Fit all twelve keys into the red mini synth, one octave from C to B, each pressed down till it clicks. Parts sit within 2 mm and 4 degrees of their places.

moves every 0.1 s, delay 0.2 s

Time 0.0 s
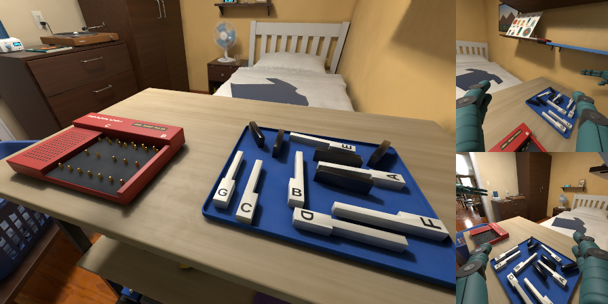C536 R552501288455522587588496547126t500425646i512574647m488574647e558546193 L437485339591513539540488409126t500575645i512426647m488426647e383527259 E523535

hold
B500501501
B498505503
B496511505
B495517508
B494521510
B492525512
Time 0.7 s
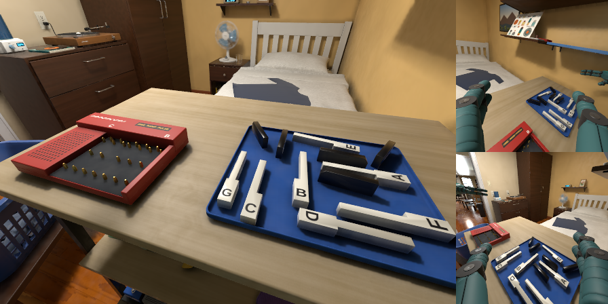C536 R552501288455522587588496547126t500425646i512574647m488574647e557546194 L437485338591513539540488409126t500575645i512426647m488426647e381527259 E523535

B490529514
B489532516
B489534517
B489535517
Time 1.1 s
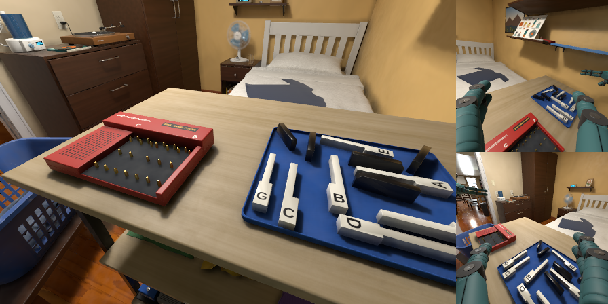C536 R552501288455522587588496547126t500425646i512574647m488574647e556546194 L437485338591513539540488409126t500575645i512426647m488426647e380527259 E523535

B489535518
B488535518
B489534517
B489532516
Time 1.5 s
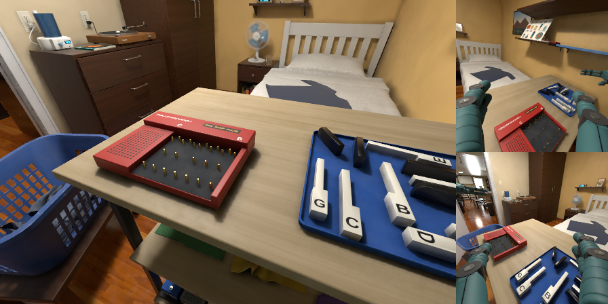C536 R552501288455522587588495547126t500425646i512574647m488574647e556546194 L437485339591513539540488409126t500575645i512426647m488426647e380527259 E523535

B490529514
B492526513
B493522511
B495518509
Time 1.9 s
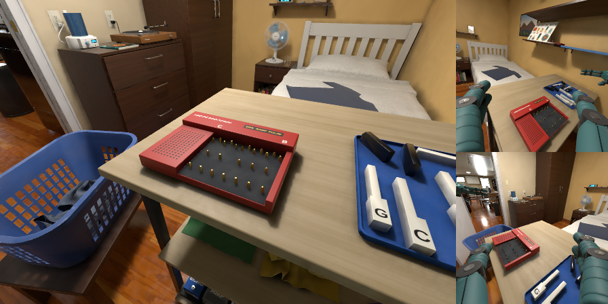C536 R552501288455522587588495547126t500425646i512574647m488574647e557546194 L437485339591513539540488409126t500575645i512426647m488426647e381527259 E523535

B496512506
B498507503
hold
hold
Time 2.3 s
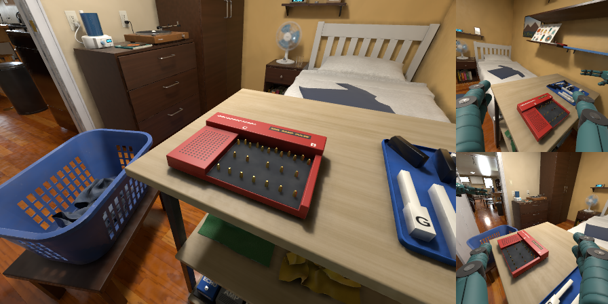C536 R552501288455522587588495547126t500425646i512574647m488574647e558546193 L437485339591513539540488409126t500575645i512426647m488426647e383527259 E523535

hold
hold
hold
R498500505500499498500t500506500i500494500m500494500
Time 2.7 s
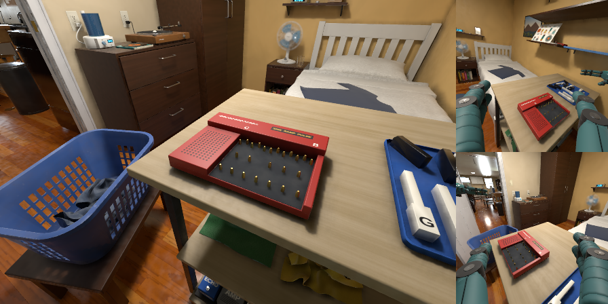C536 R552501288455522587588496547126t500425646i512574647m488574647e558546194 L437485339591513539540488409126t500575645i512426647m488426647e383527259 E523535

R497499512500497494500t500512500i500488500m500488500
R493496522501493490500
R487492530502490486500t500510499i500490499m500490499
R479484537505488481500t500507500i500489500m500489500
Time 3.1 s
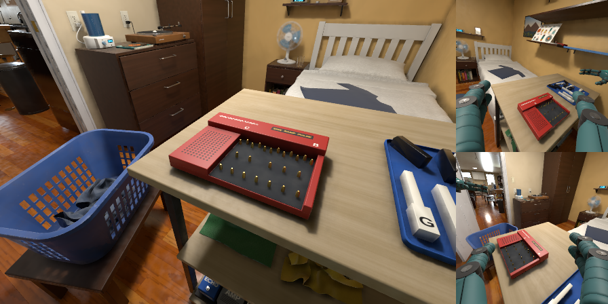C536 R550500293453525584585488551111t500435646i512563647m488563647e562544200 L437485339591513539540488409126t500575645i512426647m488426647e383527260 E523535

R473477542508486477500t500506500i500489500m500489500
R468474544510486475500t500505500i500488500m500488500e518468559
R465474544510487473500t500506500i500489500m500489500e512463559
R466483542507489471500t500507500i500488500m500488500e509460554
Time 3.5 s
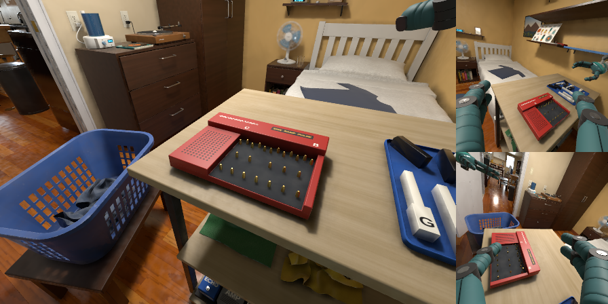C536 R539491311446534577564456564091t500443646i512551647m488551647e573533223 L437485339591513539540488409126t500575645i512426647m488426647e383527259 E523535

R471493541503491470500t500508500i500488500m500488500e506457548
R481505539498494469500t500509500i500488500m500488500
R492513535495497469500t500509500i500488500m500488500
R504518531493499469500t500509500i500488500m500488500
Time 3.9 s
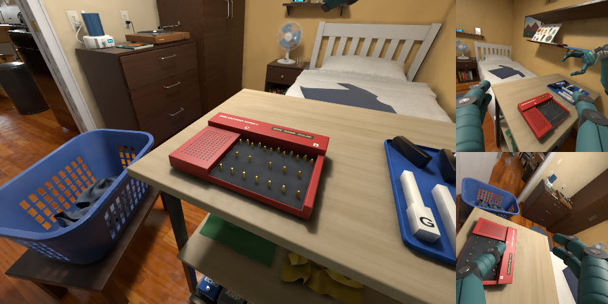C536 R527488329455554571528432568069t500451646i512538647m488538647e576514245 L437485338591513539540488409126t500575645i512426647m488426647e383527259 E523535

R514516529492501469500t500509500i500488500m500488500
R525510527492501469500t500511500i500488500m500488500
R534504526492500469500t500512500i500494500m500494500
R542494526493500470500t500512500i500495500m500495500
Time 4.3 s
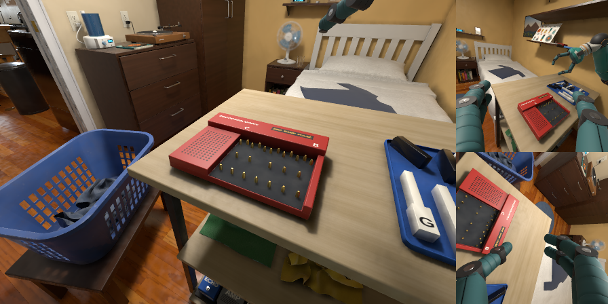C536 R533495342486576563495436576045t500462646i512524647m488524647e576495256 L437485339591513539540488409126t500575645i512426647m488426647e383527259 E523535

R546485525495499473500t500513500
R542481521498498479500t500504499i500496499m500496499
R535481517500497485500t500513495i500489496m500489496
R524485511500498491500t500503499i500498499m500498499
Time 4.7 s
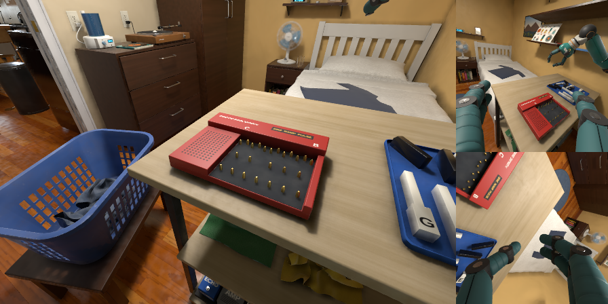C536 R553490353517580557470449581026t500476646i512519647m488519647e577478262 L437485339591513539540488409126t500575645i512426647m488426647e383527259 E523535

R515490506500499495500t500512497i500493498m500493498
R506495503501499497500t500498502i500505502m500505502
Rt500498502i500505502m500505502
R500500500500500500500
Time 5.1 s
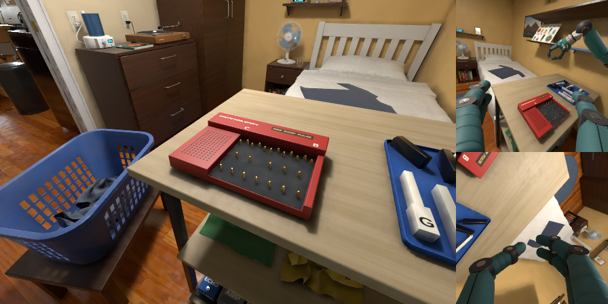C536 R560485356523578558463452580012t500484643i512513645m488513645e578473263 L437485339591513539540488409126t500575645i512426647m488426647e383527259 E523535

hold
hold
hold
R499504500 L500503500
R500513501499500501500e501515504 L500510501499500501500e495504497
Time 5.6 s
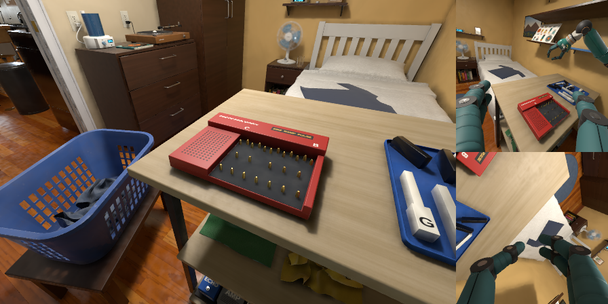C536 R561485356523578558463452580022t500480646i512519647m488519647e577473263 L437485339591513539540488409126t500575645i512426647m488426647e383527259 E523535

R501523502498500501500e504528509 L501519502498500501500e491509496
R501529501e506537512 L501524501e491516497
R500523500e506537511 L500523500e494519497
R500521500e504534510 L499523499e496520497
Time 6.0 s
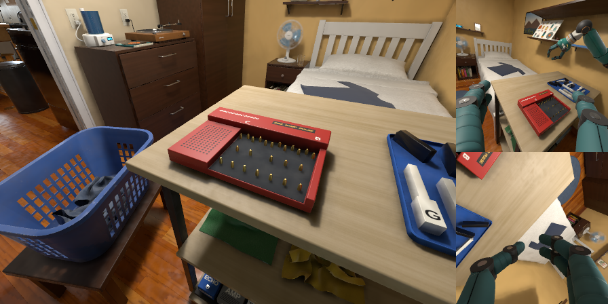C536 R561488357522580556464454581022t500480646i512519647m488519647e579476266 L438486340591515538540487410126t500575645i512426647m488426647e380524258 E523535

R500520500e503531509 L500521499e497520498
R500518500e503528508 L500519500e498520500
R500516499e502526508 L500518500e498520501
R500516500e501525507 L500517500e498520501
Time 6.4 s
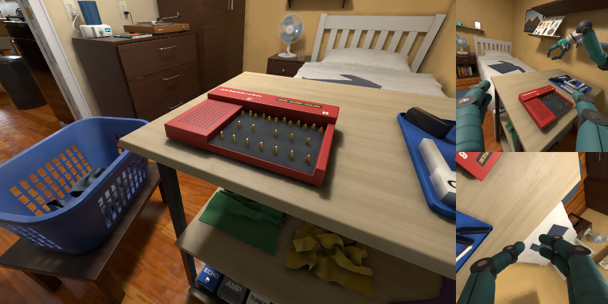C536 R561486358522580556464453581022t500480646i512519647m488519647e581479271 L438484341591515538540487409126t500575645i512426647m488426647e379521258 E523535

R499516500e501524506 L500517500e498519501
R499515500e501523506 L500517499e499519500
R500516499501500500500e500524505 L500516499e499519500
R500516499e500523504 L500516500501500499500e500519500
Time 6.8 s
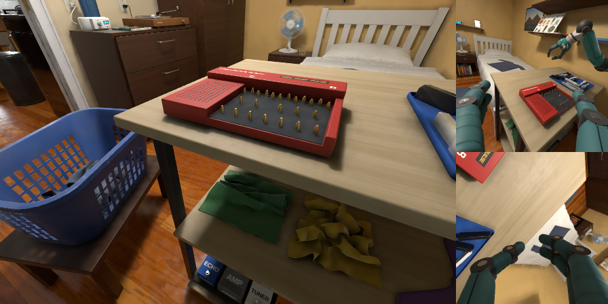C536 R562482359522580556464453581022t500480646i512519647m488519647e582479275 L439481342591515538540487409126t500575645i512426647m488426647e379518260 E523535

R500515500e500521505 L500517500e500519500
R500516500500500499500e499522505 L499518500e500520501
R500514500e498522505 L499515500501500500500e499519502
R499509500501500500500e497518505 L500510500e499515503
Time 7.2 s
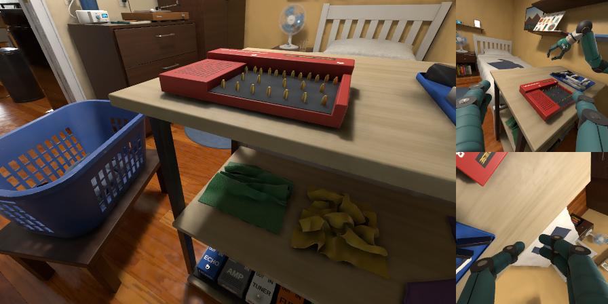C536 R562480360523579557464453580022t500480646i512519647m488519647e583480278 L439479343591514539540487409126t500575645i512426647m488426647e379517261 E523535

R499503500501500500500e498509503 Le500508502
R500500500e499502501
hold
hold
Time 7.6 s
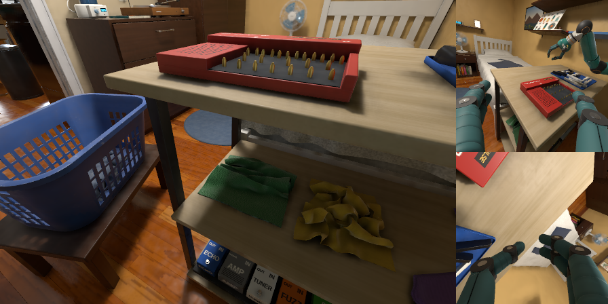C536 R562477360523578558463452580022t500480646i512519647m488519647e582479280 L439477343591513539540488409126t500575645i512426647m488426647e379517263 E523535

hold
E494496
E473479
E443454
E415431
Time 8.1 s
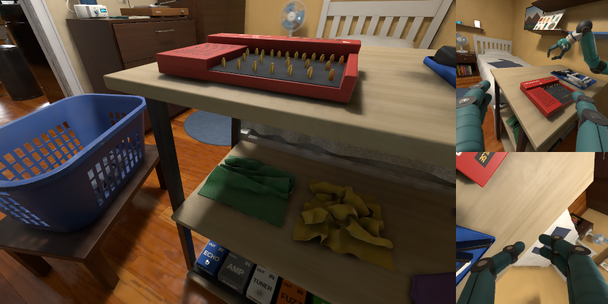C535 R560477361522578558462452579022t500480646i512519647m488519647e581480281 L438477342591513540542488410126t500575645i512426647m488426647e379517261 E523535

E403422
E411429
E440452
hold
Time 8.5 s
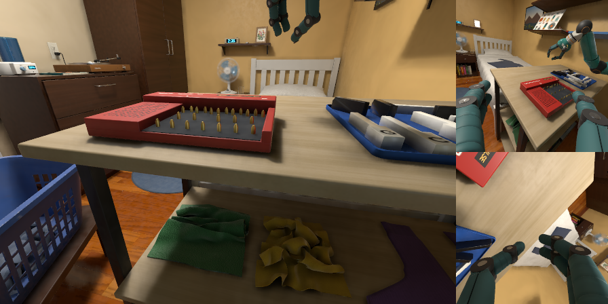C519 R511483374501578562437452561022t500480646i512519647m488519647e558486306 L403483314571513569570488430126t500575645i512426647m488426647e375523217 E503519

hold
hold
hold
hold
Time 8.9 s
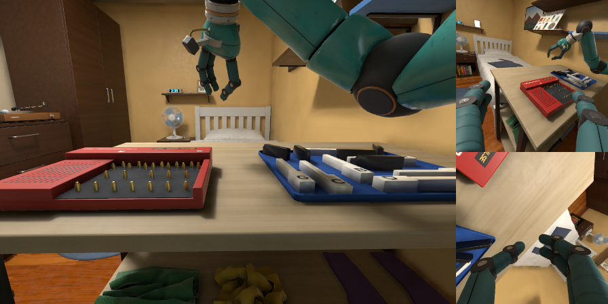C512 R489486375491578561429452551022t500480646i512519647m488519647e546488315 L391486298560513579580488441126t500575645i512426647m488426647e378525199 E494512

hold
R504506498500499499500
R509512495498497498500
R517516490492493497500
R526518485486490495500e529499501
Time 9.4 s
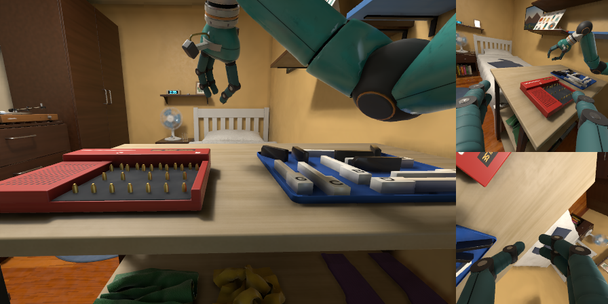C512 R490489373491579560427454550022t500480646i512519647m488519647e548490315 L390486298560513579580488441126t500575645i512426647m488426647e379525198 E494512

R536517479481485494500e542488503
R543514473479482493500e550484500
R547516466487480491500e561486493
R547521461496478491500e570485485
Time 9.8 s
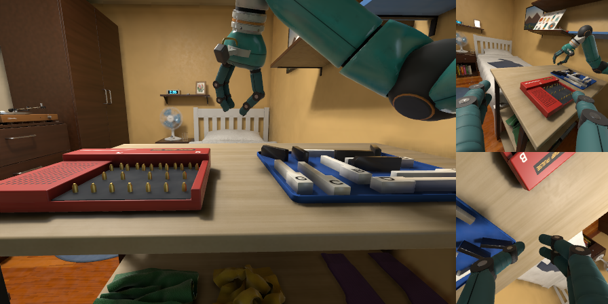C512 R505496364489592536413473542022t500480646i512519647m488519647e564487315 L390486298560513579580488441126t500575645i512426647m488426647e378525198 E494512

R545525459492478491500e566479481
R540525461485479491500e551472482
R531520468481482494500e533475486
R524514474481486496500e521478490
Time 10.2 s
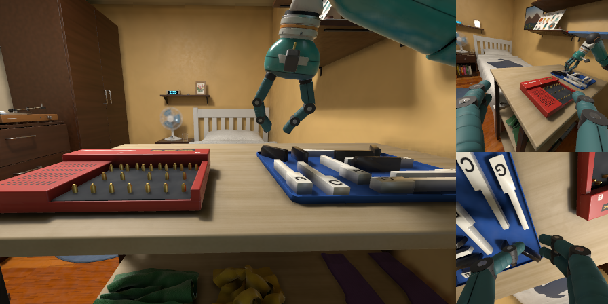C512 R524506347492597521402489514022t500480646i512519647m488519647e591479308 L390486298560513579580488441126t500575645i512426647m488426647e378525198 E494512

R517508482487490498500e515483492
R511505488493493499500e510491494
R505502494
hold
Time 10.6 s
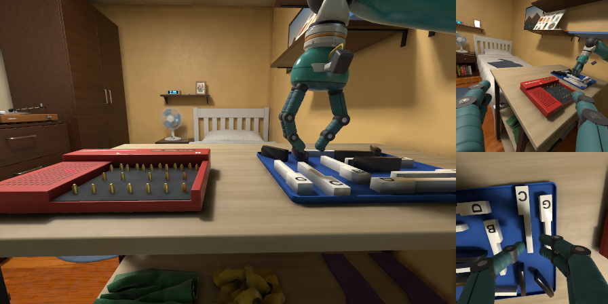C512 R532511337494600501400494499022t500480646i512519647m488519647e599472304 L390486298560513579580488441126t500575645i512426647m488426647e379526198 E494512

R500500500
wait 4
R498506498
R497512497
R498518498
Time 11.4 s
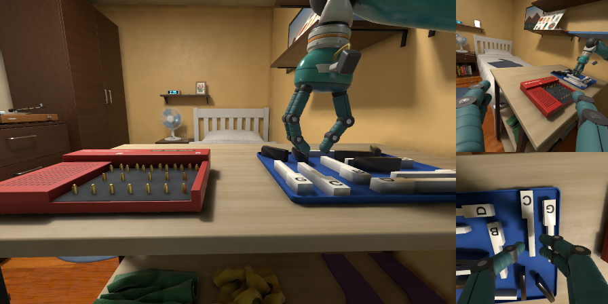C512 R532511337495600500400495499022t500480646i512519647m488519647e599473303 L390486298560513579580488441126t500575645i512426647m488426647e379526198 E494512

R499520499
R500518500
R500514500
R500507500
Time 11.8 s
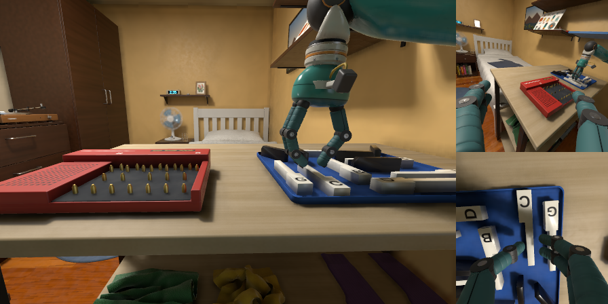C512 R531519336495600500400495499022t500480646i512519647m488519647e600476303 L390486298560513579580488441126t500575645i512426647m488426647e379526198 E494512

hold
hold
Rt500504500i500495500m500495500
Rt500505500
Rt500505500i500494500m500494500
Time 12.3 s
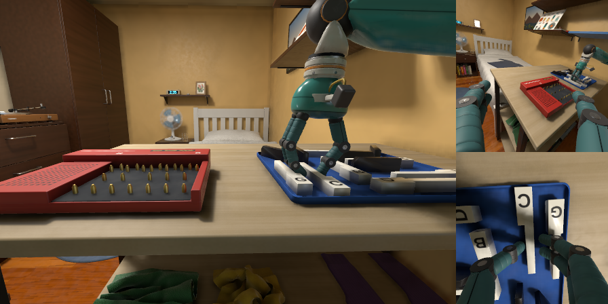C512 R531522336495600500400495499022t500480646i512519647m488519647e600477303 L390486298560513579580488441126t500575645i512426647m488426647e379526198 E494512

Rt500505500i500494500m500494500
Rt500505500i500494500m500494500
Rt500501500i500494500m500499500
Rt500504498i500497498m500497498
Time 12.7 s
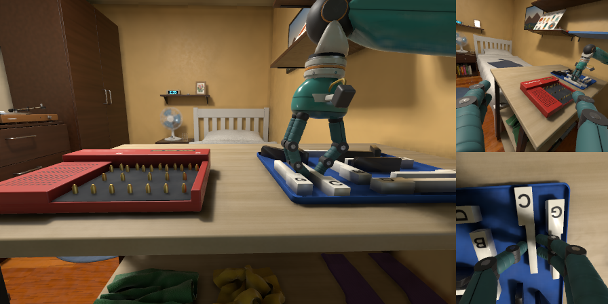C512 R531522336495600500400495499011t500485646i512513647m488513647e600477303 L390486298560513579580488441126t500575645i512426647m488426647e379526198 E494512

R500501500t500509496i500494497m500493497
Rt500514493i500491495m500490495
Rt500514494m500490496
R500499500i500490496m500490496
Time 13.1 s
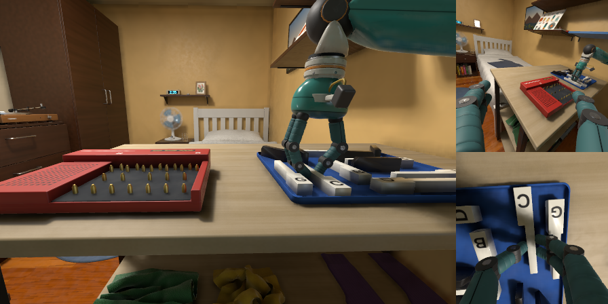C512 R531522336495600500400495499009t500486645i512511647m488512647e600477303 L390486298560513579580488441126t500575645i512426647m488426647e379526198 E494512

R500495500
R500491500
R500486500
R500482500
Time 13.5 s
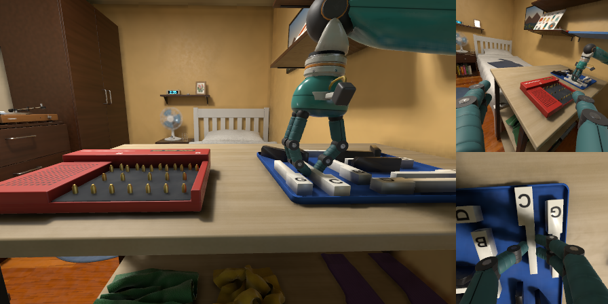C512 R531520336495600500400495499008t500486645i512511647m488512646e600477303 L390486298560513579580488441126t500575645i512426647m488426647e379526198 E494512

R500483500
R500489500
R500494501
hold
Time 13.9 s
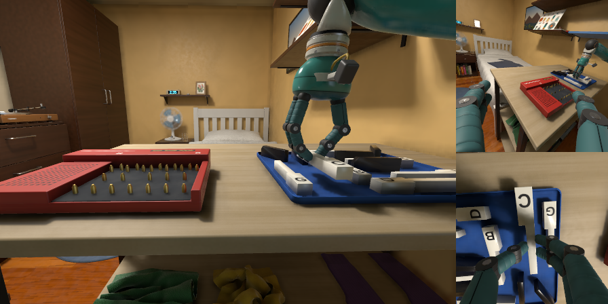C512 R531513336495600500400495499008t500486645i512511647m488512646e599474303 L390486298560513579580488441126t500575645i512426647m488426647e379526198 E494512

hold
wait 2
R497494501
R492487502502501500500e496487504
R482481504508501502500e494480505
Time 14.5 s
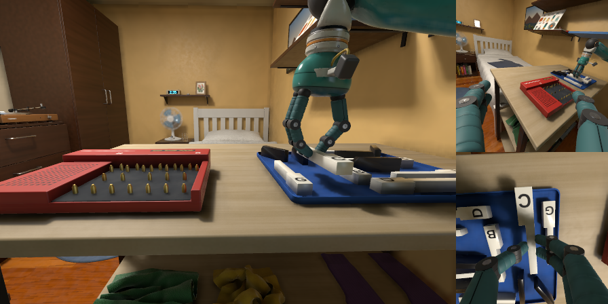C512 R531513336495600500400495499008t500486645i512511647m488512646e599473304 L390486298560513579580488441126t500575645i512426647m488426647e379526198 E494512

R473478505515500504500e493486505
R468477506524500507500e495491503
R464477505530501510500
R459475503530500513500
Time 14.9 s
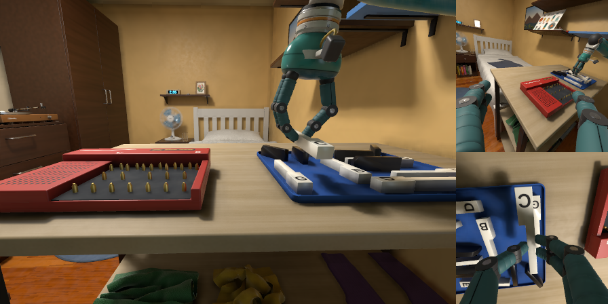C512 R522504339491598517400491498008t500486645i512511647m488512646e596466306 L390486298560513579580488441126t500575645i512426647m488426647e379525198 E494512

R452475502526499514500
R445484502514499513500
R438495500502498510500
R435500497497497507500
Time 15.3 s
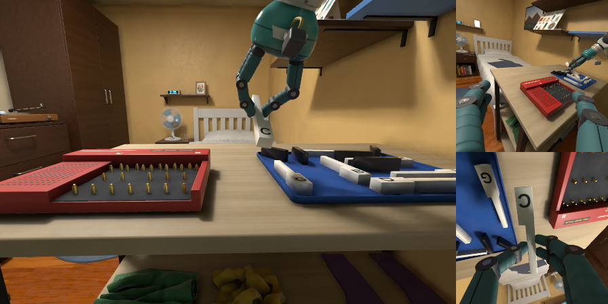C512 R502493341474580554404474491008t500487645i512511647m488512646e587468311 L390486298560513579580488441126t500575645i512426647m488426647e379526198 E494512

R436502493494497505500
R440510491486498499500
R446520491478498492500
R453523491475498487500
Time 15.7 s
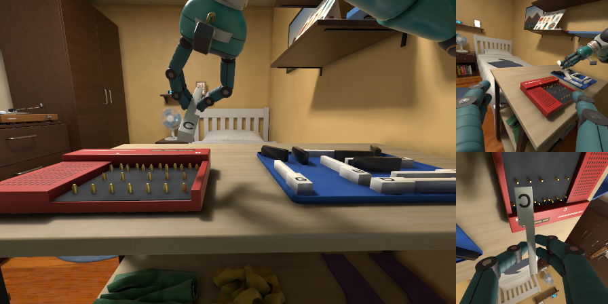C512 R474494339465581547407465490008t500487645i512511647m488512646e561470318 L390486298560514579580488441126t500575645i512426647m488426647e379525198 E494512

R460521490476498485500
R463519489479499486500
R465517489484500488500
R471514490489500491500
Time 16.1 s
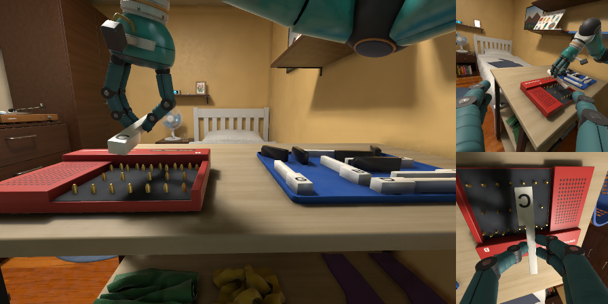C512 R454504334482598513402482498008t500487645i512511647m488512646e532468315 L390486298560514579580488441126t500575645i512426647m488426647e379525198 E494512

R480509492495500496500
R489504496499500499500
R496501499 L501500500
hold
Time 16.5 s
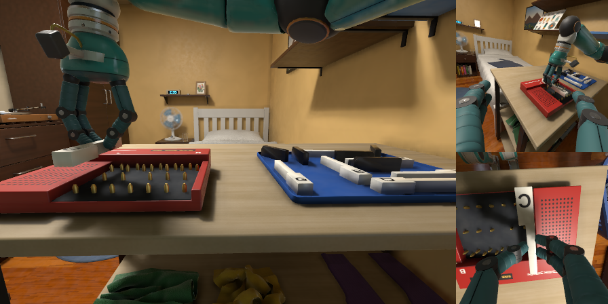C512 R443509329493600498400493499008t500487645i512511647m488512646e517467310 L390486298560513579580488441126t500575645i512426647m488426647e379525198 E494512

hold
hold
hold
hold
R501503498
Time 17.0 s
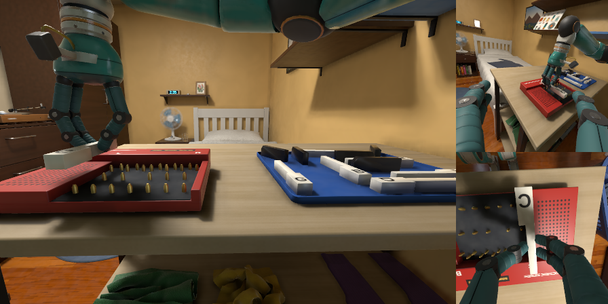C512 R443509329493600499400493499008t500487645i512511647m488512646e517467310 L391486298560513579580488441126t500575645i512426647m488426647e379526198 E494512

R503507495
R502508497
R501507499499501501500
R500506501
R500505502500500500500
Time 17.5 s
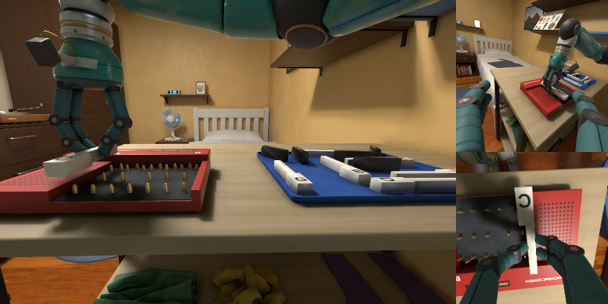C512 R443512328493600499400493499008t500487645i512511647m488512646e518470310 L391486298560513579580488441126t500575645i512426647m488426647e379526198 E494512

R500505501e501500500
R500506500e501499501
R500506500501500500500
R500505500
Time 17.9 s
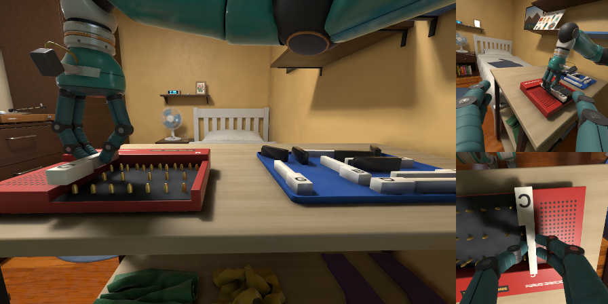C512 R444514328493600498400493500008t500487645i512511647m488512646e519470311 L390486298560513579580488441126t500575645i512426647m488426647e379526198 E494512

R500504500
R500503500
R500502499
hold
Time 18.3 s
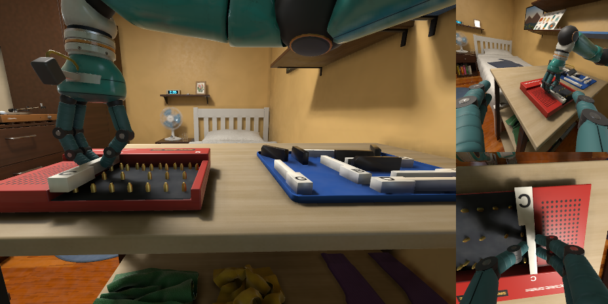C512 R443516328493600499400493500008t500487645i512511647m488512646e519471311 L390486298560513579580488441126t500575645i512426647m488426647e378525198 E494512

hold
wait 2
Rt500506498i500495498m500495499
Rt500499500i500499500m500499500
Rt500499500i500502500m500502500
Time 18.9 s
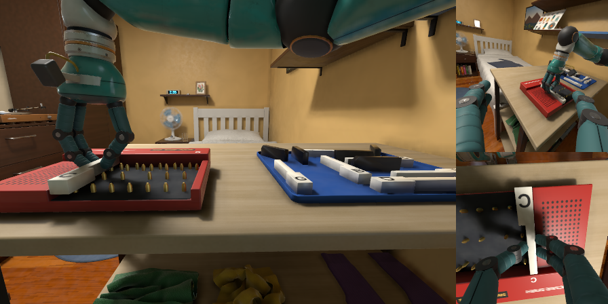C512 R444516328493600499400493500008t500486645i512511647m488512646e519471311 L391486298560513579580488441126t500575645i512426647m488426647e378525198 E494512

Rt500498500i500503500m500503500
Rt500498499i500504500m500504500
hold
Ri500503500m500503500
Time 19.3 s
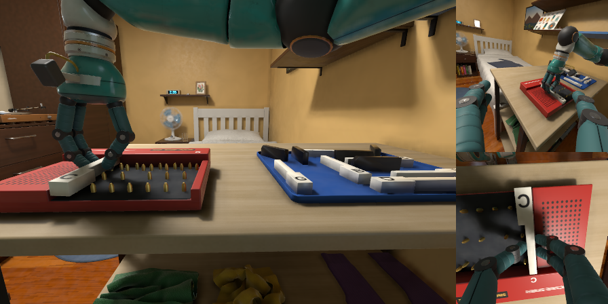C512 R444516328493600499400493500012t500484646i512513646m488513646e519471311 L390486298560513579580488441126t500575645i512426647m488426647e378525198 E494512

Rt500501500m500503500
Rt500501500i500502500
hold
hold
hold
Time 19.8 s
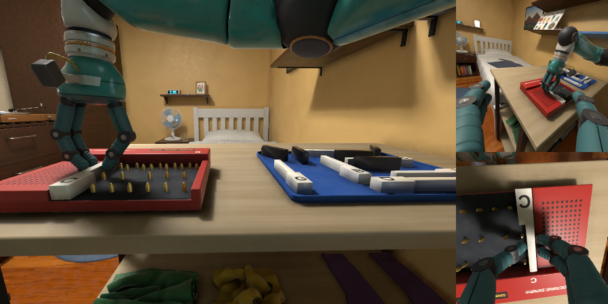C512 R444516328493600499400493500016t500483645i512516646m488517646e519471311 L390486298560513579580488441126t500575645i512426647m488426647e378525198 E494512

R500499500502500500500
R501496499506500499500m500500501
R504491497513500498500t500499500
R506486495520500498500
R508488495526500498500
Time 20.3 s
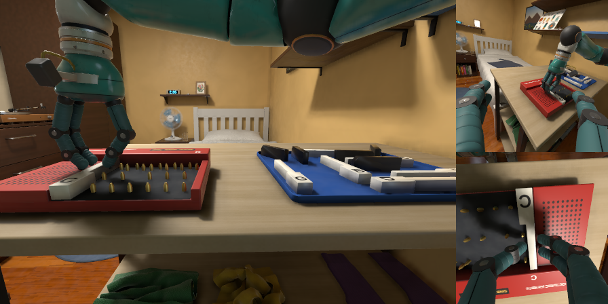C512 R444515328494599509400494499017t500483645i512516646m488517647e521469311 L390486298560513579580488441126t500575645i512426647m488426647e379525198 E494512

R508495494529500497500
R506501495525500497500
R504504497517500498500
R502507498509500499500
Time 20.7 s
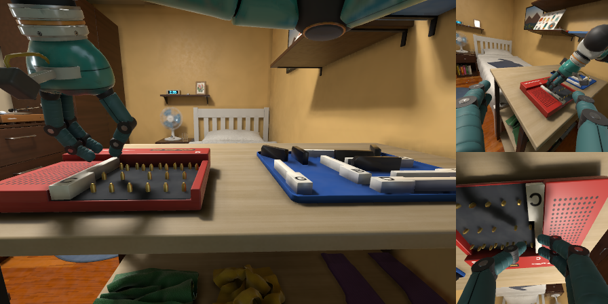C512 R447511326497588547400499497017t500482645i512517646m488517647e522465312 L390486298560513579580488441126t500575645i512426647m488426647e378525198 E494512

R500509499
R498511500
R498513500500500499500t500500501
R499513499i500503502
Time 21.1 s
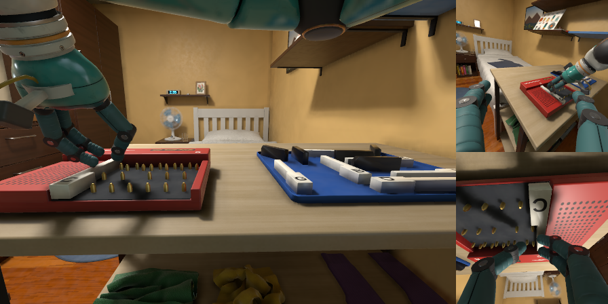C512 R447513326497583555400499497016t500482645i512514645m488517647e521466312 L391486298560513579580488441126t500575645i512426647m488426647e378525199 E494512

Ri500505504
Ri500507505
Ri500508506
Ri500509506
Ri500511506
Ri500512506
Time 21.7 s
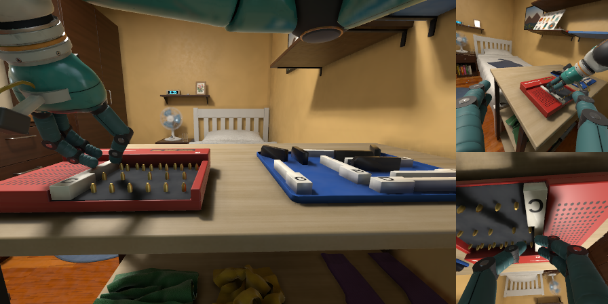C512 R447514326497583556400498498015t500482646i512512644m488517647e521467312 L391486298560513579580488441126t500575645i512426647m488426647e378525199 E494512

Ri500513506
Ri500514506
R501509500i500515506
R501502500i500516506
R507494503498503501500i500516506
R517486510497508507500i500516505e521494508
R530484516493512513500i500501500
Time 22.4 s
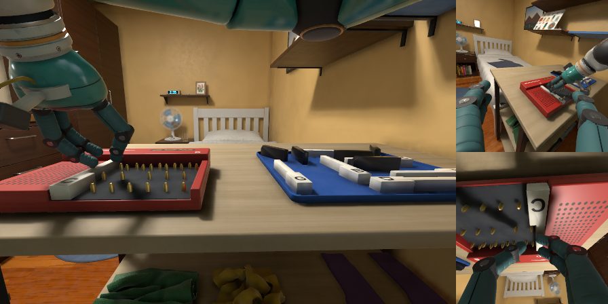C512 R448512326498584554400498499020t500482646i512523650m488517647e522466312 L390486298560513579580488441126t500575645i512426647m488426647e379525198 E494512

R539489518488514520500i500492497
R543493519484514524500i500490496
R542493517481513526500i500492497
R541490515480512526500
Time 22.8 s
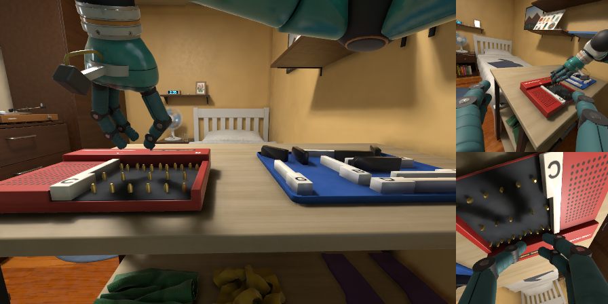C512 R464507333483589542406472521020t500482646i512521648m488517647e546470318 L390486298560513579580488441126t500575645i512426647m488426647e379525198 E494512

R543487514480512526500
R547485513480514524500e568517483
R553485511481515522500
R557488509485518516500
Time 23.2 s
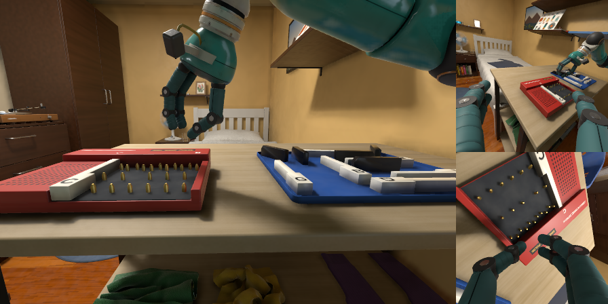C512 R482502339454586521429450550018t500482646i512517647m488517647e577480313 L390486298560513579580488441126t500575645i512426647m488426647e379525198 E494512

R562494506489521509500
R564498502492522504500
R564500498494522502500
R564501494495521501500
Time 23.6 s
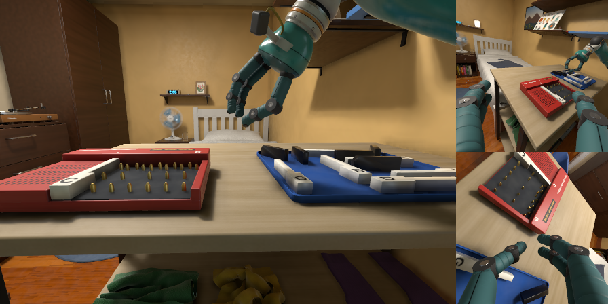C512 R509498342446581522458451576018t500482646i512517647m488517647e603481300 L390486298560513579580488441126t500575645i512426647m488426647e378525198 E494512

R563503490496520500500
R560508486494518494500e535466454
R556516483489516485500
R550520482485514479500
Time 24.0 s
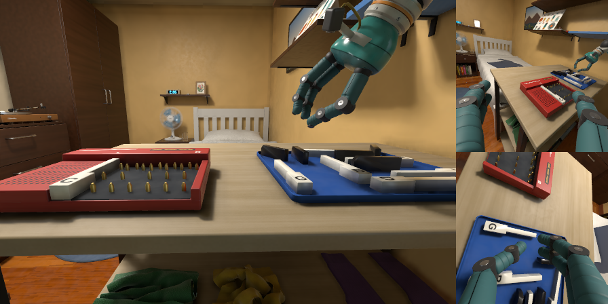C512 R537500338456584531483458589018t500482646i512517647m488517647e623471279 L391486298560513579580488441126t500575645i512426647m488426647e379526198 E494512

R546521481482513476500
R541517480482511479500
R536515480485508484500
R528513483490505489500
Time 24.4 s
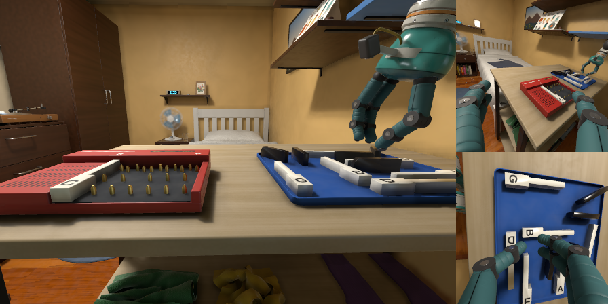C512 R559509329489598514492485599018t500482646i512517647m488517647e624465276 L391487298560513579580488441126t500575645i512426647m488426647e379526198 E494512

R518511487495503494500
R509507493498502498500
R504503497
hold
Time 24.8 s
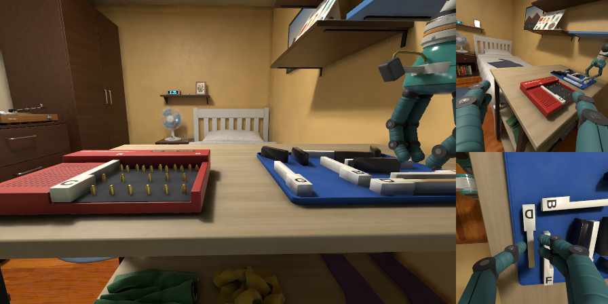C512 R568514323500600505497495600018t500482646i512517647m488517647e626462273 L391486298560513579580488441126t500575645i512426647m488426647e379526198 E494512

hold
hold
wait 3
R500505500
R500510500
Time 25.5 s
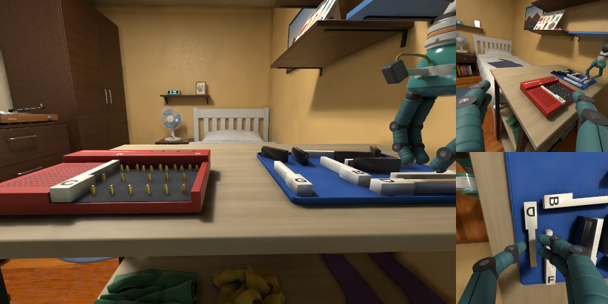C512 R568514322500600505497495600018t500482646i512517647m488517647e626462273 L391486298560513579580488441126t500575645i512426647m488426647e379526198 E494512

R501514500
R501515500
R500514500
R500511500
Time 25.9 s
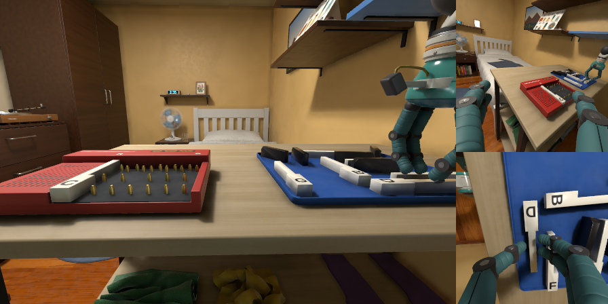C512 R568519322500600505497495600018t500482646i512517647m488517647e626463272 L391486298560513579580488441126t500575645i512426647m488426647e379526198 E494512

R500506500
hold
hold
Rt500506500i500494500m500494500
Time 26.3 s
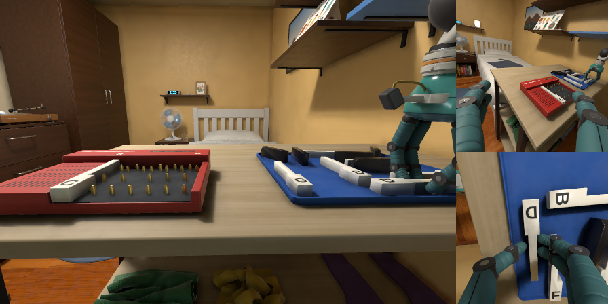C512 R568522323500600505497495600017t500482646i512517647m488517647e626465272 L391486298560513579580488441126t500575645i512426647m488426647e379526198 E494512

hold
Rt500506500i500494500m500494500
Rt500502499i500498499m500498499
Rt500506497i500495498m500495498
Rt500511495i500492496m500491496
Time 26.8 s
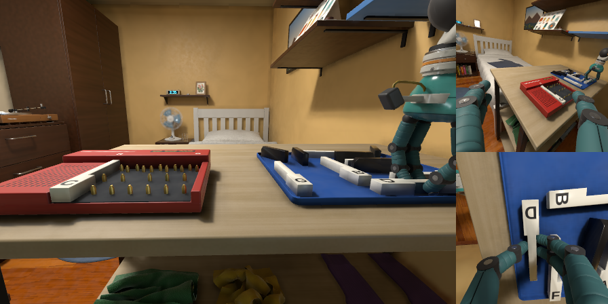C512 R568522323500600505497495600010t500486646i512513648m488513648e626465272 L391486298560513579580488441126t500575645i512426647m488426647e379526198 E494512

Rt500514493i500490495m500489495
Ri500490496
R500498500
R500494500t500513495
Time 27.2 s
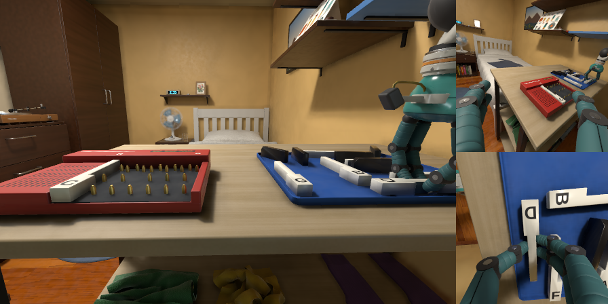C512 R568522323500600505497495600008t500487645i512513646m488512647e626465272 L391486298560513579580488441126t500575645i512426647m488426647e379526198 E494512

R500488500i500490496
R500483500
R500482500
R500486501
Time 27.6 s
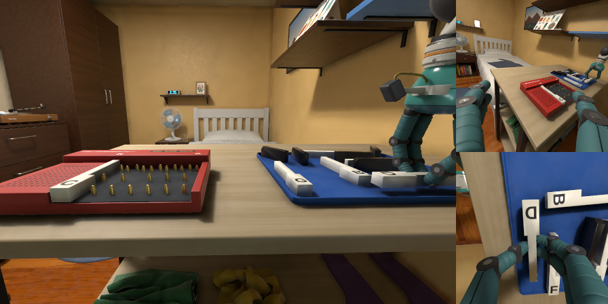C512 R568518322500600505497495600008t500487645i512513646m488512647e626463272 L391486298560513579580488441126t500575645i512426647m488426647e379526198 E494512

R500492500
R500496500
hold
hold
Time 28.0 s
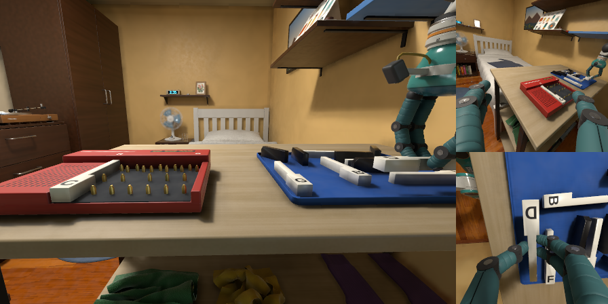C512 R568513322500600505497495600008t500487645i512513646m488512647e626462272 L391486298560513579580488441126t500575645i512426647m488426647e379526198 E494512

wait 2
R496495503500498500500
R491490506501496499500
R481488511504491499500
R470487517508485498500
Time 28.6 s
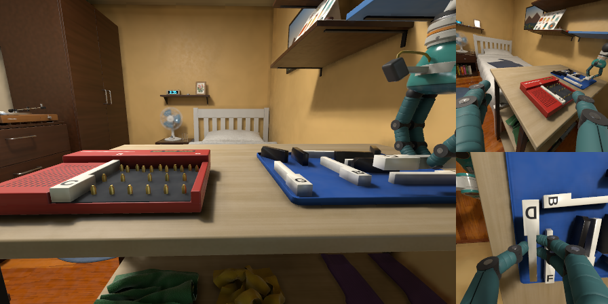C512 R567512323500600505495495600008t500487645i512513646m488512647e625463275 L391486298560513579580488441126t500575645i512426647m488426647e379526198 E494512

R459485520514480498500
R449484522519476498500
R443486520519475499500
R439489517516475500500
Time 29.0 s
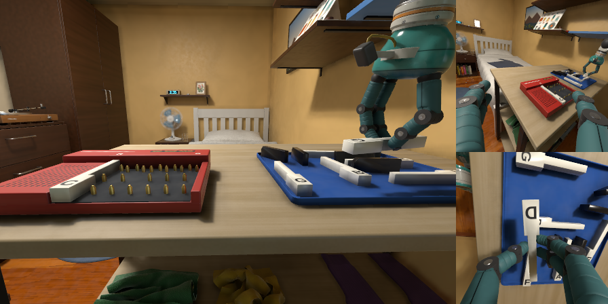C512 R552506331500598521471480593008t500487645i512513646m488512647e615471289 L391486298560514579580488441126t500575645i512426647m488426647e379526198 E494512

R437494514509475499500
R436497510504475497500
R435499506502475497500
R435500502501476497500e450500526
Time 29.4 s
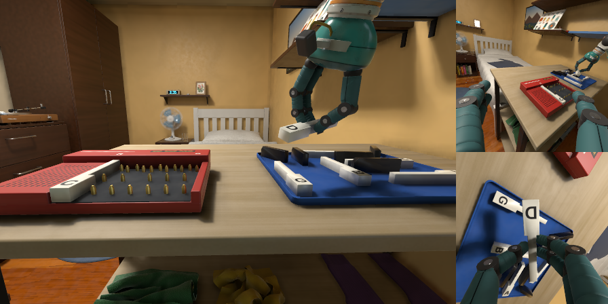C512 R525501339490592537438465570008t500487645i512513646m488512647e595476305 L391486298560514579580488441126t500575645i512426647m488426647e379526198 E494512

R435501497500477497500e448498522
R435503493498477496500e445498518
R436507490493478494500
R436511486487478492500e437490509
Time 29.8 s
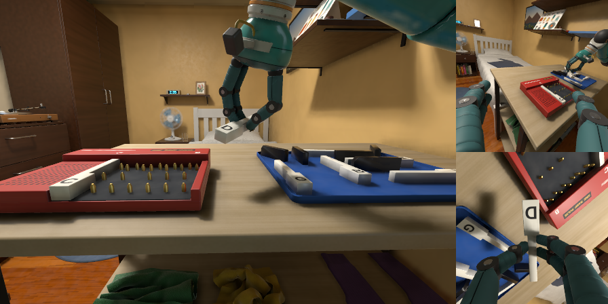C512 R496501339482593532415469543008t500487645i512513646m488512647e572475316 L390486298560514579580488441126t500575645i512426647m488426647e378525198 E494512

R439513483485478491500e436483504
R441513481486479491500
R449512481490482493500
R459509482495485496500
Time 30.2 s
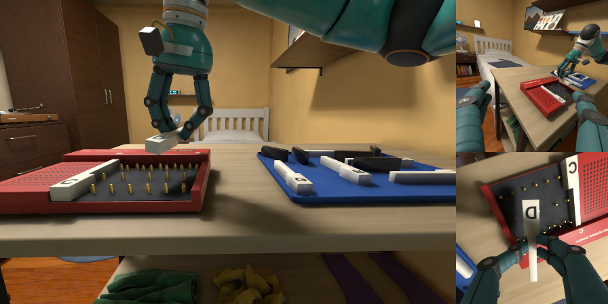C512 R468506332488599508402487516008t500487645i512513646m488512647e542470317 L391486298560514579580488441126t500575645i512426647m488426647e378525198 E494512

R472507487498490498500
R483504492499494500500
R493502496
hold
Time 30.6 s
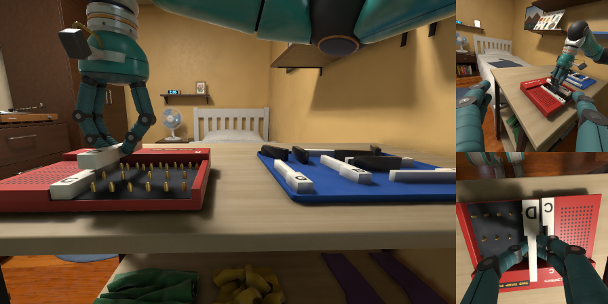C512 R452510325494600498400494497008t500487645i512513646m488512647e527469314 L391486298560513579580488441126t500575645i512426647m488426647e378525198 E494512

R500500500
hold
hold
hold
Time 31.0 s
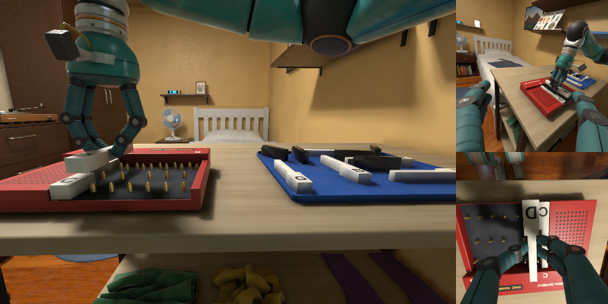C512 R451510324493600498400493496008t500487645i512513646m488512647e526470314 L390486298560513579580488441126t500575645i512426647m488426647e378525198 E494512

hold
R500501499
R501502499
R501504500
R500506500
R499506500
R500505501
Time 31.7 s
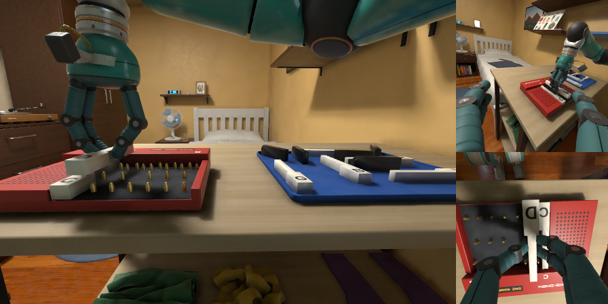C512 R451512324493600498400493496008t500487645i512513646m488512647e527471314 L390486298560513579580488441126t500575645i512426647m488426647e378525198 E494512

R500505501
R500506501
R499506500501500500500
R499505500
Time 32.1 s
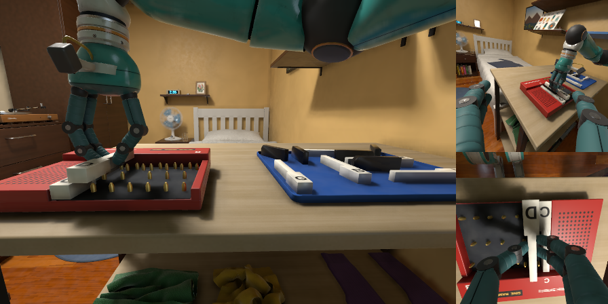C512 R451514324493600498400493496008t500487645i512513646m488512647e527472314 L390486298560513579580488441126t500575645i512426647m488426647e378525198 E494512

R500503500
hold
R500500500
hold
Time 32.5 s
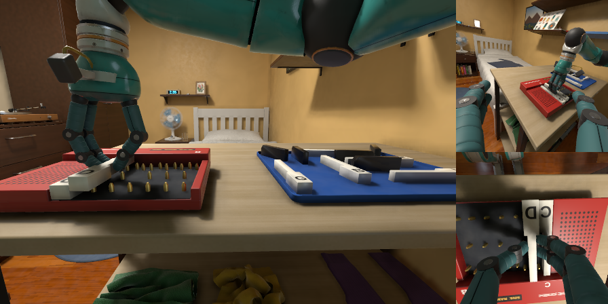C512 R451516324493600499400493496008t500487645i512513646m488512646e527473314 L390486298560513579580488441126t500575645i512426647m488426647e378525198 E494512

hold
Rt500507497i500495498m500495498
Rt500501500i500499500m500499500
Rt500498500i500502500m500501500
Rt500497500i500503500m500503500
Rt500497500i500503500m500504500
Ri500503500
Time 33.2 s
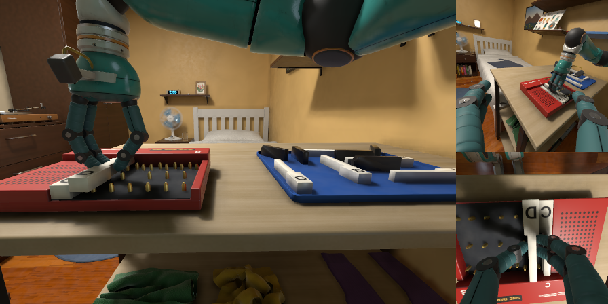C512 R451516324493600499400493496012t500485646i512515647m488514647e527473314 L390486298560513579580488441126t500575645i512426647m488426647e378525198 E494512

Rt500498500i500501500
Rm500502500
Rm500502500
hold
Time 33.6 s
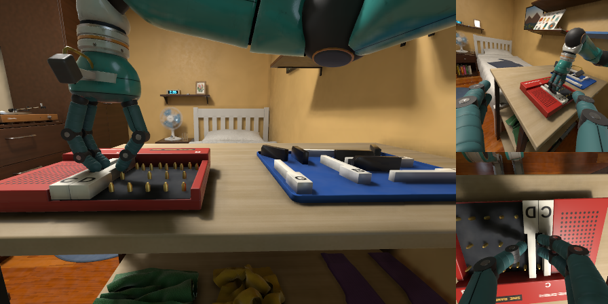C512 R451516324493600499400493496016t500483646i512516646m488515646e527473314 L391486298560513579580488441126t500575645i512426647m488426647e378525198 E494512

Rm500503500
hold
R500499500502500499500
R501496500506501499500m500503501
R503492500513501499500m500501501
R506488501521501499500m500499501
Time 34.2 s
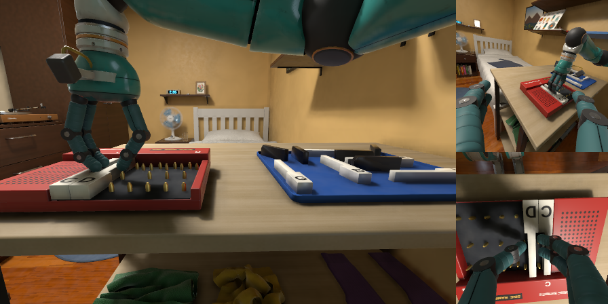C512 R451515324494600503400494496018t500482646i512516646m488518646e527472314 L390486298560513579580488441126t500575645i512426647m488426647e378525198 E494512

R506490501526502498500i500501500e503483501
R506496501529502498500m500499500
R505501500525501498500
R504505500516501498500
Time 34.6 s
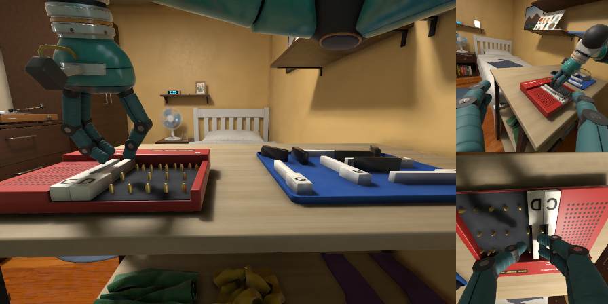C512 R453512326497592540400498497018t500482646i512517646m488517647e529467314 L391486298560513579580488441126t500575645i512426647m488426647e379526198 E494512

R501507500509501499500
R499509500
R498510500
R499513499
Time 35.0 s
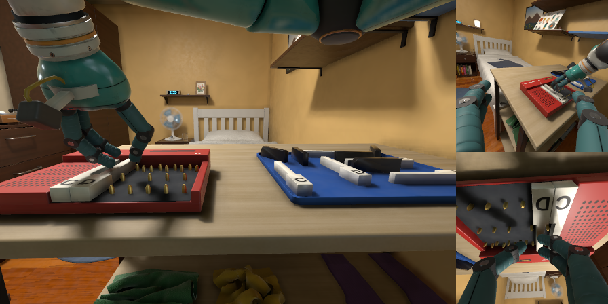C512 R454514326498584555400499498017t500482646i512516646m488517647e527467314 L391486298560513579580488441126t500575645i512426647m488426647e379526198 E494512

R500514499
Ri500505504
Ri500506505
Ri500508506
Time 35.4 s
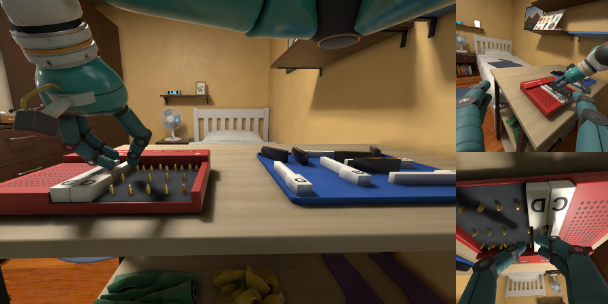C512 R453515326498583556400498498016t500482646i512513643m488517647e527468314 L391486298560513579580488441126t500575645i512426647m488426647e379526198 E494512

Ri500509506
Ri500510506
Ri500511506
Ri500512506
Ri500513506
R501509499t500498500i500516506m500502500
R501502500i500518506
R507493506498496498500i500518506
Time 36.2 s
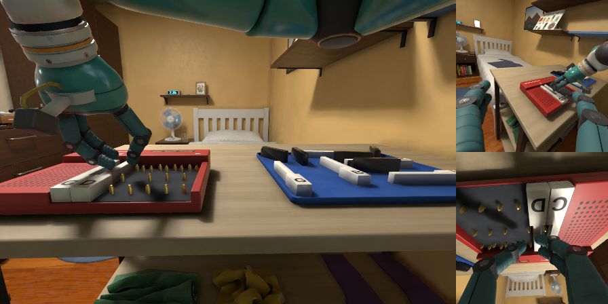C512 R453514326497583555400498498016t500482646i512513645m488517647e527467314 L391486298560513579580488441126t500575645i512426647m488426647e379526198 E494512

R518485517496491500500i500518505
R529482526491486505500i500503500
R538486531486481513500i500492497
R542486532485477519500i500489496
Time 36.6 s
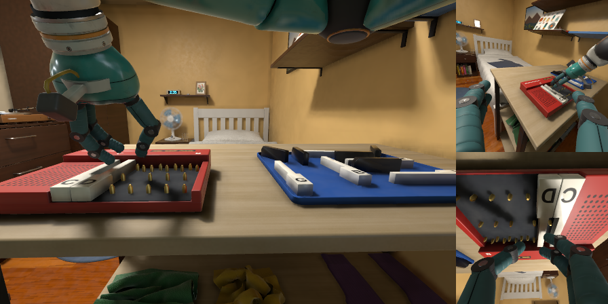C512 R459510331493586551401498489027t500480646i512530651m488519647e540465317 L390486298560513579580488441126t500575645i512426647m488426647e379526198 E494512

R543482531487476523500e590516491
R546478530493477523500i500496498
R551477531501479519500
R555483530510481510500
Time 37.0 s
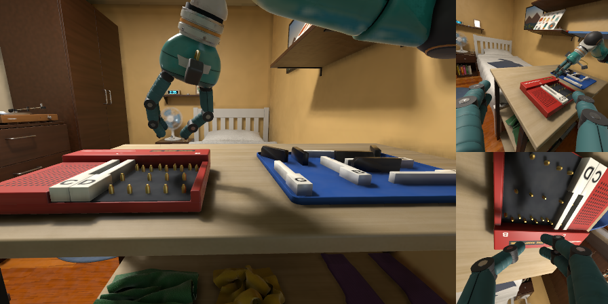C512 R476502344454585524415466460022t500480646i512520647m488519647e578472314 L390486298560513579580488441126t500575645i512426647m488426647e379526198 E494512

R559493528517483500500
R561499524521485493500
R562500521522485490500e537491475
R562503518519485487500e533489475
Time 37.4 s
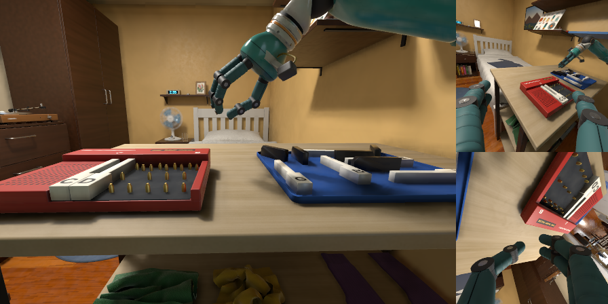C512 R501496356440576523433468433022t500480646i512519647m488519647e599473304 L390486298560513579580488441126t500575645i512426647m488426647e379525198 E494512

R561509514515485482500e522490481
R557516511507484476500e509491492
R550521509497484472500e493490507
R545523507490485470500
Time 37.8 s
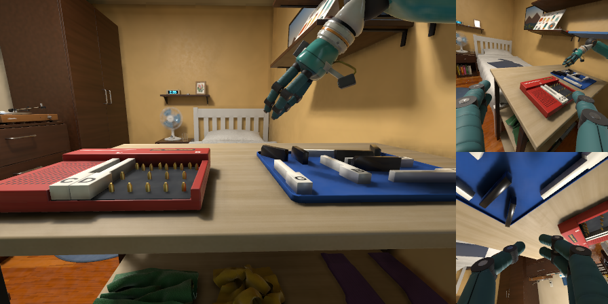C512 R529499364452582531448501415022t500480646i512519647m488519647e609469296 L391486298560513579580488441126t500575645i512426647m488426647e379526198 E494512

R543517505486484471500
R542514502484484475500
R538510500486486482500
R531507500491488489500
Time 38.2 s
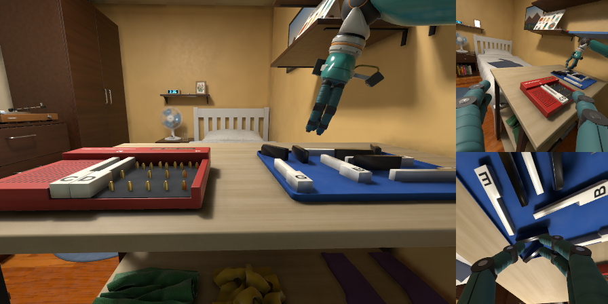C512 R550507366485599508472504404022t500480646i512519647m488519647e601465303 L390485298560513579580488441126t500575645i512426647m488426647e378525199 E494512

R522505499496492494500
R513504499498496497500
R505502499499498499500
hold
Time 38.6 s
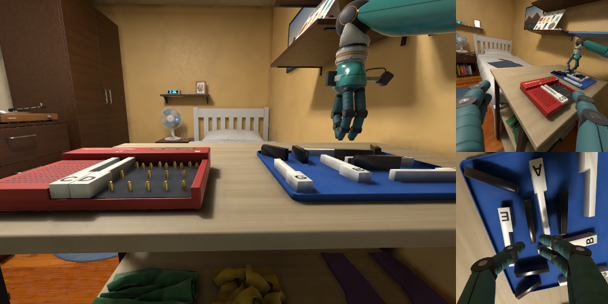C512 R563510365499600495487495401022t500480646i512519647m488519647e599465304 L391485298560513579580488441126t500575645i512426647m488426647e378525199 E494512

hold
hold
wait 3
R501503500500497500500t500503499i500498499m500498499
R501507499500493500500t500507498i500495499m500495499
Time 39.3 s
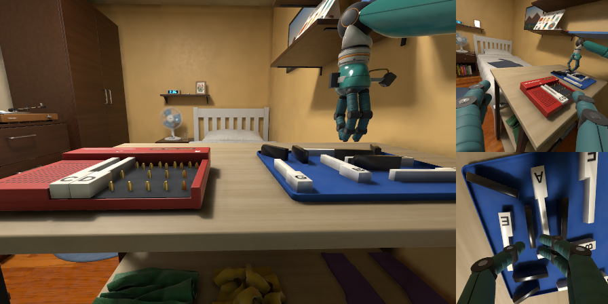C512 R563510365499600495488495401022t500480646i512519647m488519647e599465304 L390485298560513579580488441126t500575645i512426647m488426647e378525199 E494512

R501513499t500503499i500498499m500498499
R501517499500498500500t500506498i500496499m500495499
R500517499t500497501i500501501m500501501
R500513500500499500500m500501501
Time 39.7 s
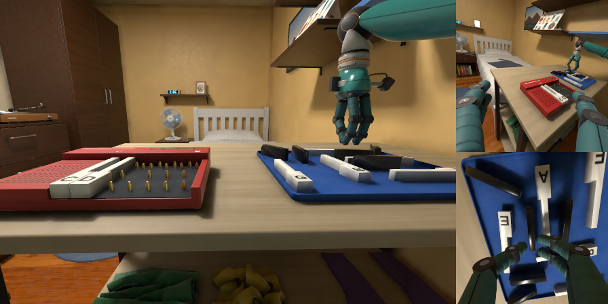C512 R564514365500600495495495400014t500485644i512516646m488516646e600467303 L390485298560513579580488441126t500575645i512426647m488426647e378525199 E494512

R500508500
hold
hold
hold
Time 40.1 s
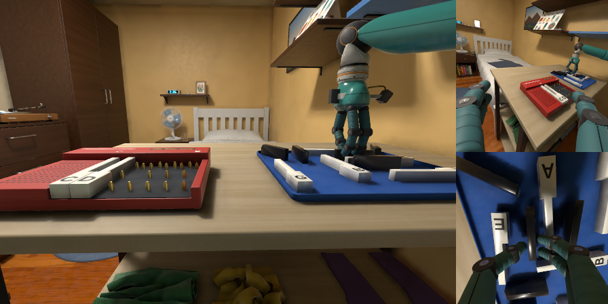C512 R564519365500600494496494400017t500482645i512517647m488516647e600469303 L390485298560513579580488441126t500575645i512426647m488426647e378525198 E494512

Rt500505500i500495500m500495500
hold
Rt500505500i500495500m500494500
Rt500505500i500494500m500494500
Rt500501499i500499499m500498499
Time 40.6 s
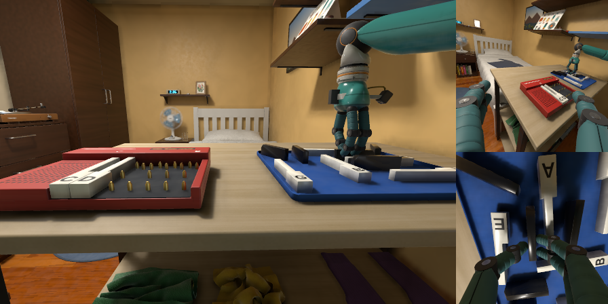C512 R564519365500600495496495400010t500486646i512513647m488513647e600469303 L390485298560513579580488441126t500575645i512426647m488426647e378525199 E494512

Rt500506498i500495498m500495498
Rt500511495i500492496m500492496
Rt500514494i500490496m500490496
R500497500t500513494
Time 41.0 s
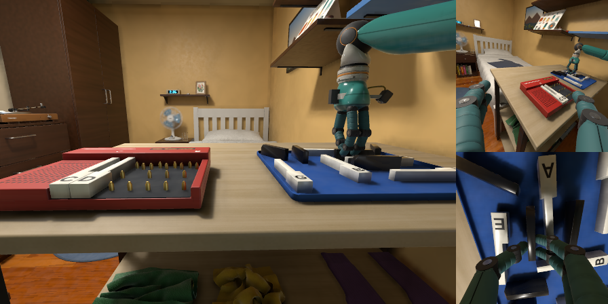C512 R564519365500600495496495400008t500487646i512512647m488512647e600469303 L390485298560513579580488441126t500575645i512426647m488426647e378525198 E494512

R500493500i500490496m500490496
R500488500e500492499
R500484500e499489500
R500483500
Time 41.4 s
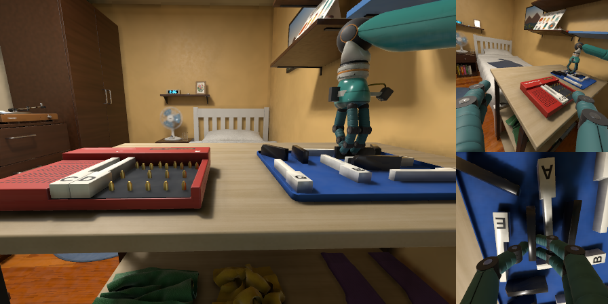C512 R564516365500600495496495400007t500488645i512512646m488511647e600468303 L391486298560513579580488441126t500575645i512426647m488426647e378525198 E494512

R500487499
R500491500
R500496500
hold
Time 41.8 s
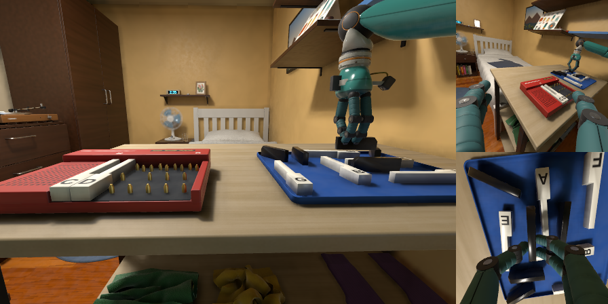C512 R564511364500600495496495400007t500488645i512512646m488511647e600465303 L391486298560513579580488441126t500575645i512426647m488426647e379526198 E494512

hold
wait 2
R495495501501502500500
R489490502502504500500
R478487503507508500500
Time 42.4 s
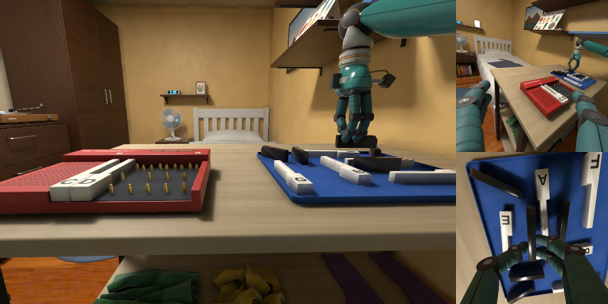C512 R563510365500600495495495400007t500488645i512512646m488511647e599465304 L391486298560513579580488441126t500575645i512426647m488426647e379526198 E494512

R467486503513512501500
R460485503521515503500
R457484501528516506500
R456482499530515510500
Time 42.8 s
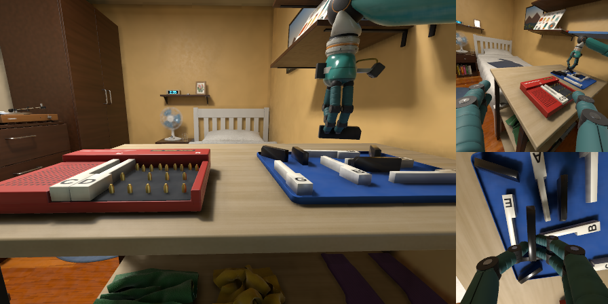C512 R550504367499599515478514404007t500488645i512512646m488511647e599463304 L391486298560513579580488441126t500575645i512426647m488426647e379526198 E494512

R455480497529515514500
R448481496523515519500
R442485494515515523500e485508511
R438491491505516523500
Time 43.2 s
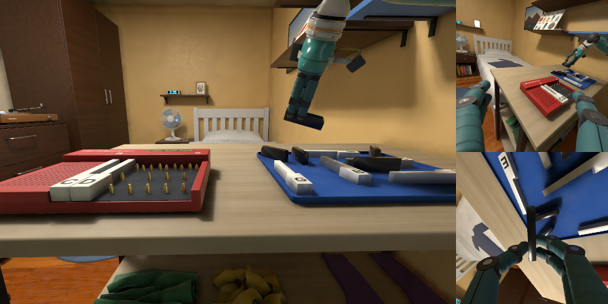C512 R528495367489582555451544425007t500488645i512512646m488511647e600465303 L391486298560513579580488441126t500575645i512426647m488426647e379526198 E494512

R436497489496515523500
R435499486492515523500
R436501482490515521500
R438505479485515518500
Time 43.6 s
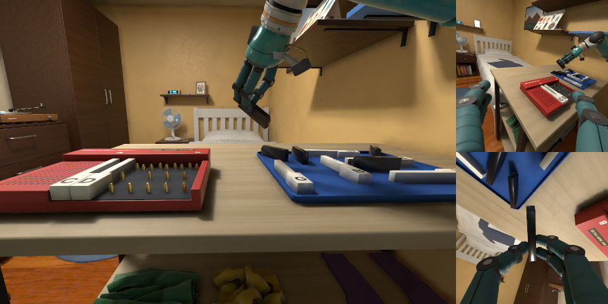C512 R500492362475577559423521440007t500488645i512512646m488511647e584470312 L391486298560513579580488441126t500575645i512426647m488426647e379525198 E494512

R441511478480515514500
R446517478474515506500
R451521478470514498500
R454520477470514493500
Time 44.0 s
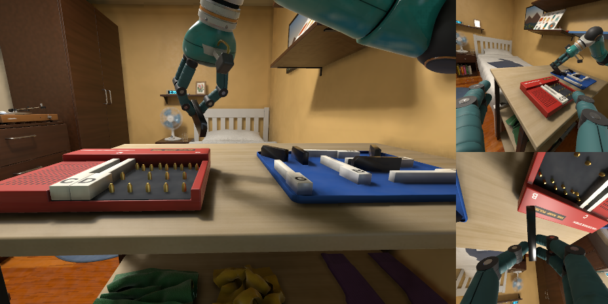C512 R474497352471587541409489459007t500488645i512512646m488511647e559474318 L391486298560514579580488441126t500575645i512426647m488426647e378525198 E494512

R456518477473514490500
R461515476479514490500
R466512477486513492500
R475508483492510496500
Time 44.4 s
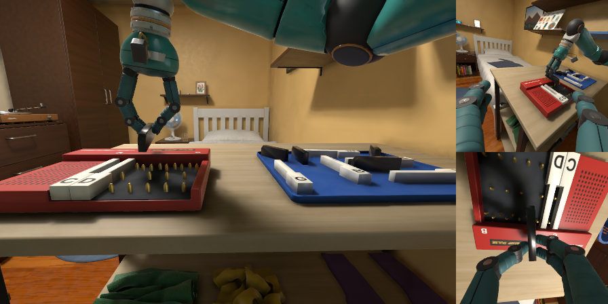C512 R455506341489599507402490484007t500488645i512512646m488511647e529471314 L391486298560514579580488441126t500575645i512426647m488426647e379525198 E494512

R485505489497507498500
R493502495
hold
hold
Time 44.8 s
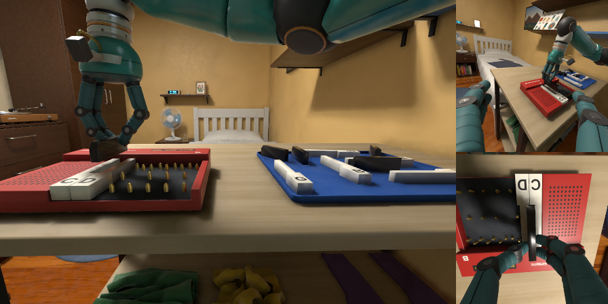C512 R447508335494600500400494496007t500488645i512512646m488511647e518470310 L391486298560513579580488441126t500575645i512426647m488426647e379525198 E494512

hold
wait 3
R500501500498500500500
R499503500496500500500
R499505500
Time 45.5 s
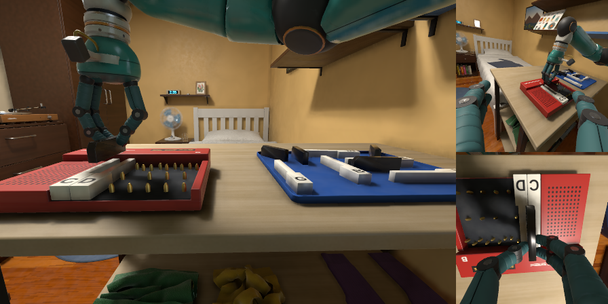C512 R447508335493600500400493496007t500488645i512512646m488511647e518470310 L390486298560513579580488441126t500575645i512426647m488426647e379525198 E494512

R500506500499500500500
R500506501
R500505502
R500505501501500500500
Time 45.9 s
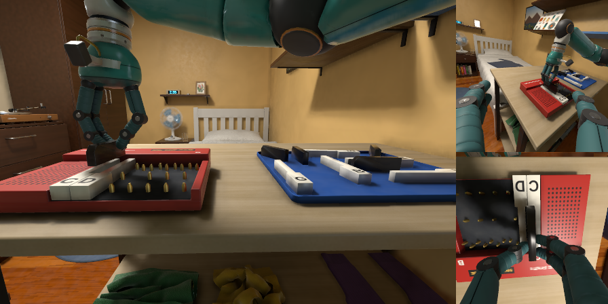C512 R447510335494600496400493496007t500488645i512512646m488511647e518471310 L391486298560513579580488441126t500575645i512426647m488426647e379525198 E494512

R500505500502500500500
R500506499502500500500
R500506499502500500500
R500505500
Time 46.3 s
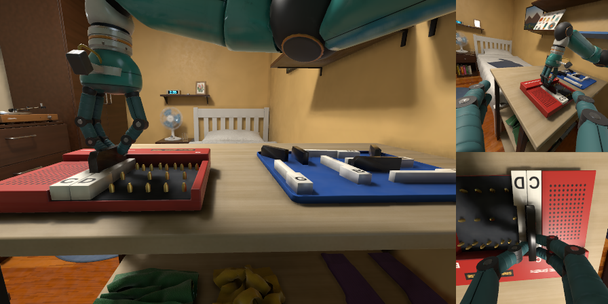C512 R447513335494600498400494496007t500488645i512512646m488511647e518473310 L390486298560513579580488441126t500575645i512426647m488426647e379525198 E494512

R500503500
Rm500489495
hold
hold
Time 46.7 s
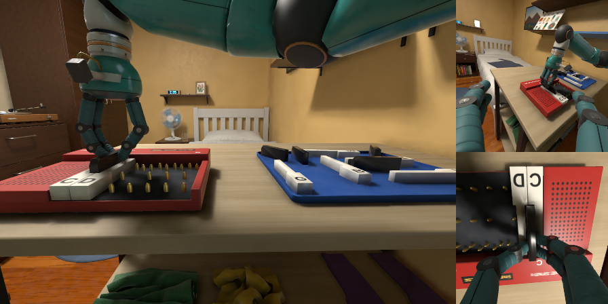C512 R447514335494600500400494496007t500488645i512512646m488511647e519474310 L391486298560513579580488441126t500575645i512426647m488426647e379525198 E494512

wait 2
Rt500506498i500495498m500494498
Rt500501500i500499500m500499500
Rt500499500i500502500m500502500
Rt500498500i500503500m500503500
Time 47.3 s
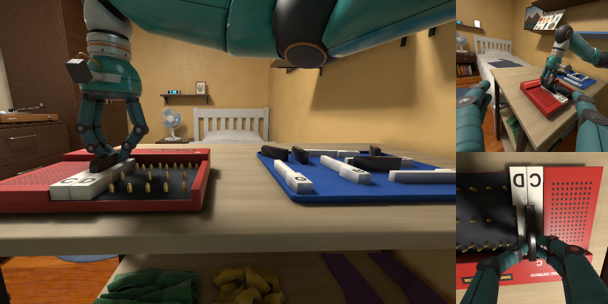C512 R447514335494600500400494496008t500487646i512512647m488512647e519474310 L391486298560513579580488441126t500575645i512426647m488426647e379525198 E494512

Rt500497499i500503499m500503499
hold
Ri500502500m500502500
Rt500499500m500502500
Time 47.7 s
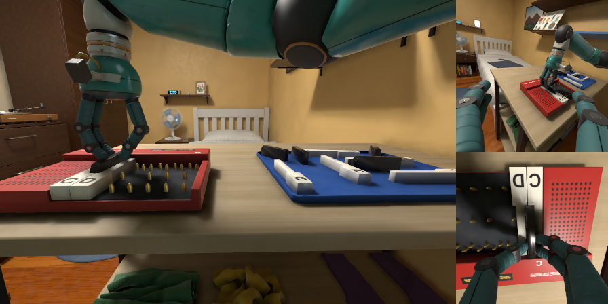C512 R447514335494600500400494496014t500484645i512515646m488515646e519474310 L391486298560513579580488441126t500575645i512426647m488426647e379525198 E494512

hold
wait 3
R501499500502500500500
R501496499506501500500e506496503
R503490496512501499500
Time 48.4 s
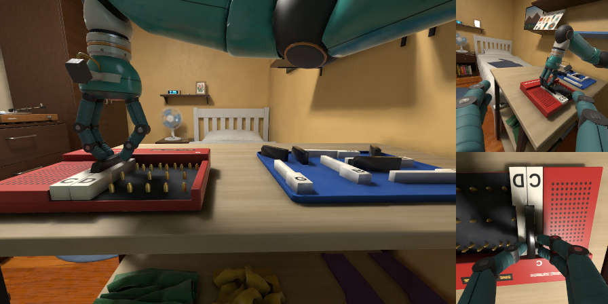C512 R447514335494600501400494496016t500483645i512516646m488516646e519474310 L390486298560513579580488441126t500575645i512426647m488426647e379525198 E494512

R505484494519501498500
R505487493525501498500
R506494493528502498500e510484505
R505501494525502498500e506484503
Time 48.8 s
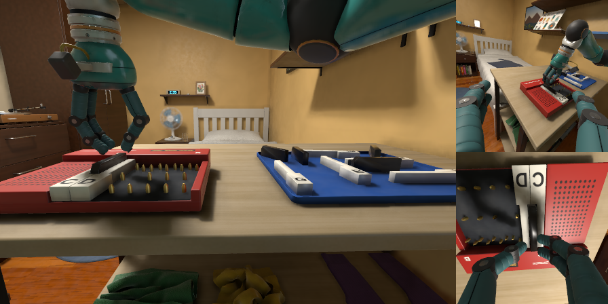C512 R449509334496596528400497496016t500483645i512516646m488516646e523472312 L391486298560513579580488441126t500575645i512426647m488426647e379526198 E494512

R504504496518501498500e500495500
R501506497510500499500e498502499
R500510499
R499511500
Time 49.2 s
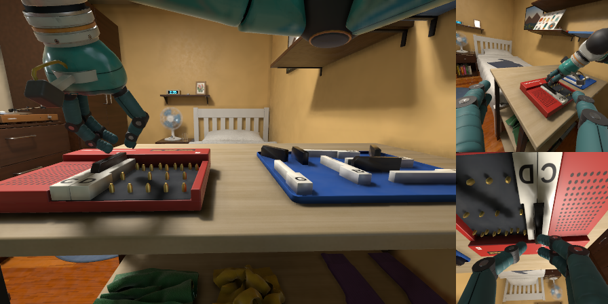C512 R450510332498584554400500497016t500483645i512516646m488516646e524468313 L391486298560513579580488441126t500575645i512426647m488426647e379526198 E494512

R498512500t500499501
R499513500i500503502
Ri500504503
Ri500506504
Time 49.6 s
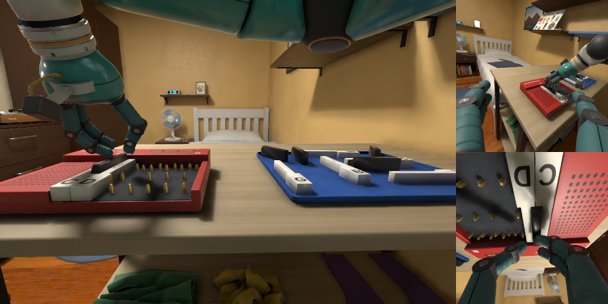C512 R449511333497583556400498498015t500482646i512513644m488516646e524469313 L391486298560513579580488441126t500575645i512426647m488426647e379526198 E494512

Ri500507505
Ri500508505
Ri500508506
Ri500509506
Ri500510506
R501512500i500511506
R501508500t500498499i500515505m500503500
R501501500t500498500i500517506
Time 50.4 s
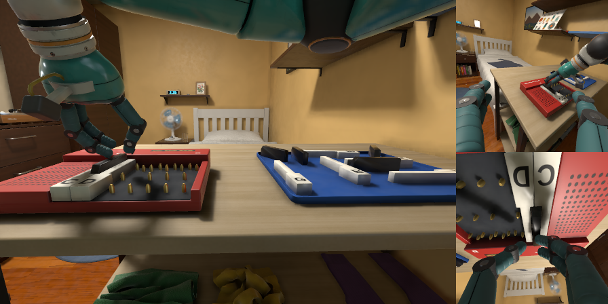C512 R449511332497583555400498498015t500482646i512513645m488516646e524469313 L391486298560513579580488441126t500575645i512426647m488426647e379526199 E494512

R507493507498497498500i500517505m500502500
R517484519495491500500t500499500i500517504
R529481529491485506500i500500499
R538486533486480514500i500492497
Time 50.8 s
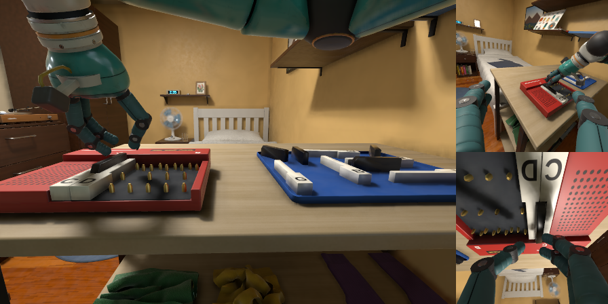C512 R455506337492586550401498488027t500480646i512529650m488519646e530467315 L390486298560513579580488441126t500575645i512426647m488426647e379526198 E494512

R542486535485477520500i500490496
R543480534488477524500
R547477534494477522500i500497499
R552478534502479517500
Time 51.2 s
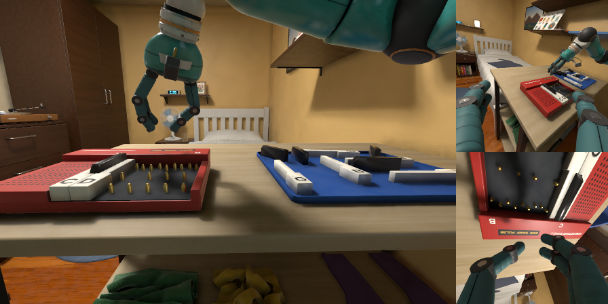C512 R470500350458586527413468463022t500480645i512520647m488519646e563473317 L390486298560513579580488441126t500575645i512426647m488426647e379526198 E494512

R555485533510481509500
R558494531517483499500e540499485
R560499528521485493500e538495484
R562500525522485491500e536497482
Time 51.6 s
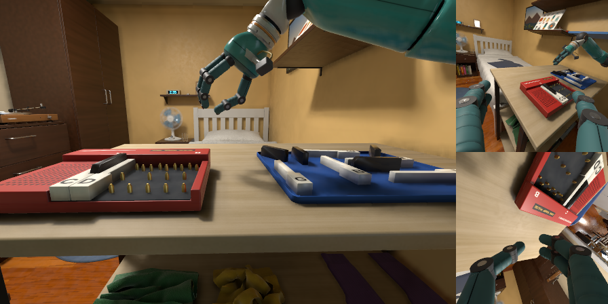C512 R494493364439577521432465436022t500480645i512519647m488519646e585477311 L390486298560513579580488441126t500575645i512426647m488426647e379526198 E494512

R563504522519485487500e529496484
R562510519514485482500e521490488
R557517515505485476500
R552521513497485471500
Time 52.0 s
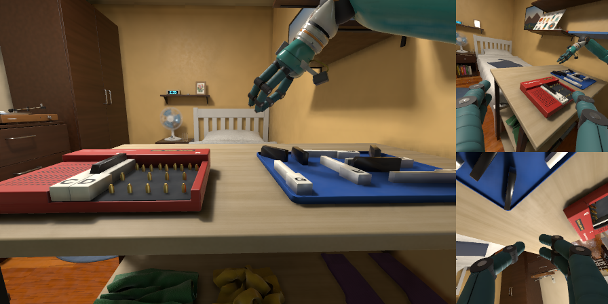C512 R521495374449580530446497416022t500480645i512519647m488519646e598474304 L391486298560513579580488441126t500575645i512426647m488426647e379526198 E494512

R547523510490484470500
R546522508485483471500
R543519506485484475500
R539519503488486482500
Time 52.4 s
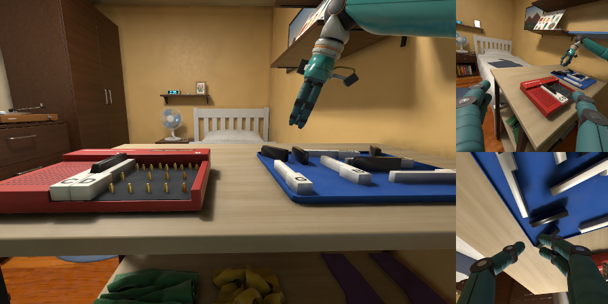C512 R545505378481598510469504405022t500480645i512519647m488519646e590468309 L391486298560513579580488441126t500575645i512426647m488426647e379525198 E494512

R532517501492489489500
R522514501496492495500
R511509500499496498500
R504504500
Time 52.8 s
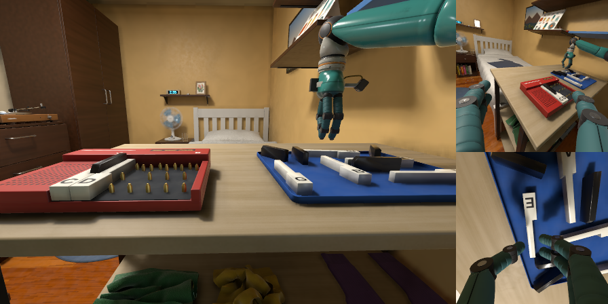C512 R559512379498600495486495401022t500480645i512519647m488519646e584467312 L391486298560513579580488441126t500575645i512426647m488426647e379525198 E494512

hold
hold
hold
hold
hold
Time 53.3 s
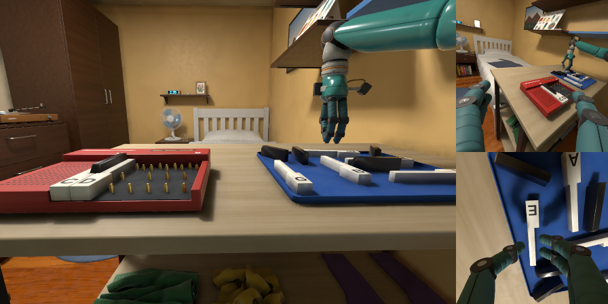C512 R560513379499600495487495401022t500480645i512519647m488519646e584467312 L391486298560513579580488441126t500575645i512426647m488426647e379525198 E494512

hold
R500505500
R500510499
R500514499
R500515500
R500515500
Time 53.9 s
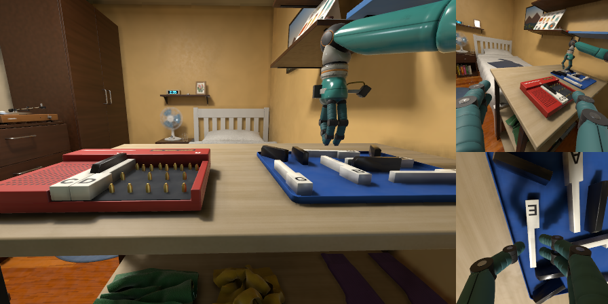C512 R560516379499600495487495401022t500480645i512519647m488519646e585469312 L391486298560513579580488441126t500575645i512426647m488426647e379526198 E494512

R500511500
R500506500
hold
hold
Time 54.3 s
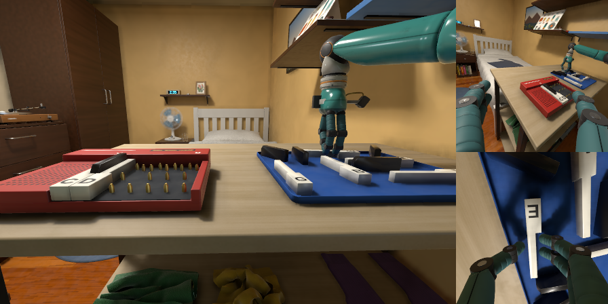C512 R560522379499600495487495401022t500480645i512519647m488519646e585472311 L391486298560513579580488441126t500575645i512426647m488426647e379526198 E494512

Rt500504500i500495500m500496500
Rt500505500
Ri500495500m500496500
Rt500505500i500494500m500495500
Rt500505500i500494500
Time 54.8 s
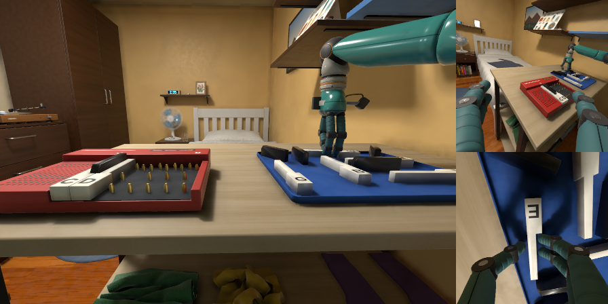C512 R560522379499600495487495401015t500484645i512516647m488516646e585472311 L391486298560513579580488441126t500575645i512426647m488426647e379526198 E494512

Rt500505500i500494500m500495500
Rt500502499i500497499m500499500
Rt500507497i500494497m500495498
R500501500t500512494i500490495m500492496
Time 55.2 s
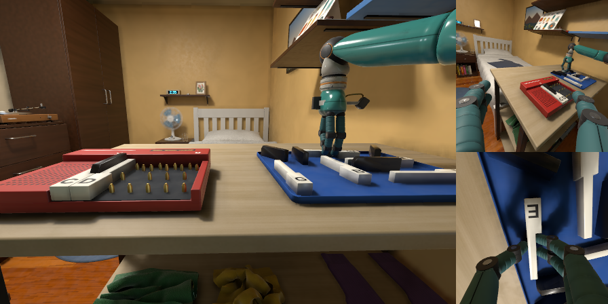C512 R560522379499600495487495401010t500486646i512513648m488513647e585472311 L391486298560513579580488441126t500575645i512426647m488426647e379526198 E494512

Rt500513494i500490495m500491496
R500499500t500514494i500489496m500490496
R500496500
R500491500
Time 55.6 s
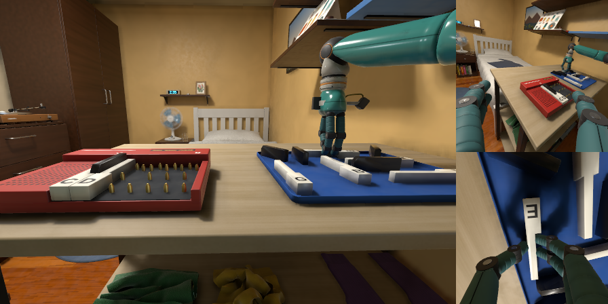C512 R560522379499600495487495401008t500487645i512512647m488513646e585472311 L391486298560513579580488441126t500575645i512426647m488426647e379526198 E494512

R500485500
R500482500
R500484500
R500488500
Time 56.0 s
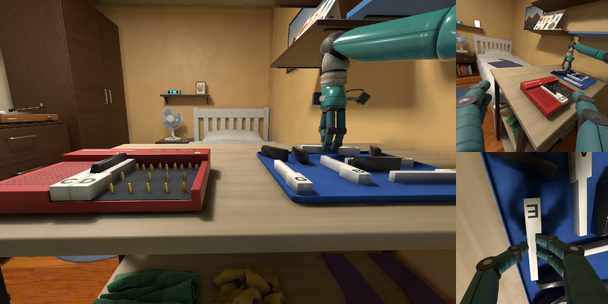C512 R560517379499600495487495401008t500487645i512512647m488512646e585469312 L391486298560513579580488441126t500575645i512426647m488426647e379526198 E494512

hold
R500498500
hold
hold
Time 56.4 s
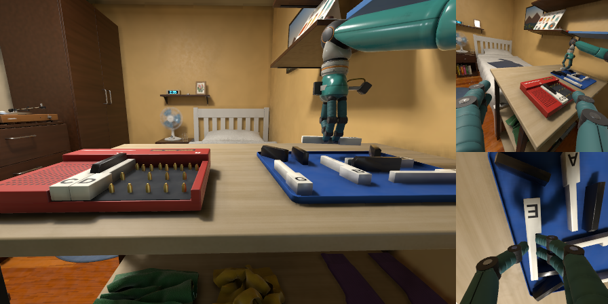C512 R560513379499600495487495401008t500487645i512512647m488512646e584468312 L391486298560513579580488441126t500575645i512426647m488426647e379526198 E494512

hold
R497494500500501500500e499494500
R491488499501503500500
R479483497505507500500
R468482495511511500500
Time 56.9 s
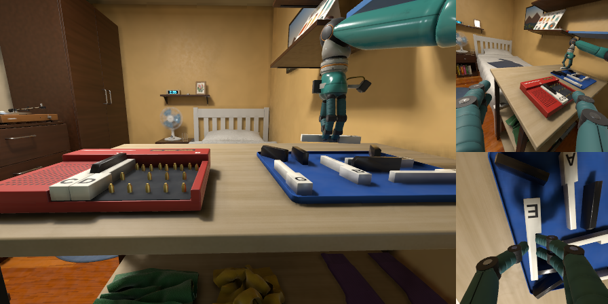C512 R558510379499600496485496401008t500487645i512512647m488512646e584466312 L391486298560513579580488441126t500575645i512426647m488426647e379526198 E494512

R462482493518513503500
R461483491523513505500
R460482488526514508500
R457480486528514512500e521502488
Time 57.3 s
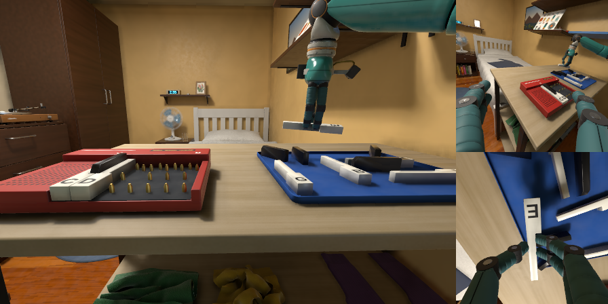C512 R543502376497598522467520408008t500487645i512512647m488512646e591466309 L390486298560513579580488441126t500575645i512426647m488426647e379526198 E494512

R452479483526514517500
R447481480520515521500
R443487478510515523500
R441495475499515523500
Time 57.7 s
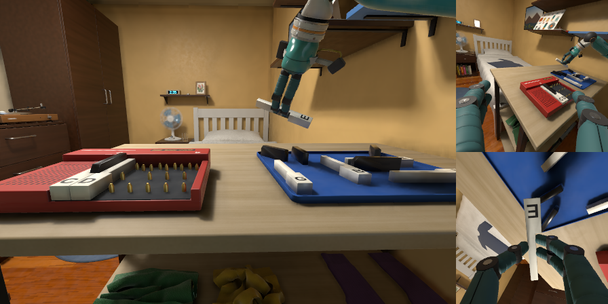C512 R522493370486580558441540430008t500487645i512512647m488512646e595468307 L390486298560513579580488441126t500575645i512426647m488426647e379525198 E494512

R441499471493515522500
R442500468490515522500
R445504466486515519500
R448509465481515515500
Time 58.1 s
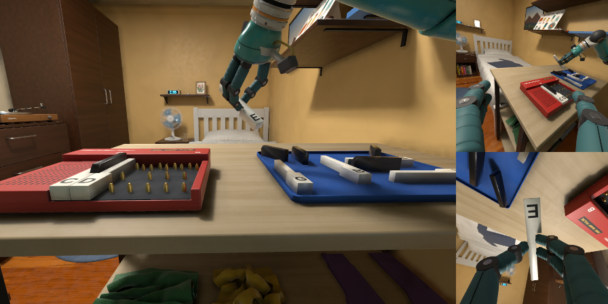C512 R495491358473577558417512445008t500487645i512512647m488512646e580474313 L391486298560513579580488441126t500575645i512426647m488426647e379525198 E494512

R453515467476515508500
R460520470470514501500
R464523471468513494500e448490504
R466522470470513490500e452477501
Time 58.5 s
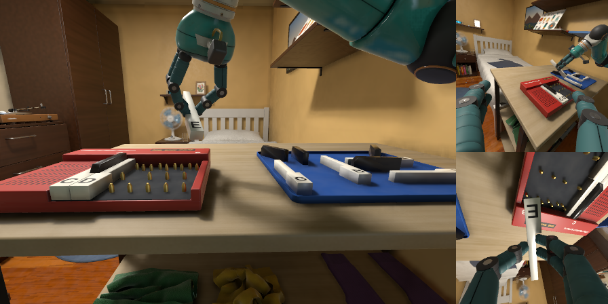C512 R475498343473590534407485467008t500487645i512512647m488512646e558478317 L391486298560514579580488441126t500575645i512426647m488426647e379525198 E494512

R469518471476514489500e456474498
R473515473483514491500e462481496
R480511478490511494500
R488506485495507498500
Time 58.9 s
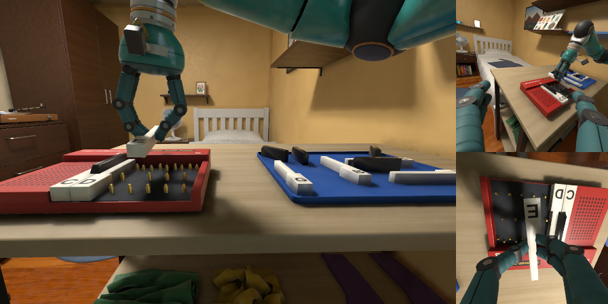C512 R461507329491600502401491492008t500487645i512512647m488512646e538468317 L390486298560514579580488441126t500575645i512426647m488426647e379525198 E494512

R494503492
R498501498500501500500
hold
R500500500
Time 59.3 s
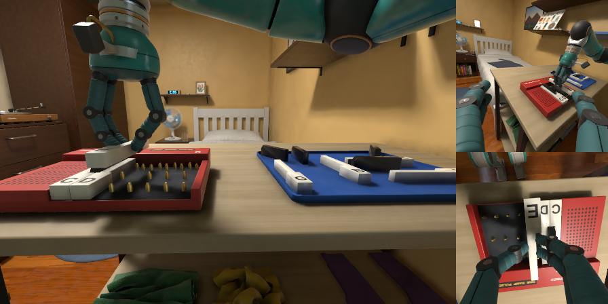C512 R458508325493600498400493499008t500487645i512512647m488512646e533469316 L391486298560513579580488441126t500575645i512426647m488426647e378525198 E494512

hold
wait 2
R501503500
R501506499499500501500
R501508499
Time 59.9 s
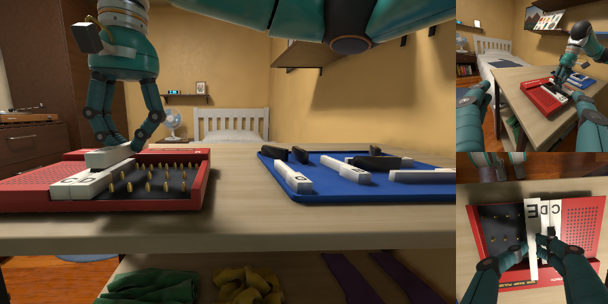C512 R458509325493600498400493499008t500487645i512512647m488512646e534469316 L390486298560513579580488441126t500575645i512426647m488426647e378525198 E494512

R500508499
R500507500
R500505501
R500505501
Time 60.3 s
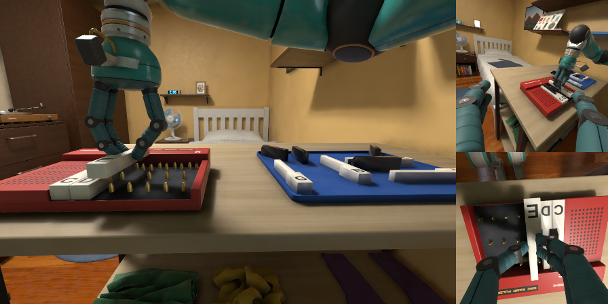C512 R458512324492600498400492500008t500487645i512512647m488512646e535471316 L390486298560513579580488441126t500575645i512426647m488426647e379525198 E494512

R499506500
R499506500501500500500
R500505500
R500504500
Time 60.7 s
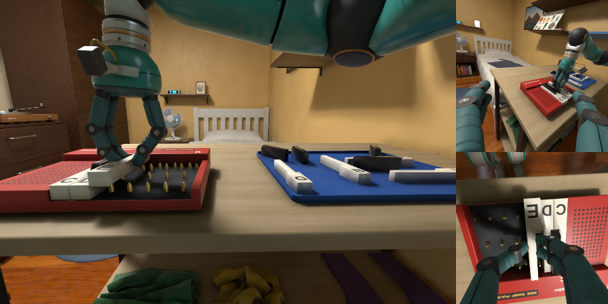C512 R458515325492600498400492499008t500487645i512512647m488512646e534473316 L390486298560513579580488441126t500575645i512426647m488426647e379525198 E494512

R500503500
hold
hold
hold
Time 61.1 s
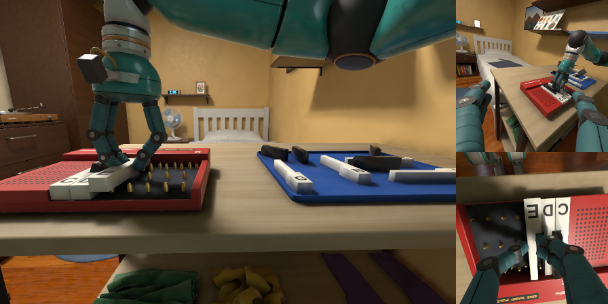C512 R458516325492600499400492500008t500487645i512512647m488512646e535473316 L390486298560513579580488441126t500575645i512426647m488426647e378525198 E494512

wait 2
Rt500506498i500494498m500495499
Rt500500499i500499500m500499500
Rt500498500i500502500m500501500
Rt500498500i500503500m500503500
Rt500497500i500504500m500504500
hold
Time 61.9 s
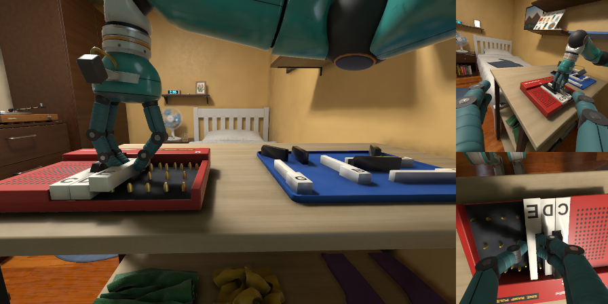C512 R458516325492600498400492500011t500485645i512513647m488513647e535473316 L390486298560513579580488441126t500575645i512426647m488426647e378525198 E494512

Ri500503500
Ri500503500m500501500
Ri500503500m500501500
Ri500503500
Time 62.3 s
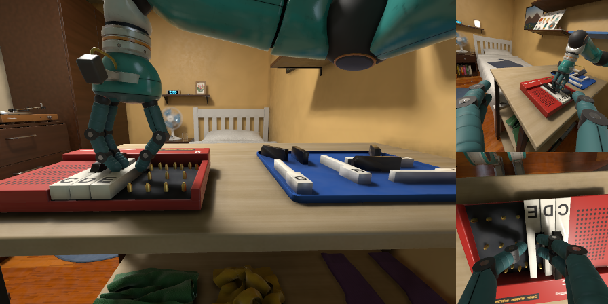C512 R458516325492600498400492499017t500482645i512516646m488516646e535473316 L391486298560513579580488441126t500575645i512426647m488426647e378525198 E494512

Ri500503500
Ri500504501
R500499500502500499500
R501496500506500499500
R502492500513500499500
R504487500521501498500i500501500
R505488500527501497500i500498500
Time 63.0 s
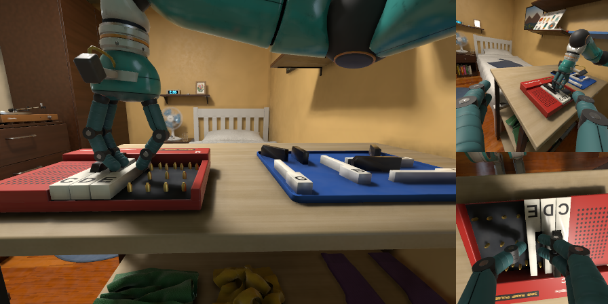C512 R458515325493600505400493499018t500482645i512519647m488516646e535471316 L390486298560513579580488441126t500575645i512426647m488426647e379525198 E494512

R505495500529500497500i500498499e496482499
R504501500525500497500e494478498
R502504500517500498500e494482498
R501507500509500499500
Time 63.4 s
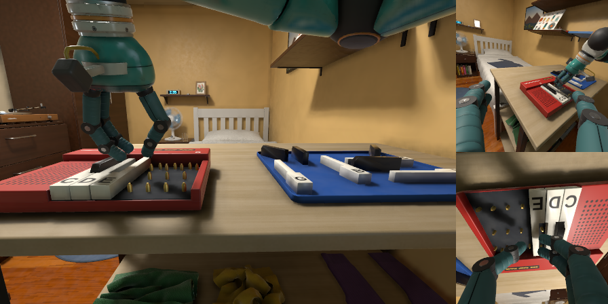C512 R460511326497590544400498498018t500482645i512518647m488516646e534463316 L391486298560513579580488441126t500575645i512426647m488426647e379526198 E494512

R499509500
R499510500
R499512500
R499513500i500502502
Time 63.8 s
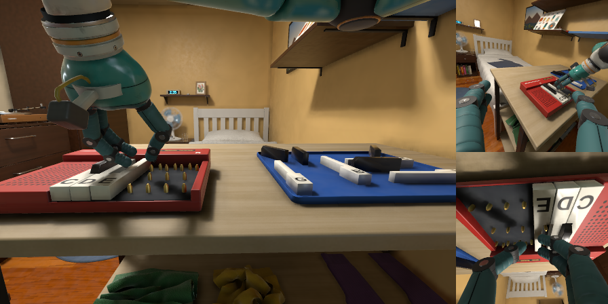C512 R460513326498584555400499498017t500482645i512516645m488516646e533463316 L390486298560513579580488441126t500575645i512426647m488426647e379526198 E494512

Ri500503503
Ri500505504
Ri500506505
Ri500507505
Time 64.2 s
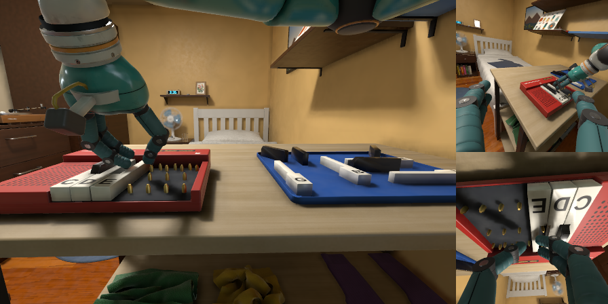C512 R459514326497583555400498498015t500482645i512513644m488516646e532463316 L391486298560513579580488441126t500575645i512426647m488426647e379526198 E494512

Ri500508506
Ri500509506
Ri500510506
Ri500511506
R502508500t500498500i500514505m500503500
R502501500i500516505
R509493505498498499500t500498500i500516505m500502500
R522484514496496502500i500515504
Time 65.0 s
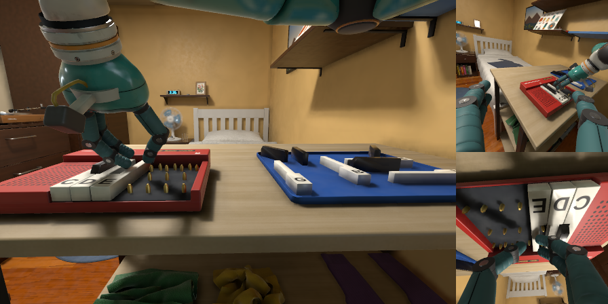C512 R460514326498584555400498498017t500482645i512514646m488518646e533463316 L391486298560513579580488441126t500575645i512426647m488426647e379526198 E494512

R536481521493493507500i500499499
R547486524488489515500i500492497
R553488525485485521500
R555483523486483525500i500494498
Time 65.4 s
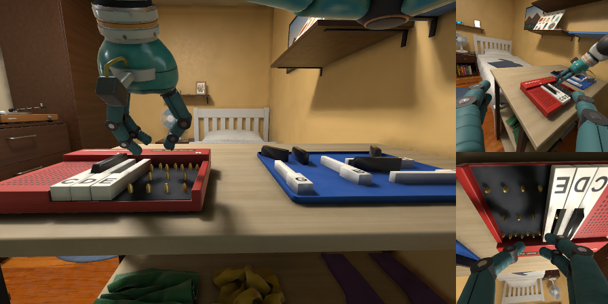C512 R471507332487587547401490490026t500480645i512527650m488519646e558463318 L390486298560513579580488441126t500575645i512426647m488426647e379526198 E494512

R557478521492483524500e593508464
R559477518499484519500
R560482515507485511500
R563491512514486500500
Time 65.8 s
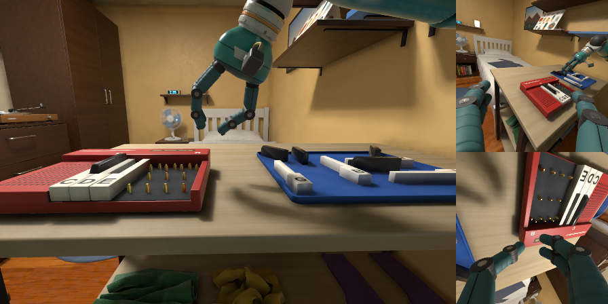C512 R495499342448582525415456471022t500480645i512519647m488519646e599467304 L390486298560513579580488441126t500575645i512426647m488426647e379526198 E494512

R564498507519487493500
R564500502521486489500
R564501499521485486500
R563503496520483483500
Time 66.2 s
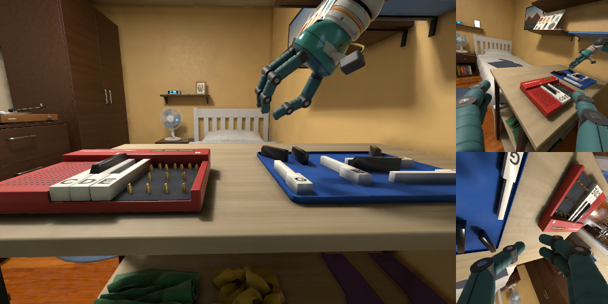C512 R523496346443576531424466445022t500480645i512519647m488519646e619462284 L390486298560513579580488441126t500575645i512426647m488426647e379526198 E494512

R559508492514481479500
R550515491504481474500
R543520491496481471500
R537521492490480472500e495508516
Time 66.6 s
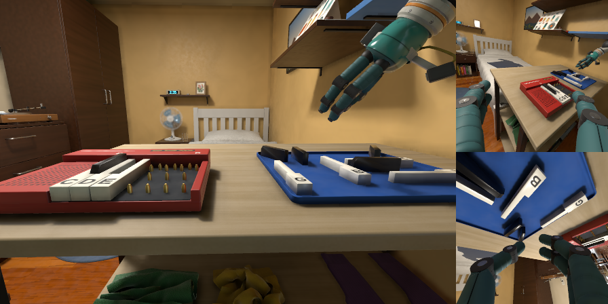C512 R550498344457582537438503422022t500480645i512519647m488519646e626451267 L390486298560513579580488441126t500575645i512426647m488426647e379526198 E494512

R535518490486479474500e492511522
R534515489484478477500
R533515488484477482500
R529514487487478488500
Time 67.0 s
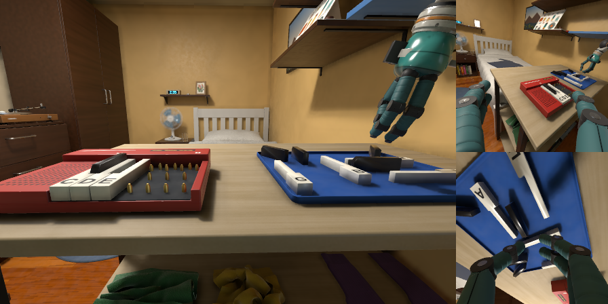C512 R567507339485598514468508406022t500480645i512519647m488519646e624455274 L391486298560513579580488441126t500575645i512426647m488426647e379526198 E494512

R523512488492482493500
R516509492496488496500
R509506496498493498500
R503503498
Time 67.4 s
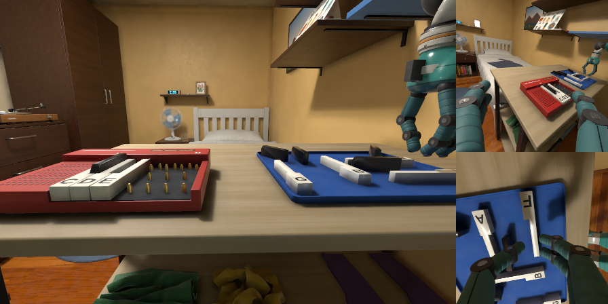C512 R580512333499600496498496400022t500480645i512519647m488519646e624457275 L391486298560513579580488441126t500575645i512426647m488426647e379526198 E494512

hold
hold
hold
hold
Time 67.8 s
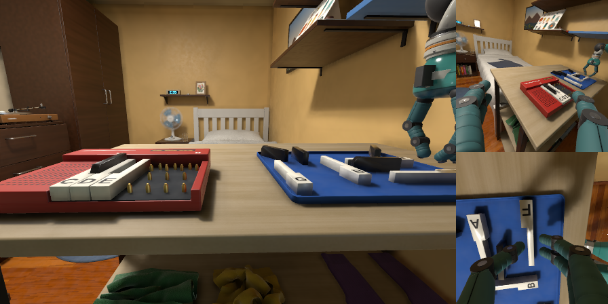C512 R581513332500600494502494400022t500480645i512519647m488519646e624457274 L391486298560513579580488441126t500575645i512426647m488426647e379526198 E494512

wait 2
R500504501
R501509501500501500500
R501513501
R500515501500501501500
R500514500
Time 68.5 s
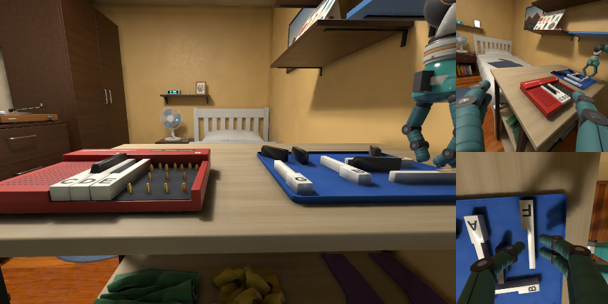C512 R581517332500600494501494400022t500480645i512519647m488519646e624458275 L391486298560513579580488441126t500575645i512426647m488426647e379526198 E494512

R501511500
hold
R500501500
hold
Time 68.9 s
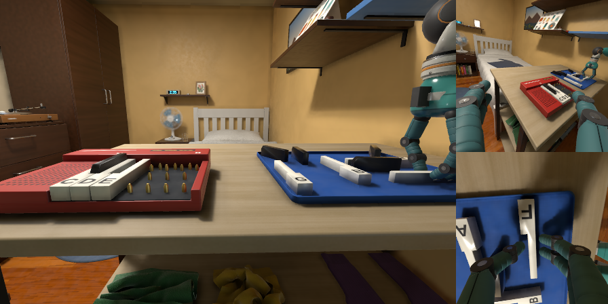C512 R581521332500600494500494400022t500480645i512519647m488519646e624459275 L391486298560513579580488441126t500575645i512426647m488426647e379526198 E494512

hold
Rt500505500i500494499m500495500
hold
Rt500505500i500494500
Rt500505500i500495500m500495500
Rt500505500i500495500m500495500
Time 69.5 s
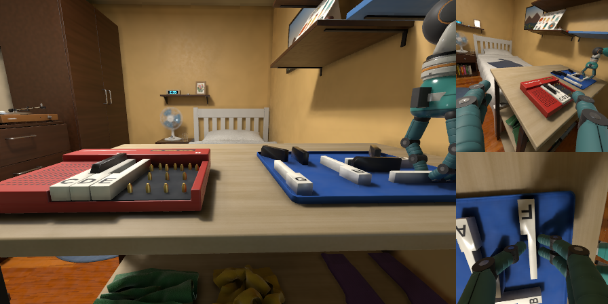C512 R581521332500600494500494400014t500484645i512515646m488515647e624459275 L391486298560513579580488441126t500575645i512426647m488426647e379526198 E494512

Rt500501500i500499500m500495500
Rt500503499i500497499m500498499
Rt500508496i500494497m500495497
Rt500513494i500490496m500492496
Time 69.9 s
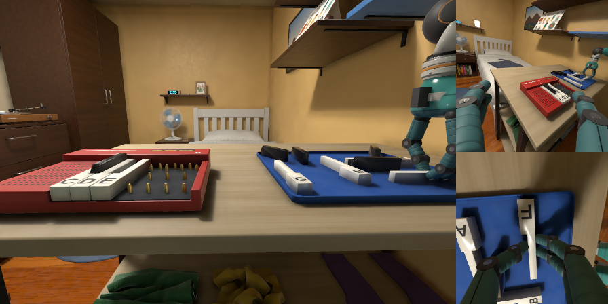C512 R581521332500600494500494400010t500486646i512513647m488512647e624459275 L391486298560513579580488441126t500575645i512426647m488426647e379526198 E494512

Rt500514494i500490496m500491496
R500498500
R500494500t500512495i500490496
R500488500
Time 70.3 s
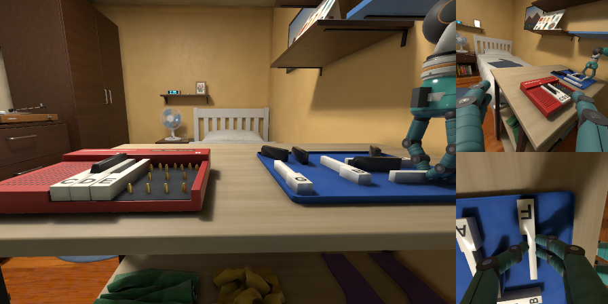C512 R581521332500600494500494400008t500487645i512512647m488512646e624459275 L391486298560513579580488441126t500575645i512426647m488426647e379526198 E494512

R500483500
R500482500
R500486500
R500491500
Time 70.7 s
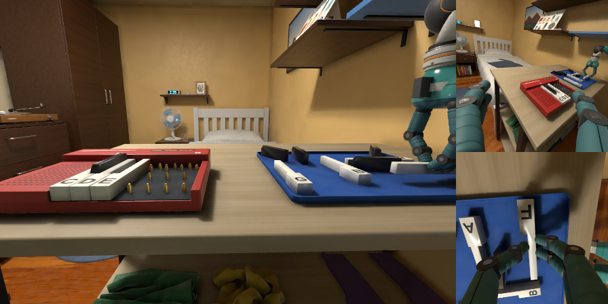C512 R581515332500600495500495400007t500487645i512512646m488512646e624457274 L391486298560513579580488441126t500575645i512426647m488426647e379526198 E494512

hold
hold
hold
hold
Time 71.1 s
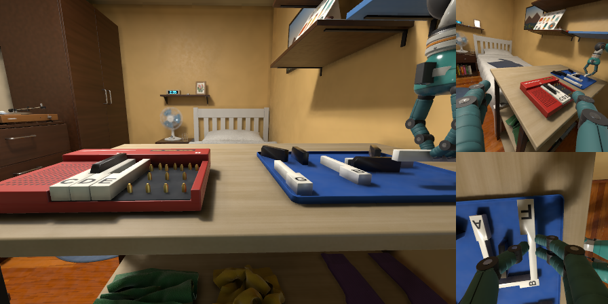C512 R581512332500600494500494400007t500487645i512512646m488512646e624457274 L391486298560513579580488441126t500575645i512426647m488426647e379526198 E494512

hold
R497495502501502499500
R492489505501504499500
R481484509505508498500
R471482512510512496500
R462482514517515496500
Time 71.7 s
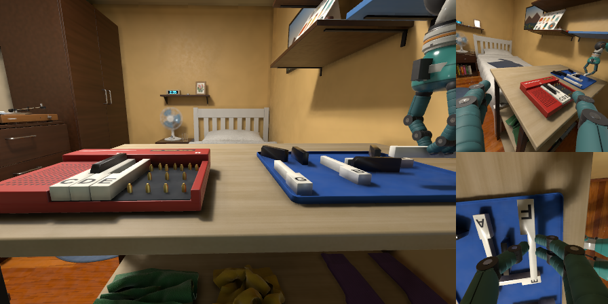C512 R579509334501600496495496400007t500487645i512512646m488512646e623457278 L391486298560513579580488441126t500575645i512426647m488426647e379526198 E494512

R456483514525517496500
R453483512529518499500e485501520
R451483511529517503500
R446486509524518509500
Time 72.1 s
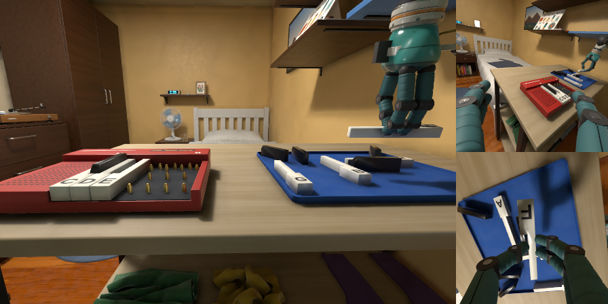C512 R562501341509596525473527408007t500487645i512512646m488512646e617459286 L391486298560514579580488441126t500575645i512426647m488426647e379526198 E494512

R441490507517519515500
R438495505509518519500
R436499502504518520500
R435500498501518521500e455503529
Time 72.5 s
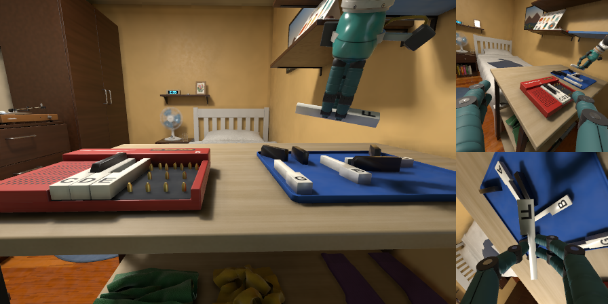C512 R537495345505585552444546431007t500488645i512512646m488512646e602464301 L391486298560514579580488441126t500575645i512426647m488426647e378525198 E494512

R436501494498517521500e454500524
R438503490493517519500e453501521
R439508487487517517500e450500518
R441512485480517513500e449501514
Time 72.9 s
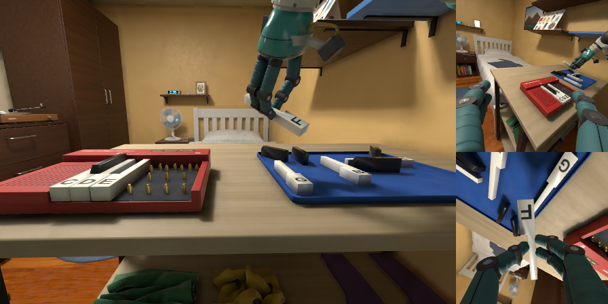C512 R508496343493585552417523450007t500488645i512512646m488512646e581466313 L391486298560514579580488441126t500575645i512426647m488426647e379526198 E494512

R444517483474517508500e445506511
R446518481472517503500e443500507
R450518479474517500500e445501502
R456513479481515499500e451504498
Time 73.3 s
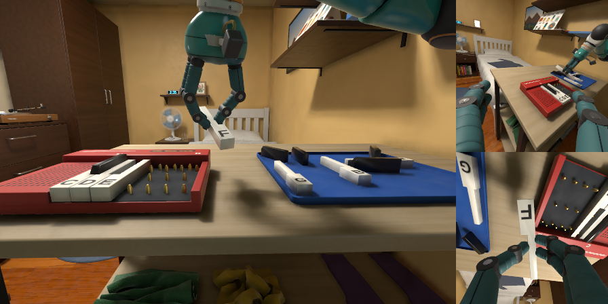C512 R482502336489597524404496472007t500488645i512512646m488512646e556467318 L391486298560514579580488441126t500575645i512426647m488426647e379526198 E494512

R464512481488513498500e460505496
R475508486494509498500e473504496
R484504490498506500500e485500498
R493502495e495501499
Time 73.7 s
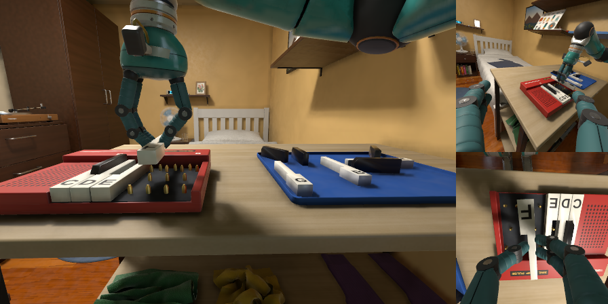C512 R464508326494600500400494495007t500488645i512512646m488512646e538468317 L391486298560514579580488441126t500575645i512426647m488426647e379526198 E494512

Re499501500
hold
hold
hold
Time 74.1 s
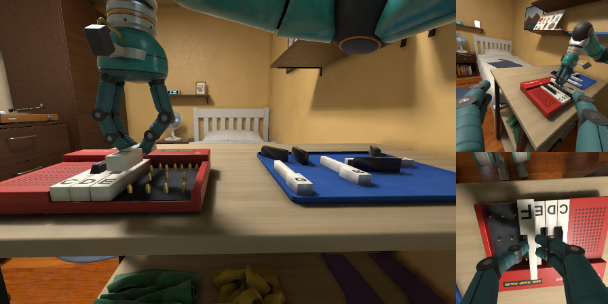C512 R461509325494600499400494499007t500488645i512512646m488512646e537468317 L391486298560513579580488441126t500575645i512426647m488426647e379526198 E494512

hold
hold
R500503500
R501506499
R501507499
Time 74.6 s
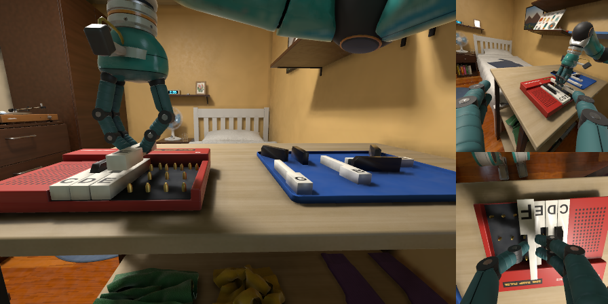C512 R461509325494600499400494498007t500488645i512512646m488512646e537468317 L391486298560513579580488441126t500575645i512426647m488426647e379525198 E494512

R500507500
R500506501
R500505501
R500505501
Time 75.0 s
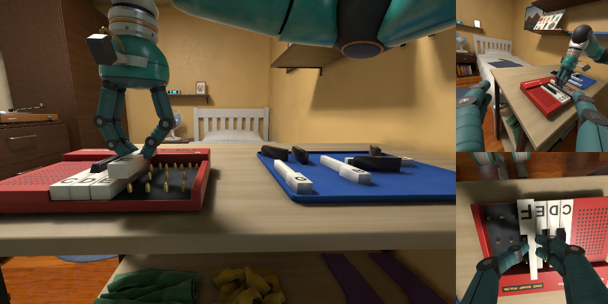C512 R461512324494600499400494498007t500488645i512512646m488512646e537470317 L391486298560513579580488441126t500575645i512426647m488426647e379525198 E494512

R499506500
R499505500
R500503500501500500500
hold
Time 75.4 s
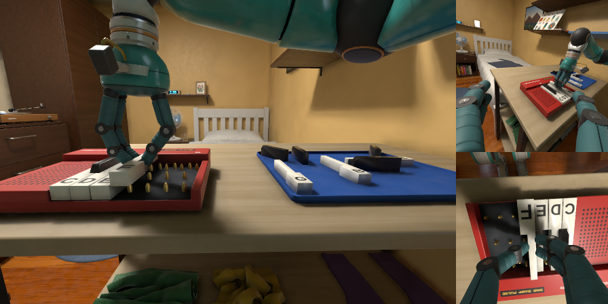C512 R461514325494600499400494498007t500488645i512512646m488512646e537471317 L391486298560513579580488441126t500575645i512426647m488426647e379525198 E494512

hold
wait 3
Rt500506497i500495498m500495498
Rt500500501i500499500m500499500
Rt500498500i500502500m500502500
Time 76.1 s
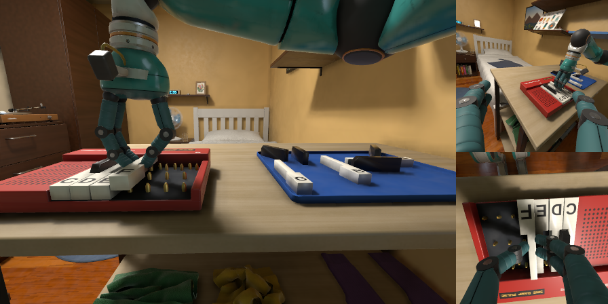C512 R461515325494600500400494498008t500487645i512512647m488512646e538472317 L391486298560513579580488441126t500575645i512426647m488426647e379525198 E494512

Rt500498500i500503500m500503500
Rt500498499i500504500m500504500
hold
Rt500498500
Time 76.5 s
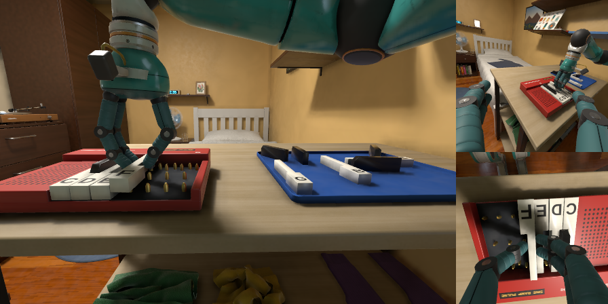C512 R461515325494600500400494498013t500485645i512515647m488515646e538472317 L391486298560513579580488441126t500575645i512426647m488426647e379525198 E494512

hold
hold
Rt500499500
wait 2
R500499500502500499500
R501497500506500499500
R503494500513500499500
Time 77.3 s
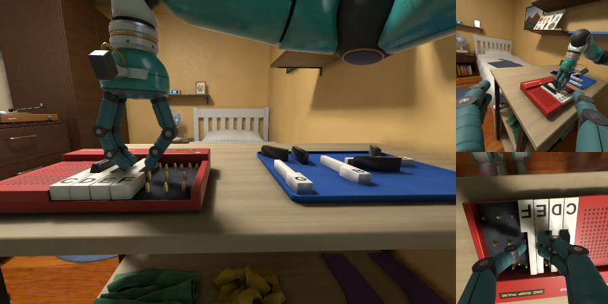C512 R461515325494600501400494498017t500482645i512517647m488517647e537471317 L391486298560513579580488441126t500575645i512426647m488426647e379525198 E494512

R506491500521500499500
R508492500526501498500
R508497500528501498500e500485500
R506501500524500498500e497483499
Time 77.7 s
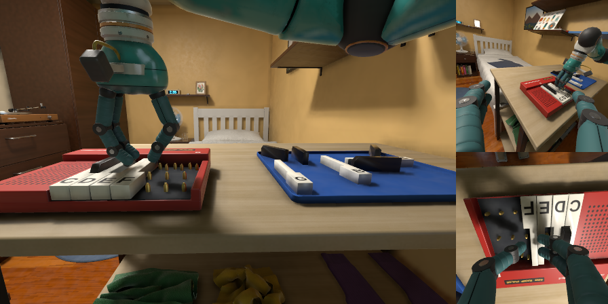C512 R463512325496597525400497497017t500482645i512517647m488517646e539467317 L391486298560513579580488441126t500575645i512426647m488426647e379525198 E494512

R504504500516500499500e497487499
R501507500509500499500e496493499
R499510500e495500499
R498510500
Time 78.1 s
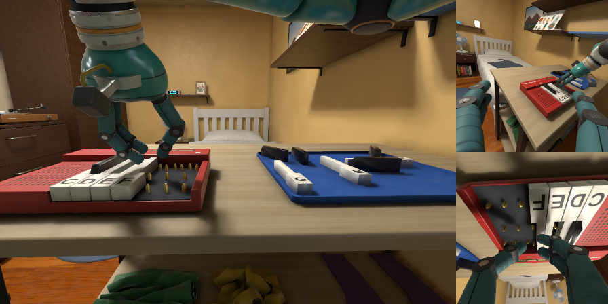C512 R466512326498585553400500497017t500482645i512517647m488517646e538462317 L391486298560513579580488441126t500575645i512426647m488426647e379526198 E494512

R499513500i500502501
R500514499i500504502
R501513499
Ri500507504
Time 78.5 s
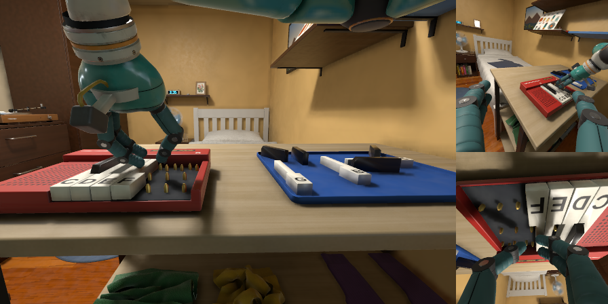C512 R464514327498583556400499498015t500482645i512513644m488517646e537462317 L391486298560513579580488441126t500575645i512426647m488426647e379526199 E494512

R502512499498500498500i500508505
Ri500510505
Ri500511506
Ri500512506
Ri500513507
Ri500514507
R501508499
R501501499i500516507
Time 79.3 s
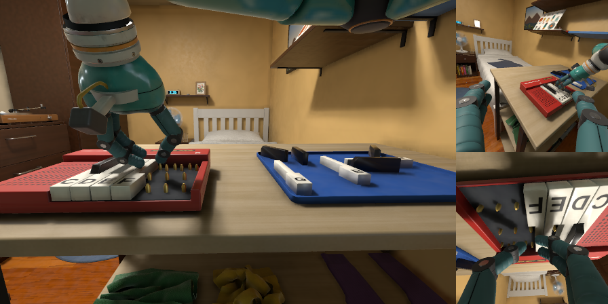C512 R464514327497583555400498498015t500482645i512513644m488517646e537462317 L391486298560513579580488441126t500575645i512426647m488426647e379526199 E494512

R508493502496499500500i500516506
R519484509493498503500i500515505
R534481515486498507500i500502500
R546485517478497511500i500492497
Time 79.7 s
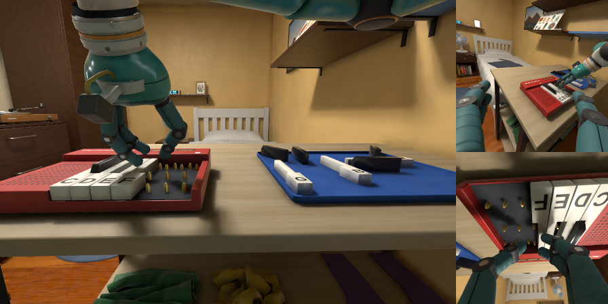C512 R469510328496586550400497497022t500482645i512527651m488517647e544461317 L390486298560513579580488441126t500575645i512426647m488426647e379526198 E494512

R554490517480496510500i500490496
R560494516491498504500e569501487
R562500512495500497500i500496498e556496484
R560505508490500493500e544498484
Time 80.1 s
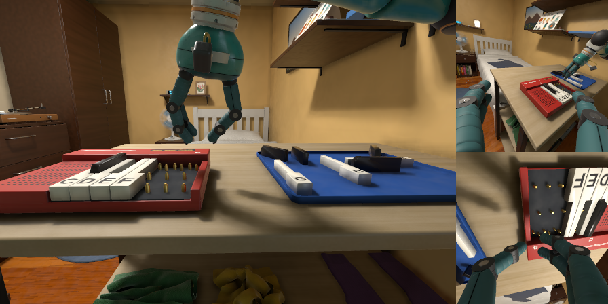C512 R491505335483594528401484495018t500482645i512519648m488517647e575462315 L390486298560513579580488441126t500575645i512426647m488426647e378525198 E494512

R554509505484500492500e531501487
R543513503481499493500e520504491
R531514502484499495500e510503495
R520513501491500497500e508504496
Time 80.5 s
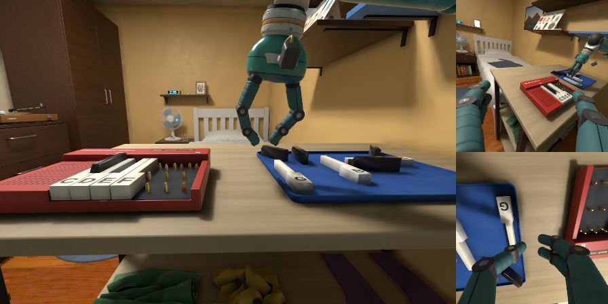C512 R515509337492599508400493496018t500482645i512518647m488517647e590462309 L390486298560513579580488441126t500575645i512426647m488426647e378525198 E494512

R511510500
hold
R500501499
hold
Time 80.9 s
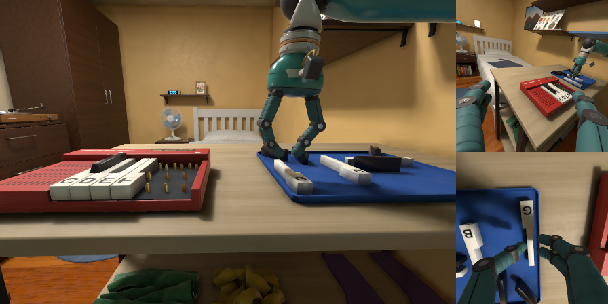C512 R521513336495600500400495496018t500482645i512518647m488517647e592464308 L391486298560513579580488441126t500575645i512426647m488426647e379526198 E494512

hold
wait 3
R501504501
R501509500
R502514500
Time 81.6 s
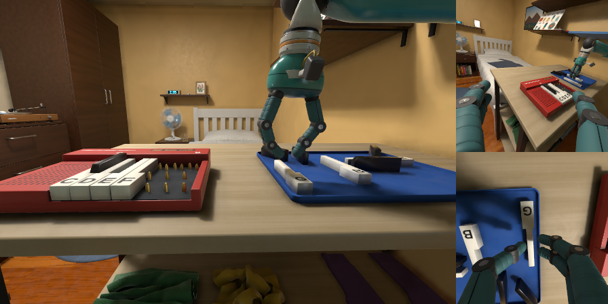C512 R521514336495600500400495497018t500482645i512518647m488517647e593464308 L391486298560513579580488441126t500575645i512426647m488426647e379525198 E494512

R501515500
R501514500
R500511500
R500506500
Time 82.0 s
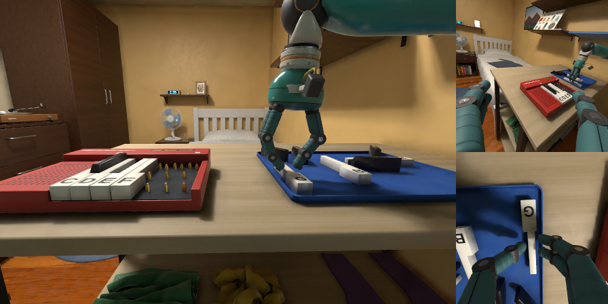C512 R522520336495600500400495497018t500482645i512518647m488517647e593467308 L391486298560513579580488441126t500575645i512426647m488426647e379525198 E494512

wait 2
Rt500504500i500496500m500496500
Ri500495500m500495500
Rt500505500
Rt500505500i500495500m500495500
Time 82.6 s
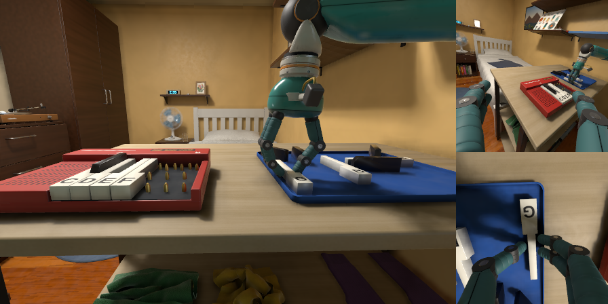C512 R522521336495600500400495497015t500484645i512516647m488515647e593468307 L391486298560513579580488441126t500575645i512426647m488426647e379525198 E494512

Rt500499500i500498500m500499500
Rt500504498i500496498m500496498
Rt500509496i500493497m500493497
Rt500514494i500491496m500491496
R500499500
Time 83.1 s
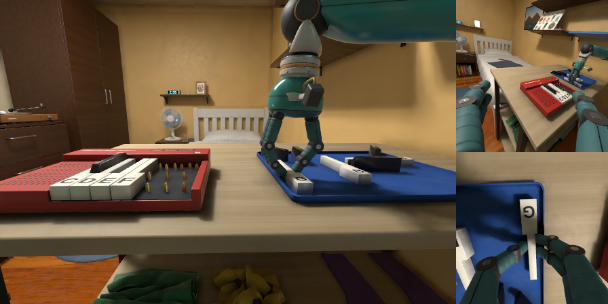C512 R522521336495600500400495497009t500486645i512512646m488512646e593468307 L391486298560513579580488441126t500575645i512426647m488426647e379525198 E494512

R500495500m500491497
R500491500i500491497
R500486500
R500482500m500490496
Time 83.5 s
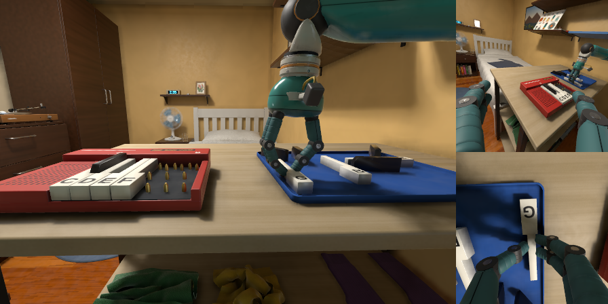C512 R522520336495600500400495497008t500487645i512512646m488512646e593467307 L391486298560513579580488441126t500575645i512426647m488426647e379525198 E494512

R500483500
R500488500
R500494501
hold
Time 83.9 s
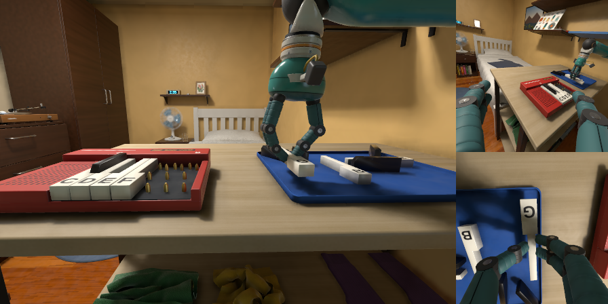C512 R522513336495600500400495497008t500487645i512512646m488512646e593464308 L391486298560513579580488441126t500575645i512426647m488426647e379525198 E494512

hold
hold
hold
R497495500
R492489500501500500500
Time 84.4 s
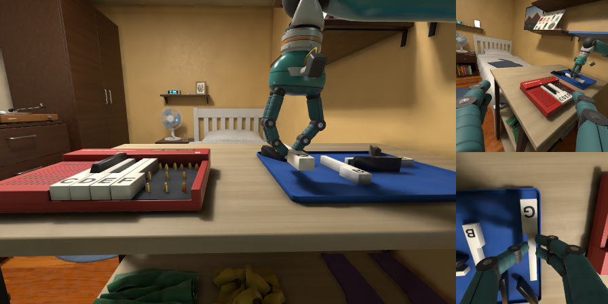C512 R522512336495600500400495497008t500487645i512512646m488512646e593464308 L391486298560513579580488441126t500575645i512426647m488426647e379525198 E494512

R482486499507500502500
R472485498513500504500
R462485496517501505500e485491507
R453486493518501507500
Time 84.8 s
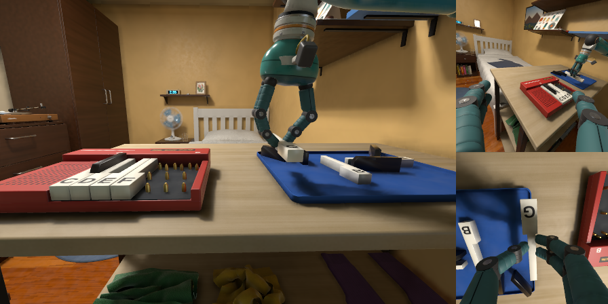C512 R514507336492599510400492496008t500487645i512512646m488512646e589462309 L391486298560513579580488441126t500575645i512426647m488426647e379525198 E494512

R446491490511500506500
R443498489501499504500
R444506488491499500500
R450511487485499497500
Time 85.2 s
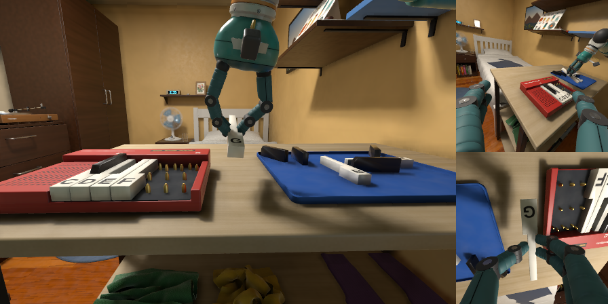C512 R491503333484595525401485495007t500487645i512512646m488512646e573461315 L391486298560514579580488441126t500575645i512426647m488426647e379526198 E494512

R458512487484499495500
R468511488486500494500e456501501
R477507491491500495500
R485503494496500498500
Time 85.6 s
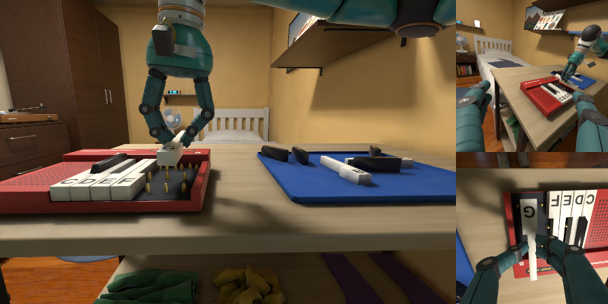C512 R472509327492600503400492497007t500487645i512512647m488512646e550463318 L391486298560513579580488441126t500575645i512426647m488426647e379526198 E494512

R493501496
R498499499
hold
hold
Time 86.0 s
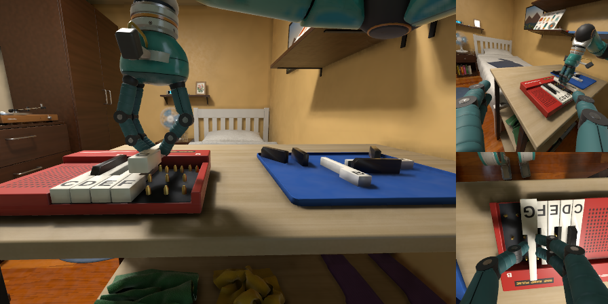C512 R468510325493600499400493497007t500487645i512512647m488512646e545464318 L391487298560513579580488441126t500575645i512426647m488426647e379526198 E494512

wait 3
R500503499499500500500
R500507499
R500508499499499500500
R500507500
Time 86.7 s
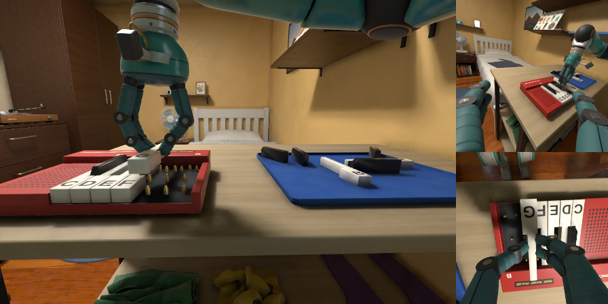C512 R468511325493600498400493497007t500487645i512512647m488512646e545465318 L391487298560513579580488441126t500575645i512426647m488426647e379526198 E494512

R500506501
R500505502
R500505501
R500506500
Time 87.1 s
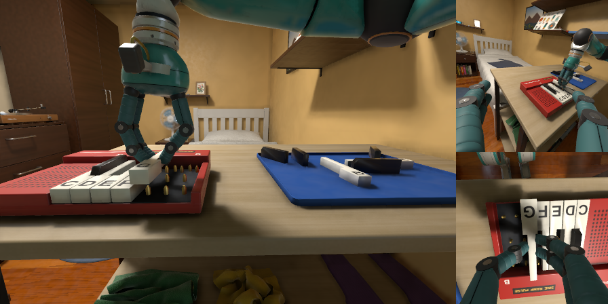C512 R468514325493600498400493496007t500487645i512512647m488512646e545466318 L391487298560513579580488441126t500575645i512426647m488426647e379526198 E494512

R500507500501500500500
R499506500
hold
hold
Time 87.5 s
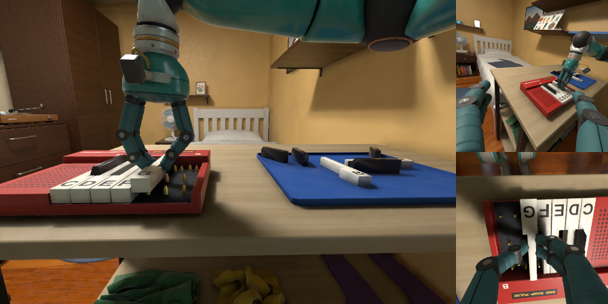C512 R468516325493600499400493496007t500487645i512512647m488512646e545468318 L391487298560513579580488441126t500575645i512426647m488426647e379526198 E494512

hold
Ri500490496
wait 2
Rt500506498i500495498m500495498
Rt500501500i500500501m500499500
Rt500498500i500502500m500502500
Rt500497500i500503500m500503500
Rt500497499i500503499m500503499
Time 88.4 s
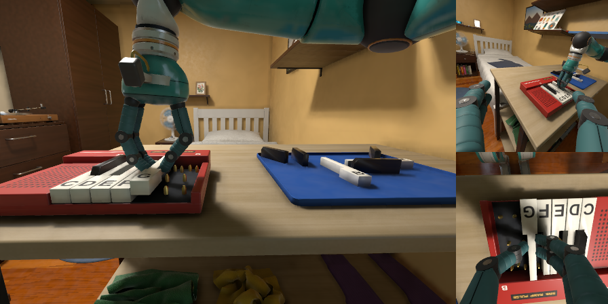C512 R468517325493600499400493496009t500486646i512513647m488512647e545468318 L391487298560513579580488441126t500575645i512426647m488426647e379526198 E494512

hold
Rt500499500i500502500m500502500
Rt500499500
Ri500501500
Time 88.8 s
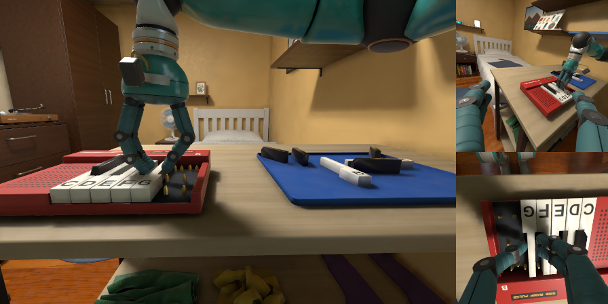C512 R468516325493600499400493496016t500483645i512516646m488516646e545468318 L391487298560513579580488441126t500575645i512426647m488426647e379526198 E494512

Rm500501500
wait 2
R501499500502500500500
R502497500506501499500
R503493500513501499500
R505488500521501498500
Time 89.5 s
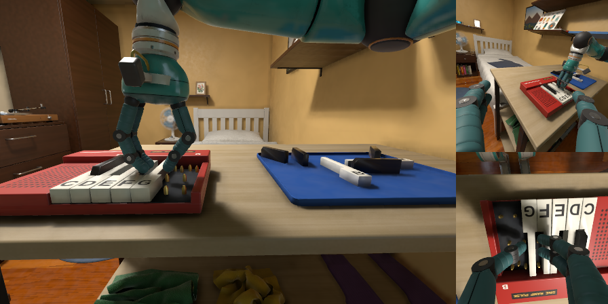C512 R468516325494600503400494497017t500482645i512517646m488517646e546467318 L391487298560513579580488441126t500575645i512426647m488426647e379526198 E494512

R506489500527501498500
R507496500529501498500
R506501500525501498500
R503504499517501498500e491494499
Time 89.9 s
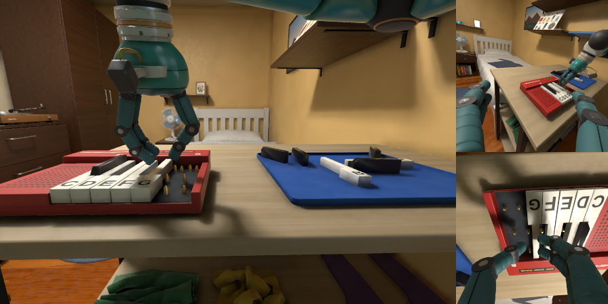C512 R471512326497592540400498497017t500482645i512517646m488517646e546461318 L391487298560513579580488441126t500575645i512426647m488426647e379526198 E494512

R501507500509501499500e492497499
R499509500
R498510500
R498512499
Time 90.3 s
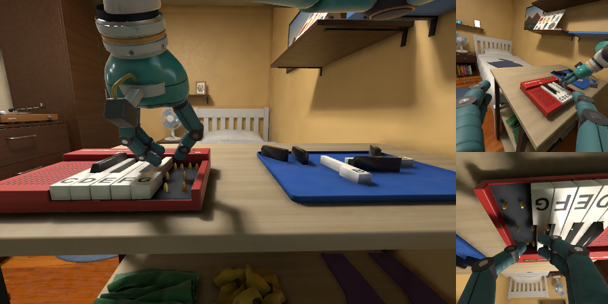C512 R472513327498584555400500498017t500482645i512515646m488517646e543459317 L390486298560513579580488441126t500575645i512426647m488426647e379525198 E494512

R499513499i500504502
Ri500506504
hold
Ri500509506
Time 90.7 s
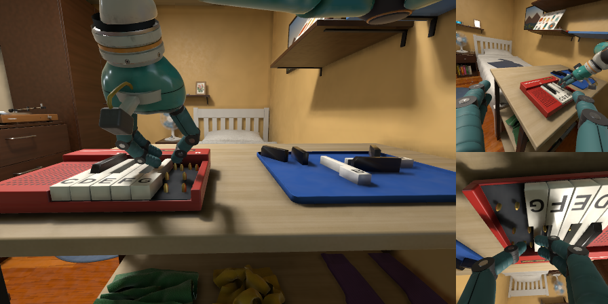C512 R470514327497583556400498498015t500482645i512511644m488517646e543460317 L391486298560513579580488441126t500575645i512426647m488426647e379526199 E494512

Ri500510506
Ri500511506
Ri500513506
Ri500514506
R502512499i500515507
R502508499i500516507
R502501499i500517507
R506493504498495497500i500517506
R514485513497488496500i500516504
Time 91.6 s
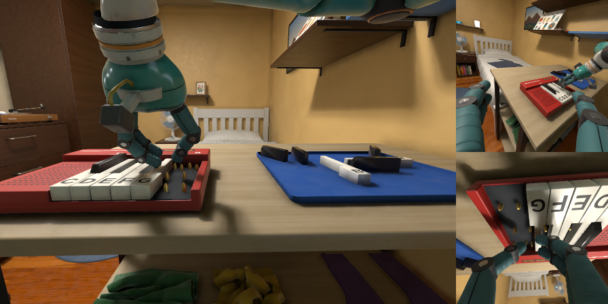C512 R471513326498584555400499498016t500482645i512515647m488517646e543459317 L391486298560513579580488441126t500575645i512426647m488426647e379526198 E494512

R524483521495480499500i500502500
R533488525491473505500i500492497
R538489526490470511500i500489496
R540485526492470516500i500491497
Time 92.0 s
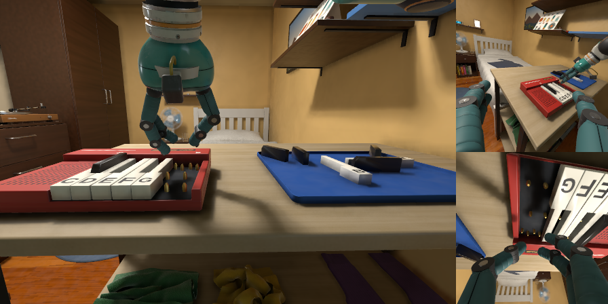C512 R481507334484588545405498470022t500482645i512526650m488517646e564457317 L390486298560513579580488441126t500575645i512426647m488426647e379526198 E494512

R541480524497471517500
R542478523503474515500i500498499
R544480523508476511500
R551488524516477502500e539498469
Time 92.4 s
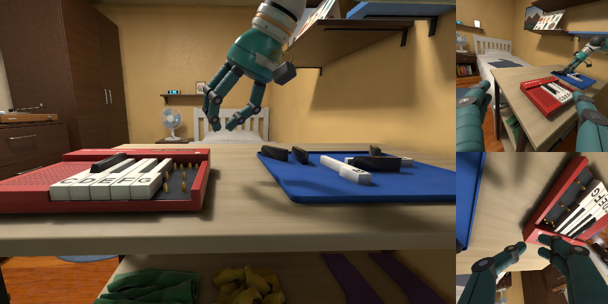C512 R498499344448582526429476434018t500482645i512517647m488517646e598460304 L390486298560513579580488441126t500575645i512426647m488426647e379526198 E494512

R557496523523479493500e534493469
R562499519524481488500e531492467
R563501516522483486500e527490467
R562506513516485483500
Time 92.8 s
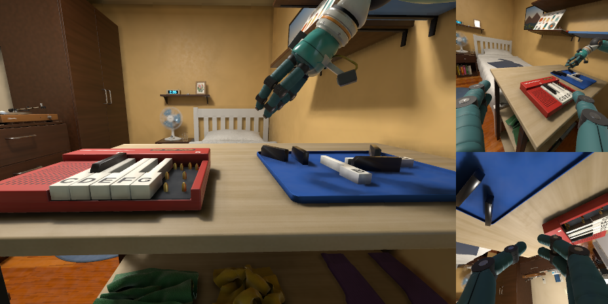C512 R523495354444577532453503412017t500482645i512517647m488517646e614458290 L390486298560513579580488441126t500575645i512426647m488426647e379525198 E494512

R560511510509486480500
R554519507499487475500
R548523505489489471500
R544522503482490472500
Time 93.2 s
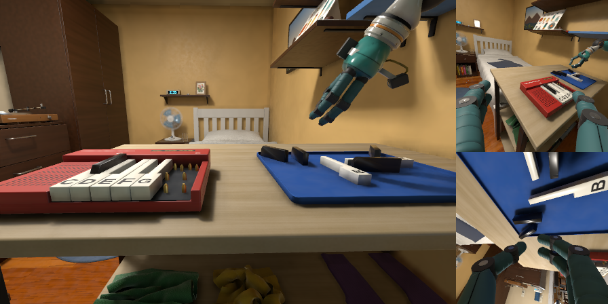C512 R549501359462587532479525406017t500482645i512517647m488517646e619456283 L391486298560513579580488441126t500575645i512426647m488426647e379526198 E494512

R542519501479490474500
R539516499482492480500
R535514497486494486500
R526512497492496492500e496500505
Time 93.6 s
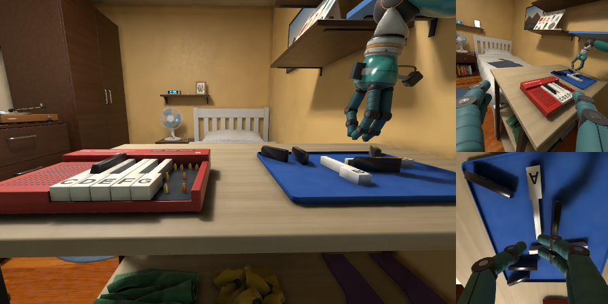C512 R569510358493600503498503400017t500482645i512517647m488517646e611459293 L390486298560513579580488441126t500575645i512426647m488426647e379526198 E494512

R516509498497497497500
R508504499499499499500
hold
hold
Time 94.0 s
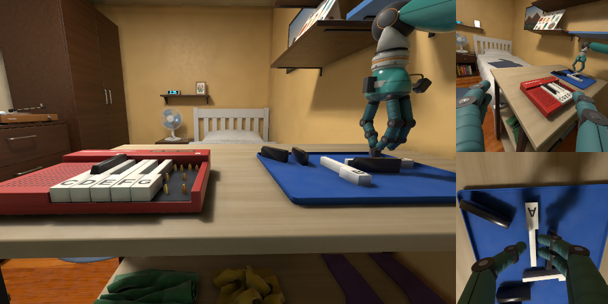C512 R578514357500600495503495400017t500482645i512517647m488517646e611460293 L391486298560513579580488441126t500575645i512426647m488426647e379526198 E494512

hold
hold
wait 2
R500505500
R500510500
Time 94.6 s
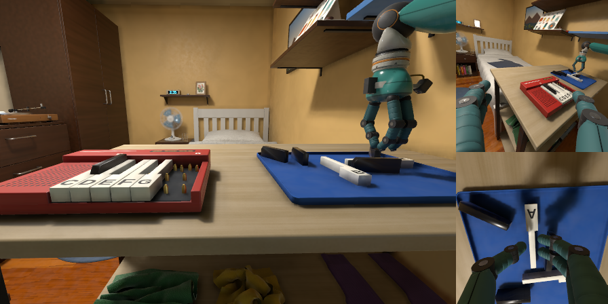C512 R578514357500600495502495400017t500482645i512517647m488517646e611460293 L391486298560513579580488441126t500575645i512426647m488426647e379526198 E494512

R500514500
R500515500
R500514500
R500511500
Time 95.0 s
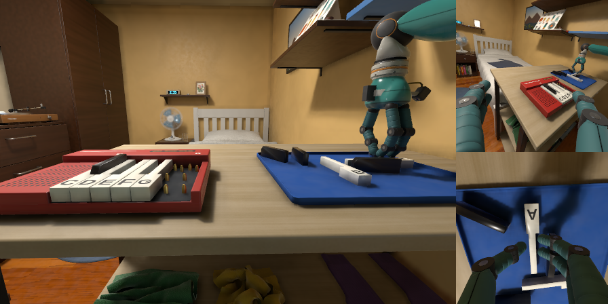C512 R577519357500600495502495400017t500482645i512517647m488517646e611462294 L391486298560513579580488441126t500575645i512426647m488426647e379526198 E494512

R500507500
Rm500501501
hold
hold
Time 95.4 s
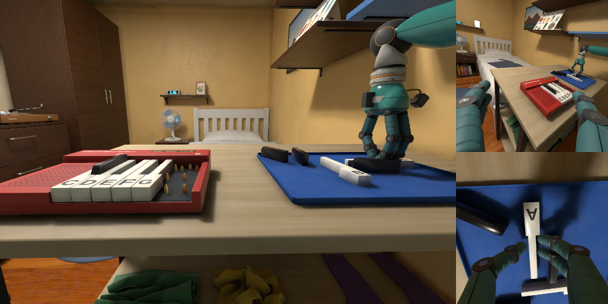C512 R577521357500600494502494400017t500482645i512517646m488516646e611462294 L391486298560513579580488441126t500575645i512426647m488426647e379526198 E494512

R500498500t500497500i500502500m500503501
R500489499501502500500
R500476499501509499500m500503501
R500469498501517499500m500501500
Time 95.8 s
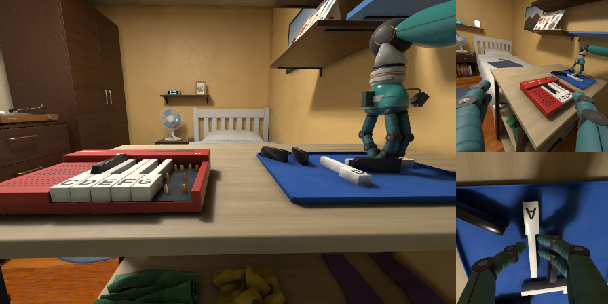C512 R577519357499600494501494400021t500481645i512518646m488518647e611462293 L390486298560513579580488441126t500575645i512426647m488426647e379526198 E494512

R499477498501526499500
R499490496501533498500e502492496
R498497496502536498500e504493494
R498499496502537499500
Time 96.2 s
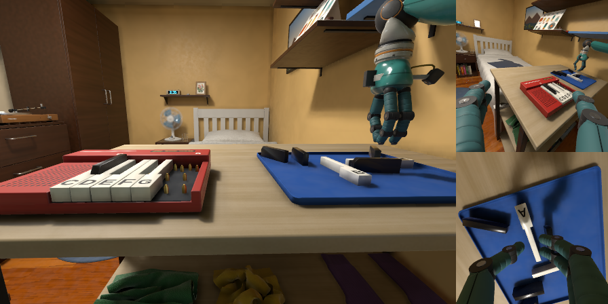C512 R577510356500600496465496406023t500479645i512519646m488519647e611458292 L391486298560513579580488441126t500575645i512426647m488426647e379526198 E494512

R498500496502537499500
R499500496502536499500
R499501496501536500500
R498500496501537500500
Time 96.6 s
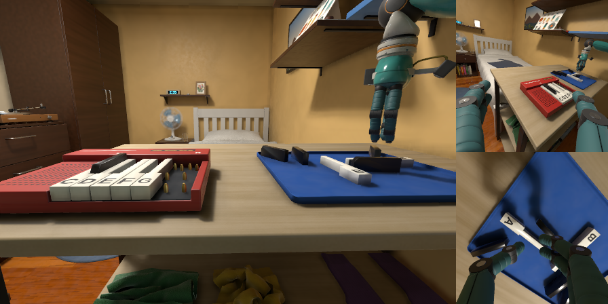C512 R576509354500600500421500439023t500479645i512519646m488519647e613456290 L390486298560513579580488441126t500575645i512426647m488426647e379526198 E494512

R498500496500537500500
R499500496500537500500e501496498
R499500496500537500500e501496498
R498500496500537500500e501497498
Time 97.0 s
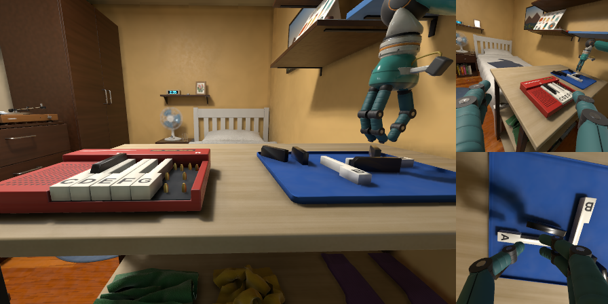C512 R576509353500600500400500491023t500479645i512519646m488519647e614456289 L391486298560513579580488441126t500575645i512426647m488426647e379526198 E494512

R499501495500536500500
R499500496500536500500
R498500496500537500500
R498500496501537500500
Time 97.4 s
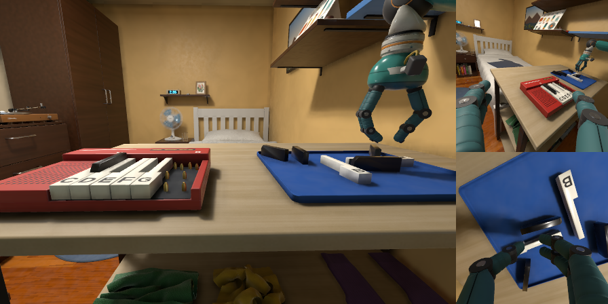C512 R575509351500600500411500545023t500479645i512519646m488519647e615455288 L390486298560513579580488441126t500575645i512426647m488426647e378525198 E494512

R498500496502537500500
R499500496502536501500
R499501496502537501500e503496495
R499502495502536501500e503496495
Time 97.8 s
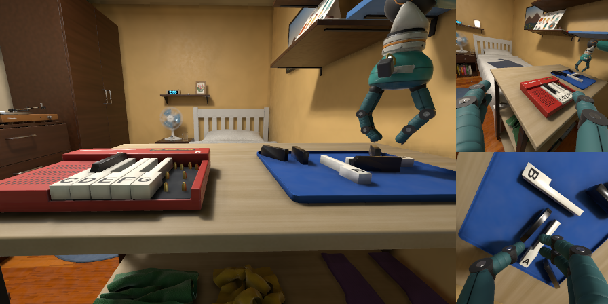C512 R574509349500600503448498586023t500479645i512519646m488519647e616454286 L391486298560513579580488441126t500575645i512426647m488426647e378525198 E494512

R498502496502534501500e503496495
R499504496501531501500
R499504498501522501500
R499503499500513501500
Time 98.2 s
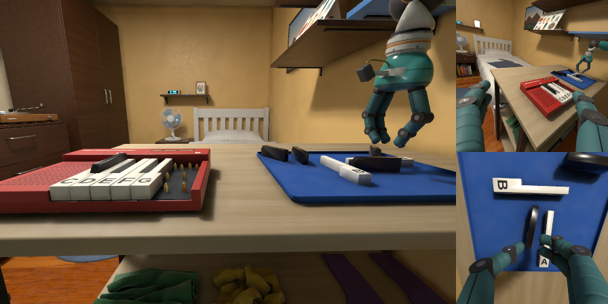C512 R574510347501600505498495600023t500479645i512519646m488519647e617453284 L391486298560513579580488441126t500575645i512426647m488426647e379526198 E494512

R500501499500506501500
R500501500500502500500
R500500500
hold
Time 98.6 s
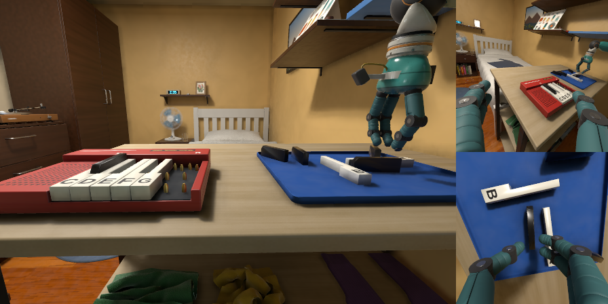C512 R574511347500600505510495599023t500479645i512519646m488519647e618453284 L391486298560513579580488441126t500575645i512426647m488426647e379526198 E494512

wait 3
R500504500
R499509500
R499514500
R499516500
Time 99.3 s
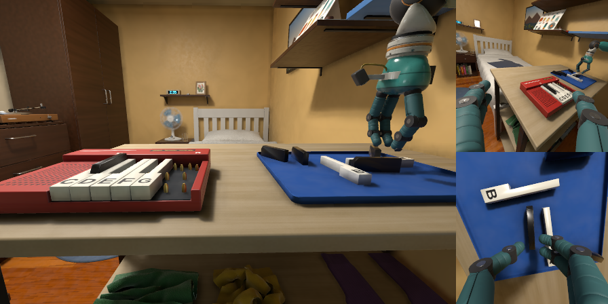C512 R573512347501600505510495599023t500479645i512519646m488519647e618454284 L391486298560513579580488441126t500575645i512426647m488426647e379526198 E494512

R499514500
R500510500
R500505500
R500502500
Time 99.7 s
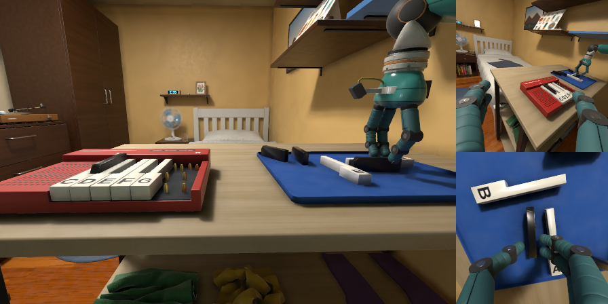C512 R573518347501600505510495599023t500479645i512519646m488519647e618456285 L391486298560513579580488441126t500575645i512426647m488426647e379526198 E494512

hold
hold
hold
Rt500504501i500495500m500494500
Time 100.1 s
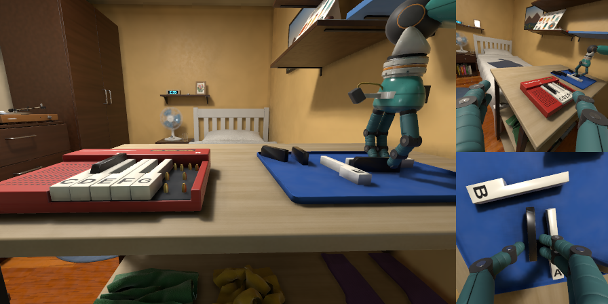C512 R573519347501600505510495599023t500479645i512519646m488519647e618456285 L391486298560513579580488441126t500575645i512426647m488426647e379526198 E494512

hold
Rt500504500
Rt500505500i500495500m500494500
Rt500506500i500495500m500494500
Ri500495500m500494500
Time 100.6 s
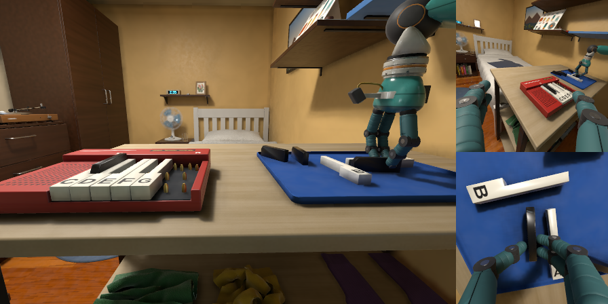C512 R573519347501600505510495599013t500484646i512514646m488513647e618456285 L391486298560513579580488441126t500575645i512426647m488426647e379526198 E494512

Rt500501500i500499500m500498500
Rt500505497i500496498m500495497
Rt500510495i500493497m500491496
Rt500514494i500490496m500489495
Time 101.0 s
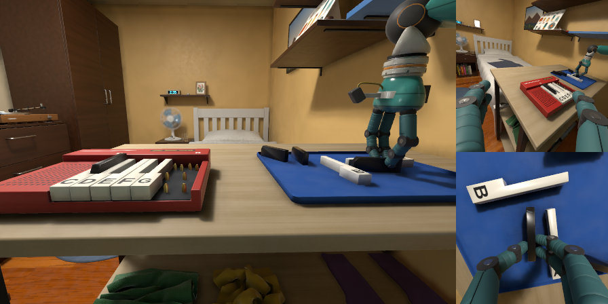C512 R573519347501600505510495599009t500486646i512512647m488511648e618456285 L391486298560513579580488441126t500575645i512426647m488426647e379526198 E494512

R500498500t500513494m500490496
R500493500
R500487500
R500483500
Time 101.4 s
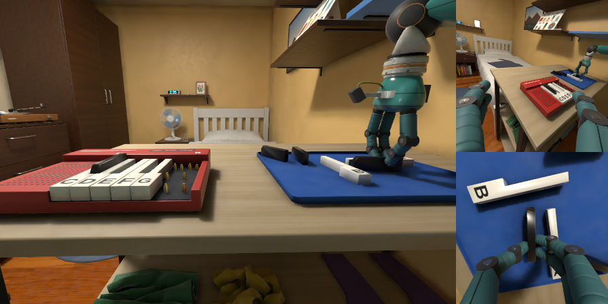C512 R573518347501600505510495599007t500487645i512511646m488511647e618455284 L391486298560513579580488441126t500575645i512426647m488426647e379526198 E494512

R500483500
R500486500
R500491501
hold
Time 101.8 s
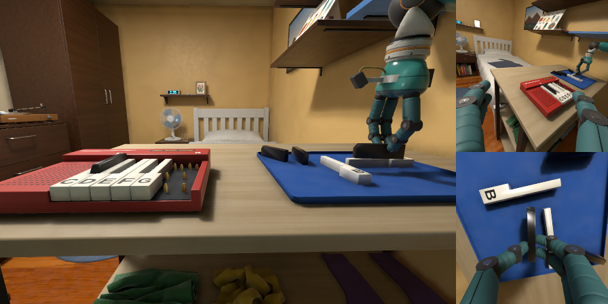C512 R573511347500600505510495599007t500487645i512511646m488511647e618454284 L391486298560513579580488441126t500575645i512426647m488426647e379526198 E494512

hold
hold
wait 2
R496496501501498500500
R490491504502495499500
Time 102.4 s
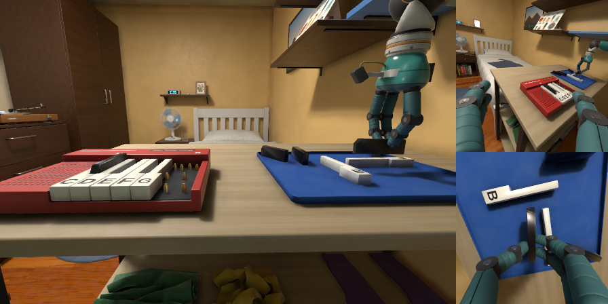C512 R573510347501600505510495599007t500487645i512511646m488511647e617454284 L391486298560513579580488441126t500575645i512426647m488426647e379526198 E494512

R479487507505490497500
R469486510510486495500
R461485510518483491500
R456484509524481489500e487494513
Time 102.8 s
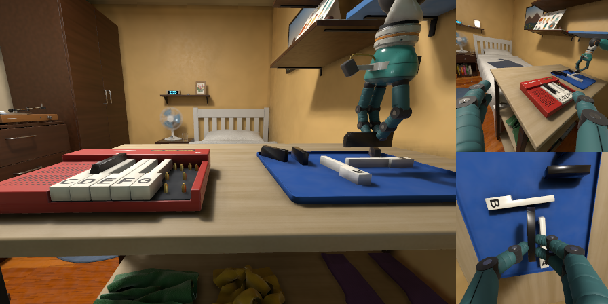C512 R564505350504599514496486599007t500487645i512511646m488511647e614453288 L391486298560513579580488441126t500575645i512426647m488426647e379526198 E494512

R454480508527480489500
R452478507526480490500
R445481505521478491500
R440486503514477492500e470499525
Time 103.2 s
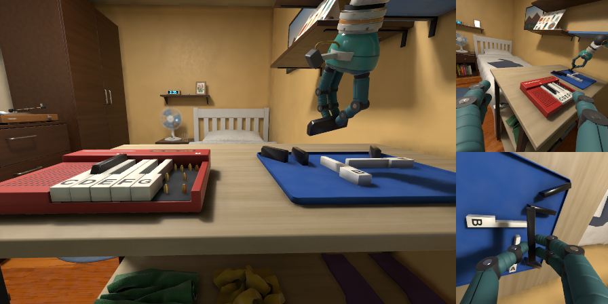C512 R544497355509585552463454581007t500487645i512511646m488511647e607452295 L391486298560513579580488441126t500575645i512426647m488426647e379526198 E494512

R437493501507476493500e464500526
R435498498502476493500e461499525
R435500494501476492500
R436501491500476492500
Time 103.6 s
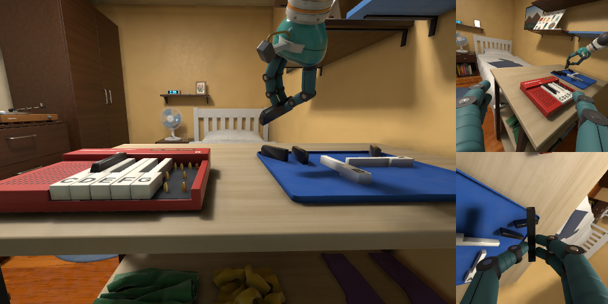C512 R516492356497577564432451555007t500487645i512511646m488511647e592451307 L390486298560513579580488441126t500575645i512426647m488426647e378525198 E494512

R438507488494477492500
R440513486488477492500
R444518485481478491500e451502512
R449520484475480490500
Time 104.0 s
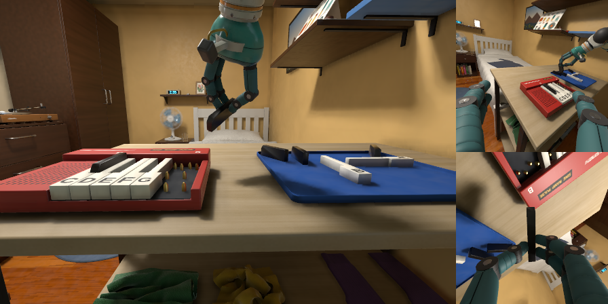C512 R488495350486583554411465531007t500487645i512511646m488511647e571452315 L391486298560514579580488441126t500575645i512426647m488426647e378525198 E494512

R452518483473481489500
R453516481475481489500t500512495i500490495m500489495
R457511481481482492500
R464508482488484494500
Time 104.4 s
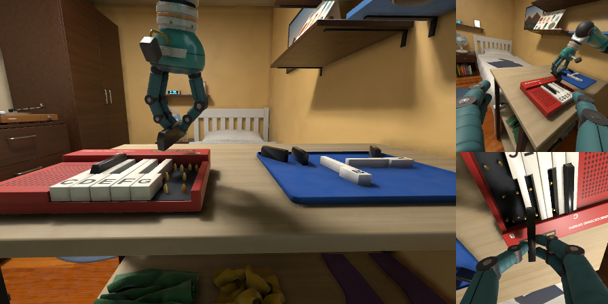C512 R466504342491599514401489511007t500487645i512511646m488511647e544455317 L391486298560514579580488441126t500575645i512426647m488426647e379526198 E494512

R475504487494489497500
R485501491498494499500
R493500496500497500500
hold
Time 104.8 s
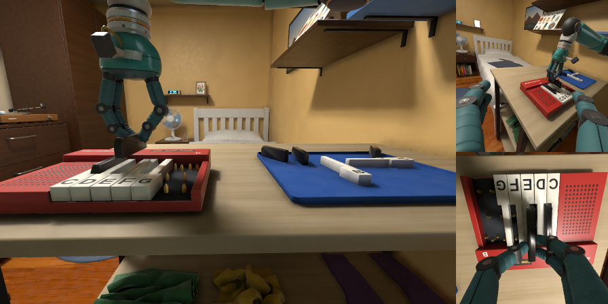C512 R455506335496600501400496494007t500487645i512511646m488510647e528457314 L391486298560513579580488441126t500575645i512426647m488426647e379526198 E494512

hold
hold
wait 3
R500504500498500500500
R500507499496500500500
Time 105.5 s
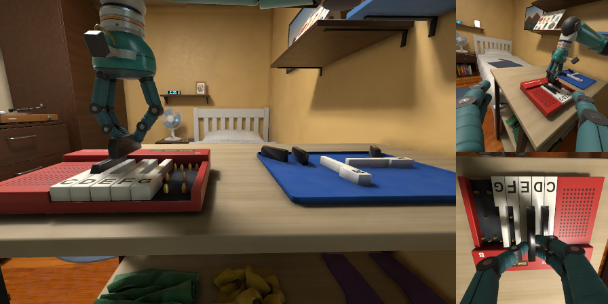C512 R454506335495600501400496493007t500487645i512511646m488510647e528457314 L391486298560513579580488441126t500575645i512426647m488426647e379526198 E494512

R499509499
R500509500
R500507502
R500504503
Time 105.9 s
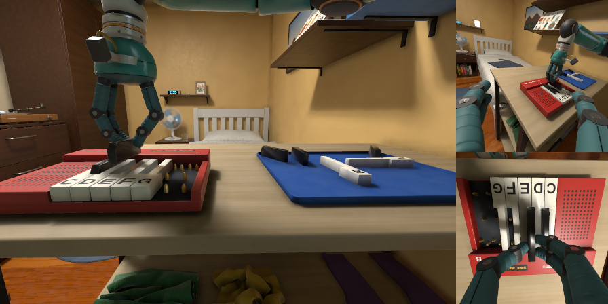C512 R454510334495600497400495493007t500487645i512511646m488510647e527460314 L391486298560513579580488441126t500575645i512426647m488426647e379526198 E494512

R500505501501500500500
R500506499502500500500
R500505499502500500500e501499501
R500504500502500500500e503497500
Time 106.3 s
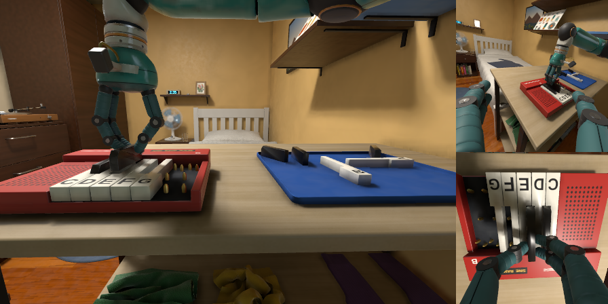C512 R454512335495600498400495493007t500487645i512511646m488510647e528461314 L391486298560513579580488441126t500575645i512426647m488426647e379526198 E494512

R500502500
hold
hold
hold
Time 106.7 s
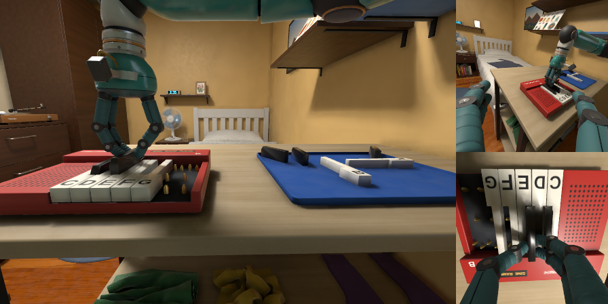C512 R454514335495600501400495493007t500487645i512511646m488510647e528461314 L391487298560513579580488441126t500575645i512426647m488426647e379526198 E494512

hold
Rt500506498i500495499m500495498
Rt500500501i500499500m500499500
Rt500499500i500502500m500501500
Rt500497500i500503500m500503500
Rt500497499m500503500
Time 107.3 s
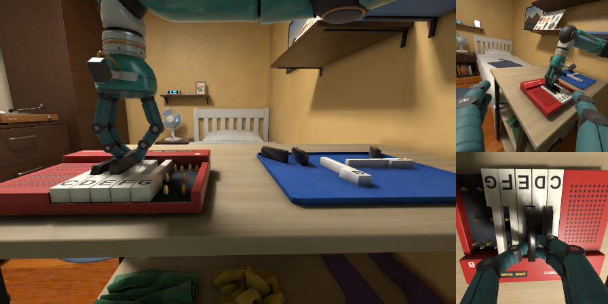C512 R454514335495600501400496493009t500486646i512512647m488511647e528460314 L391487298560513579580488441126t500575645i512426647m488426647e379526198 E494512

hold
Rt500499500i500501500m500504500
Ri500501500
Ri500502500
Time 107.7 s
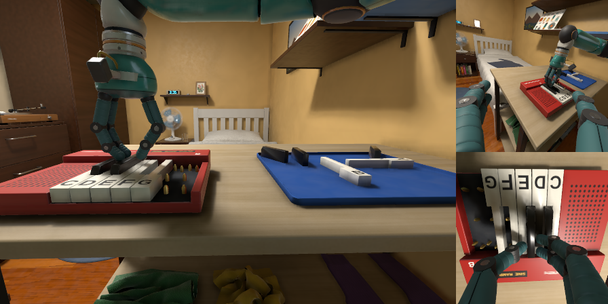C512 R454514335495600501400496493014t500483645i512515647m488514647e528460314 L391487298560513579580488441126t500575645i512426647m488426647e379526198 E494512

Rm500502500
Ri500501500
Rm500502500
R501499499502500500500
R502497498506501500500
R503493497512501500500
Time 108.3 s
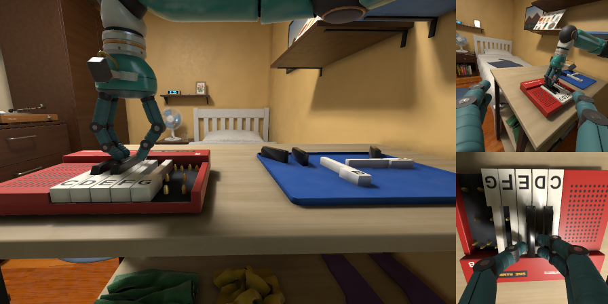C512 R454514335495600502400496493016t500483646i512516646m488516646e529460314 L391487298560513579580488441126t500575645i512426647m488426647e379526198 E494512

R505488495520502499500
R507490494526503499500m500499500
R507496493529503499500
R505502494524502499500
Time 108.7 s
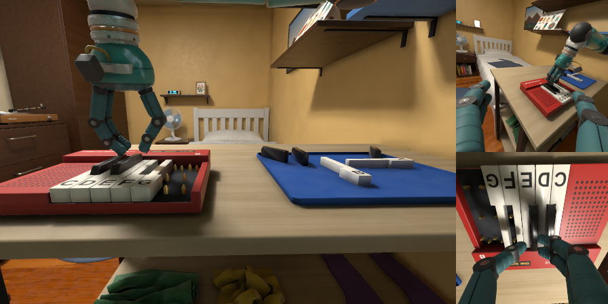C512 R456510333497595530400498495017t500483646i512516646m488517647e533454315 L391487298560513579580488441126t500575645i512426647m488426647e379526198 E494512

R503504496516501499500
R501507498508501499500
R499509499e495501499
R499511500500500500500
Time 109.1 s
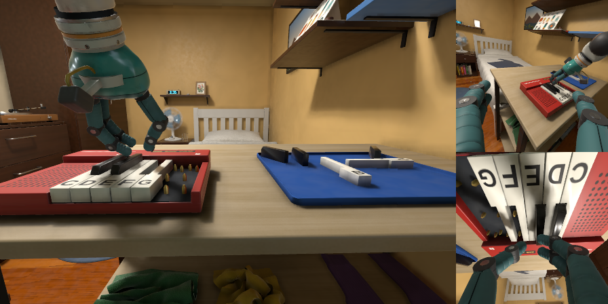C512 R458511332499584554400500498016t500483646i512516646m488516646e531452314 L391487298560513579580488441126t500575645i512426647m488426647e379526198 E494512

R499514500i500503502
R499514499
R501513499i500506504
Ri500508505
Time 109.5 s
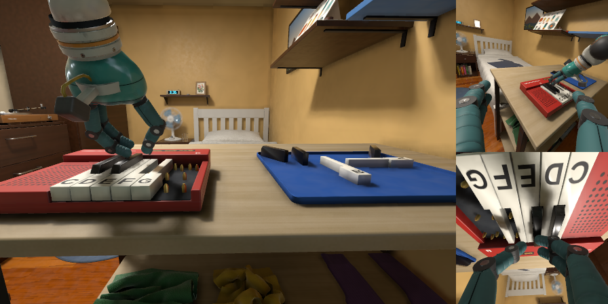C512 R456511333497583556400498498014t500483646i512511643m488516646e530452314 L390486298560513579580488441126t500575645i512426647m488426647e379526199 E494512

Ri500509505
Ri500510506
Ri500512506
Ri500513507
Ri500514507
Ri500515507
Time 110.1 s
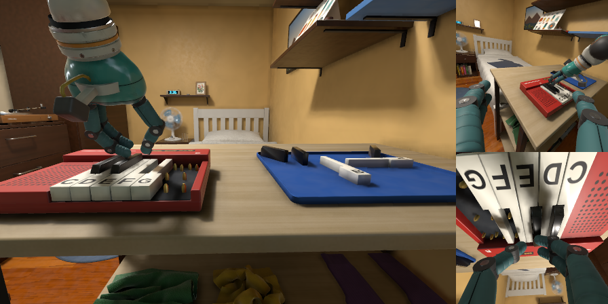C512 R456511333497583555400498498014t500483646i512512644m488516646e530452314 L391486298560513579580488441126t500575645i512426647m488426647e379526199 E494512

R502510499t500497500i500519507m500503500
R501503499i500520507
R508495505498498499500i500521506
R519486515496496502500i500520505
R533483524491492508500i500506500
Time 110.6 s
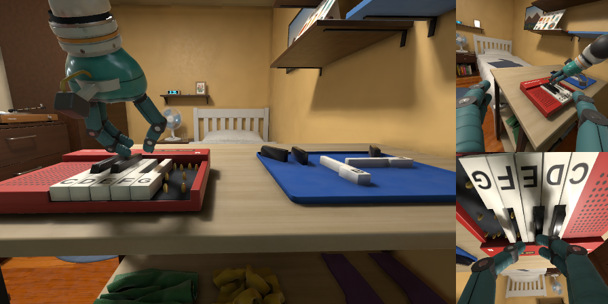C512 R458510333497584554400499497024t500480646i512524650m488519646e533451314 L390486298560513579580488441126t500575645i512426647m488426647e379526198 E494512

R543486529486488516500i500491497e586507507
R550487530485485522500i500488496e598515497
R551481528487483526500i500490497e595519485
R553477526492482524500e584518476
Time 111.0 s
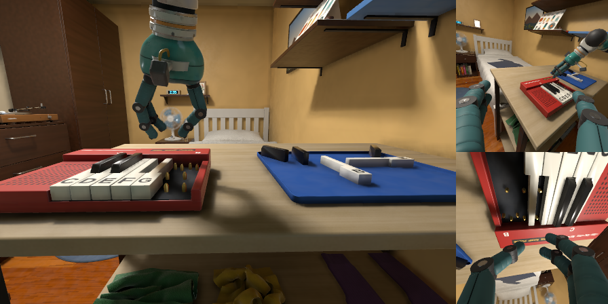C512 R475503344471589536405476482025t500480646i512525649m488519647e566454316 L390486298560513579580488441126t500575645i512426647m488426647e379525198 E494512

R555477525500483519500i500497499e567514472
R558484523507485510500e552508472
R561492520515486500500e542501472
R562499516519486492500e537498471
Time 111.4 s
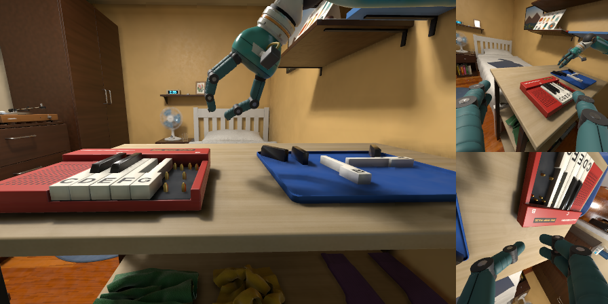C512 R499494355441577523422452461022t500480646i512519647m488519647e598460304 L390486298560513579580488441126t500575645i512426647m488426647e379526198 E494512

R562500512521485489500e534494469
R563502509521484487500
R563504506519482483500
R558510503513481479500
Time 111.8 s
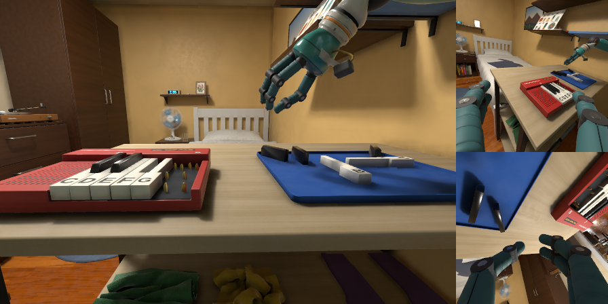C512 R527494361446577534429479433022t500480646i512519647m488519647e613458291 L390486298560513579580488441126t500575645i512426647m488426647e379526198 E494512

R550517501504481474500
R544520500496481472500
R539519499490480472500
R537518498487479474500e482499520
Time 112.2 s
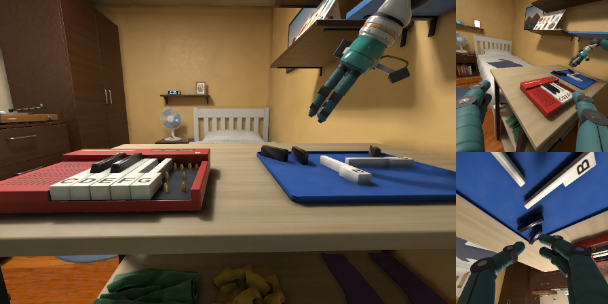C512 R551500361466590528450508414022t500480646i512519647m488519647e616457287 L390486298560513579580488441126t500575645i512426647m488426647e379525198 E494512

R537517497485477477500
R536517495486477482500
R531517494490479489500
R525515494493484494500
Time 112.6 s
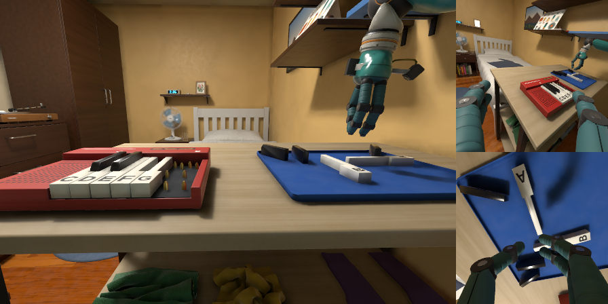C512 R568507359493600502484501401022t500480646i512519647m488519647e610457294 L390485298560513579580488441126t500575645i512426647m488426647e378525198 E494512

R516511496497489497500
R509507498499494498500
R503503499500498499500
hold
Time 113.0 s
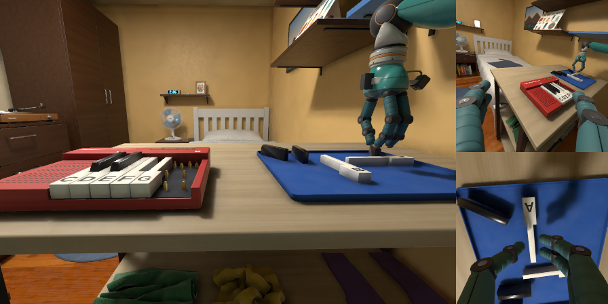C512 R576513357500600495502495400022t500480646i512519647m488519647e610458294 L391485298560513579580488441126t500575645i512426647m488426647e378525199 E494512

hold
hold
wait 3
R501505500
R501510501500499500500
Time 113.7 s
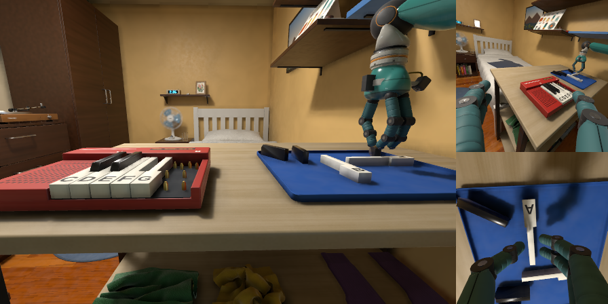C512 R576513357500600495502495400022t500480646i512519647m488519647e610458294 L390485298560513579580488441126t500575645i512426647m488426647e378525199 E494512

R501514501
R501516501
R501514500
R500511500
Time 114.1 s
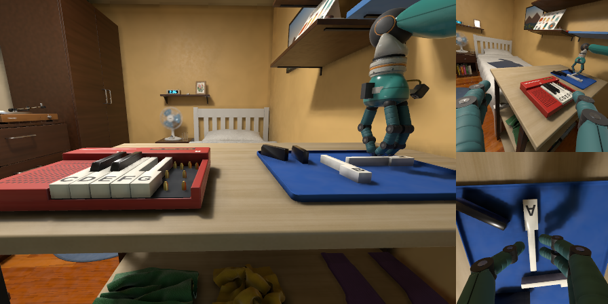C512 R577518357500600495503495400022t500480646i512519647m488519647e611460294 L390485298560513579580488441126t500575645i512426647m488426647e378525199 E494512

R500506500
hold
hold
hold
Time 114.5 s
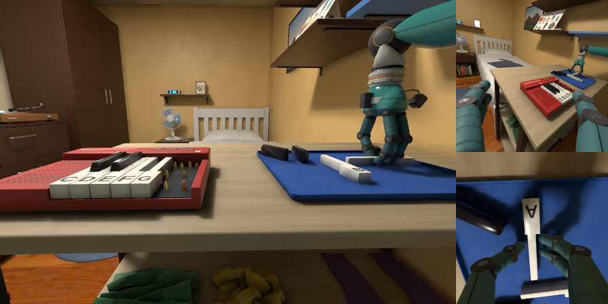C512 R577521357500600495503495400022t500480646i512519647m488519647e611462294 L390485298560513579580488441126t500575645i512426647m488426647e378525199 E494512

R500500500
Rt500506500i500495500m500495500
hold
Ri500495500
Rt500506500i500495500m500495500
Rt500506500i500495500m500495500
Rt500501500i500495500m500495500
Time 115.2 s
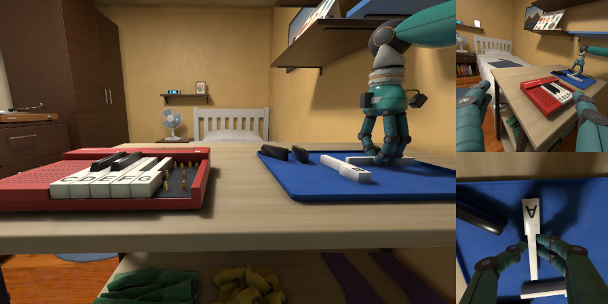C512 R577521357500600495503495400012t500485646i512514647m488515647e611462294 L390485298560513579580488441126t500575645i512426647m488426647e378525199 E494512

Rt500504498i500497499m500498499
Rt500509496i500494497m500494497
Rt500514493i500491495m500492496
Rt500514494i500490496m500491496
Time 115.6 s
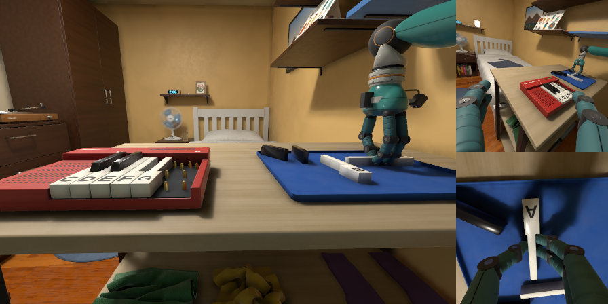C512 R577521357500600495503495400009t500486646i512513647m488513647e611462294 L390485298560513579580488441126t500575645i512426647m488426647e378525199 E494512

R500498500t500514494m500490496
R500493500
R500487500i500489496
R500483500
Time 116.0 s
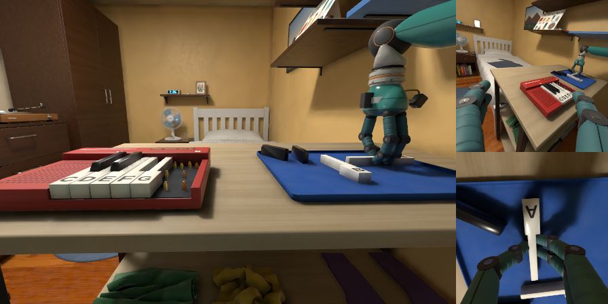C512 R577521357500600495503495400007t500488645i512513647m488513646e611461294 L390485298560513579580488441126t500575645i512426647m488426647e378525199 E494512

R500483500
R500486500
R500491500e499494499
hold
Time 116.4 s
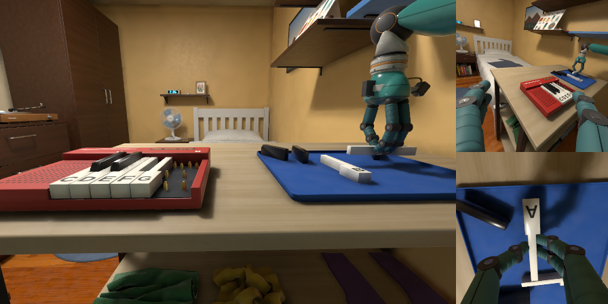C512 R577514357500600495503495400007t500488645i512512647m488513646e611459294 L390485298560513579580488441126t500575645i512426647m488426647e378525199 E494512

hold
hold
hold
hold
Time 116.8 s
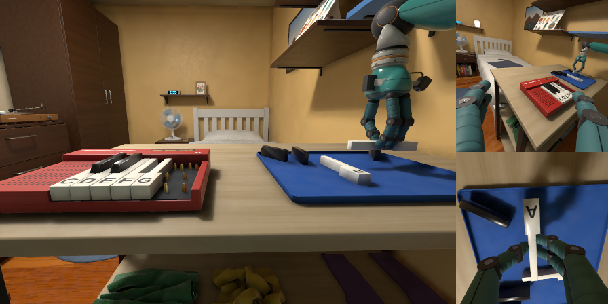C512 R577513357500600495503495400007t500488645i512512647m488513646e610458294 L391486298560513579580488441126t500575645i512426647m488426647e379526198 E494512

R496494500500501500500
R490488501501503499500
R480485502506508498500
R470483501512512497500
R463481500520515496500
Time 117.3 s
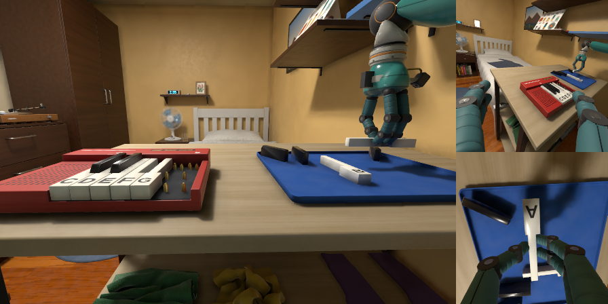C512 R574509358501600497499497400007t500488645i512512647m488513646e609457295 L390486298560513579580488441126t500575645i512426647m488426647e379525198 E494512

R459481498526516496500
R459480496530516499500
R459480495532515503500e497493501
R455480493529515509500
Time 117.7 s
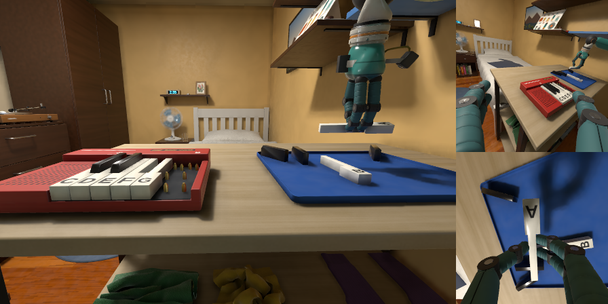C512 R557501358509595529478530407007t500488645i512512647m488513646e609454294 L391486298560513579580488441126t500575645i512426647m488426647e379526198 E494512

R449482491525516515500
R443490489515518521500
R439496486506518526500
R438500481501518527500e464508526
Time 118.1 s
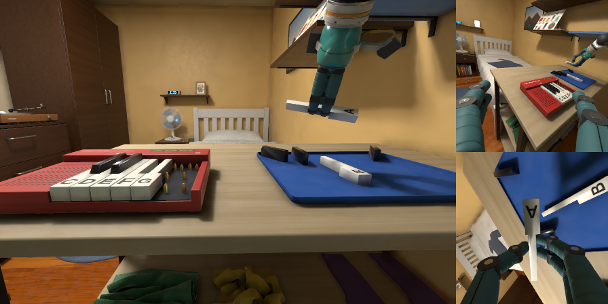C512 R536493355506578563450557434007t500488645i512512647m488513646e602455301 L391486298560513579580488441126t500575645i512426647m488426647e379526198 E494512

R439501478497518527500e459511525
R443506477490518525500e459513522
R450513477483517521500
R456518478476516515500
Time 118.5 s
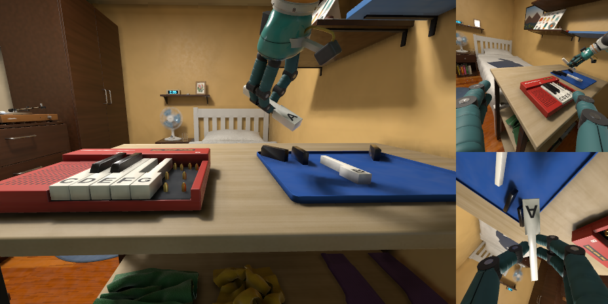C512 R509492347492578562417529453007t500488645i512512647m488513646e585460312 L390486298560514579580488441126t500575645i512426647m488426647e379525198 E494512

R463522480470515509500
R466521480468515504500
R466520479470515501500
R469517479476514499500
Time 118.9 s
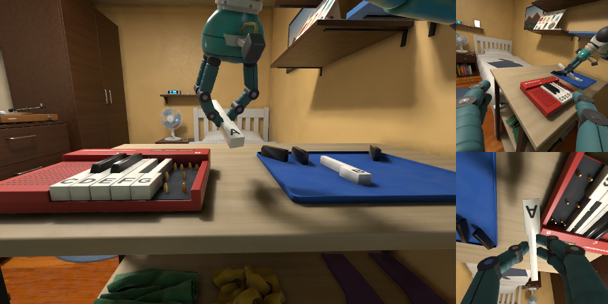C512 R490501337488594531404497471007t500488645i512512647m488513646e567467317 L391486298560514579580488441126t500575645i512426647m488426647e379526198 E494512

R474514480483513498500e469502502
R481509484490510498500e479494501
R488505490496507499500e489494500
R494503496e496497500
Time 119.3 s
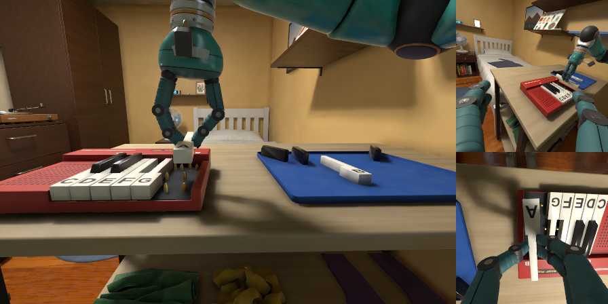C512 R477508327493600500400493494007t500488645i512512647m488513646e553468318 L391486298560514579580488441126t500575645i512426647m488426647e379526198 E494512

R498501499
hold
hold
hold
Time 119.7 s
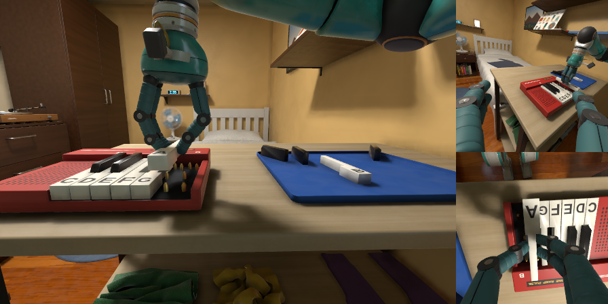C512 R475509325493600499400493498007t500488645i512512647m488513646e551467318 L390486298560513579580488441126t500575645i512426647m488426647e378525198 E494512

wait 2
R501503500
R501506499
R500507499
R500506500
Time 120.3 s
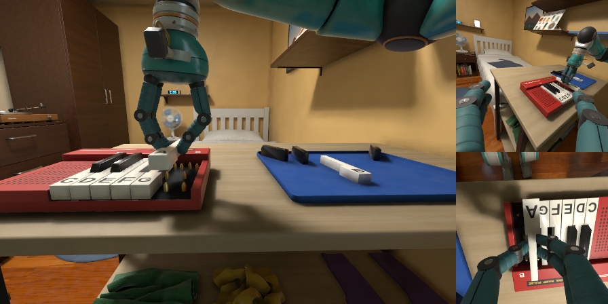C512 R475510325493600499400493498007t500488645i512512647m488513646e552468318 L391486298560513579580488441126t500575645i512426647m488426647e379525198 E494512

R500505501
R500504501
R499505501
R499506500
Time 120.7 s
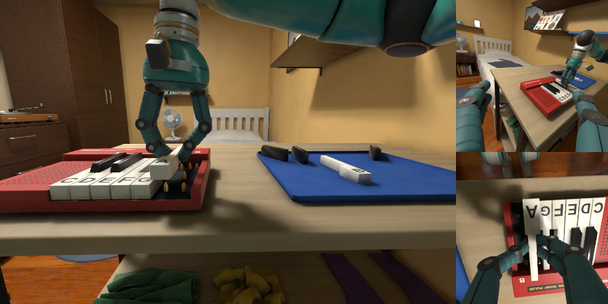C512 R475513325493600499400493498007t500488645i512512647m488513646e552469318 L391486298560513579580488441126t500575645i512426647m488426647e379525198 E494512

R500506500
R500506500
hold
R500501500501500500500t500512495i500488495
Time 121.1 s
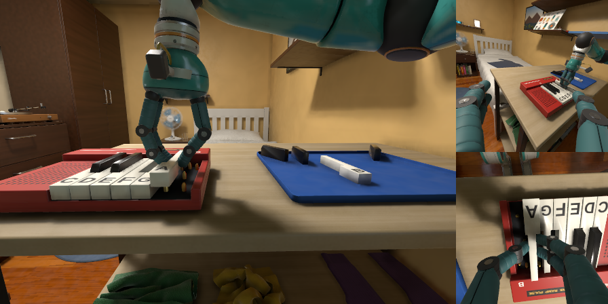C512 R475515325493600499400493498007t500488645i512512647m488513646e552471318 L390486298560513579580488441126t500575645i512426647m488426647e379525198 E494512

hold
hold
hold
Rt500506498i500494498m500495498
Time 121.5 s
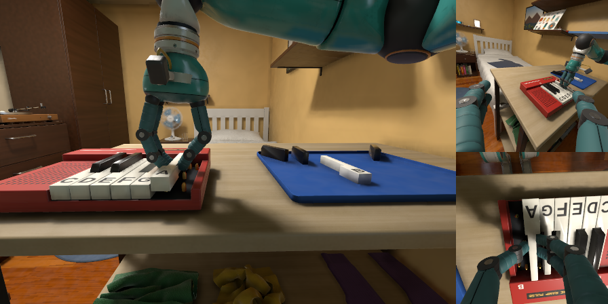C512 R475516325493600500400493498007t500488645i512512647m488513646e552471318 L390486298560513579580488441126t500575645i512426647m488426647e379525198 E494512

Rt500501500i500500501m500499500
Rt500499500i500502500m500502500
Rt500497500i500503500m500503500
Rt500496499i500504499m500504500
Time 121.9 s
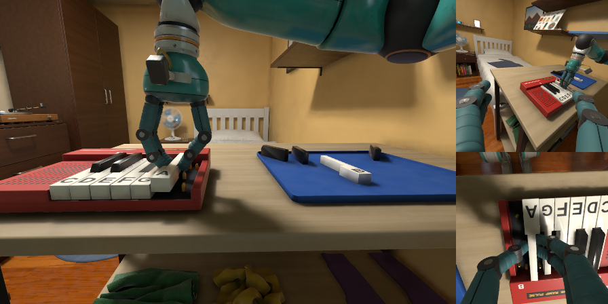C512 R475516325493600500400493498010t500487646i512514647m488514647e552471318 L390486298560513579580488441126t500575645i512426647m488426647e379525198 E494512

hold
Rt500497500i500502500m500501500
hold
Rt500499500
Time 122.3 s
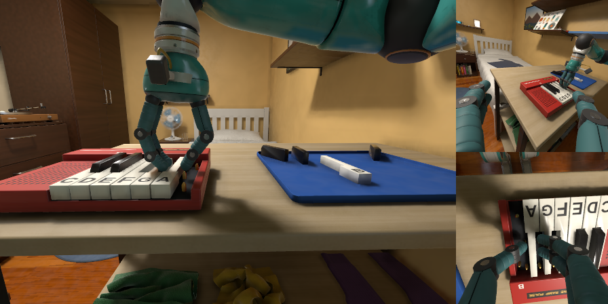C512 R475516325493600500400493498017t500482646i512516646m488516647e552471318 L391486298560513579580488441126t500575645i512426647m488426647e378525198 E494512

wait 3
R500499500502500500500
R501496500505500500500
R503492500512500499500
R504488500521501498500
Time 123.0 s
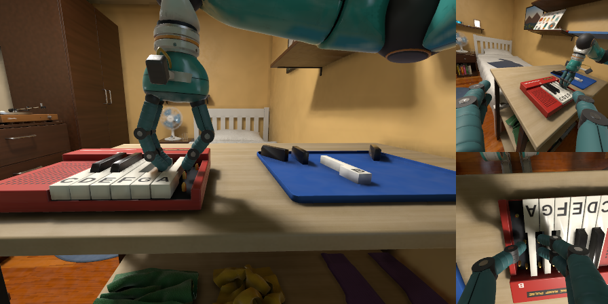C512 R475515325493600503400493498018t500482645i512517647m488516647e553470318 L390486298560513579580488441126t500575645i512426647m488426647e379525198 E494512

R505489500527501497500
R505495500529501497500m500501500
R504501500525501497500
R503504500517500498500e492491499
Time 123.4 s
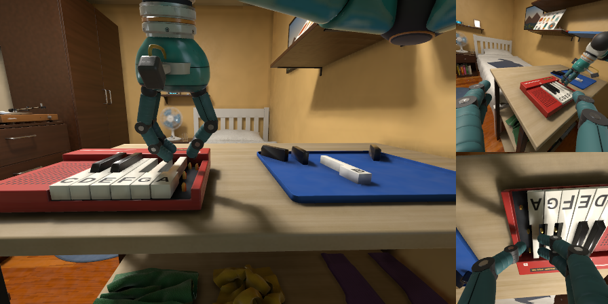C512 R477511326497592540400498497018t500482645i512517647m488516647e552464318 L391486298560513579580488441126t500575645i512426647m488426647e379525198 E494512

R501507500508500499500e495489499
R499509500503500500500e498495500
R498511500e497500500
R499512499
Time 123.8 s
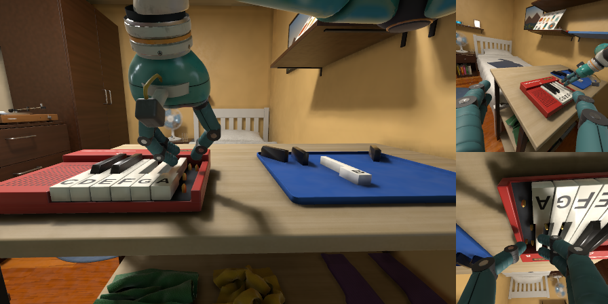C512 R478513327498583555400500498018t500482645i512516646m488517647e550461318 L391486298560513579580488441126t500575645i512426647m488426647e379526198 E494512

R500513499
Ri500505503
Ri500506504
R502511499i500508505
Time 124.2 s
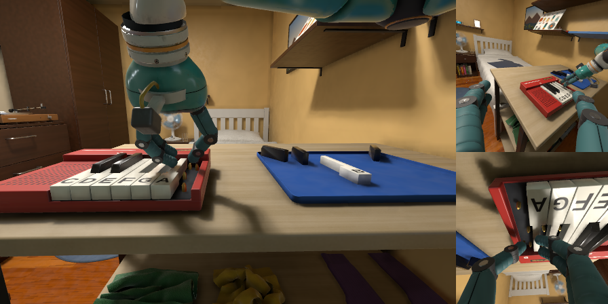C512 R477514327497583556400498498016t500482645i512512644m488517647e549461318 L391486298560513579580488441126t500575645i512426647m488426647e379525199 E494512

hold
Ri500510505
Ri500511506
Ri500512506
Ri500513507
R502508499t500498500i500516506m500502500
R502501499i500517506
R507493503497499501500i500518506
R516483511494497506500i500517505
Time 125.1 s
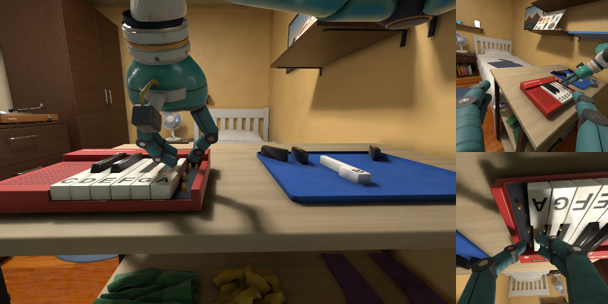C512 R477513327498584555400499498019t500481645i512515646m488518647e549460318 L391486298560513579580488441126t500575645i512426647m488426647e378525198 E494512

R526480516489495513500i500501499
R531484517485493522500i500492497
R533484517483492528500i500490496
R534478517484491530500i500493497
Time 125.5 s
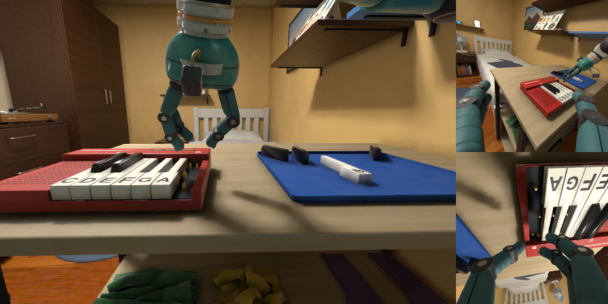C512 R487506332477588541403478492026t500480645i512526649m488519647e574461315 L390486298560513579580488441126t500575645i512426647m488426647e379525198 E494512

R539476518490493526500e570505460
R548480520497496517500e559497458
R556488519503499508500i500499500e548492458
R561495517507501501500e540488458
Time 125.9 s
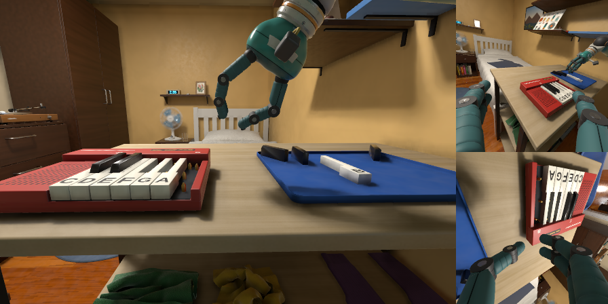C512 R504497340443579524418444489022t500480645i512520646m488519647e606464299 L390486298560513579580488441126t500575645i512426647m488426647e379526198 E494512

R559505513505501492500
R552518509498501482500
R543526507490501475500
R536526506484500471500
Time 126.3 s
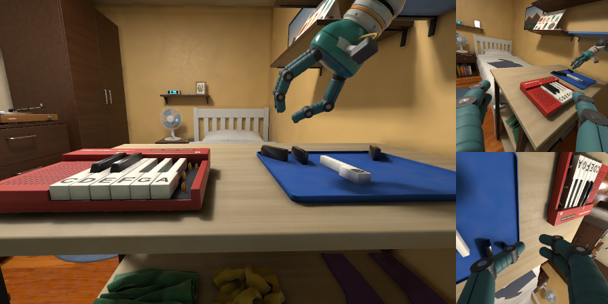C512 R529499346452583528412454487022t500480645i512519647m488519647e617459286 L390486298560513579580488441126t500575645i512426647m488426647e378525199 E494512

R531522504482499472500
R528518502484499477500
R524514500488499484500
R518512499494500491500
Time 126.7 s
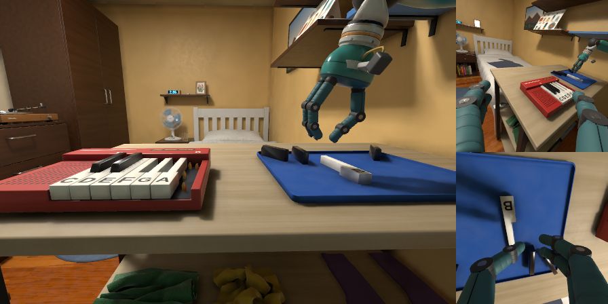C512 R545509347487599506401487493022t500480645i512519647m488519647e609461295 L391486298560513579580488441126t500575645i512426647m488426647e379525198 E494512

R511509500498500496500
hold
hold
hold
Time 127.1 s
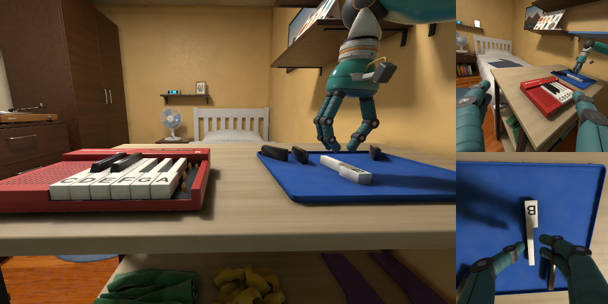C512 R551513347495600500400495493022t500480645i512519647m488519647e608462296 L391486298560513579580488441126t500575645i512426647m488426647e378525198 E494512

hold
hold
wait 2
R500505500
R500510499
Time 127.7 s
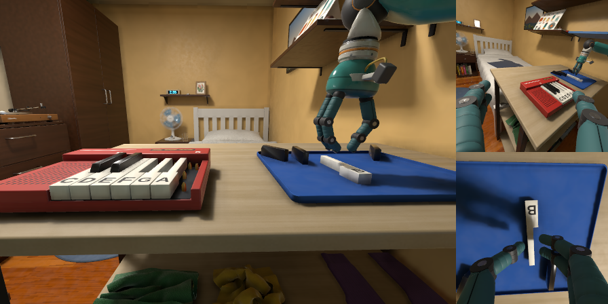C512 R551513347495600500400495493022t500480645i512519647m488519647e608462296 L391486298560513579580488441126t500575645i512426647m488426647e379525198 E494512

R501514499e501500499
R501516500e501501499
R501514500e500504500
R500512500
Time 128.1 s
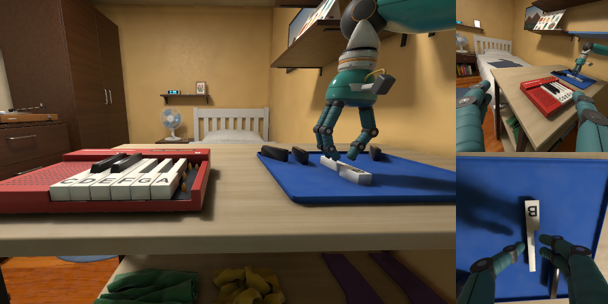C512 R551519347495600500400495493022t500480645i512519647m488519647e609463296 L391486298560513579580488441126t500575645i512426647m488426647e379526198 E494512

R500506500
R500503500
R500500500
hold
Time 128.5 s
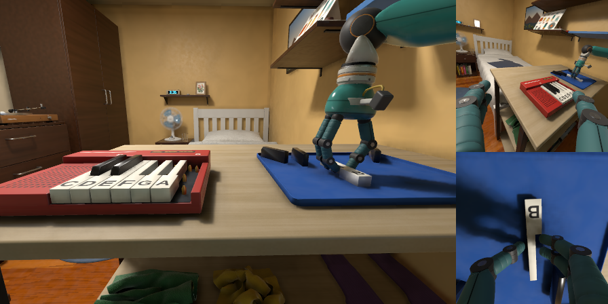C512 R551523346495600500400495493022t500480645i512519647m488519647e609465296 L391487298560513579580488441126t500575645i512426647m488426647e379526198 E494512

hold
Rt500505500i500495500m500495500
hold
Rt500505500i500495500m500495500
Rt500505500i500495500m500495500
Rt500505500i500495500m500495500
Rt500505500i500495500m500495500
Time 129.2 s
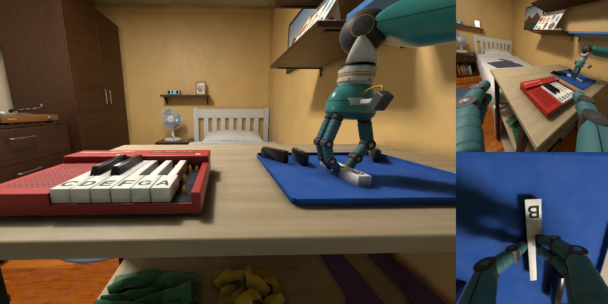C512 R551523346495600500400495493013t500485645i512514647m488514647e609465296 L391487298560513579580488441126t500575645i512426647m488426647e379526198 E494512

Rt500503499i500498499m500498499
Rt500507496i500495497m500494497
Rt500512494i500491496m500491496
Rt500513494i500490496m500490496
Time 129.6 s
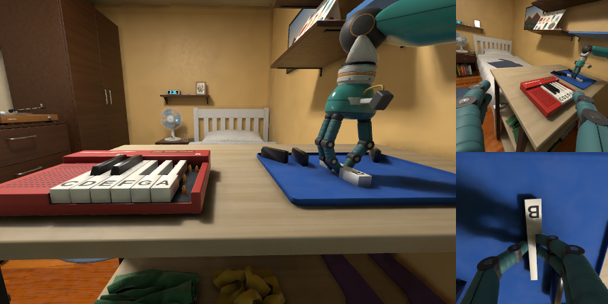C512 R551522346495600500400495493009t500487646i512513647m488513647e609465296 L391487298560513579580488441126t500575645i512426647m488426647e379526198 E494512

R500498500
R500493500m500490496
R500488500
R500483500
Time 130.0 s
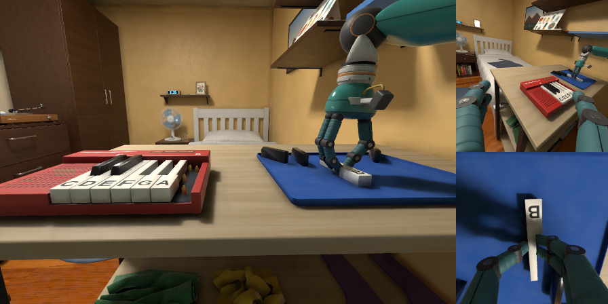C512 R551521346495600500400495493008t500488645i512512646m488512647e609465296 L391487298560513579580488441126t500575645i512426647m488426647e379526198 E494512

R500483500
R499486500
R500491500
hold
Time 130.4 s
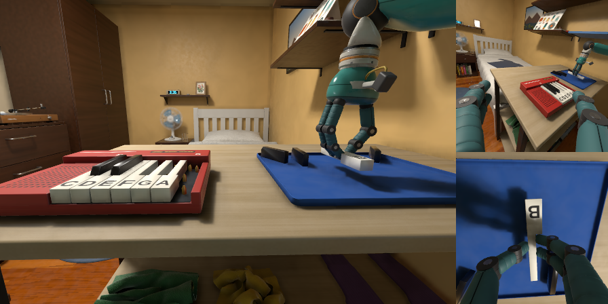C512 R551514346495600500400495493008t500488645i512512646m488512646e609462296 L391487298560513579580488441126t500575645i512426647m488426647e379526198 E494512

hold
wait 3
R497494501
R493487502501501500500
R484481504507501498500
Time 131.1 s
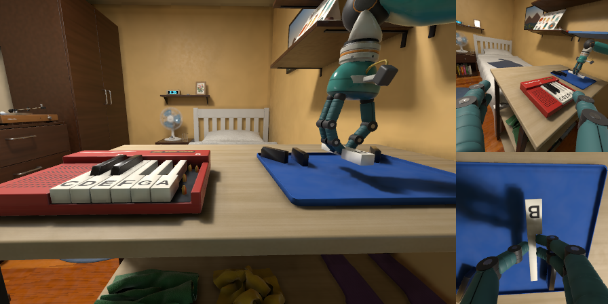C512 R551513347495600500400495493008t500488645i512512646m488512646e608462296 L391487298560513579580488441126t500575645i512426647m488426647e379526198 E494512

R475479505515501497500
R469478503523501496500
R468478502530501495500
R466476500533501497500
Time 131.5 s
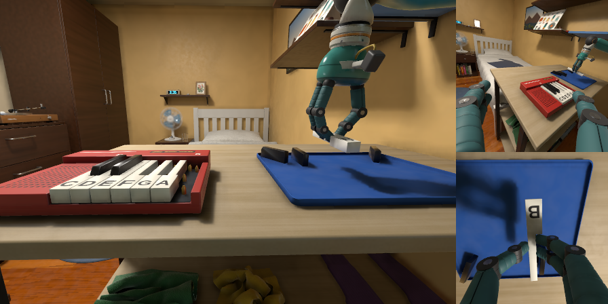C512 R543505349498599516400499494007t500488645i512512646m488512646e605459299 L391487298560513579580488441126t500575645i512426647m488426647e379526198 E494512

R461476497531500501500e484494510
R452483494521499505500e474497518
R444491490511498508500
R441497484503498509500
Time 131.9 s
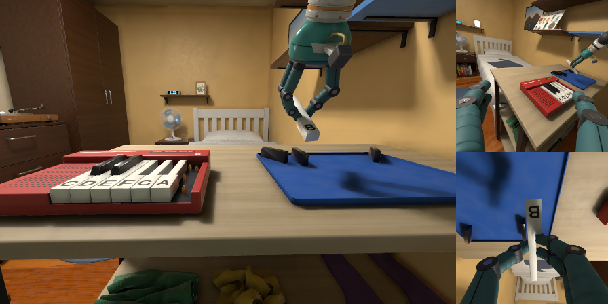C512 R526494349500581558400503496007t500488645i512512646m488512646e597456304 L390486298560514579580488441126t500575645i512426647m488426647e379526198 E494512

R444501479497498509500
R452511477485498506500
R462521479474498503500
R469524481468498500500
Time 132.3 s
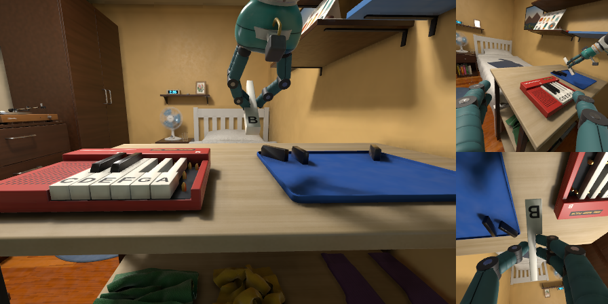C512 R501493341489580558401491493007t500488645i512512646m488512646e579459314 L391486298560513579580488441126t500575645i512426647m488426647e379525198 E494512

R473523481468498497500
R477521481473499496500
R480518482479499496500e472508504
R486512485488500497500
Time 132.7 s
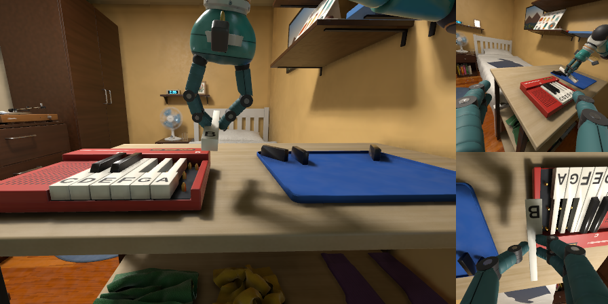C512 R487504332489598516401490496007t500488645i512512646m488512646e564465317 L391486298560514579580488441126t500575645i512426647m488426647e378525198 E494512

R490507489495500499500
R495504494498500500500
R499501498
hold
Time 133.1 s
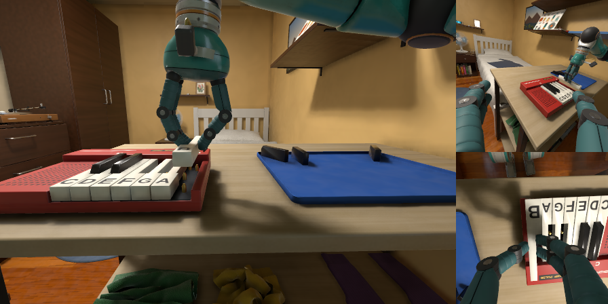C512 R482509325493600500400493497007t500488645i512512646m488512646e558467318 L391486298560513579580488441126t500575645i512426647m488426647e379526198 E494512

hold
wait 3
R500503500499500499500
R501506499498500499500
R500508499
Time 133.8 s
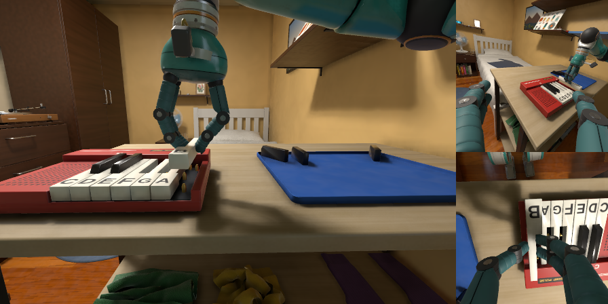C512 R482509325493600500400493497007t500488645i512512646m488512646e558467318 L391486298560513579580488441126t500575645i512426647m488426647e379526198 E494512

R500508500
R500506501
R500505501
R500505501
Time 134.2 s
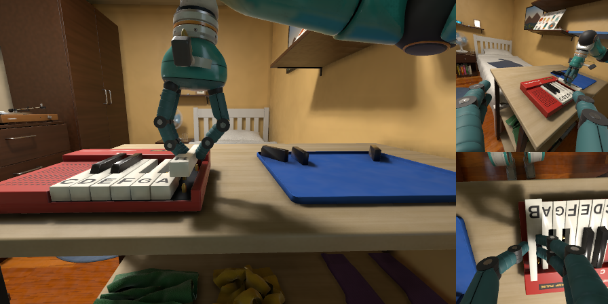C512 R482512325494600498400494497007t500488645i512512646m488512646e558469318 L391486298560513579580488441126t500575645i512426647m488426647e379526198 E494512

R499506500
R499506500
R499505500501500500500
R500503500
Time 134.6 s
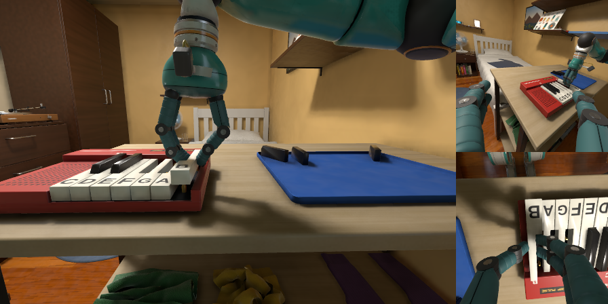C512 R482515325494600498400494497007t500488645i512512646m488512646e558470318 L391486298560513579580488441126t500575645i512426647m488426647e379526198 E494512

hold
hold
hold
hold
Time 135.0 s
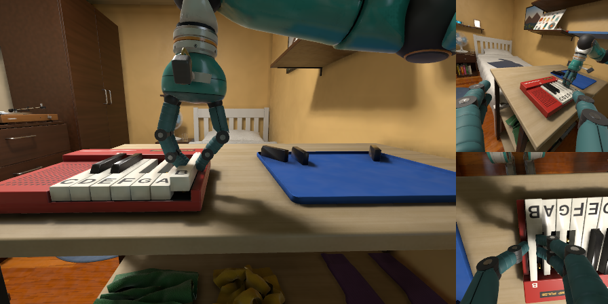C512 R482516325494600499400494497007t500488645i512512646m488512646e558471318 L391486298560513579580488441126t500575645i512426647m488426647e379526198 E494512

Rt500506498i500495498m500495498
Rt500500501i500499500m500499500
Rt500498500i500502500m500502500
Rt500498499i500503500m500503500
Rt500497499i500504500m500504500
hold
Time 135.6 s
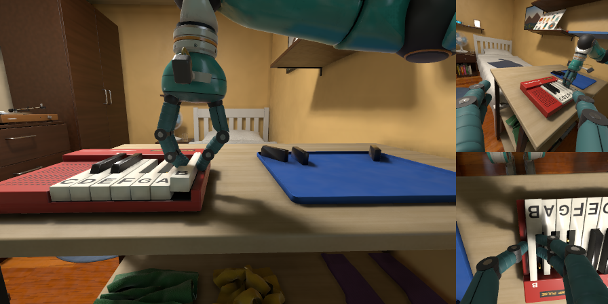C512 R482516325494600499400494497012t500485646i512514647m488514647e558471318 L391486298560513579580488441126t500575645i512426647m488426647e379526198 E494512

Rt500498500i500502500
hold
Rt500499500
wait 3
R500499500502500500500
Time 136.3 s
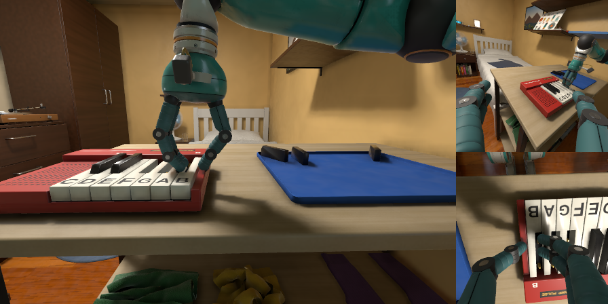C512 R482516325494600499400494497017t500482645i512517647m488516647e558471318 L391486298560513579580488441126t500575645i512426647m488426647e379526198 E494512

R501496500506500500500
R502492500513501499500
R504489500521501498500
R505490500526501498500
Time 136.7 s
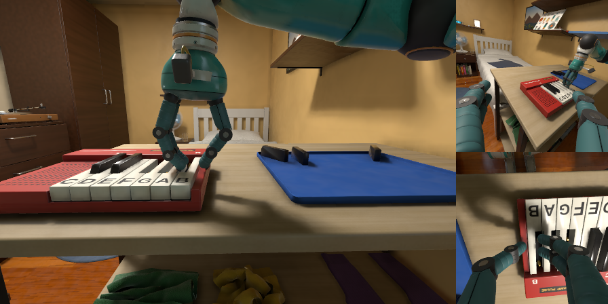C512 R482514325494599509400495497017t500482645i512517647m488517647e559469318 L391486298560513579580488441126t500575645i512426647m488426647e379526198 E494512

R505495500529501498500
R504501500525501498500
R502504500517500499500e493492500
R501507500509500499500e496489500
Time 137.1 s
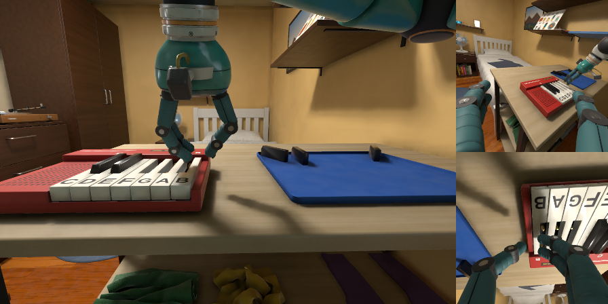C512 R484511326498588547400499497017t500482645i512517647m488517647e557464318 L391486298560513579580488441126t500575645i512426647m488426647e379526198 E494512

R500509500e497494500
R498510500e497498500
R498512500
R499513500499500499500i500503502
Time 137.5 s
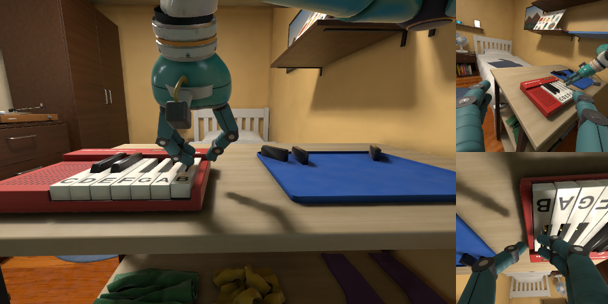C512 R484513327498584555400499497016t500482645i512514645m488517647e556461318 L391486298560513579580488441126t500575645i512426647m488426647e379526199 E494512

R501512499i500505504
Ri500507505
Ri500509505
R503511499i500510506
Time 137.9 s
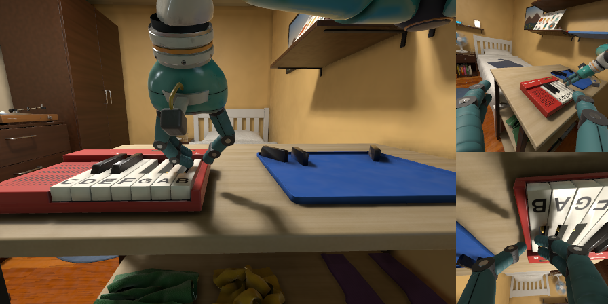C512 R483514327497583555400498498015t500482645i512512643m488517647e555461318 L391486298560513579580488441126t500575645i512426647m488426647e379526199 E494512

Ri500511506
Ri500512506
Ri500513506
Ri500514507
R502508499t500498501i500517507m500502500
R502501500i500519507
R503493504499504502500t500498500i500519506m500502500
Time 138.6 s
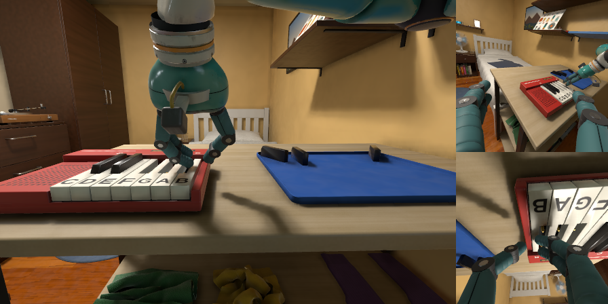C512 R483514327497583555400498498016t500482645i512513645m488517647e556461318 L391486298560513579580488441126t500575645i512426647m488426647e379526199 E494512

R505485510499511509500i500519504
R509482515498517517500i500499498
R512487517497520524500i500490496
R513489519496521527500i500488496
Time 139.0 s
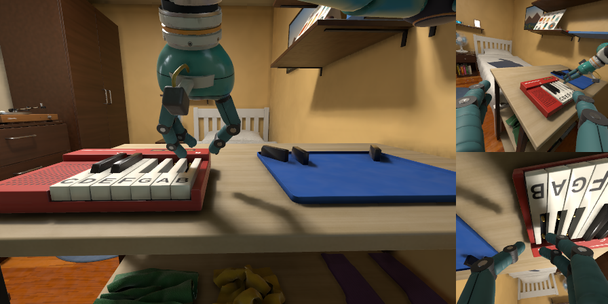C512 R486508330494584554402485513027t500480645i512531651m488519647e562461318 L390486298560513579580488441126t500575645i512426647m488426647e379526198 E494512

R513485520495521528500
R514482519494522528500
R516481520493524526500e533504489
R517485521493526523500
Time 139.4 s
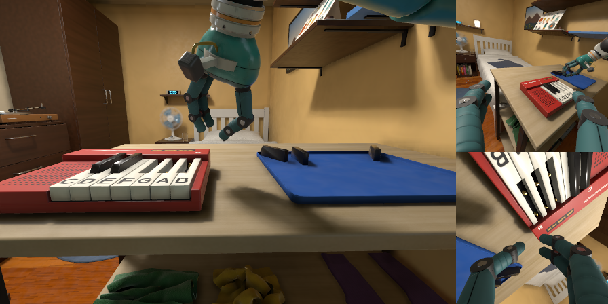C512 R491502339476582552426450545022t500480645i512520647m488519647e579466314 L390486298560513579580488441126t500575645i512426647m488426647e379526198 E494512

R517492522493528519500
R518498522492530517500
R519500522492531517500
R520501522492531517500
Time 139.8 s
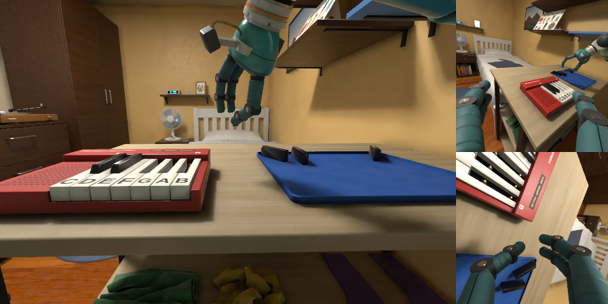C512 R499497348474580554470440574022t500480645i512519647m488519647e587468311 L390486298560513579580488441126t500575645i512426647m488426647e379526198 E494512

R521501522493531516500e508505496
R520504521490530513500e505503498
R519511519485529510500
R518516518480528505500
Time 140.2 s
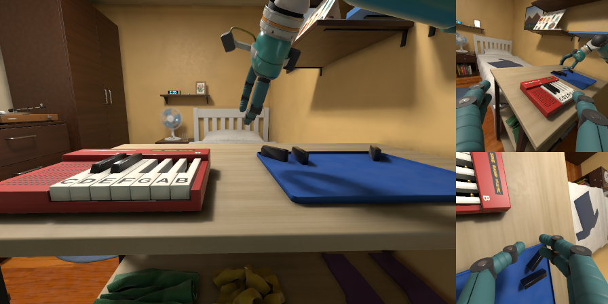C512 R508498358480582554521450584022t500480645i512519647m488519647e590471309 L390486298560513579580488441126t500575645i512426647m488426647e379526198 E494512

R516517517477526501500
R515515516475525499500
R516513517476526497500
R517511516480526496500
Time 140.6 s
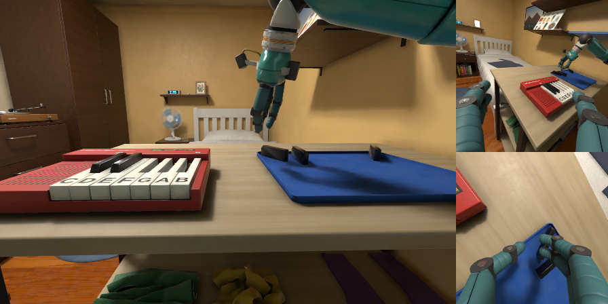C512 R516506365494596528558480579022t500480645i512519647m488519647e581472313 L391486298560513579580488441126t500575645i512426647m488426647e379525198 E494512

R517510514484525497500e477493507
R514507511490521498500e486490504
R511505507496514499500e497491501
R506503504500508499500
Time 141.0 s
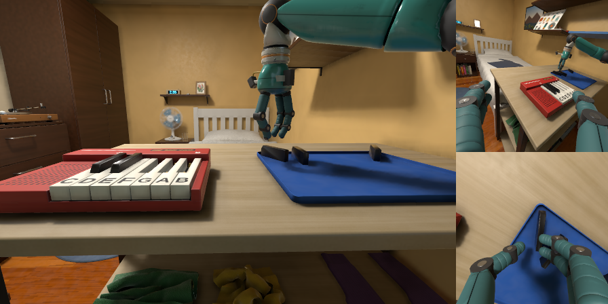C512 R523510370504600503583495556022t500480645i512519647m488519647e571469316 L391486298560513579580488441126t500575645i512426647m488426647e379526198 E494512

R503501502
hold
R500500500500500500500
hold
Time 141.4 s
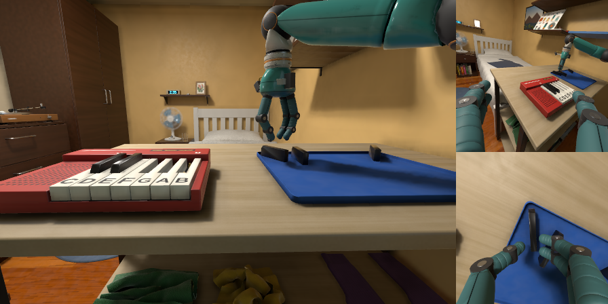C512 R525511371505600503586495550022t500480645i512519647m488519647e572468316 L390486298560513579580488441126t500575645i512426647m488426647e379526198 E494512

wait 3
R502504499
R504509499
R504514499
R501516500
R500514500
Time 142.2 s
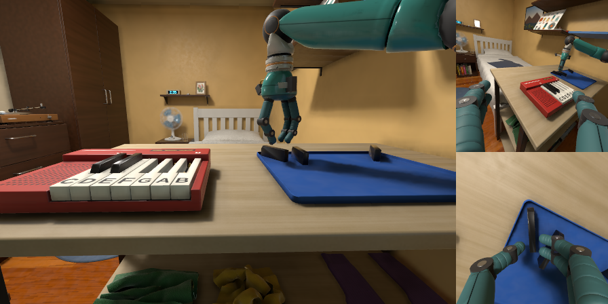C512 R526514371505600503586494550022t500480645i512519647m488519647e573470316 L391486298560513579580488441126t500575645i512426647m488426647e379526198 E494512

R500511500
R500506500
R500502500
hold
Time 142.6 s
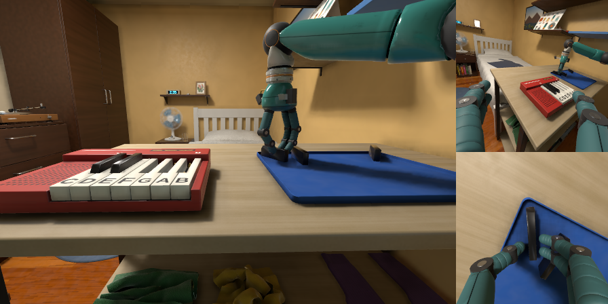C512 R526519371505600503586495550022t500480645i512519647m488519647e573472315 L391486298560513579580488441126t500575645i512426647m488426647e379526198 E494512

hold
Rt500504500i500495500m500494500
hold
Rt500504500i500495500
Rt500504500i500495500m500494500
Rt500504500i500495500m500494500
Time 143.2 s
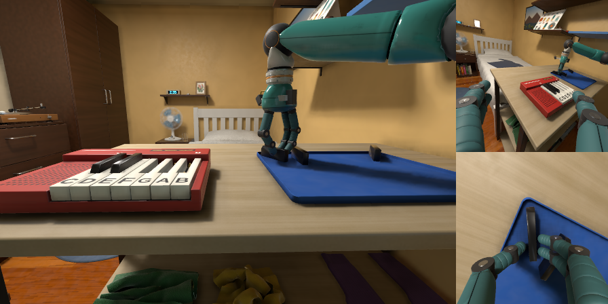C512 R526519371505600503586495550015t500483645i512516647m488515647e573472315 L391486298560513579580488441126t500575645i512426647m488426647e379526198 E494512

Rt500504500i500495500m500494500
Rt500501500i500499500m500498499
Rt500505498i500496498m500495498
Rt500510495i500493496m500492496
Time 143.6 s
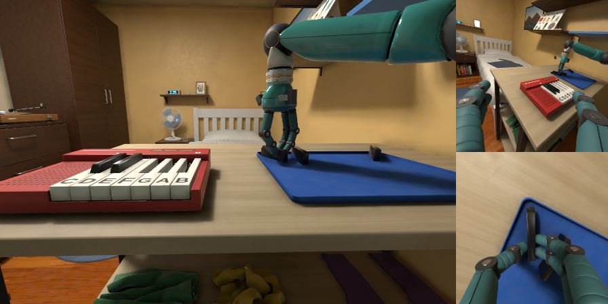C512 R526519371505600503586495550009t500486646i512512647m488511648e573472315 L391486298560513579580488441126t500575645i512426647m488426647e379526198 E494512

Rt500513494i500490496m500490495
R500498500i500491496m500490495
R500494500t500512495m500489496
R500488500
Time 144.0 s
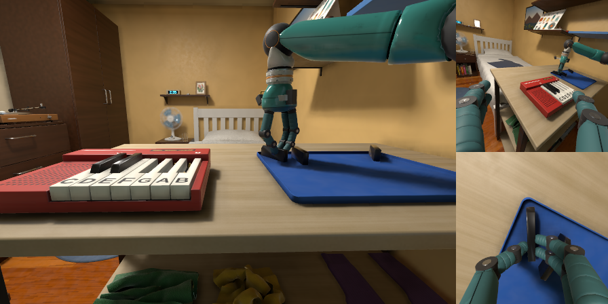C512 R526519371505600503586495550007t500487645i512511646m488510647e573472315 L391486298560513579580488441126t500575645i512426647m488426647e379526198 E494512

R500482500
R500482500
R500486500
R500492500
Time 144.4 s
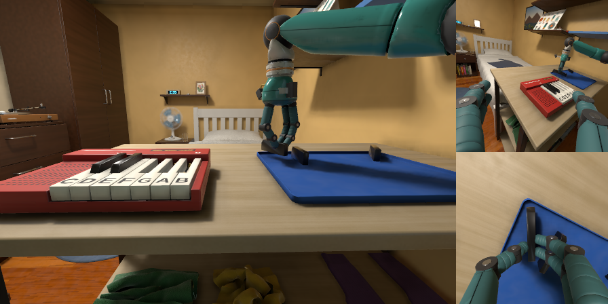C512 R526513371505600503586495550007t500487645i512511646m488510647e573469316 L391486298560513579580488441126t500575645i512426647m488426647e379526198 E494512

R500497500
hold
hold
hold
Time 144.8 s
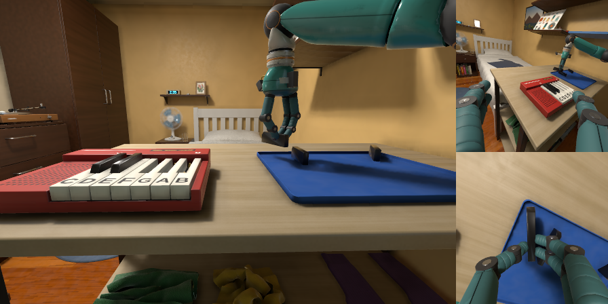C512 R526510371505600503586495550007t500487645i512511646m488510647e573468316 L391486298560513579580488441126t500575645i512426647m488426647e379526198 E494512

hold
R498494499500498500500
R495489498500495501500
R489485497502489504500
R484484495504482507500
R482484493508477512500
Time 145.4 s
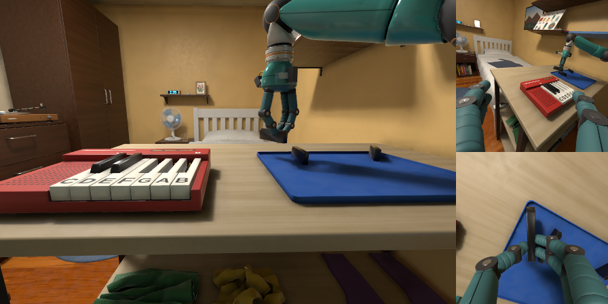C512 R524506370502600504582496558007t500487645i512511646m488510647e573467316 L390486298560513579580488441126t500575645i512426647m488426647e379526198 E494512

R481486491511475517500e527505492
R482486491514476520500e534507488
R481485491515477521500e533513486
R481484491516477520500
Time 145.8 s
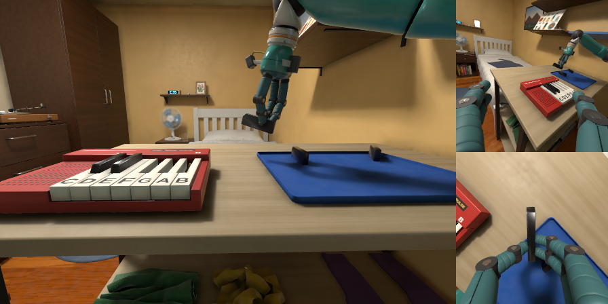C512 R515499367476595517556500583007t500487645i512511646m488510647e583469312 L390486298560513579580488441126t500575645i512426647m488426647e379526198 E494512

R480483490517476518500
R477485489518475512500
R474489487518473506500
R471495486517471500500
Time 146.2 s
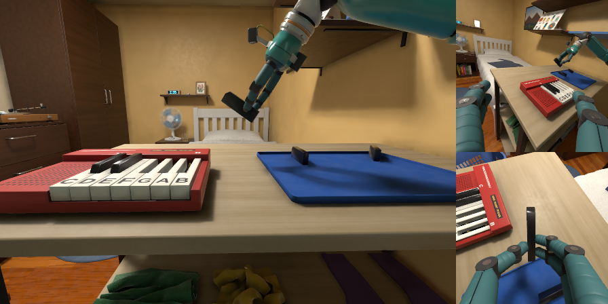C512 R505492363446580525524486596007t500487645i512511646m488510647e592475308 L391486298560513579580488441126t500575645i512426647m488426647e379526198 E494512

R471499485517471496500
R471500484518471494500
R472501483518471494500
R472502483516471494500
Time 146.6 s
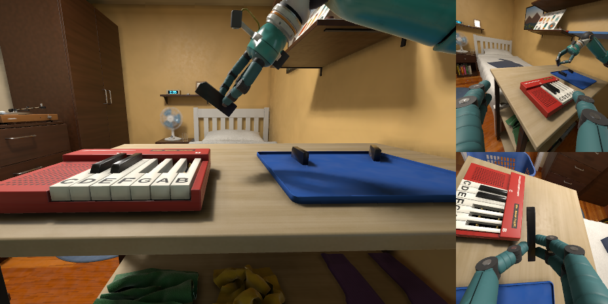C512 R492491356439577520480461590007t500487645i512511646m488510647e586477310 L391486298560513579580488441126t500575645i512426647m488426647e379526198 E494512

R473504483515471492500
R475511484512473486500
R476516484510474481500
R478517485507475477500
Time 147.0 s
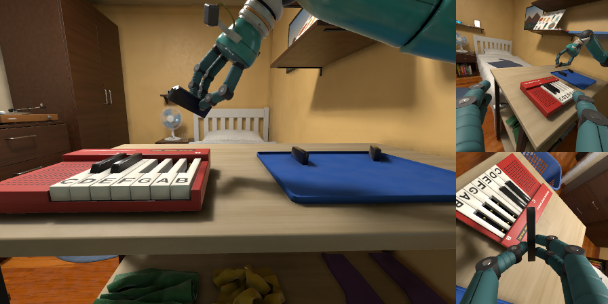C512 R480493349444582511440450562007t500487645i512511646m488510647e575476314 L391486298560514579580488441126t500575645i512426647m488426647e379526198 E494512

R480517486505477475500
R480516485503476476500
R481514485502476478500e450481501
R482512486502477482500
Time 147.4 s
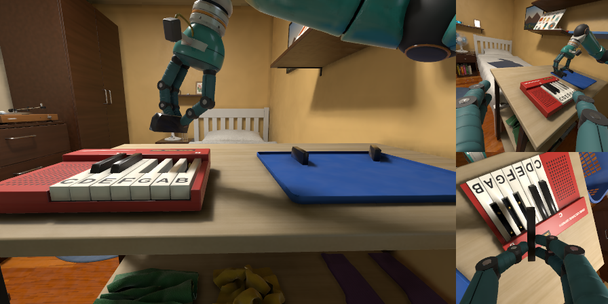C512 R471501342473596502408474529007t500487645i512511646m488510647e554469318 L391486298560513579580488441126t500575645i512426647m488426647e379526198 E494512

R484510487502479487500
R489508490502484493500
R493504493501490498500
R497502497500495500500
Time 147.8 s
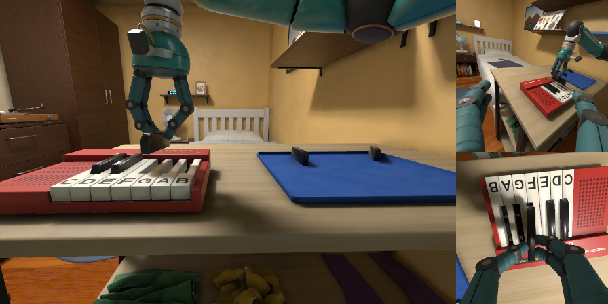C512 R465506336493600500400493498007t500487645i512511646m488510647e539465317 L391486298560513579580488441126t500575645i512426647m488426647e379526198 E494512

hold
hold
hold
hold
hold
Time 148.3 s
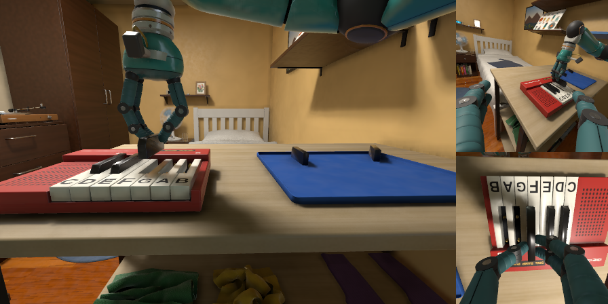C512 R464507335493600500400493494007t500487645i512511646m488510647e538465317 L391486298560513579580488441126t500575645i512426647m488426647e379526198 E494512

hold
R500504500498500500500
R500508499497500500500
R499509499
R499508500499500500500
R500506501
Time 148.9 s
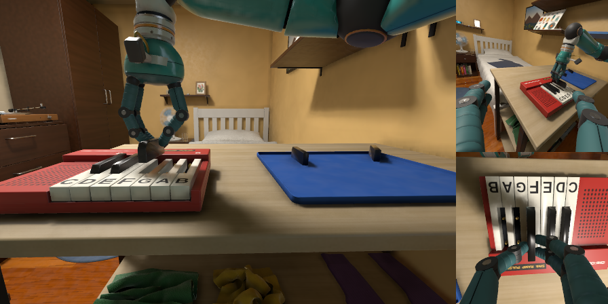C512 R464509335494600497400493494007t500487645i512511646m488510647e538467317 L391486298560513579580488441126t500575645i512426647m488426647e379526198 E494512

R500504502
R500505502501501500500
R500506500502500500500
R501506499502500500500
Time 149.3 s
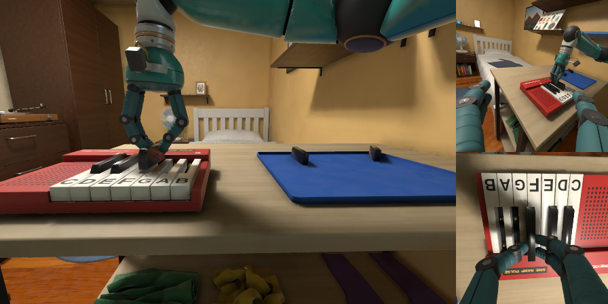C512 R464512336494600497400493494007t500487645i512511646m488510647e538468317 L391486298560513579580488441126t500575645i512426647m488426647e379526198 E494512

R500506499502500500500
R500505499
hold
R500501500t500513495i500492498m500489495
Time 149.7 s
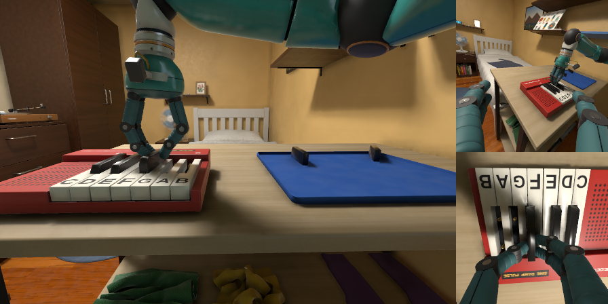C512 R464514335494600500400494494007t500487645i512511646m488510647e539470317 L391486298560513579580488441126t500575645i512426647m488426647e379526198 E494512

hold
hold
hold
hold
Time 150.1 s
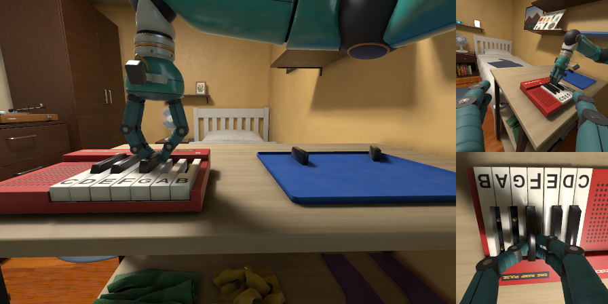C512 R464515335494600500400494494007t500487645i512511647m488510647e539470317 L391486298560513579580488441126t500575645i512426647m488426647e379526198 E494512

Rt500506497i500496498m500494497
Rt500500499i500499500m500499500
Rt500498500i500502500m500501500
Rt500498500i500503500m500503500
Rt500497500i500504500m500504500
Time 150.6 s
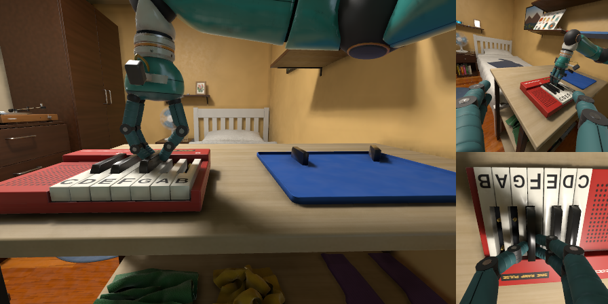C512 R464515335494600500400494494009t500485645i512512647m488511647e539470317 L391486298560513579580488441126t500575645i512426647m488426647e379526198 E494512

Rt500497500i500504500
Rt500498500m500505500
Rm500503500
hold
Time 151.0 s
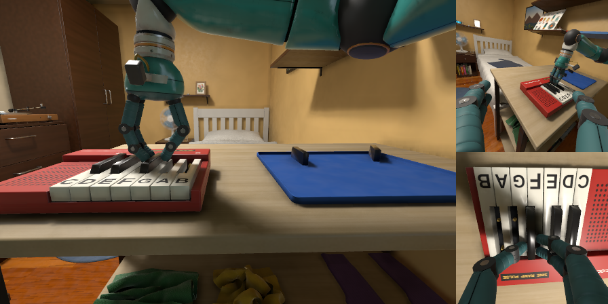C512 R464515335494600500400494494016t500482645i512516647m488514647e539470317 L391486298560513579580488441126t500575645i512426647m488426647e379526198 E494512

hold
Rm500500499
hold
R500498499502500500500
R501495498506501500500
R503491497512502499500
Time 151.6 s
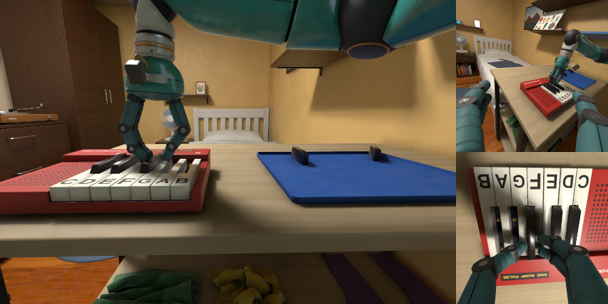C512 R464515335494600500400494494018t500482645i512517647m488516646e539470317 L391486298560513579580488441126t500575645i512426647m488426647e379526198 E494512

R505486495519502498500
R507487494525502498500
R507494493529502498500e503485500
R506501494525502498500
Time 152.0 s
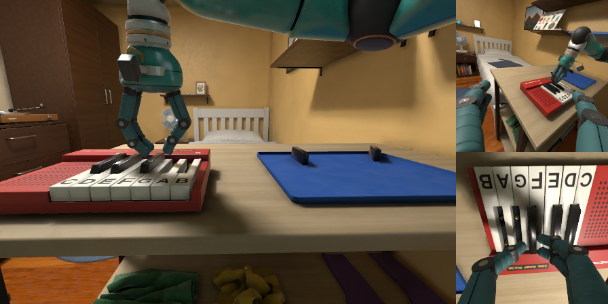C512 R466510334495597523400496495018t500482645i512517647m488517646e542465317 L391486298560513579580488441126t500575645i512426647m488426647e379526198 E494512

R503504496517502499500
R501508498509501499500
R500510499
R499511500501500500500
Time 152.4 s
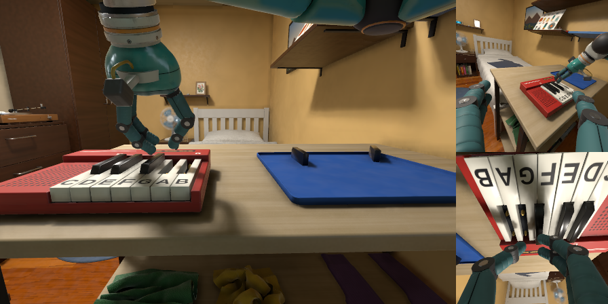C512 R468510332498585553400500498018t500482645i512517647m488517646e541463317 L391486298560513579580488441126t500575645i512426647m488426647e379526198 E494512

R499514500i500501500
R500514500
R501513499i500504502
Ri500505504
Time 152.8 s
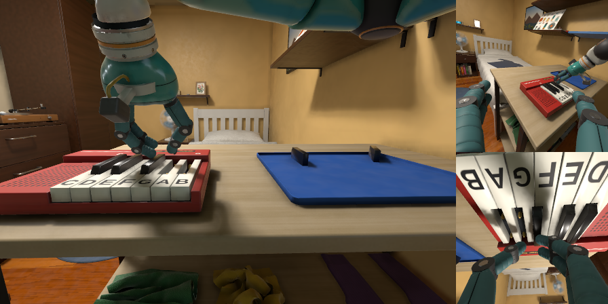C512 R467512333497583556400498498016t500482645i512513644m488517646e541464317 L391486298560513579580488441126t500575645i512426647m488426647e379526198 E494512

R502512499i500506505
Ri500507505
Ri500508506
Ri500509506
Ri500510506
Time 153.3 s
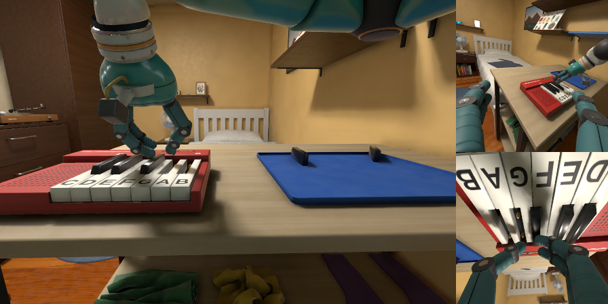C512 R466512333497583556400498498015t500482645i512512644m488517646e541464317 L391486298560513579580488441126t500575645i512426647m488426647e379526198 E494512

Ri500511506
R502509500t500498500i500515506m500502500
R502502500i500516506
R505494503498504502500i500517505
R510486509498511509500i500517504
R516484513498518516500i500502499
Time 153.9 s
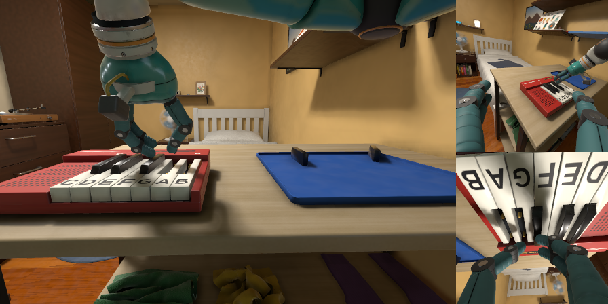C512 R467511332498583555400498498021t500481645i512518648m488518646e542464317 L391486298560513579580488441126t500575645i512426647m488426647e379526198 E494512

R520489514498521523500i500493497
R522491516497522527500i500490496e542512500
R522488516496522528500i500493498e546512498
R522484515496521528500e543512495
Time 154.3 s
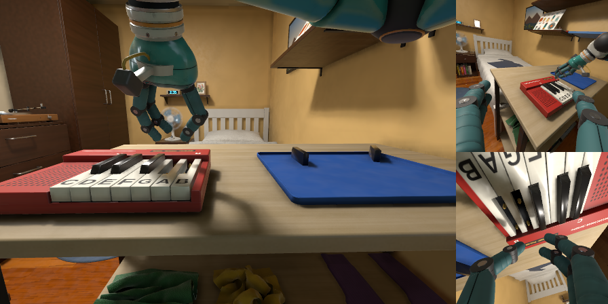C512 R474505338489584554408471526024t500480645i512524648m488518646e557467318 L390486298560513579580488441126t500575645i512426647m488426647e379526198 E494512

R523481514495521528500
R524481515494523526500
R526485515492526524500
R526490515492528521500
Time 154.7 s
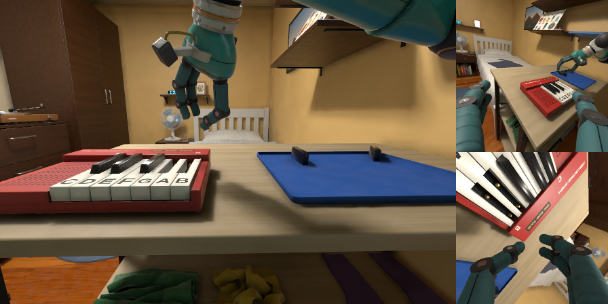C512 R484497345472579555441441555022t500480645i512520647m488519646e574472315 L390486298560513579580488441126t500575645i512426647m488426647e379526198 E494512

R527495515492529518500
R528499514492530518500
R529500513492530518500e518507492
R529501512492530517500
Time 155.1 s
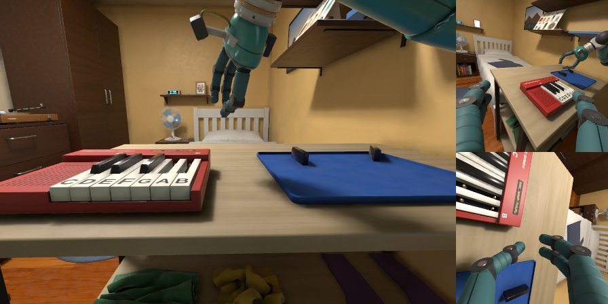C512 R496493351471576558490438578022t500480645i512519647m488519646e583477312 L390486298560513579580488441126t500575645i512426647m488426647e379526198 E494512

R529500512492530517500
R529503512491531516500
R528508511488530514500
R526513510484529510500
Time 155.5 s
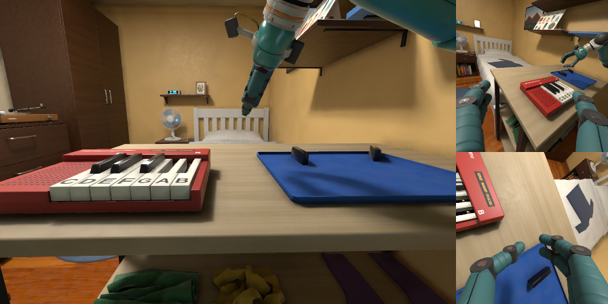C512 R509493357478577560542452577022t500480645i512519647m488519646e589480308 L390486298560513579580488441126t500575645i512426647m488426647e379526198 E494512

R524516509479528506500e495499503
R522517508477526503500e495486505
R522517507476526501500e495475506
R522514507476527500500e494472506
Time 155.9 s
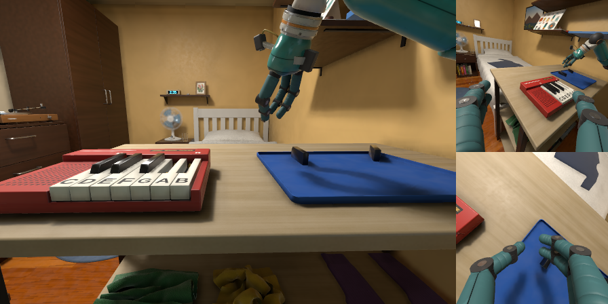C512 R521500361490589544578479559022t500480645i512519647m488519646e589479309 L391486298560513579580488441126t500575645i512426647m488426647e379526198 E494512

R523513507477528499500e491473506
R523512506481527498500e493477504
R522512505487526498500e496488502
R518511504492521498500
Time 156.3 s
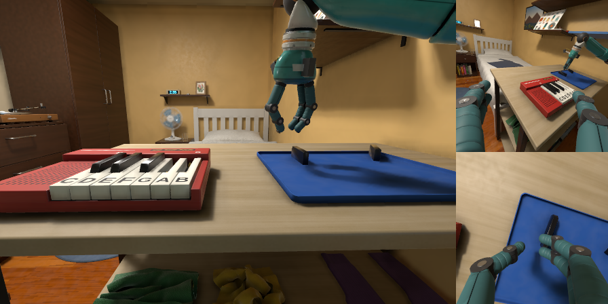C512 R531506363502599511596495527022t500480645i512519647m488519646e586468311 L391486298560513579580488441126t500575645i512426647m488426647e379526198 E494512

R512508503497514499500
R506505501499508500500
R502501500500503500500
hold
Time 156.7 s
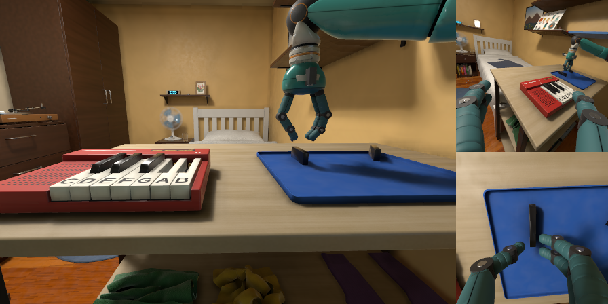C512 R538511364505600500600495499022t500480645i512519647m488519646e586468311 L391486298560513579580488441126t500575645i512426647m488426647e379526198 E494512

R500501500
hold
hold
hold
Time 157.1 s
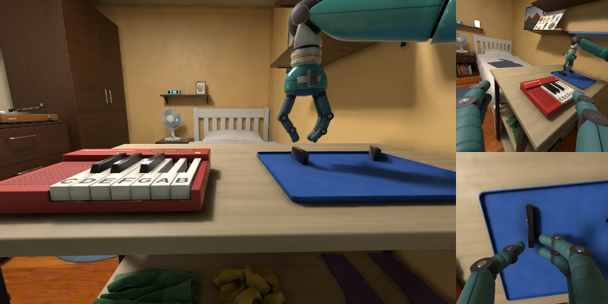C512 R538511364505600500600495498022t500480645i512519647m488519646e586468311 L391486298560513579580488441126t500575645i512426647m488426647e379526198 E494512

hold
R500504501
R500509502
R499514502
R499516502500499500500
R500514502
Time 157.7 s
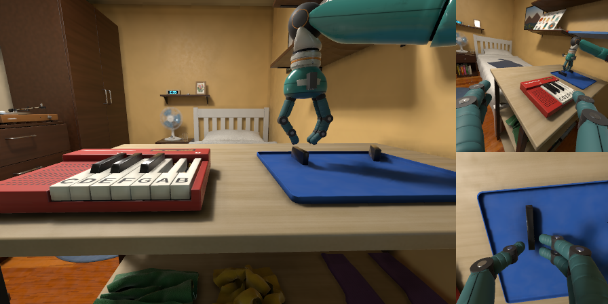C512 R538514365505600500600495498022t500480645i512519647m488519646e585470311 L391486298560513579580488441126t500575645i512426647m488426647e379526198 E494512

R500511501
R500507499
hold
hold
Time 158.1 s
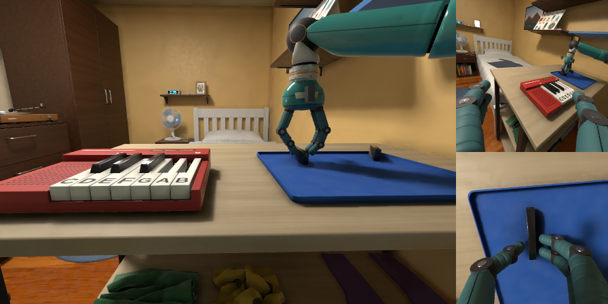C512 R538519365505600499600495499022t500480645i512519647m488519646e585472311 L391486298560513579580488441126t500575645i512426647m488426647e379526198 E494512

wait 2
Rt500504500i500495500m500496500
Rt500505500i500494500
Rm500496500
Rt500505500i500494499m500496500
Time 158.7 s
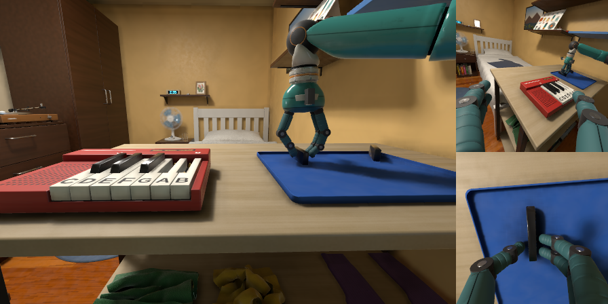C512 R538519365505600500600495499019t500482645i512518647m488517646e586472311 L391486298560513579580488441126t500575645i512426647m488426647e379526198 E494512

Rt500505500i500494499m500496500
Rt500505500i500494500m500496500
Rt500501500i500499500m500499500
Rt500505497i500496498m500496498
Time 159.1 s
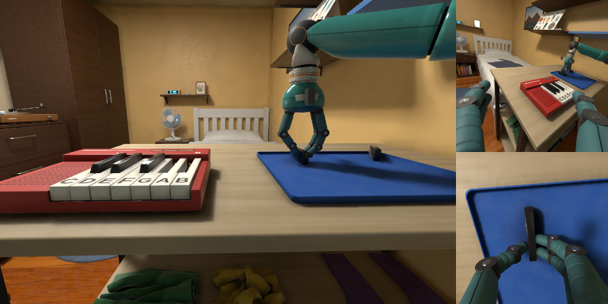C512 R538519365505600500600495499009t500487646i512512647m488513647e586472311 L391486298560513579580488441126t500575645i512426647m488426647e379526198 E494512

Rt500510495i500492496m500493497
Rt500513494i500490495m500491496
R500499500
R500495500i500490496m500491497
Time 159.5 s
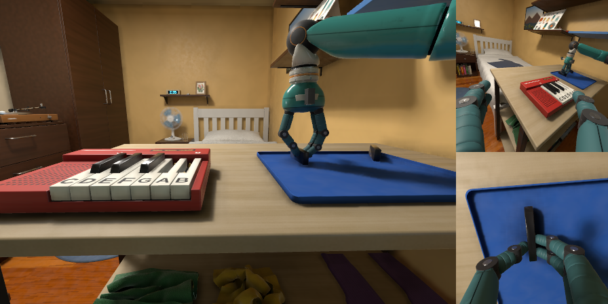C512 R538519365505600500600495499007t500487645i512511646m488512646e586472311 L391486298560513579580488441126t500575645i512426647m488426647e379526198 E494512

R500491501
R500486501
R500482500
R500484499
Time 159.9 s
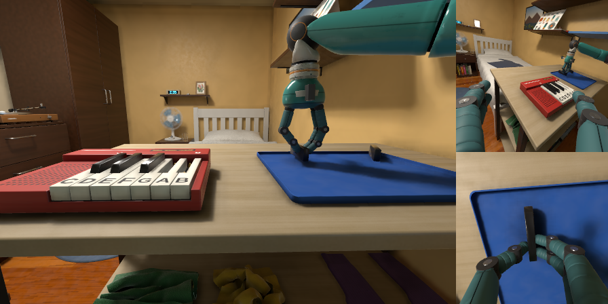C512 R538516365505600500600495499007t500488645i512511646m488512646e585470311 L391486298560513579580488441126t500575645i512426647m488426647e379526198 E494512

R500488500
R500494500
hold
hold
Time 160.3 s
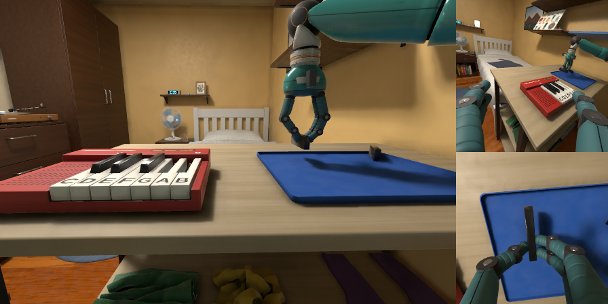C512 R538510365505600500600495499007t500488645i512511646m488512646e585468312 L391486298560513579580488441126t500575645i512426647m488426647e379526198 E494512

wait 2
R498495500500498500500e500492500
R495489500501494501500e500487500
R489485498502486503500e501488499
R484484496504479507500e506492497
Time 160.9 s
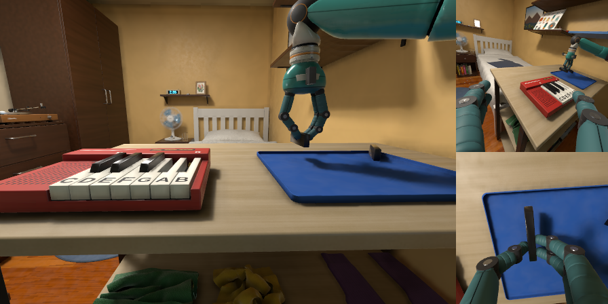C512 R537508365504600500600496503007t500488645i512511646m488512646e585465312 L390486298560513579580488441126t500575645i512426647m488426647e379525198 E494512

R481486495508475512500e515498493
R480486494512473515500
R481486494516473517500
R481487494517475518500e528515484
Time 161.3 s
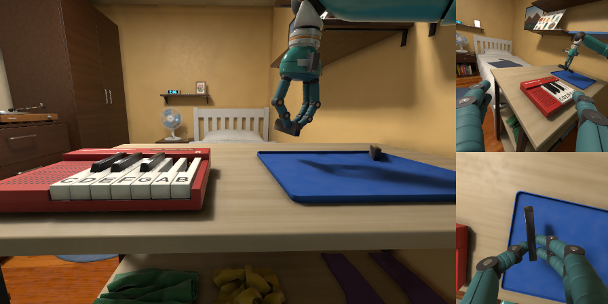C512 R529501363487598511592508539007t500488645i512511646m488512646e590464309 L391486298560513579580488441126t500575645i512426647m488426647e379526198 E494512

R481485494518475518500
R481484493519475516500
R479484492520474512500
R476487492520472508500
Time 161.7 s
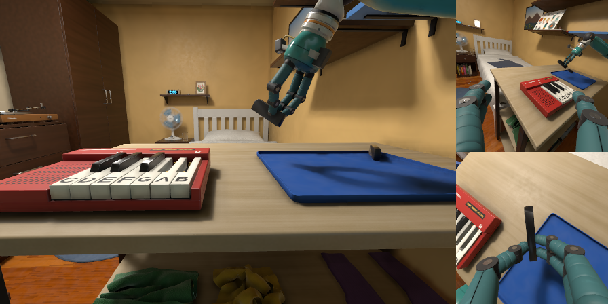C512 R520494361456586526567512574007t500488645i512511646m488512646e601469302 L390486298560513579580488441126t500575645i512426647m488426647e378525198 E494512

R474493491519471501500
R473498490518471495500
R472499489517470493500
R472500489518470493500
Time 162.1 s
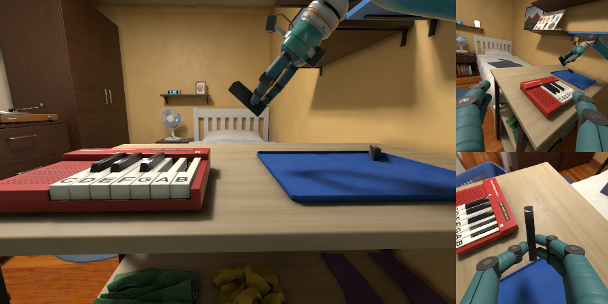C512 R508490357441576527528488595007t500488645i512511646m488512646e600473303 L391486298560513579580488441126t500575645i512426647m488426647e378525198 E494512

R473501488518470493500e484500510
R473501487518470493500
R474503487517470491500
R474508486515470488500
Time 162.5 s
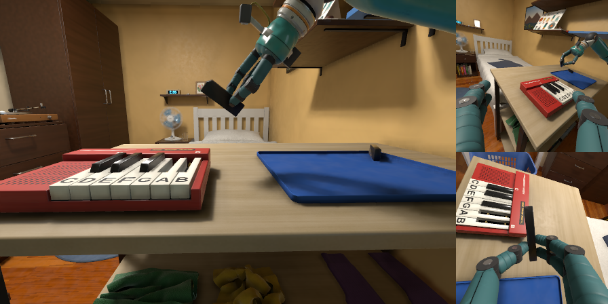C512 R496491351439577520482462591007t500488645i512511646m488512646e593474307 L391486298560513579580488441126t500575645i512426647m488426647e379525198 E494512

R476512487511472484500
R477516488508474480500
R478517488506474477500
R479516488505474476500e449482513
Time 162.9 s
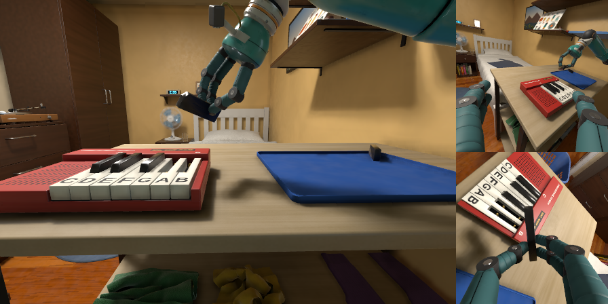C512 R485496345452587510437458565007t500488645i512511646m488512646e578472314 L391486298560514579580488441126t500575645i512426647m488426647e379525198 E494512

R479514488504473477500e449478509
R479513487503472479500e450481505
R481511487502474483500
R484510488501476488500
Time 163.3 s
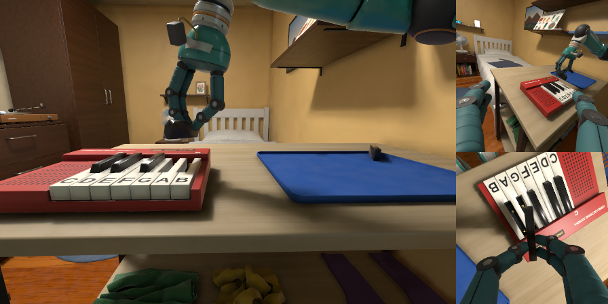C512 R477503340482598502406483530007t500488645i512511646m488512646e556464318 L391486298560513579580488441126t500575645i512426647m488426647e379525198 E494512

R489507491501483494500
R493504494501489498500
R497502497
R499501499500499500500
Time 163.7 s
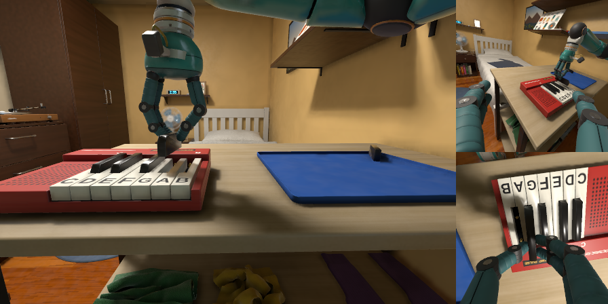C512 R471506335494600501400494502007t500488645i512511646m488512646e546463318 L391486298560513579580488441126t500575645i512426647m488426647e379526198 E494512

hold
hold
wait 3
R500503500498500500500
R499507501496500500500m500490496
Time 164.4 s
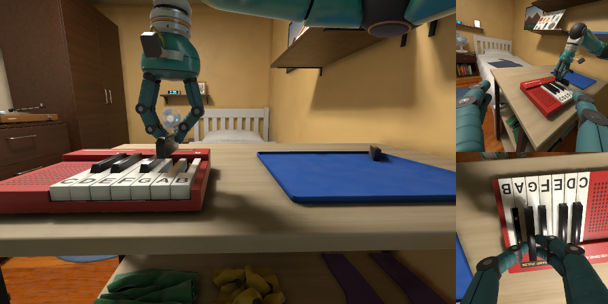C512 R471507335494600501400494501007t500488645i512511646m488512646e546463318 L390486298560513579580488441126t500575645i512426647m488426647e379526198 E494512

R499509501
R500508500
R500506501
R500504502
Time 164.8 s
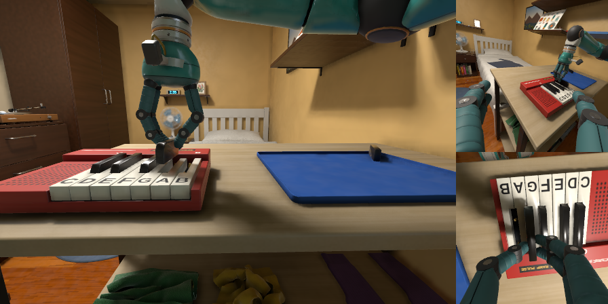C512 R471510335494600497400494501007t500488645i512511646m488512646e545465318 L391486298560513579580488441126t500575645i512426647m488426647e379526198 E494512

R500505501501500500500
R500505500502500500500
R500504499502500500500
R500504499502500500500
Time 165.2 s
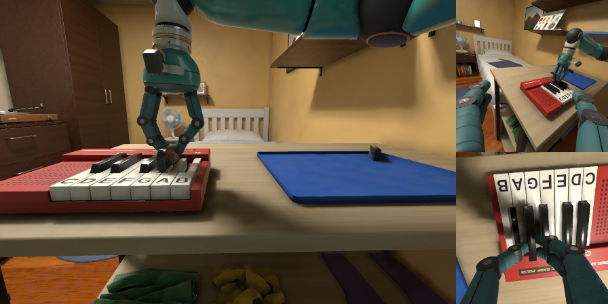C512 R471512336494600498400494501007t500488645i512511646m488512646e546466318 L391486298560513579580488441126t500575645i512426647m488426647e379526198 E494512

hold
hold
hold
hold
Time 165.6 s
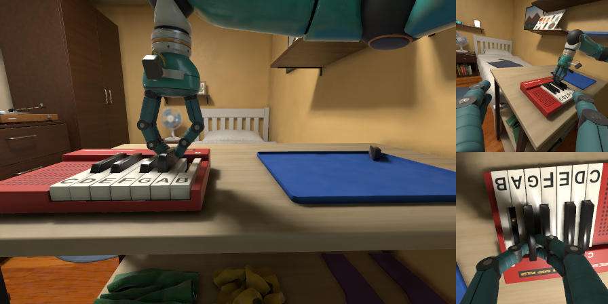C512 R471513336494600500400494501007t500488645i512511646m488512646e546467318 L391486298560513579580488441126t500575645i512426647m488426647e379526198 E494512

hold
Rt500506498i500495498m500495498
Rt500499500i500499500m500499500
Rt500498500i500502500m500502500
Rt500498500i500503500m500503500
Rt500498500i500503500m500503500
hold
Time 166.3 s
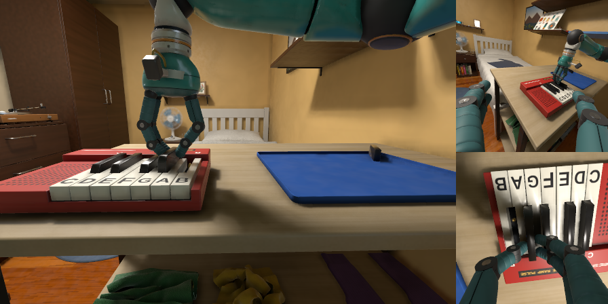C512 R471513336494600500400494501011t500485645i512513646m488514646e546467318 L391486298560513579580488441126t500575645i512426647m488426647e379526198 E494512

Ri500502500
Rt500499500i500502500m500501500
Rm500501500
hold
hold
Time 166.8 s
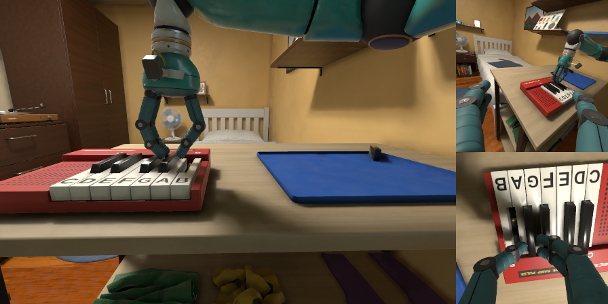C512 R471513336494600500400494501016t500483646i512515646m488516647e546467318 L391486298560513579580488441126t500575645i512426647m488426647e379526198 E494512

hold
R500499499502500500500
R501496498506500500500i500502500
R503492496513499499500i500501500
R505488495521499498500
R506489494526500497500e507483500
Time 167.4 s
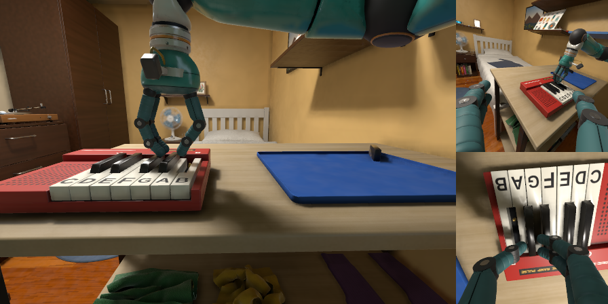C512 R472511335495599510400495500016t500483646i512517646m488516647e548465318 L391486298560513579580488441126t500575645i512426647m488426647e379526198 E494512

R506496493528500497500e501484499
R505501494524499497500
R503503496516499499500
R502509498508500499500
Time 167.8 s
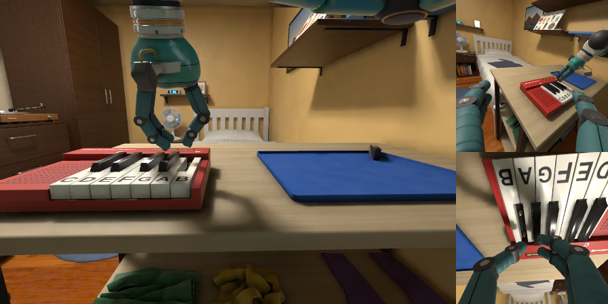C512 R474509333498588548400499498016t500483646i512517646m488516647e549459318 L391486298560513579580488441126t500575645i512426647m488426647e379526198 E494512

R500510499
R498510499
R498512500i500501501
R499513500
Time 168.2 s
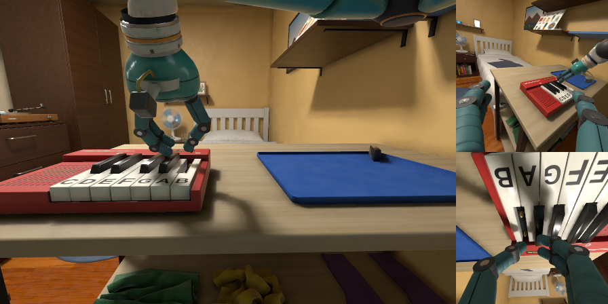C512 R474511333498584555400499498015t500483646i512514645m488516647e548460318 L391486298560513579580488441126t500575645i512426647m488426647e379526198 E494512

Ri500504503
Ri500506504
Ri500507505
Ri500508506
Ri500509506
Ri500511506
R502512499i500512506
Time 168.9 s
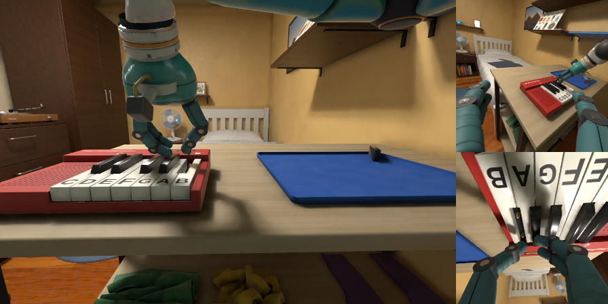C512 R473511333498583555400498498014t500483646i512512644m488516647e547461318 L391486298560513579580488441126t500575645i512426647m488426647e379526199 E494512

Ri500513506
R502508499t500497500i500517506m500503500
R502501500499500498500i500518506
R505493504499504502500i500519505
R511485512500512508500i500518504
R520484519500519515500i500500499
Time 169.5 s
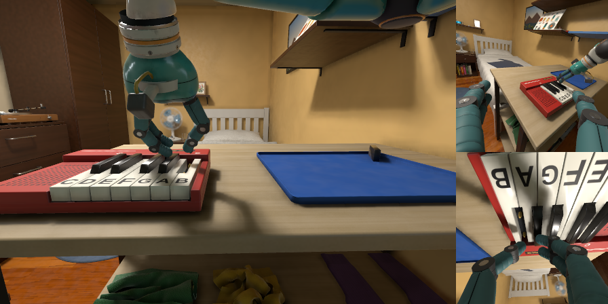C512 R474510333498584555400499499021t500481646i512520648m488518647e548460318 L391486298560513579580488441126t500575645i512426647m488426647e379526198 E494512

R526489523500524520500i500491497
R530492525501527523500i500489497
R531489525502527524500e541507495
R532485524502527524500i500496499e538504493
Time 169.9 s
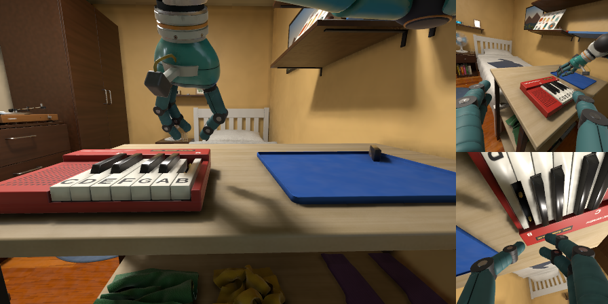C512 R483505342495583556408474529025t500480646i512524648m488519647e563463317 L390486298560513579580488441126t500575645i512426647m488426647e379526198 E494512

R533481523502528523500e535503492
R535480523501529522500e530503491
R537482523501530521500e528501490
R538489521500531519500
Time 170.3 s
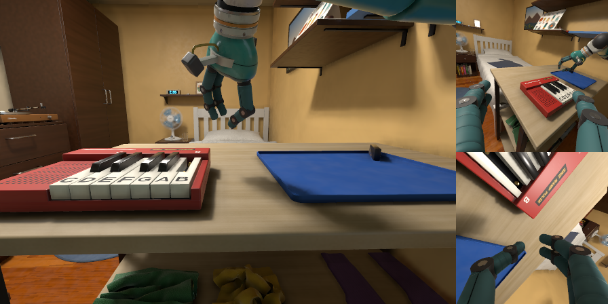C512 R498497352490578561442445561022t500480646i512519647m488519647e579464314 L390485298560513579580488441126t500575645i512426647m488426647e378525199 E494512

R538496520499531518500
R540499519499532518500
R541500518500532518500
R542500516501532518500
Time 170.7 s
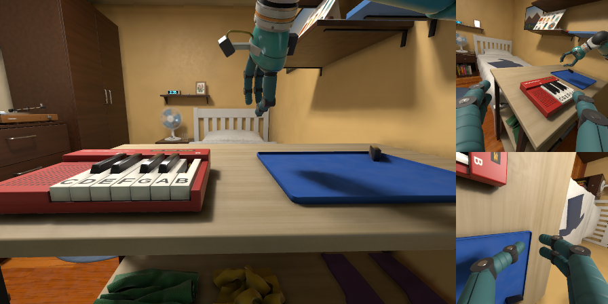C512 R515493361497577564494436577022t500480646i512519647m488519647e589467310 L391486298560513579580488441126t500575645i512426647m488426647e379526198 E494512

R542500514501532518500e521503488
R543501513501532518500e521502487
R543501512501531518500e519504487
R542506510498531517500e517504488
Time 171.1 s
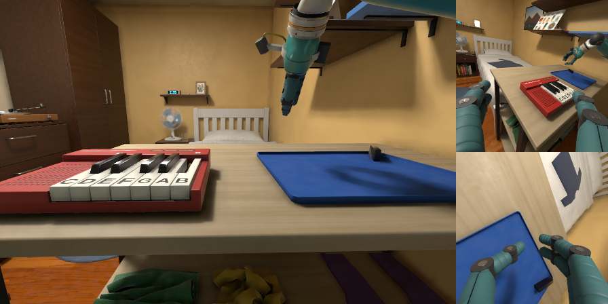C512 R534493368507577564548442566022t500480646i512519647m488519647e598468304 L390486298560513579580488441126t500575645i512426647m488426647e379526198 E494512

R541512509493531517500
R539515508487530516500
R537516507483528514500
R536516505482527513500
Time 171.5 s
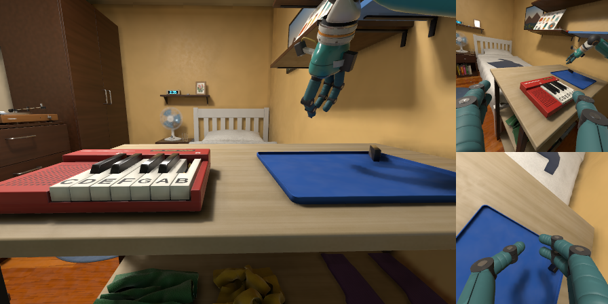C512 R553497372514584553586463536022t500480646i512519647m488519647e603470301 L390486298560513579580488441126t500575645i512426647m488426647e379526198 E494512

R536515504482528512500
R536513504482530511500
R537512503483530509500e490496508
R536512501486529507500e494491505
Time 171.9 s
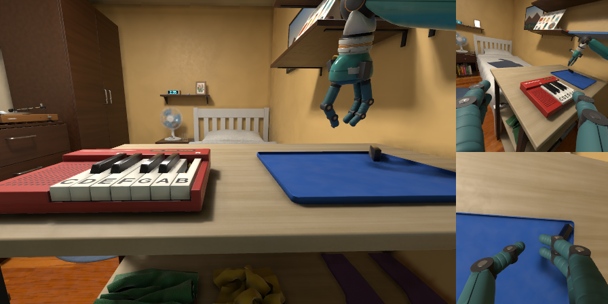C512 R569504374511597521599488502022t500480646i512519647m488519647e600472303 L391486298560513579580488441126t500575645i512426647m488426647e379526198 E494512

R533512499490527505500e498492502
R527510499495521502500
R518508499498514500500
R509504499500507500500
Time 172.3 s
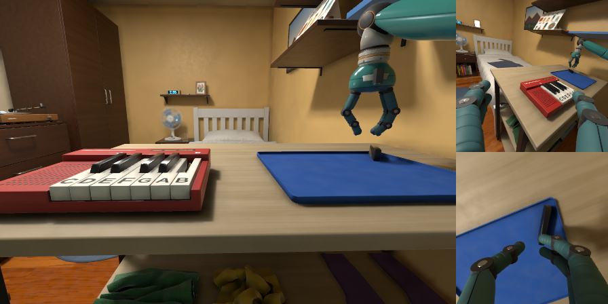C512 R584509373505600499592495462022t500480646i512519647m488519647e599469304 L391486298560513579580488441126t500575645i512426647m488426647e379526198 E494512

R503502500
R501500500500501499500
hold
hold
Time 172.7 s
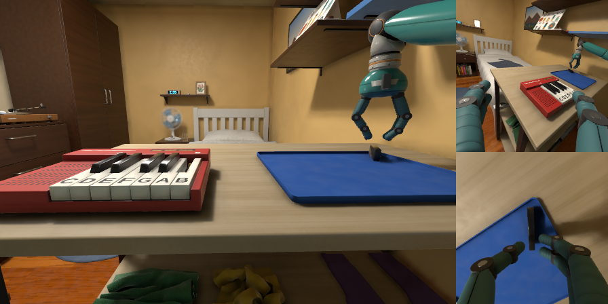C512 R587511373504600498588495453022t500480646i512519647m488519647e600469303 L391486298560513579580488441126t500575645i512426647m488426647e379526198 E494512

hold
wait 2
R499505500
R499510499
R499514499
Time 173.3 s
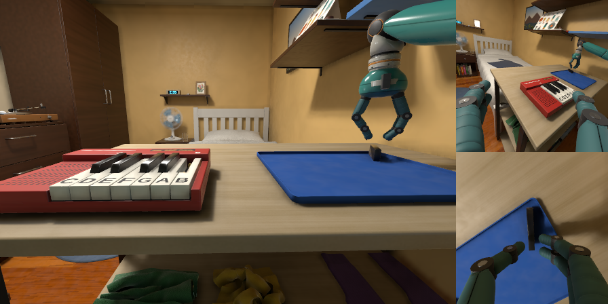C512 R587511373505600497588494453022t500480646i512519647m488519647e600470303 L391486298560513579580488441126t500575645i512426647m488426647e379526198 E494512

R500515499
R500514500
R500511500
R500507500
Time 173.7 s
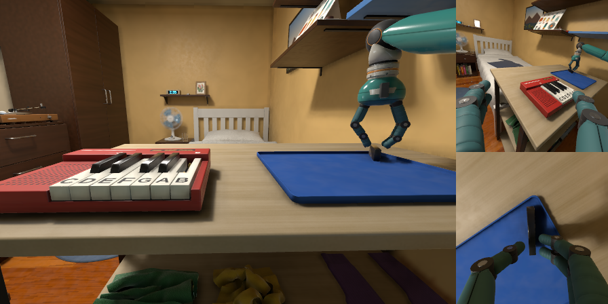C512 R587517373505600497588494453022t500480646i512519647m488519647e600473303 L391486298560513579580488441126t500575645i512426647m488426647e379526198 E494512

hold
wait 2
Rt500505500i500494500m500495500
hold
Rt500505500i500494500m500495500
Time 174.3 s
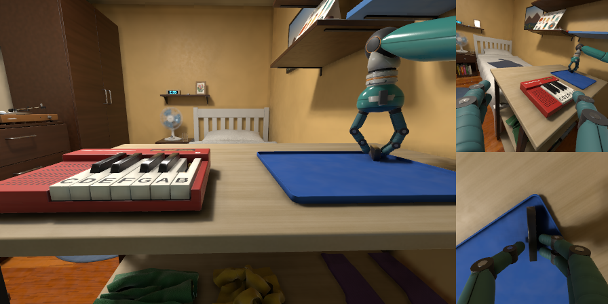C512 R587519373505600497588494453022t500480646i512519647m488519647e600474303 L391486298560513579580488441126t500575645i512426647m488426647e379526198 E494512

Rt500505500i500494500m500495500
Rt500505500i500494500m500495500
Rt500503500i500493499m500495500
Rt500503498i500496498m500498499
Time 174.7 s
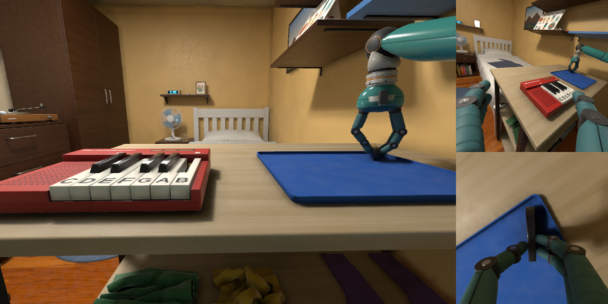C512 R587519373505600497588494453010t500486646i512513647m488513647e600474303 L391486298560513579580488441126t500575645i512426647m488426647e379526198 E494512

Rt500508496i500493496m500495497
Rt500514494i500491495m500492496
Rt500514494i500490496m500491496
R500498500i500490496
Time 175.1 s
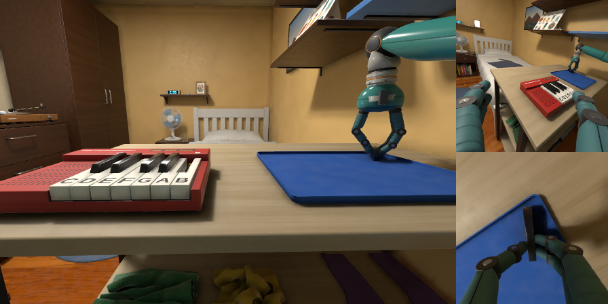C512 R587519373505600497588494453008t500486646i512511647m488512646e600474303 L391486298560513579580488441126t500575645i512426647m488426647e379526198 E494512

R500493500
R500488500
R500483500
R500483500
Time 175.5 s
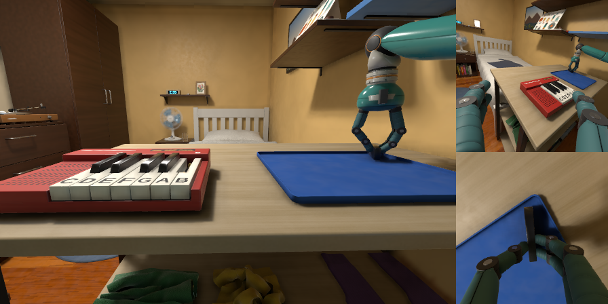C512 R587517373505600497588494453007t500487645i512511647m488512646e600472303 L391486298560513579580488441126t500575645i512426647m488426647e379526198 E494512

R500486500
R500491500
hold
hold
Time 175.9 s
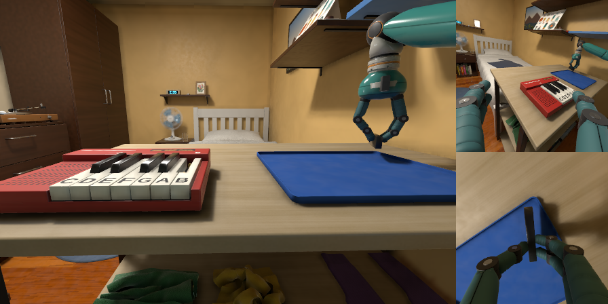C512 R587511373505600497588494453007t500487645i512511647m488512646e600470303 L391486298560513579580488441126t500575645i512426647m488426647e379526198 E494512

hold
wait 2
R495496500501499500500
R488491501502497500500
R477488501505493498500
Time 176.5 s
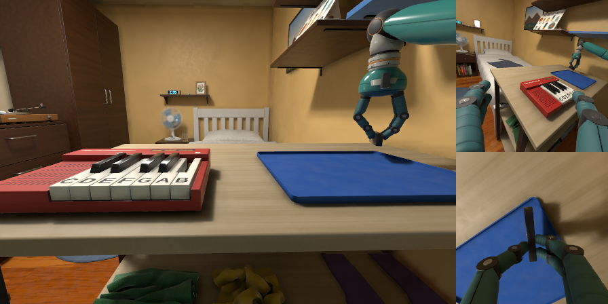C512 R587510373505600497588494453007t500487645i512511647m488512646e599470303 L391486298560513579580488441126t500575645i512426647m488426647e379526198 E494512

R465487500510489496500
R458486499518485493500e510498493
R455484497524482491500
R455483494525480490500
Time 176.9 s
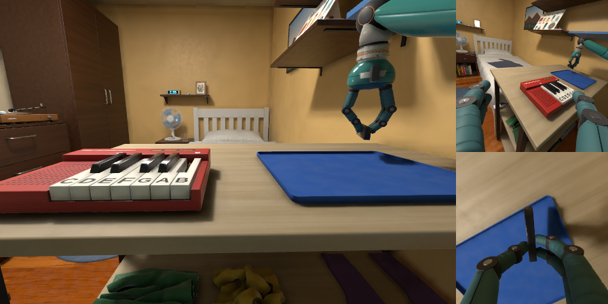C512 R575505373509599511593495464007t500487645i512511647m488512646e601469302 L391486298560513579580488441126t500575645i512426647m488426647e379526198 E494512

R456482493524478489500
R454482492521475488500
R452483491517473487500
R451489489509471486500e487497510
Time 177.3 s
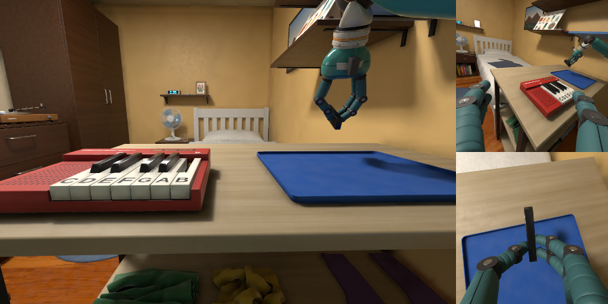C512 R555497372515585550599487493007t500487645i512511647m488512646e603469301 L391486298560513579580488441126t500575645i512426647m488426647e379526198 E494512

R451496488502469484500e482495513
R455499488499469483500e480494513
R458500487498469483500
R461500486499470483500
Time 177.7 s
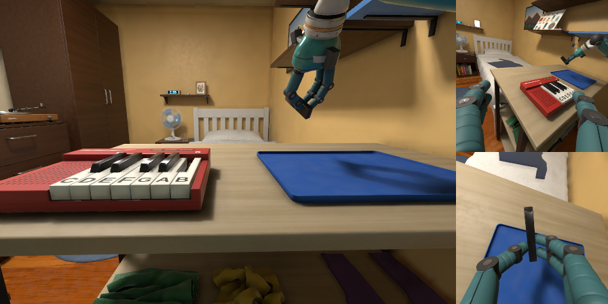C512 R533492368507576564587464533007t500487645i512511647m488512646e596467306 L391486298560513579580488441126t500575645i512426647m488426647e379525198 E494512

R464501485499470482500
R466501485500470482500
R468501485500470482500
R471504485497470482500e483490507
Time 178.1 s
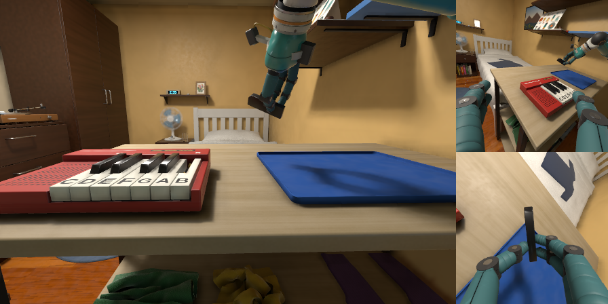C512 R516493361498577564551445567007t500487645i512511647m488512646e588465310 L391486298560513579580488441126t500575645i512426647m488426647e379526198 E494512

R473508486493470483500
R475510487490470484500
R477512487488470485500
R478513487487470486500
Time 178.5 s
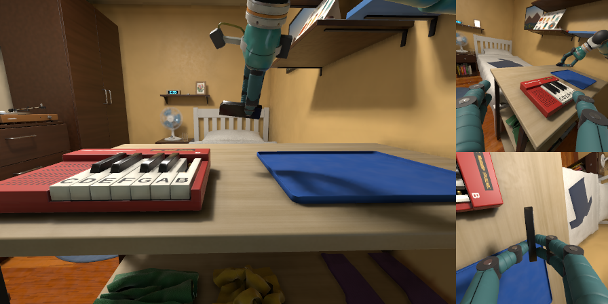C512 R503495355491582557500443582007t500487645i512511647m488512646e580462313 L390486298560513579580488441126t500575645i512426647m488426647e379526198 E494512

R479512488487470487500
R480510488487469488500
R481510487487469489500
R481509487487468491500
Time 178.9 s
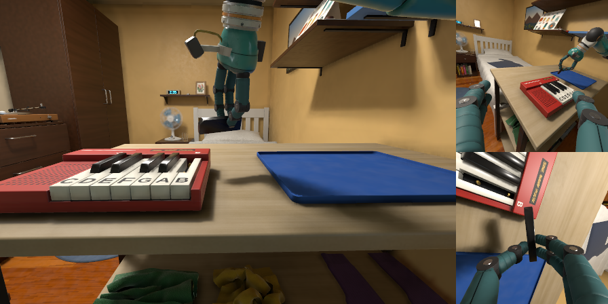C512 R493501348489593534451465580007t500487645i512511647m488512646e571462316 L391486298560513579580488441126t500575645i512426647m488426647e379526198 E494512

R481508487489467493500e475499504
R482506486491466494500
R483505486493466495500
R484504487495468496500
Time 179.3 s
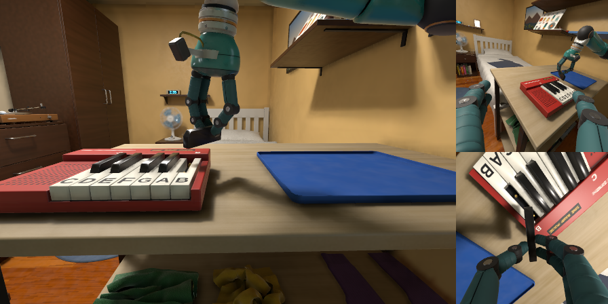C512 R485505342490599511415486550007t500487645i512511647m488512646e560462318 L391486298560513579580488441126t500575645i512426647m488426647e379525198 E494512

R486503489498472498500
R491501492499480499500
R495500495500488500500
R497500497501495500500
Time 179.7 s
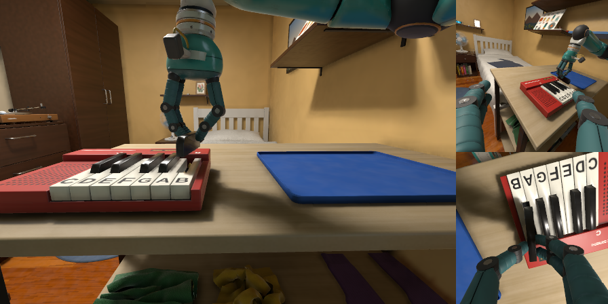C512 R479507336493600501401493508007t500487645i512511647m488512646e553464318 L391486298560513579580488441126t500575645i512426647m488426647e379526198 E494512

hold
R500500500500500500500
hold
hold
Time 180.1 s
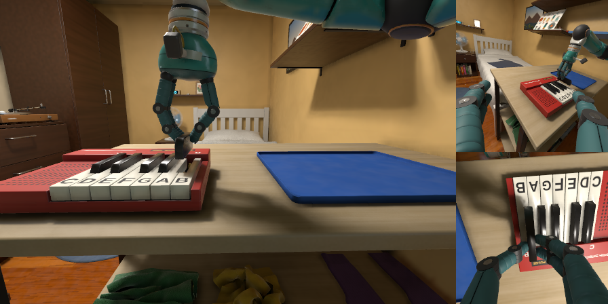C512 R478507335493600501400493501007t500487645i512511647m488512646e553464318 L391486298560513579580488441126t500575645i512426647m488426647e379526198 E494512

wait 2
R500504500498500500500
R500507501496500500500
R500508501497500500500
R500508500
R500506501
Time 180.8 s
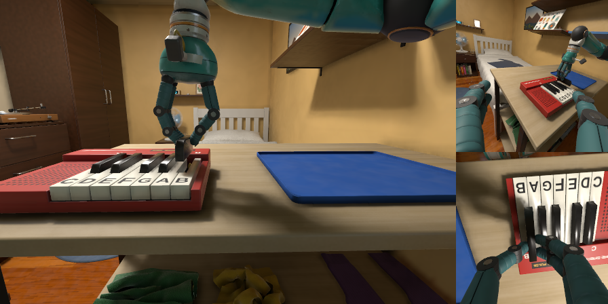C512 R478509336493600498400493501007t500487645i512511647m488512646e553465318 L391486298560513579580488441126t500575645i512426647m488426647e379526198 E494512

R500505502
R500505501
R500506500502500500500
R500505499
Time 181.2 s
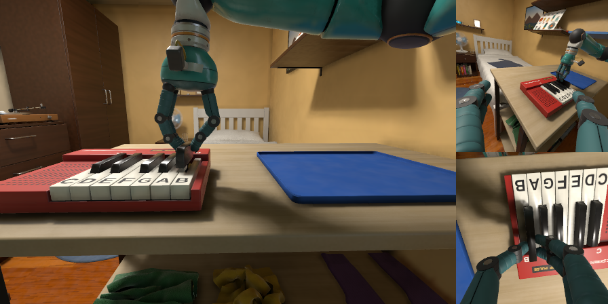C512 R478511336493600497400493501007t500487645i512511647m488512646e553467318 L391486298560513579580488441126t500575645i512426647m488426647e379526198 E494512

R500505499502500500500
R500505499
hold
hold
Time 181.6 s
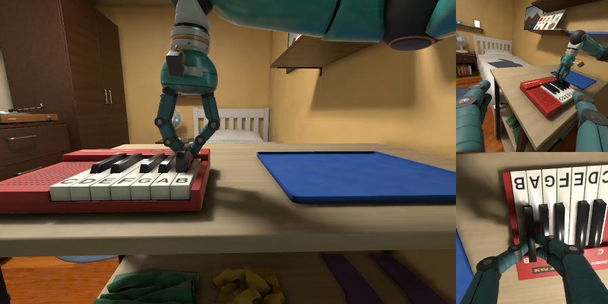C512 R478512336493600501400493501007t500487645i512511647m488512646e553467318 L391486298560513579580488441126t500575645i512426647m488426647e379526198 E494512

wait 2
R500502499500500499500
R500499499
R500499499
hold
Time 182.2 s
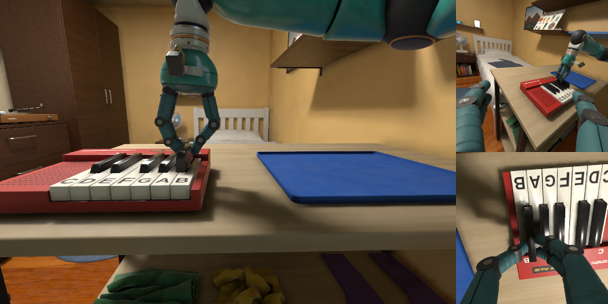C512 R478512336493600501400493501007t500487645i512511647m488512646e553467318 L390486298560513579580488441126t500575645i512426647m488426647e379526198 E494512

R500501500
R500503500
R500504500
R500505500
R500505500
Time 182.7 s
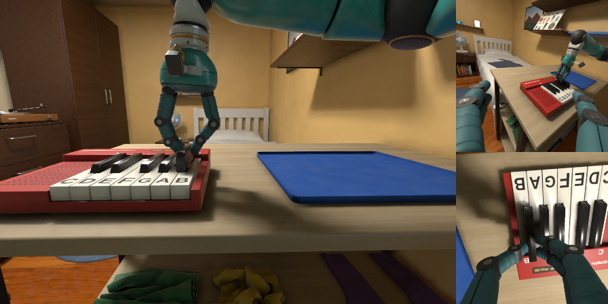C512 R478512336493600501400493501007t500487645i512511647m488512646e553467318 L391486298560513579580488441126t500575645i512426647m488426647e379526198 E494512

R500505500
hold
hold
hold
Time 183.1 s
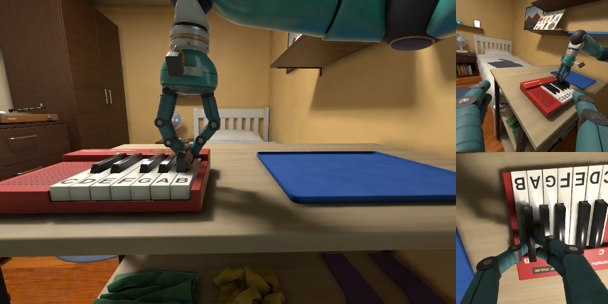C512 R478512336493600501400493501007t500487645i512511646m488511646e553467318 L391486298560513579580488441126t500575645i512426647m488426647e379526198 E494512

R500503500500500499500
R500501500500500498500
R500501500500500497500e496494500
R500501500500500497500
R501502500
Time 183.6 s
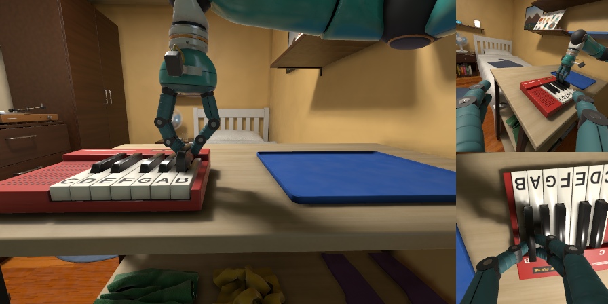C512 R478512336495600501400495501007t500487645i512511647m488512646e552465318 L390486298560513579580488441126t500575645i512426647m488426647e379526198 E494512

R500502500
R500502500
R500502500500500501500
R500502500
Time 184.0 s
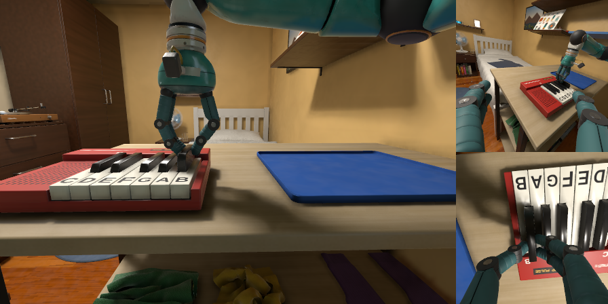C512 R478513335497600501400497501007t500487645i512511647m488512646e552465318 L390486298560513579580488441126t500575645i512426647m488426647e379525198 E494512

hold
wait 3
Rt500507497i500495498m500496498
Rt500501500i500499500m500499500
Rt500498500i500501500m500501500
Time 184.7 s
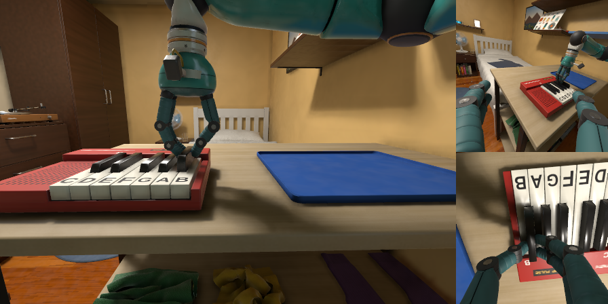C512 R478513335496600501400496501007t500487645i512511647m488512646e552466318 L391486298560513579580488441126t500575645i512426647m488426647e379525198 E494512

Rt500497500i500503500m500503500
Rt500497500i500503500m500503500
Rm500503500
Ri500503500m500501500
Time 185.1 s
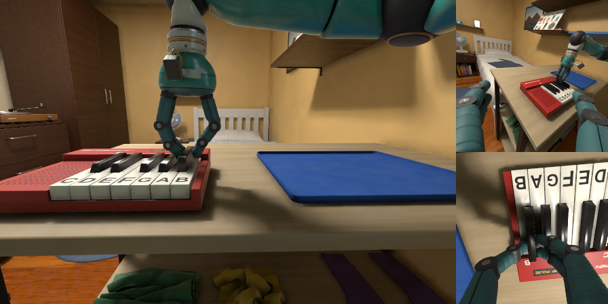C512 R478513335496600501400496501013t500484646i512514647m488514646e552466318 L391486298560513579580488441126t500575645i512426647m488426647e379525198 E494512

Rm500501500
hold
hold
hold
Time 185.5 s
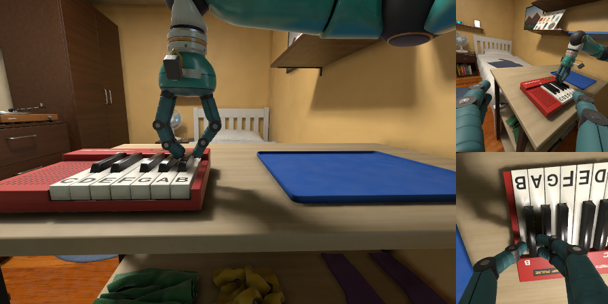C512 R478513335496600501400496501016t500483646i512515647m488516646e552466318 L391486298560513579580488441126t500575645i512426647m488426647e379525198 E494512

Ri500502500
R500498500502500500500
R501496499505500500500
R503493496512499499500
R505489494520499499500t500499500i500499500
R506489493526499498500i500499500
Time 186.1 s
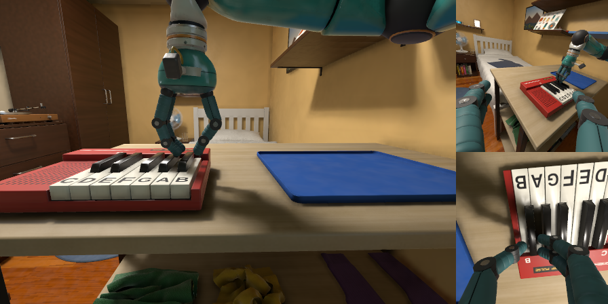C512 R479511335497599511400497500016t500483646i512517647m488516646e554464318 L390486298560513579580488441126t500575645i512426647m488426647e379525198 E494512

R507495494528499498500
R505502495524499498500
R503505497516500499500
R501507498509500500500
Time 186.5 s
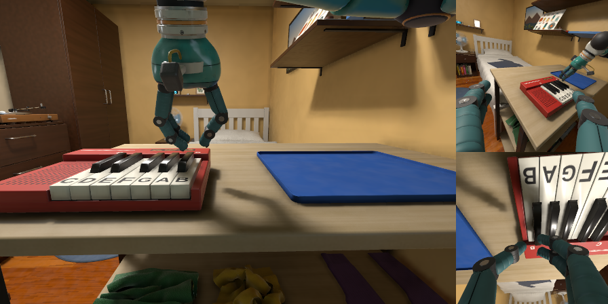C512 R481509333499588548400499498017t500482646i512516647m488516646e556460318 L391486298560513579580488441126t500575645i512426647m488426647e379525198 E494512

R499509499
R498510499
R498513499
R499513499i500504502
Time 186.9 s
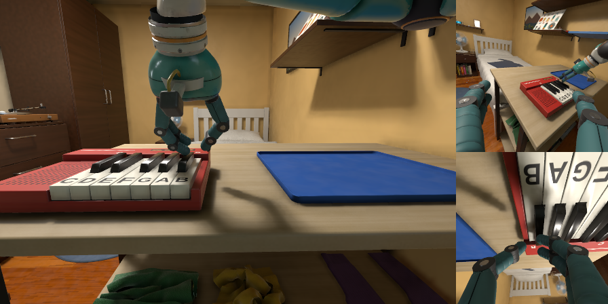C512 R481511333498583555400499498015t500482646i512513645m488516646e555461318 L391486298560513579580488441126t500575645i512426647m488426647e379525199 E494512

R501512499i500506503
Ri500507504
Ri500509505
Ri500510505
Ri500511506
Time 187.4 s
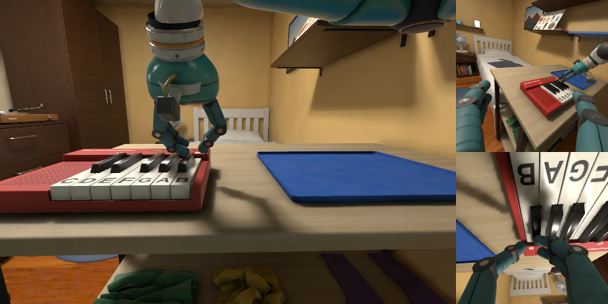C512 R480511334497583556400498498015t500482646i512512644m488516646e554462318 L390486298560513579580488441126t500575645i512426647m488426647e379526199 E494512

hold
Ri500512506
Ri500513507
R501508498t500492500i500524506m500509500
R501501499t500484499i500536504m500517500
R500491499i500539502
R499479498t500490500i500537500e497483498
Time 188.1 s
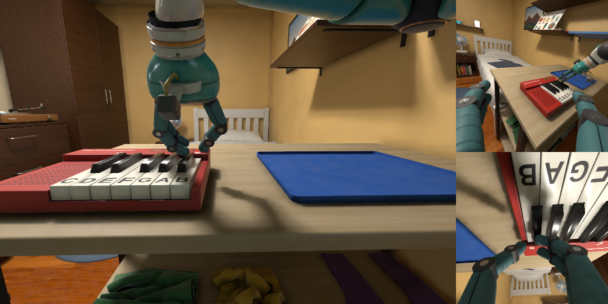C512 R481511333498583555400499499021t500479646i512514645m488519646e554461318 L391486298560513579580488441126t500575645i512426647m488426647e378526199 E494512

R500469492i500504498e499471497
R501467483i500488499e496466495 Le499500500
R501469476i500483499e495465493
R500468473e495459490
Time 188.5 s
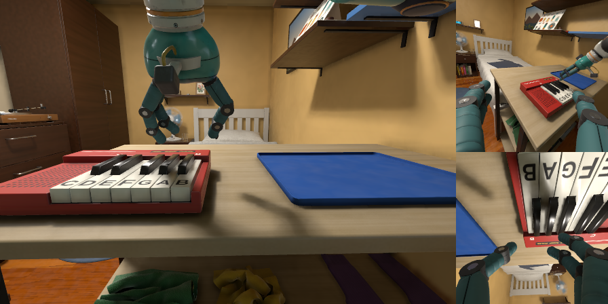C512 R481501330498584555400499498057t500466646i512548647m488533646e554451317 L390486298560514579580488441126t500575645i512426647m488426647e379526198 E494512

R501474476e495461488
R500481483i500498500e496469489
R500489490e497485494
hold
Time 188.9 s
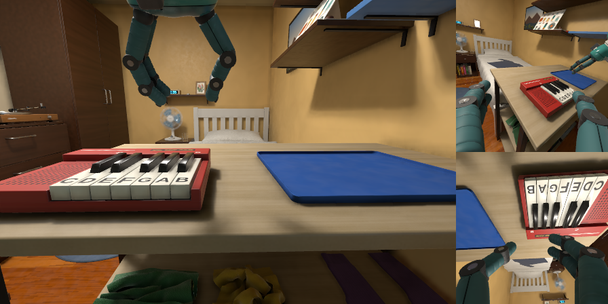C512 R481488320498584555400499498050t500466646i512534646m488533646e552435312 L391486298560513579580488441126t500575645i512426647m488426647e379525198 E494512

hold
hold
hold
hold
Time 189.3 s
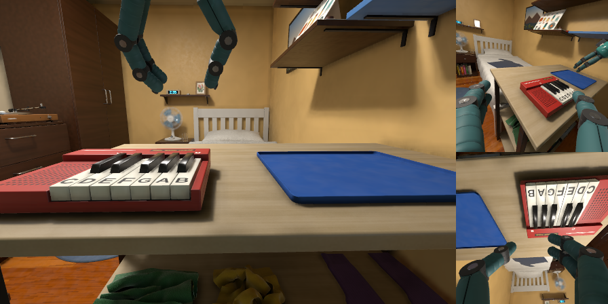C512 R481487318499584554400500498050t500466646i512533646m488533646e552434312 L391486298560513579580488441126t500575645i512426647m488426647e379525198 E494512

hold
hold
hold
hold
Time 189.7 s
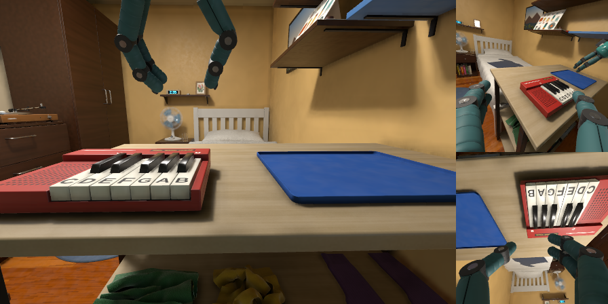C512 R481487318499584554400500498050t500466646i512533646m488533646e552434312 L390486298560513579580488441126t500575645i512426647m488426647e379525198 E494512

hold
hold
hold
hold
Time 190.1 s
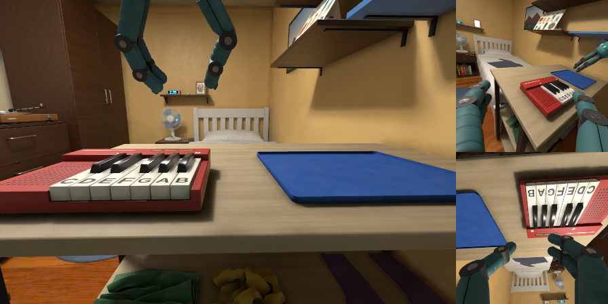C512 R481487318499584554400500498050t500466646i512533646m488533646e552434312 L390486298560513579580488441126t500575645i512426647m488426647e379525198 E494512

done
